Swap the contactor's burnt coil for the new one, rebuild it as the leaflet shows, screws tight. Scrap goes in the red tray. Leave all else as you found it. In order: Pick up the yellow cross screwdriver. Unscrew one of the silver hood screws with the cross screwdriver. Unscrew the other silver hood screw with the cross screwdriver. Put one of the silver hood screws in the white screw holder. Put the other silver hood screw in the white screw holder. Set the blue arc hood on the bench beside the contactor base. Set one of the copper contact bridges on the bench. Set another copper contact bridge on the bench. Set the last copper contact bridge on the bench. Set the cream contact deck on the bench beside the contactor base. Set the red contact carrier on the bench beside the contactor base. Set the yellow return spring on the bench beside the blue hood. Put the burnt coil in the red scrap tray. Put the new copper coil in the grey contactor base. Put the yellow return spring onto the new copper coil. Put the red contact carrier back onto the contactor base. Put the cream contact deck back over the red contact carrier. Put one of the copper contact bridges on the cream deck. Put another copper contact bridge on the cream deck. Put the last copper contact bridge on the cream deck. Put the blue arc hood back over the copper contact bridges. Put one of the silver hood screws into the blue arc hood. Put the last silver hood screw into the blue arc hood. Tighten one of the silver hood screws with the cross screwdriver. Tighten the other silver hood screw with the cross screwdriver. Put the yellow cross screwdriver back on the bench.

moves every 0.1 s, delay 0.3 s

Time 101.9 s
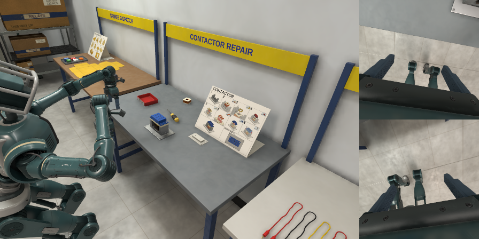C532 R411662463500600501559501419110e427641397 L394666559499600500559501419110e327641570

hold
R500498500 L500498500
R500493500e500493500 L500493500e500493500
R500487500e500486500 L500487500e500486500
R500481500e500480500 L500481500e500481500
R500476500e500478501 L500476500e501477499
R500473500e500477502 L500474500e501476499
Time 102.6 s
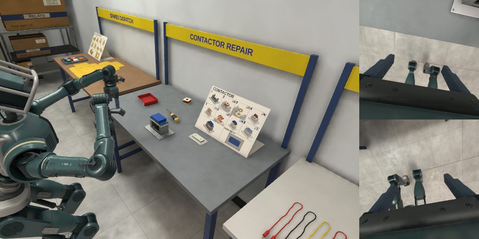C532 R411659463500600501559501419110e427638397 L394663559499600500559501419110e327638570

R500476500e500478501 L500476500e501478499
R500480500e500479500 L500480500e500480500
R500481500e500480500 L500481500e500480500
R500479500e500480500 L500479500e500479500
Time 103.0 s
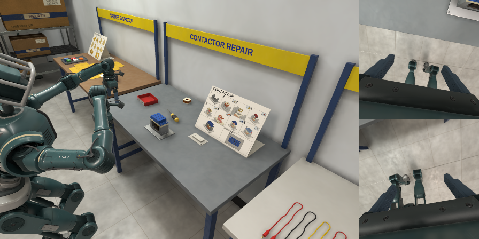C532 R411649463500600501559501419110e427629397 L394652559499600500559501419110e327629570

R500480500e500480500 L500480500e500480500
R500480500e500480500 L500480500e500480500
R500482500e500481500 L500481500e500481500
R500481500e500481500 L500481500e500481500
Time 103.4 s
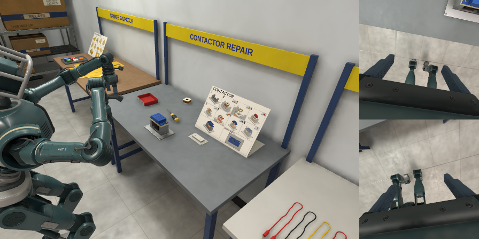C532 R411641463500600501559501419110e427620397 L394644559499600500559501419110e327620570

R500482500e500481500 L500481500e500481500
R500481500e500480500 L500481500e500481500
R500480500e500480500 L500480500e500480500
R500480500e500480500 L500481500e500480500
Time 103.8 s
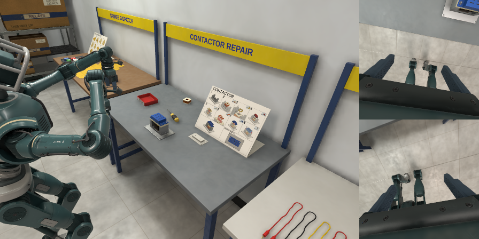C532 R411633463500600501559501419110e427612397 L394636559499600500559501419110e327612570

R500483500e500482499 L500483500e499482501
R500488500e500485498 L500488500e499485502
hold
hold
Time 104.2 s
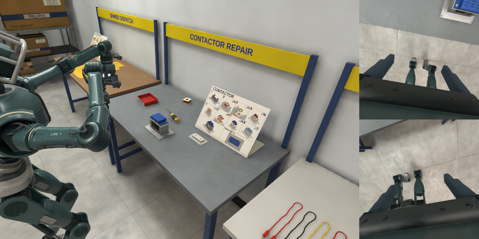C532 R411625463500600501559501419110e427604397 L394628559499600500559501419110e327604570

hold
hold
hold
B501500500
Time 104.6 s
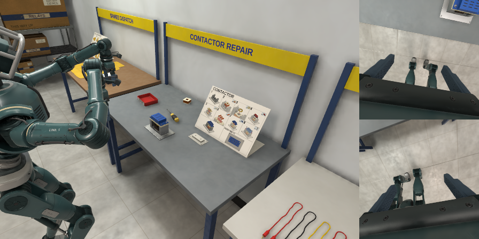C532 R411624463500600501559501419110e427602397 L394627559499600500559501419110e327603570

B506499501
B516497501
B527495502
B538494503
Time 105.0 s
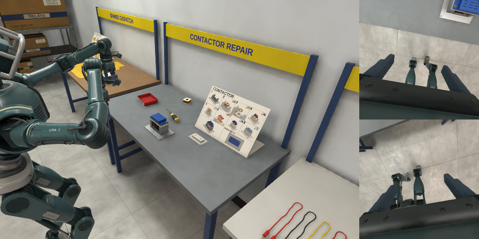C532 R412624463500600501559501419110e428602397 L394627559499600500559501419110e327603570

B547493504
B556491505
B561490505
B566489506
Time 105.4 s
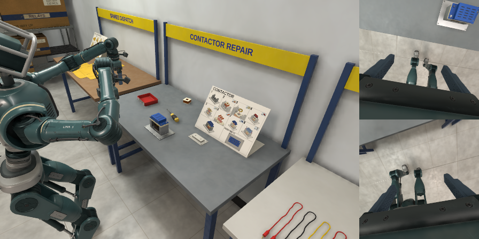C532 R425623471500600501559501420110e442602405 L407627566499600500559501420110e340603577

B569489506
B569489506
B568489506
B564489505
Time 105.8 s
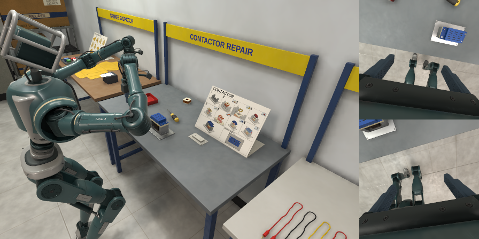C532 R446624483500600501560501420110e460602415 L426627578499600500561501420110e356603587

B559490505
B553491505
B546493504
B537494503
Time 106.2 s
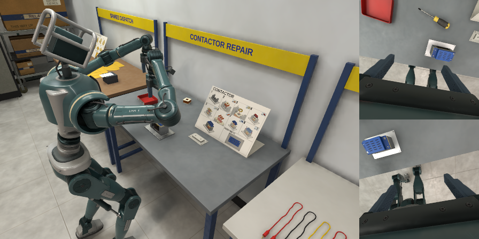C532 R471624498500600501562501421110e486602431 L450627593499600500562501421110e379603600

B526496502
B515497502
hold
hold
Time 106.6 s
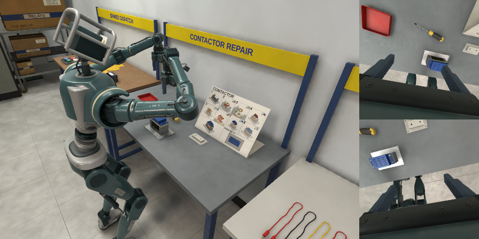C532 R488624509499600501563501422110e507602443 L466627604499600500563501422110e398602612

hold
hold
hold
hold
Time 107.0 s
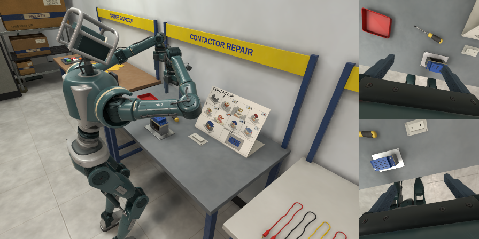C532 R488623509500600501563501422110e508602444 L466627604499600500563501422110e398602612

hold
R506508492500512500460e496495483 L509516494500487500460e500498499
R513517484500525500460e491491468 L518533488500474500460e504496497
R516521480500531500460e488491463 L522541484500469500460e507497495
R515521480500531500460e490499469 L521540484500469499460e510504494
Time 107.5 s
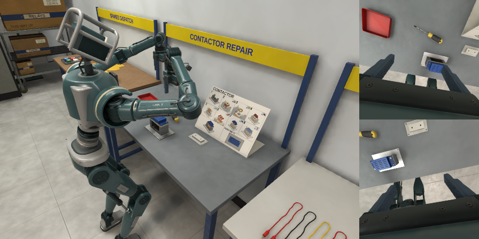C532 R488624509500600501563501422110e508602444 L466627604499600500563501422110e399602612

R515520481500531500460e491507473 L521541485500468499466e514513493
R515520481500530500460e492510476 L521541485499468500500e517517490
R516521480500531500460e491511477 L522542485499468500500e517518489
R515521480500531500460e490509478 L521540485500468499500
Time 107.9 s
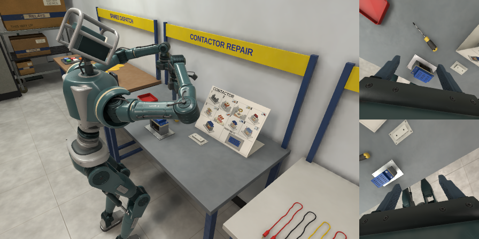C532 R494631502500600501528501404082e504600431 L474642598499600500589501453081e402602610

R515521481500531500500e490510479 L520540485500469499500
R515520481499530499500 L519541486500470500500
R515520480499531500500 L517541488500474500500e515524485
R515521480500531500500 L514541491500480499500
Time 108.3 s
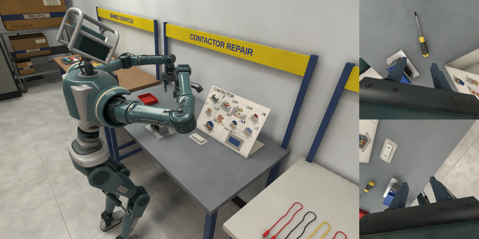C532 R501640494500600501483501401046e501604421 L483659592499600500600501498056e409609606

R515521480500531500500 L509541495500487499500
R514519482500528499500 L505540497500493500500
R509512488499518499500 L501541499
L500537500
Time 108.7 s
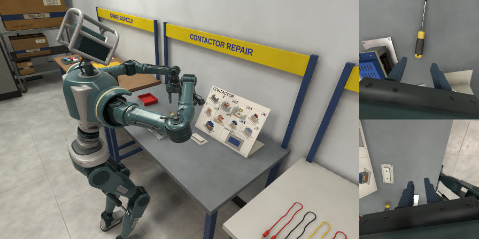C532 R507649486499600500442500419024e496609413 L490676587499600500594501535056e416619600

R500500500500501500500 L500524501
hold
hold
hold
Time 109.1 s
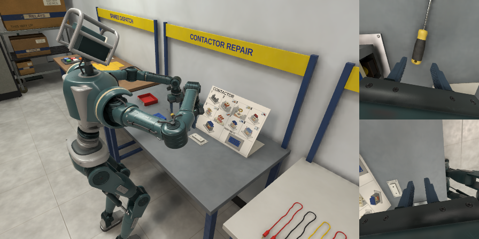C532 R511654482500600500422500437024e494611409 L491694587499600500591501540056e417629596

L500500500
hold
L499506498500499500500
L498516495500498499500
L498523495
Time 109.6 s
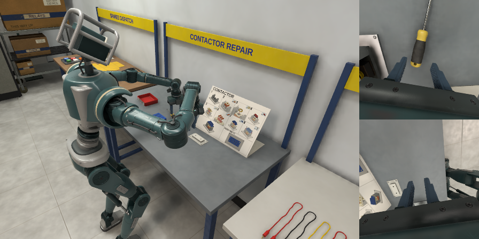C532 R511654482500600500422500437024e494611409 L491695587500600500592501540056e417629596

L499523497501499500500
L500521499
L500521499
L500516501e502505495
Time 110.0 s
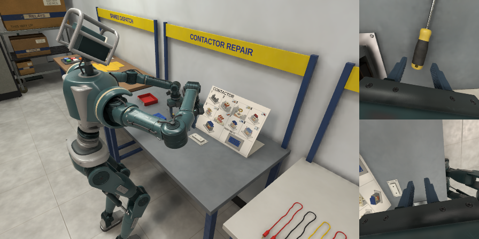C532 R511654482500600500422500437024e494611409 L490701585500600500591500542056e417632595

L500508501
hold
hold
L500500499500500500460
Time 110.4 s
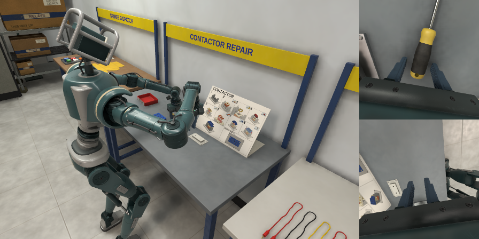C532 R511654482500600500422500437024e494610409 L490709585500600501591500542056e418635593

L500499500500500500460
L500500500500500500460
L500500500500500500460
L500500500500500500466
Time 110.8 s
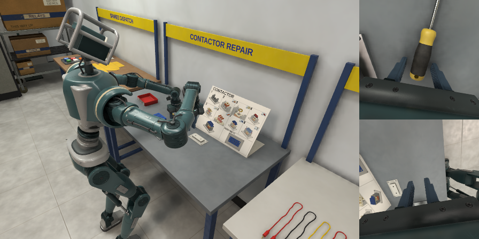C532 R511654482500600500422500437024e493610409 L490709585500600501591500542047e418635593

hold
hold
hold
L500489500
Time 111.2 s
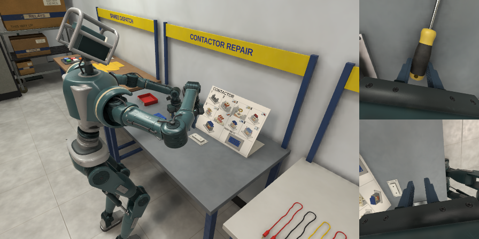C532 R511654482500600500422500437024e493610409 L490709585500600501591500542033e418635593

L498476500498500499500
L490458501489500495500
L479448501479500491500e457488545
L473446502473501488500e447492546
L472453501472501488500
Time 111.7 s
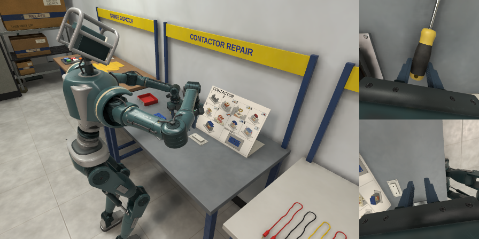C532 R512654481500600500422500437024e493610409 L489700584503600495591500542033e414632598

L472459501472501488500
L472463501472501488500
L472466501472501488500
L472469501472501488500
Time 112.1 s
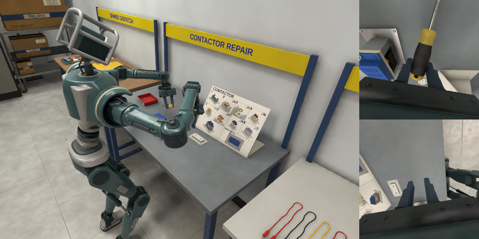C532 R511654482500600500422500437024e493610409 L478680585520589458591499542033e392632614

L472474501472501488500
L472478502471501487500
L472483502472501487500
L472488503472501488500
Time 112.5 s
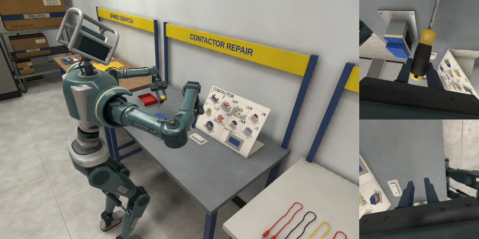C532 R511654482500600500422500437024e493610409 L468668585531565431591500541033e378636618

L473493502472501489500
L475498503474501489500
L483505502483501492500
L493510500e497506496
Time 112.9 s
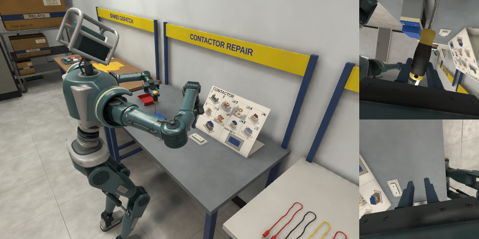C532 R511654482500600500422500437024e493610409 L455662586540521411591500541033e361648615

L500510499
L501509500
L500508500
L500507500
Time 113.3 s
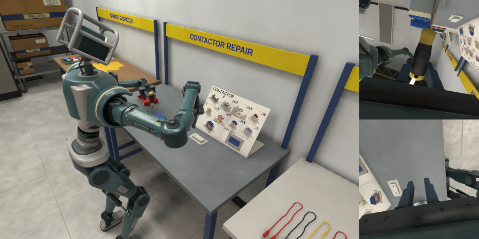C532 R511654482500600500422500437024e493610409 L450664587540505409591499540033e358652613

hold
hold
hold
L500505499500500501506
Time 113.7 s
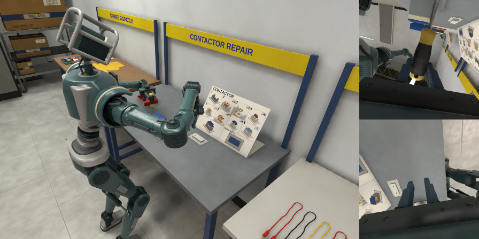C532 R511654482500600500422500437024e493610409 L451666587540505409591499540033e358653612

L499505501501500501500
L496506509502500502500
L492507517504500503500
L491509520507500504500
L493510516510500505506
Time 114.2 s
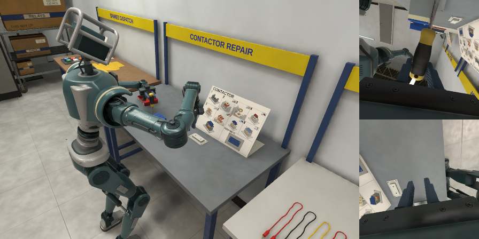C532 R511654481500600500422500437024e493610409 L450666588540505409592499540033e358653612

L496510509514500508500
L498509503518500510500
L499509500520499510500
L499508500520499510500
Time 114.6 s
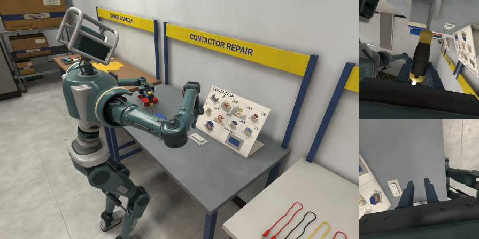C532 R511654482500600500422500437024e493610409 L447667594540515410592498540034e357650614

L499508500520500510500
L499508500520500511500
L499508500520499511500
L499508500520499510500
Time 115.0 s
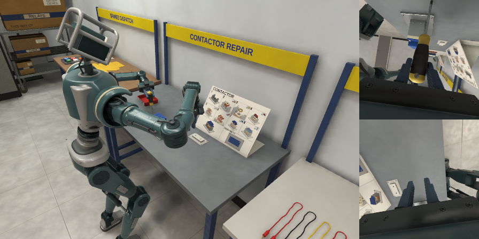C532 R511654482500600500422500437024e493610409 L447669595536546419591498540034e355642617

L499508501520500510500
L499507501520500510500
L499507499522499511506
L500506497524499511500e517485504
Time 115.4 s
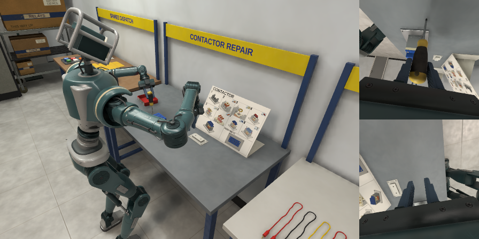C532 R511654482500600500422500437024e493610409 L447671595529571436591499540034e357636620

L501506494524500512500e523485503
L502506493525500512500
L502506493526499513500
L501505494524499512500
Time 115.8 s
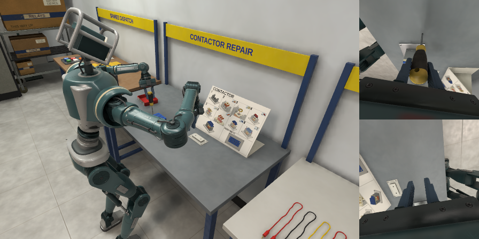C532 R511654482500600500422500437024e493610409 L448672594518591462592499540034e363630621

L501505496515500507500
L500504499506500503500
hold
hold
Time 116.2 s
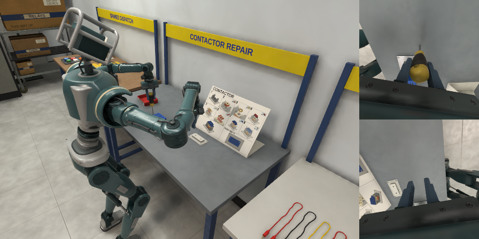C532 R511654481500600500422500437024e493610409 L448672592504600492592499540033e375626621

L499489499500500501490
L500473499500504501500
L503462500501524500500
L504461500501546500500
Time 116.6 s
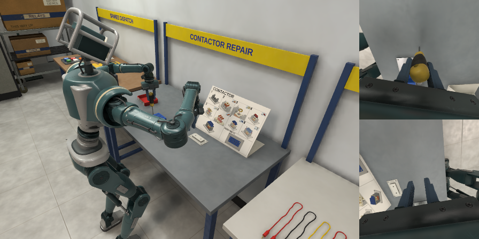C532 R511654482500600500422500437024e493610409 L448671592503600493592500540033e376626621

L505462499502558500500e516471498
Re500501500 L505463498502561500500e514461497
L504463496502561500500e511459496
L503464495501560500500e509460494
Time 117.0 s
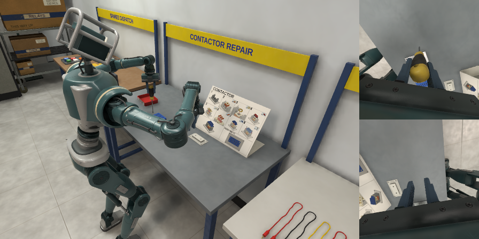C532 R511654482500600500422500437024e493610409 L450655592499600493599500487033e381617620

L502472495501560500500e506467494
L502482494501560499500e505475494
L501490490501560499500e505484495
L500494486501561499500e506492496
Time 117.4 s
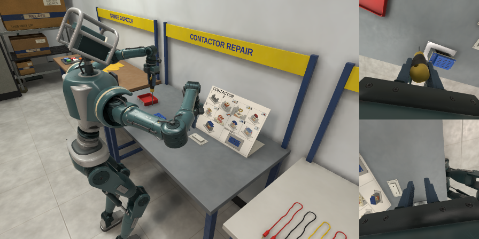C532 R511654482500600500422500437024e494610409 L451642590495600496562500422033e384604619

L499497484501561500500e506501498
L499498484501561500500e503496498
L498499483500561500500e502494498
L498499483500561499500e502496498
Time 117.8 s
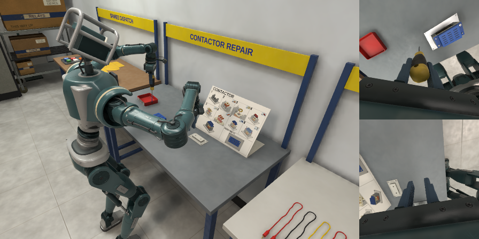C532 R511654482500600500422500437024e494610409 L451638586496600501480500402033e386597617

L498500484500561500500e503504500
L498500485500561500500e505505499
L499499485499560500500e504506500
L499500485499561501500e506507499
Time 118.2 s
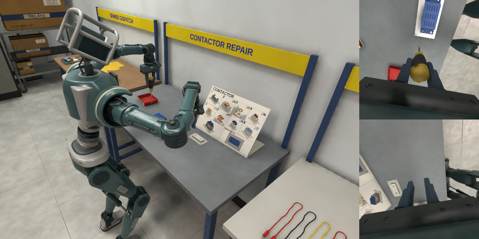C532 R511654482500600500422500437024e493610409 L451638579499600504412501453033e388596616

L499500486500561501500e506502498
L500500486500561501500e505496497
L501499485500561500500e507497496
L501500485500561501500e509502496
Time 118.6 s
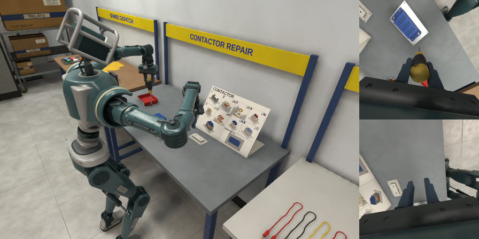C532 R511654482500600500422500437024e493610409 L450638572501600502412500547033e391598615

L501500485500560501500e511506496
L502500486500556501500e512507495
L501500491500537500500e507504497
L500500497500514500500
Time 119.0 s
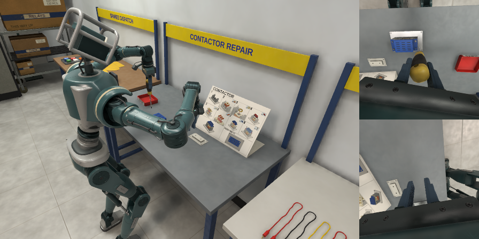C532 R511654482500600500422500437024e493610409 L450638567500600501469500595033e393598614

hold
hold
L500507499
L501514498500500501500
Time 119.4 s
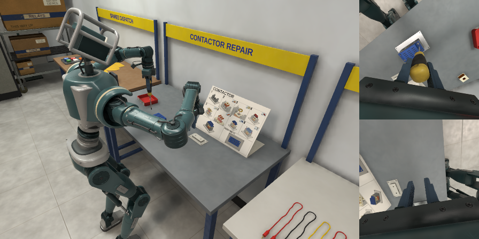C532 R511654482500600500422500437024e493610409 L451637564500600500512500599033e396599613

L500518498
L500518498
L500517498
L499517498
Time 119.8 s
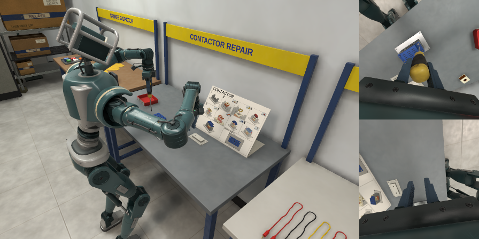C532 R511654482500600500422500437024e493610409 L451642563499600500512500599033e397602613

L499514498
L500511499500496499500
L500506500500476500500
L501504501500453500500e498496501
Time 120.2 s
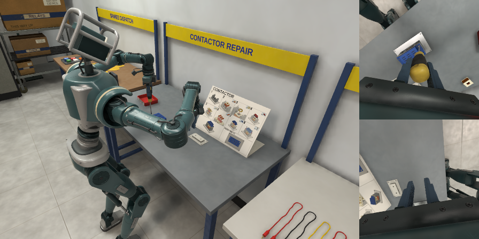C532 R511654482500600500422500437024e493610409 L451649562499600500512500599033e397605613

L501503501499441500500e498493500
L500503501500438500500
L500503501500437500500
L500503501500438500500
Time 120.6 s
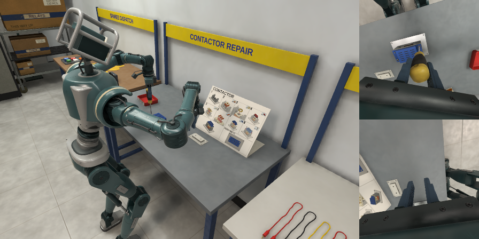C532 R511654482500600500422500437024e493610409 L451650562500600500459500591033e396604614

L500503501500437500500e499495500
L500503501500438500500
L500503501500438500500e499492499
L499503501500438501500
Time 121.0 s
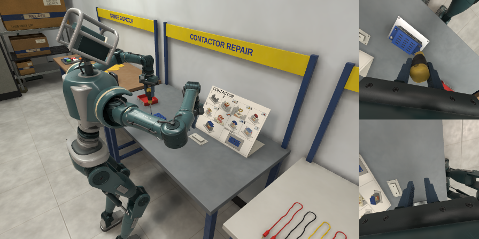C532 R511654482500600500422500437024e493611409 L451650562500600500407500536033e396603614

L499503501500437501500
L499503501500438501500e499492499
L499503500499437501500
L499503500499438501500
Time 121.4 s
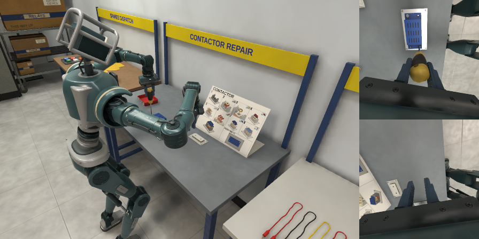C532 R511654482500600500422500437024e493610409 L451650562500600500419500441033e395600613

L499503500499437501500e499491498
L499503499499438501500
L499503499499438500500
L499503499499438500500e499491498
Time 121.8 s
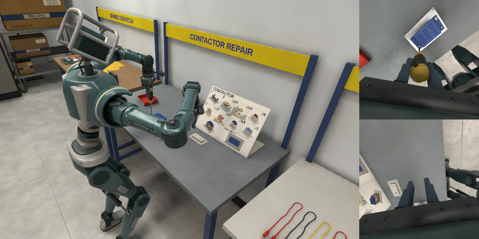C532 R511654482500600500422500437024e493610409 L451650562500600500495500400033e395596613

L499503499499438500500
L500503499499438501500
L500503499499439500500e499491497
L500503499499441500500
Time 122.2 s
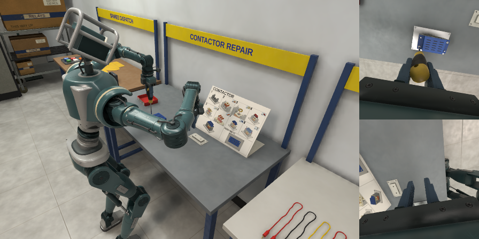C532 R511654482500600500422500437024e493610409 L450650562500600501567500426033e394593612

L500503499499462500500
L500503500499485500500
hold
hold
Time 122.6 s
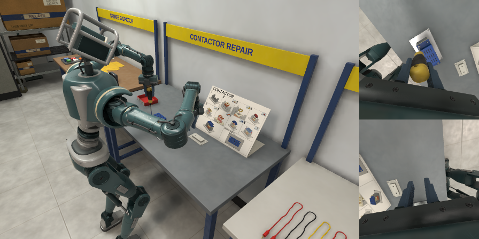C532 R511654482500600500422500437024e493611409 L451650562500600501600500503033e394588611

L500499500
L500495500499504500500
L500494500500525500500
L500496500500547500500e501506502
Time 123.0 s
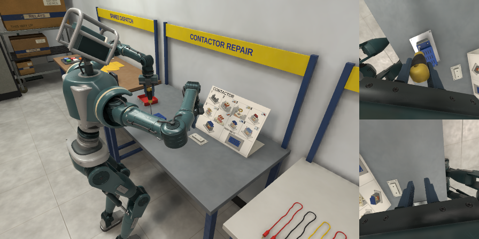C532 R511654482500600500422500437024e493610409 L450650562500600501600500505033e394588611

L500499500501559501500e502507502
L500500500501562501500
L500500500501562500500
L500500500500562500500e501510503
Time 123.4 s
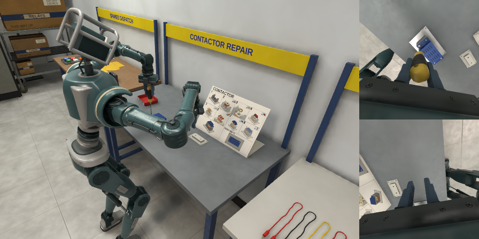C532 R511654482500600500422500437024e494610409 L450648562500600500592500461033e393589611

L500500501500561500500
L500500500501562501500
L500500500501561500500e502509501
L501500500501562500500
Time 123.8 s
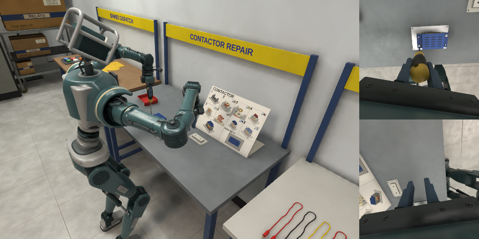C532 R511654482500600500422500437024e493610409 L450648562500600500517500402033e394595613

L500500500501562500500e501507501
L500500500501562501500
L500499500500561500500
L500500500500561500500e500505501
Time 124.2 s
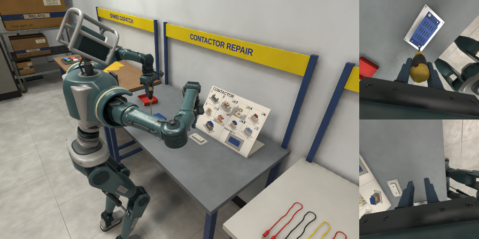C532 R511654482500600500422500437024e493610409 L451648562500600500443500418033e395598613

L500500500501562500500
L500500499501562500500
L500500499501562500500
L500500500501561500500
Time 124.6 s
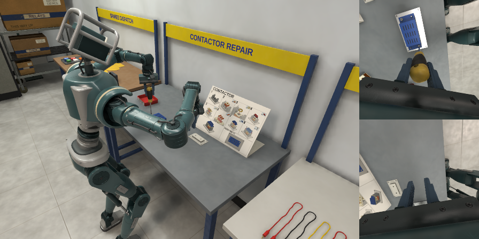C532 R511654482500600500422500437024e494610409 L451648562500600500400500502033e396601613

L500500500501563500500e501504500
L500500500500563501500
L500500500500561501500
L500500500500557500500
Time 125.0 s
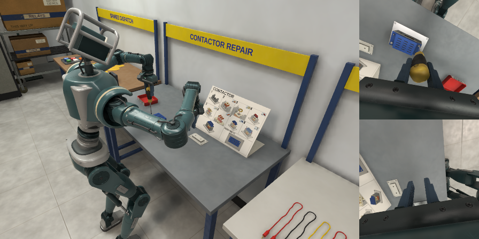C532 R511654482500600500422500437024e494610409 L451648562500600500431500572033e397604613

L500500500500538500500
L500499500501515500500
L500499500
L500500500500500500500
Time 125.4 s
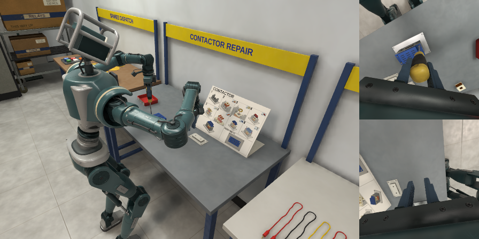C532 R511654482500600500422500437024e493610409 L451648562500600500510500599033e397607613

hold
hold
hold
L500502500
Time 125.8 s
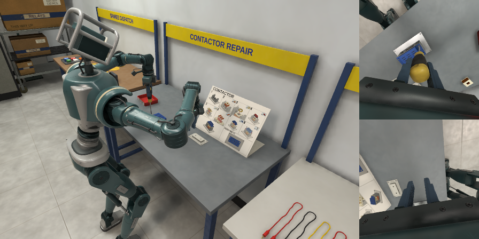C532 R511654482500600500422500437024e493610409 L451648562500600500512500599033e398607613

L500505500499501499500
L500507500499497500500
L500505500500475500500e498496501
L500503500500452500500
L500503500499441500500
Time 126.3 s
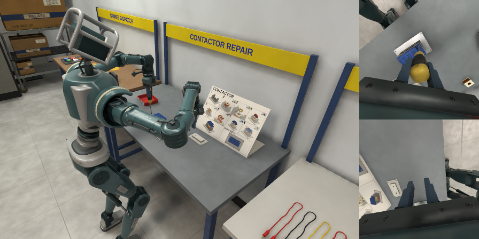C532 R511654482500600500422500437024e493610409 L451650562500600499511501599033e397608614

L500503500499438500500
L500503500499438500500e499496500
L500503500499438500500
L500503500499438500500e498493500
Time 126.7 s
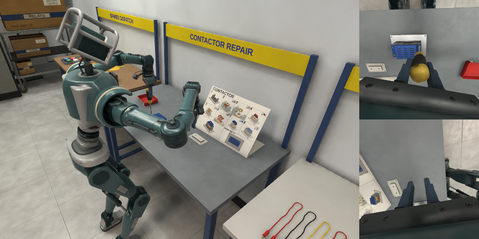C532 R511654482500600500422500437024e493610409 L451650562500600500449500586033e397606614

L500503500499437501500
L500503500499438501500
L500503500499438500500
L499503500499438500500e498494500
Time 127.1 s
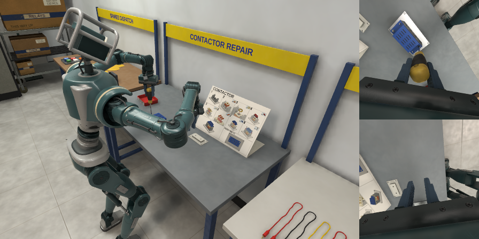C532 R511654482500600500422500437024e493610409 L451650562500600500401500514033e396604614

L499503500499437500500
L500503500499438501500e498493500
L500503500499438501500
L499503500499438501500e498491499
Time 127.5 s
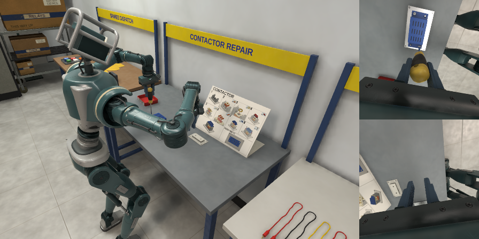C532 R511654482500600500422500437024e493610409 L451650562501600500434500425033e395600614

L499503499499438500500
L499503499499438500500
L500503499499438500500
L500503499498438500500e497490499
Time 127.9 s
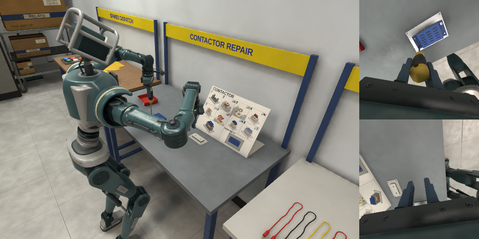C532 R511654482500600500422500437024e493610409 L451650562500600500506500400033e395598613

L500503499498438500500
L500503499498437500500
L500503499499442500500
L500503499499462500500
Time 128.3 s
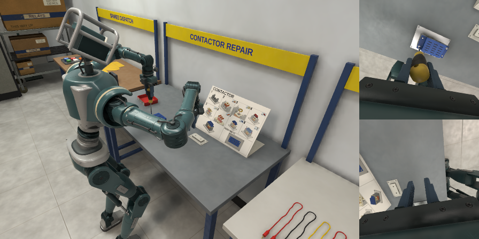C532 R511654482500600500422500437024e494610409 L451649562500600500587500451033e394593612

L500503499499485500500
hold
hold
L500499500
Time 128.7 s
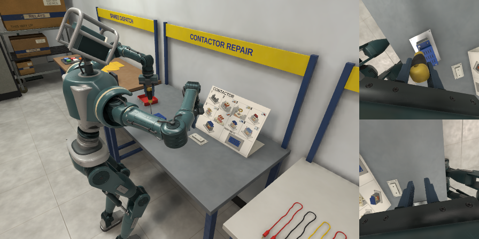C532 R511654482500600500422500437024e493610409 L451649562500600501600500504033e394591612

L500495500499504500500
L500494500499525500500
L499497500500547500500e501505501
L500500500501558500500
L500500500501562500500
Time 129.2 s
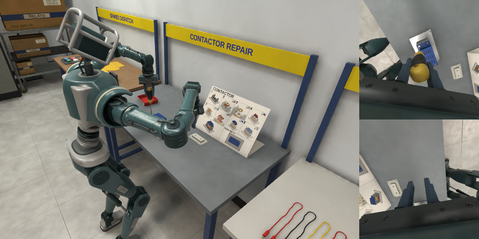C532 R511654482500600500422500437024e493610409 L451649562500600500600500503033e394591612

L500500500501562500500e502508501
L500500500501561500500
L500500500501562500500
L500500500500562500500
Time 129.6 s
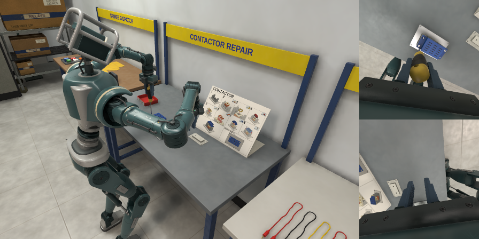C532 R511654482500600500422500437024e493610409 L450648562500600500574500433033e394594613

L501500500500562500500e502508501
L500500500501561500500
L500500500501562500500
L500500500501562500500e501506501
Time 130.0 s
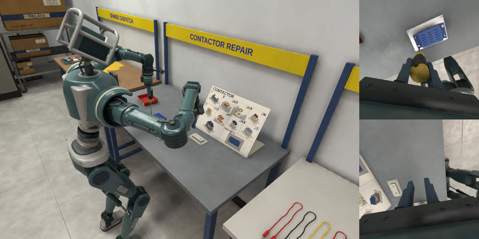C532 R511654482500600500422500437024e493611409 L450648562500600499495499400033e395598613

L501499500501562499500
L500499500501562499500
L500500500501562500500
L500500500501562500500e500505501
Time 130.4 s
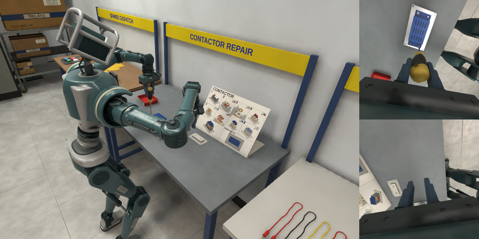C532 R511654482500600500422500437024e493610409 L451648562500600500420499440033e396601613

L500500500500561500500
L499500500501562500500
L500500500501561500500
L500500499501562500500e501503500
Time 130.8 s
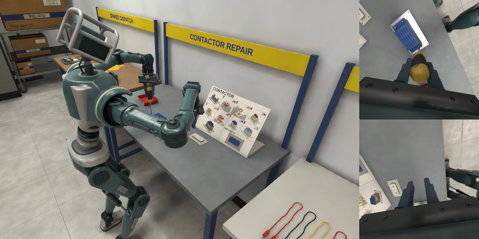C532 R511654482500600500422500437024e493610409 L451648562500600500407500536033e396605614

L500500500501562500500
L500500500500558500500
L500504500500537500500
L500507500500511500500
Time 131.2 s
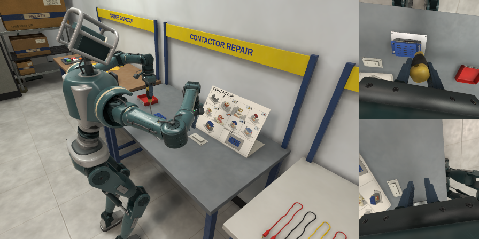C532 R511654482500600500422500437024e493610409 L451648562500600500469500595033e397607613

L500506500500478500500
L500503500499453500500
L500503500499441500500e499495500
L500502500499438500500
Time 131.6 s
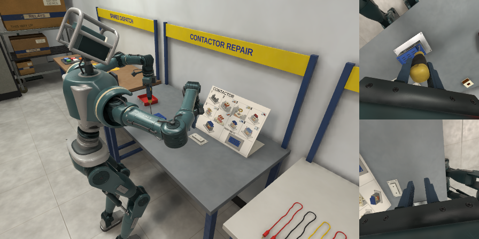C532 R511654482500600500422500437024e493610409 L451649562500600500511500599033e397609614

L500502500499437500500
L500502500499437500500e498493500
L500502500499436500500
L500502500499437501500
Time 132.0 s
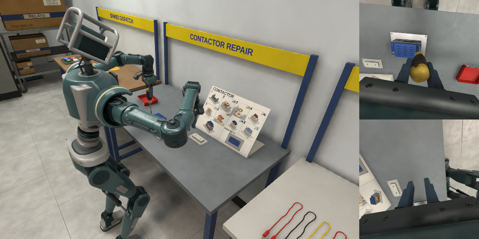C532 R511654482500600500422500437024e493610409 L451649562500600500432500573033e397607614

L500502500499437501500
L500502500499437500500e499495500
L499502500499437500500
L500502500499438500500e498493500
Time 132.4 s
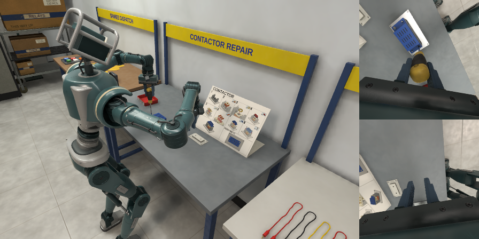C532 R511654482500600500422500437024e493610409 L451649562500600500400500504033e396605614

L500502500499438501500
L500502500499437501500
L499502499499437500500e498491499
L499502499499437500500
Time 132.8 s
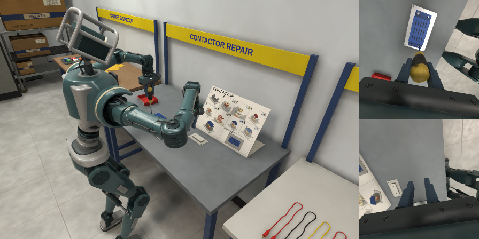C532 R511654482500600500422500437024e493610409 L451649562501600500434500425033e396602614

L500502499499437500500
L500502500498438500500
L500502500498437500500e498492499
L500502499499436500500
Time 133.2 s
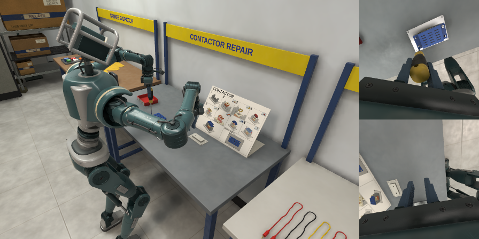C532 R511654482500600500422500437024e493611409 L451649562500600500528500404033e395598613

L500502499499437500500
L500502499499441500500e498492499
L500502500499462500500
L500502500499485500500
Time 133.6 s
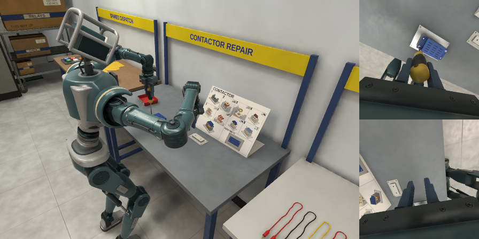C532 R511654482500600500422500437024e494610409 L451649562500600500587500451033e395595613

hold
hold
L500498499
L500495499500503500500
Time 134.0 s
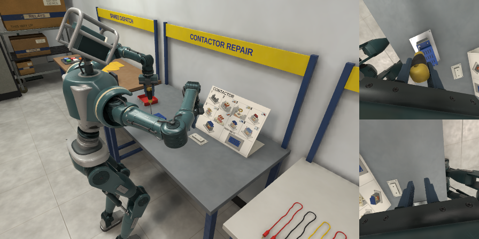C532 R511654482500600500422500437024e493610409 L451649562500600500600500504033e394593612

L500494499500524500500
L500497500500547500500
L500500501501559500500e501508502
L500500501501562500500
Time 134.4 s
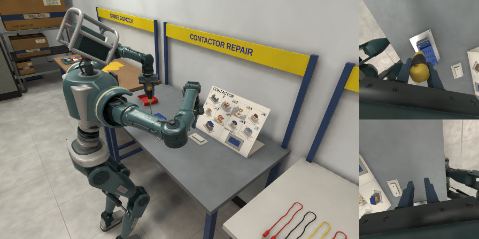C532 R511654482500600500422500437024e493610409 L451648562500600500600500499033e394593612

L500500500501562500500
L500500500500562500500e501507501
L500500500501562500500
L500499500501562500500
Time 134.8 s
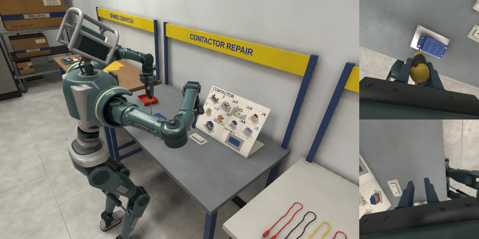C532 R511654482500600500422500437024e493610409 L451648562500600500558500419033e395597613

L500500499501562500500
L500500500501561500500
L500500500501562500500e502506500
L500500500501563500500
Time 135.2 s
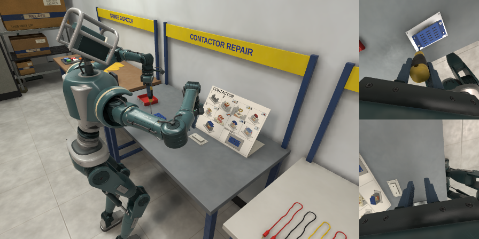C532 R511654482500600500422500437024e493610409 L451648562500600500485500401033e395599613

L500500500501562500500
L500500500500562500500e501505500
L500500500500562500500
L500500500501561500500
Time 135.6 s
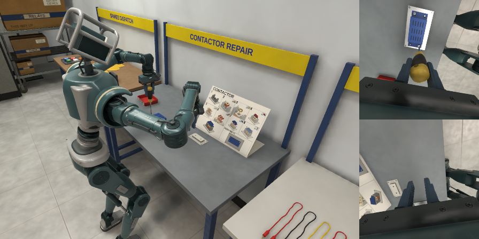C532 R511654482500600500422500437024e493610409 L451648562500600500413500450033e396603613

L500500500501562499500
L500500500501562500500e501504500
L500500501501562500500
L500499500500562500500
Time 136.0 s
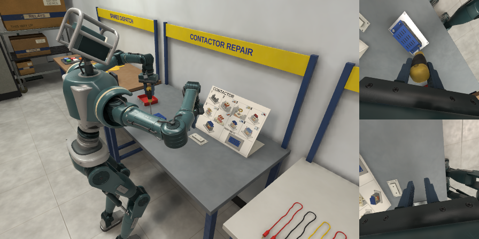C532 R511654482500600500422500437024e493610409 L451648562500600500406500535033e397605613

L500500499500561500500e499495500
L500501500501558500500e498490500
L500503500501537499500
L500507500500511500500
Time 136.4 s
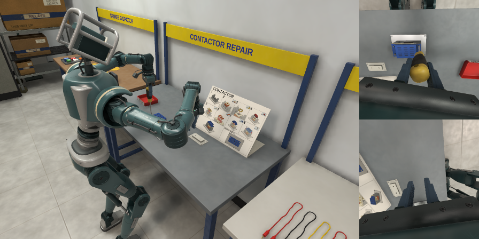C532 R511654482500600500422500437024e493610409 L451648562500600499469501595033e397608613

L500506500499478500500
L500502500499453500500
L500502500499440500500e499496500
L500502500499437500500
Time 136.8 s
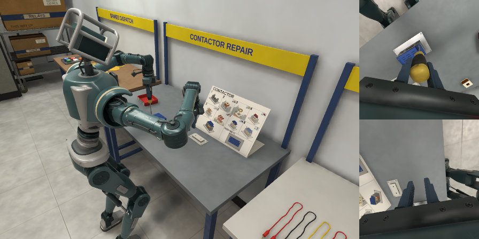C532 R511654482500600500422500437024e493611409 L451649562500600500507500600033e397606614

L500502500499438500500e498492500
L500502500499438500500
L500502500499437501500
L500502500499438501500
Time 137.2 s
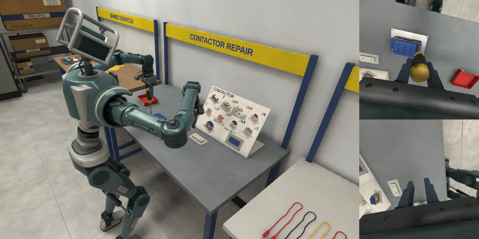C532 R511654482500600500422500437024e494610409 L451649562500600500424500565033e396604614

L500502500499438500500e499493499
L500502500499437500500
L500502500499437500500
L500502500499437501500e499492499
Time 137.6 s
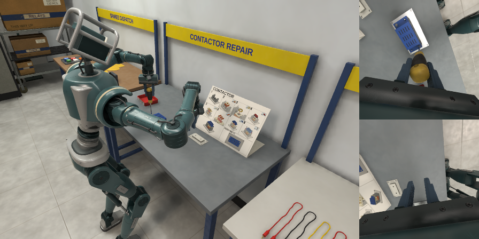C532 R511654482500600500422500437024e493610409 L451649562500600500402500482033e396601614

L500502500499437500500
L499502499499437500500
L499502499499438500500e498492499
L500502499499437500500
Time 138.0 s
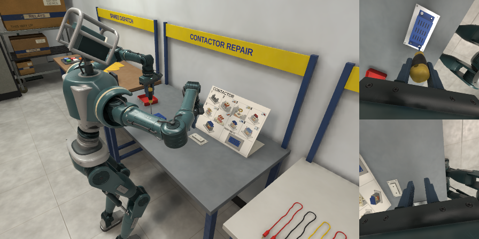C532 R511654482500600500422500437024e493610409 L451649562500600500453500412033e395598613

L500502499499437501500
L500502500498437500500
L500502500498438500500
L500502499499437500500
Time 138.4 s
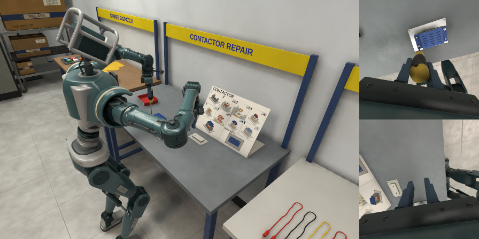C532 R511654482500600500422500437024e493610409 L451649562500600500528500404033e394595613

L500502499499436500500
L500502499499442500500
L500502500499462500500
L500502499499484500500
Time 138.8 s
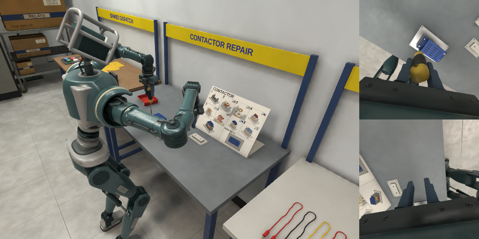C532 R511654482500600500422500437024e493610409 L451649562500600500596500471033e394592612

hold
hold
L500498499
L500495499499504500500
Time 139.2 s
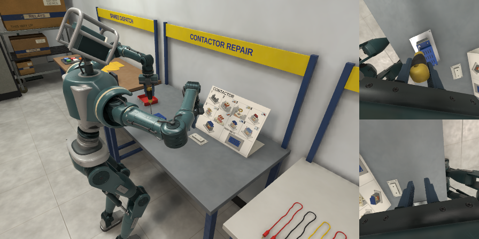C532 R511654482500600500422500437024e493610409 L451649562500600500600500505033e394591612

L500494500500524500500e499501501
L500497500500547500500e501504501
L500500500501559500500
L500500500501562500500
L500500501501562500500
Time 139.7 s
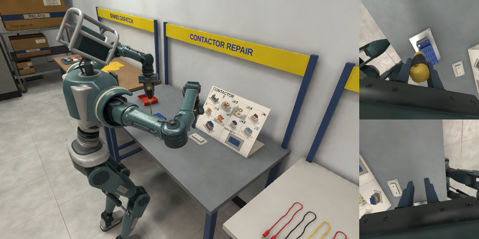C532 R511654482500600500422500437024e493610409 L451647562500600500598500482033e394592612

L500500500501562500500e501509502
L500500500501562500500
L500499500501561500500
L500500500501562500500e502508501
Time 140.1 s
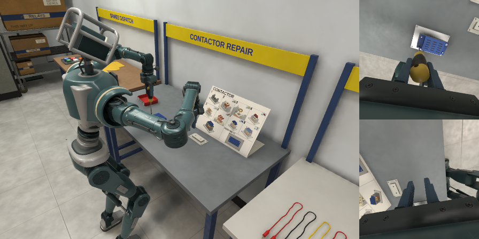C532 R511654482500600500422500437024e493610409 L451648562500600500549500413033e395596613

L500500500501562500500
L500500500501562500500
L500500500501562500500e502507500
L500500500500562500500
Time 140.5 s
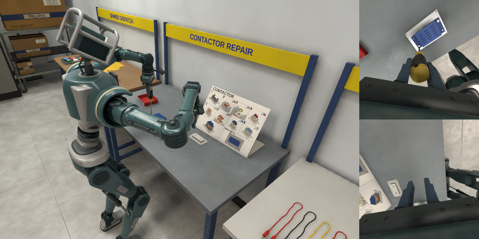C532 R511654482500600500422500437024e493610409 L451648562500600500474500403033e395599613

L500500500500563500500
L500500500501562500500e502506500
L500500500501561500500
L500500500501561500500
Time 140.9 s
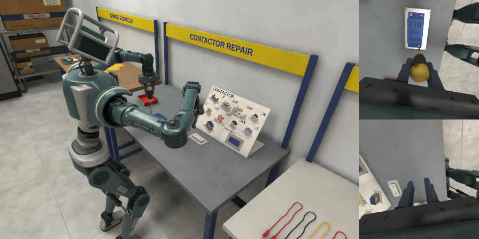C532 R511654482500600500422500437024e493610409 L451648562500600500408500460033e396602613

L500500500501561500500e500505501
L500499500500562499500
L500499500500562500500
L500500500501561500500e501504500
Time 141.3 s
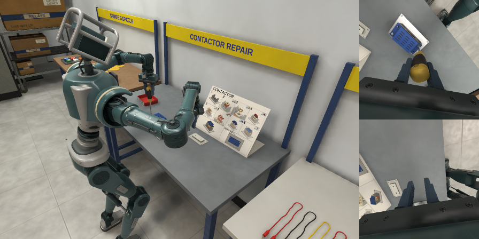C532 R511654482500600500422500437024e493610409 L451648562500600500417500555033e397606613

L500501500501557500500
L500504500500537500500
L500507500500511500500
L500506500500478500500
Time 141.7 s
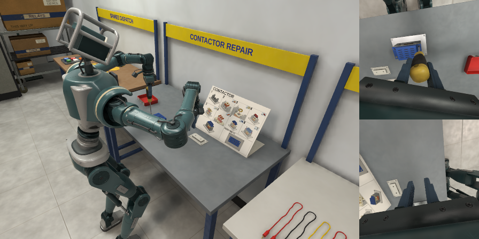C532 R511654482500600500422500437024e493610409 L451648562500600500490500599033e397607613

L500503500499453500500
L500503500499441500500e499495500
L500502500499438500500
L500502500499437500500
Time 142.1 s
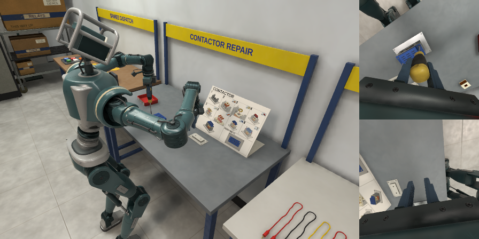C532 R511654482500600500422500437024e493610409 L451649562500600500499500600033e397609613

L500502500499437500500e498494500
L500502500499437500500
L500502500499436500500
L500502500499437501500
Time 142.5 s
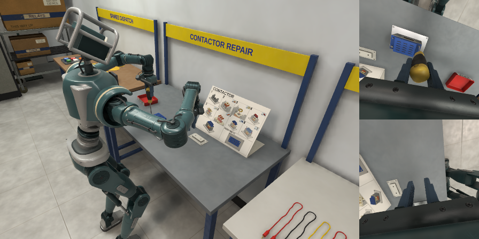C532 R511654482500600500422500437024e493610409 L451649562500600500417500556033e397606614

L500502500499437501500e499494500
L500502500499437500500
L499502500499437500500
L499502500499437500500e498494500
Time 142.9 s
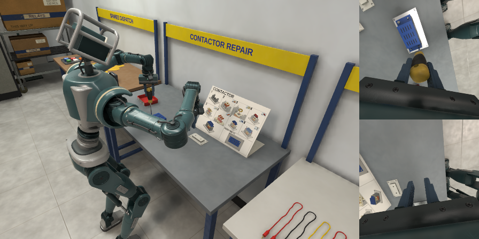C532 R511654482500600500422500437024e494611409 L451649562500600500404500470033e396604614

L500502500499438501500
L500502499499437501500e499491499
L500502499499437501500
L499502499499437500500
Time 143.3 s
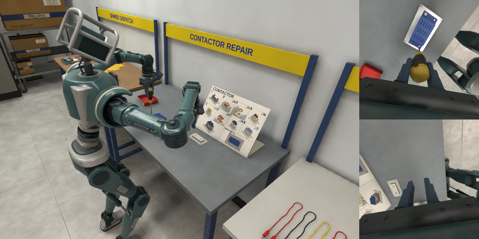C532 R511654482500600500422500437024e493610409 L451649562501600500452500412033e395602614

L500502500499437500500e498492499
L500502500499436500500
L500502499499437500500
L500502499499438500500e498491499
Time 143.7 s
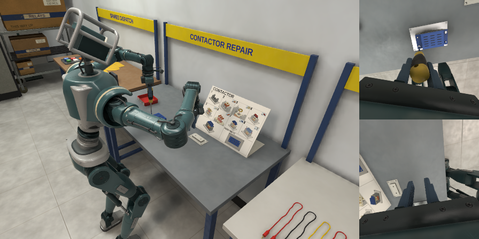C532 R511654482500600500422500437024e493610409 L451649562500600500537500407033e395598613

L500502499499441500500
L500502500499461500500
hold
hold
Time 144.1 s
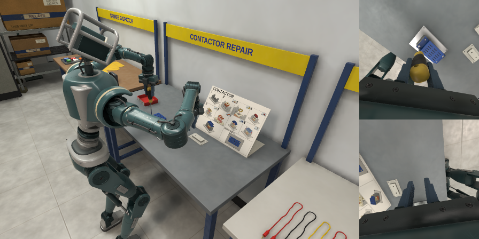C532 R511654482500600500422500437024e493610409 L451649562500600500598500481033e394593612

hold
L500498499
L500495499499503500500
L500494500500524500500
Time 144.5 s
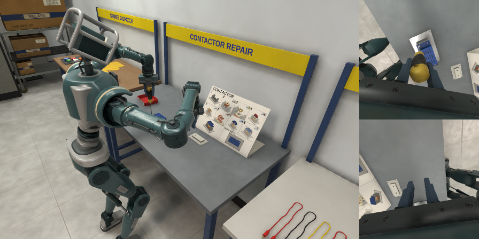C532 R511654482500600500422500437024e493610409 L451649562500600500600500504033e394593612

L500497501500547500500
L500500500501559500500e502507501
L500500500501562500500
L500499500501561500500
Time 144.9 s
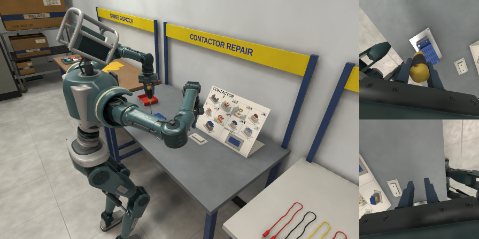C532 R511654482500600500422500437024e493610409 L451647562500600500598500482033e394593612

L500500500500561500500
L500500500501561500500e501506501
L500500500501562500500
L500500500501563500500
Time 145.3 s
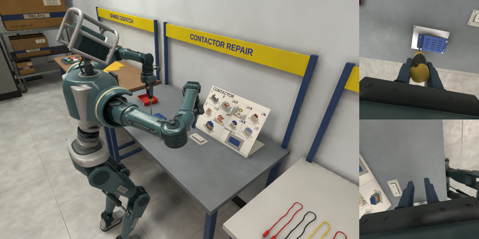C532 R511654482500600500422500437024e493610409 L451647562500600499539500408033e395598613

L500500500501563500500
L500500500501561500500e501506501
L500500500501562500500
L500500500500561500500
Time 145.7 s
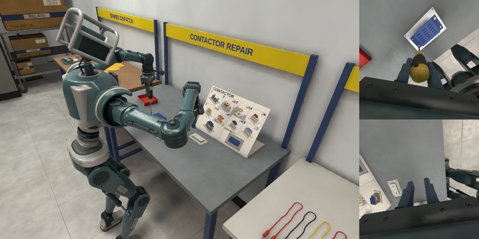C532 R511654482500600500422500437024e493610409 L451647562500600500463500407033e396601613

L500500500500561500500e501505500
L500500500501562500500
L500499500501562499500
L500500500501563500500
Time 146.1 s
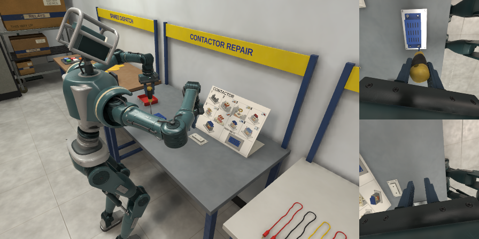C532 R511654482500600500422500437024e493610409 L451647562500600499402499481033e397604613

L500500501501562500500
L500500500500562500500e502504499
L500500499500562500500e498496501
L500500500501561500500e497491501
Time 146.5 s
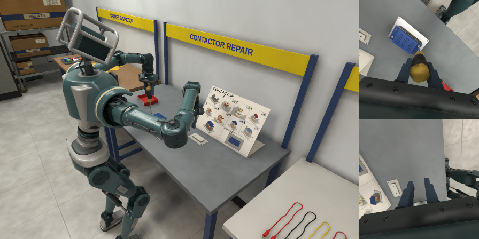C532 R511654482500600500422500437024e493610409 L450647562500600500417500555033e397606613

L500500500501558499500
L500503500500538500500
L500507500500511500500
L500506500500479500500
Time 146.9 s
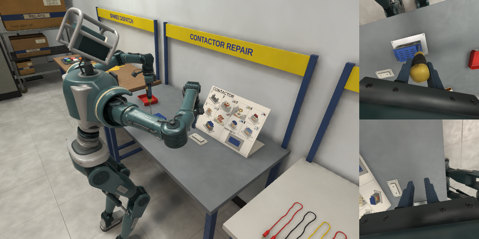C532 R511654482500600500422500437024e493610409 L451647562500600500489500599033e397606613

L500503500499455500500e497494501
L500502500499443500500
L500502500499440500500
L500502500499439500500
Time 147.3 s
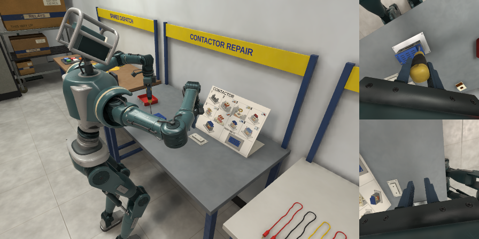C532 R511654482500600500422500437024e493610409 L451649562500600500491500600033e397607614

L500502500499440500500
L500502500499440500500e498492500
L500502500499439501500
L500502500499440501500
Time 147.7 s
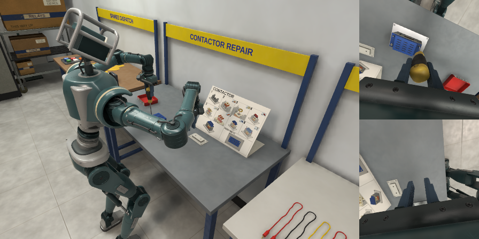C532 R511654482500600500422500437024e494611409 L451649562500600500414501551033e396604614

L500502499499439500500
L500502499499440500500e499492499
L500502500499440500500
L500502500499440500500
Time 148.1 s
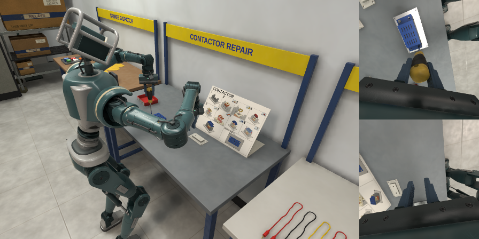C532 R511654482500600500422500437024e493610409 L451649562500600500405500468033e396601614

L500502500499439500500e498492499
L500502499499440500500
L500502499499440500500
L500502499499440500500e498491499
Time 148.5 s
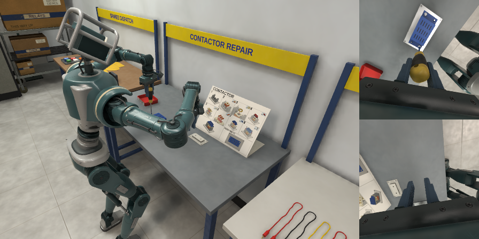C532 R511654482500600500422500437024e493610409 L451649562500600500452500412033e395599613

L500502500499443500500
L500502500499464500500
hold
L500502500499497500500
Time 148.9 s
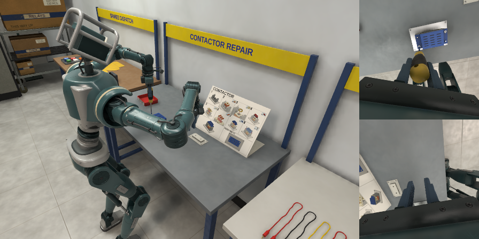C532 R511654482500600500422500437024e493610409 L451649562500600500543500410033e394594612

hold
L500500499
L500489499
L500478499500504500500
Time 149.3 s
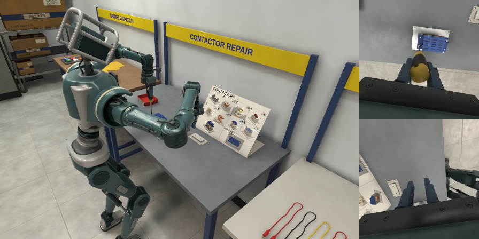C532 R511654482500600500422500437024e493610409 L451649562500600500554500416033e394594613

L502476498500523500500
L504483496501544500500
L509490494501556500500e511503495
L513495492501558500500e515505493
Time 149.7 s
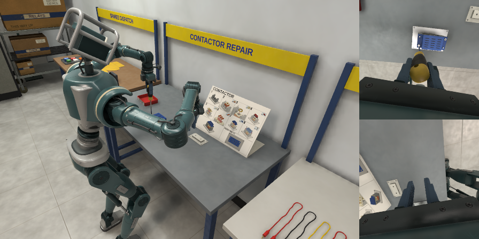C532 R511654482500600500422500437024e493610409 L451643562500600500550499413033e394592612

L515498490501559500500e518506491
L515499490500558500500e518506490
L515499490500558500500
L516500490501558499500
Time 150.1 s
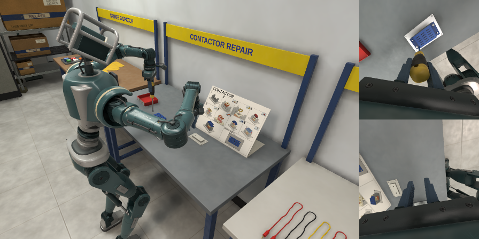C532 R511654482500600500422500437024e493610409 L456639559500600500464500407033e400594609

L517500489501559499500
L516500489501558500500e517506488
L516500489500558500500e516504487
L516500489500559499500e515503487
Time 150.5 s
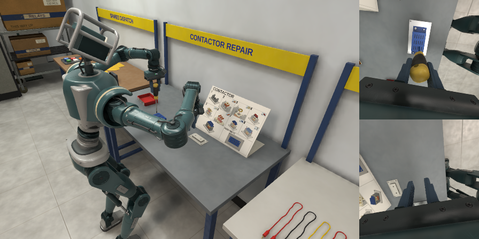C532 R511654482500600500422500437024e494610409 L461639555500600500411500455033e406596606

L516500489500559499500
L516500489501558499500
L515502490501558499500
L514503491501558500500
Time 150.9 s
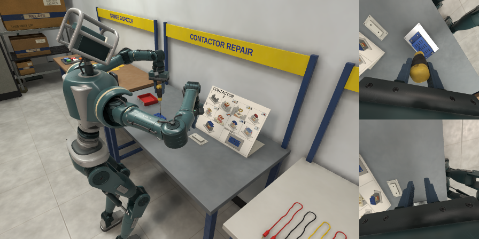C532 R511654482500600500422500437024e494610409 L469639550500600499411500546033e414599600

L511506493500558500500e509506491
L507511495500555499500e506507495
L504516498500535499500e501507500
L501517499500514500500e500508501
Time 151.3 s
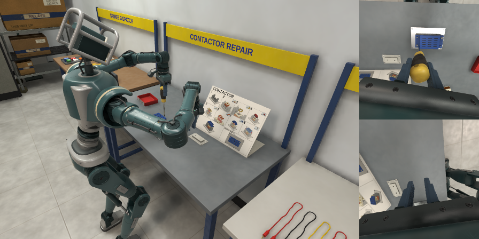C532 R511654482500600500422500437024e494610409 L474640547499600500464500593033e418602595

L500511500e500506501
hold
hold
hold
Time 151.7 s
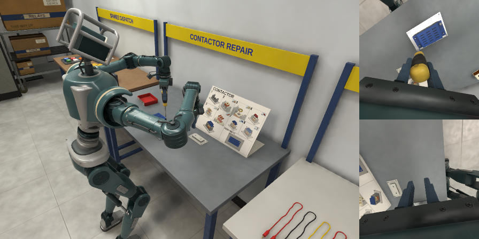C532 R511654482500600500422500437024e493611409 L476647546500600500506500600033e420605595

L500502500
L501505500
L501508500
L501508500500495500500
L500505500500475500500
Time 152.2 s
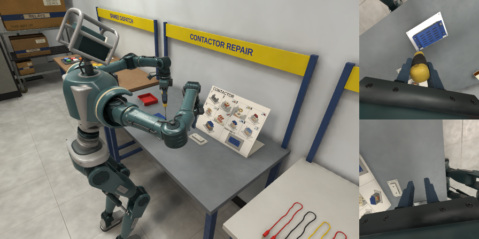C532 R511654482500600500422500437024e494611409 L476648546500600500506500600033e420606595

L500502500500453500500
L500501500499441500500
L500501500499438500500e499497501
L500501500499439500500
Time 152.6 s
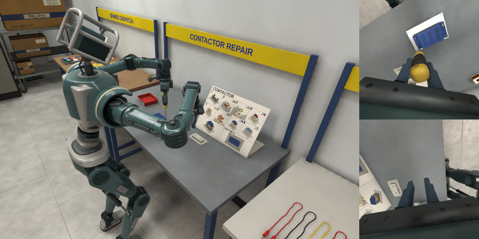C532 R511654482500600500422500437024e494610409 L476650546500600500482500598033e420607595

L500501500499438500500
L500501500499438500500e500498500
L500501500499437500500
L500501499499438500500e499495500
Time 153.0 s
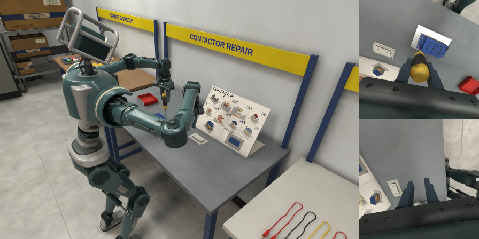C532 R511654482500600500422500437024e493610409 L476650546500600500419500559033e420606595

L500501499499438500500
L500501500499438500500
L500501500498438500500e499497501
L500501500498438500500
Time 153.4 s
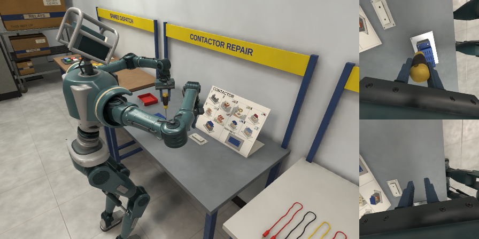C532 R511654482500600500422500437024e493610409 L476650546501600500404501473033e419605595

L500501499499438500500
L500501499499438500500e499495500
L500501500498439500500
L500501500498438500500
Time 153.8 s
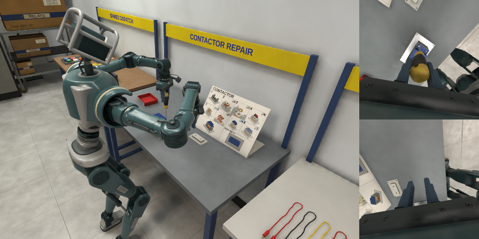C532 R511654482500600500422500437024e494610409 L476650546500600500459501409033e419603595

L501501499498438500500
L501501499499437500500e499493499
L500501499499439500500
L500501500499439500500
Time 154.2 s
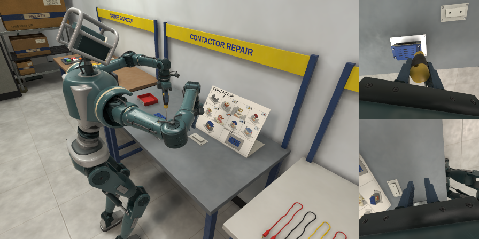C532 R511654482500600500422500437024e493610409 L476650546500600500545500411033e419601595

L500501500499443500500
L500501500499462500500
L500501500499485500500
hold
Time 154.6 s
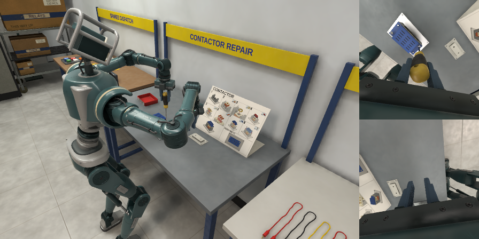C532 R511654482500600500422500437024e493611409 L476650546500600501598500478033e419599594

hold
L500497499
L500494499500505500500
L500493499500525500500e499496500
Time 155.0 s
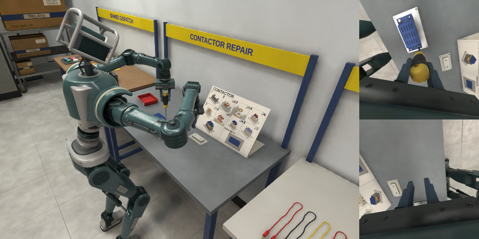C532 R511654482500600500422500437024e494611409 L476650546500600500599500513033e419598594

L500497500500547500500e500499500
L500499501500559500500
L500500501501562500500
L500500500501562500500
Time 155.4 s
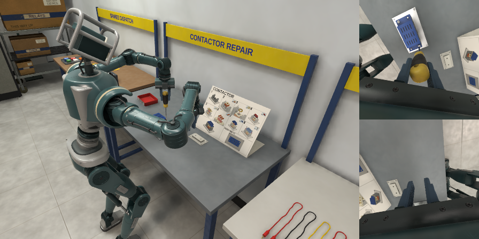C532 R511654482500600500422500437024e494610409 L476648546500600500600500499033e419598594

L500500500501562500500
L500500500500561500500e500504501
L500500500501561500500
L500499500501562500500
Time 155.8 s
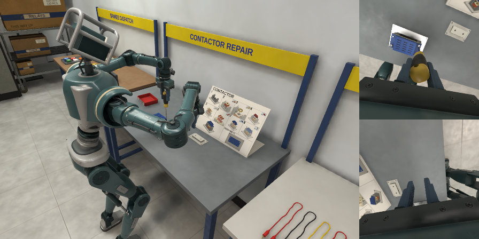C532 R511654482500600500422500437024e494610409 L476648546500600500564500423033e419600595

L500500500501561500500e500502500
L500500500500561500500
L500500500501562500500
L500499500501563500500
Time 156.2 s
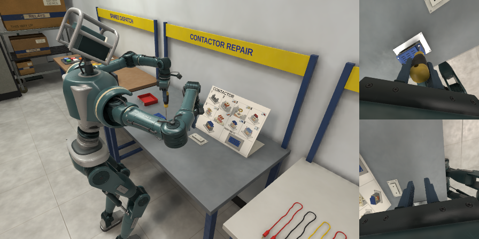C532 R511654482500600500422500437024e493610409 L476648546500600500481500402033e419602595

L500500500501563500500e501504500
L500500500500562500500
L500500500500562500500
L500500500501561500500e500502500
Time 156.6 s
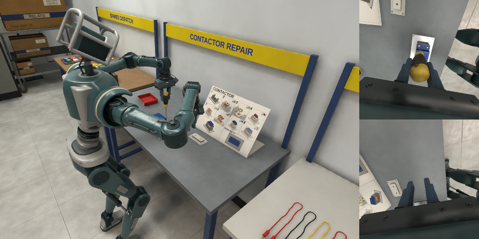C532 R511654482500600500422500437024e494610409 L476648546500600500407500463033e420604595

L500499500501562499500
L500500500501561500500
L500500500501562500500e500501500
L500500500500563500500
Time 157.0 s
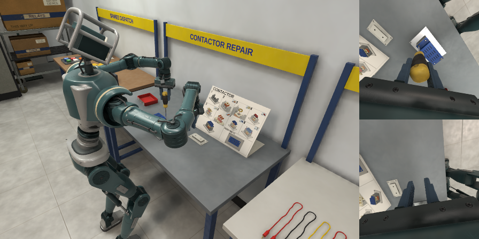C532 R511654482500600500422500437024e493610409 L476648546500600500413500549033e420606595

L500500500500558500500
R500500500 L500500500500538500500
hold
hold
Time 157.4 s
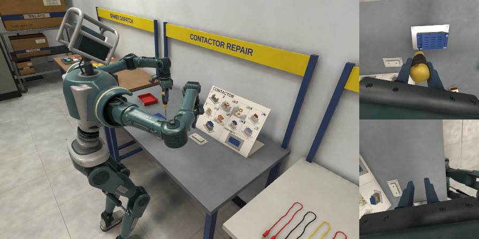C532 R511654482500600500422500437024e493610409 L476648546500600500472500596033e420606595

L500500500500500500500
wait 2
L500503500
L500507500500497500500
L500506500500476500500e500499500
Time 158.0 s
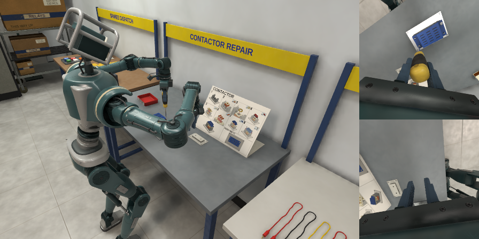C532 R511654482500600500422500437024e493610409 L476648546500600500505500600033e420607595

L500502500500453500500e500498500
L500501500500441500500
L500501500499439500500e500498500
L500501500499438500500
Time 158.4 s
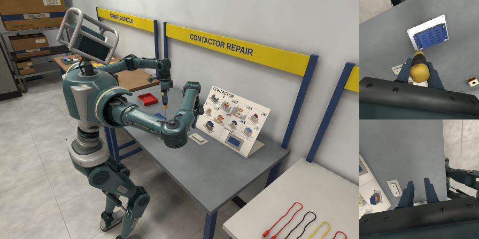C532 R511654482500600500422500437024e493610409 L476650546500600500482500598033e420607595

L500501500499438500500
L500501500499438500500e500498500
L500501500499438500500
L500501500499437500500
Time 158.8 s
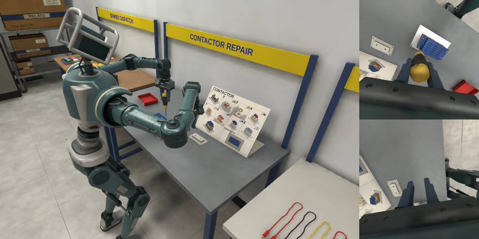C532 R511654482500600500422500437024e493610409 L476650546500600500413500549033e420607595

L500501500499438500500e499495500
L500501500499439500500
L500501500499438500500
L500501500499438500500
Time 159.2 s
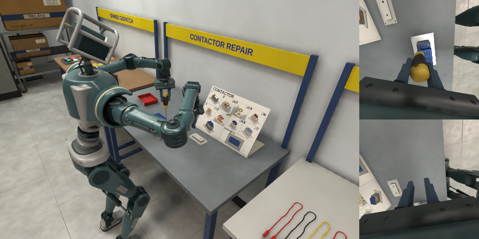C532 R511654482500600500422500437024e493610409 L476650546500600500411501453033e420605595

L500501500499437500500e500497500
L500501499499439500500
L500501499499439500500
L500501499499439500500e499495500
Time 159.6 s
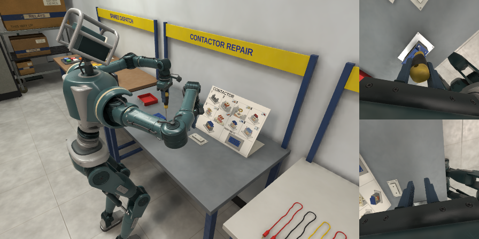C532 R511654482500600500422500437024e493611409 L476650546500600501470501405033e419604595

L500501500499437500500
L500501500499437500500
L500501500499438500500e499495500
L500501500499438500500
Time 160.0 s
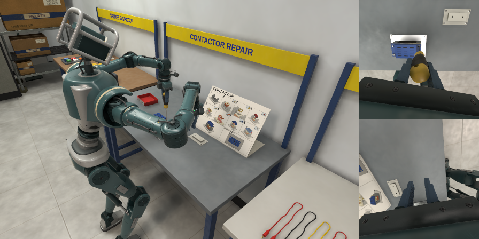C532 R511654482500600500422500437024e493610409 L476650546500600501554501416033e419603595

L500501500499443500500
L500501500499462500500
hold
L500501500500498500500
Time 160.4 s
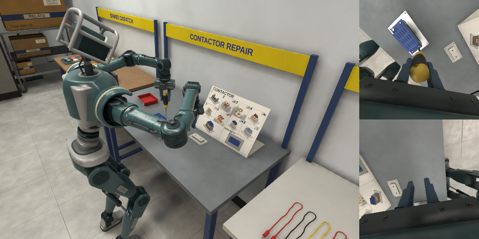C532 R511654482500600500422500437024e493610409 L476650546500600500599500489033e419600594

L500501499500500500500
hold
L500501500
L500500500
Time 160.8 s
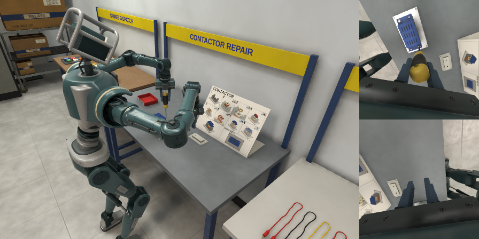C532 R511654482500600500422500437024e493610409 L476650546500600500599500512033e419600594

L500497500
L500494500500505500500
L500494500500525500500
L500497500500547500500e500501500
L500499500500559500500
L500499500501562500500
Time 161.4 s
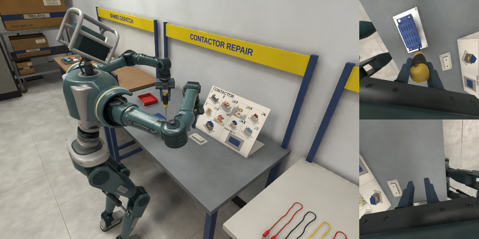C532 R511654482500600500422500437024e493610409 L476649546500600500599500510033e419600594

L500500500501562500500
L500500500501561500500e501504500
L500500500500562500500
L500500500500562500500
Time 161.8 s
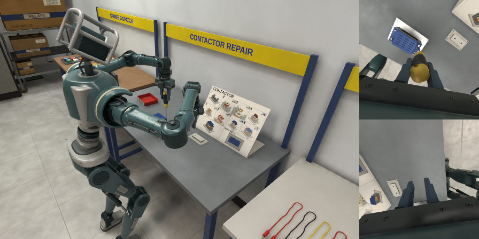C532 R511654482500600500422500437024e493611409 L476648546500600500579500438033e419601595

L500500501501562500500e500502500
L500499501501562500500
L500499500501561500500
L500500500501562500500
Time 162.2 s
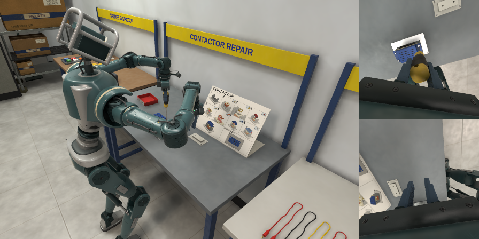C532 R511654482500600500422500437024e493610409 L476648546500600500491500400033e419604595

L500500500501562500500e500500500
L500500500501562500500
L500500500501561500500
L500501500500562500500
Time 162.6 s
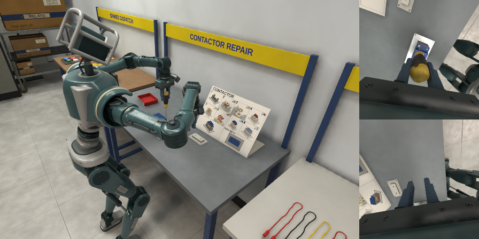C532 R511654482500600500422500437024e493610409 L476648546500600500417500444033e420605595

L500500500500563500500
L500499500501562500500e501500499
L500500499501561500500
L501500499501562500500
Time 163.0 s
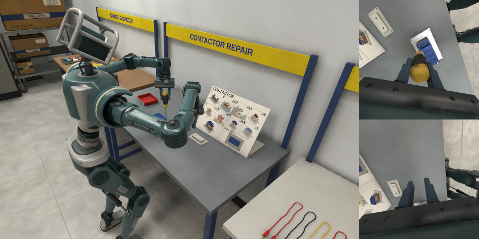C532 R511654482500600500422500437024e493610409 L476648546500600500404500529033e420607595

L501500500500562500500e500501500
L500500500500558500500
L500504500500536500500
L500507500500510500500
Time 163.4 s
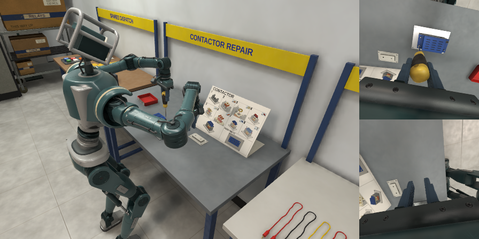C532 R511654482500600500422500437024e493610409 L476648546500600500452500588033e420607594

L500506500500478500500
L500502500500453500500
L500501500500441500500e500499500
L500501500499438500500
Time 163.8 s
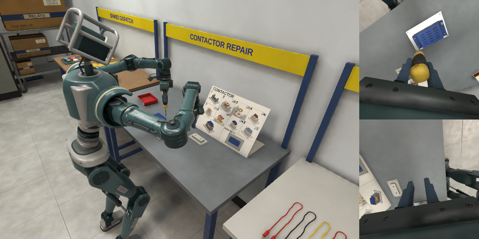C532 R511654482500600500422500437024e493610409 L476650546500600500500500600033e420608594

L500501500499437500500e499497501
L500501500499438500500
L500501500499437500500
L500501500499438500500e499498501
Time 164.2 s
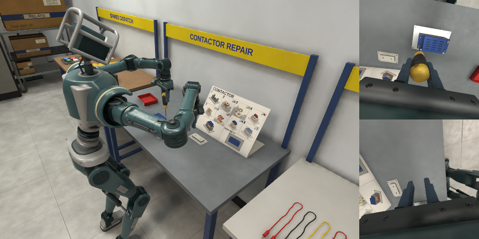C532 R511654482500600500422500437024e493610409 L476650546500600500434500575033e420608594

L500501500499437500500
L500501500499439500500
L500501500499439500500e500498500
L500501499499438500500
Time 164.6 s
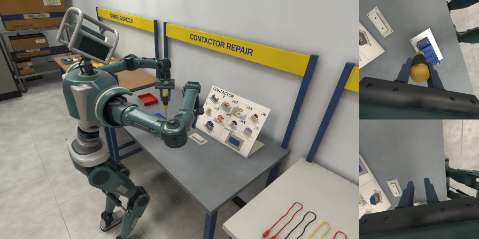C532 R511654482500600500422500437024e493610409 L476650546500600500400500495033e420607595

L500501499499438500500e499495500
L500501499499438500500
L500501500499438500500
L500501500499438500500
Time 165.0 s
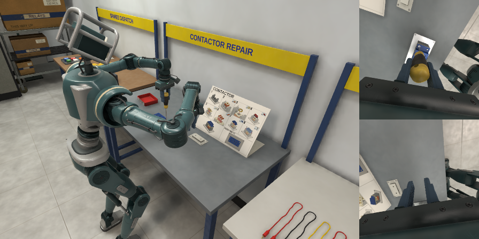C532 R511654482500600500422500437024e493610409 L476649546500600500440500420033e420606595

L500501500499438500500e499498501
L500501499499438500500
L500501499499438500500e499494500
L500501499499438499500
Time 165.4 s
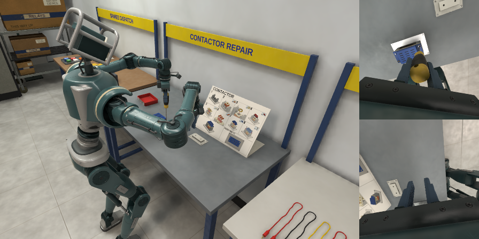C532 R511654482500600500422500437024e493610409 L476649546500600501524501403033e420605595

L500501500499438499500
L500501500499442500500
L501501500499463500500
L501501500500486500500
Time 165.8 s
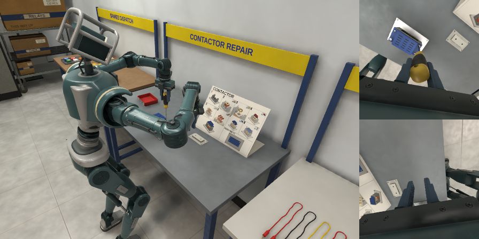C532 R511654482500600500422500437024e493610409 L476649546500600501591500458033e419602595

hold
L500501500
hold
L500497500
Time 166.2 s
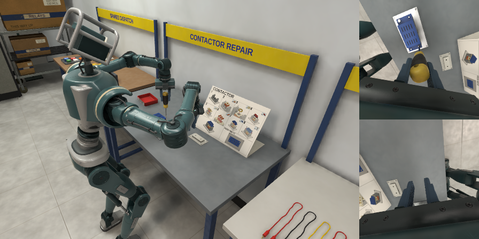C532 R511654482500600500422500437024e493610409 L476649546500600500599500512033e419602594

L500494500500504500500
L500494500500525500500
L500497500500548500500e500500500
L500499500500560500500
L500499500500561500500
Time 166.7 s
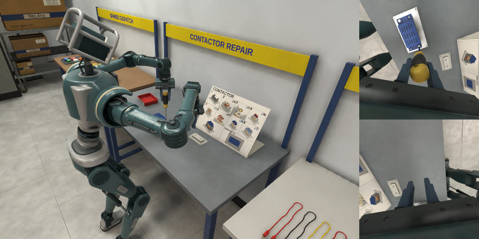C532 R511654482500600500422500437024e493610409 L476648546500600500600500507033e419602594

L499500500501562500500
L499500500501561500500e500501500
L500500500501562500500
L500499501501562500500
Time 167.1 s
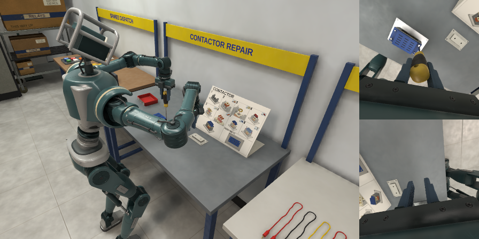C532 R511654482500600500422500437024e493610409 L476648546500600500572500430033e420603595

L500500501501561500500
L500500500500561500500
L500500500500562501500e501500499
L501500500501562500500
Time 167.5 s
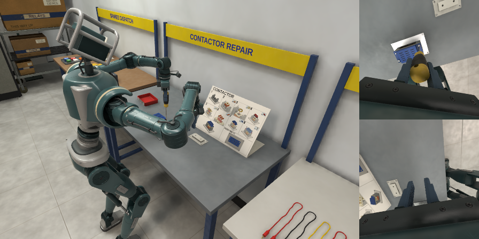C532 R511654482500600500422500437024e493611409 L476648546500600500502500400033e420604595

L501500500501562500500
L500500500501562500500
L500499500501562500500
L500500500500562500500e499500501
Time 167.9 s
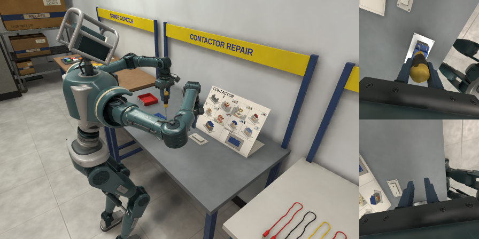C532 R511654482500600500422500437024e493610409 L476648546500600500424500435033e420605594

L500500500500562500500
L501500500500562500500
L500500500501562500500
L500500500501561500500
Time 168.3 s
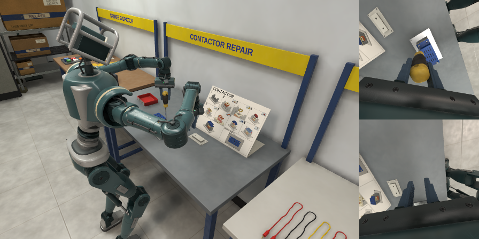C532 R511654482500600500422500437024e493610409 L476648546500600500402500518033e420607594

L500499500500562500500e500500500
L500500499500558500500
L500504500500537500500
L500507500500511500500
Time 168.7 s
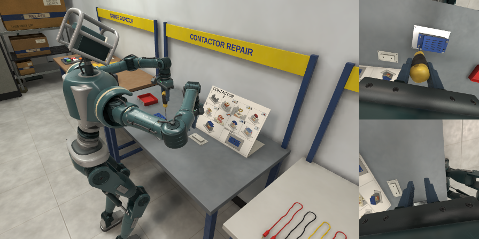C532 R511654482500600500422500437024e493610409 L476648546500600501452499588033e420608594

L500506500500478500500
L500502500500453500500e499498501
L500502500500441500500
L500502501499438500500
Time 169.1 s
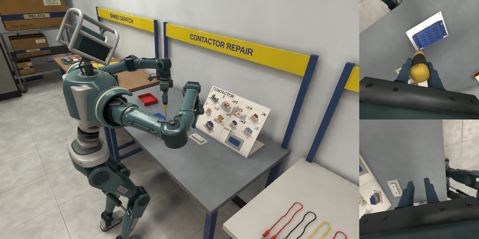C532 R511654482500600500422500437024e493611409 L476649546500600500503500600033e420609594

L500502500499438500500
L500502500499437500500e499499501
L500502500500438500500
L500502500499438500500
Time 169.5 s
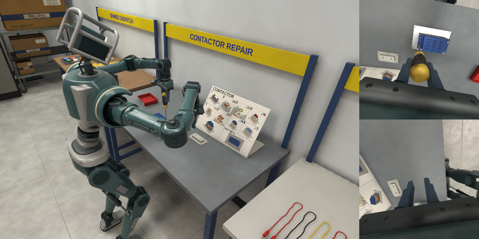C532 R511654482500600500422500437024e493610409 L476649546500600500426500567033e420609595

L500502500499439500500e500497500
L500502500499438500500
L500502499499437500500
L500501499499438500500
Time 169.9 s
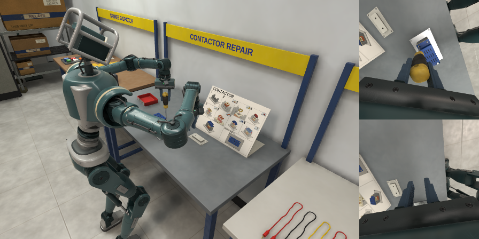C532 R511654482500600500422500437024e493610409 L476649546500600500400500496033e420608595

L500502499499438500500e500499500
L500502500499438500500
L500502499499438500500
L500502499499437500500e499498501
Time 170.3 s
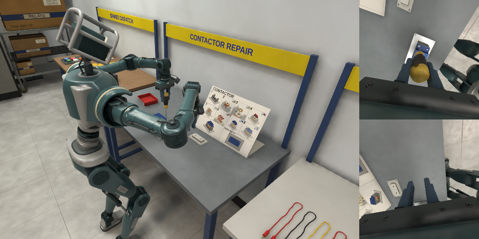C532 R511654482500600500422500437024e493610409 L476649546500600500440500420033e420607595

L500501499499438500500
L500501500499438500500
L500501500499437500500e499496500
L500502500499438500500
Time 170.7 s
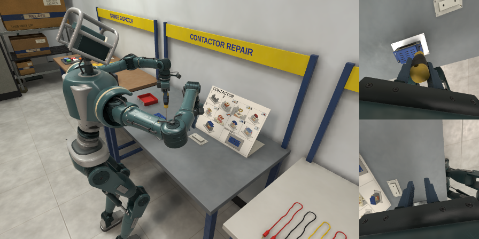C532 R511654482500600500422500437024e493610409 L476649546500600501535501406033e420605595

L500502499499438500500
L501502499499442500500
L501502499499463500500
L500502500499486500500
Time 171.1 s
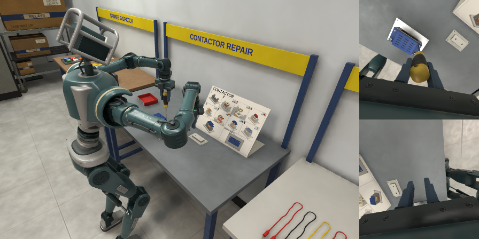C532 R511654482500600500422500437024e493611409 L476649546500600500595500468033e420604595

hold
hold
L500498499
L500494499500504500500
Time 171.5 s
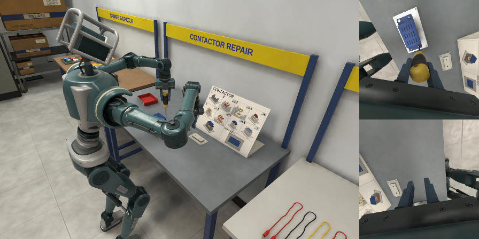C532 R511654482500600500422500437024e493611409 L476649546500600500599500512033e420604595

L500494499500525500500e500494499
L500496500500548500500
L500499501501559500500
L500500501501561500500
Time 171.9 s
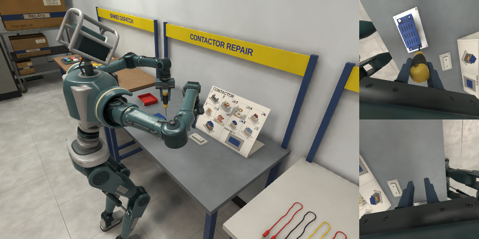C532 R511654482500600500422500437024e494611409 L476648546500600500599500511033e420604594

L500500500500562500500
L499500500500562500500e501503500
L499500501501561500500
L500500501501562500500
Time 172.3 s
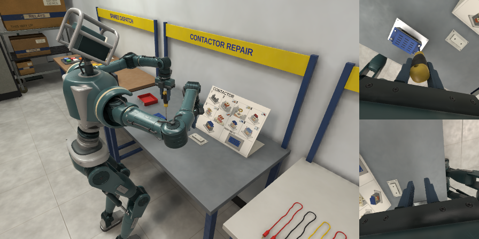C532 R511654482500600500422500437024e493610409 L476648546500600500579500439033e420604594

L500500500501563500500e501502499
L500500500501562500500
L500499500501561500500
L501499500500562500500e500501500
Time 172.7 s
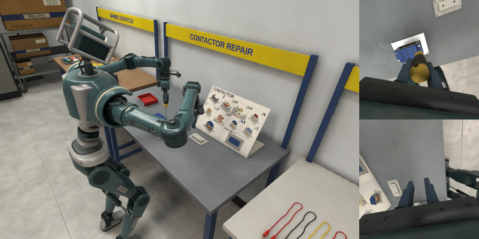C532 R511654482500600500422500437024e493610409 L476648546500600500491500400033e420606595

L501500500500561500500
L500500500501562500500
L500500500501562500500
L500500500501562500500e500500500
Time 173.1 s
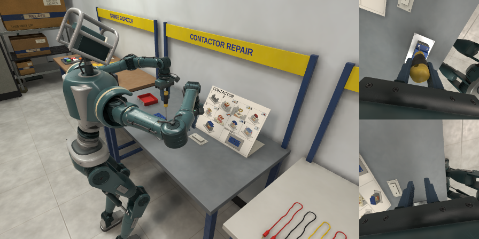C532 R511654482500600500422500437024e493611409 L476647546500600500417500444033e420607594

L501500500501562500500
L500500500501562500500
L500500500500563500500e500498500
L500500500500561500500e498488501
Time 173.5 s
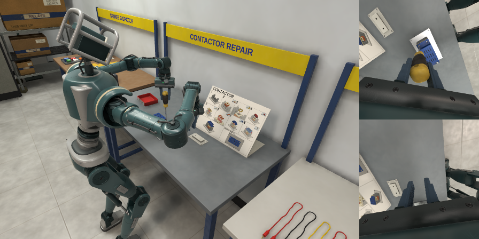C532 R511654482500600500422500437024e493610409 L476648546500600500402500518033e420608594

L500499500500562500500
L500500499501558500500
L500504499500537500500
L500507500500511500500
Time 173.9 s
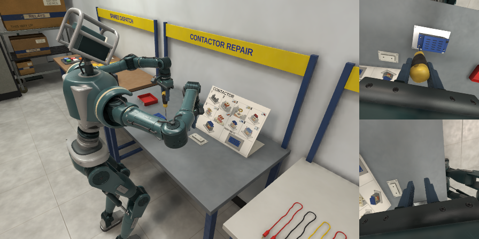C532 R511654482500600500422500437024e493610409 L476648546500600500452500588033e420606594

L500506501500478500500e499498501
L500503500500453500500
L500502500499440500500
L500502500499438500500
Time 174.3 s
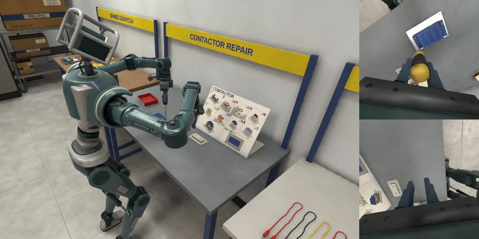C532 R511654482500600500422500437024e493610409 L476649546500600500500500600033e420606594

L500502500499438500500e500498500
L500502500499438500500
L500502500499438500500
L500502500499438500500e499495500
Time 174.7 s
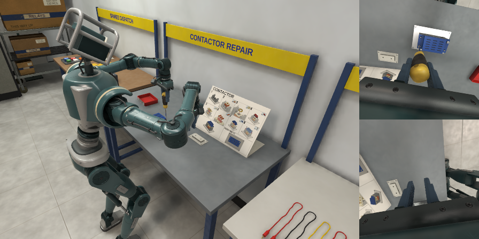C532 R511654482500600500422500437024e493610409 L476649546500600500434500575033e420606595

L500502500499438500500
L500502500499437500500
L500502500499437500500
L500502500499438500500e500497500
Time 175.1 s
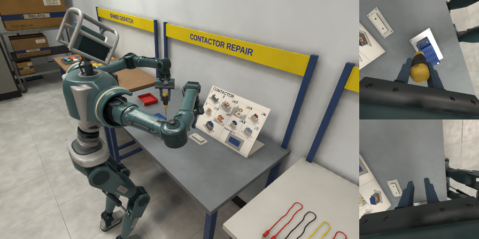C532 R511654482500600500422500437024e493611409 L476649546500600501401500486033e419603595

L500502499499437500500
L500502499499438500500e499494500
L500502499499438500500
L500502499499437500500
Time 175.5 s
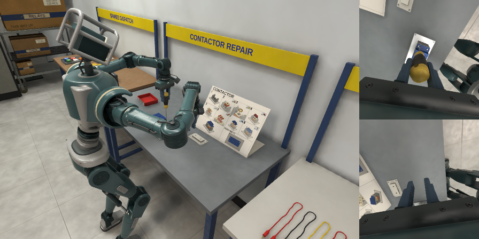C532 R511654482500600500422500437024e494611409 L476649546500600501440500420033e419603595

L500502499499437500500
L500502499499438500500e497493501
L500502500499438499500
L500502500499438499500
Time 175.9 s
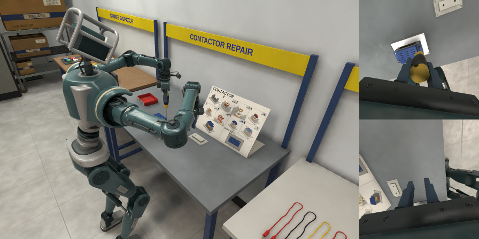C532 R511654482500600500422500437024e493610409 L476649546500600501535501406033e419600594

L501502500499437500500
L501502500499441500500e499494499
L500502499499462500500
L500502499499485499500
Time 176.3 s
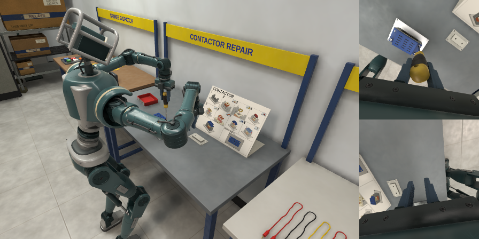C532 R511654482500600500422500437024e493610409 L476649546500600501590500457033e419598594

hold
L501502500499499500500
hold
hold
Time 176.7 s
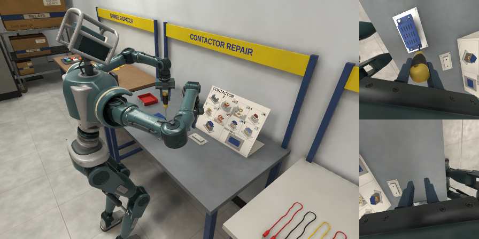C532 R511654482500600500422500437024e493611409 L476649546500600501599500511033e418596594

L500497499
L500494499500504500500
L500494499500525500500
L499497500500547500500
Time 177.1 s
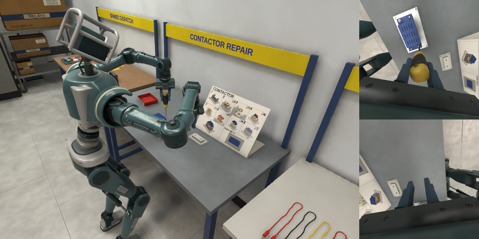C532 R511654482500600500422500437024e493611409 L476649546500600500599500512033e418596594

L499500501500559500500e500505502
L500500501500562500500
L500500500501562500500
L500500500501561500500
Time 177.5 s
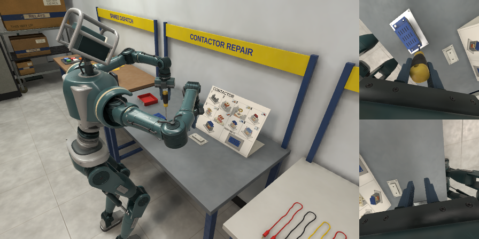C532 R511654482500600500422500437024e494611409 L476647545500600500598500479033e419597594

L500500501501562500500e500504501
L500499501500561500500
L500500501501561500500
L500500500501562500500
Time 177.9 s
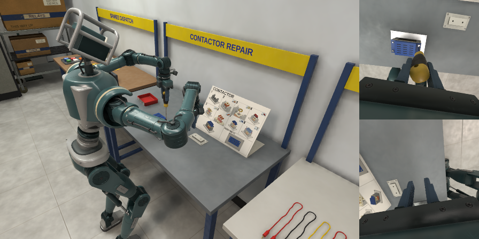C532 R511654482500600500422500437024e493610409 L476647546500600500545500411033e419600594

L500500500501562500500e501504500
L500500500501561500500
L500500501501562500500
L501500500501562500500e501502499
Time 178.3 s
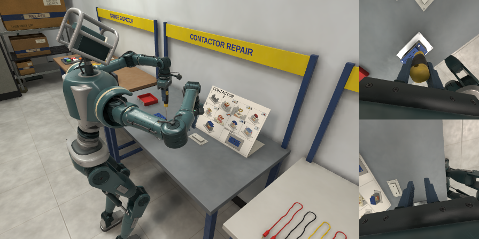C532 R511654482500600500422500437024e493610409 L476647546500600500459500409033e419602595

L501499500500561500500
L500499500500561500500
L500500500501562500500
L500501500501562500500e501501499
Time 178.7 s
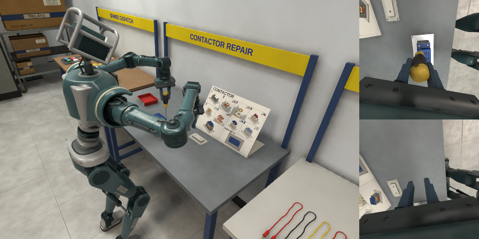C532 R511654482500600500422500437024e493610409 L476647546500600500403500475033e419603595

L501500499501561500500
L501499500501562500500
L500500499500562500500
L500501499500558500500e500501500
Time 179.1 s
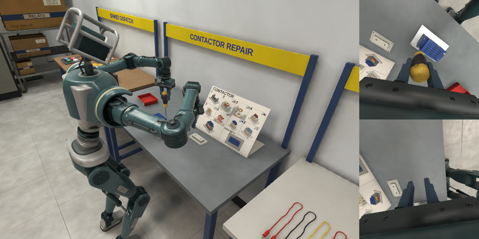C532 R511654482500600500422500437024e493610409 L476648546500600500419500558033e420605594

L500504500500538500500
L500506500500511500500
L500505500500479500500
L500503500500455500500
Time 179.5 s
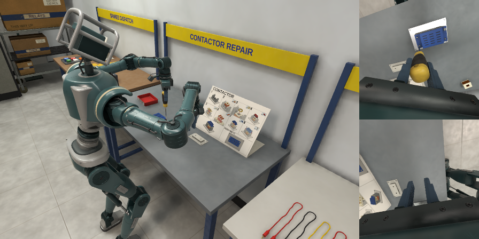C532 R511654482500600500422500437024e493611409 L476648546500600500492500600033e420606594

L500502501499443500500
L500502501499440500500
L500502500499441500500e499496501
L500502500500439500500
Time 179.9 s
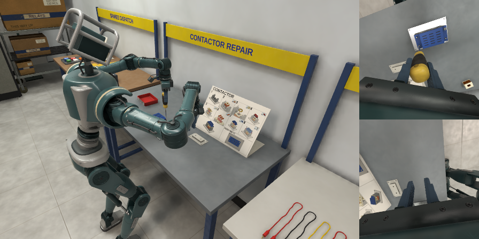C532 R511654482500600500422500437024e494611409 L476649546500600500474500597033e420606594

L499502500500440500500
L499502500499441500500
L500502500499440500500e499498501
L500502500499440500500
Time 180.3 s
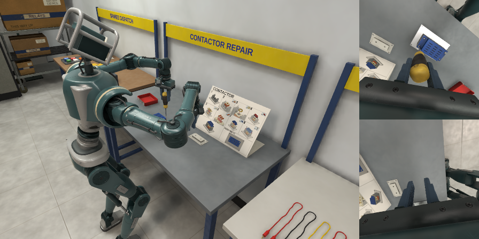C532 R511654482500600500422500437024e493610409 L476649546500600500410500543033e420605595

L500502500499441500500
L500502500499441500500e499496500
L500502500499440500500
L500502499499440500500
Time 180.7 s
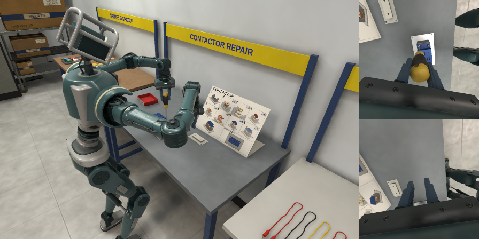C532 R511654482500600500422500437024e493610409 L476649546500600500408500460033e420604595

L500502499499441500500
L500502499499440500500e499495500
L500502499499440500500
L500502500499445500500
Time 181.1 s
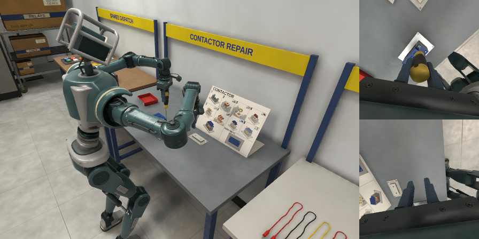C532 R511654482500600500422500437024e493611409 L476649546500600501479501402033e419603595

L500502500499464500500
L500502500499486500500
hold
hold
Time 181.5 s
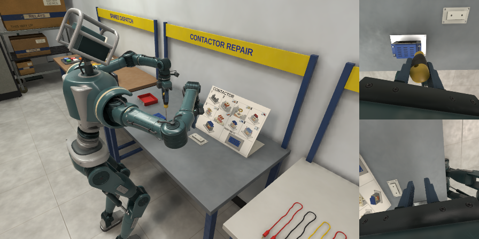C532 R511654482500600500422500437024e493611409 L476649546500600501550501413033e419601594

L500489500
L500475500500499500500
L498461501500493500500
R498501503 L494457504500486500500e494475499
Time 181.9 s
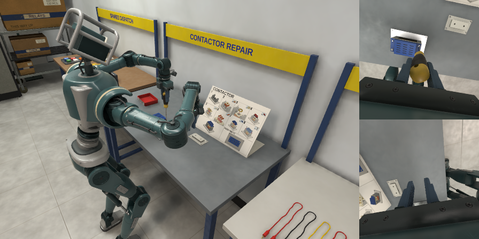C532 R511654482500600500422500437024e494611409 L476649546500600501560500420033e419601595

R490506520 L485465513500482500500e485479510
R480512538 L475479523500481500500e476487521
R474516549 L467492532499481500500e468496530
R474516550 L463497536499482500500
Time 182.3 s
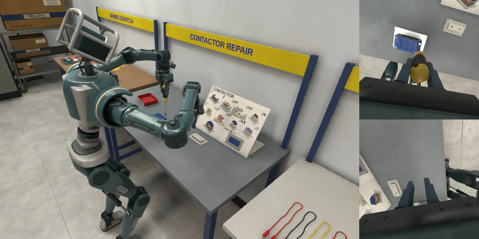C532 R511654483500600500422500437024e495610411 L474633547500600500570500429033e416592595

R474516549e522498549 L460499536500482500500
R474516549e518498551 L459500536500481501500
R474515549 L460500537500481501500
R474515549 L460501538500482501500e451505523
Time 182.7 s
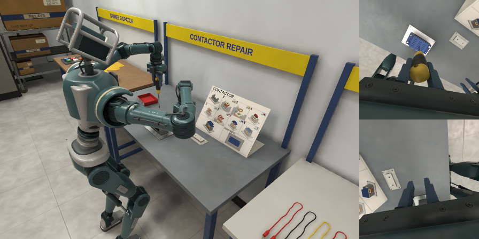C532 R502660499500600500422500437024e503610424 L462630558501600500585499448033e405591605

R474514549501500499500 L460499537500482500500
R473517548 L459500537500481500500
R475517548 L460500537500481500500
R477518546 L460499537500481501500
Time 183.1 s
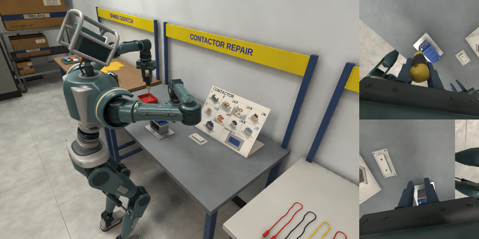C532 R490666520499600500422499437024e509609446 L446630573500600500596500472033e386593616

R482521535 L460500536500482501500
R488524523 L460500537500482500500
R494516510 L461499536500482500500
R498506503 L460499537500481501500
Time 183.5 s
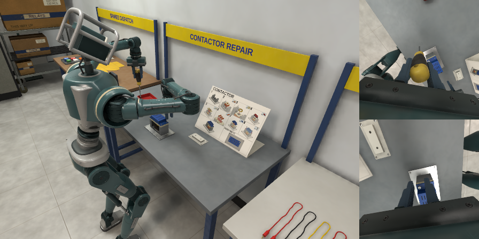C532 R478674541500600500422500437024e508614474 L426630590500600500600500503033e358597621

R500500500500501500500 L460499537501481501500
L460500537501481500500
R500500500500500500500 L460500537500481500500
L463500534500483500500
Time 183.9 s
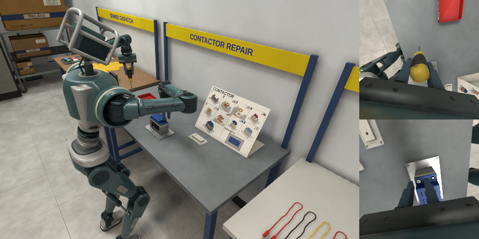C532 R476680545500600500422500438024e507616477 L410630605500600500596500529033e339603619

L476500522500489501500
L491500508
hold
hold
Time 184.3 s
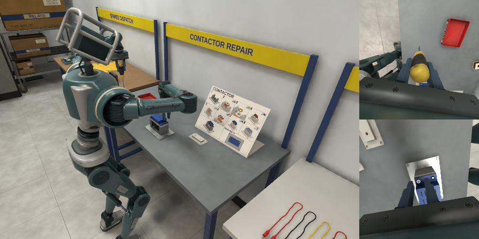C532 R476680545500600500422500438024e507616477 L395630619500600500586500550033e327607615

hold
hold
R500503502
R499506504
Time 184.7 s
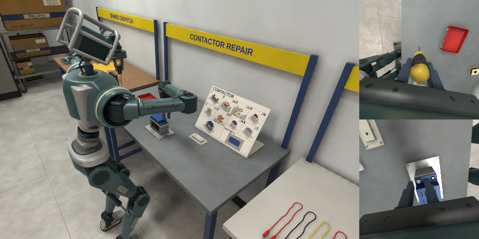C532 R476680545500600500422500438024e507616477 L393630621500600500585500553033e325607615

R499509503
R499511502
R500513500
R500512500
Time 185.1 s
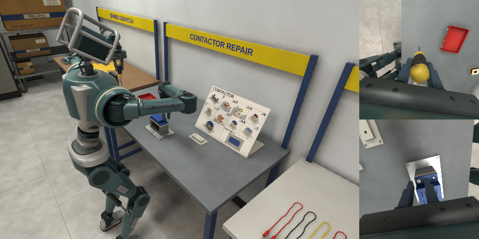C532 R475681546500600500422500438024e507617478 L393630621500600500585500553033e325607615

R500508499
hold
hold
R501499500500500500476
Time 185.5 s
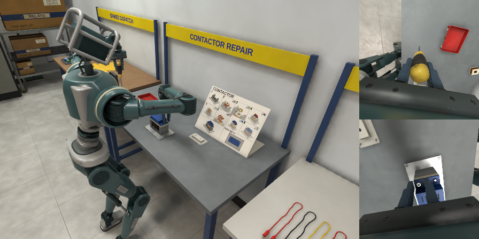C532 R475686547500600500422500438024e506620479 L393630621500600500585500553033e325607615

hold
hold
R499500500
hold
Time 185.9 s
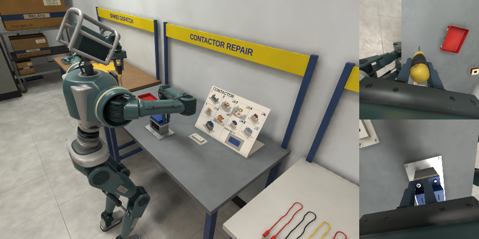C532 R475686546500600500422500438015e506620478 L393630621500600500585500553033e325607615

hold
R499490500
R499480500
R500474500
R502475499
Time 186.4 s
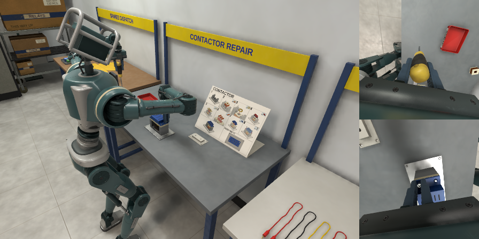C532 R476686546500600500422500438010e506619478 L393630621500600500585500553033e325607615

R514477495
R527481490
R539488485
R546495482
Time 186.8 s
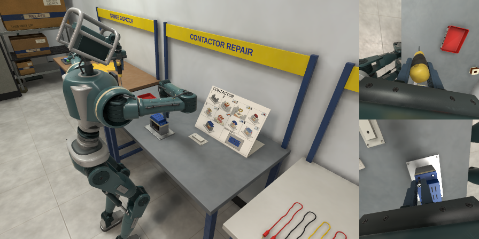C532 R476676546500600500422500438010e507614476 L393630621500600500585500553033e325607615

R549500481
R549501481
R550500480500500500500
R550500480
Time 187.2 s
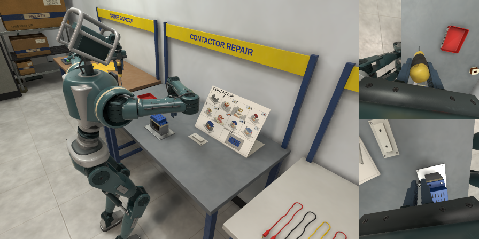C532 R490672541500600500422500438010e509613468 L393630621500600500585500553033e325607615

R548502481
R545504483e501499489
R535509486
R526515490
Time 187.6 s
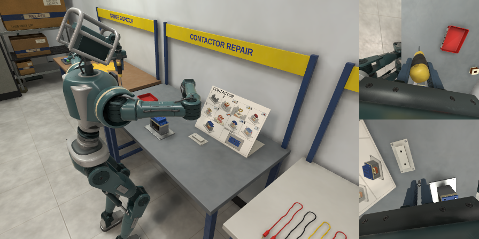C532 R511672534500600500422500438010e510613458 L393630620500600500585500553033e325607615

R517523493
R510526496
R504530498
R501531500500500500500
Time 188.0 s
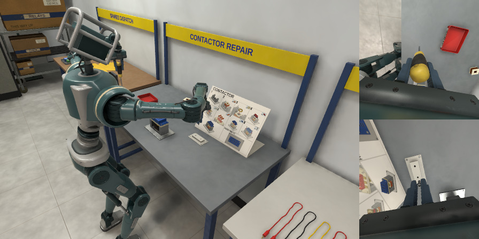C532 R528677528500600500422500438010e510615454 L393630621500600500585500553033e325607615

R500532500
R500531500
R499519500
R500507500
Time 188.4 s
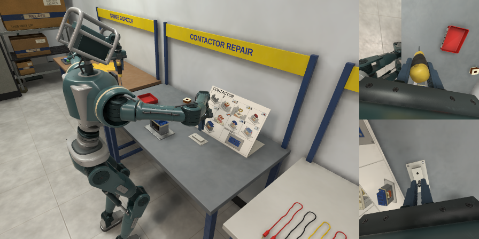C532 R530689527500600500422500438010e509621456 L393630621500600500585500553033e325607615

R500500500
hold
R500500500
R501503501
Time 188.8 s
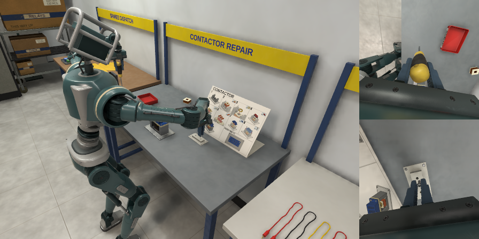C532 R529696527500600500422500438010e509623456 L393630621500600500585500553033e325607615

R503506502
R503508503
R503508502
R501508501
R500508500
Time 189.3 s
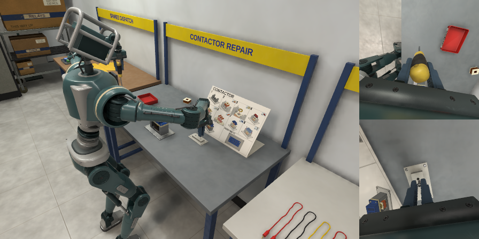C532 R530698528500600500422500438010e509624458 L393630621500600500585500553033e325607615

hold
hold
hold
R500504500
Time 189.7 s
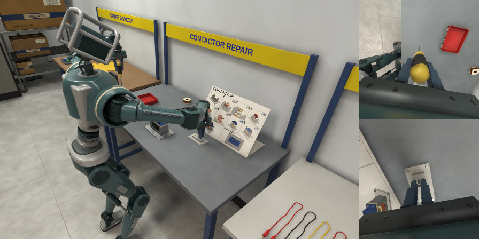C532 R530701528500600500422500438010e509625458 L393630621500600500585500553033e325607615

R500507500
R500507500
hold
hold
hold
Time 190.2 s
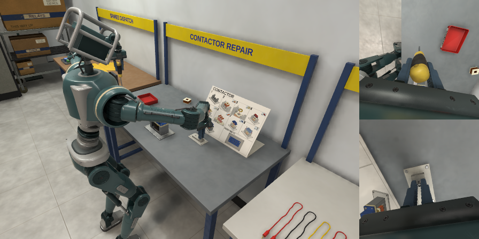C532 R530702528500600500422500438010e509626459 L393630621500600500585500553033e325607615

R500500500499500500515
R500500500499500500512
R500499500500500500500
hold
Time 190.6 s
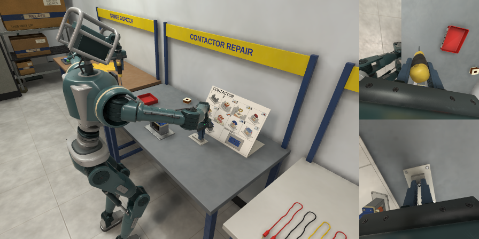C532 R531703528500600500422500438014e509626459 L393630621500600500585500553033e325607615

R500496500
R500490501
R500477501
R500461500
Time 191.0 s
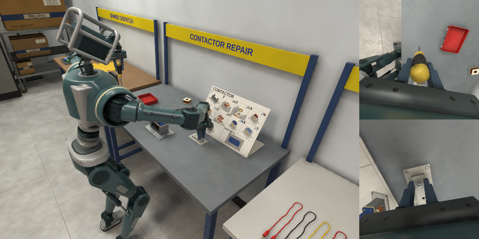C532 R530703528500600500422500438022e509626459 L393630620500600500585500553033e325607615

R499451501
R497449502e502476495
R491456505500500500503e501479497
R482467508e501484502
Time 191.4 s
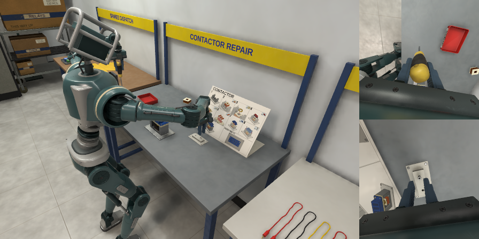C532 R530688528500600500422500438022e509620457 L393630620500600500585500553033e325607615

R471479514
R461491519
R454497522
R452500522
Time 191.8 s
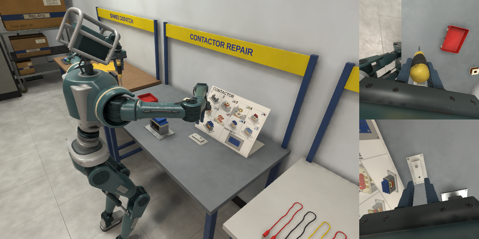C532 R525674531500600500422500438025e510614456 L393630620500600500585500553033e325607615

R452500522
R452500523
R451500523
R452501523
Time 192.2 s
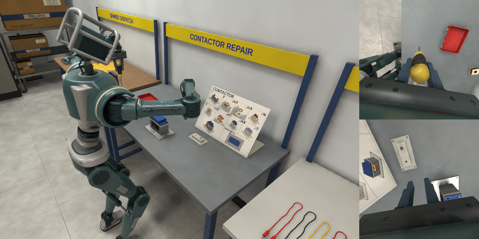C532 R506673539500600500422500438025e510613463 L393630621500600500585500553033e325607615

R451501523e493499533
R452500523e489498535
R452499522e488498535
R452500522501500500500
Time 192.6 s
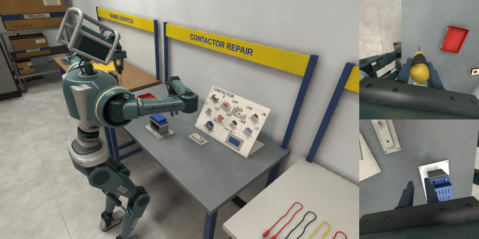C532 R485673548500600500422500438025e508613474 L393630620500600500585500553033e325607615

R452500523
R453501522
R461506519
R473514513
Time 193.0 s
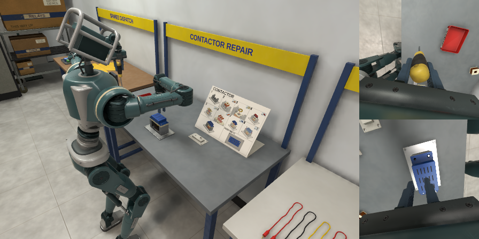C532 R463673558500600500422500438025e501613493 L393630620500600500585500553033e325607615

R485516506
R494509502
hold
hold
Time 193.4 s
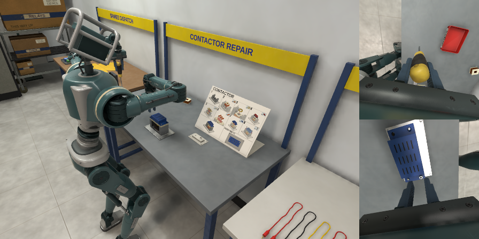C532 R450677564500600500422500438025e494616503 L393630621500600500585500553033e325607615

hold
R500505500
R499511499500499500500
R499514499
R500513499
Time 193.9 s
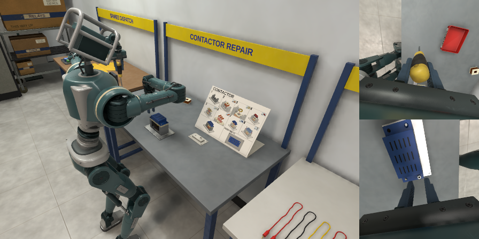C532 R450679564500600500422500438025e494616503 L393630621500600500585500553033e325607615

R500512500
R500511500
R500507500
hold
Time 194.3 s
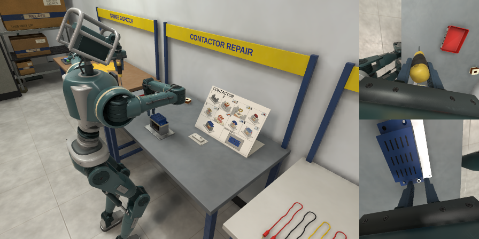C532 R449684563500600500422500437025e494619503 L393630621500600500585500553033e325607615

hold
R500500500500500499475
hold
R500500500500500500500
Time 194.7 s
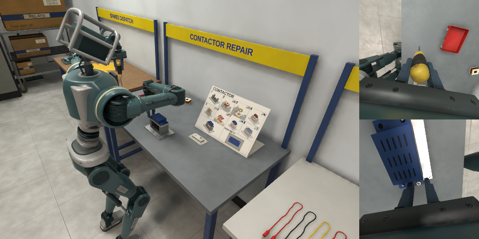C532 R449686563500600500422500437025e494620503 L393630621500600500585500553033e325607615

hold
hold
hold
hold
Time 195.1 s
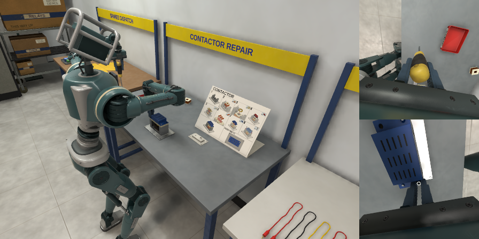C532 R449686563500600500422500437010e494620503 L393630621500600500585500553033e325607615

hold
R500490500
R500479500
R500474500
R502475499
R515477495
R530481490
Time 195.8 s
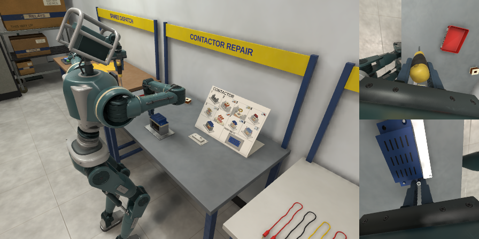C532 R449681563500600500422500437010e494617503 L393630621500600500585500553033e325607615

R544488484
R550497481
R555500480
R555500480
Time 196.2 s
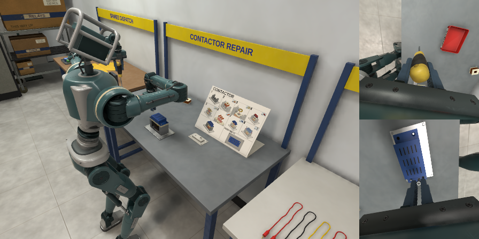C532 R456672562500600500422500437010e497613499 L393630621500600500585500553033e325607615

R554500480499500500500
R554500480
R554500480
R554500480
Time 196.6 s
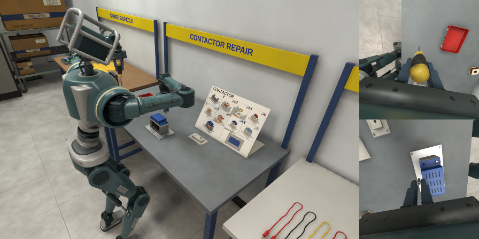C532 R480671553500600500422500437010e506613480 L393630621500600500585500553033e325607615

R554501480
R552502481
R544507484
R534513487500500500500
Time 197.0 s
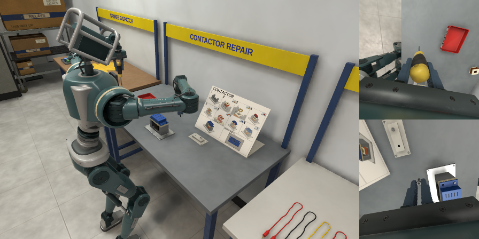C532 R500671546500600500422500437010e508613471 L393630621500600500585500553033e325607615

R522521491
R513526495
R506531498
R502534500e499511504
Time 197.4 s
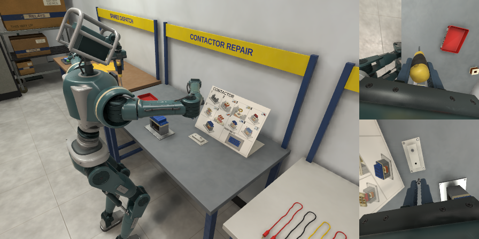C532 R519674540500600500422500437010e509615465 L393630621500600500585500553033e325607615

R500535500
R500533500
R500521500
hold
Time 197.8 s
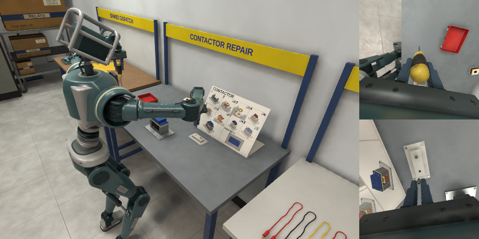C532 R523687539500600500422500437010e509620465 L393630621500600500585500553033e325607615

R500500500
hold
hold
R499503499
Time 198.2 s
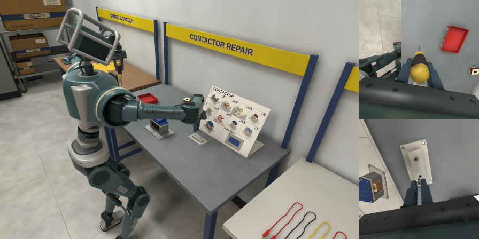C532 R523696539500600500422500437010e509623466 L393630621500600500585500553033e325607615

R498506499
R498508499
R499508499
R500508499
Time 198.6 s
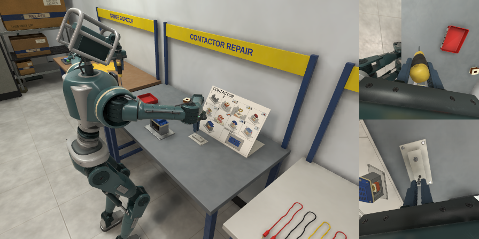C532 R522697538500600500422500437010e508624466 L393630621500600500585500553033e325607615

R500507500
R500504500
R500502500
hold
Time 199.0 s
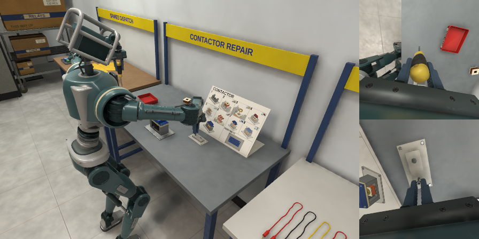C532 R522700538500600500422500437010e508625466 L393630621500600500585500553033e325607615

hold
R500504500
R500507500
R499506500
hold
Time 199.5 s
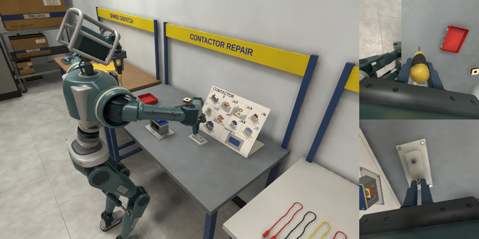C532 R522701538500600500422500437010e508626467 L393630621500600500585500553033e325607615

hold
R500500500
R500500500500500500514
R500500500500500500512
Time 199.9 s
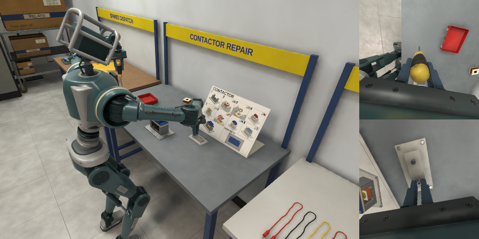C532 R522703538500600500422500437010e508627467 L393630621500600500585500553033e325607615

hold
hold
R500499500
R500493500
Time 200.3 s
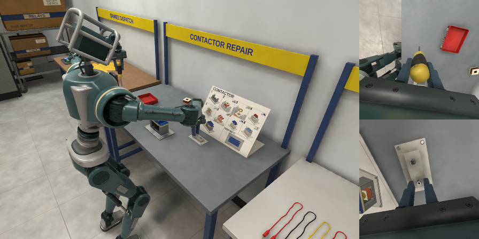C532 R522703538500600500422500437022e508627467 L393630621500600500585500553033e325607615

R500484500
R501468500
R500454500
R496449502
R490454503499500500540
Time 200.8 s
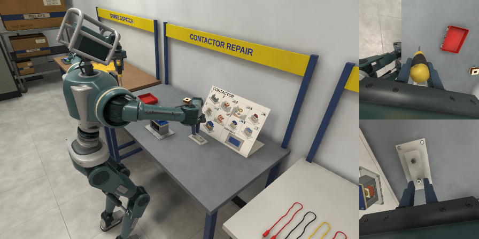C532 R522700538500600500422500437022e508625466 L393630621500600500585500553033e325607615

R480466506499500500540
R469478510500500501540
R458490514500500501540
R452496515500500500535
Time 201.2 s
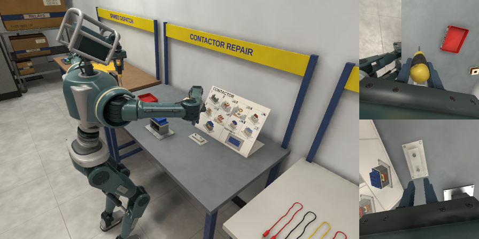C532 R520681539501600500422500437023e509617464 L393630620500600500585500553033e325607615

R448500516
R448500516e496497523
R447500517
R447500517
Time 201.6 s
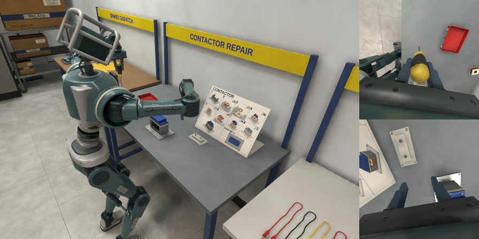C532 R504675543500600500422500437059e509615468 L393630621500600500585500553033e325607615

R447501516500501500500
R449502515
R459508513
R469514510
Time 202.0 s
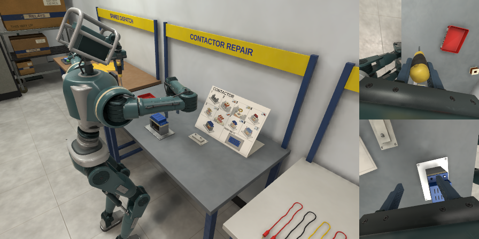C532 R482675550500600500422500437076e507614479 L393630621500600500585500553033e325607615

R483518505
R494518501
R500518500
R501517500
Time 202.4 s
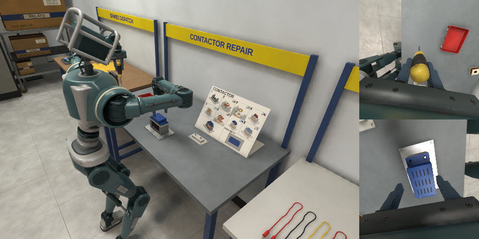C532 R463679555500600499422500438076e502617491 L393630621500600500585500553033e325607615

R500511500
hold
hold
R500500500500500500460
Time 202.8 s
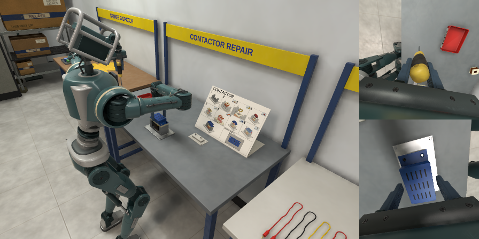C532 R463686555500600499422499438076e501621491 L393630621500600500585500553033e325607615

R500500500500500500460
R500500500500500500460
R500500500500500500460
R500500500500500500490
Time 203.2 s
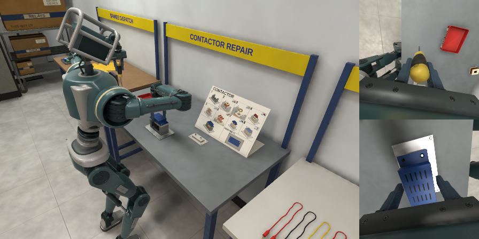C532 R463686555500600499422499438072e501621491 L393630621500600500585500553033e325607615

R500500500500500500490
R500500500500500500490
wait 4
R500488500
R502477501
R511474508
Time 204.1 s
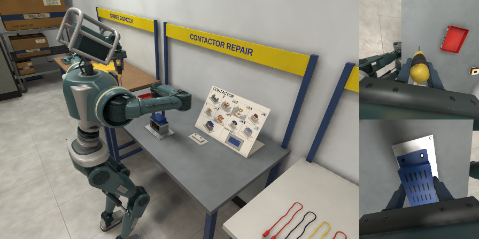C532 R463687555500600499422500438059e501621491 L393630621500600500585500553033e325607615

R520479516
R530488524
R536496529
R536503528
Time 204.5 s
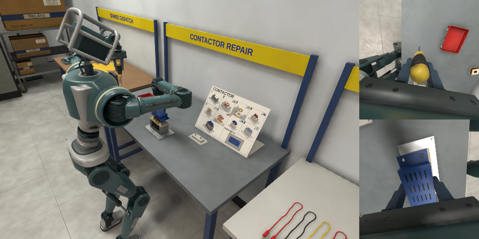C532 R466678557500600499422500438059e502617491 L393630620500600500585500553033e325607615

R532508525
R524515519
R517521513
R510528507
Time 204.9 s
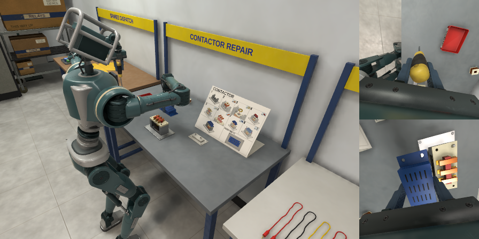C532 R479677569499600499422499438059e499616496 L393630621500600500585500553033e325607615

R505532503
R501535501
R500535500
R500535500
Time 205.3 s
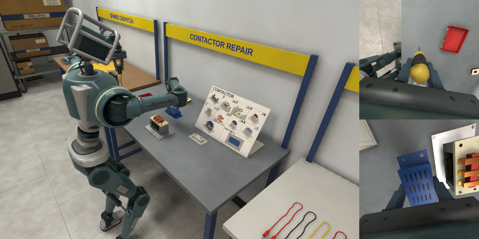C532 R486687574500600499422499438059e496620500 L393630621500600500585500553033e325607615

R500534500
R500526500
R500516499
R500507499
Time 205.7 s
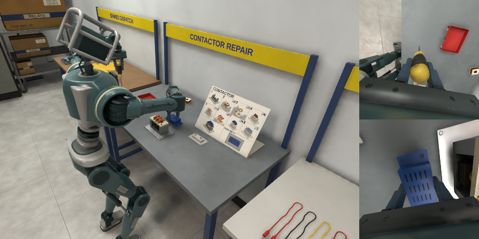C532 R486701574500600500422500438059e494628501 L393630621500600500585500553033e325607615

hold
hold
R500501500500499500514
R500501500500499500513
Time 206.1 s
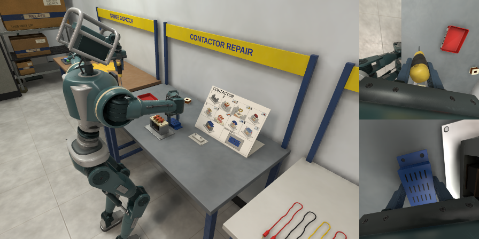C532 R486707574500600500421500438059e493632502 L393630620500600500585500553033e325607615

hold
hold
R500498500
R500487500
R500473500
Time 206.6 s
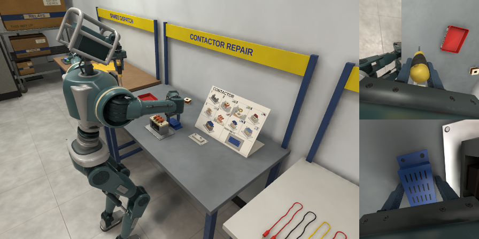C532 R486707574500600500422500437072e492632502 L393630621500600500585500553033e325607615

R500457501
R499449500
R495449498
R488456494
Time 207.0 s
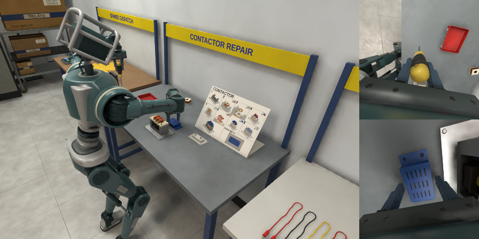C532 R486702574500600500422500437072e494629501 L393630621500600500585500553033e325607615

R476469488
R465482483500501500500
R456493479
R453499477500500500484e502496497
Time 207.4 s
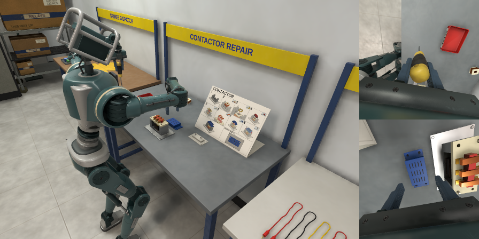C532 R483682573500600500422500437072e497619499 L393630621500600500585500553033e325607615

R459508480
R470515485
R483521492
R494521497
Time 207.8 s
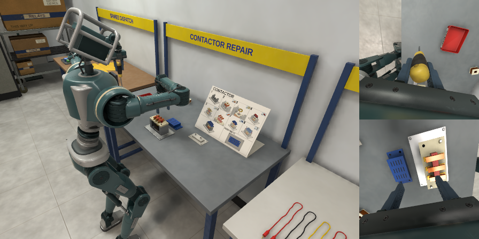C532 R465678563501600500422501438064e499616496 L393630621500600500585500553033e325607615

R499514500
R500505500
hold
R501500500500500500460
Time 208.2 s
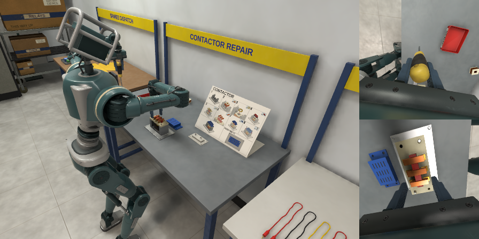C532 R459685560500600500422500438056e498620497 L393630621500600500585500553033e325607615

R500500500500500500460
R500500500500500500460
R500500500500500500460
R500500500500500500490
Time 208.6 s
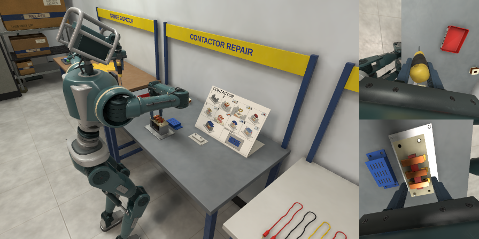C532 R459686560500600500422500438052e498620497 L393630621500600500585500553033e325607615

R500500500500500500490
R500500500500500500490
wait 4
R500490500
R498481498
R490477488
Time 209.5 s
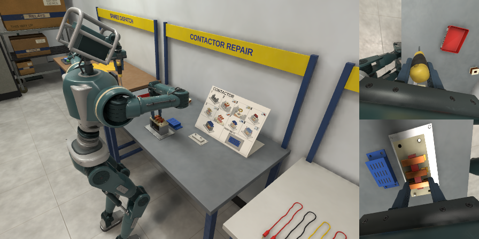C532 R459686560500600500422500438041e498620497 L393630621500600500585500553033e325607615

R480481476
R471489466
R467497461
R471508465
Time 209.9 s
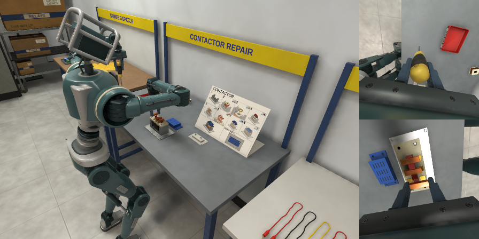C532 R455678555500600500422500438041e500616495 L393630621500600500585500553033e325607615

R477516473
R485525483
R491532491
R496538495e497519501
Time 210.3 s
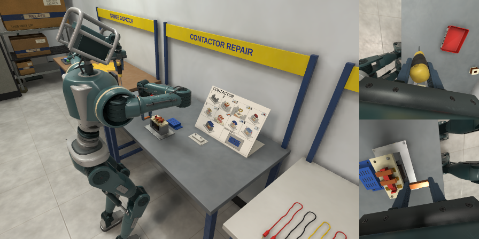C532 R444679542500600500422500438041e501617493 L393630620500600500585500553033e325607615

R499539498e497518501
R500540499
R500538500
R500529500
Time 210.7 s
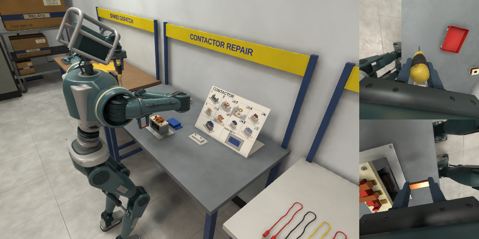C532 R441693538500600499422500438041e500624493 L393630621500600500585500553033e325607615

R500518500
hold
R500502500
hold
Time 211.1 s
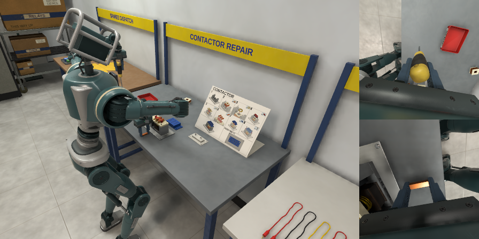C532 R441707538500600500422500438041e498633493 L393630621500600500585500553033e325607615

hold
R500501500500500500514
R500501500500500500511
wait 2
R500495500
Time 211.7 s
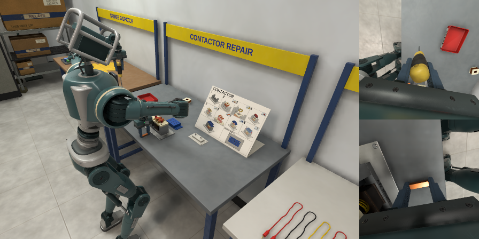C532 R441708538500600500422500438041e498633493 L393630620500600500585500553033e325607615

R500488500
R501474501
R501457501
R501447501
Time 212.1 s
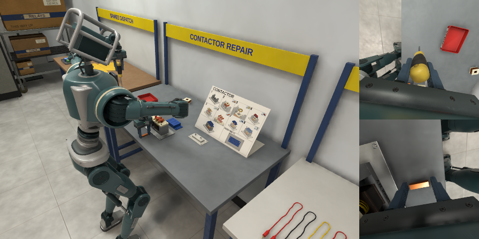C532 R441707538500600500422500438052e498633493 L393630621500600500585500553033e325607615

R503447503
R510456508500500500504
R521469515
R532482523
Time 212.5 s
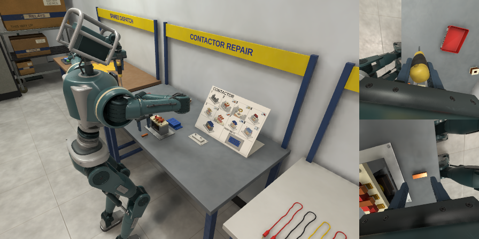C532 R441692538500600500422500438052e500624493 L393630621500600500585500553033e325607615

R539493529
R539503529
R533512523499500500500
R522519515
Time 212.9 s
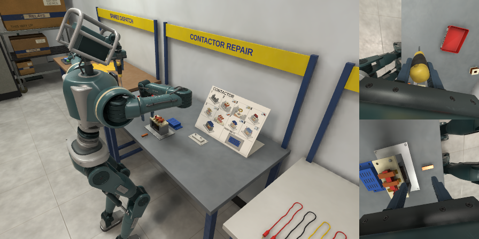C532 R449678544500600500422500438056e502616491 L393630620500600500585500553033e325607615

R510522507
R502518502
hold
R499502500
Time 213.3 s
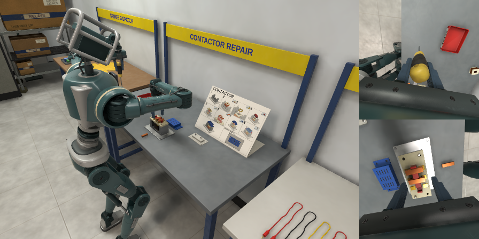C532 R462681554500600499422499438056e502618491 L393630621500600500585500553033e325607615

hold
R500500499500500500460
R500500500500500500460
R500500500500500500460
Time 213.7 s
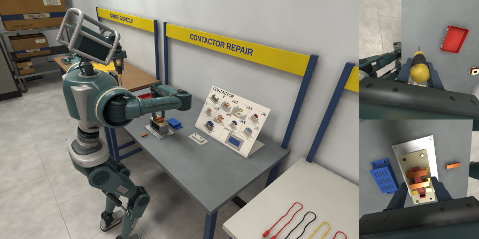C532 R463686555500600499422500438056e501620491 L393630621500600500585500553033e325607615

R500500500500500500460
R500500500500500500490
R500500500500500500490
R500500500500500500490
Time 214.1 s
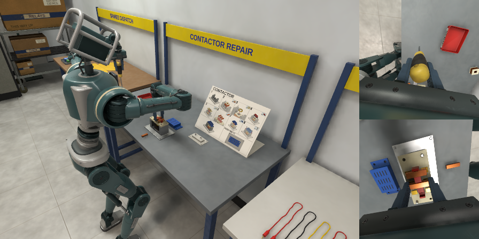C532 R463686555500600499422500438041e501620491 L393630621500600500585500553033e325607615

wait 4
R500490500
R499481498
R493477490
R485481479e505486491
R478488470 Le498498499
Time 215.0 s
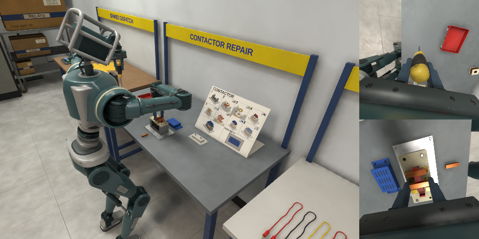C532 R463682555500600500422500438041e502618491 L393630621500600500585500553033e325607615

R473496464500500500500
R474503464
R477508468
R483515476
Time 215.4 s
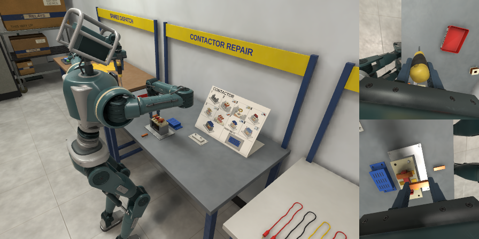C532 R456677545500600500422500438041e503615488 L393630621500600500585500553033e325607615

R488521484
R493528491
R497531495
R499533498
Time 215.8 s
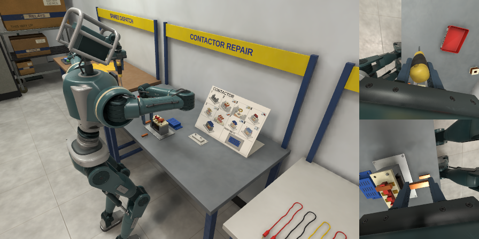C532 R447683532500600500422500438041e504618484 L393630621500600500585500553033e325607614

R500534499
R500535500
R500533500
R500525500
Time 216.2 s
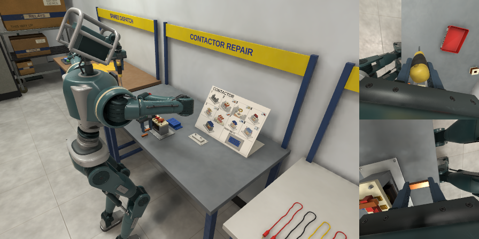C532 R446696531500600499422500438041e503626485 L393630621500600500585500553033e325607614

R500516500
R500507500
hold
hold
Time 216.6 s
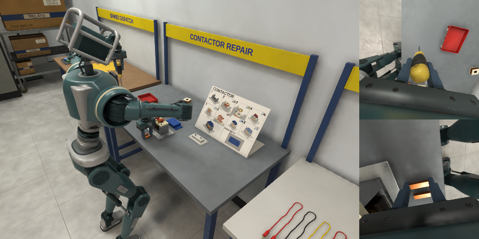C532 R446707531500600499422500438041e502632485 L393630621500600500585500553033e325607614

hold
R500500500500500500514
R500500500500500500511
hold
hold
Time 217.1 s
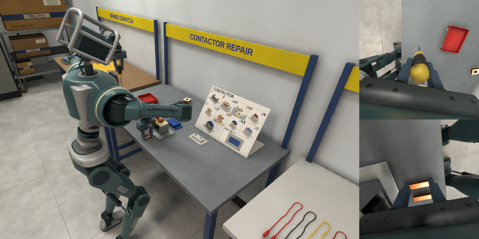C532 R446708531500600500422500438046e502633485 L393630621500600500585500553033e325607614

R500499500
R500493500
R500482500
R500465500
R501451501
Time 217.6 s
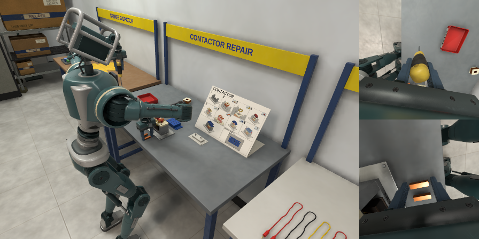C532 R446707531500600500422500438052e502633485 L393630621500600500585500553033e325607614

R503447503
R506450506500500500504e505468498
R514462513
R524474521
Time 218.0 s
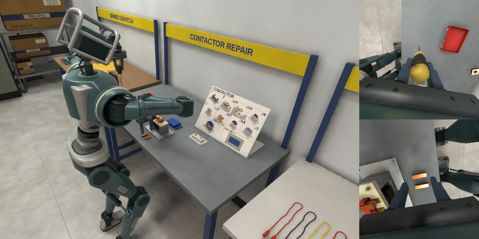C532 R447689532500600500422500438052e504623484 L393630621500600500585500553033e325607614

R534488529
R538498533
R534508529
R526516522
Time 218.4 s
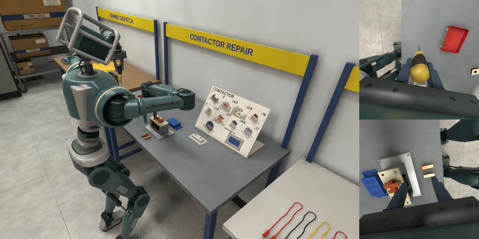C532 R454677538500600500422500438056e505615483 L393630621500600500585500553033e325607614

R514521512500500500500
R505522505
R501515501
hold
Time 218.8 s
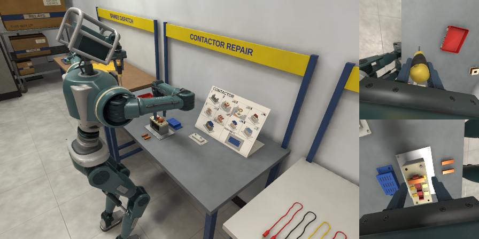C532 R466681549500600500422500438056e504616484 L393630621500600500585500553033e325607614

hold
R500500499500500500460
R500500500500500500460
R500500500500500500460
R500499500500500500460
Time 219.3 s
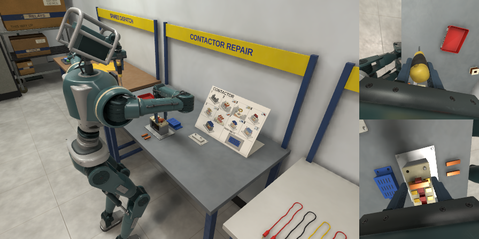C532 R467686550500600500422500438056e504620485 L393630621500600500585500553033e325607614

R500499500500500500490
R500500500500500500490
R500500500500500500490
hold
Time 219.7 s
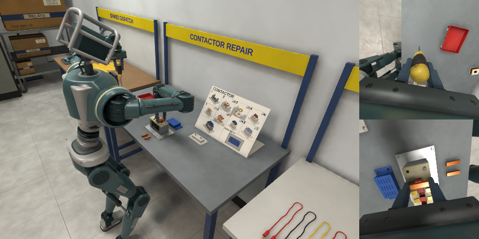C532 R467686550500600500422499438041e504620485 L393630621500600500585500553033e325607614

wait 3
R500491500
R497482500
R487478499
R473482496500500500500
R460488495
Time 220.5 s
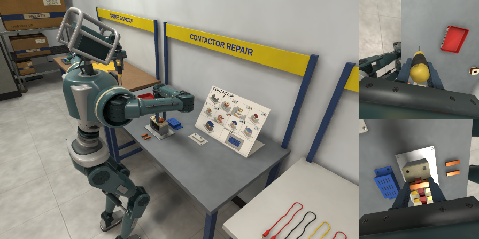C532 R467684550500600500422500438041e504618485 L393630621500600500585500553033e325607614

R452496494
R452502494500500500500
R457506494
R467512495e488504520
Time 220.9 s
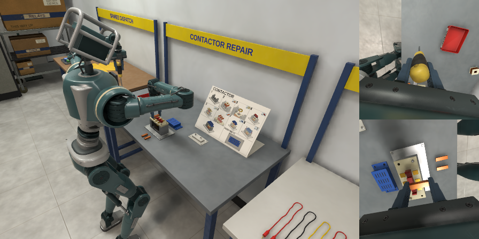C532 R454677548500600500422500438041e501616491 L393630620500600500585500553033e325607614

R477519497e491507514
R486526499e493513509
R492531499e495520504
R498534499e496521501
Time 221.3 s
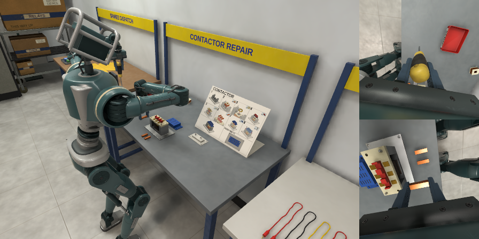C532 R439680545500600500422500438041e497617498 L393630621500600500585500553033e325607615

R500536499e496520500
R500536500
R500534500
R500525500
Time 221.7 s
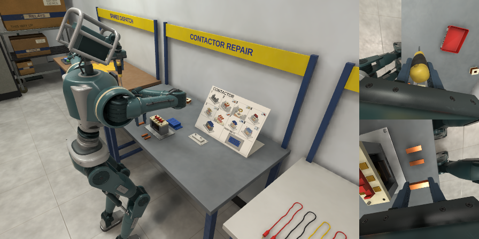C532 R435694545500600500422499438041e495626501 L393630621500600500585500553033e325607614

R500516499
R500507499
hold
hold
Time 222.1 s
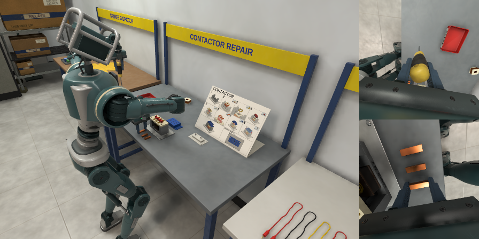C532 R435707545500600500422499438041e493632501 L393630621500600500585500553033e325607614

R500500500500500500514
R500500500500500500511
hold
hold
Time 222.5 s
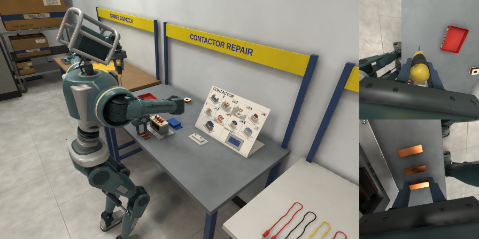C532 R435708545500600500422500438041e493633500 L393630621500600500585500553033e325607614

R500495500
R500488500
R500474501
R500457501
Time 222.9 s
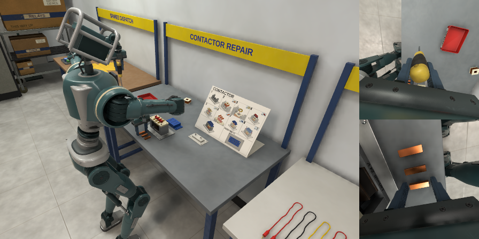C532 R435707545500600500422499438052e493632500 L393630621500600500585500553033e325607614

R502447501
R506448502
R515457505500500500524
R527470509
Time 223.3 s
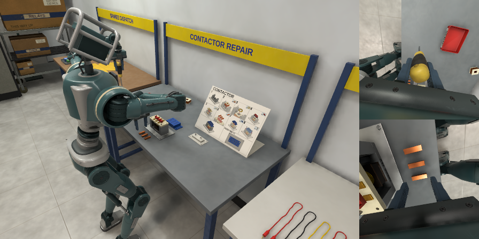C532 R435694545500600500422500438052e495627500 L393630621500600500585500553033e325607614

R539483513
R548494516499500500500
R548503516
R540512514
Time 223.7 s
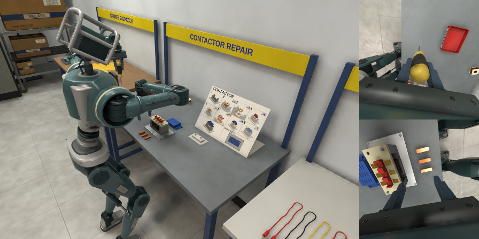C532 R443678548500600500422500438070e498617497 L393630621500600500585500553033e325607614

R526518509
R512520504
R503520501
R499521499
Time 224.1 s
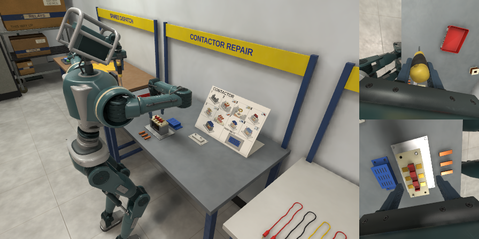C532 R461681554500600500422499438076e501617491 L393630621500600500585500553033e325607614

R500516499
R500508500
hold
hold
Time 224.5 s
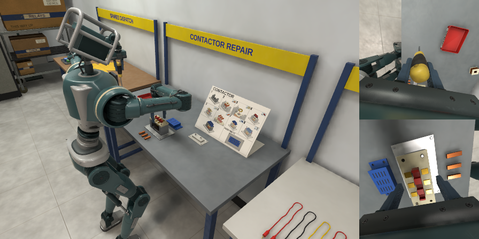C532 R463690555500600500422500438076e501622491 L393630621500600500585500553033e325607614

R500500500500500500460
R500500500500500500460
R500500500500500500460
R500500500500500500460
R500500500500500500460
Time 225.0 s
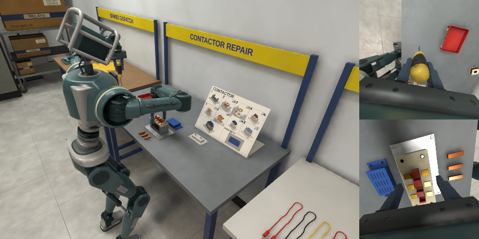C532 R463690555500600500422500438076e501622491 L393630621500600500585500553033e325607614

R500500500500500500490
R500500500500500500490
R500500500500500500490
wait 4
R500492500
R500484500
R500479500
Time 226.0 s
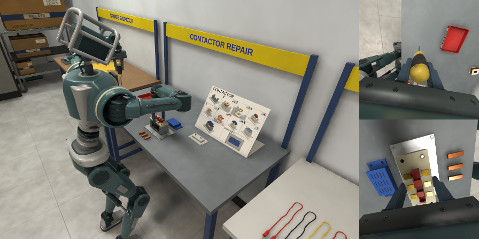C532 R463690555500600500422500438059e501622491 L393630621500600500585500553033e325607614

R499479498
R498480487
R497481473
R496488460
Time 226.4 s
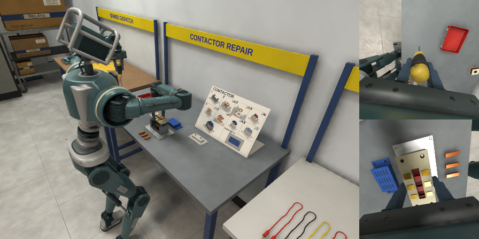C532 R463684555500600500422500438059e501620491 L393630621500600500585500553033e325607614

R495495452e513493464
R493500448
R493500449
R494502452
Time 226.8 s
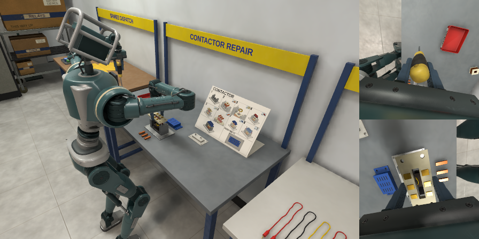C532 R461678540500600500422500438059e506615479 L393630621500600500585500553033e325607614

R495505455
R496513465
R497520475
R498526486
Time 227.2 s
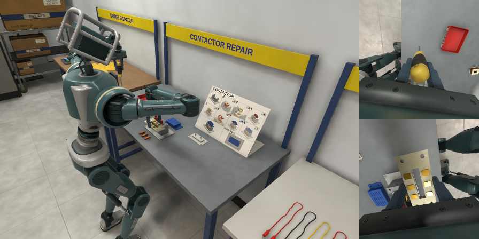C532 R459678522500600500422500438059e509615467 L393630621500600500585500553033e325607614

R499530493
R500534497
R500536498e497518502
R500536499e497517503
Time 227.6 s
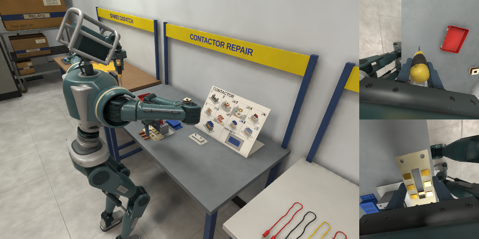C532 R458687513500600500422500438059e510619459 L393630621500600500585500553033e325607614

R500533500e497515503
R500526500e497514501
R500516500e498509501
R500507500
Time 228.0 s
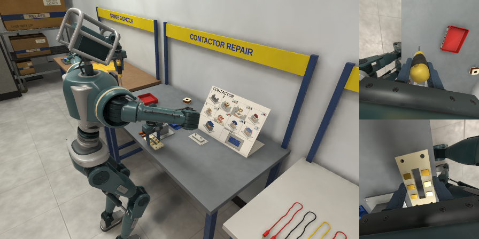C532 R458704512500600500422499438059e508629459 L393630621500600500585500553033e325607614

hold
hold
R500500500500500500514
R500500500500500500513
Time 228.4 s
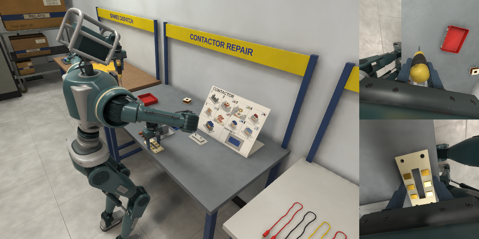C532 R458708512500600500422500438059e508631460 L393630621500600500585500553033e325607614

hold
hold
R500496500
R500487500
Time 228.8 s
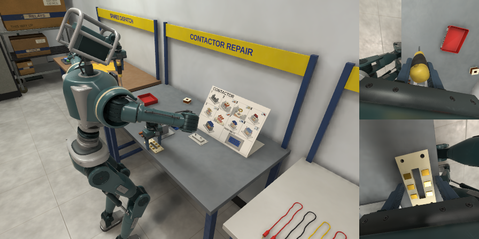C532 R458708512500600500422500438072e508631460 L393630621500600500585500553033e325607614

R500474500
R500461500
R500453502
R500451504
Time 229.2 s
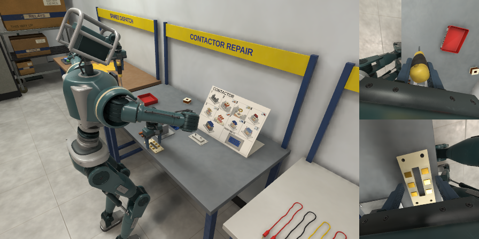C532 R458703512500600500422500438072e508628459 L393630621500600500585500553033e325607614

R501458509
R502467518e501477515
R503478530e499483526
R505489541
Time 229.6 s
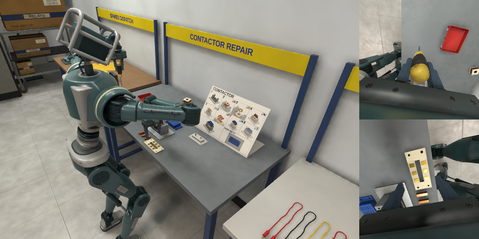C532 R458686513500600500422500438072e509621458 L393630621500600500585500553033e325607614

R506496547500500500460
R506499549
R506500550
R506501550
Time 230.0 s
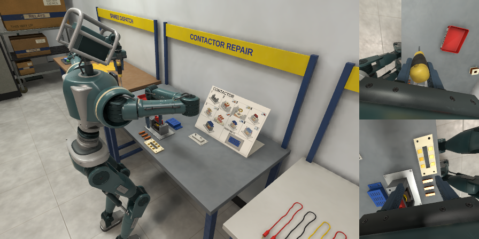C532 R460678529500600499422500438069e508614472 L393630621500600500585500553033e325607614

R505505544
R504512535
R503518522
R502520509
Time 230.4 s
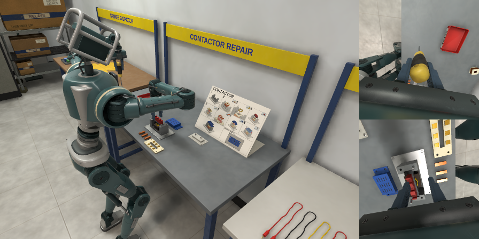C532 R462678549500600499422499438033e504615487 L393630621500600500585500553033e325607615

R501520502
R500519499
R500515499
R500507500
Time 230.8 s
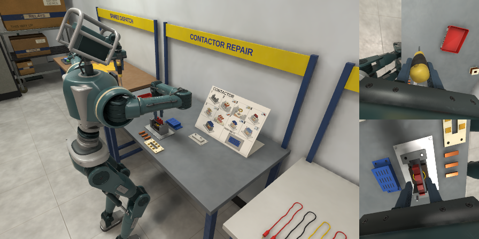C532 R463685555500600500422500438032e501618491 L393630621500600500585500553033e325607615

R500502500
hold
R500500500500500500468
hold
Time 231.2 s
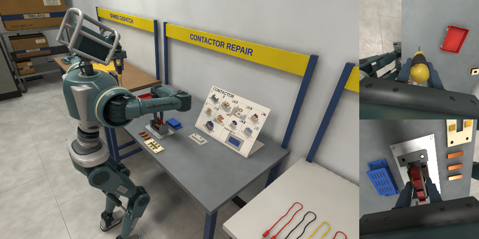C532 R462690555500600500422500438032e501622491 L393630621500600500585500553033e325607614

hold
hold
hold
hold
hold
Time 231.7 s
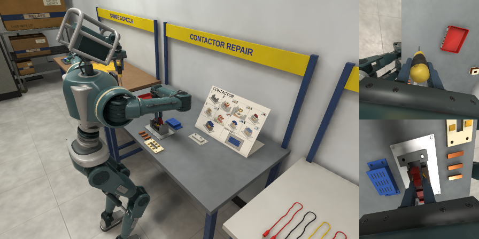C532 R462690555500600500422500438014e501622491 L393630621500600500585500553033e325607614

hold
R500491500
R500481500
R500475500
R498475501
R486477503
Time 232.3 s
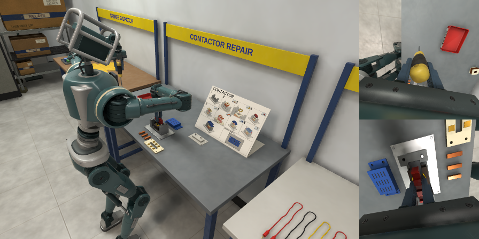C532 R463687555500600500422500438014e501621491 L393630621500600500585500553033e325607614

R471481505
R457488507
R451495509
R447499509
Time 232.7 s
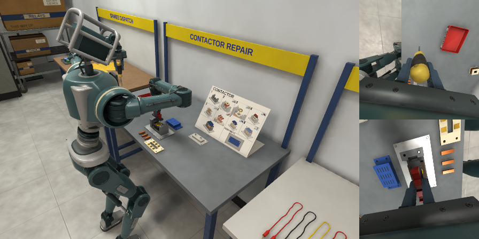C532 R457677556500600500422500438014e500615494 L393630620500600500585500553033e325607615

R448501509
R456506507
R466513505
R478522503
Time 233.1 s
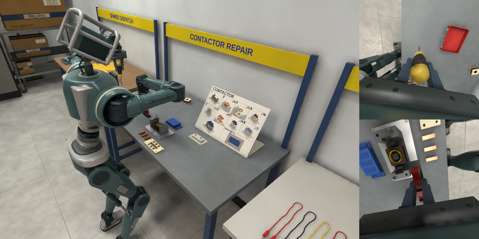C532 R438676558500600499422500438014e493615504 L393630621499600500585500553033e325607615

R487528502
R494533501
R498536500
R500537499
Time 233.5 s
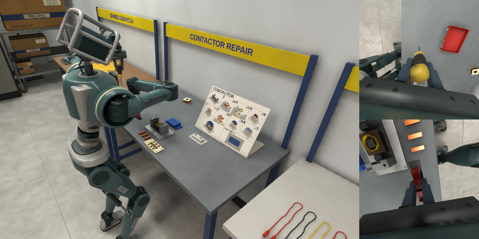C532 R425683560500600499422500438014e485619513 L393630621500600500585500553033e325607615

R501535500
R501526500
R500516500
R499506499
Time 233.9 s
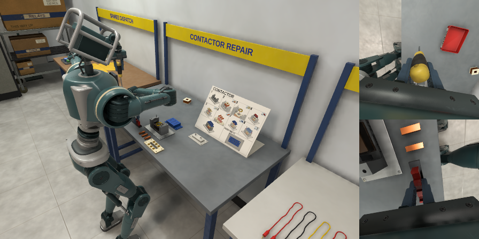C532 R424700560500600499422499438014e482629514 L393630621500600500585500553033e325607614

hold
R501500500
hold
R501501500500500499514
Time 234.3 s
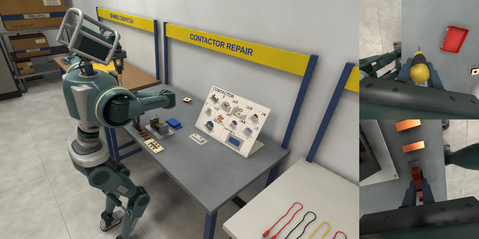C532 R424704560500600500422499438014e481631514 L393630621500600500585500553033e325607614

hold
hold
hold
R500497500
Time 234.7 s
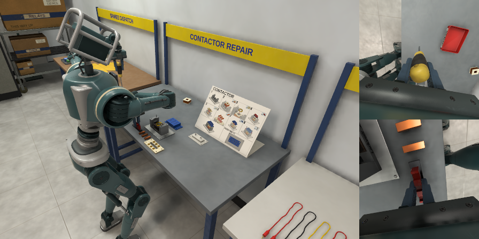C532 R425704560500600500422500438022e481631514 L393630621500600500585500553033e325607614

R499486500
R500472501
R500460501
R502455500500500501522
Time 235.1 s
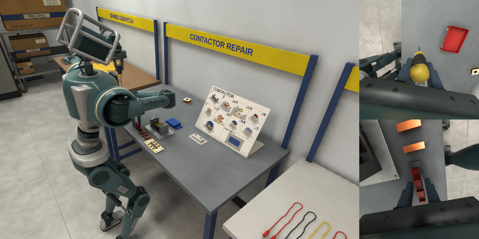C532 R425703560500600499422500438028e481631514 L393630621500600500585500553033e325607614

R508460498
R517469497
R528481495
R538489494
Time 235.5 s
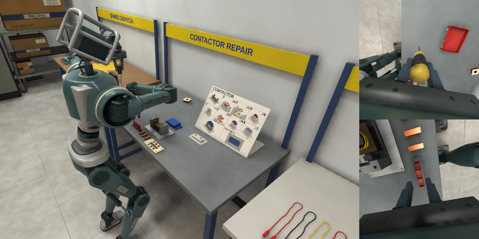C532 R425687560500600500422500438035e483623514 L393630621500600500585500553033e325607614

R545496493
R547499492
R548501491
R545502492
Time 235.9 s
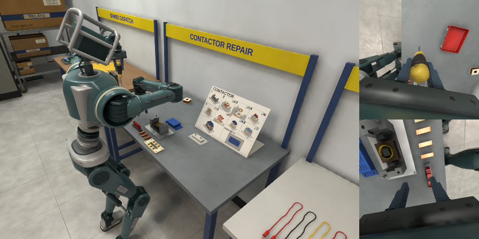C532 R440679558500600500422500437050e493617504 L393630621500600500585500553033e325607614

R537508494
R526515495
R515523497
R506528499
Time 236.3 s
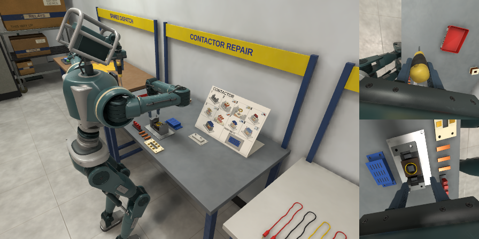C532 R457680556500600500422500437050e500617495 L393630620500600500585500553033e325607614

R500531500
R499528500
R500517500e498506502
R500507500500501500500e499500502
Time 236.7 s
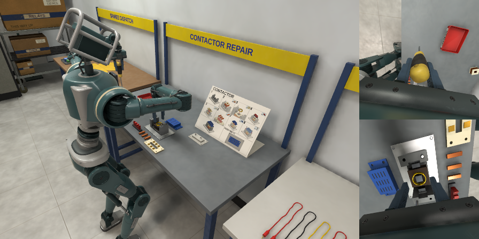C532 R463690555500600500422500437050e501621491 L393630621500600500585500553033e325607614

hold
R500500500500500500460
R500499500500500500460
R500499500500500500460
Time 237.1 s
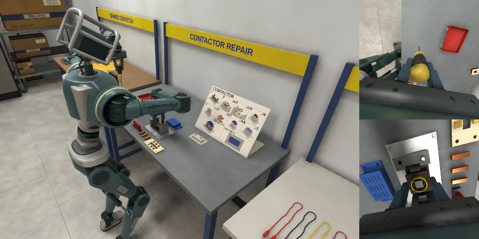C532 R462696555500600500422500438050e500624492 L393630620500600500585500553033e325607614

R500500500500500500461
hold
hold
hold
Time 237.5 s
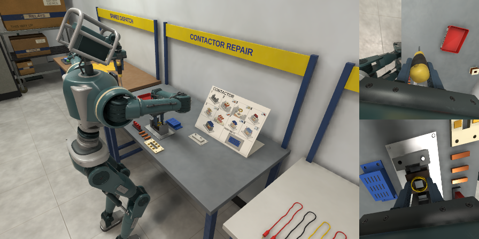C532 R463696555500600500422500438035e500624492 L393630621500600500585500553033e325607614

hold
R500488500
R499476500
R500469500
R500471502
R502475514
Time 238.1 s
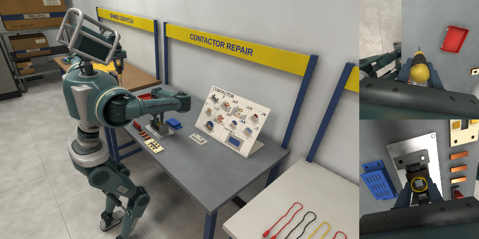C532 R462693555500600500422500438035e501623492 L393630621500600500585500553033e325607614

R504480528
R506489541
R507496548
R507501551
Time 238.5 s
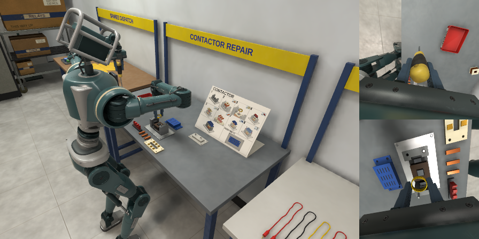C532 R463681560500600500422500438035e499617495 L393630620500600500585500553033e325607615

R507503550
R506509541
R505515531
R504523521
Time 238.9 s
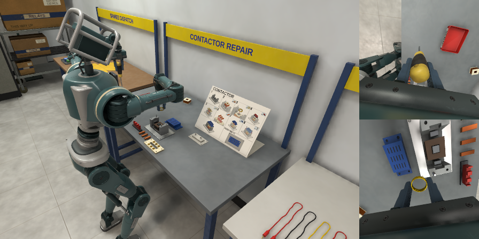C532 R466680581499600499422499438035e489618510 L393630621500600500585500553033e325607615

R502529512
R501534506
R501537502
R501538500
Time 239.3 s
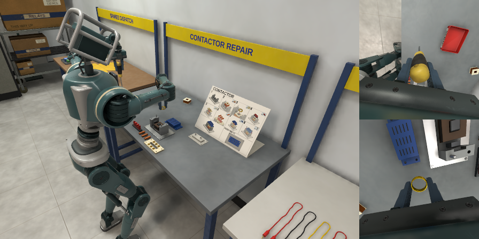C532 R467687590500600499422499438035e481621516 L393630621500600500585500553033e325607615

R500535499
R499527499
R500516500
R500507500
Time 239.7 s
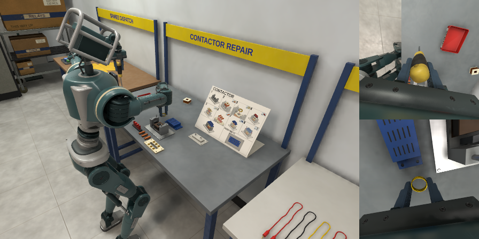C532 R467704591500600500422500438035e476631518 L393630621500600500585500553033e325607614

hold
hold
hold
R500500500500500500514
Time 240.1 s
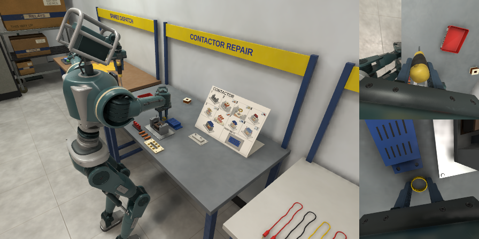C532 R467708591500600500422500438035e474633519 L393630621500600500585500553033e325607614

R500500500500500500511
hold
hold
R500496500
R500490500
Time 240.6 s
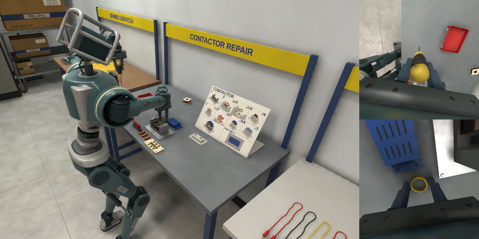C532 R467708591500600500422500438046e474633519 L393630621500600500585500553033e325607614

R500476500
R500460501
R501451499
R499452496
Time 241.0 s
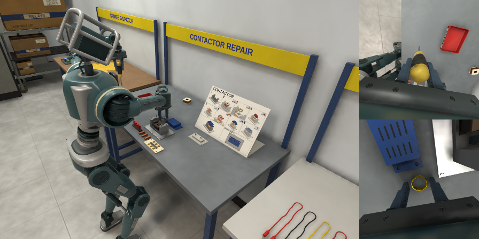C532 R467705591500600500422500438046e476631518 L393630621500600500585500553033e325607614

R498460487499500500522
R496471477
R495482465
R494492455
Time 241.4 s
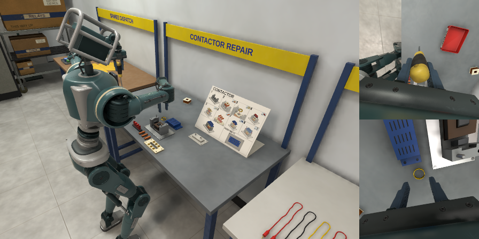C532 R467686590500600500422500438047e482620515 L393630621500600500585500553033e325607614

R493498449
R493501447
R493506453500500501500
R494513462
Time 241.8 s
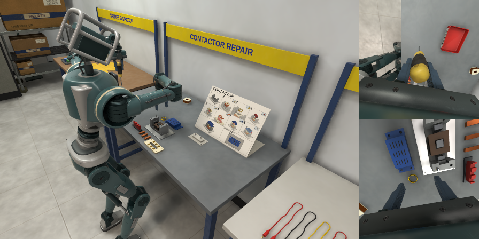C532 R465679574500600500422500438068e494616503 L393630621500600500585500553033e325607614

R496521475
R498527488499500500500
R500529497
R499531500
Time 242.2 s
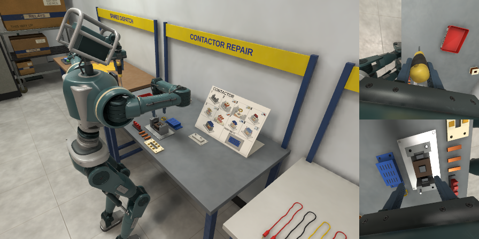C532 R463683557500600501422500438068e501618491 L393630620500600500585500553033e325607614

R500531500
R500531500
R500524500
hold
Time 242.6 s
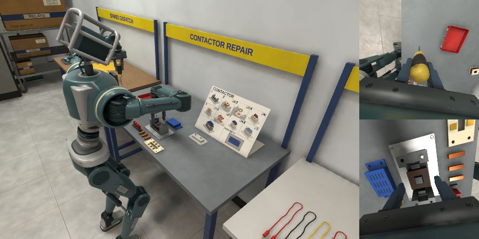C532 R462695555500600500422500438068e500625492 L393630621500600500585500553033e325607615

R500502500
hold
R500500500500500500460
R500500500500500500460
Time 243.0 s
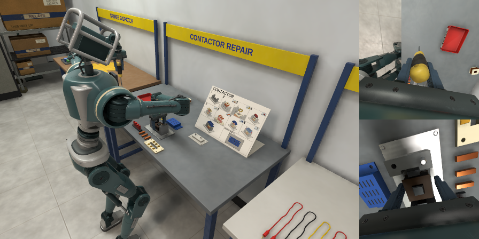C532 R462703555500600500422500438068e499628492 L393630621500600500585500553033e325607614

R500500500500500500460
R500500500500500500460
R500500500500500500490
R500500500500500500490
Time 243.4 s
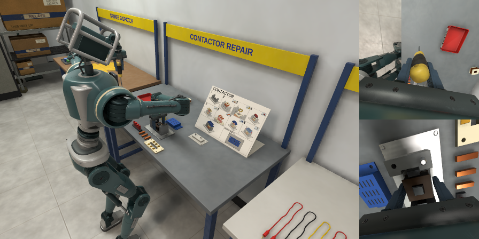C532 R462703555500600500422500438052e500628492 L393630621500600500585500553033e325607615

R500500500500500500490
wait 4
R500487500
R500475500
R499467501
R499468500
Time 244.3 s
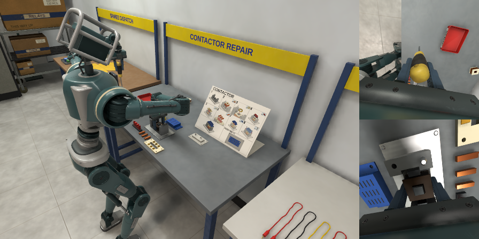C532 R462702555500600500422500438052e500628492 L393630621500600500585500553033e325607614

R500468500
R502469499
R511474490
R521479480500499500500
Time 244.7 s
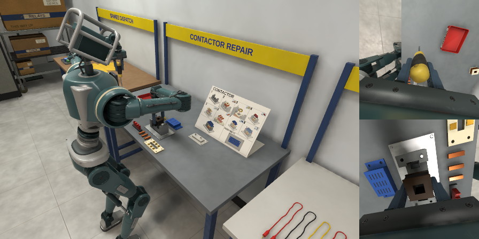C532 R462688555500600500422500438052e501620491 L393630621500600500585500553033e325607614

R531488470500498500500e515488462
R536495464500497501500
R538499462499497501500
R539500462499497500500
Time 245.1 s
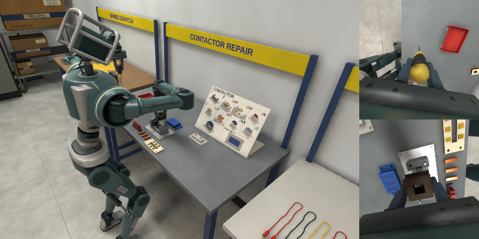C532 R468680550500600500422500437052e504616486 L393630621500600500585500553033e325607614

R539500462
R540499461500498500500
R540499461500497500500
R539499462499497500500
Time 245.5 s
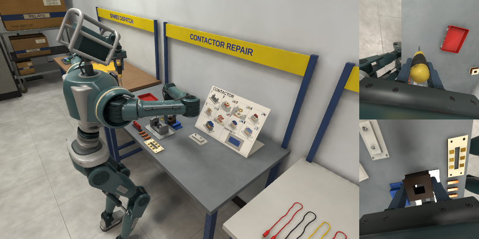C532 R487679532500600500425500434052e510614461 L393630621500600500585500553033e325607615

R539500461499497500500e494497459
R538499462e492496461
R538499462500498500500e491498464
R539500462500497500500e490500468
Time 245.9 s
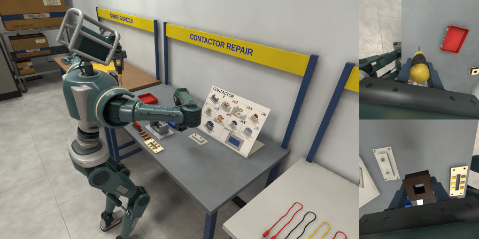C532 R504679517500600500428500430052e508614442 L393630621500600500585500553033e325607614

R539500462500497500500e490500471
R539499462499497500500e490499475
R538499462e491499479
R539499462500498500500
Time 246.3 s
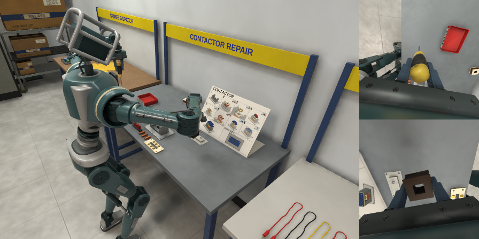C532 R518679503500600500430500428052e505614431 L393630621500600500585500553033e325607614

R539499462500497500500
R536499464500497500500
R523499477
hold
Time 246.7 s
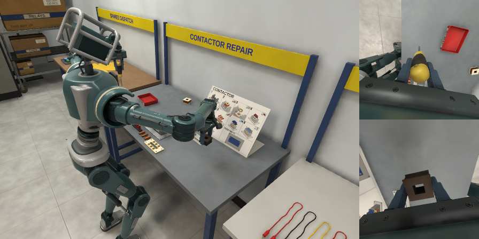C532 R535679488500600500433500426052e502613422 L393630621500600500585500553033e325607614

R500499500
hold
hold
hold
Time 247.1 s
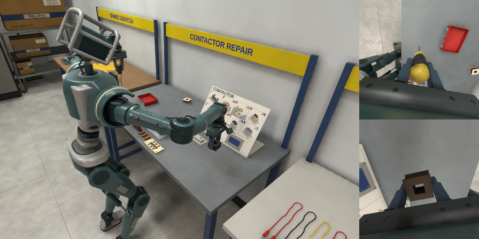C532 R543679480500600500434500425052e500614418 L393630621500600500585500553033e325607614

B500500504
B500502515
B501504531
B501506547
B502507559
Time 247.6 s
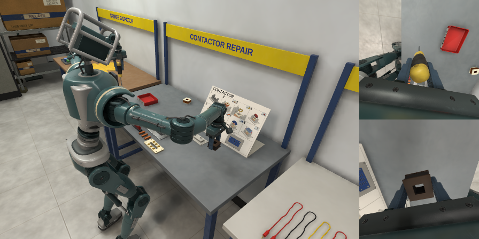C532 R543679481500600500435500424052e501614420 L392630621499600500584500554033e323607614

B502508568
B502508572
B501508572
B502507568
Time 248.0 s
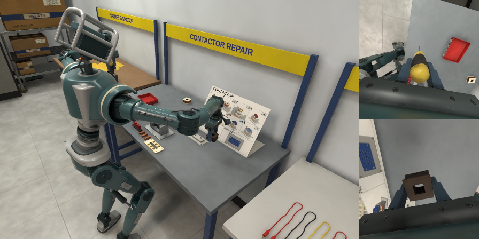C532 R542679506500600500446500416052e510614442 L373630622500600500576500565033e303607605

B502507560
B501505547
B501504532
B500502516
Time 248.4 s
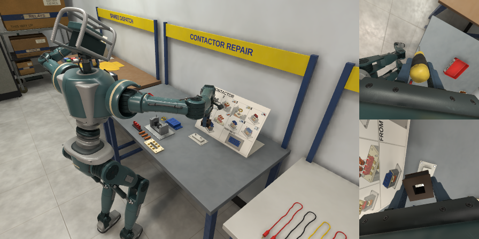C532 R534679540500600500465500406052e516614470 L345630620500600500561500579033e281607589

B500501510
B500502518
B501505535
B501507551
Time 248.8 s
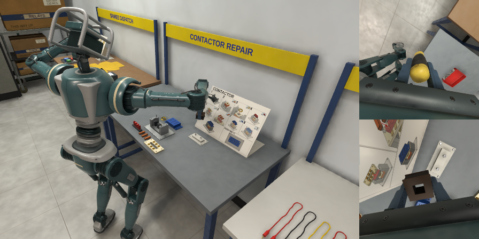C532 R529679553500600500472500404052e516614480 L334630617500600500554500584033e275607583

B501509563
B501509569
L500499499 B501510573
B501510570
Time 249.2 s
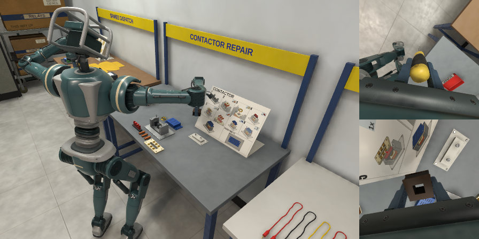C532 R523679567500600500481500402052e516614492 L322630613500600500547500589033e267607574

B501509566
B501507554
B500505541
B500503525
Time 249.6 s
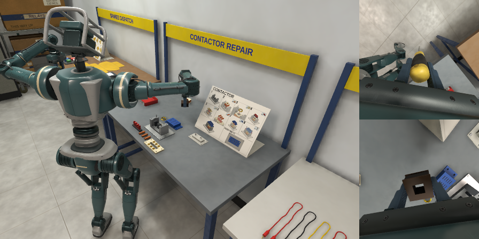C532 R502679596500600500502500400052e511614522 L297630601500600500527500596033e250607551

B500501512
B502500512
B504500524
B506500542
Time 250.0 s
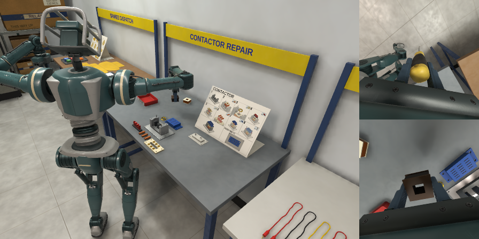C532 R487679612500600500514500401052e505614539 L282630590500600500515500599033e243607535

B508500556
B509500566
B510499571
B510499573
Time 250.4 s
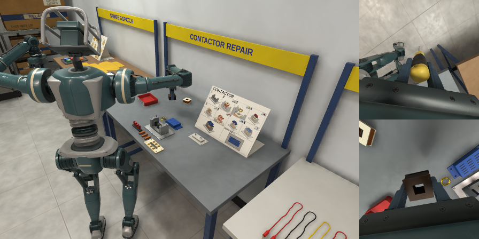C532 R480679620500600500521500402052e503614549 L277630585500600500508500600033e241607527

B510499570
B509500562
B508500552
B506500539
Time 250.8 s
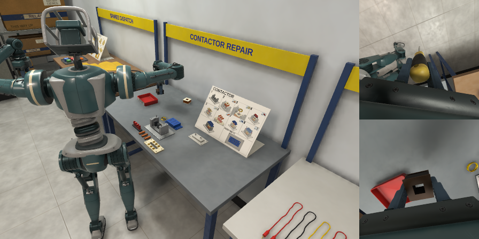C532 R454679643500600500540500408052e491614578 L262630568500600500488500599033e239607504

B503500522
hold
hold
hold
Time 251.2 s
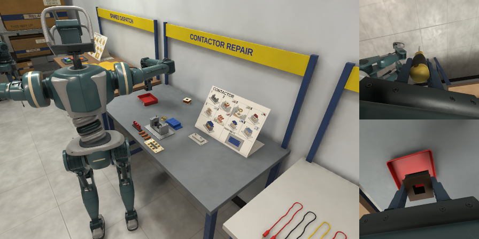C532 R429679658500600500554500416052e476614600 L253630552500600500472500596033e240607485

hold
hold
hold
R501516502
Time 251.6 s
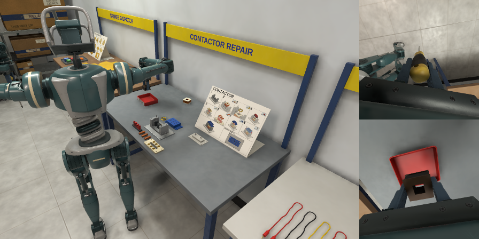C532 R429679658500600500555500416052e476614600 L253630552500600500472500596033e240607485

R501533504
R501543505
R501540505
R501538502
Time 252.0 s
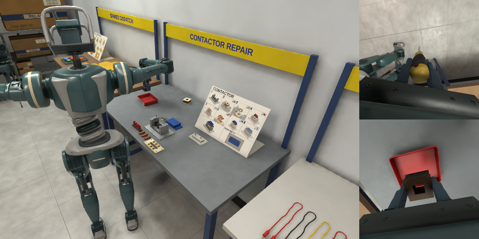C532 R429684658500600500555500416052e476614600 L253630551500600500472500596033e240607485

R501534501
R500526500
R500516500
R500507500
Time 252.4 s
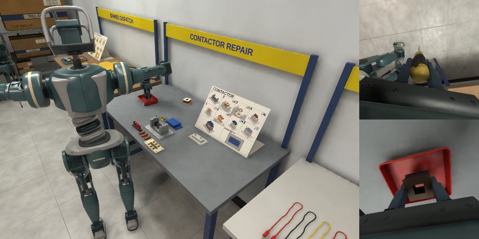C532 R429701660500600499555500416052e473619603 L253630552500600500472500596033e240607485

hold
R500500499500499500500
hold
hold
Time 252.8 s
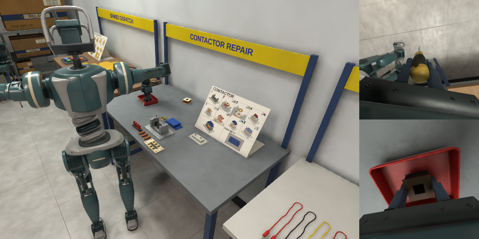C532 R429707660500600500555500416052e471622604 L253630552500600500472500596033e240607485

R500501500500500500514
R500501500500500500510
hold
hold
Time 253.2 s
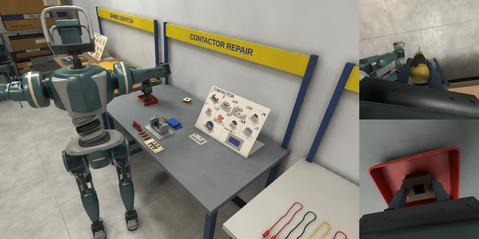C532 R429707660500600500555500417055e471622604 L253630552500600500472500596033e240607485

R500497500
R500482500
R500464500500501500500
R501453500
R505450500499502500506
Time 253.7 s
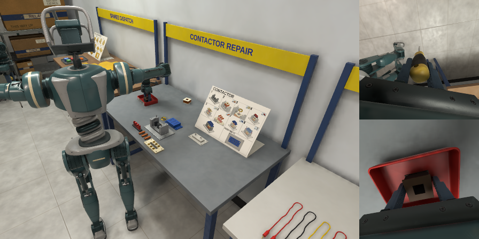C532 R429706660500600500556500417062e472621604 L253630552500600500472500596033e240607485

R516460499499507500500
R530473497500513500500
R544488496500518500500
R552495496500522500500
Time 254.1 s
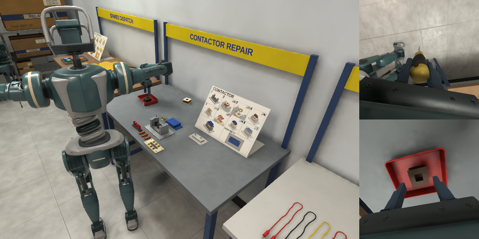C532 R431687660500600500553500415068e476616600 L253630552500600500472500596033e240607485

R556500495499524500500
R557500495500524500500
R557500495500524500500
R557500495500524499500
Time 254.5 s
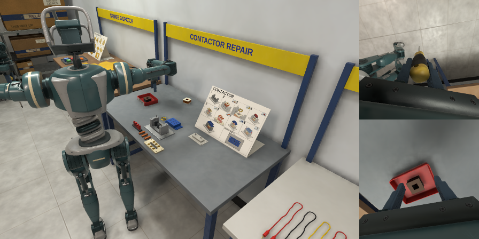C532 R446682659500600500533500406068e482615593 L253630552500600500472500596033e240607485

R556500495500524499500
R557500495500524499500
R557500495500524500500
R555501496500524500500
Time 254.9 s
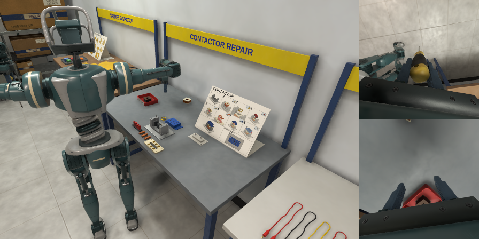C532 R473682657500600500494500400068e489615584 L253630552500600500472500596033e240607485

R552503496500522499500
R546506496500519499500
R534514497500514499500
R521521499501509499500
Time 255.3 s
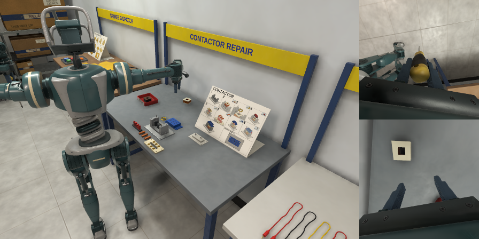C532 R494682656499600500464499407068e490614582 L253630552500600500472500596033e240607485

R510528500
R503530500
R501520500500500500500
R500508500
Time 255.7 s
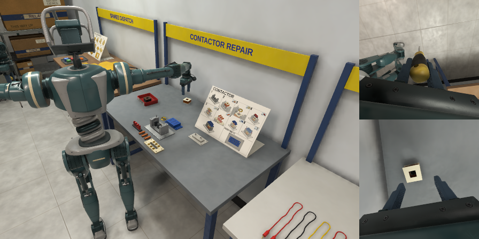C532 R509689655500600500444500417068e488617586 L253630552500600500472500596033e240607485

hold
hold
hold
hold
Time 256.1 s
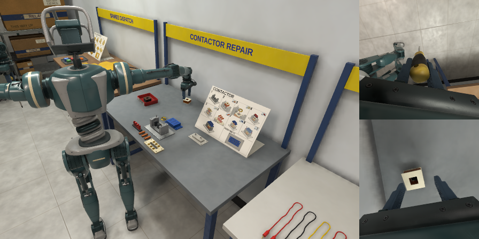C532 R510696655500600500443500418068e486618587 L253630552500600500472500596033e240607485

R504506506
R506512512
R504518511
R502520504
R501521500
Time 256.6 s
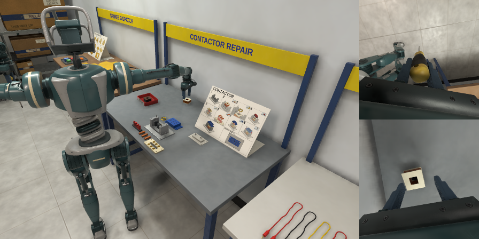C532 R511697657500600500443500417068e483620591 L253630551500600500472500596033e240607485

R500520500
R500513501
hold
hold
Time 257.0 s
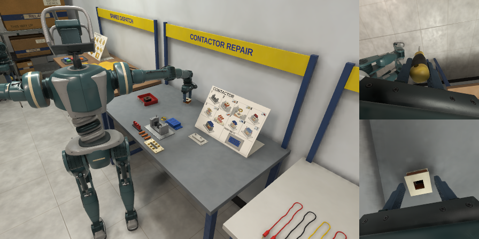C532 R511706658500600500443500418068e479626596 L253630551500600500472500596033e240607485

R500500500500500500460
R500500500500500500460
R499500500500500500460
R500500500500500500460
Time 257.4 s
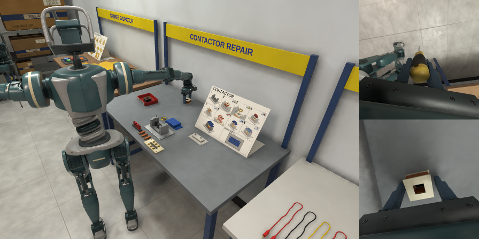C532 R512708659500600500443500418068e478627597 L253630552500600500472500596033e240607485

R500500500500500500490
R500500500500500500490
R500500500500500500490
hold
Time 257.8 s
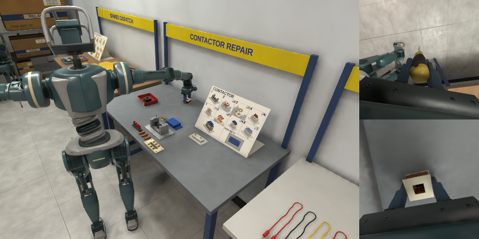C532 R511708659500600500443500417052e478627597 L253630552500600500472500596033e240607485

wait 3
R500491500
R500480500
R501462499
R499450499
R494447498
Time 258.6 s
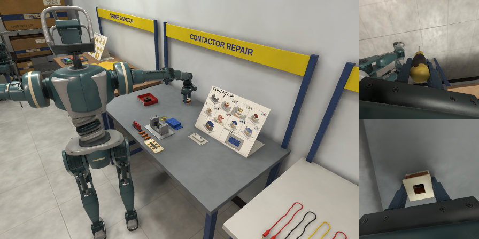C532 R511706659500600500444500417051e480624595 L253630552500600499472500596033e240607485

R487455496500499500500
R475468492500496500500
R462481489499494500500
R452492486499492500500
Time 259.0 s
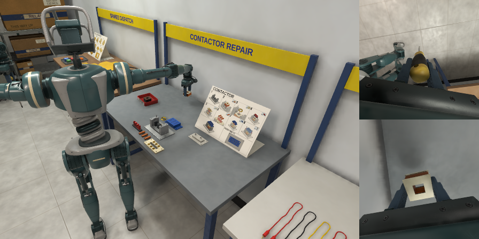C532 R510686658500600500444500417051e487616587 L253630552500600500472500596033e240607485

R446498485500491501500
R443500483500491501500
R443500483499491501500
R442500483499490501500
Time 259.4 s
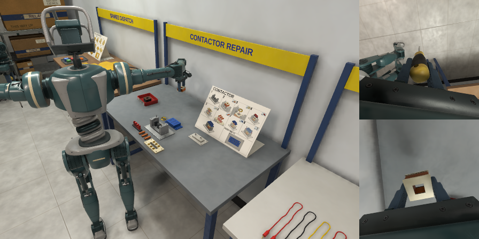C532 R494679653501600500452501412051e492613577 L253630552500600499472500596033e240607485

R443501483500490501500
R443501483500491501500
R443500484499491501500
R442500484499491500500
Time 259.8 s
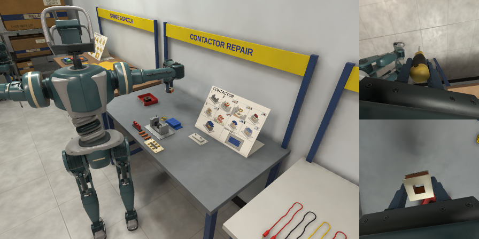C532 R473679646501600500462500407051e493613574 L253630552500600499472500596033e240607485

R443501484500491500500
R444501483500491501500
R444500483500490501500
R443499484500490500500e483503529 Le501500500
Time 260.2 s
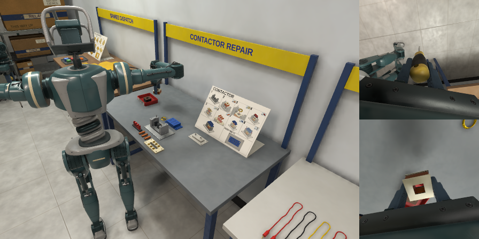C532 R447679638501600500476500403051e491614579 L253630552500600500472500596033e240607485

R443499484500491500500e480502532
R444499484500491501500e474503534
R443500483499491501500e471505535
R444499484500491500500e467503536
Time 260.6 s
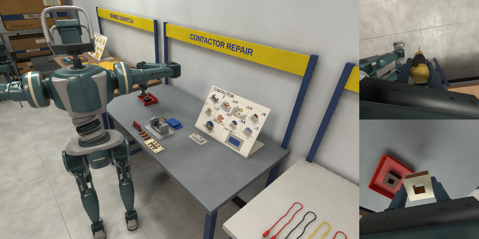C532 R424679631501600501490501401051e484615590 L253630552500600500472500596033e240607485

R443499484500491500500
R444500484500491500500
R444500483500491501500
R443500483500490501500
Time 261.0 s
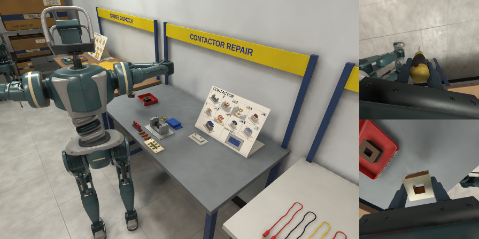C532 R403679624500600500501500400051e475617602 L253630552500600500472500596033e240607485

R444499484500491501500
R443499483500491500500
R443499483500491500500e443500517
R444499483500491501500
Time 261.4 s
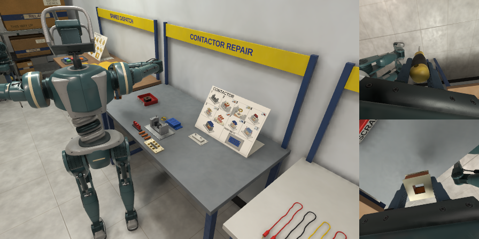C532 R380679617500600500515500401051e455619615 L253630552500600500472500596033e240607485

R444499484500490501500
R444499484500490500500
R448499485500491500500
R466499489
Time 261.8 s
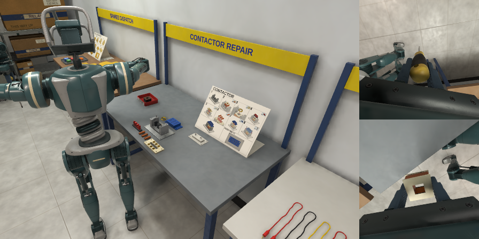C532 R356679609500600500527500404051e431620622 L253630552500600499472500596033e240607485

R488500496
hold
hold
hold
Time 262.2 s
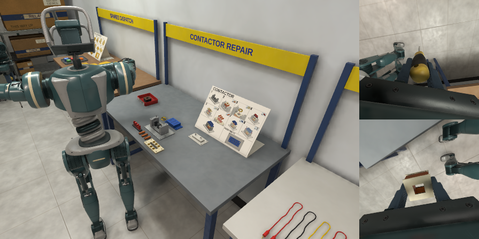C532 R336679602501600500539499408051e409621621 L253630552500600500472500596033e240607485

R500499500
B500500497
B499500488
B497499475
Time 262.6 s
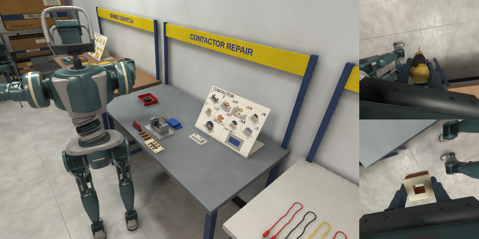C532 R336679603500600500538499408051e409621621 L253630552500600500472500596033e240607485

B495498462
B494498450
B494498440
B493498432
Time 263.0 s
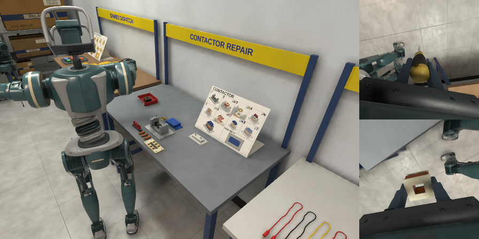C532 R341679604500600500534499406051e417621618 L255630557500600500476500597033e240607493

B492498426
B491498422
B491498421
B492498423
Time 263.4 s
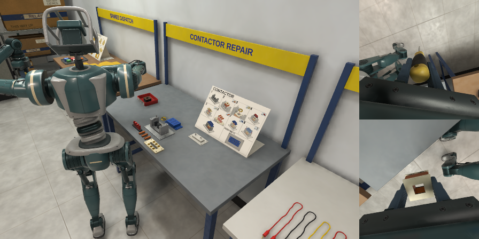C532 R357679606500600500519499402051e432621610 L265630572500600499491501600033e240607509

B492498426
B493498432
B494498440
B495498449
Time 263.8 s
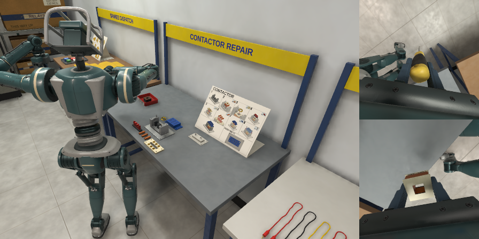C532 R381679604500600500497500400051e455621591 L284630592500600499514501599033e245607537

B496498461
B497499473
B498500486
B499500492
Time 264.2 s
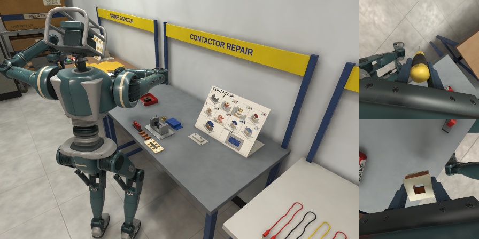C532 R401679598500600499477499403051e472621570 L304630606500600499533501594033e255607560

B500499487
B499497473
B499495459
B498494447
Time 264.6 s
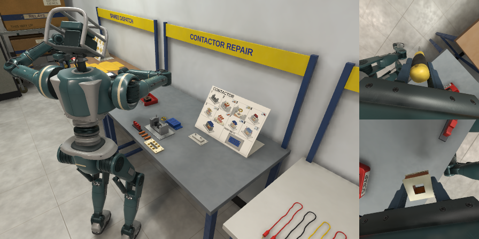C532 R405679597500600499473499404051e475621566 L308630608500600500537500593033e257607564

B498493437
B497493430
B497492424
B497492422
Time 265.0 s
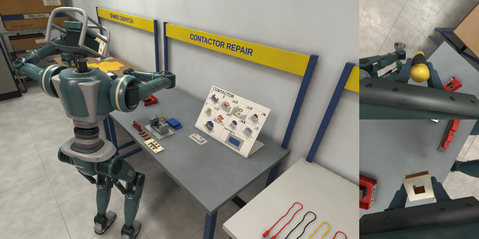C532 R416679593500600499463500407051e482621555 L321630614500600500546500589033e265607575

B497492421
B497493423
B497493426
B498493434
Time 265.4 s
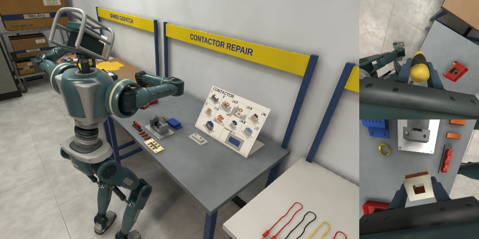C532 R440679578500600500442499419051e496621523 L353630622499600500566501575033e293607599

B498494441
B498495452
B499496464
B500498477
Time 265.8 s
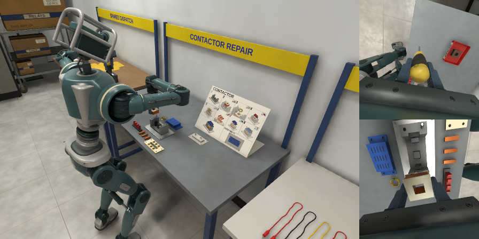C532 R457679562500600500426499432051e500621497 L381630623499600500580501559033e316607613

hold
hold
hold
hold
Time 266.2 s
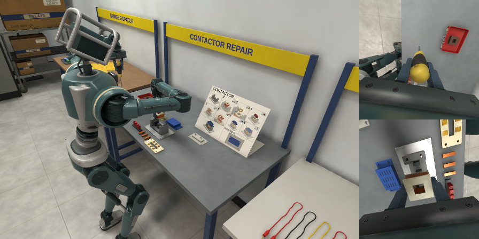C532 R464679553499600500420499440051e500621487 L394630621499600500586501552033e326607617

hold
hold
hold
R498507503500499500500
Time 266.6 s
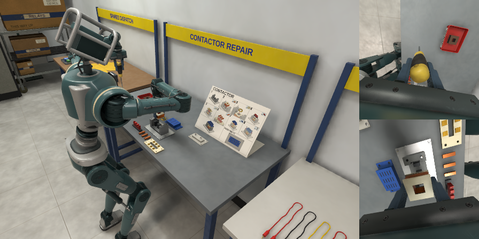C532 R464679554500600500420499439051e500621488 L393630621500600500586500552033e325607616

R496514505
R497518503500499500500
R499517501
R500517500
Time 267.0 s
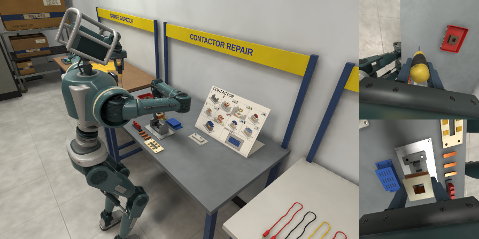C532 R463681554500600499421499439051e500622488 L393630621500600500586500552033e325607616

R500516500
R499510500
hold
hold
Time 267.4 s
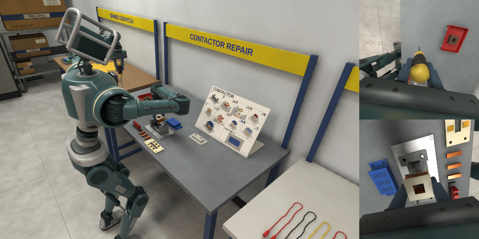C532 R463690555500600500421499439051e499626489 L393630621500600500586500552033e326607616

hold
R500503499
R500508499
R500510499
R500509500500499500500
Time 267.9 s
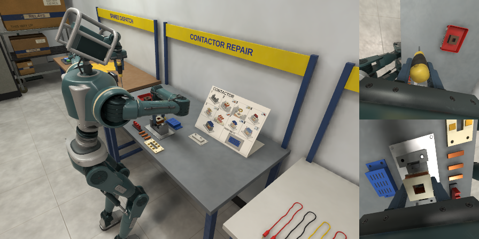C532 R463691555500600500421500438051e499627489 L393630621500600500586500552033e326607616

R500505500
R500502500
hold
hold
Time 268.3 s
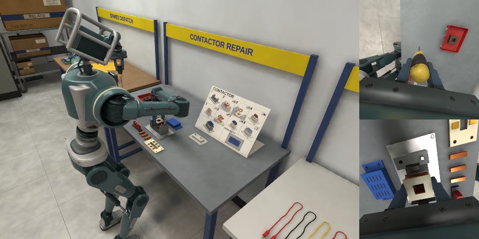C532 R463695555500600500422499438051e498629489 L393630621500600500586500552033e326607616

R500505500
R500512500
R499515500
R499514500
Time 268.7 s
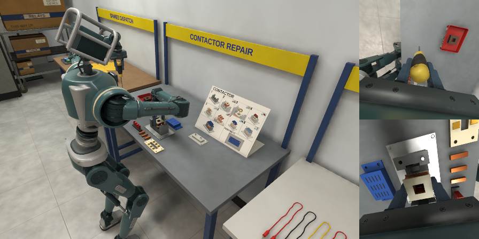C532 R463696555500600500422500438051e498629489 L393630621500600500586500552033e326607616

R500511499
R500508499
R500504499
hold
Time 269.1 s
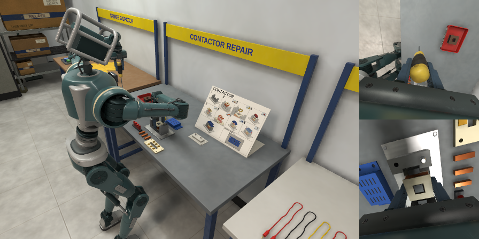C532 R462702555500600500422500438051e497632489 L393630621500600500586500552033e326607616

hold
R499502500500500499514
R499502500500500499512
hold
hold
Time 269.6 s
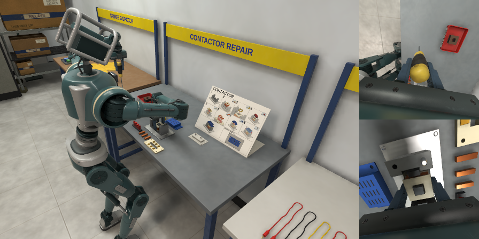C532 R463702555499600500422499438052e497633489 L393630621500600500586500552033e326607616

R500490500
R500473500
R501459500
R500455500
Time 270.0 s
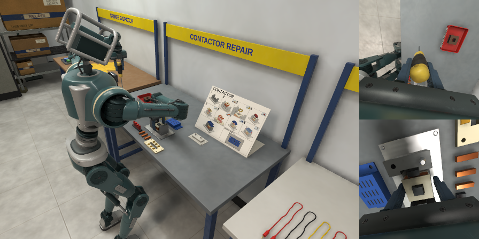C532 R462703555500600500422500438064e497633490 L393630621500600500586500552033e325607616

R501461508
R503471520
R505484532
R506493542
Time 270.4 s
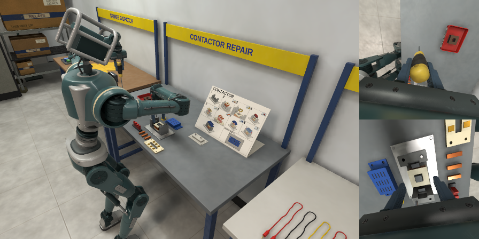C532 R463685556500600500422500438064e499624490 L393630621500600500586500552033e326607616

R507498548500500500486
R507500549
R507503546
R506508538501500500500
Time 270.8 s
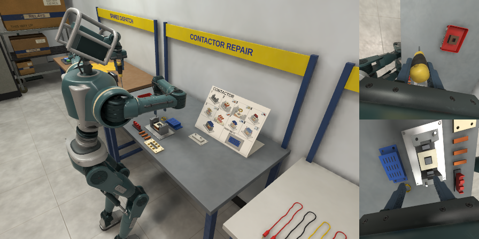C532 R464680569500600499422500438063e495622498 L393630621500600500586500552033e326607616

R504514528
R503520519
R502525511
R502529505
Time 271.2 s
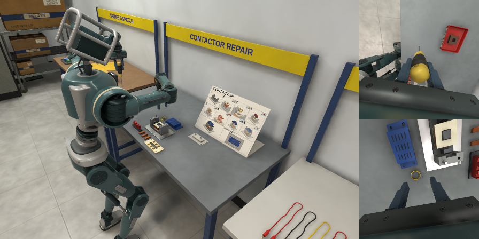C532 R467682587500600499422499438050e483622512 L393630621500600500586500552033e326607617

R501531501
R500531500
R499525500
R500512500
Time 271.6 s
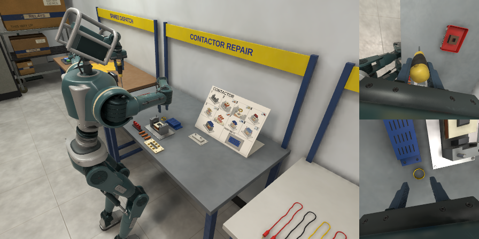C532 R467694591500600500422500438050e476628517 L393630621500600500586500552033e326607616

hold
hold
R500500500
R500505500
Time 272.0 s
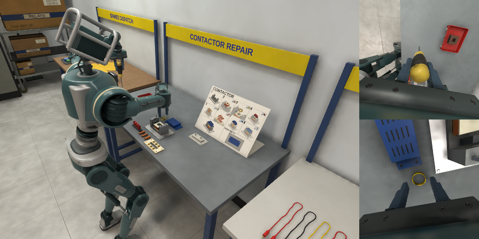C532 R467701591500600500422500438050e474632517 L393630621500600500586500552033e326607616

R500512500
R500518499
R499518499
R500513499
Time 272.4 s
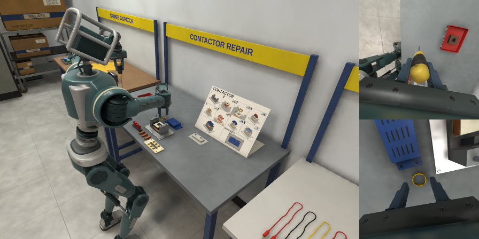C532 R467702591500600500422500438050e474632517 L393630621500600500586500552033e326607616

hold
R500501500
R500500500500500500460
R500500500500500500460
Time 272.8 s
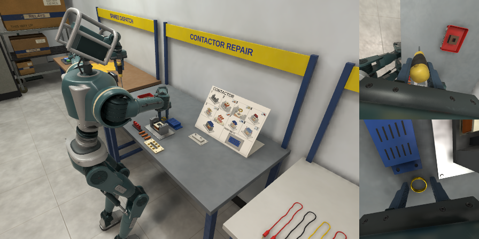C532 R467708591500600500422500438049e472635518 L393630621500600500586500552033e326607616

R500500500500500500460
R500500500500500500460
hold
hold
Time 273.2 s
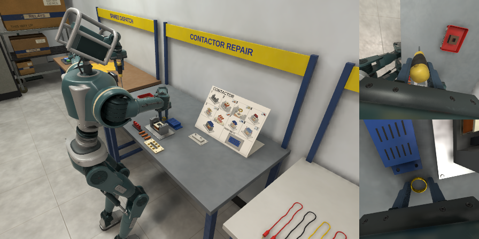C532 R467708591500600500422500438036e472635518 L393630621500600500586500552033e326607616

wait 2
R500477501
R500455501
R500444499
R499448495
R498457486
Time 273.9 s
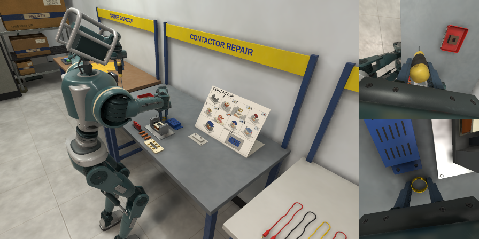C532 R467705591500600500422500438035e473634517 L393630621500600500586500552033e326607616

R496470475
R495483461
R493494451
R492499446
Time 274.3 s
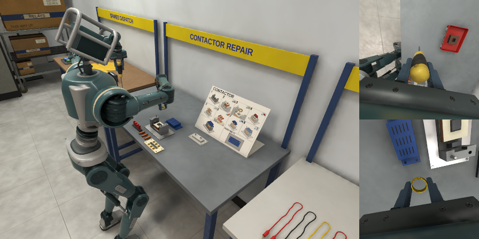C532 R467684588500600500422500438035e481623514 L393630621500600500586500552033e326607616

R492502446
R493509454
R495516466
R497519482
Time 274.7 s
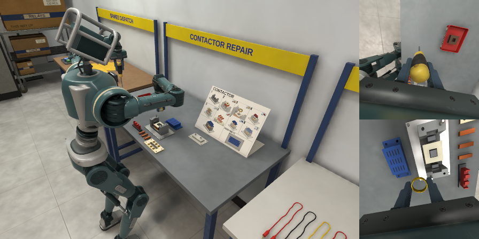C532 R464679570500600501422501438035e494621500 L393630621500600500586500552033e325607616

R499519493
R500519499
R500518500
R499511500
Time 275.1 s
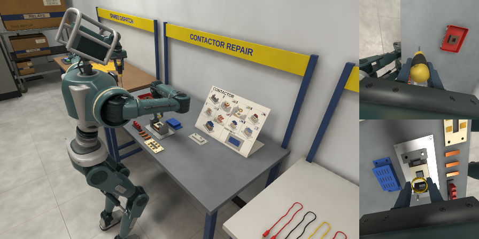C532 R463684555500600500422500438035e499623489 L393630621500600500586500552033e325607616

hold
R500500500
hold
hold
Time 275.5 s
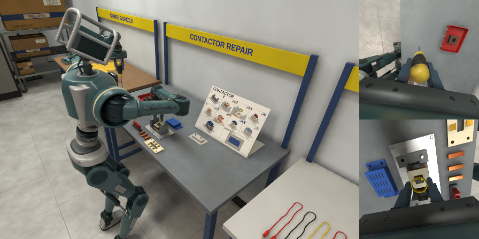C532 R462691555500600500422500438035e499627489 L393630621500600500586500552033e326607616

R501503499
R501507499
R501510499
R500510500
R500509500
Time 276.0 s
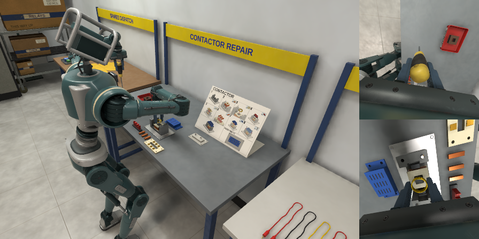C532 R463692555500600500422500438035e499628489 L393630621500600500586500552033e326607616

R500507500
R500504500
hold
hold
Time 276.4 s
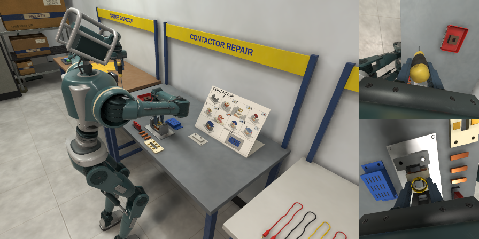C532 R463696555500600500422500438035e498629489 L393630621500600500586500552033e326607616

R500502500500500500514
R500502500500500500511
hold
hold
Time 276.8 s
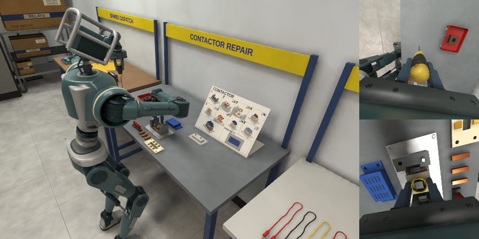C532 R463696555500600500422500438036e498629489 L393630621500600500586500552033e326607616

R499495499
R499484499
R500473501
R500469501
R493472501
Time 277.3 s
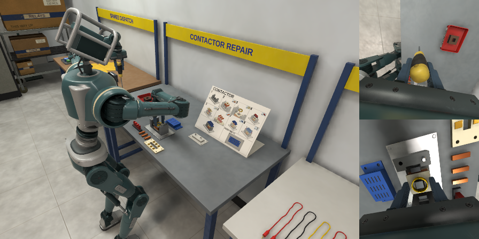C532 R463696555500600500422500438046e498629489 L393630621500600500586500552033e325607616

R481477503
R467485506
R457492508
R452498509500500500486
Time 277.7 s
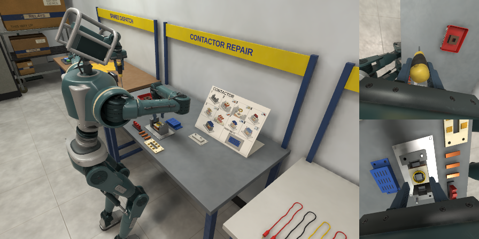C532 R461683555500600500422500438046e499623491 L393630621500600500586500552033e326607616

R450500509
R452502508
R458505507
R467511505
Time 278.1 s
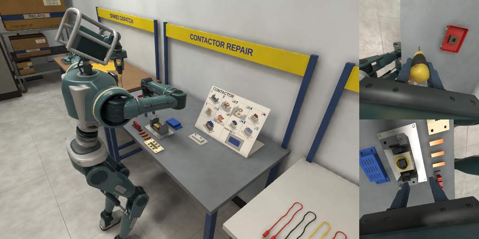C532 R446680557500600500422500438042e494622499 L393630621500600500586500552033e326607616

R478517504
R488523502
R495528501
R499524500
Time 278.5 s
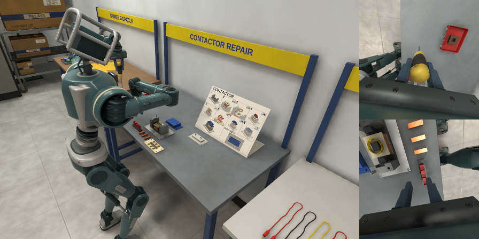C532 R428682560500600499422500438032e485625510 L393630621500600500586500552033e326607617

R500512500
hold
hold
R500511500
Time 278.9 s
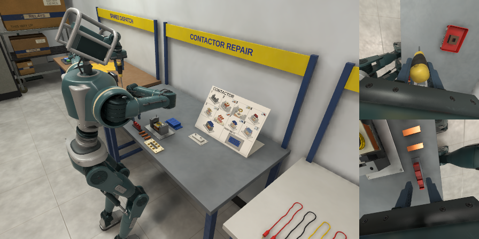C532 R425693561500600499422499438032e482630512 L393630621500600500586500552033e326607616

R500523499
R499528499
R499523500
R500514500
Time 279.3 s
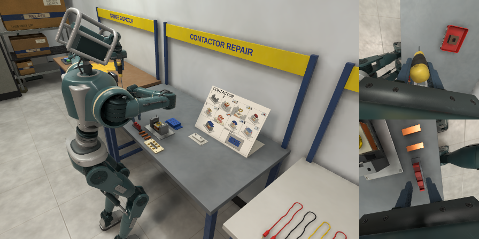C532 R425696561500600500422499438032e481633511 L393630621500600500586500552033e326607616

hold
hold
R500500500501501499468
hold
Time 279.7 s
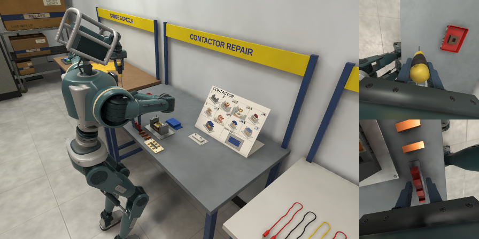C532 R424704560500600499422499438032e480636511 L393630621500600500586500552033e326607616

R500500500500500500500
hold
hold
hold
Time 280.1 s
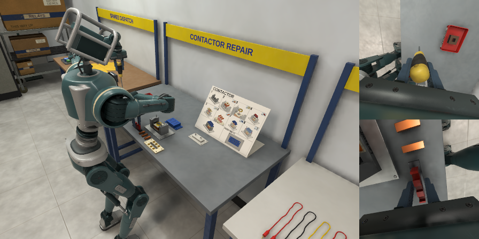C532 R424704561500600500421501439022e480636511 L393630621500600500586500552033e326607616

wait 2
R500476500
R500453500
R502441501
R506445499
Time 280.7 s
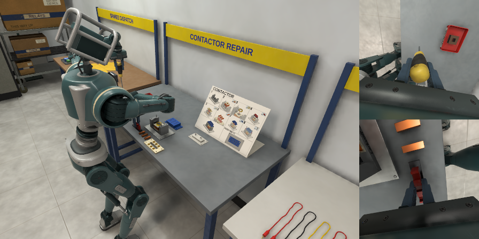C532 R424704560500600500421500438014e481634511 L393630621500600500586500552033e326607616

R517457497
R529470495
R542484493
R551494492
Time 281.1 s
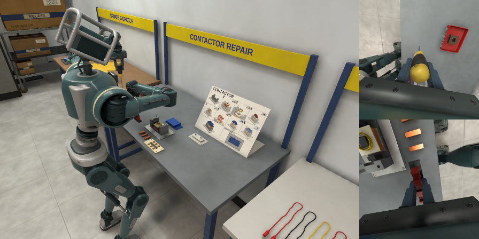C532 R426681560500600500421500438014e485623510 L393630621500600500586500552033e326607616

R555499491
R555501490
R546507492
R535514494
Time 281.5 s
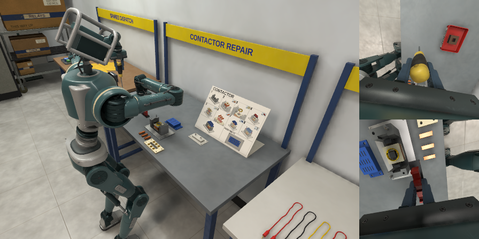C532 R445676558500600500421500438014e495620498 L393630621500600500586500552033e325607616

R519517496499500500500
R507514499
R500508500
hold
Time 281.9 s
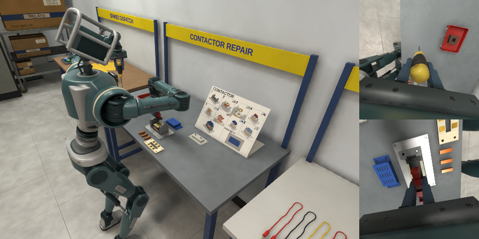C532 R461679555500600500421500438014e499621490 L393630621500600500586500552033e325607616

hold
hold
R499504501
R498508501
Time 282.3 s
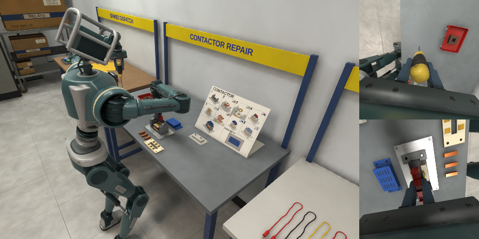C532 R463683555500600500421500438014e500623489 L393630621500600500586500552033e326607616

R499510501
R500509500
R500506500
hold
hold
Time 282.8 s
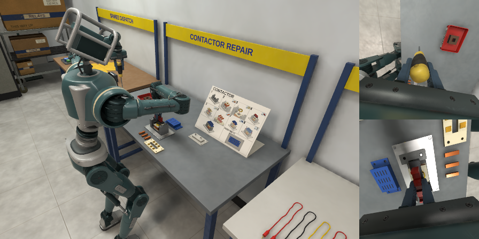C532 R462686555500600500421500438014e499625489 L393630621500600500586500552033e326607616

hold
R499503500
R499506500
R499507500
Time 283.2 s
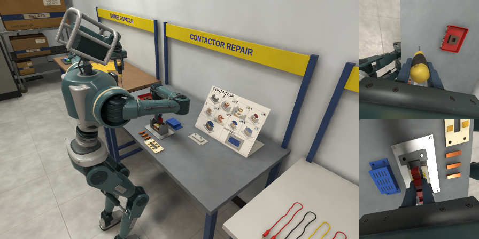C532 R462687555500600500421500438014e499625489 L393630621500600500586500552033e326607616

R499505500
hold
hold
R499501500500500500514
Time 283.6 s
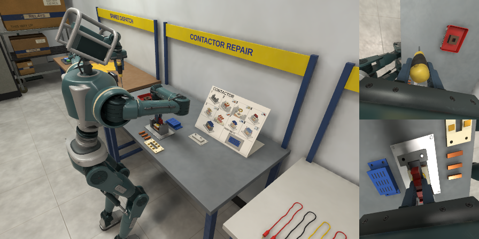C532 R462689555500600500422500438014e499626489 L393630621500600500586500552033e326607616

hold
hold
hold
R501498500
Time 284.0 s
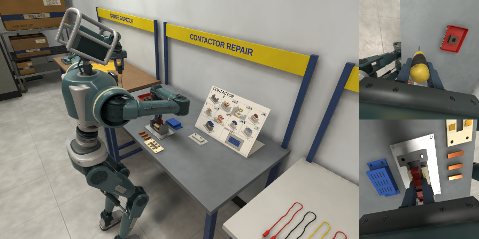C532 R462690555500600500422500438022e499627490 L393630621500600500586500552033e325607616

R501485500
R500471498500500500540
R498470485500500500540
R496478470500500501540
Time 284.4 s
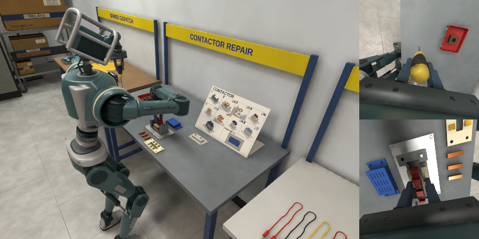C532 R462688555500600500422500438028e499626490 L393630621500600500586500552033e325607616

R496488456500500500537
R495495448500500500500
R494500444
R493502444
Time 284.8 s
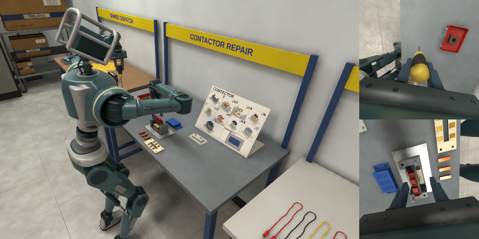C532 R461678544500600500422500438057e503621481 L393630621500600500586500552033e325607616

R494505450
R495510457
R497517470
R498523480
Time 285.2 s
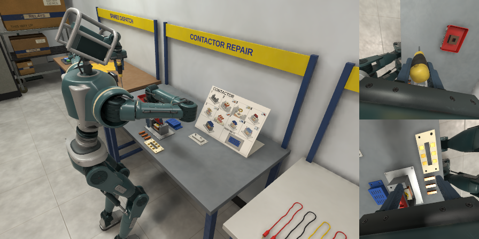C532 R459678524500600501422501438076e506621467 L393630621500600500586500552033e325607616

R499529489
R499532495
R500534499
R500532500
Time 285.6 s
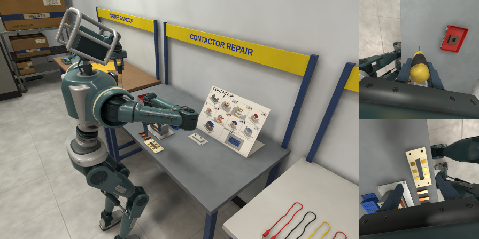C532 R458688512500600500422500438076e506626454 L393630621500600500586500552033e325607616

R500520500
hold
hold
R500500500
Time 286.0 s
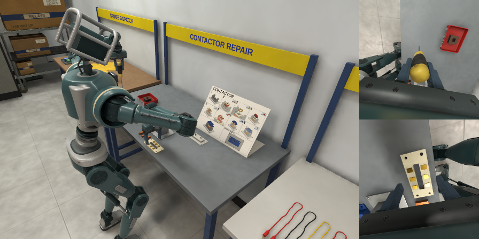C532 R458699512500600500422500438076e505632454 L393630621500600500586500552033e326607616

R500501500
R500509500
R500516500
R500519499
R500517500500499500500
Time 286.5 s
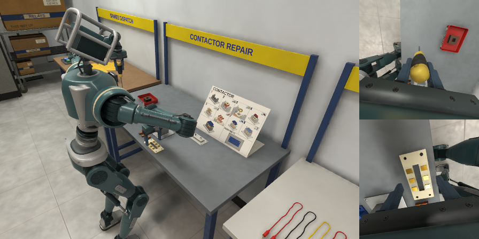C532 R458701512500600500421500438076e505634454 L393630621500600500586500552033e326607616

R500511500
hold
hold
R500499500500500500460
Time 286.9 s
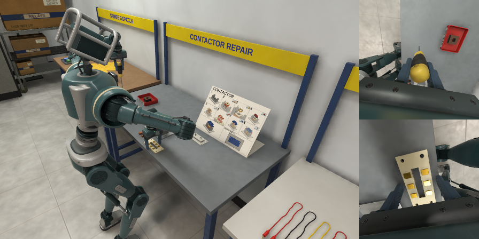C532 R458708512500600500422500438076e504637454 L393630621500600500586500552033e326607616

R500500500500500500460
R500500500500500500460
R499500500500500500460
R500500500500500500460
R500500500500500500490
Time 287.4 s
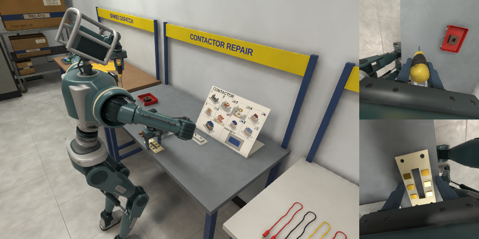C532 R458708512500600500422500437067e504637454 L393630621500600500586500552033e326607616

R500500500500500500490
R500500500500500500490
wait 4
R500477500e504486501
R500453500e507474501
R500441501e508469500
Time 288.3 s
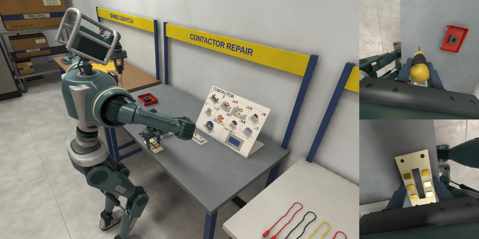C532 R458708512500600500422500437059e504637454 L393630621500600500586500552033e326607616

R500443501e506471501
R501448507e505472507
R502456515500501500500
R503471528
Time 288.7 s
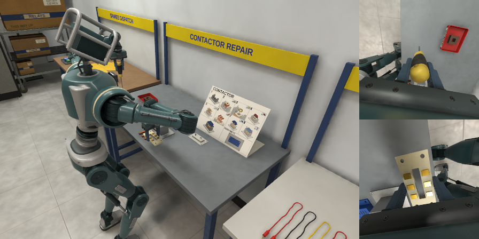C532 R458690512500600500422500437059e506629454 L393630621500600500586500552033e326607616

R505483540
R506492550
R507498554
R507500556
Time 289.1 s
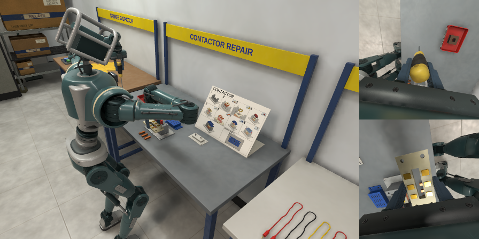C532 R459674523500600500422500438059e507619464 L393630621500600500586500552033e325607616

R507501555
R506507546
R505514535
R503517518
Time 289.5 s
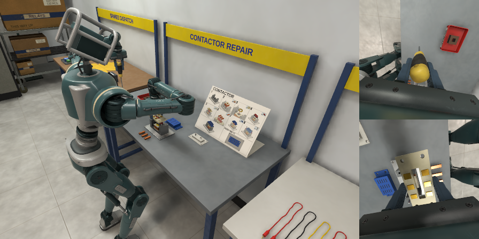C532 R461673545500600499422499438059e503619482 L393630621500600500586500552033e326607616

R502516506
R501510500
hold
hold
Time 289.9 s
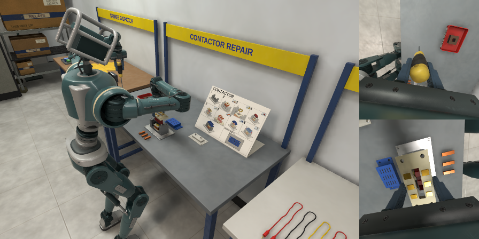C532 R463678555500600500422500438059e500621489 L393630621500600500586500552033e326607616

R499503501496500497500
R498506502493500495500
R498507502494500496500
R499506501497500498500
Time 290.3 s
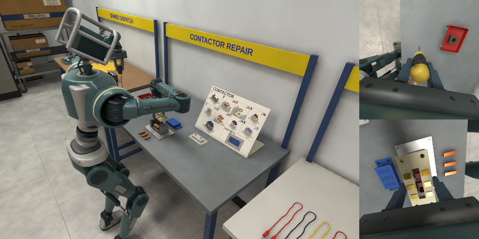C532 R463680555500600500422500438059e500622489 L393630621500600500586500552033e325607616

R500505499
R500503499
R501503498
R502503496
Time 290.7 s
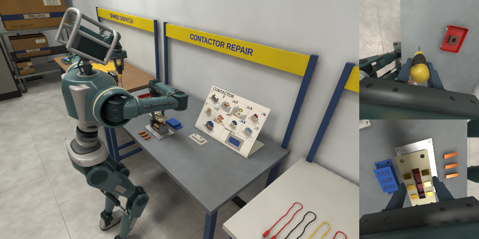C532 R462683556505600493422500438059e497622494 L393630621500600500586500552033e325607616

R503503496501500501500
R502503498503500502500
R501504499504500503500
R500505499504500503500
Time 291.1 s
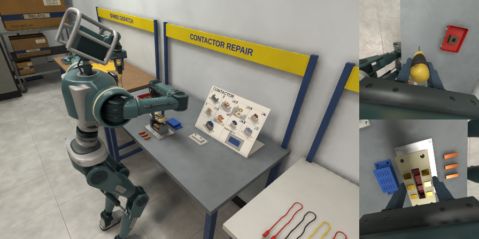C532 R462683555505600494422500438059e497623494 L393630621500600500586500552033e325607616

R500505500503500502500
hold
hold
hold
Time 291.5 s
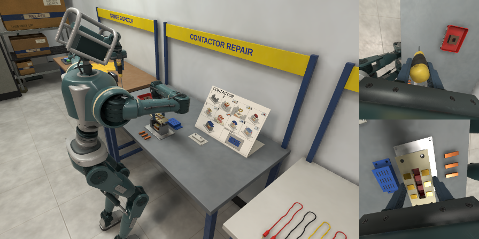C532 R463684555500600499422500438059e499624490 L393630621500600500586500552033e325607616

R499500500
R499494500
R499489501
R500487501
R500492500
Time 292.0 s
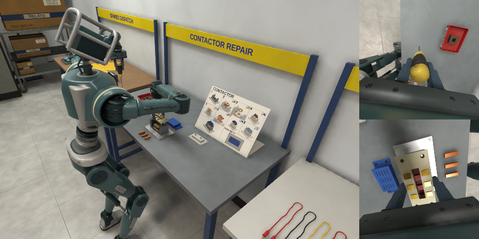C532 R462683555500600500422500438059e499624489 L393630621500600500586500552033e325607616

hold
hold
hold
R499504501496500497500
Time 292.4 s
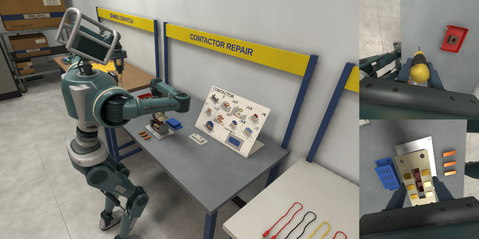C532 R462680555500600500422500438059e500622489 L393630621500600500586500552033e325607616

R499507501493500494500
R499508501493499495500
R500507500
R500505500
R500503500
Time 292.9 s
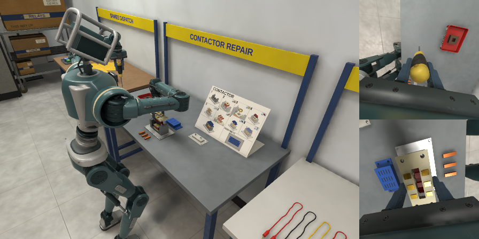C532 R462681555504600495422500438059e498622493 L393630621500600500586500552033e326607616

R500501499
R502501497
R502501497502500501500
R501502499503500502500
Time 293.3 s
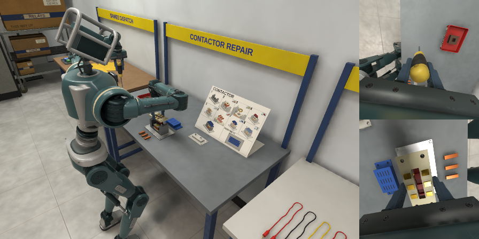C532 R462683555506600492422500437059e497622495 L393630621500600500586500552033e326607616

R500502500504500503500
R500502500504500504500
R499501500503500503500
hold
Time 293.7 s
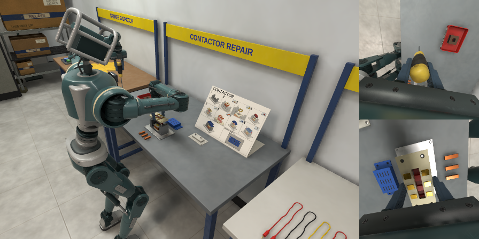C532 R463684555504600495422500437059e498623491 L393630621500600500586500552033e325607616

hold
hold
R500502500
R500504500
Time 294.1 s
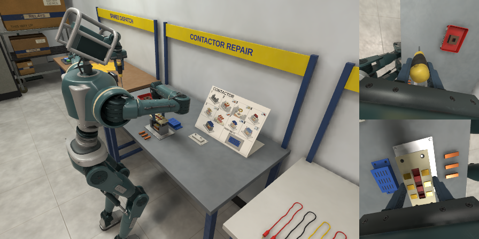C532 R462685555500600499422499437059e499624490 L393630621500600500586500552033e325607616

R500509500
R500513500
R499512500
R499508500
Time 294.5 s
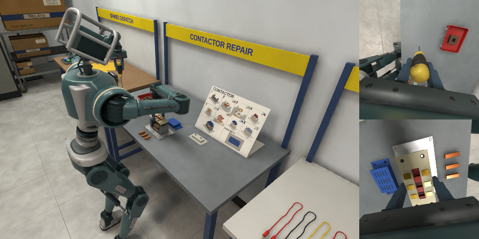C532 R463686555501600499422500437059e499625490 L393630621500600500586500552033e325607616

R499504500
R500502499500500500500
hold
hold
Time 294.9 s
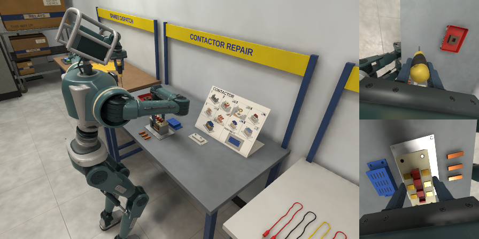C532 R462690555501600499422500437059e499627490 L393630621500600500586500552033e326607616

R500502499499500500515
R500502499499500500513
hold
hold
R500491500
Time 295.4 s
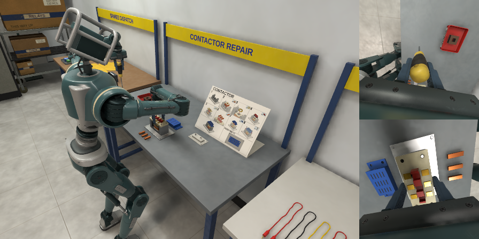C532 R462690555500600499422500437066e499627490 L393630621500600500586500552033e325607616

R500475500
R493468498
R479473494
R465483489501500500500
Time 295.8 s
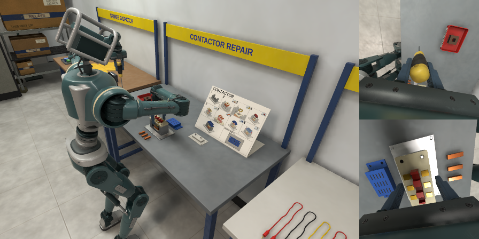C532 R462688555500600499422499437072e499625490 L393630621500600500586500552033e325607616

R455492485
R455501484501500500484e493501513
R459508486e492505514
R470515490e492509512
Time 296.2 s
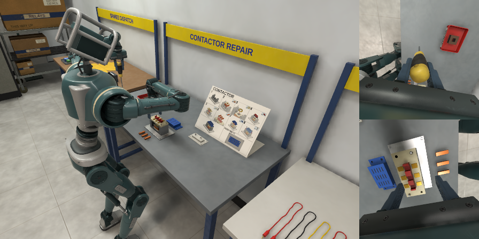C532 R452678551500600500422500437072e498622492 L393630621500600500586500552033e325607616

R480521493
R489526496
R495531498
R498533499
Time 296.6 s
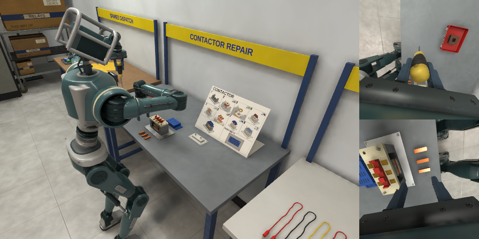C532 R437682546501600500422500437056e495625497 L393630621500600500586500552033e326607616

R500533500
R500526500
R500514500
hold
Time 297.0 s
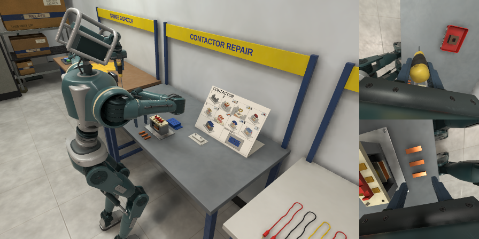C532 R435695545500600500422500437056e493632497 L393630621500600500586500552033e326607616

hold
hold
R500508500
R500516499500501500500
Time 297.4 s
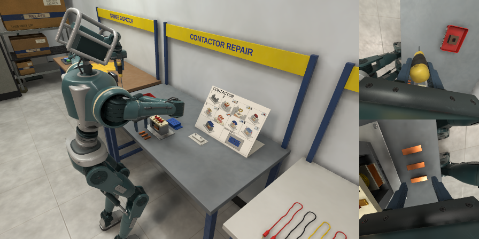C532 R435700545500600500422500437056e492634497 L393630621500600500586500552033e326607616

R500519499
R500516499
R500510500
R500504500
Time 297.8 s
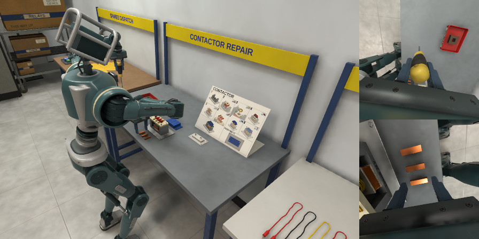C532 R435705545500600500421500438056e492636497 L393630621500600500586500552033e326607616

hold
R500500500500500500460
R500500500500500500460
R500500500500500500460
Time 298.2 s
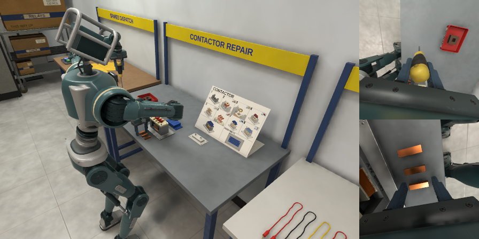C532 R435708545500600500421500438056e491638497 L393630621500600500586500552033e326607616

R500500500500500500460
R500500500500500500490
R500500500500500500490
R500500500500500500490
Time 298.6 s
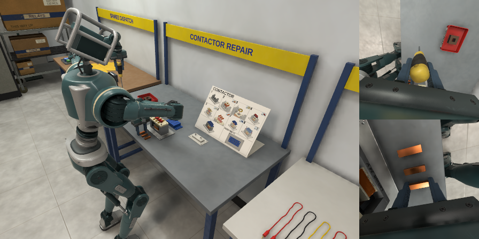C532 R435708545500600500421500438041e491638497 L393630621500600500586500552033e326607616

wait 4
R500476500
R500453500
R500440501
R501443501
R507449501500501501500
R516459502
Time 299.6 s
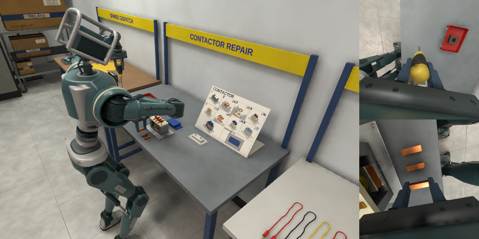C532 R435696545500600500422500438041e493631497 L393630621500600500586500552033e326607616

R529473504
R542484506
R551494507499499500500
R554500507
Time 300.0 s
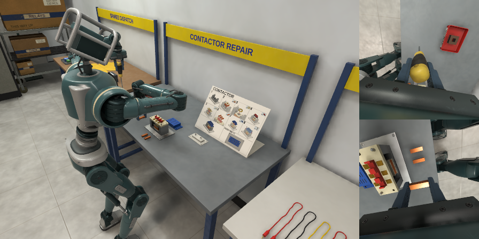C532 R440676546499600500421500439041e497621494 L393630621500600500586500552033e326607616

R547508506
R534514504
R518517502
R506515501
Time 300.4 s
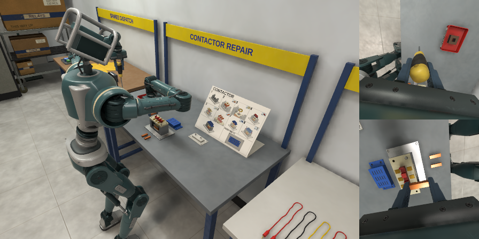C532 R458674548499600500422499438041e501620486 L393630621500600500586500552033e326607616

R500509500
hold
hold
hold
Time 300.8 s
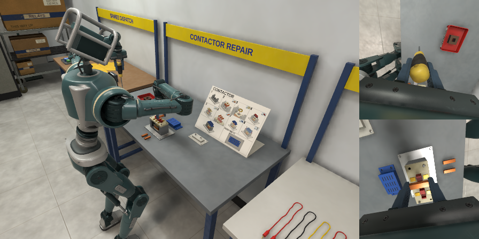C532 R467680550500600500422499438041e502623483 L393630621500600500586500552033e326607616

R499503500
R498507501
R498510501
R499510501
R500506500
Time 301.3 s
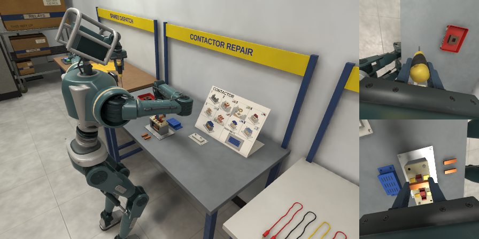C532 R467681550500600500422500438041e502623483 L393630621500600500586500552033e326607616

hold
hold
R500504500
R500507500
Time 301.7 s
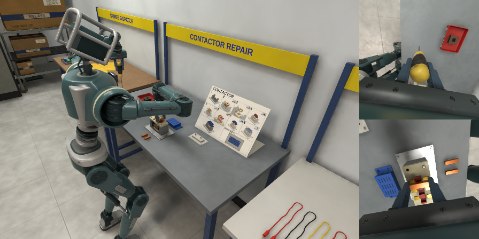C532 R466684550500600500422500438041e502625483 L393630621500600500586500552033e326607616

hold
R500507499
hold
hold
R500501499
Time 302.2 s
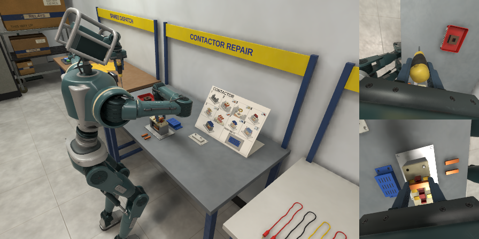C532 R466684550500600500422500438041e502625483 L393630621500600500586500552033e325607616

R500495499
R500489500
R500485500
R500490500
hold
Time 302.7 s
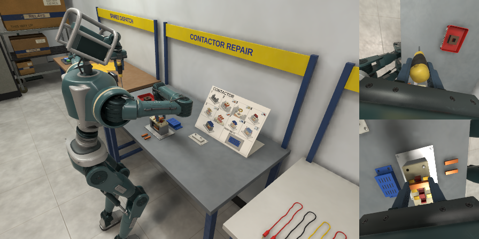C532 R466683550499600500422499438041e502624483 L393630621499600500586501552033e326607617

hold
R501503499495500496500
R502506499491500492500
R502508499492500493500
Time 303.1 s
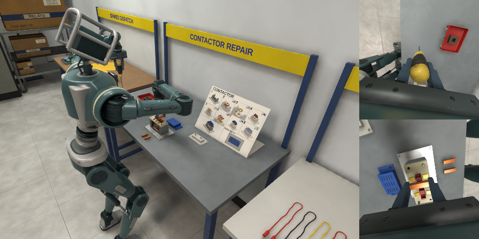C532 R466680550500600500422500438041e502622483 L393630621500600500586500552033e326607617

R501508499495500496500
R500509499
R500508500
R500505500
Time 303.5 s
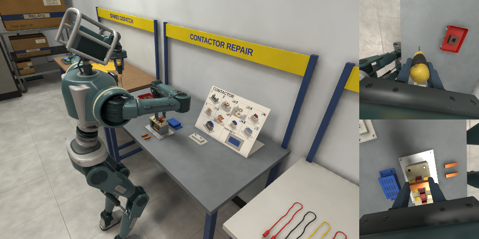C532 R467683550508599490422500438041e500622489 L393630621500600500586500552033e326607616

hold
hold
hold
R500503500
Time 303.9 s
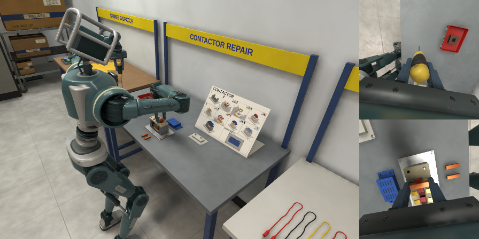C532 R467685550508599489422500438041e499623490 L393630621500600500586500552033e326607616

R500505500
R500505500
hold
hold
R500502500500500500514
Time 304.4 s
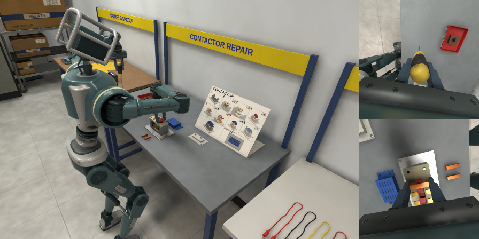C532 R467686550508599489422500438041e499624490 L393630621500600500586500552033e326607616

R500502500500500500511
hold
hold
R500498500
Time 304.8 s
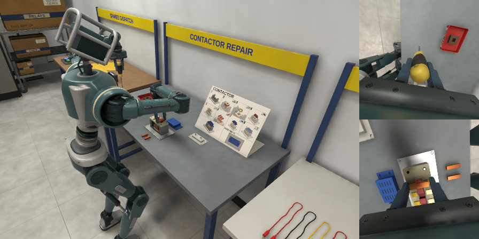C532 R467687550509599489422500438050e499624490 L393630621500600500586500552033e326607616

R500490500
R498480498500500500504
R489477491502500501500
R478481482503500503500
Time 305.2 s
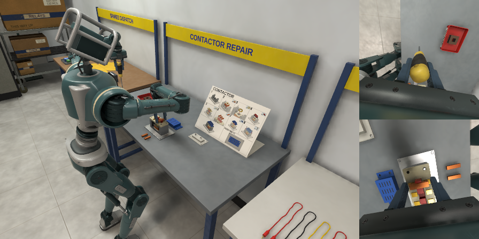C532 R467685550509599490422500438052e499623490 L393630621500600500586500552033e326607616

R468489473504500504500
R464497470505500504500
R467506472505500504500
R474513478504500503500e502508491
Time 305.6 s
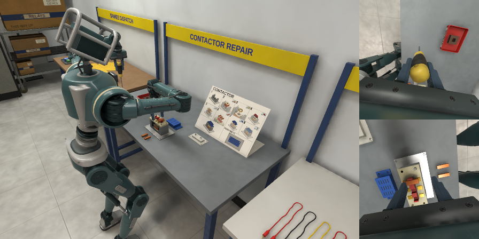C532 R459678543505600493422500438056e501621486 L393630621500600500586500552033e326607616

R481520484502500502500
R488524490501500502500
R494528495
R498531498
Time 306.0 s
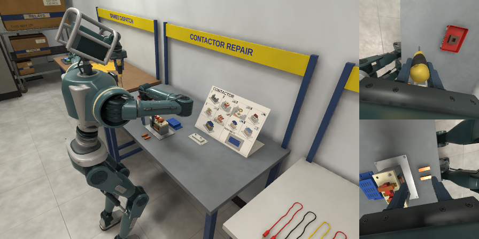C532 R448682533501600499422501438056e502624482 L393630621500600500586500552033e325607616

R500533499
R500531499
R500520500
hold
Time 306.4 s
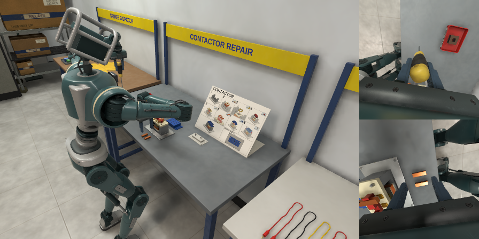C532 R446695531500600500422500438056e501631481 L393630621500600500586500552033e325607616

R500500500
hold
R500501500
R500508500
R499516500
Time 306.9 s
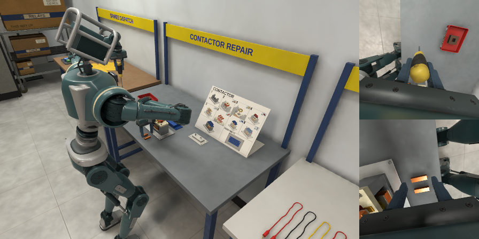C532 R446700531500600500422500438056e501634480 L393630621500600500586500552033e325607616

R499519500
R500517499
R500510500
hold
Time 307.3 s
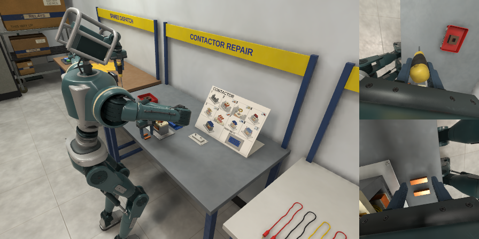C532 R446704531500600500422500438056e500636480 L393630621500600500586500552033e325607616

hold
R500500500501500500460
R500500500501500500460
R500500499500500500460
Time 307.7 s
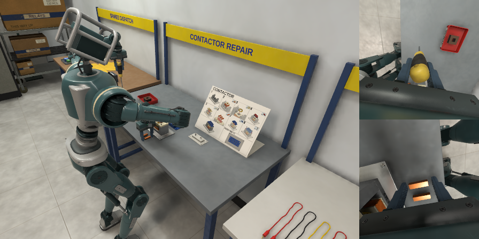C532 R446708531500600500422500438056e499638480 L393630621500600500586500552033e325607616

R500500499500500500460
R500500500500500500490
R500500500500500500490
R500500500500500500490
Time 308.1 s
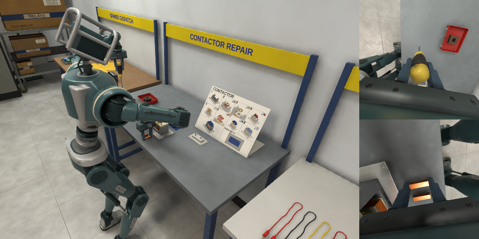C532 R446708531500600501422500438041e499638480 L393630621500600500586500552033e325607616

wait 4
R500477500
R500455500
R500444501
R500446502
R503451505
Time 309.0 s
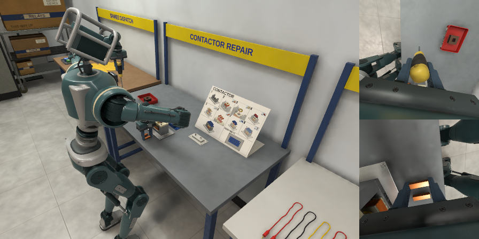C532 R446702531500600501422500438041e501634480 L393630621500600500586500552033e325607616

R508458510
R515470520
R522481530
R528492537
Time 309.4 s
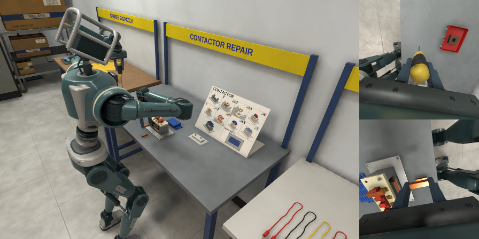C532 R447680532500600501422500438041e503623481 L393630621500600500586500552033e325607616

R530499540
R526508535
R519515526
R511517513
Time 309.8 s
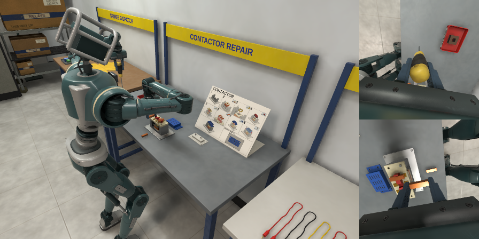C532 R456673546500600500422500438041e501620486 L393630621500600500586500552033e325607616

R504515505
R501509500
hold
hold
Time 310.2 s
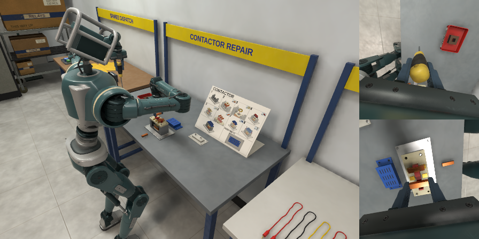C532 R463679555500600501422500438041e500623489 L393630621500600500586500552033e325607616

hold
R499503501499500500500
R498506501
R498508501
R499507501
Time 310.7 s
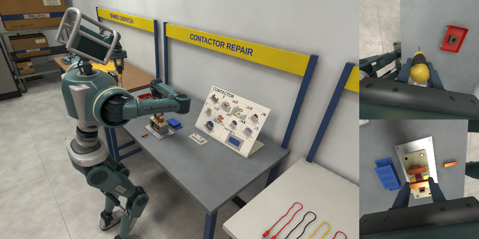C532 R463680555500600501422500438041e500623489 L393630621500600500586500552033e325607616

R500507500
R500506500
R500504499
hold
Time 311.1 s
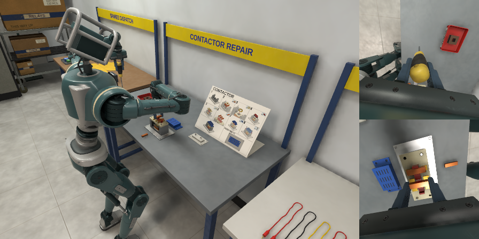C532 R462683555500600500422500438041e499625489 L393630621500600500586500552033e325607616

hold
hold
R500503500
R500505500
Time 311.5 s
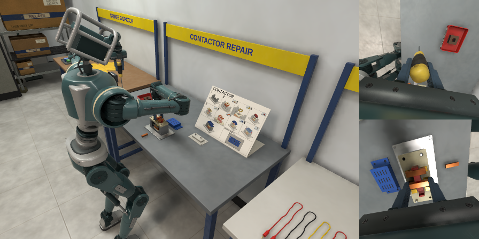C532 R462685555500600500422500438041e499625489 L393630621500600500586500552033e325607616

R500504500
hold
hold
R500501500500500500514
R500501500500500500511
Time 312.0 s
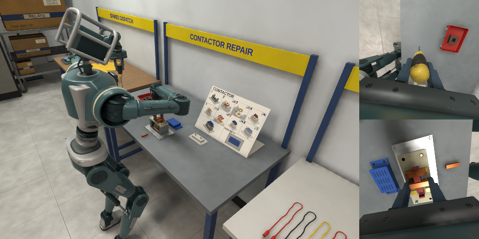C532 R462686555500600500422500438041e499626489 L393630621500600500586500552033e325607616

hold
hold
R500495501
R500487501
R494480496500500500504
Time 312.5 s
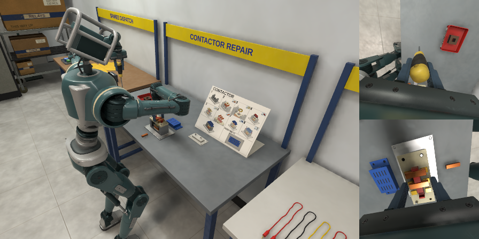C532 R462686555500600500422500438052e499626489 L393630621500600500586500552033e325607616

R483479487
R471484479e503491497
R464493472e501496499
R463502472e499501502
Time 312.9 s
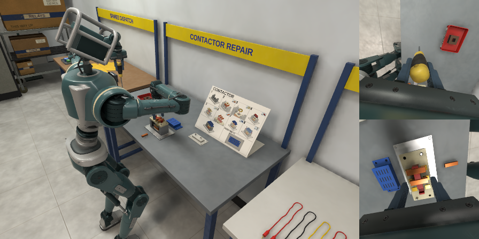C532 R461681554500600500422500438056e500623489 L393630621500600500586500552033e325607616

R468509476e498507503
R476515483
R484522488
R491526493
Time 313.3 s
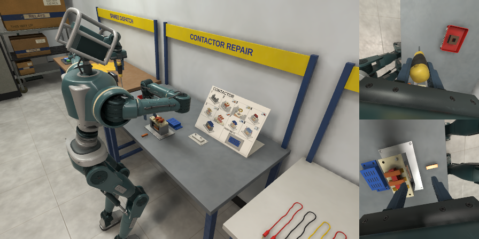C532 R448678544500600500422500438056e500622489 L393630621500600500586500552033e325607616

R497530496
R499532499
R500533499
R500526500
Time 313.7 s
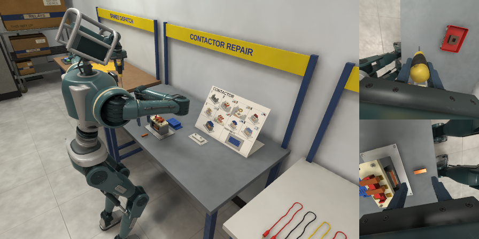C532 R441688538500600500422500438056e498629490 L393630621500600500586500552033e326607617

hold
R500503500
hold
hold
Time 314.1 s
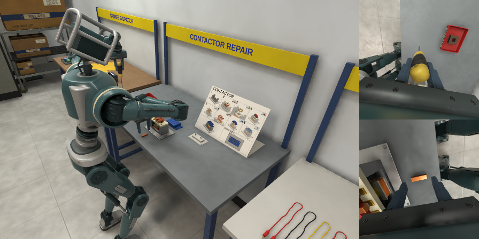C532 R441700538500600499422499438056e497635489 L393630621500600500586500552033e326607617

R500508500
R499516500
R499519500
R499516499
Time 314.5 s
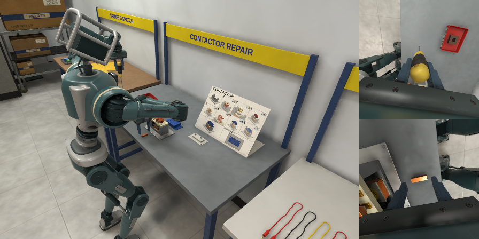C532 R441700538500600500422500438056e497635489 L393630621500600500586500552033e326607617

R500510500
hold
hold
R500500500501500500460
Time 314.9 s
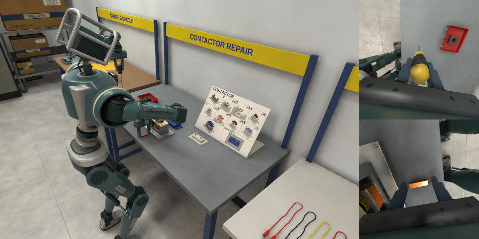C532 R440707538500600499422499438056e496639489 L393630621500600500586500552033e326607617

R500500500501500500460
R500500499500500500460
R500500500499500500460
R500500500500500500490
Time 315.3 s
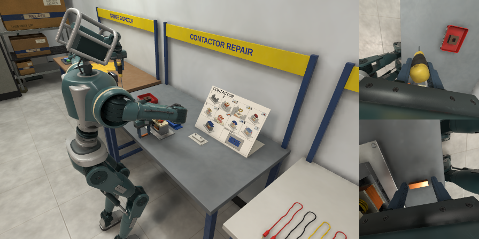C532 R440708538500600500422500438050e496639489 L393630621500600500586500552033e326607617

R500500500500500500490
R500500500500500500490
hold
hold
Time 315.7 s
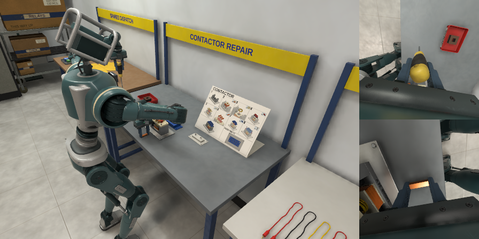C532 R440708538500600500422500438041e496639489 L393630621500600500586500552033e326607617

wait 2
R500478500
R500455500
R500444500
R500446501
R503450504
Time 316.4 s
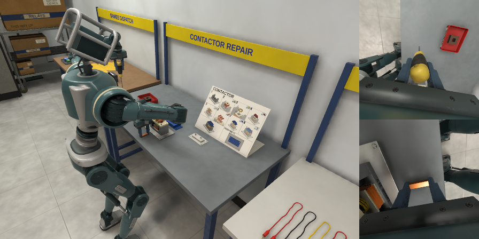C532 R440702538500600500422500438041e497634489 L393630621500600500586500552033e326607617

R508457510
R516470519
R524482527
R531492534
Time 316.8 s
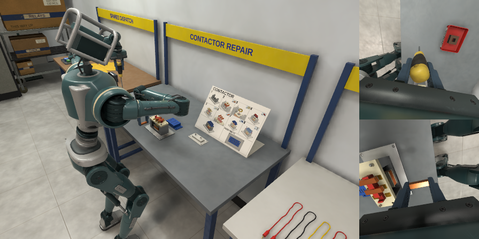C532 R441680539500600500422500438041e499624490 L393630621500600500586500552033e326607617

R533498537
R528508532
R521515524
R512518513
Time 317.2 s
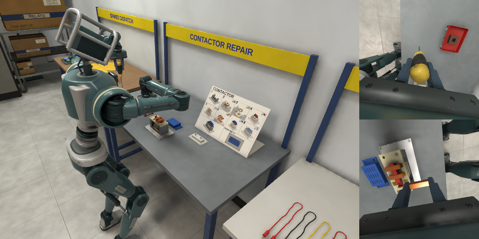C532 R450674549500600499422500438041e499620492 L393630621500600500586500552033e326607617

R504515504
R500509500
hold
hold
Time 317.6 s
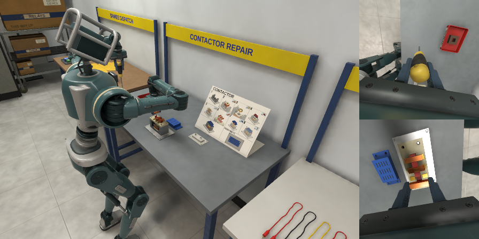C532 R459679560500600500422500438041e497623495 L393630621500600500586500552033e326607617

R500500500
hold
R499503501
R499505501
R499507501
R499507500
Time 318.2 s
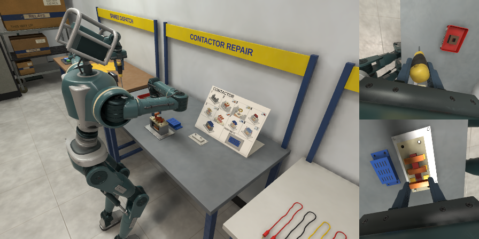C532 R459680560500600500422500438041e497623494 L393630621500600500586500552033e326607617

R499507500
R500507500
hold
hold
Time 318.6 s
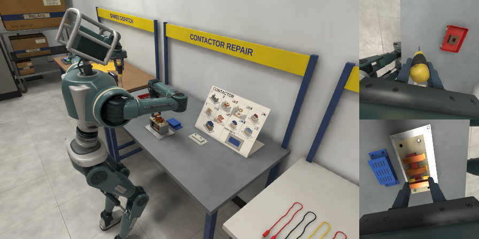C532 R458683560500600500422500438041e496625495 L393630621500600500586500552033e326607617

hold
R500503500
R500505500
R500504500
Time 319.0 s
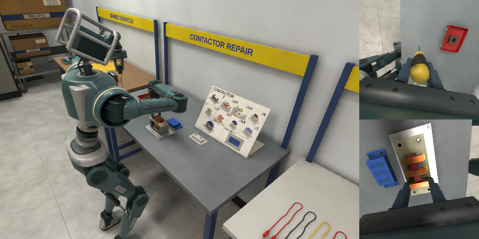C532 R458685560500600500422500438041e496626495 L393630621500600500586500552033e326607617

R500501500
hold
hold
R500502500500500500514
R500502500500500500511
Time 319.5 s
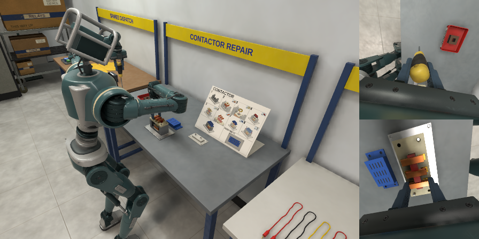C532 R458686560500600500422500438041e496626495 L393630621500600500586500552033e326607617

hold
R500499500
R500494500
R500486500
R507480503500500500524
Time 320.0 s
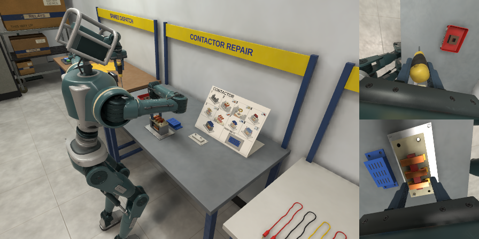C532 R458687560500600500422500438052e496626495 L393630621500600500586500552033e326607617

R518480508
R531484515
R540493519
R543500520499500500500
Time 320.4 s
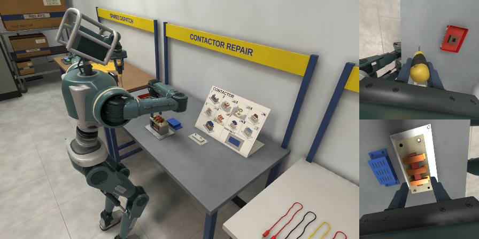C532 R459682561500600500422500438054e496624495 L393630621500600500586500552033e326607617

R541504519
R533509516
R525515512
R515522507
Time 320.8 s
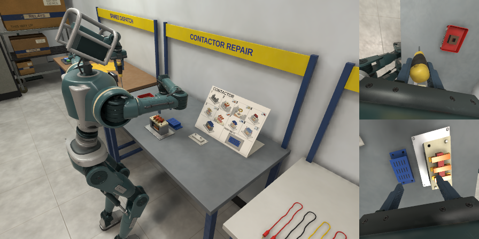C532 R476678569500600499422499438076e496621497 L393630621500600500586500552033e326607617

R507527503
R503531501
R501532500
R500525500
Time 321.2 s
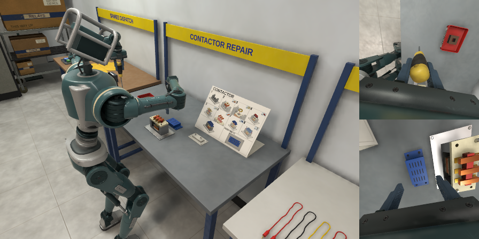C532 R485684574500600499422499438076e494623499 L393630621500600500586500552033e326607617

R499513500
hold
hold
hold
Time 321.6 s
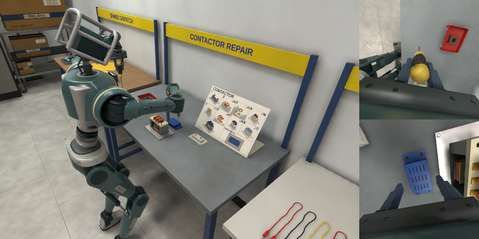C532 R486696574500600499422500438076e492629500 L393630621500600500586500552033e326607617

R500511500
R500522500
R499526499500499500500
R500521499
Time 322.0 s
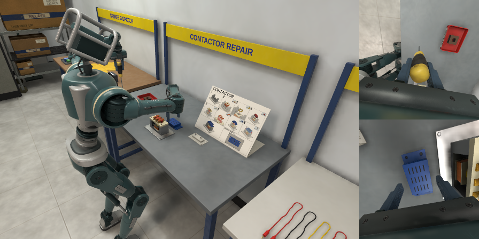C532 R486697574500600500422500438076e492630500 L393630621500600500586500552033e326607617

R500514500
hold
hold
R500500500500500500460
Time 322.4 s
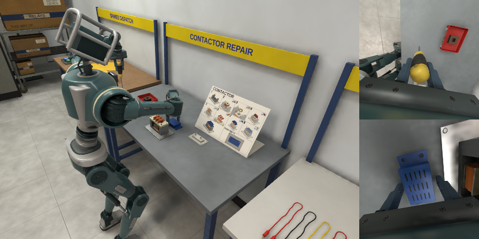C532 R486707574500600500422500437076e490634500 L393630621500600500586500552033e326607617

R500500500500500500460
R500500500500500500460
R499500500500500500460
R500500500500500500490
R500500500500500500490
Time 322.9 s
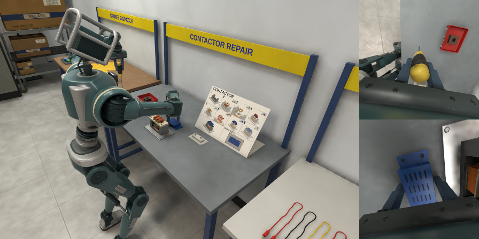C532 R486707574500600500422500437066e490635501 L393630621500600500586500552033e326607617

R500500500500500500490
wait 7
R500477500
R500455500
R501443501
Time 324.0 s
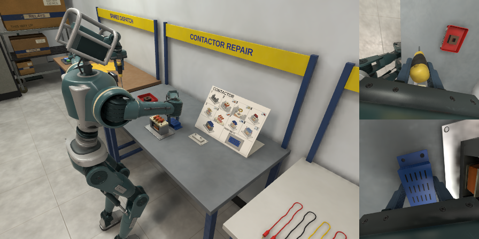C532 R486707574500600500422500437059e490635501 L393630621500600500586500552033e326607617

R499447499500500501500
R495451496
R489461491
R479472483500501500500
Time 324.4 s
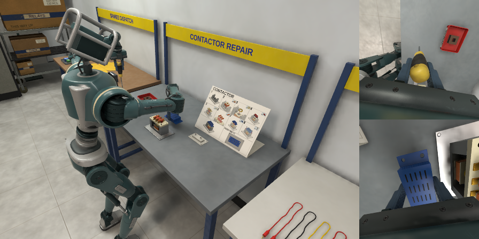C532 R486690574500600500422500437059e494625499 L393630621500600500586500552033e326607617

R470484476
R463494470
R461500469
R466508473
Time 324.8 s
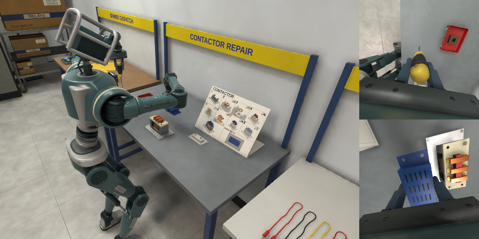C532 R479675569500600501422500438059e498619494 L393630621500600500586500552033e326607617

R474515480
R486517489
R495515496
R500509499
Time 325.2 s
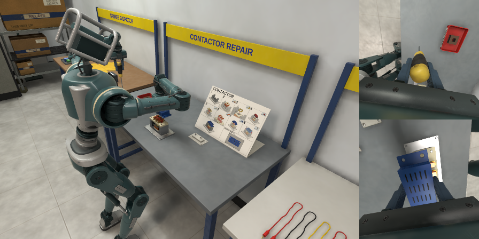C532 R465676557500600500422500438059e500621489 L393630621500600500586500552033e326607617

R500504500
hold
hold
R499503501
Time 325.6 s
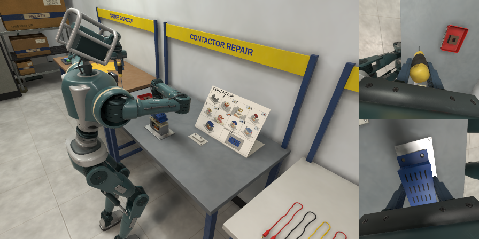C532 R463681555499600500422499438059e500623489 L393630621500600500586500552033e326607617

R499507501500500499500
R499510501
R500510501
R500510500
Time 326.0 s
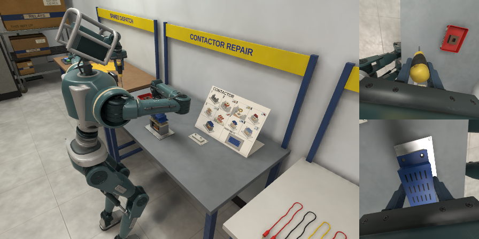C532 R463683555500600500422500438059e499624489 L393630621500600500586500552033e326607617

R500509500
hold
hold
R500502500501500500514
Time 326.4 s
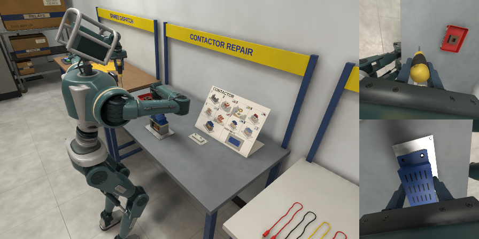C532 R462686555500600500422500438059e499626489 L393630621500600500586500552033e326607617

R500502500500500500513
hold
hold
R500497500
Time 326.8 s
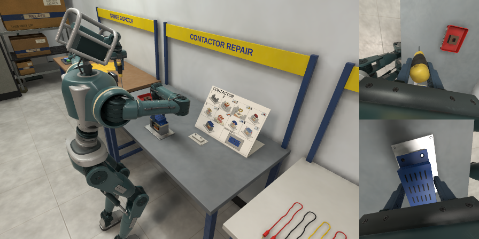C532 R462687555500600500422500438070e499626489 L393630621500600500586500552033e326607617

R500485500
R502473500
R513471496
R526478492
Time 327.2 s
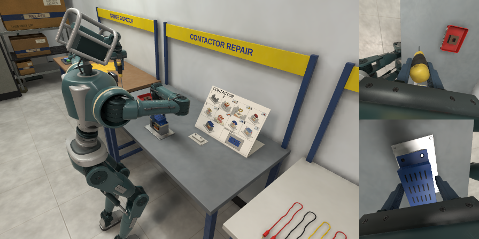C532 R462685555500600500422500438072e499625489 L393630621500600500586500552033e326607617

R540488487
R548495485500500500460
R550500484500501500460
R550500484500500500460
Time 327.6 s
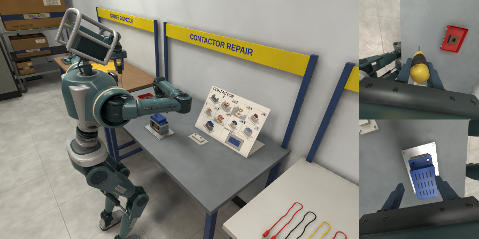C532 R470676553500600500422500438072e501621486 L393630621500600500586500552033e326607617

R551500484500500500464
R551500484
R550501484
R550501484
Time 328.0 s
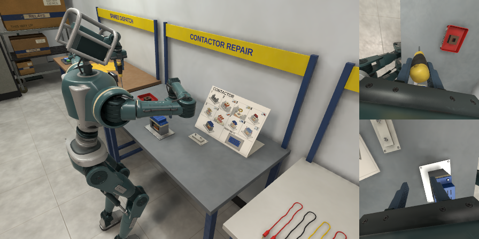C532 R494675546500600500422500438042e506619471 L393630621500600500586500552033e326607617

R543504487500500500500
R535509489
R526517492
R517523495
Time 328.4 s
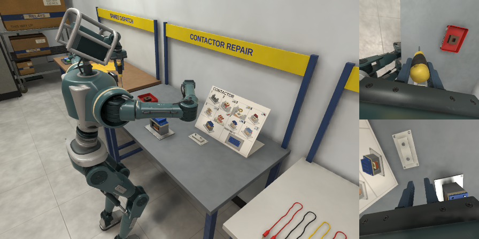C532 R514676541500600500422500438024e507619465 L393630621500600500586500552033e326607617

R508527497
R503530499
R501532500
R500530500
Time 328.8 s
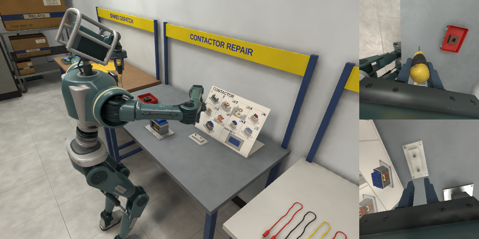C532 R522683538500600500422500438024e506622464 L393630621500600500586500552033e326607617

R500519500
R500507500500500500500
hold
hold
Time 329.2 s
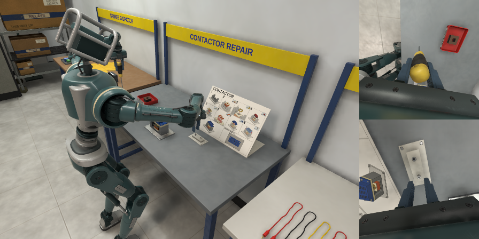C532 R522696538500600500421500438024e505628465 L393630621500600500586500552033e326607617

R500507500
R500514500
R499517499
R500513500
R500508500
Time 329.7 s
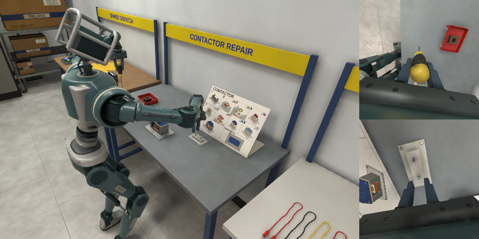C532 R522698538500600500421500438024e505630466 L393630621500600500586500552033e326607617

hold
hold
R500499500500500500476
hold
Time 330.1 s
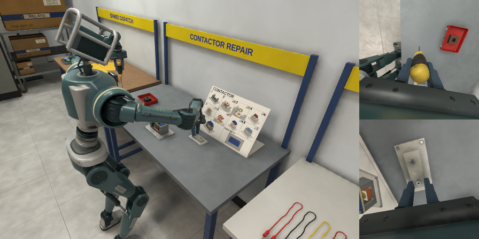C532 R522703538500600500421500438024e505631466 L393630621500600500586500552033e326607617

hold
hold
hold
hold
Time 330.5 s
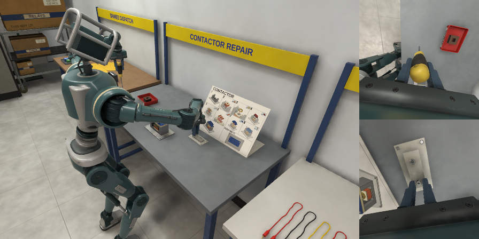C532 R522703538500600500422500438013e505631466 L393630621500600500586500552033e326607617

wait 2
R500491500
R500480500
R500462500e504480495
R499450500e505474497
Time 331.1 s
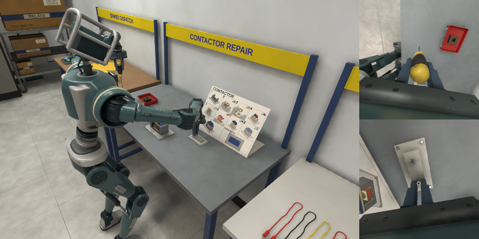C532 R522703538500600500422500438010e505631466 L393630621500600500586500552033e326607617

R497444502
R493450503
R483461507
R471473512
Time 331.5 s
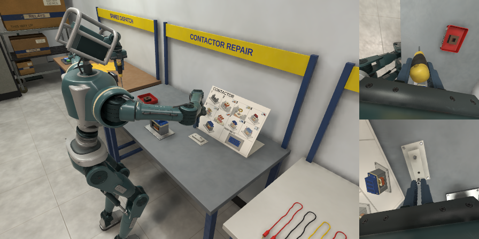C532 R522686538500600500422500438010e506624465 L393630621500600500586500552033e325607616

R457487516
R450496519
R446499521500500500500
R445500521
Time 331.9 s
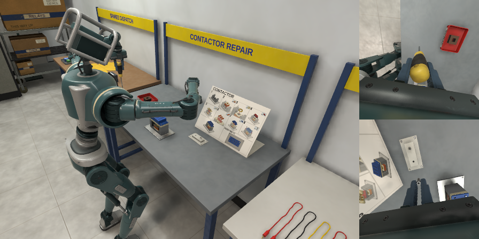C532 R510671542500600500422500438010e507617467 L393630621500600500586500552033e326607617

R445500521
R446500520
R445500521
R446501521
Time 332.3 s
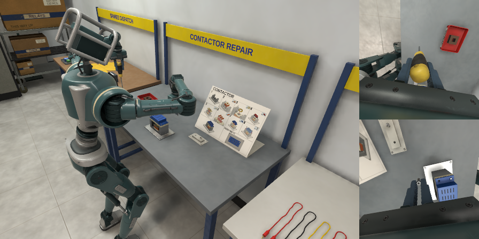C532 R490671549500600500422500438010e505617474 L393630621500600500586500552033e326607617

R446501521
R448502519501500500500
R456508516
R467515512
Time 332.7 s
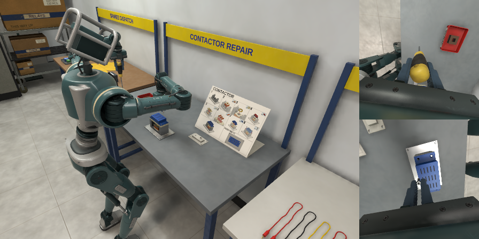C532 R467671558500600499422500438010e501618488 L393630621500600500586500552033e326607617

R483518507500500500500
R494517503
R500510500
hold
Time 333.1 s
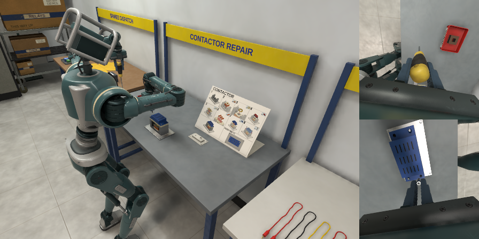C532 R450675563500600500422500438010e494620500 L393630621500600500586500552033e326607617

hold
R500500500
R500501500
R498504499
R497508499
R497510499
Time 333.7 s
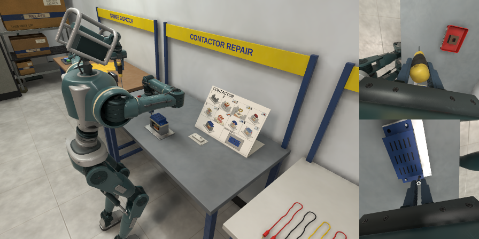C532 R450679564500600500422500438010e492622501 L393630621500600500586500552033e326607616

R499509500
R500506500
hold
hold
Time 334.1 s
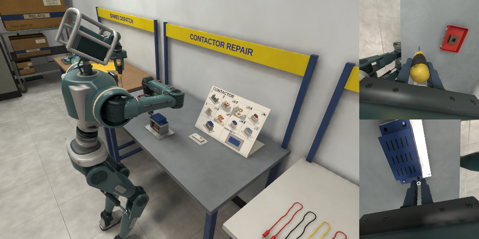C532 R449682563500600500422500438010e492624502 L393630621500600500586500552033e326607616

R500494500
R500487500
R500488500
R500495499
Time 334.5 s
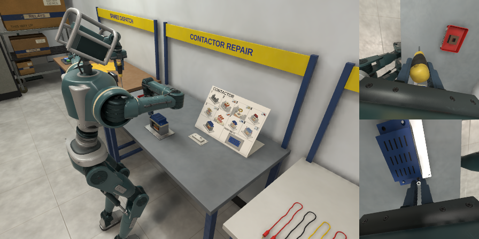C532 R449682563500600500422500438010e492624502 L393630621500600500586500552033e326607616

hold
hold
R501504501
R501508502
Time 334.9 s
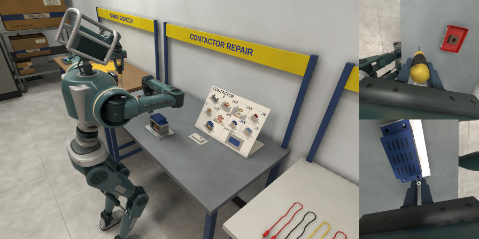C532 R449679563500600500422500438010e492622501 L393630621500600500586500552033e326607616

R501511501
R500510500
R500506500
hold
hold
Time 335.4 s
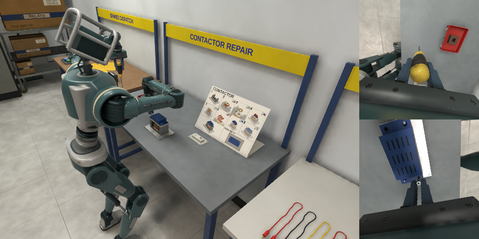C532 R449681564500600500422500438010e492623502 L393630621500600500586500552033e326607616

hold
R500503500
R500505500
R500507500
R500506500
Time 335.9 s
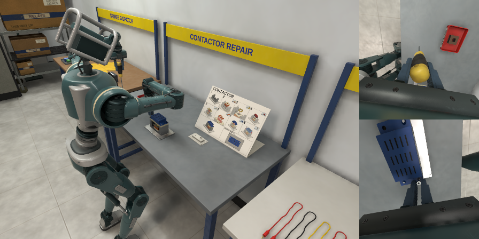C532 R449683564500600500422500438010e492624502 L393630621500600500586500552033e326607616

R500504500
hold
hold
hold
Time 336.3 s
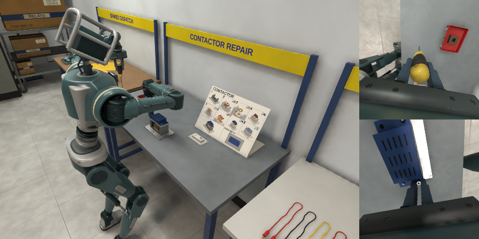C532 R449685564500600500422500438010e492625502 L393630621500600500586500552033e326607616

R500500500500500500514
R500500500500500500512
hold
hold
R500494500
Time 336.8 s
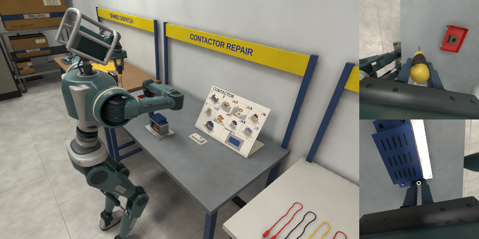C532 R449686564500600500422500438019e492626502 L393630621500600500586500552033e326607616

R500483500
R507476497
R520477491
R534485484
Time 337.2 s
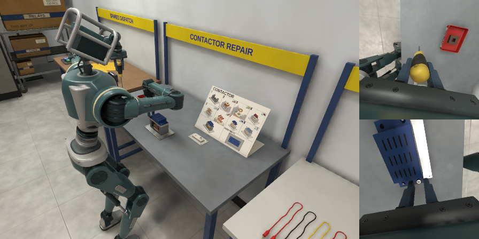C532 R449684564500600500422500438022e492625502 L393630621500600500586500552033e326607616

R544492479
R548498477500500501503
R549500477
R550501476
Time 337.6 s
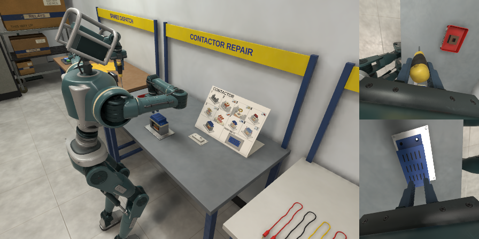C532 R462676558500600500422500438022e498620492 L393630621500600500586500552033e326607616

R550500476499500500500
R550500476
R549500477
R550500477
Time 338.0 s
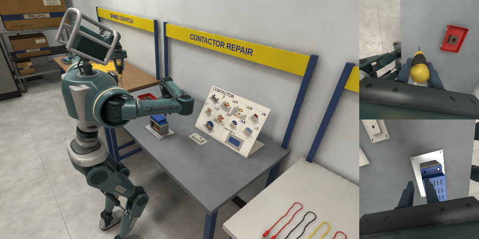C532 R480676550499600501422500438025e503620480 L393630621500600500586500552033e325607616

R551500477
R550500477
R549500477
R546502477
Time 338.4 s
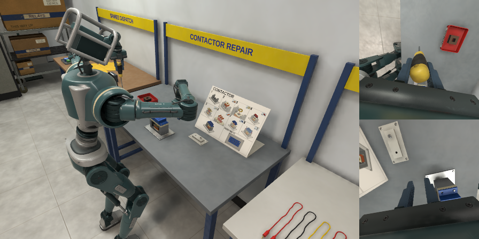C532 R504676540499600500422500438025e507619464 L393630621500600500586500552033e326607616

R540506480
R532512485
R523519490
R513525493e500506501
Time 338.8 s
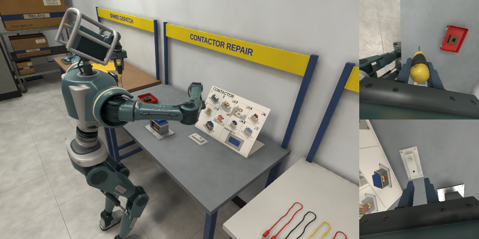C532 R521676532500600500422500438025e507619458 L393630621500600500586500552033e326607616

R506530497
R502532499500500500500
R500533500
R500526500
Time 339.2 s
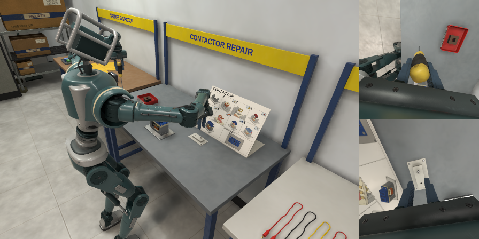C532 R530686528500600500421500438025e507622457 L393630621500600500586500552033e326607616

R500514500
hold
hold
R501506500
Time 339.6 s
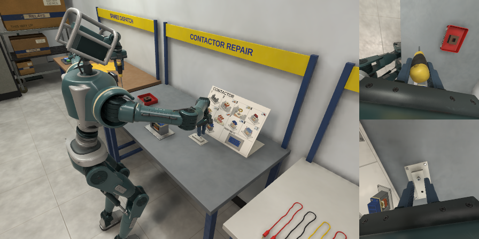C532 R530697528499600500421500438025e506627458 L393630621500600500586500552033e326607616

R501513500
R501516500
R500513500
R500508500
hold
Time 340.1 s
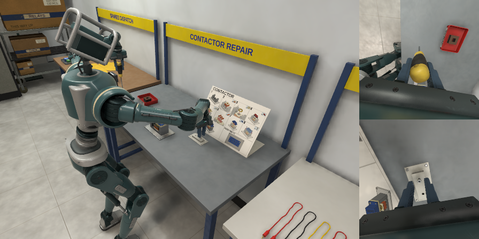C532 R530700528500600500421500438025e506628459 L393630621500600500586500552033e326607616

hold
R500500500500500500475
hold
hold
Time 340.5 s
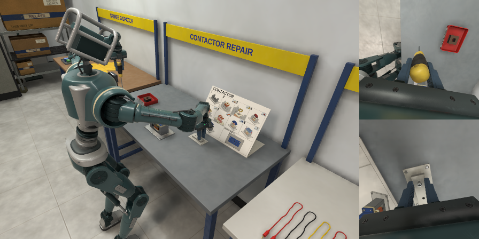C532 R530703528500600500421500438025e506629459 L393630621500600500586500552033e326607616

hold
hold
hold
R500490500
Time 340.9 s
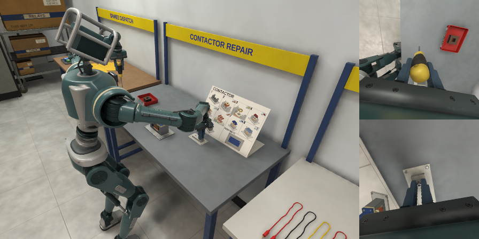C532 R530703528500600500421500438010e506629459 L393630621500600500586500552033e326607616

R500479500
R500463500
R500453500
R499447501
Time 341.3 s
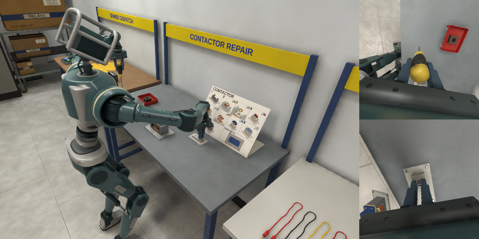C532 R530701528500600500422500438010e506629459 L393630621500600500586500552033e326607616

R495451502
R486461505
R476471509
R464484513
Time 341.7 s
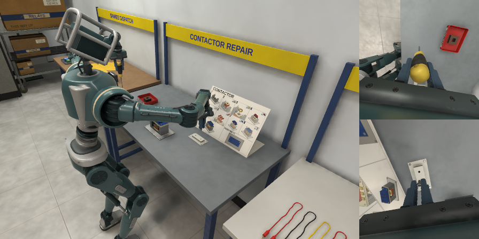C532 R530681528500600500421500438010e507621457 L393630621500600500586500552033e326607616

R455493517
R451499518500500500500
R449500518e500497514
R448500518e499498519 Le500500500
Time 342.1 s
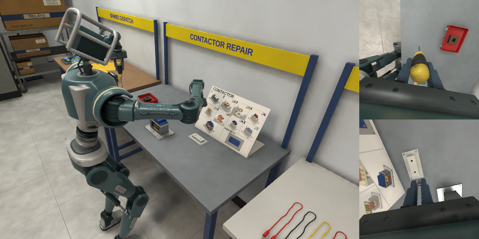C532 R518671532500600500422500438010e507616457 L393630621500600500586500552033e326607616

R448500519500500500500e498500523
R449500519
R451503517
R460508514
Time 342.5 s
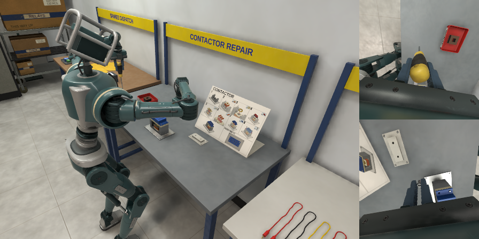C532 R494670540500600500421500438010e507616466 L393629621500600500586500552033e326607617

R470515511
R484519506
R494519502
R500512499
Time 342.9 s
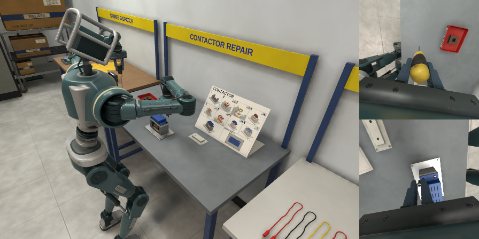C532 R478673545500600499422500438010e505617474 L393630621500600500586500552033e326607617

hold
R501500500
hold
R500501500
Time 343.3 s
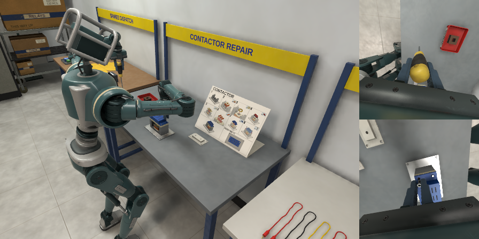C532 R475679546500600500421500438010e504621477 L393630621500600500586500552033e326607616

R500504501
R500508501
R500510501
R500510500
R500506500
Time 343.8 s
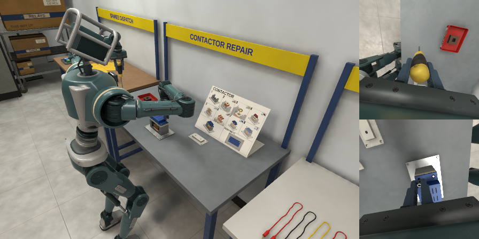C532 R475681547500600500421499438010e504622477 L393630621500600500586500552033e326607616

hold
hold
R500503500
R500506500
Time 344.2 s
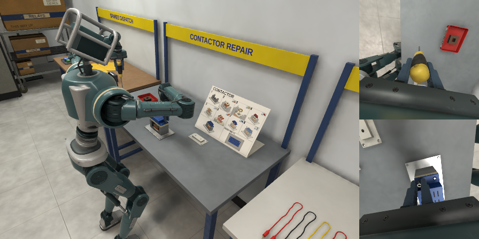C532 R476683547500600500421500438010e504623477 L393630621500600500586500552033e326607616

R500507500
R500506500
R500504500
hold
hold
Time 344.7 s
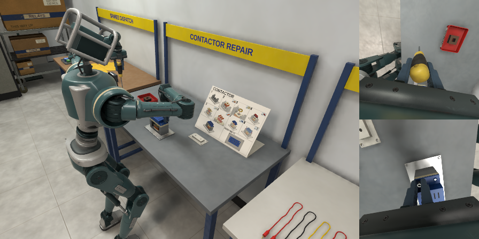C532 R475685547500600500421499438010e504624477 L393630621500600500586500552033e326607616

R499500500500500500515
R499500500500500500512
hold
hold
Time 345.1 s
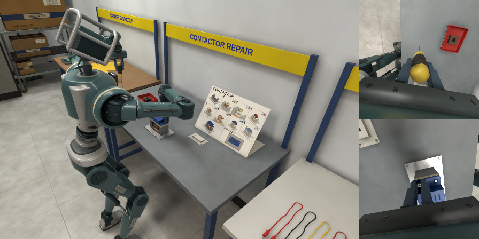C532 R476686547500600500421500438010e504624477 L393630621500600500586500552033e326607616

R501498500 L502499498
R501487500 L511493489500502500500
R501474500 L523488479500504500500
R501461499 L534490469500505500500
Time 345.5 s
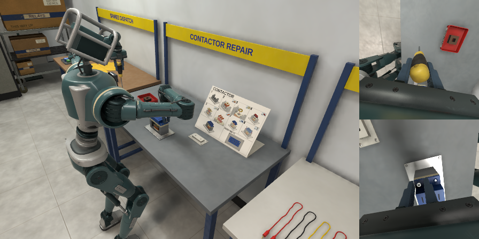C532 R475686547500600500421500438022e504624477 L393630621500600500586500552033e326607616

R502456496500500500500 L538496464500505500500
R506460487 L540499463500505500500
R512470475 L541500462499505500500e542480505
R518481463 L541500462499505499500e542478501
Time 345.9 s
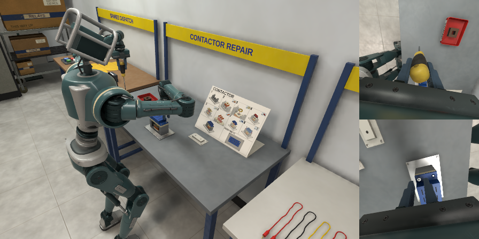C532 R476677547500600500422500438022e504620477 L402626614499600500588500548033e334604620

R522488456 L541499462500505499500e545479498
R523491452 L541499461500505499500e547479495
R523492451 L541499462500505500500e546475490
R523492451 L540500462500505500500
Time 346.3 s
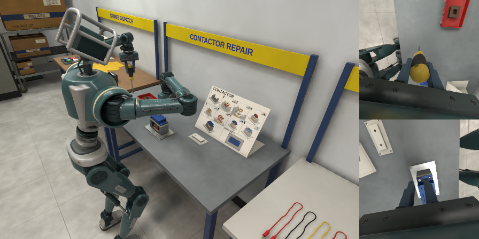C532 R482663535500600500422500438022e507613461 L421626596499600500591501541033e357594622

R524493451 L541500462500505500500
R524492452 L541500462499505499500
R523492452 L541499463499505499500
R523492452 L540499463500505499500
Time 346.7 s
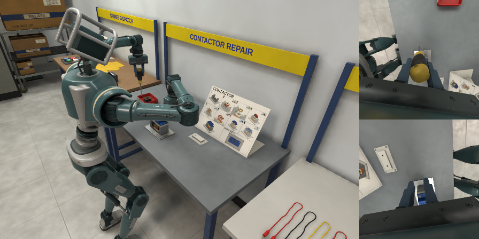C532 R492659515500600500422501438022e505612438 L438626580499600500594501534033e378586617

R523492452500501501500 L540500462500505500500e545492471
R523492452 L540500462500505500500e542493468
R522493454 L540500463500505499500e540496466
R514496471 L537504467500506499500e535501468
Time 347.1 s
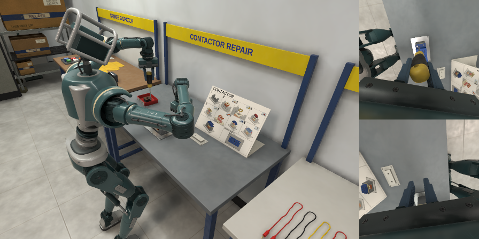C532 R502656495501600500422501438022e497612418 L455626565499600500596501527033e398583607

R505498490 L531509472500505499500
L522518481500505500500
L514526489500505500500
L506533495499505500500
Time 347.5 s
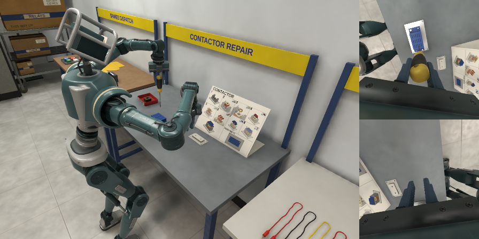C532 R509654480500600501421500439022e490612408 L469627552499600500598501521033e410582597

L502536498499505499500
L500529501
L500519501
L500508500
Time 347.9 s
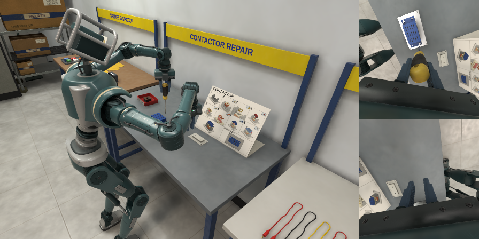C532 R509654480500600500421500439022e490612408 L476637546499600500599501514033e417588592

hold
L500500500
hold
hold
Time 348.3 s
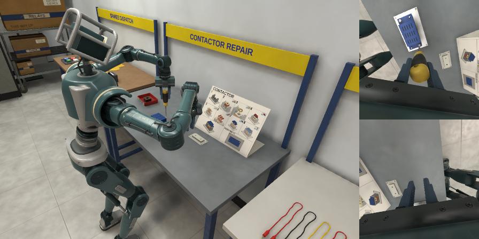C532 R509654480500600500421500439022e490612408 L476646546500600499599500511033e418592593

L500503501501500500500
L500506502
L500508501
L500507501500504500500e500501501
L500505500500525500500e500502501
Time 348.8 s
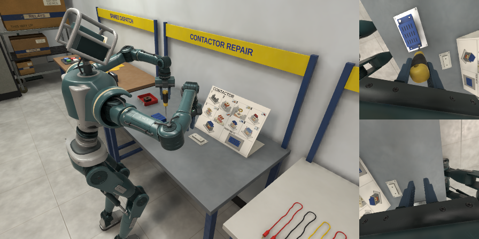C532 R509654480500600500421500439022e490612408 L476647546500600500599500511033e418593594

L499503501501547500500e501505501
L499503501501559500500
L500503501501562501500
L500503501501562501500e502509501
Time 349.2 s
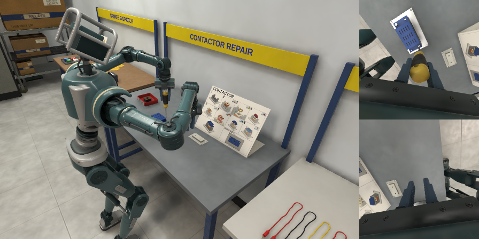C532 R509654480500600500421500439022e490612408 L476649546500600500599500488033e418593594

L500503501501562501500
L499503502501563500500
L499502502501562500500e500507502
L500502502501563501500
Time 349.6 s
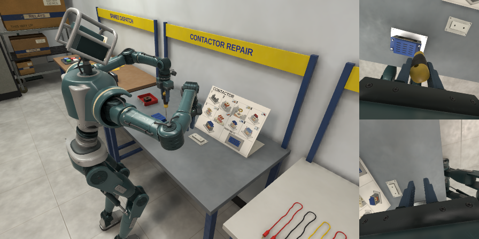C532 R509654480500600500421500439022e490612408 L476649546500600500544500410033e418598595

L500502501501562501500e502505499
L500502501501562501500
L500502501501562500500
L500502501501563500500e501504500
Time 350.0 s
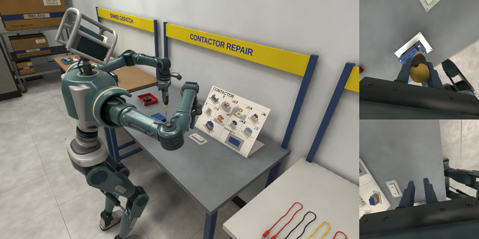C532 R509654480500600500421500439022e490612408 L476649546500600500468500405033e418600595

L500502501501563500500
L500502501501562501500
L500502501501561501500e501503499
L500502501501562500500
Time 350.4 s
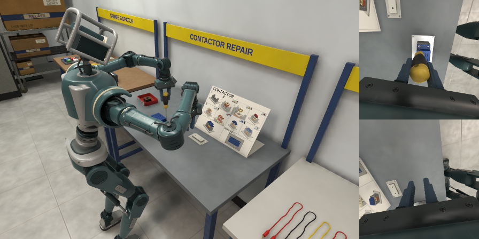C532 R509654480500600500421500439022e490612408 L476649546500600499403500476033e419602595

R500500500 L500502501501562500500
L500502501502562500500
L500502500502562500500e502502498
L500502500502562500500
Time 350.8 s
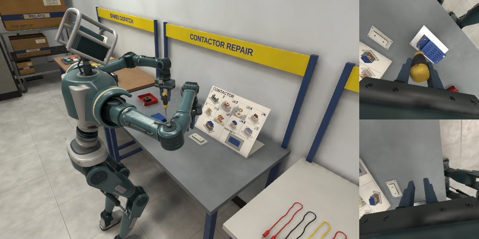C532 R509654480500600500421500439022e490612408 L476649546500600499420501560033e419604595

L500502501501558500500
L500502501501538501500
hold
L500502501
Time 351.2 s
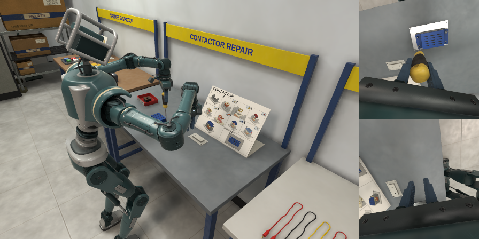C532 R509654480500600500421500439022e490612408 L476649546500600500493500600033e420606595

hold
L500501501501500500500
L500498501
L500495501501496500500
L500494501500475500500e499492500
L500496501500453500500e499492500
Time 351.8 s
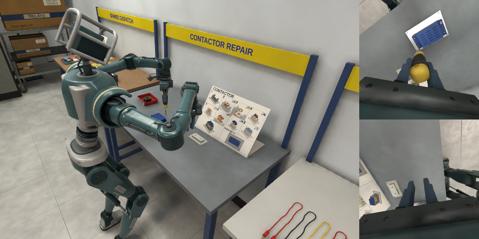C532 R509654480500600500421500439022e490612408 L476649546500600500507500600033e420606595

L500499501500441500500e499494500
L499500500500438500500
L499500500499438500500
L499500500499438500500e499497501
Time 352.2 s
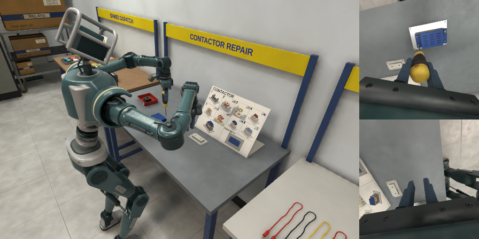C532 R509654480500600500421500439022e490612408 L476648547500600500453500588033e419603595

L500500500499438500500
L500499500500439500500e498492500
L499500500500439500500
L499499500499438500500
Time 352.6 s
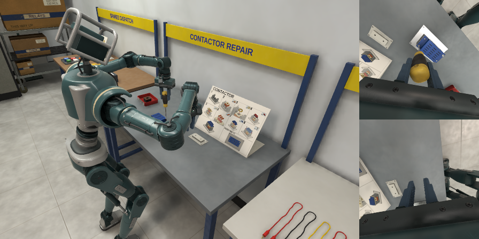C532 R509654480500600500421500439022e490612408 L476648547500600500402500519033e419602595

L499500500499439500500
L500500500499438500500e500494499
L500500499500438500500
L500499499499438500500
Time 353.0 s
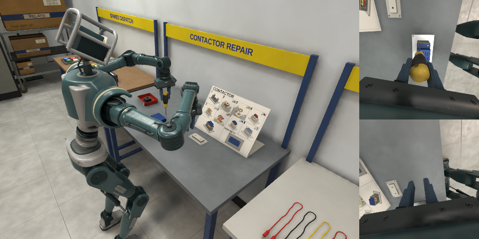C532 R509654480500600500421500439022e490612408 L476648547500600500416500445033e419600595

L500500499499439500500e499493499
L500500500499438500500
L500499499500438500500
L500499499500437500500e499491498
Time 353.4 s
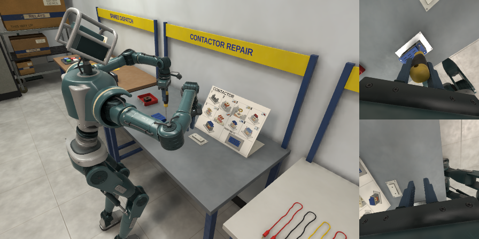C532 R509654480500600500421500439022e490612408 L476648546500600500501500400033e418598595

L501500499499438500500
L501500500499439500500
L501500500500438500500e498491498
L500499500500442500500
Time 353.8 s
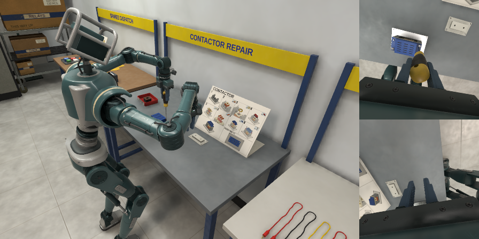C532 R509654480500600500421500439022e490612408 L476647546500600500571501429033e418595594

L500500500500462500500
L500500500
hold
L500500500500500500500
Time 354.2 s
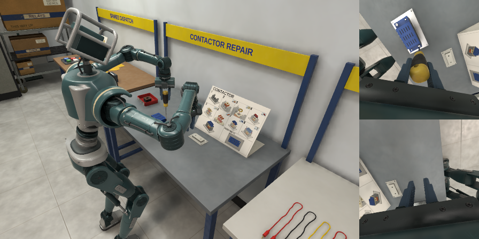C532 R509654480500600500421500439022e490612408 L476647546499600500600500508033e417591593

hold
L500500500
L499501499500500499500
L499504499
L500506500500503500500
L501505500500524500500e500503501
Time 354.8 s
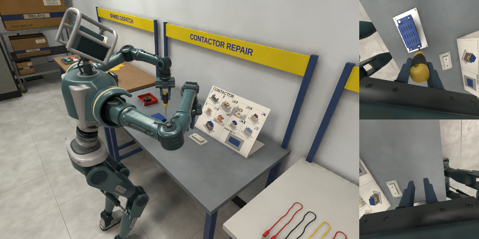C532 R509654480500600500421500439022e490612408 L476648546500600500599500510033e417592593

L500502500500547500500e501505501
L500502500501560500500
L500502500500563500500
L500502501500563500500
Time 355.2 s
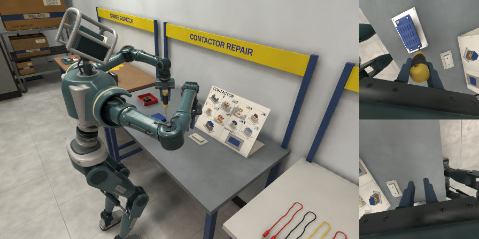C532 R509654480500600500421500439022e490612408 L476649546500600500599500489033e418593594

L499502501500562500500e500508503
L499502500501562500500
L500502500501562500500
L500502501501563501500e501505500
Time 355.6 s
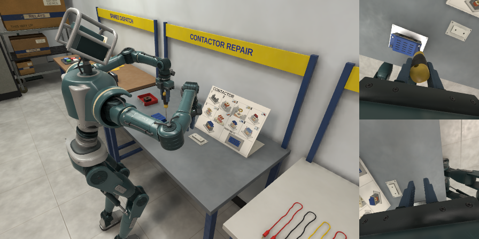C532 R509654480500600500421500439022e490612408 L476649546500600500554500416033e418597595

L500502501501562501500
L500502501501563500500
L500502501501563500500
L500502501501562500500e501504500
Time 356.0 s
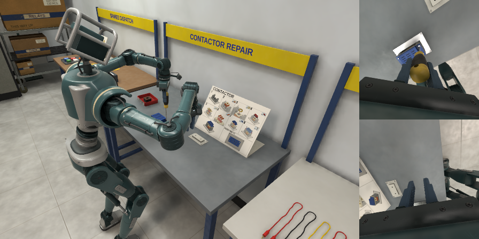C532 R509654480500600500421500439022e490612408 L476649546500600500480500402033e418599595

L500502501501562500500
L500502501501563500500
L501502501501562500500
L501502500501563500500e502504499
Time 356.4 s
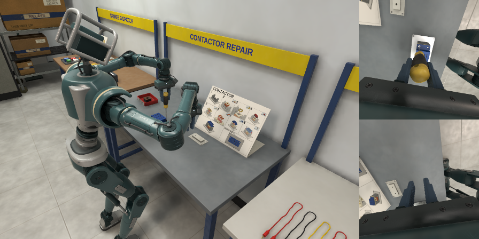C532 R509654480500600500421500439022e490612408 L476649546501600500407500464033e419601595

L501502500502563500500
L500502500501563500500
L500502501501562500500e500502500
L500502500501562500500
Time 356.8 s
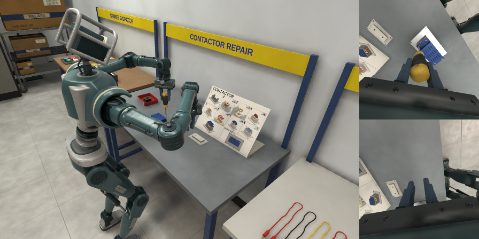C532 R509654480500600500421500439022e490612408 L476649546500600499413500550033e419603595

L500502500501558500500
L501502500501538500500
hold
hold
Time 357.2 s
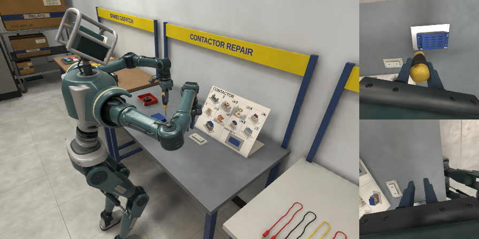C532 R509654480500600500421500439022e490612408 L476649546500600500473501596033e419604595

hold
L500498501
L500494501500496500500
L500494501500476500500
L500497500500453500500e499493500
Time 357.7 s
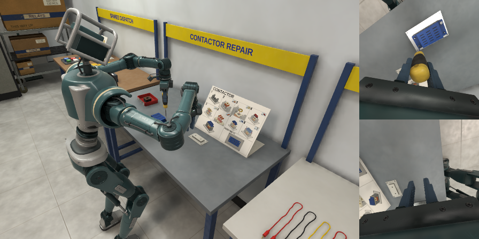C532 R509654480500600500421500439022e490612408 L476649546500600500506500600033e420605595

L500499500500441500500
L499499500499439500500
L499500500499439500500e498495501
L499500500499438500500
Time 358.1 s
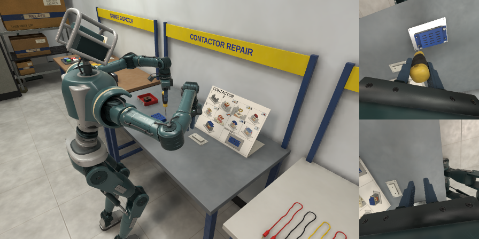C532 R509654480500600500421500439022e490612408 L476648546500600500473500596033e420604595

L500500500500438500500
L500499500499438500500
L500499500499438500500e499494500
L499500500499438501500
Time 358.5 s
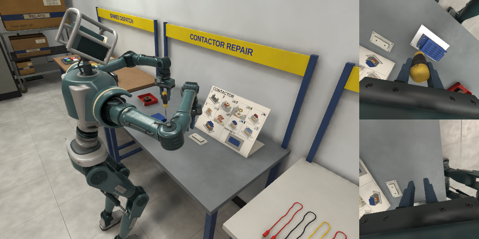C532 R509654480500600500421500439022e490612408 L476648546500600500405500531033e419601595

L499500500499438501500e499492499
L500500499499437500500
L500499500500438500500
L500500499499439500500e499493499
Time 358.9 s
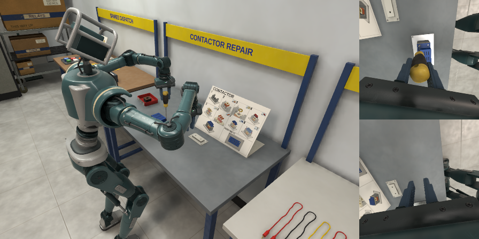C532 R509654480500600500421500439022e490612408 L476648547500600500411500455033e419600595

L500500499499438500500
L500500499499438500500
L500500499499438500500e499491498
L500500499499438500500
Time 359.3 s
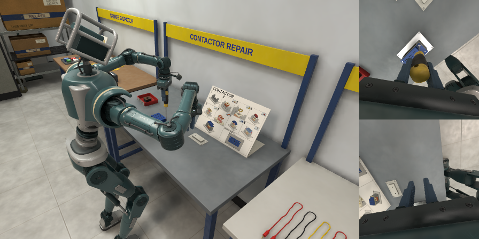C532 R509654480500600500421500439022e490612408 L476648546500600500490500401033e418596595

L500499500500438500500
L500500500499438500500
L501500500499438500500e499490497
L501500500499443500500
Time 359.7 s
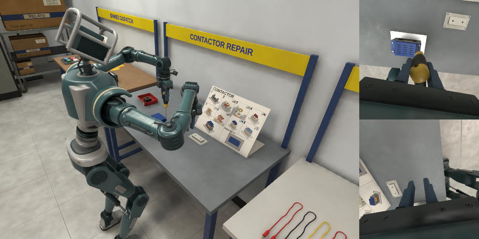C532 R509654480500600500421500439022e490612408 L476648546500600500563500422033e418594594

L500503500500463500500
L500507500500489500500
L500506500500522500500
L500502500500547500500
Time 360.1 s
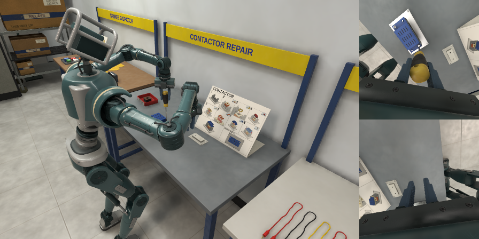C532 R509654480500600500421500439022e490612408 L476648546500600500600500505033e417590593

L500502500500560500500e501507502
L500502500500562500500
L499502500501562500500
L499502501500562500500
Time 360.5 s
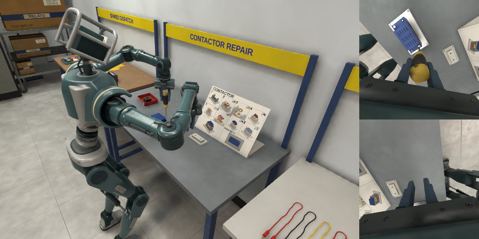C532 R509654480500600500421500439022e490612408 L476649546500600500598500478033e418593594

L500502501500562500500e500508503
L500502501500563500500
L500502500501563500500
L500502501501562500500e501507501
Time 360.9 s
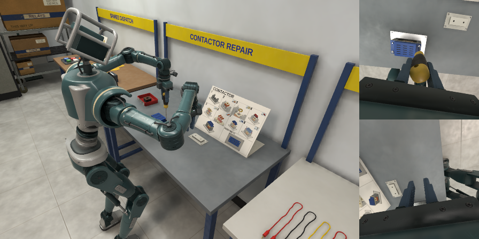C532 R509654480500600500421500439022e490612408 L476649546500600500534500406033e418596595

L500502501501562500500
L500502501500563500500
L500502501501564500500e502507500
L500502500501563500500
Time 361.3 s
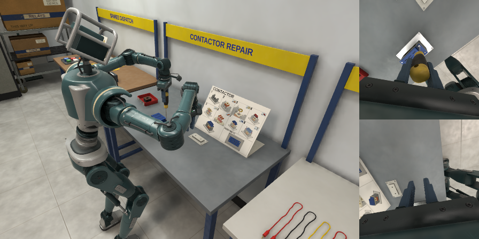C532 R509654480500600500421500439022e490612408 L476649546500600500450500414033e418599595

L500502500501563500500
L501502500501563500500e500503500
L501502501501563500500
L500502500501563500500
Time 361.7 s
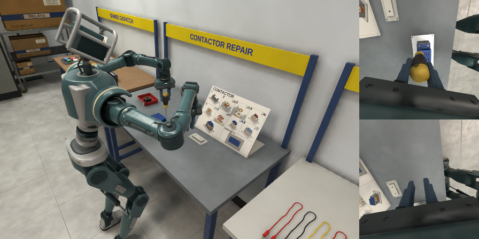C532 R509654480500600500421500439022e490612408 L476649546500600500403500474033e419601595

L500502500501563500500
L500502500501563500500e501505500
L500502500501563500500
L500502500501559500500
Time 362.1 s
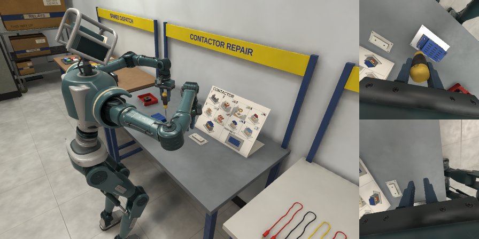C532 R509654480500600500421500439022e490612408 L476649546500600500419500559033e419603595

L500502501501538500500
L500502501500515500500e500499500
hold
hold
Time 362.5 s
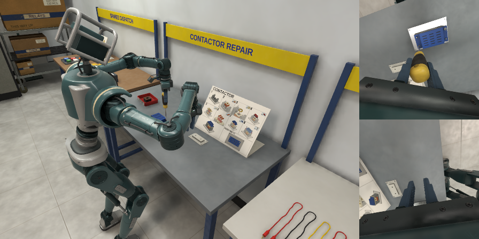C532 R509654480500600500421500439022e490612408 L476649546500600500500500600033e420605595

L500498500
L500494500500497500500
L500493501500476500500
L500497501500453500500
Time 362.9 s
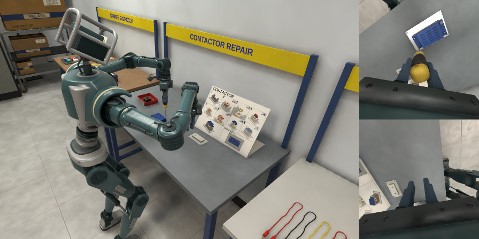C532 R509654480500600500421500439022e490612408 L476650546500600499506500600033e419604595

L500499501500441501500e500495499
L500500500499438501500
L500500500499439500500e499494500
L499500500500438500500
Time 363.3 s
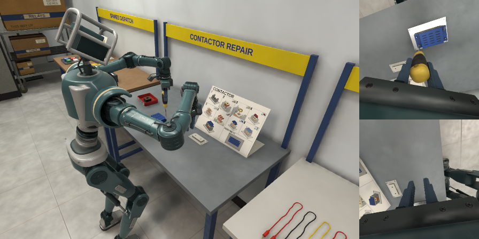C532 R509654480500600500421500439022e490612408 L476648546501600500473500596033e419604595

L499499500500439500500
L499500500499438500500e499494500
L499500500499437500500
L500500500499437500500
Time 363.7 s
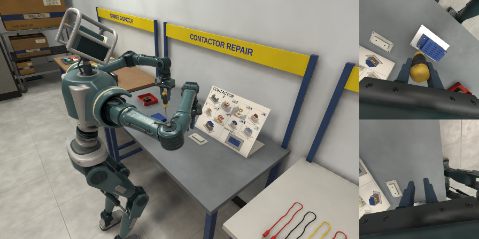C532 R509654480500600500421500439022e490612408 L476648547500600500409500541033e419601595

L500500499499439500500e499493499
L500500499499439500500
L499499499499438500500
L499499499499438501500e499493499
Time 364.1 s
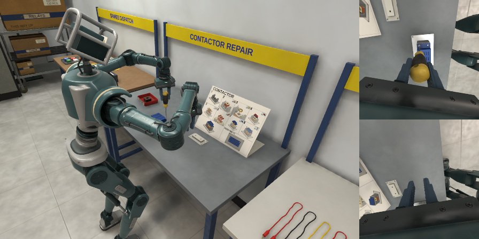C532 R509654480500600500421500439022e490612408 L476648546500600500411500454033e418599595

L500500500499438501500
L501500500500438500500
L500500499500438500500e498491498
L500499499499439500500
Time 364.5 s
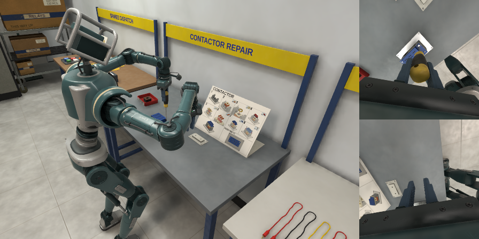C532 R509654480500600500421500439022e490612408 L475648546500600500479500402033e418596595

L501499500499438500500
L501500500499438500500e498490498
L501500500500438500500
L500500499500443500500
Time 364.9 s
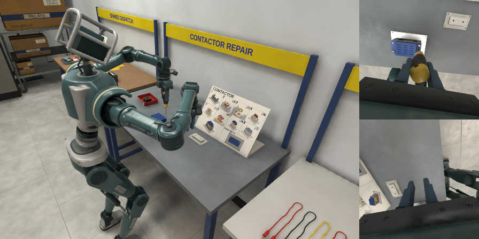C532 R509654480500600500421500439022e490612408 L476648546500600500562500422033e418593594

L500504500500463500500
L500507500500490500500
L500506500500522500500e500504502
L499502500500547500500e500506503
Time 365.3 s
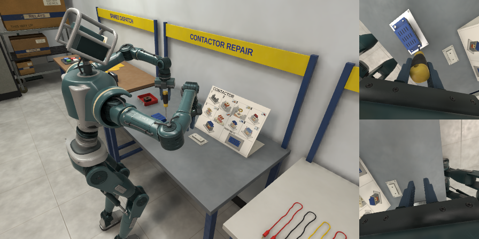C532 R509654480500600500421500439022e490612408 L476648546500600500600500498033e417589593

L499502500500560500500
L500502500500562500500
L500502501500563500500e501509503
L500502501500562500500
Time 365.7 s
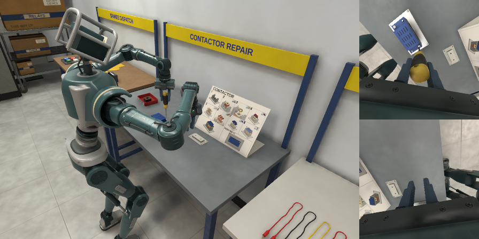C532 R509654480500600500421500439022e490612408 L476650546500600500595500468033e417592594

L499502500500562500500
L500502500501562500500
L500502501501562500500e501507501
L500502501501563500500
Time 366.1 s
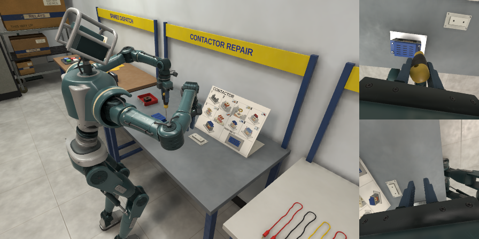C532 R509654480500600500421500439022e490612408 L476650546500600500544500410033e418594594

L500502501500563500500
L500502501501563500500e501506501
L500502501501562500500
L500502501501563500500
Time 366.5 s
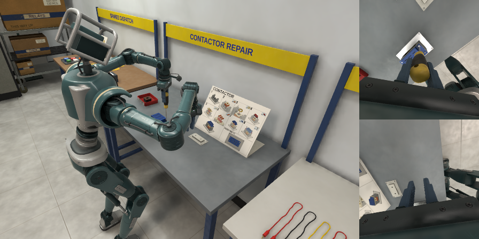C532 R509654480500600500421500439022e490612408 L476650546500600500449500414033e418599595

L501502501501562500500e501505500
L501502501501562500500
L501502500501563500500
L500502500501563500500e501505500
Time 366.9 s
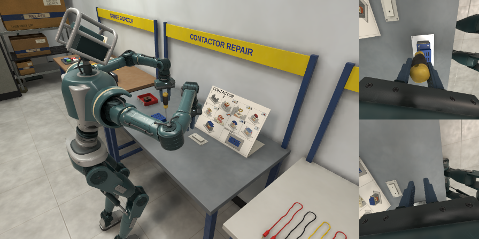C532 R509654480500600500421500439022e490612408 L476650546501600500403501475033e418601595

L500502500501563500500
L500502501501563500500
L501502501501562500500e501505500
L501502500501558500500
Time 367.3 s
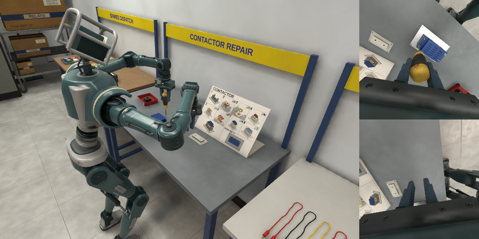C532 R509654480500600500421500439022e490612408 L476650546500600500419500559033e419602595

L500502500501538500500
hold
L500502501500503500500
hold
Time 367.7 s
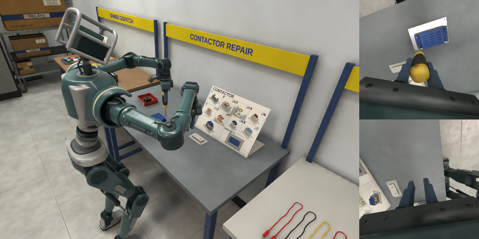C532 R509654480500600500421500439022e490612408 L476650546500600500493500600033e419604595

L500501501
L500498501
L500494501500496500500
L500494501500476500500e500493499
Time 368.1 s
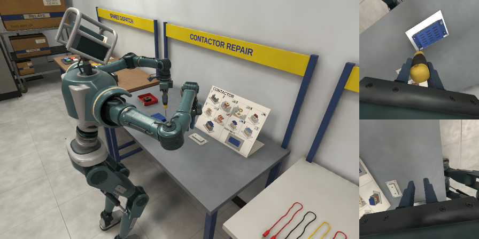C532 R509654480500600500421500439022e490612408 L476650546500600500506500600033e419605595

L500497500500453500500e499491499
L500499500500441500500
L500499500499438500500
L499499500499439500500
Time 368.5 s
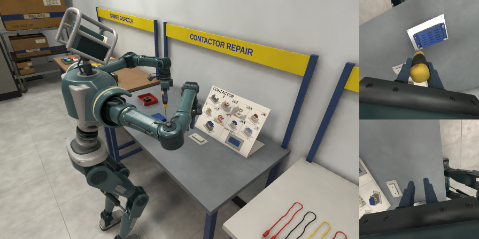C532 R509654480500600500421500439022e490612408 L476648546500600500474500596033e419602595

L499500500499438500500e499494500
L499500500500438500500
L500500500500438500500
L500500500499439500500e499495500
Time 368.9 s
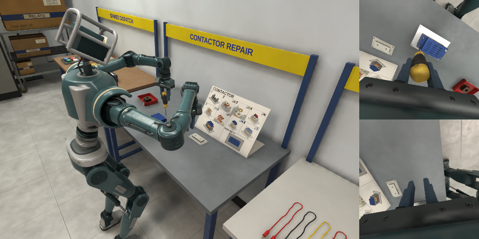C532 R509654480500600500421500439022e490612408 L476648546500600500409500541033e419601595

L500500500499438500500
L499499500499438500500e498492500
L499500499499438500500
L500499499499439500500
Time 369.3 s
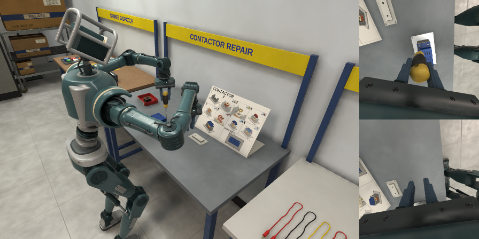C532 R509654480500600500421500439022e490612408 L476648547500600500406501465033e419599595

L500500499499438500500e499491498
L500500499499438500500
L500500499499438500500
L500499500499438500500e499492498
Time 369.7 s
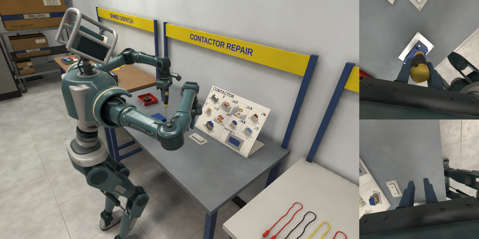C532 R509654480500600500421500439022e490612408 L476648546500600500479500402033e418596595

L501499500499437500500
L500500500499438500500e498490498
L501500499499438500500
L501500499499438500500
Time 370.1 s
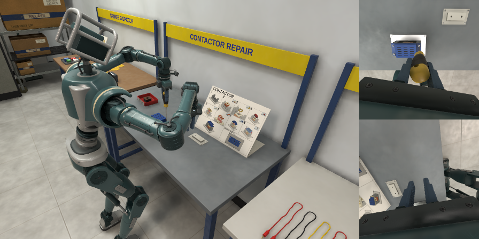C532 R509654480500600500421500439022e490612408 L476648546500600500563500422033e417592594

L501500500499442500500e498488496
L500504501500462500500
L500506500500490500500
L499506499500522500500
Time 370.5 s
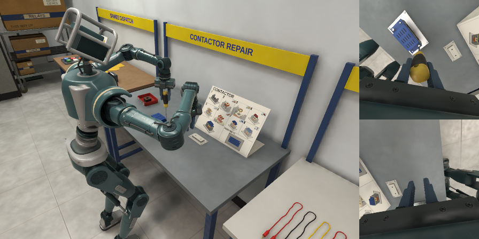C532 R509654480500600500421500439022e490612408 L476648546500600500599500488033e417590593

L500503500500547500500
L500502500500560500500
L500502501500562500500e501511504
L499502501500563500500
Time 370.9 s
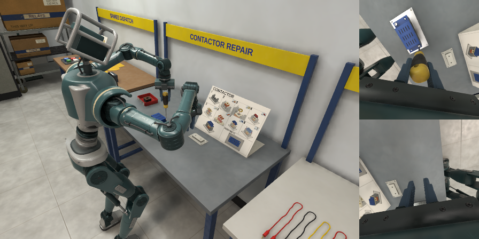C532 R509654480500600500421500439022e490612408 L476650546500600500597500478033e417590593

L499502500500562500500
L500502500501563500500e501508502
L500502501501563500500
L500502501500564500500
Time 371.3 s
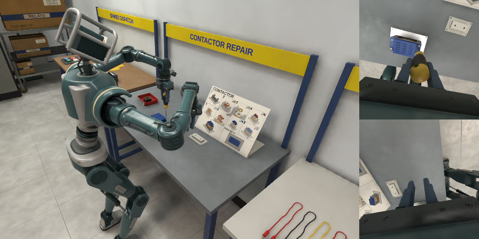C532 R509654480500600500421500439022e490612408 L476650546500600500545500411033e418594594

L500502501500562500500e501509502
L500502501501562500500
L500502501501562500500e501506501
L500502501501564500500
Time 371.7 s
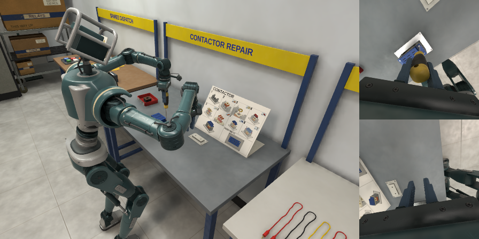C532 R509654480500600500421500439022e490612408 L476650546500600500458500409033e418597595

L500502501501563500500
L500502501501562500500e501505500
L501502501501563500500
L501502501501563500500
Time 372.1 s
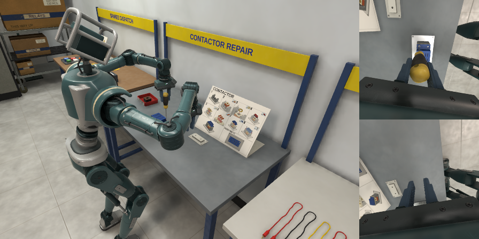C532 R509654480500600500421500439022e490612408 L476650546500600500403500474033e419600595

L501502501501563500500e501505500
L500502501501563500500
L500502500501562500500
L500502500501563500500e501505500
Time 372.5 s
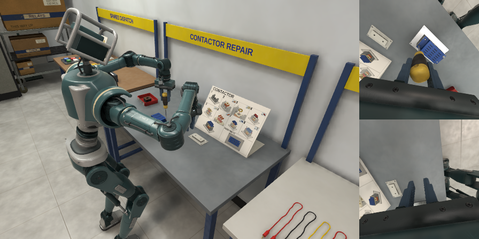C532 R509654480500600500421500439022e490612408 L476650546500600500420500559033e419602595

L501502500501559500500
L500502501501538500500
L500502501500515500500
hold
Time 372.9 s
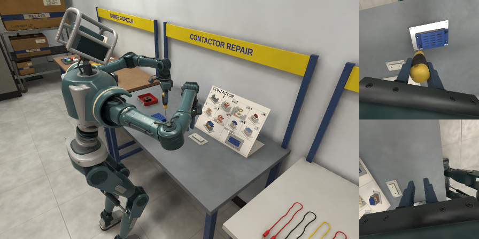C532 R509654480500600500421500439022e490612408 L476650546500600500484500599033e419603595

hold
L500498500
L500494500500496500500
L500494501500476500500
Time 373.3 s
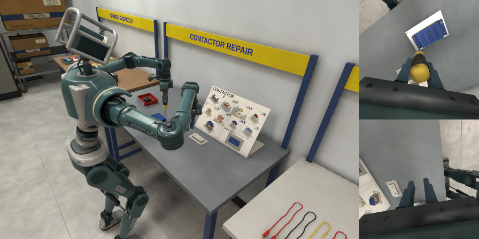C532 R509654480500600500421500439022e490612408 L476650546500600500507500600033e419604595

L500497501500453500500e499494500
L500499501500441500500
L500499500500439500500e498493500
L499500500499439500500
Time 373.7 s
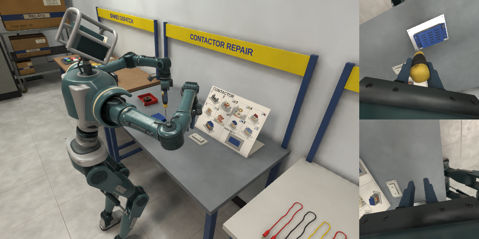C532 R509654480500600500421500439022e490612408 L476648546500600500473500596033e419603595

L499500500499438500500e498492500
L499500500499438500500
L499499500499438500500
L499500500499438501500
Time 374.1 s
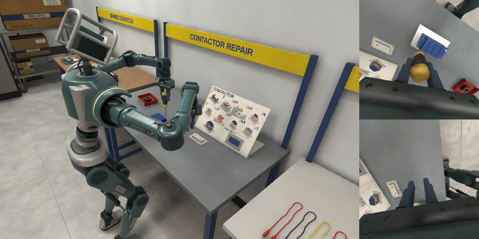C532 R509654480500600500421500439022e490612408 L476648546500600500408500540033e419600595

L500500500499438501500e499493499
L500500499499439500500
L500499499500439500500
L500500499500439500500e499491498
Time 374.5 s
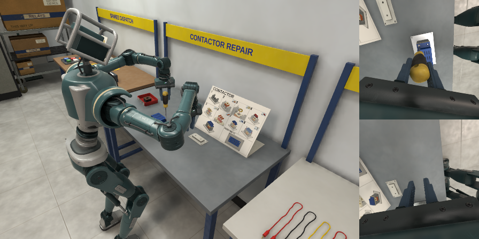C532 R509654480500600500421500439022e490612408 L476648547500600500411500454033e418598595

L500500499499439500500
L500500499499437500500
L500499500499438500500e498492499
L501499499499438500500
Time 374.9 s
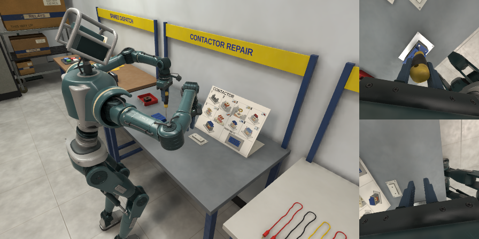C532 R509654480500600500421500439022e490612408 L476648546500600500468500405033e418596594

L500500499499439500500
L500500500499439500500e498489497
L500500500499439500500
L501499500500438500500
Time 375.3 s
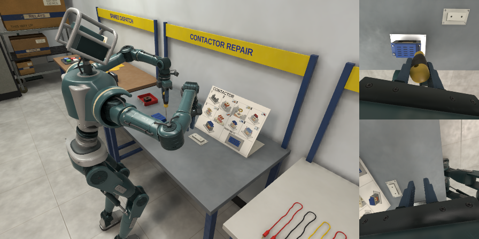C532 R509654480500600500421500439022e490612408 L476648546500600500554500416033e417592594

L501500500500443500500e499490496
L501504500500463500500
L500507499499488500500
L499506500500519500500
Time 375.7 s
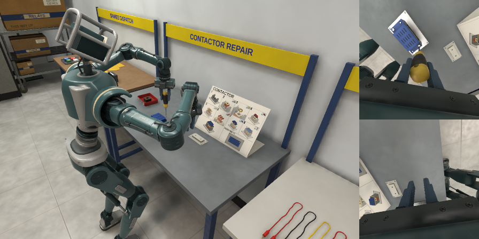C532 R509654480500600500421500439022e490612408 L476648546500600500600500497033e417587592

L499503500500542500500
L500502500500552500500e501509503
L500502500500555500500
L500502500501555500500
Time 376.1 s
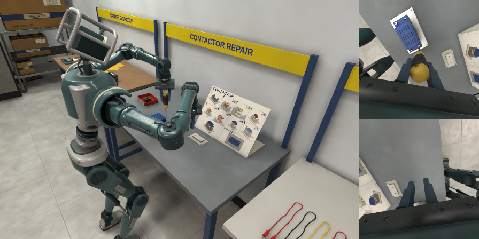C532 R509654480500600500421500439022e490612408 L476650546500600500598500482033e417589593

L499502500501556500500e501509503
L500502501500556500500
L500502501500555500500
L500502501500555500500e500507503
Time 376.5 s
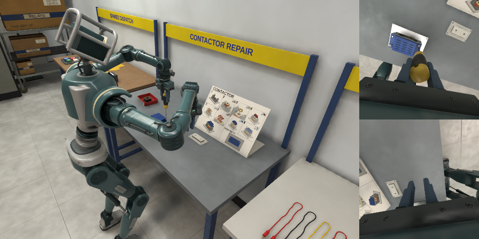C532 R509654480500600500421500439022e490612408 L476650546500600501565500424033e417592593

L500502501500551500500
L500502501500533500500
L500502500500513500500
hold
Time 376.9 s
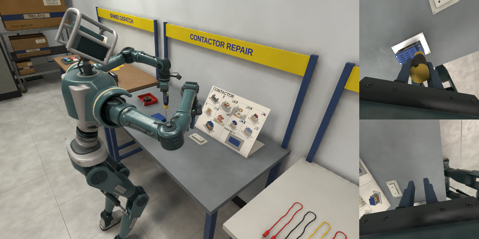C532 R509654480500600500421500439022e490612408 L476650546500600500484500401033e418595595

hold
L500502500500520500500
L500502501500540500500
L500502501500550500500e500506502
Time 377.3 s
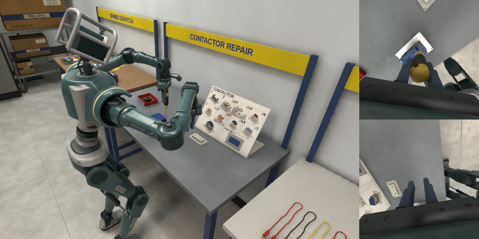C532 R509654480500600500421500439022e490612408 L476650546500600500473500404033e418596595

L500502501500547500500
L500502500501531500500
hold
L500502500500503500500
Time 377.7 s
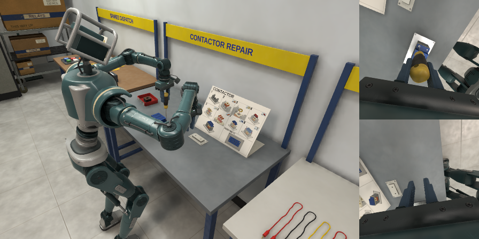C532 R509654480500600500421500439022e490612408 L476650546500600500423500436033e418598595

hold
hold
L500502500500520500500
L500502500501541500500e501503500
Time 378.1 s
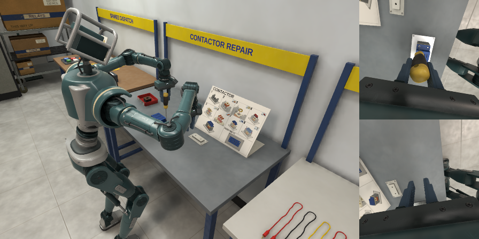C532 R509654480500600500421500439022e490612408 L476650546500600500416500445033e418598595

L500502500501551500500
L500502501501548500500
L500502501500532500500
hold
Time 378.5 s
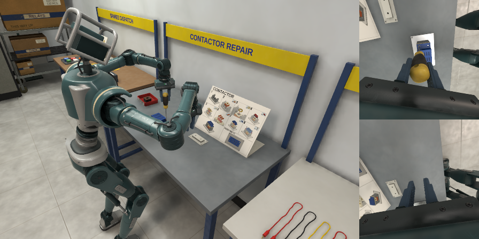C532 R509654480500600500421500439022e490612408 L476650546500600500402500478033e418599595

hold
hold
L500502500501516500500
L500502500501529500500e501501499
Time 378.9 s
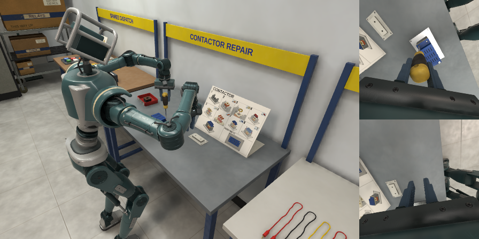C532 R509654480500600500421500439022e490612408 L476650547500600500401501514033e418601596

L500502500501524500500
hold
L500502500500504500500
hold
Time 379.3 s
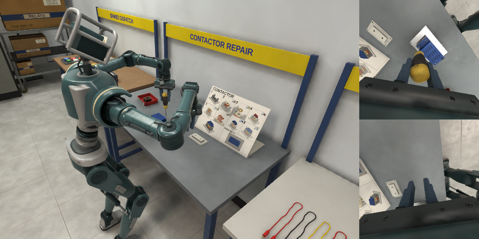C532 R509654480500600500421500439022e490612408 L476650547500600500407501536033e419601595

hold
L500502500500492500500
L500499500500483500500
L500487500500485500500
L499474500500490500500
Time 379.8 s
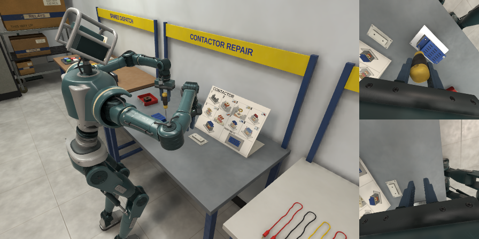C532 R509654480500600500421500439022e490612408 L476650547501600500408501539033e419601595

L496473501500475500500e496482499
L493481503499455500500e494484502
L489491507499444501500e489487508
L485496510499441501500e486488511
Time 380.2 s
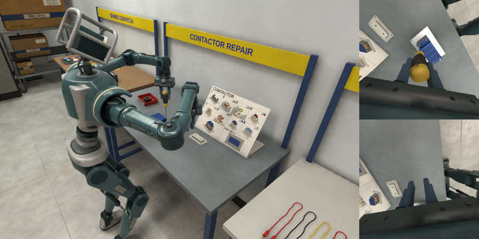C532 R509654480500600500421500439022e490612408 L476645547500600500402500520033e418598595

L483498511499441500500
L481499510499441500500
L481499510499441500500
L481500511499440500500e482488511
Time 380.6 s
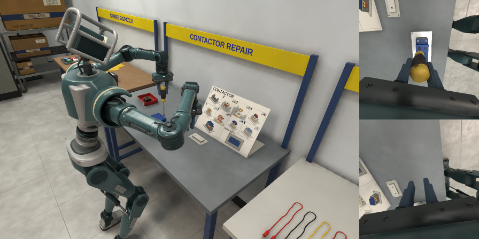C532 R509654480500600500421500439022e490612408 L471640550500600500419500441033e412591599

L482500512499441501500e481486510
L482499511499440501500e480487510
L482500511499440500500e481489509
L482500511500441500500e481489508
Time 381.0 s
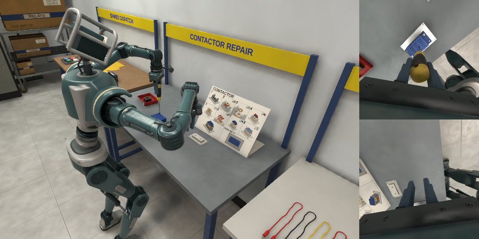C532 R509654480500600500421500439022e490612408 L463640554501600500491500400033e405587604

L483501511499441500500e480488507
L484503510499440500500e481488506
L488507508499441500500e486490503
L492511506499444500500e490492501
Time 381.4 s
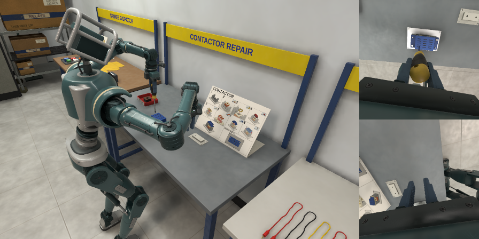C532 R509654480500600500421500439022e490612408 L455640559500600500569500428033e396582608

L496513503500464500500
L499512501500486500500
L500508500
L500503500
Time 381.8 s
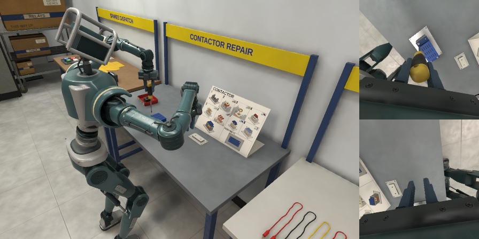C532 R509654480500600500421500439022e490612408 L451643562500600500600500492033e392579608

hold
hold
L500503501
L501506502500500501500
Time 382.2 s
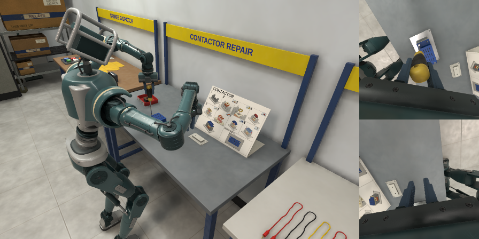C532 R509654480500600500421500439022e490612408 L451646562500600500600500505033e392580609

L501509502
L501508501500504500500
L499505500500524500500
L499503500501547500500
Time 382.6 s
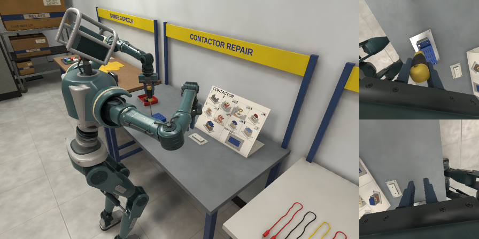C532 R509654480500600500421500439022e490612408 L451648562500600500600501505033e393581609

L499503500501559500500e502513505
L499503501501562500500
L499503501500562500500e501512504
L500503502500563501500
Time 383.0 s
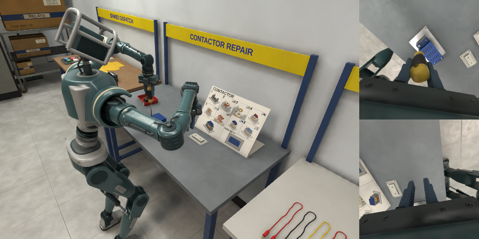C532 R509654480500600500421500439022e490612408 L451649562500600500588500452033e393585611

L500503501501563501500
L500502501501562500500e502511503
L499502501501562500500
L500502502501562500500e501508502
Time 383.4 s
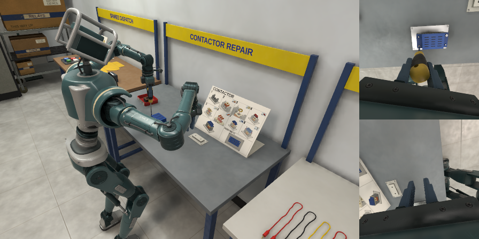C532 R509654480500600500421500439022e490612408 L450649562500600500529500404033e394589612

L500502501501562500500
L500502501501563501500
L500502501501563501500
L500502501501562501500e502508501
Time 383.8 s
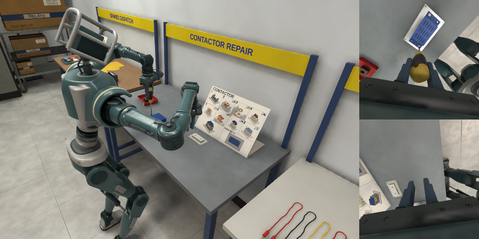C532 R509654480500600500421500439022e490612408 L450649563500600500444500417033e394593613

L500502501501562500500
L500502501501562500500
L500502501501562501500e502508501
L500502501501562501500
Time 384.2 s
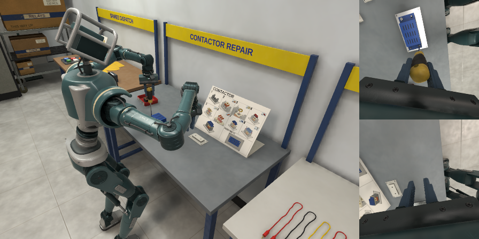C532 R509654480500600500421500439022e490612408 L451649563500600500400500492033e395597614

L500502501501562501500
L500502500501562500500e502506500
L500502500501562500500
L500502500502559500500
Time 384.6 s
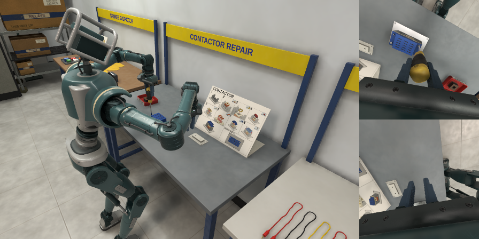C532 R509654480500600500421500439022e490612408 L451649563500600499439501579033e396602614

L500502500501538501500
L500502501501515501500
hold
hold
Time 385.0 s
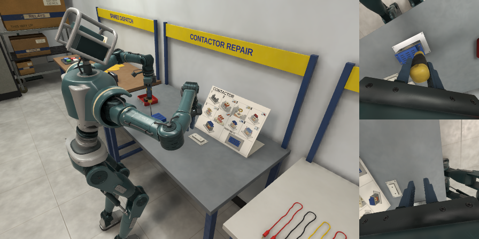C532 R509654480500600500421500439022e490612408 L451649562500600500510500600033e397604614

L499498501
L500494501501496500500
L500494501500475500500e499491499
L500497500500453500500e499491499
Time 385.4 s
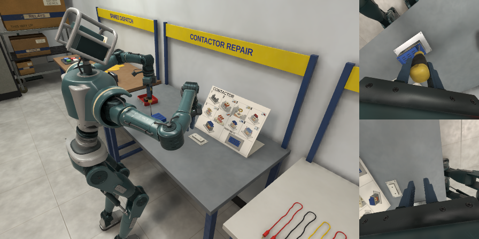C532 R509654480500600500421500439022e490612408 L451649562500600500513500599033e397604614

L499499501500441500500
L499500501499439500500e497492500
L499500500499438500500
L500499500499439500500
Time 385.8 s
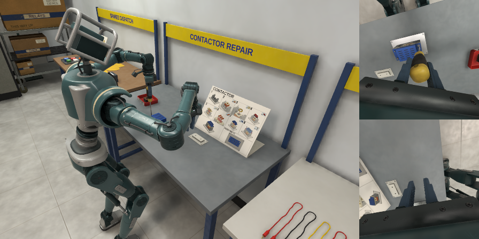C532 R509654480500600500421500439022e490612408 L451648563500600500469500595033e396601614

L500499500500439500500e498491499
L499500500500438500500
L499500499499439500500e497489499
L499500499499439500500
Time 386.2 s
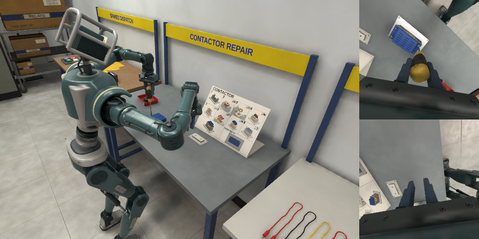C532 R509654480500600500421500439022e490612408 L451647563500600500403500525033e395597614

L500499499499439500500
L500500499500438500500e498490498
L500500499500437500500
L500500499499438500500e498488497
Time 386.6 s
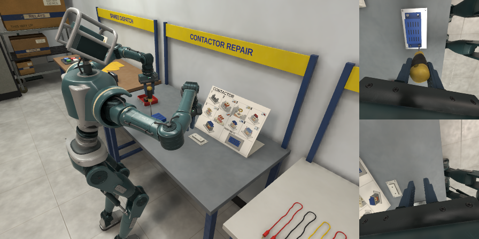C532 R509654480500600500421500439022e490612408 L450648563500600500419500441033e394594613

L500499499499439500500
L500499500499438500500
L500500500499439500500e498488496
L500500500499438500500
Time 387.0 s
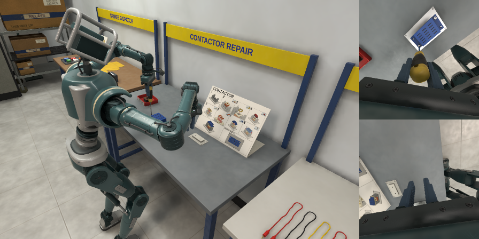C532 R509654480500600500421500439022e490612408 L450648562500600500484500401033e394590612

L501500499500438500500
L501500499500438500500e499487494
L501499500500439500500
L500499500499443500500
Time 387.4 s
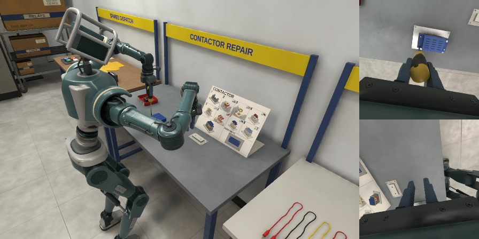C532 R509654480500600500421500439022e490612408 L450648562499600500575500434033e393584610

L500500500499463499500
L500500500500485500500
hold
hold
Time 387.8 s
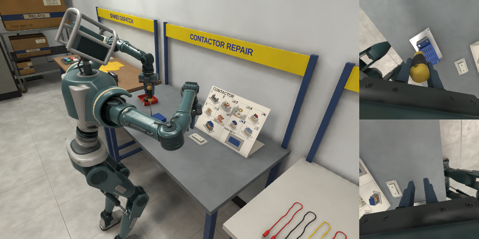C532 R509654480500600500421500439022e490612408 L451647562500600500600500499033e393581609

L500504500500500500500
L499507500500503499500e500500500
L499506500500524499500e500504502
L499502501501547500500e501509504
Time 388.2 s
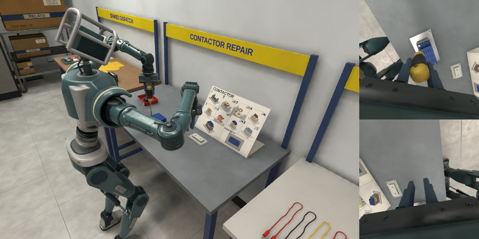C532 R509654480500600500421500439022e490612408 L451647562500600500600500504033e392580608

L499502501501559501500
L499502501501562501500
L499502501501562500500e502513505
L499502501501562500500
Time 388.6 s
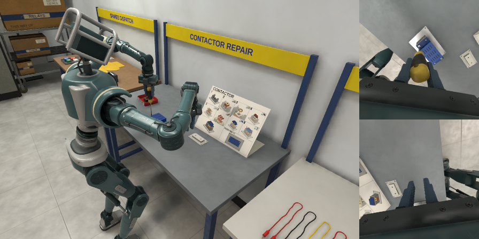C532 R509654480500600500421500439022e490612408 L450649562500600500592500462033e393582609

L500502501501563501500
L500502502501562501500e502511503
L500502502501562501500
L499502502501562500500
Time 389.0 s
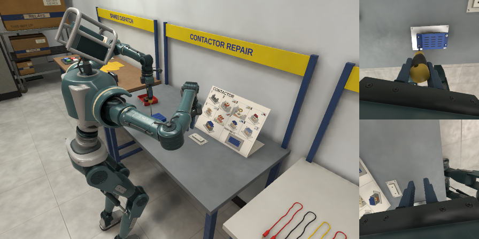C532 R509654480500600500421500439022e490612408 L450649562501600500529500404033e393587612

L499502501501562500500e502510502
L500502501501563500500
L500502501502563501500
L500502501502563501500e503509501
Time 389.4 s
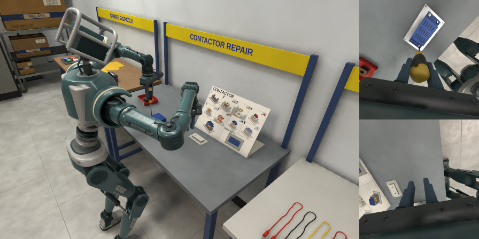C532 R509654480500600500421500439022e490612408 L450649563501600499436500424033e394593613

L500502502501562501500
L500502502501562501500
L500502501501562500500e503509500
L500502501502562500500
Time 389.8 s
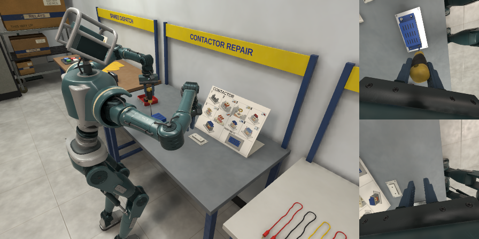C532 R509654480500600500421500439022e490612408 L450649563501600500400501492033e394596614

L500502501502562500500e503506499
L500502501502562501500
L500502501502562501500
L500502501502558500500e503505499
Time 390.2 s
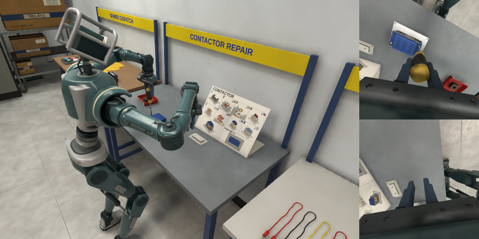C532 R509654480500600500421500439022e490612408 L451649563501600499439501579033e395600614

L500502501501537500500
L500502501501515501500
hold
hold
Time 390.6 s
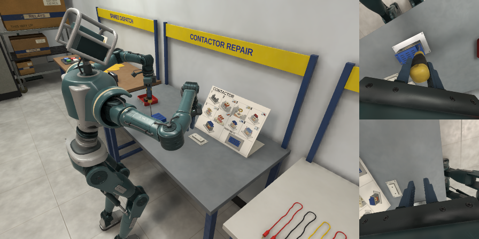C532 R509654480500600500421500439022e490612408 L451649563501600499507501600033e396602614

L500498501
L500494501501496500500
L500494501501475500500
L499497500500453500500
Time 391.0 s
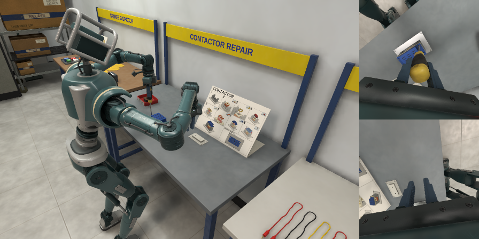C532 R509654480500600500421500439022e490612408 L451649563500600499513501599033e396602614

L499500500499441500500e497491500
L499500501499439500500
L500499501499438500500
L499500500499438500500e498491499
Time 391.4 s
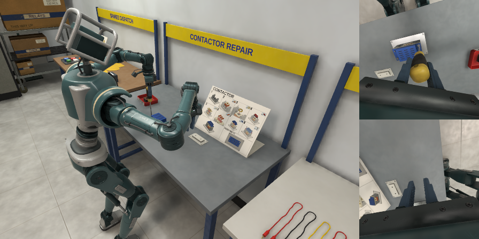C532 R509654480500600500421500439022e490612408 L451648563500600500469500595033e396601614

L499500500500438500500
L499499500500439500500
L500499500499439500500e498490498
L500500499499438500500
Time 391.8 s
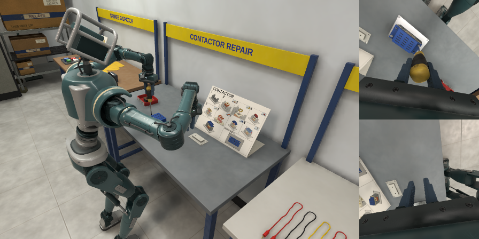C532 R509654480500600500421500439022e490612408 L450648563500600500406500535033e395597614

L499500499499439500500
L499500499499438500500e497489498
L500499500499438500500
L500499499499438500500
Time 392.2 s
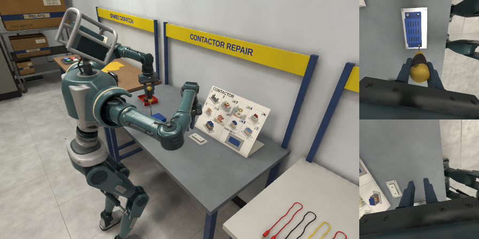C532 R509654480500600500421500439022e490612408 L450648563500600500420500441033e394593613

L500500499500439500500e499489496
L500500499499439500500
L500499499499439500500e498487496
L501500500499439500500
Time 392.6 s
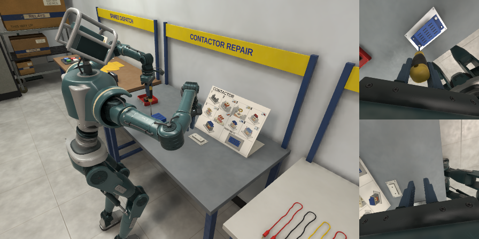C532 R509654480500600500421500439022e490612408 L450648563500600500496500400033e393588612

L501500500500438500500
L501500499500439500500e498486494
L500499499499438499500
L500500499499443499500
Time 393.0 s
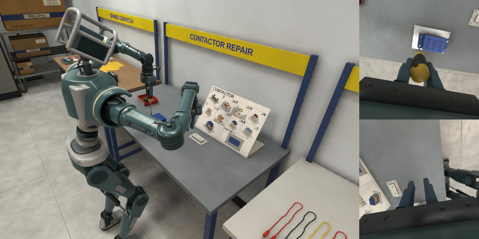C532 R509654480500600500421500439022e490612408 L450648563500600500567500425033e393584611

L500504500500463500500e500492495
L501507500500489500500
L500505500500522500500
L499502501500547500500
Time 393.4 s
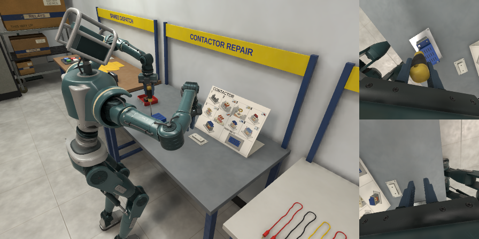C532 R509654480500600500421500439022e490612408 L450648562500600500600500499033e392579608

L499502501501560500500e502513506
L499502501501562500500
L499502501501563500500
L499502501501563501500e503513504
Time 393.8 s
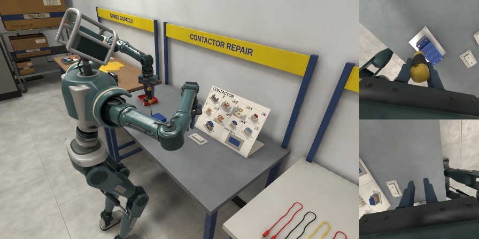C532 R509654480500600500421500439022e490612408 L450649562500600500593499462033e392581609

L500502501501562501500
L499502501501562501500
L499502502501563500500e501511503
L499502502501564500500
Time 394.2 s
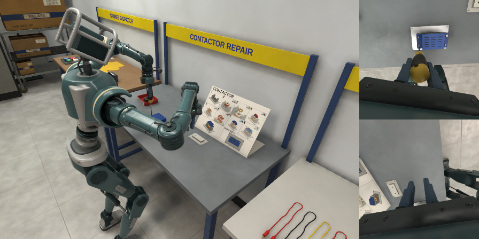C532 R509654480500600500421500439022e490612408 L450649562500600500529500404033e393586611

L500502501501563501500
L500502501502562501500e503509502
L500502501502563500500
L500502502501563500500
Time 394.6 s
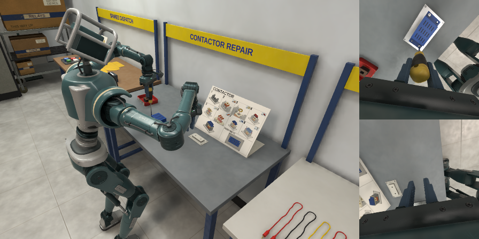C532 R509654480500600500421500439022e490612408 L450649563501600499444500417033e393591613

L500502502501562501500e503510501
L501502501502562501500
L500502501502564500500
L500502501502563500500e502508501
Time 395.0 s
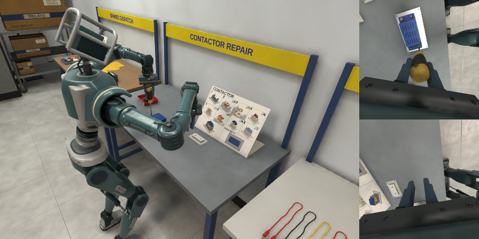C532 R509654480500600500421500439022e490612408 L450649563501600499400500491033e394595614

L500502501502563500500
L500502501502563500500
L500502501502563500500e502506500
L500502501502559500500
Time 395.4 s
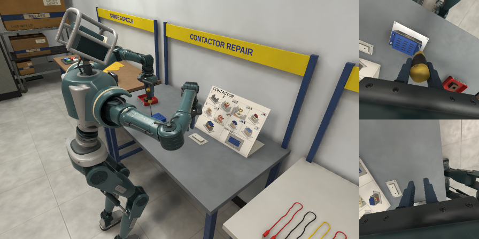C532 R509654480500600500421500439022e490612408 L451649563501600499439501579033e395599614

L500502501502538500500
L500502501501515500500
hold
hold
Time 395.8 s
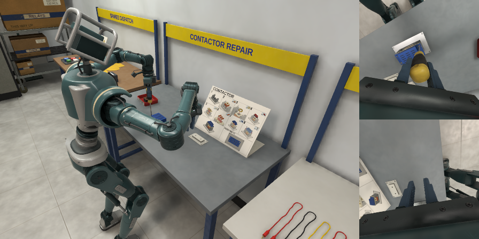C532 R509654480500600500421500439022e490612408 L451649562501600499510501600033e396602614

L500498501
L500494501501496501500
L500494501501476501500
L500497500500453500500e499492499
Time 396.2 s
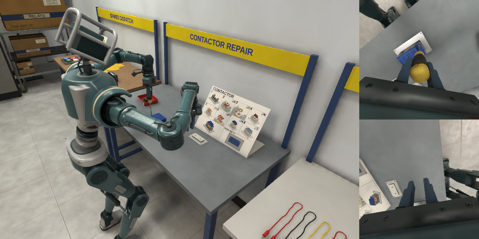C532 R509654480500600500421500439022e490612408 L451649563501600499512501599033e396602614

L500500500499441499500
L500499501499438499500e496490500
L499500501499438500500
L499500500499438501500
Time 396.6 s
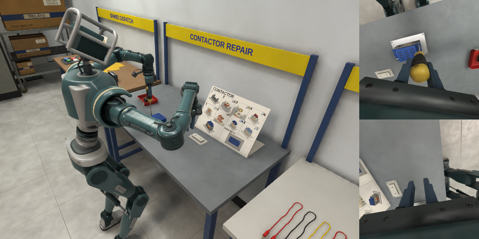C532 R509654480500600500421500439022e490612408 L451648563500600500459500591033e395599614

L499500500499439501500e498489498
L500499500500438500500
L500499500500438500500
L499500499499438500500
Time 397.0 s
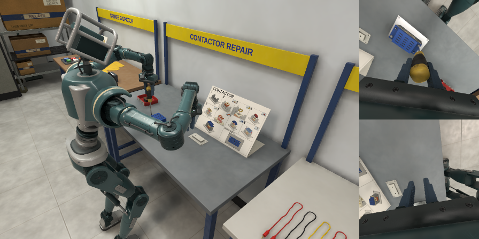C532 R509654480500600500421500439022e490612408 L450648563500600500407500536033e395597614

L499500499499438500500e497489498
L499500499499438500500
L500499499499438500500
L500500499500439500500e498488497
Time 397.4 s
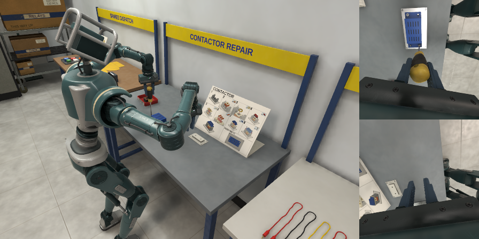C532 R509654480500600500421500439022e490612408 L450648563500600500413500450033e394593613

L500500499500438500500
L500499499499438500500e498486495
L500499499499438499500
L500500500499438500500
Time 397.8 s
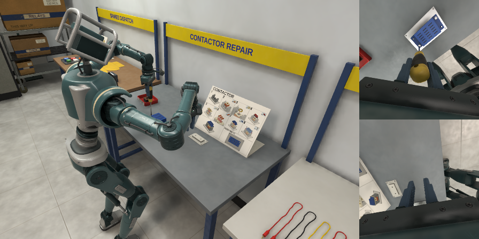C532 R509654480500600500421500439022e490612408 L450648563500600500484500401033e393588612

L500500500499438500500e498487494
L501500499499439500500
L501499499500439500500
L501500499500442500500e499485492
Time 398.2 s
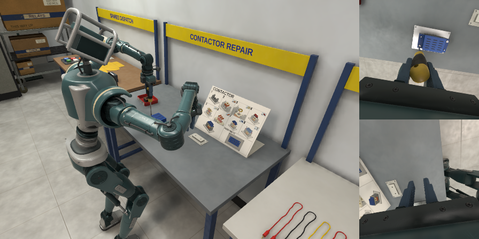C532 R509654480500600500421500439022e490612408 L450648563500600500575500434033e392581609

L501504500500462500500
L500507500500489499500
L499506500500522500500
L499502501500547500500
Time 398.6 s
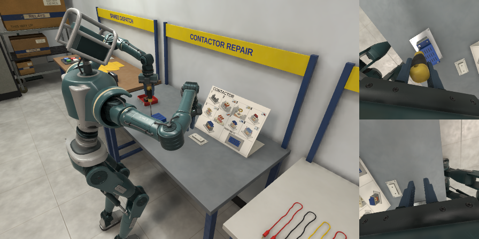C532 R509654480500600500421500439022e490612408 L451648562500600500600500499033e392577607

L499502501500560501500e502514507
L499502501501562501500
L499502501501563500500
L499502501501563500500e501514506
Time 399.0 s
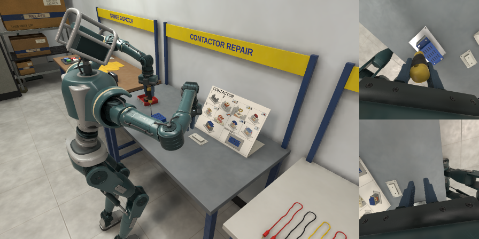C532 R509654480500600500421500439022e490612408 L450649562500600500588500452033e392580609

L499502502501563501500
L499502502501563501500
L500502502501563501500e502512504
L500502502501563501500
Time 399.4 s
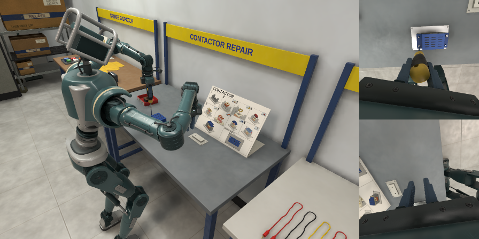C532 R509654480500600500421500439022e490612408 L450650562501600500529500404033e393585611

L500502501502562500500
L500502501502563500500e502509502
L500502502501563500500
L500502502501563501500
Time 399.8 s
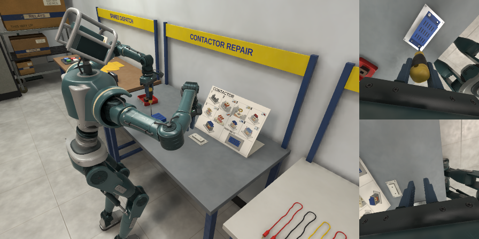C532 R509654480500600500421500439022e490612408 L450650563500600500435500424033e394591613

L500502502502562500500e503510501
L500502501502563500500
L500502501502562500500e502507501
L501502501502563500500
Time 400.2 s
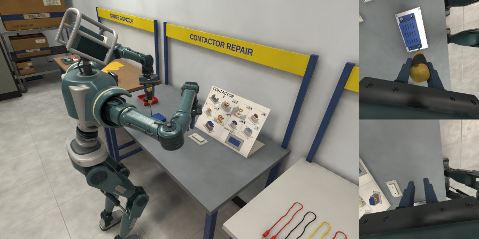C532 R509654480500600500421500439022e490612408 L450650563500600499400500503033e394595614

L501502501502563500500
L501502501502563500500e503508500
L501502501502563500500
L500502501501559500500
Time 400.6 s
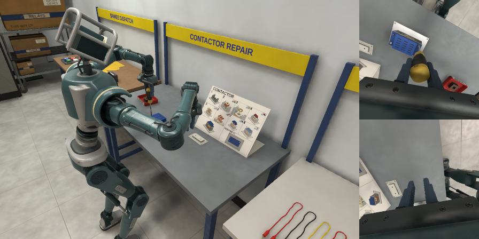C532 R509654480500600500421500439022e490612408 L451650563500600499439501579033e395598614

L500502501501539500500
hold
hold
L500502501501501500500
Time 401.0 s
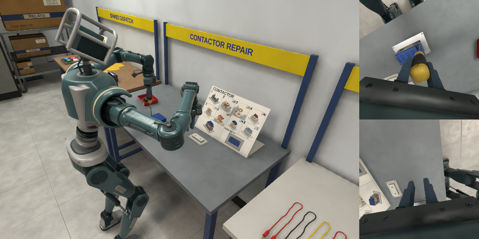C532 R509654480500600500421500439022e490612408 L451650563500600499510501600033e396601614

L500501501
L500498501
L500494501501496500500
L500494501501476500500e499491499
L500497500500453500500e498489499
L500499500499441500500
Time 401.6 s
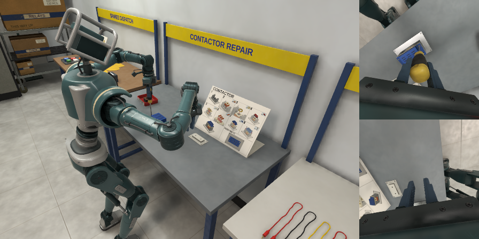C532 R509654480500600500421500439022e490612408 L451650563500600499512501599033e396601614

L500500501499439500500e497492500
L499500501499439500500
L499500500499438500500e497490499
L499499500500439500500
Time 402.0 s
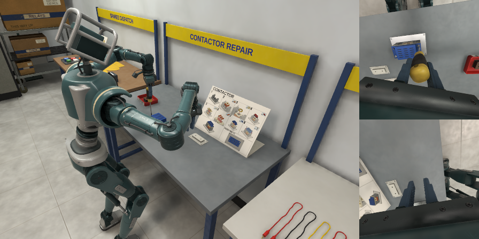C532 R509654480500600500421500439022e490612408 L451648563500600500448500585033e395597614

L499499500500438500500
L499500499499438500500e498490498
L499500500499438500500
L500500500499438500500e497489498
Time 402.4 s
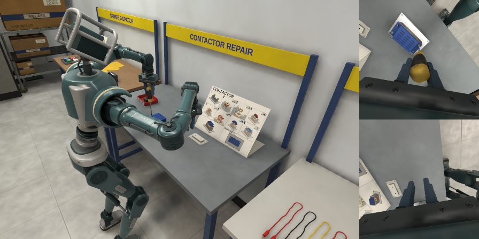C532 R509654480500600500421500439022e490612408 L450648563500600500403500525033e394594613

L500500499499439500500
L500499499499438500500e498488496
L500499499499438500500
L500500499499439500500
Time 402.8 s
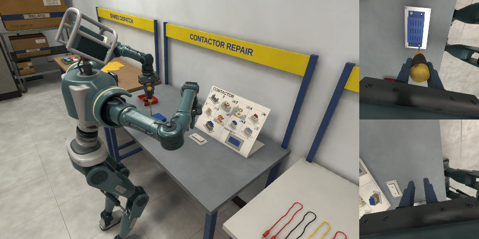C532 R509654480500600500421500439022e490612408 L450648563500600500427500432033e393589612

L500500499500439500500e498486495
L500500499500438500500
L500499499499439500500
L500500499499438500500e498486494
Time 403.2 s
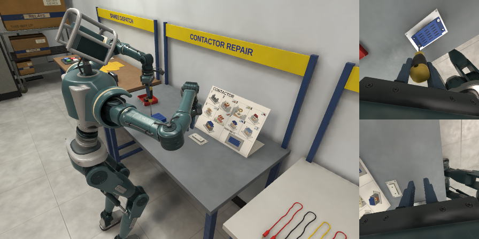C532 R509654480500600500421500439022e490612408 L450648563500600500507500400033e393584610

L501500500499438500500
L501499500500437499500
L501500500500442499500e498485492
L500504500500463500500
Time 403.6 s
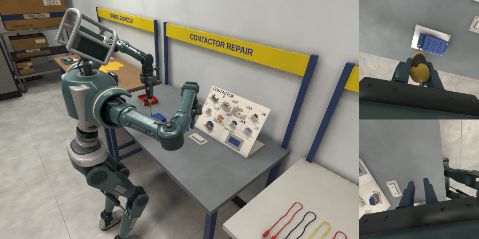C532 R509654480500600500421500439022e490612408 L450648562500600500582500442033e392578608

L500507500499490500500
L500506500500522500500
L499503500501547500500
L499502500501560500500e502514507
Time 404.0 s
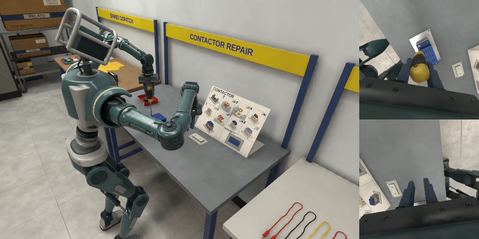C532 R509654480500600500421500439022e490612408 L451649562500600500600500504033e392575606

L499502501500563501500
L499502501500563501500e501514507
L499502501501563501500
L499502501501563500500
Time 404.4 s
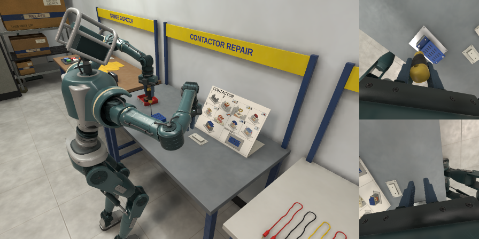C532 R509654480500600500421500439022e490612408 L450650562501600500582500443033e392580609

L499502502501563500500e501513505
L499502502501563501500
L500502502501563501500
L500502502501562501500e503510502
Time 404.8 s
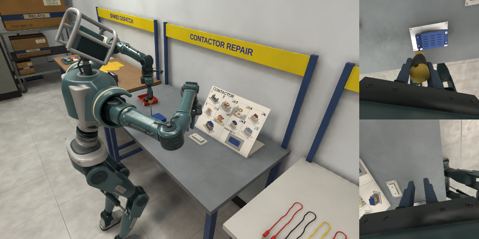C532 R509654480500600500421500439022e490612408 L450650562501600500518500402033e393585611

L500502502501563500500
L500502501502563500500
L500502501502564500500e503511502
L500502501502563500500
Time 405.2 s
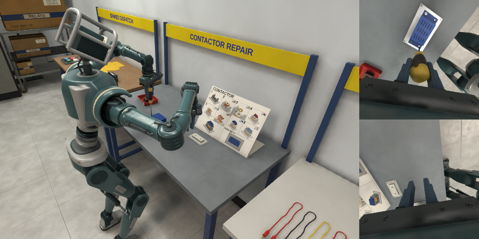C532 R509654480500600500421500439022e490612408 L450650563500600499435500424033e393590612

L500502501502563500500
L501502501502562500500e503509501
L501502501502564501500
L501502501501563500500e503508500
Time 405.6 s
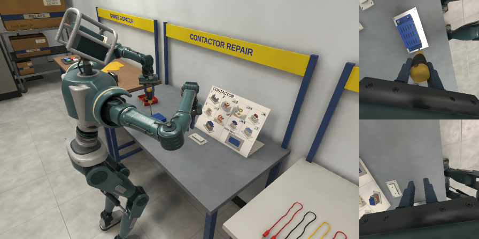C532 R509654480500600500421500439022e490612408 L450650563501600499401501513033e394595614

L500502501501562500500
L500502501501563500500e502506500
L500502500502559500500
L500502500501538500500
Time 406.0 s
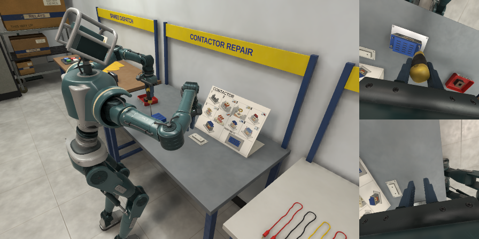C532 R509654480500600500421500439022e490612408 L451650563500600499448501585033e395598614

L500502501501515500500
hold
hold
L500498501
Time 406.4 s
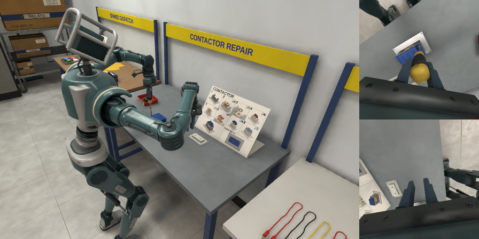C532 R509654480500600500421500439022e490612408 L451650562500600500510500600033e396600614

L500494501501497500500
L500494501500476500500
L500497500500453500500e498493500
L499500501499440500500
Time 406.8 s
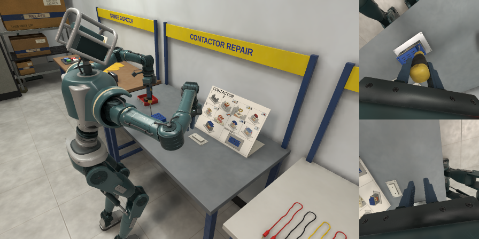C532 R509654480500600500421500439022e490612408 L451650562500600499512501599033e396600614

L499500501499439500500e497489499
L499500501499439500500
L500499500500438500500
L499500500500439500500e498490498
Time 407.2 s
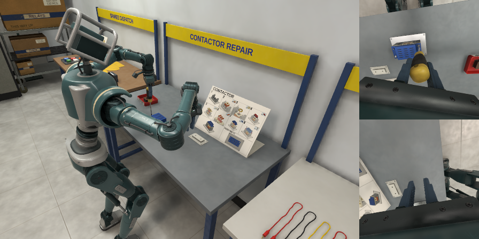C532 R509654480500600500421500439022e490612408 L451648563500600500458500591033e395598614

L499500500499439500500
L499499500499438500500
L500499499499437500500e498489497
L500500499499438500500
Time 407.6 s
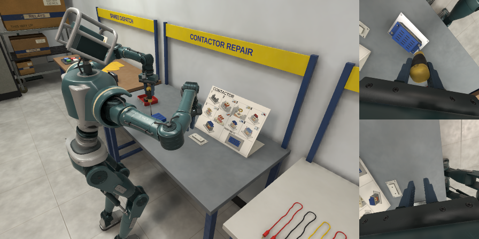C532 R509654480500600500421500439022e490612408 L451648563500600500403500526033e394593613

L499500499499438500500e498487496
L499500499499439500500
L500499499499438500500
L500500499499438500500e498487495
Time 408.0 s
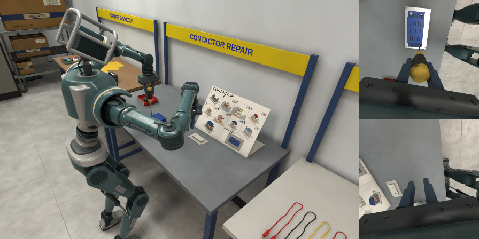C532 R509654480500600500421500439022e490612408 L450648563500600500420500440033e393589612

L500500500500438500500
L500499499500439500500
L501499499499438500500e498486494
L501500499499438500500
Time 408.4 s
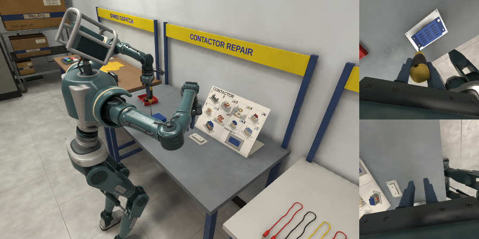C532 R509654480500600500421500439022e490612408 L450648563500600500496500400033e393584611

L501500500499438500500
L500500500499438500500e498484491
L500500500500443499500
L500503499500462499500
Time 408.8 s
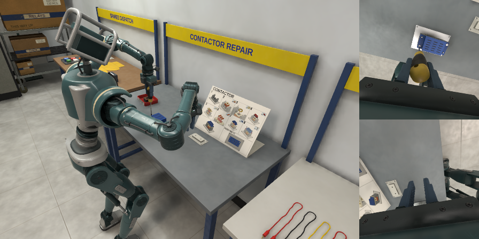C532 R509654480500600500421500439022e490612408 L450648562499600500582501442033e392578607

L500507499500488500500
L500506501500519500500
L499503501500542500500
L499502501501553500500e502513507
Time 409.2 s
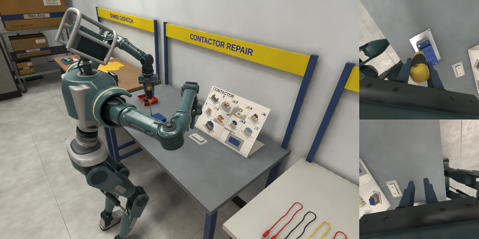C532 R509654480500600500421500439022e490612408 L450649562500600500600500503033e391573605

L499502500501555501500
L500502501501555501500
L499502501500555501500e501513506
L499502502500555500500
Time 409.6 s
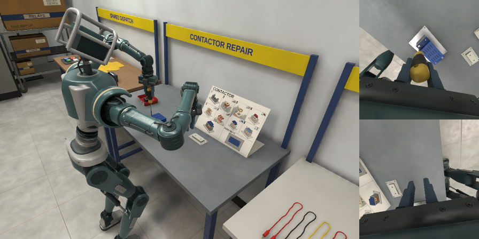C532 R509654480500600500421500439022e490612408 L450650562501600500586500449033e392578608

L499502501501555500500
L499502501501555500500e502511504
L500502501501552501500
L500502501501534501500
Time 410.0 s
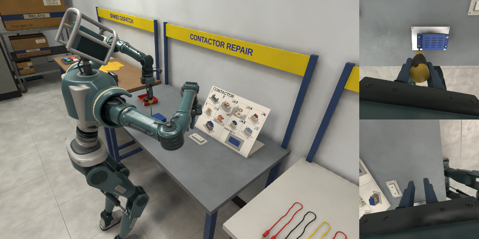C532 R509654480500600500421500439022e490612408 L450650563501600500526500403033e392584610

hold
L499502501500503500500
hold
hold
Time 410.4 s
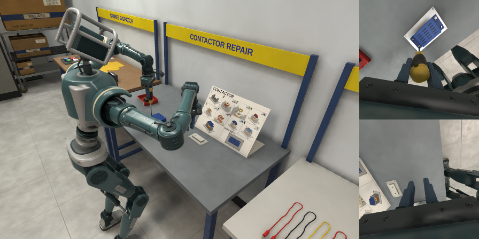C532 R509654480500600500421500439022e490612408 L450650563500600500470500405033e393586611

L500502501501521501500
L500502501501542501500e502507502
L500502501501551501500
L500502501501549500500
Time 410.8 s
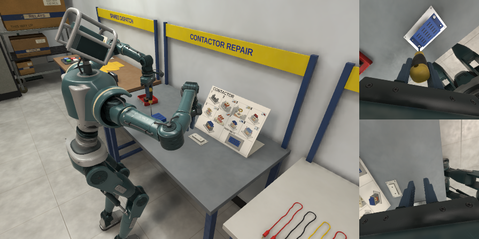C532 R509654480500600500421500439022e490612408 L450650563501600500466500406033e393587612

L500502501501532500500
L500502501501514500500
hold
hold
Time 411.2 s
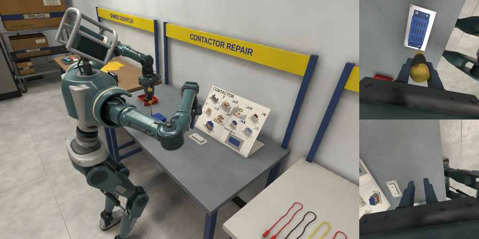C532 R509654480500600500421500439022e490612408 L450650563500600500418500442033e394590612

L500502501501520500500e500503501
L500502501501540500500
L500502502501550500500e502507501
L500502501501547501500
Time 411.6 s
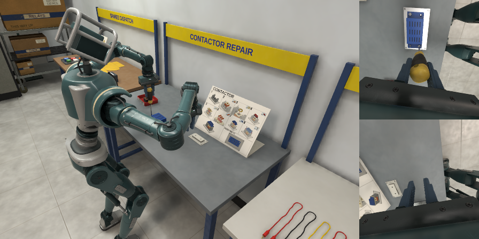C532 R509654480500600500421500439022e490612408 L450650563500600500411500454033e394591613

L500502501501531500500
hold
hold
hold
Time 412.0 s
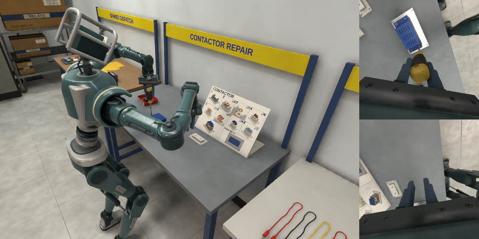C532 R509654480500600500421500439022e490612408 L451650563500600499400500509033e394593613

L500502501501510501500
L500502501501516501500
L500502501501514500500
hold
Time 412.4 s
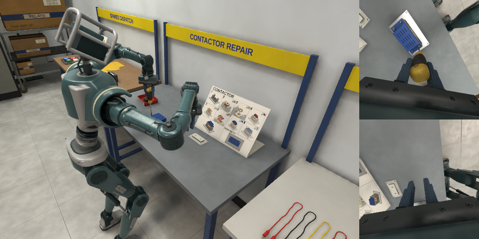C532 R509654480500600500421500439022e490612408 L450650563501600499402501519033e394594614

hold
L500502501501491500500
L500499501501483500500e500494498
L499487501500486500500
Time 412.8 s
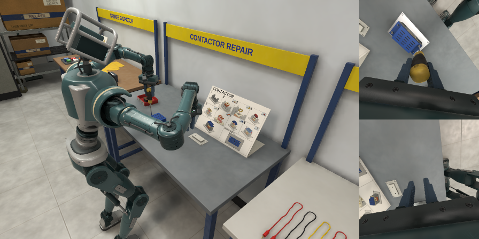C532 R509654480500600500421500439022e490612408 L451650563500600499405501533033e394595614

L500474502501490501500
L505472510502476501500
L511480520503456501500e497482495
L515489532503444500500e496485496
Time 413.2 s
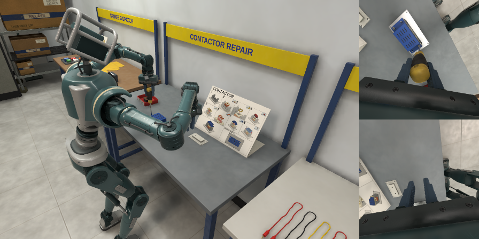C532 R509654480500600500421500439022e490612408 L450647563500600500401500516033e394591613

L517496538504443499500e497490497
L518499541505442498500e499494498
L519500541505442498500e503495496
L519500541505442497500e505495495
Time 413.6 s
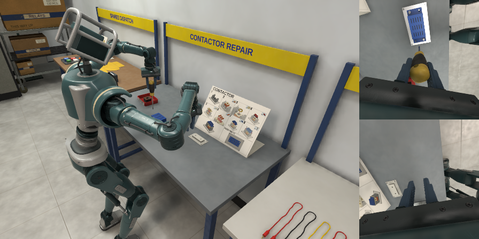C532 R509654480500600500421500439022e490612408 L454640571498600503407500465033e393586611

L519500541506443496500e506497495
L519500540507444495500e509498494
L519501539507444495500e512499492
L519502539507443494500e514500491
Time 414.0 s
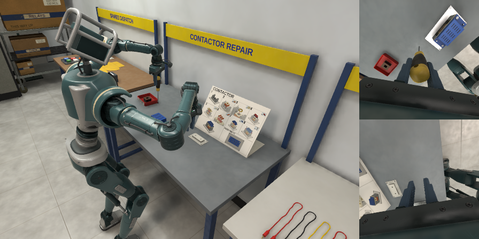C532 R509654480500600500421500439022e490612408 L463640590495599509474508404033e394584609

L518503538507443493500e515502491
L516508533508443492500e515505491
L513514524508444491500e515506492
L510523514508445490500e513507494
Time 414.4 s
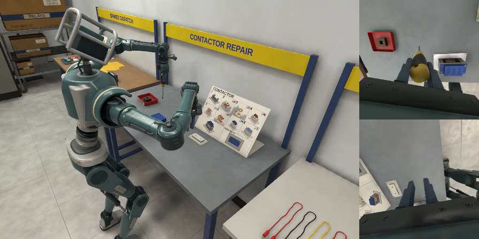C532 R509654480500600500421500439022e490612408 L470640607492599515553517417033e400584606

L507529506509445490500
L505534499509444489500
L504537496509447489500
L503541495507466493500e511514496
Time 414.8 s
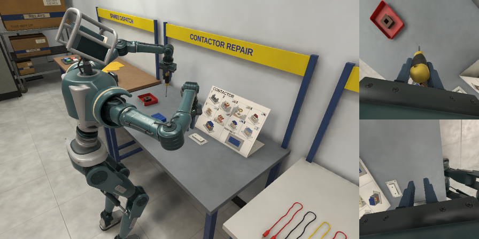C532 R509654480500600500421500439022e490612408 L475646616491598519595514473033e405586604

L502544495505486498500e512516495
L501536496
L500524499
L500515501
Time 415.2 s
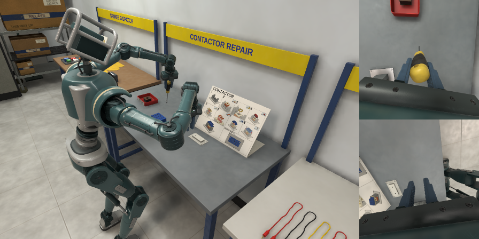C532 R509654480500600500421500439022e490612408 L477663615488596526591500542033e411593601

L500511501
L500506500
L500503500
hold
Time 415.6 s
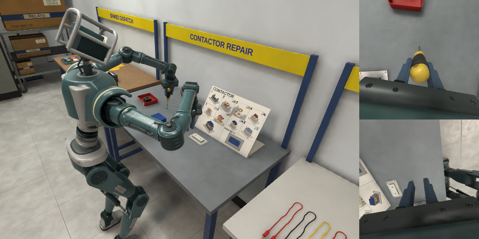C532 R509654480500600500421500439022e490612408 L477673614488596527591500542033e412597602

hold
L503505495499500500505
L506508488497501499500
L509512480495501498500
L510515477494500497500
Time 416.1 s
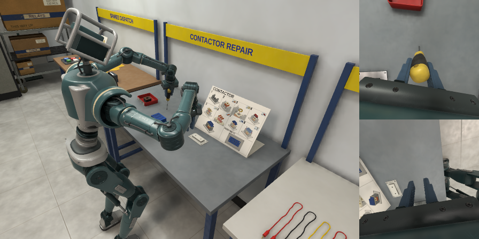C532 R509654480500600500421500439022e490612408 L477674614487595527590500543033e412598601

L512520474494500497500
L512524473494500497500e510512492
L512527473493500497500
L511528475493500497500
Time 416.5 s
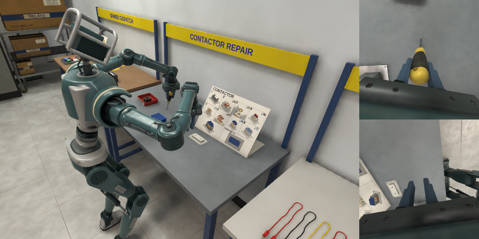C532 R509654480500600500421500439022e490612408 L481678606490597522591500543033e415601599

L510530477493500497500
L510531480493500497500
L508532484493500497500
L507532486493500497500
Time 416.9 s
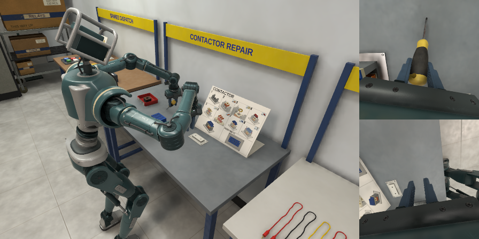C532 R509654480500600500421500439022e490612408 L485687596493599515591500542033e419606596

L505530490494500497500
L503525493495500497500
L502520495496500498500e501512497
L501515497497500498500
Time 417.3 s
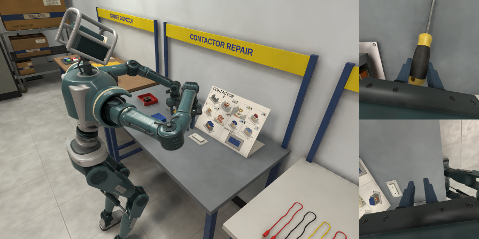C532 R509654480500600500421500439022e490612408 L489702589497600505590500543033e421619593

L501508499
hold
hold
hold
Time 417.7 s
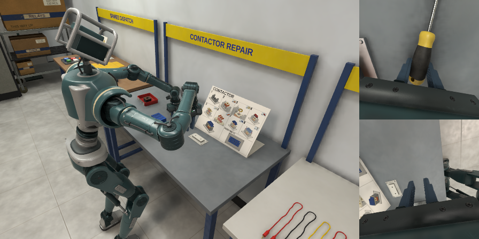C532 R509654480500600500421500439022e490612408 L489709587500600501591500543033e421622592

L500500500500500500521
hold
hold
L500501500
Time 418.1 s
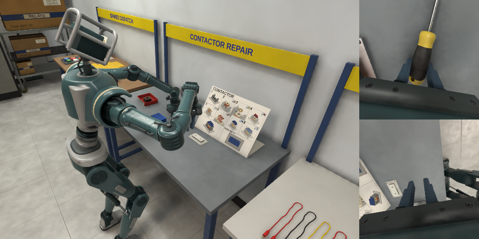C532 R509654480500600500421500439022e490612408 L489710587500600500591500542039e421623593

hold
hold
L500491500
L500473500
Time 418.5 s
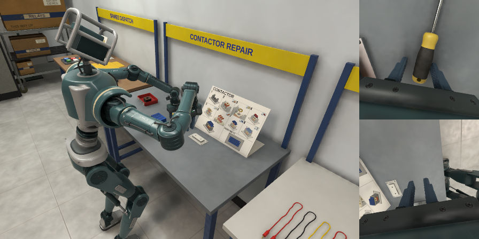C532 R509654480500600500421500439022e490612408 L489710587500600500591500542054e421623593

L501458500
Re500500500 L500454500e495470508
L500455500e495472506
L500455500e496473504
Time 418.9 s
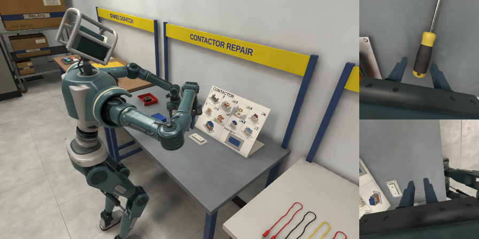C532 R509654480500600500421500439022e490612408 L490700587500600500591500542054e420617595

L500455499e495475503
L499455499e495475502
L499465500e496481501
L500482500
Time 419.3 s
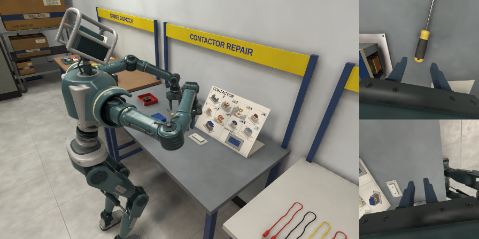C532 R509654480500600500421500439022e490612408 L490682587500600500591500543054e418605597

hold
hold
hold
hold
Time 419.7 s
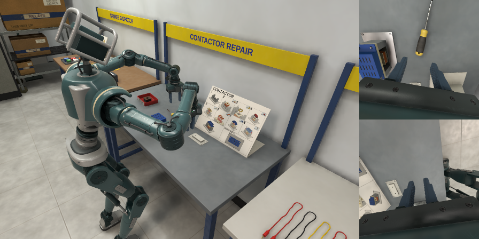C532 R509654480500600500421500439022e490612408 L489672587500600500590500543054e417600597

hold
hold
hold
hold
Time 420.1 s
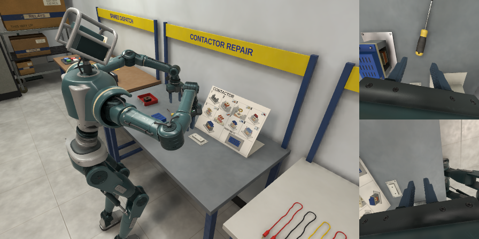C532 R509654480500600500421500439022e490612408 L489672587500600500590500543054e417600597

hold
hold
hold
hold
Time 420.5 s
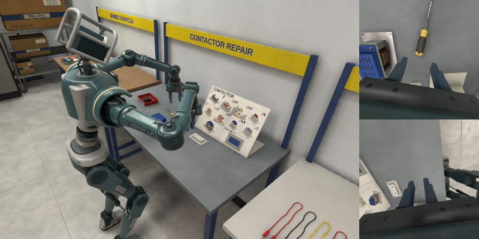C532 R509654480500600500421500439022e490612408 L489672587500600500590500543054e417600597

done
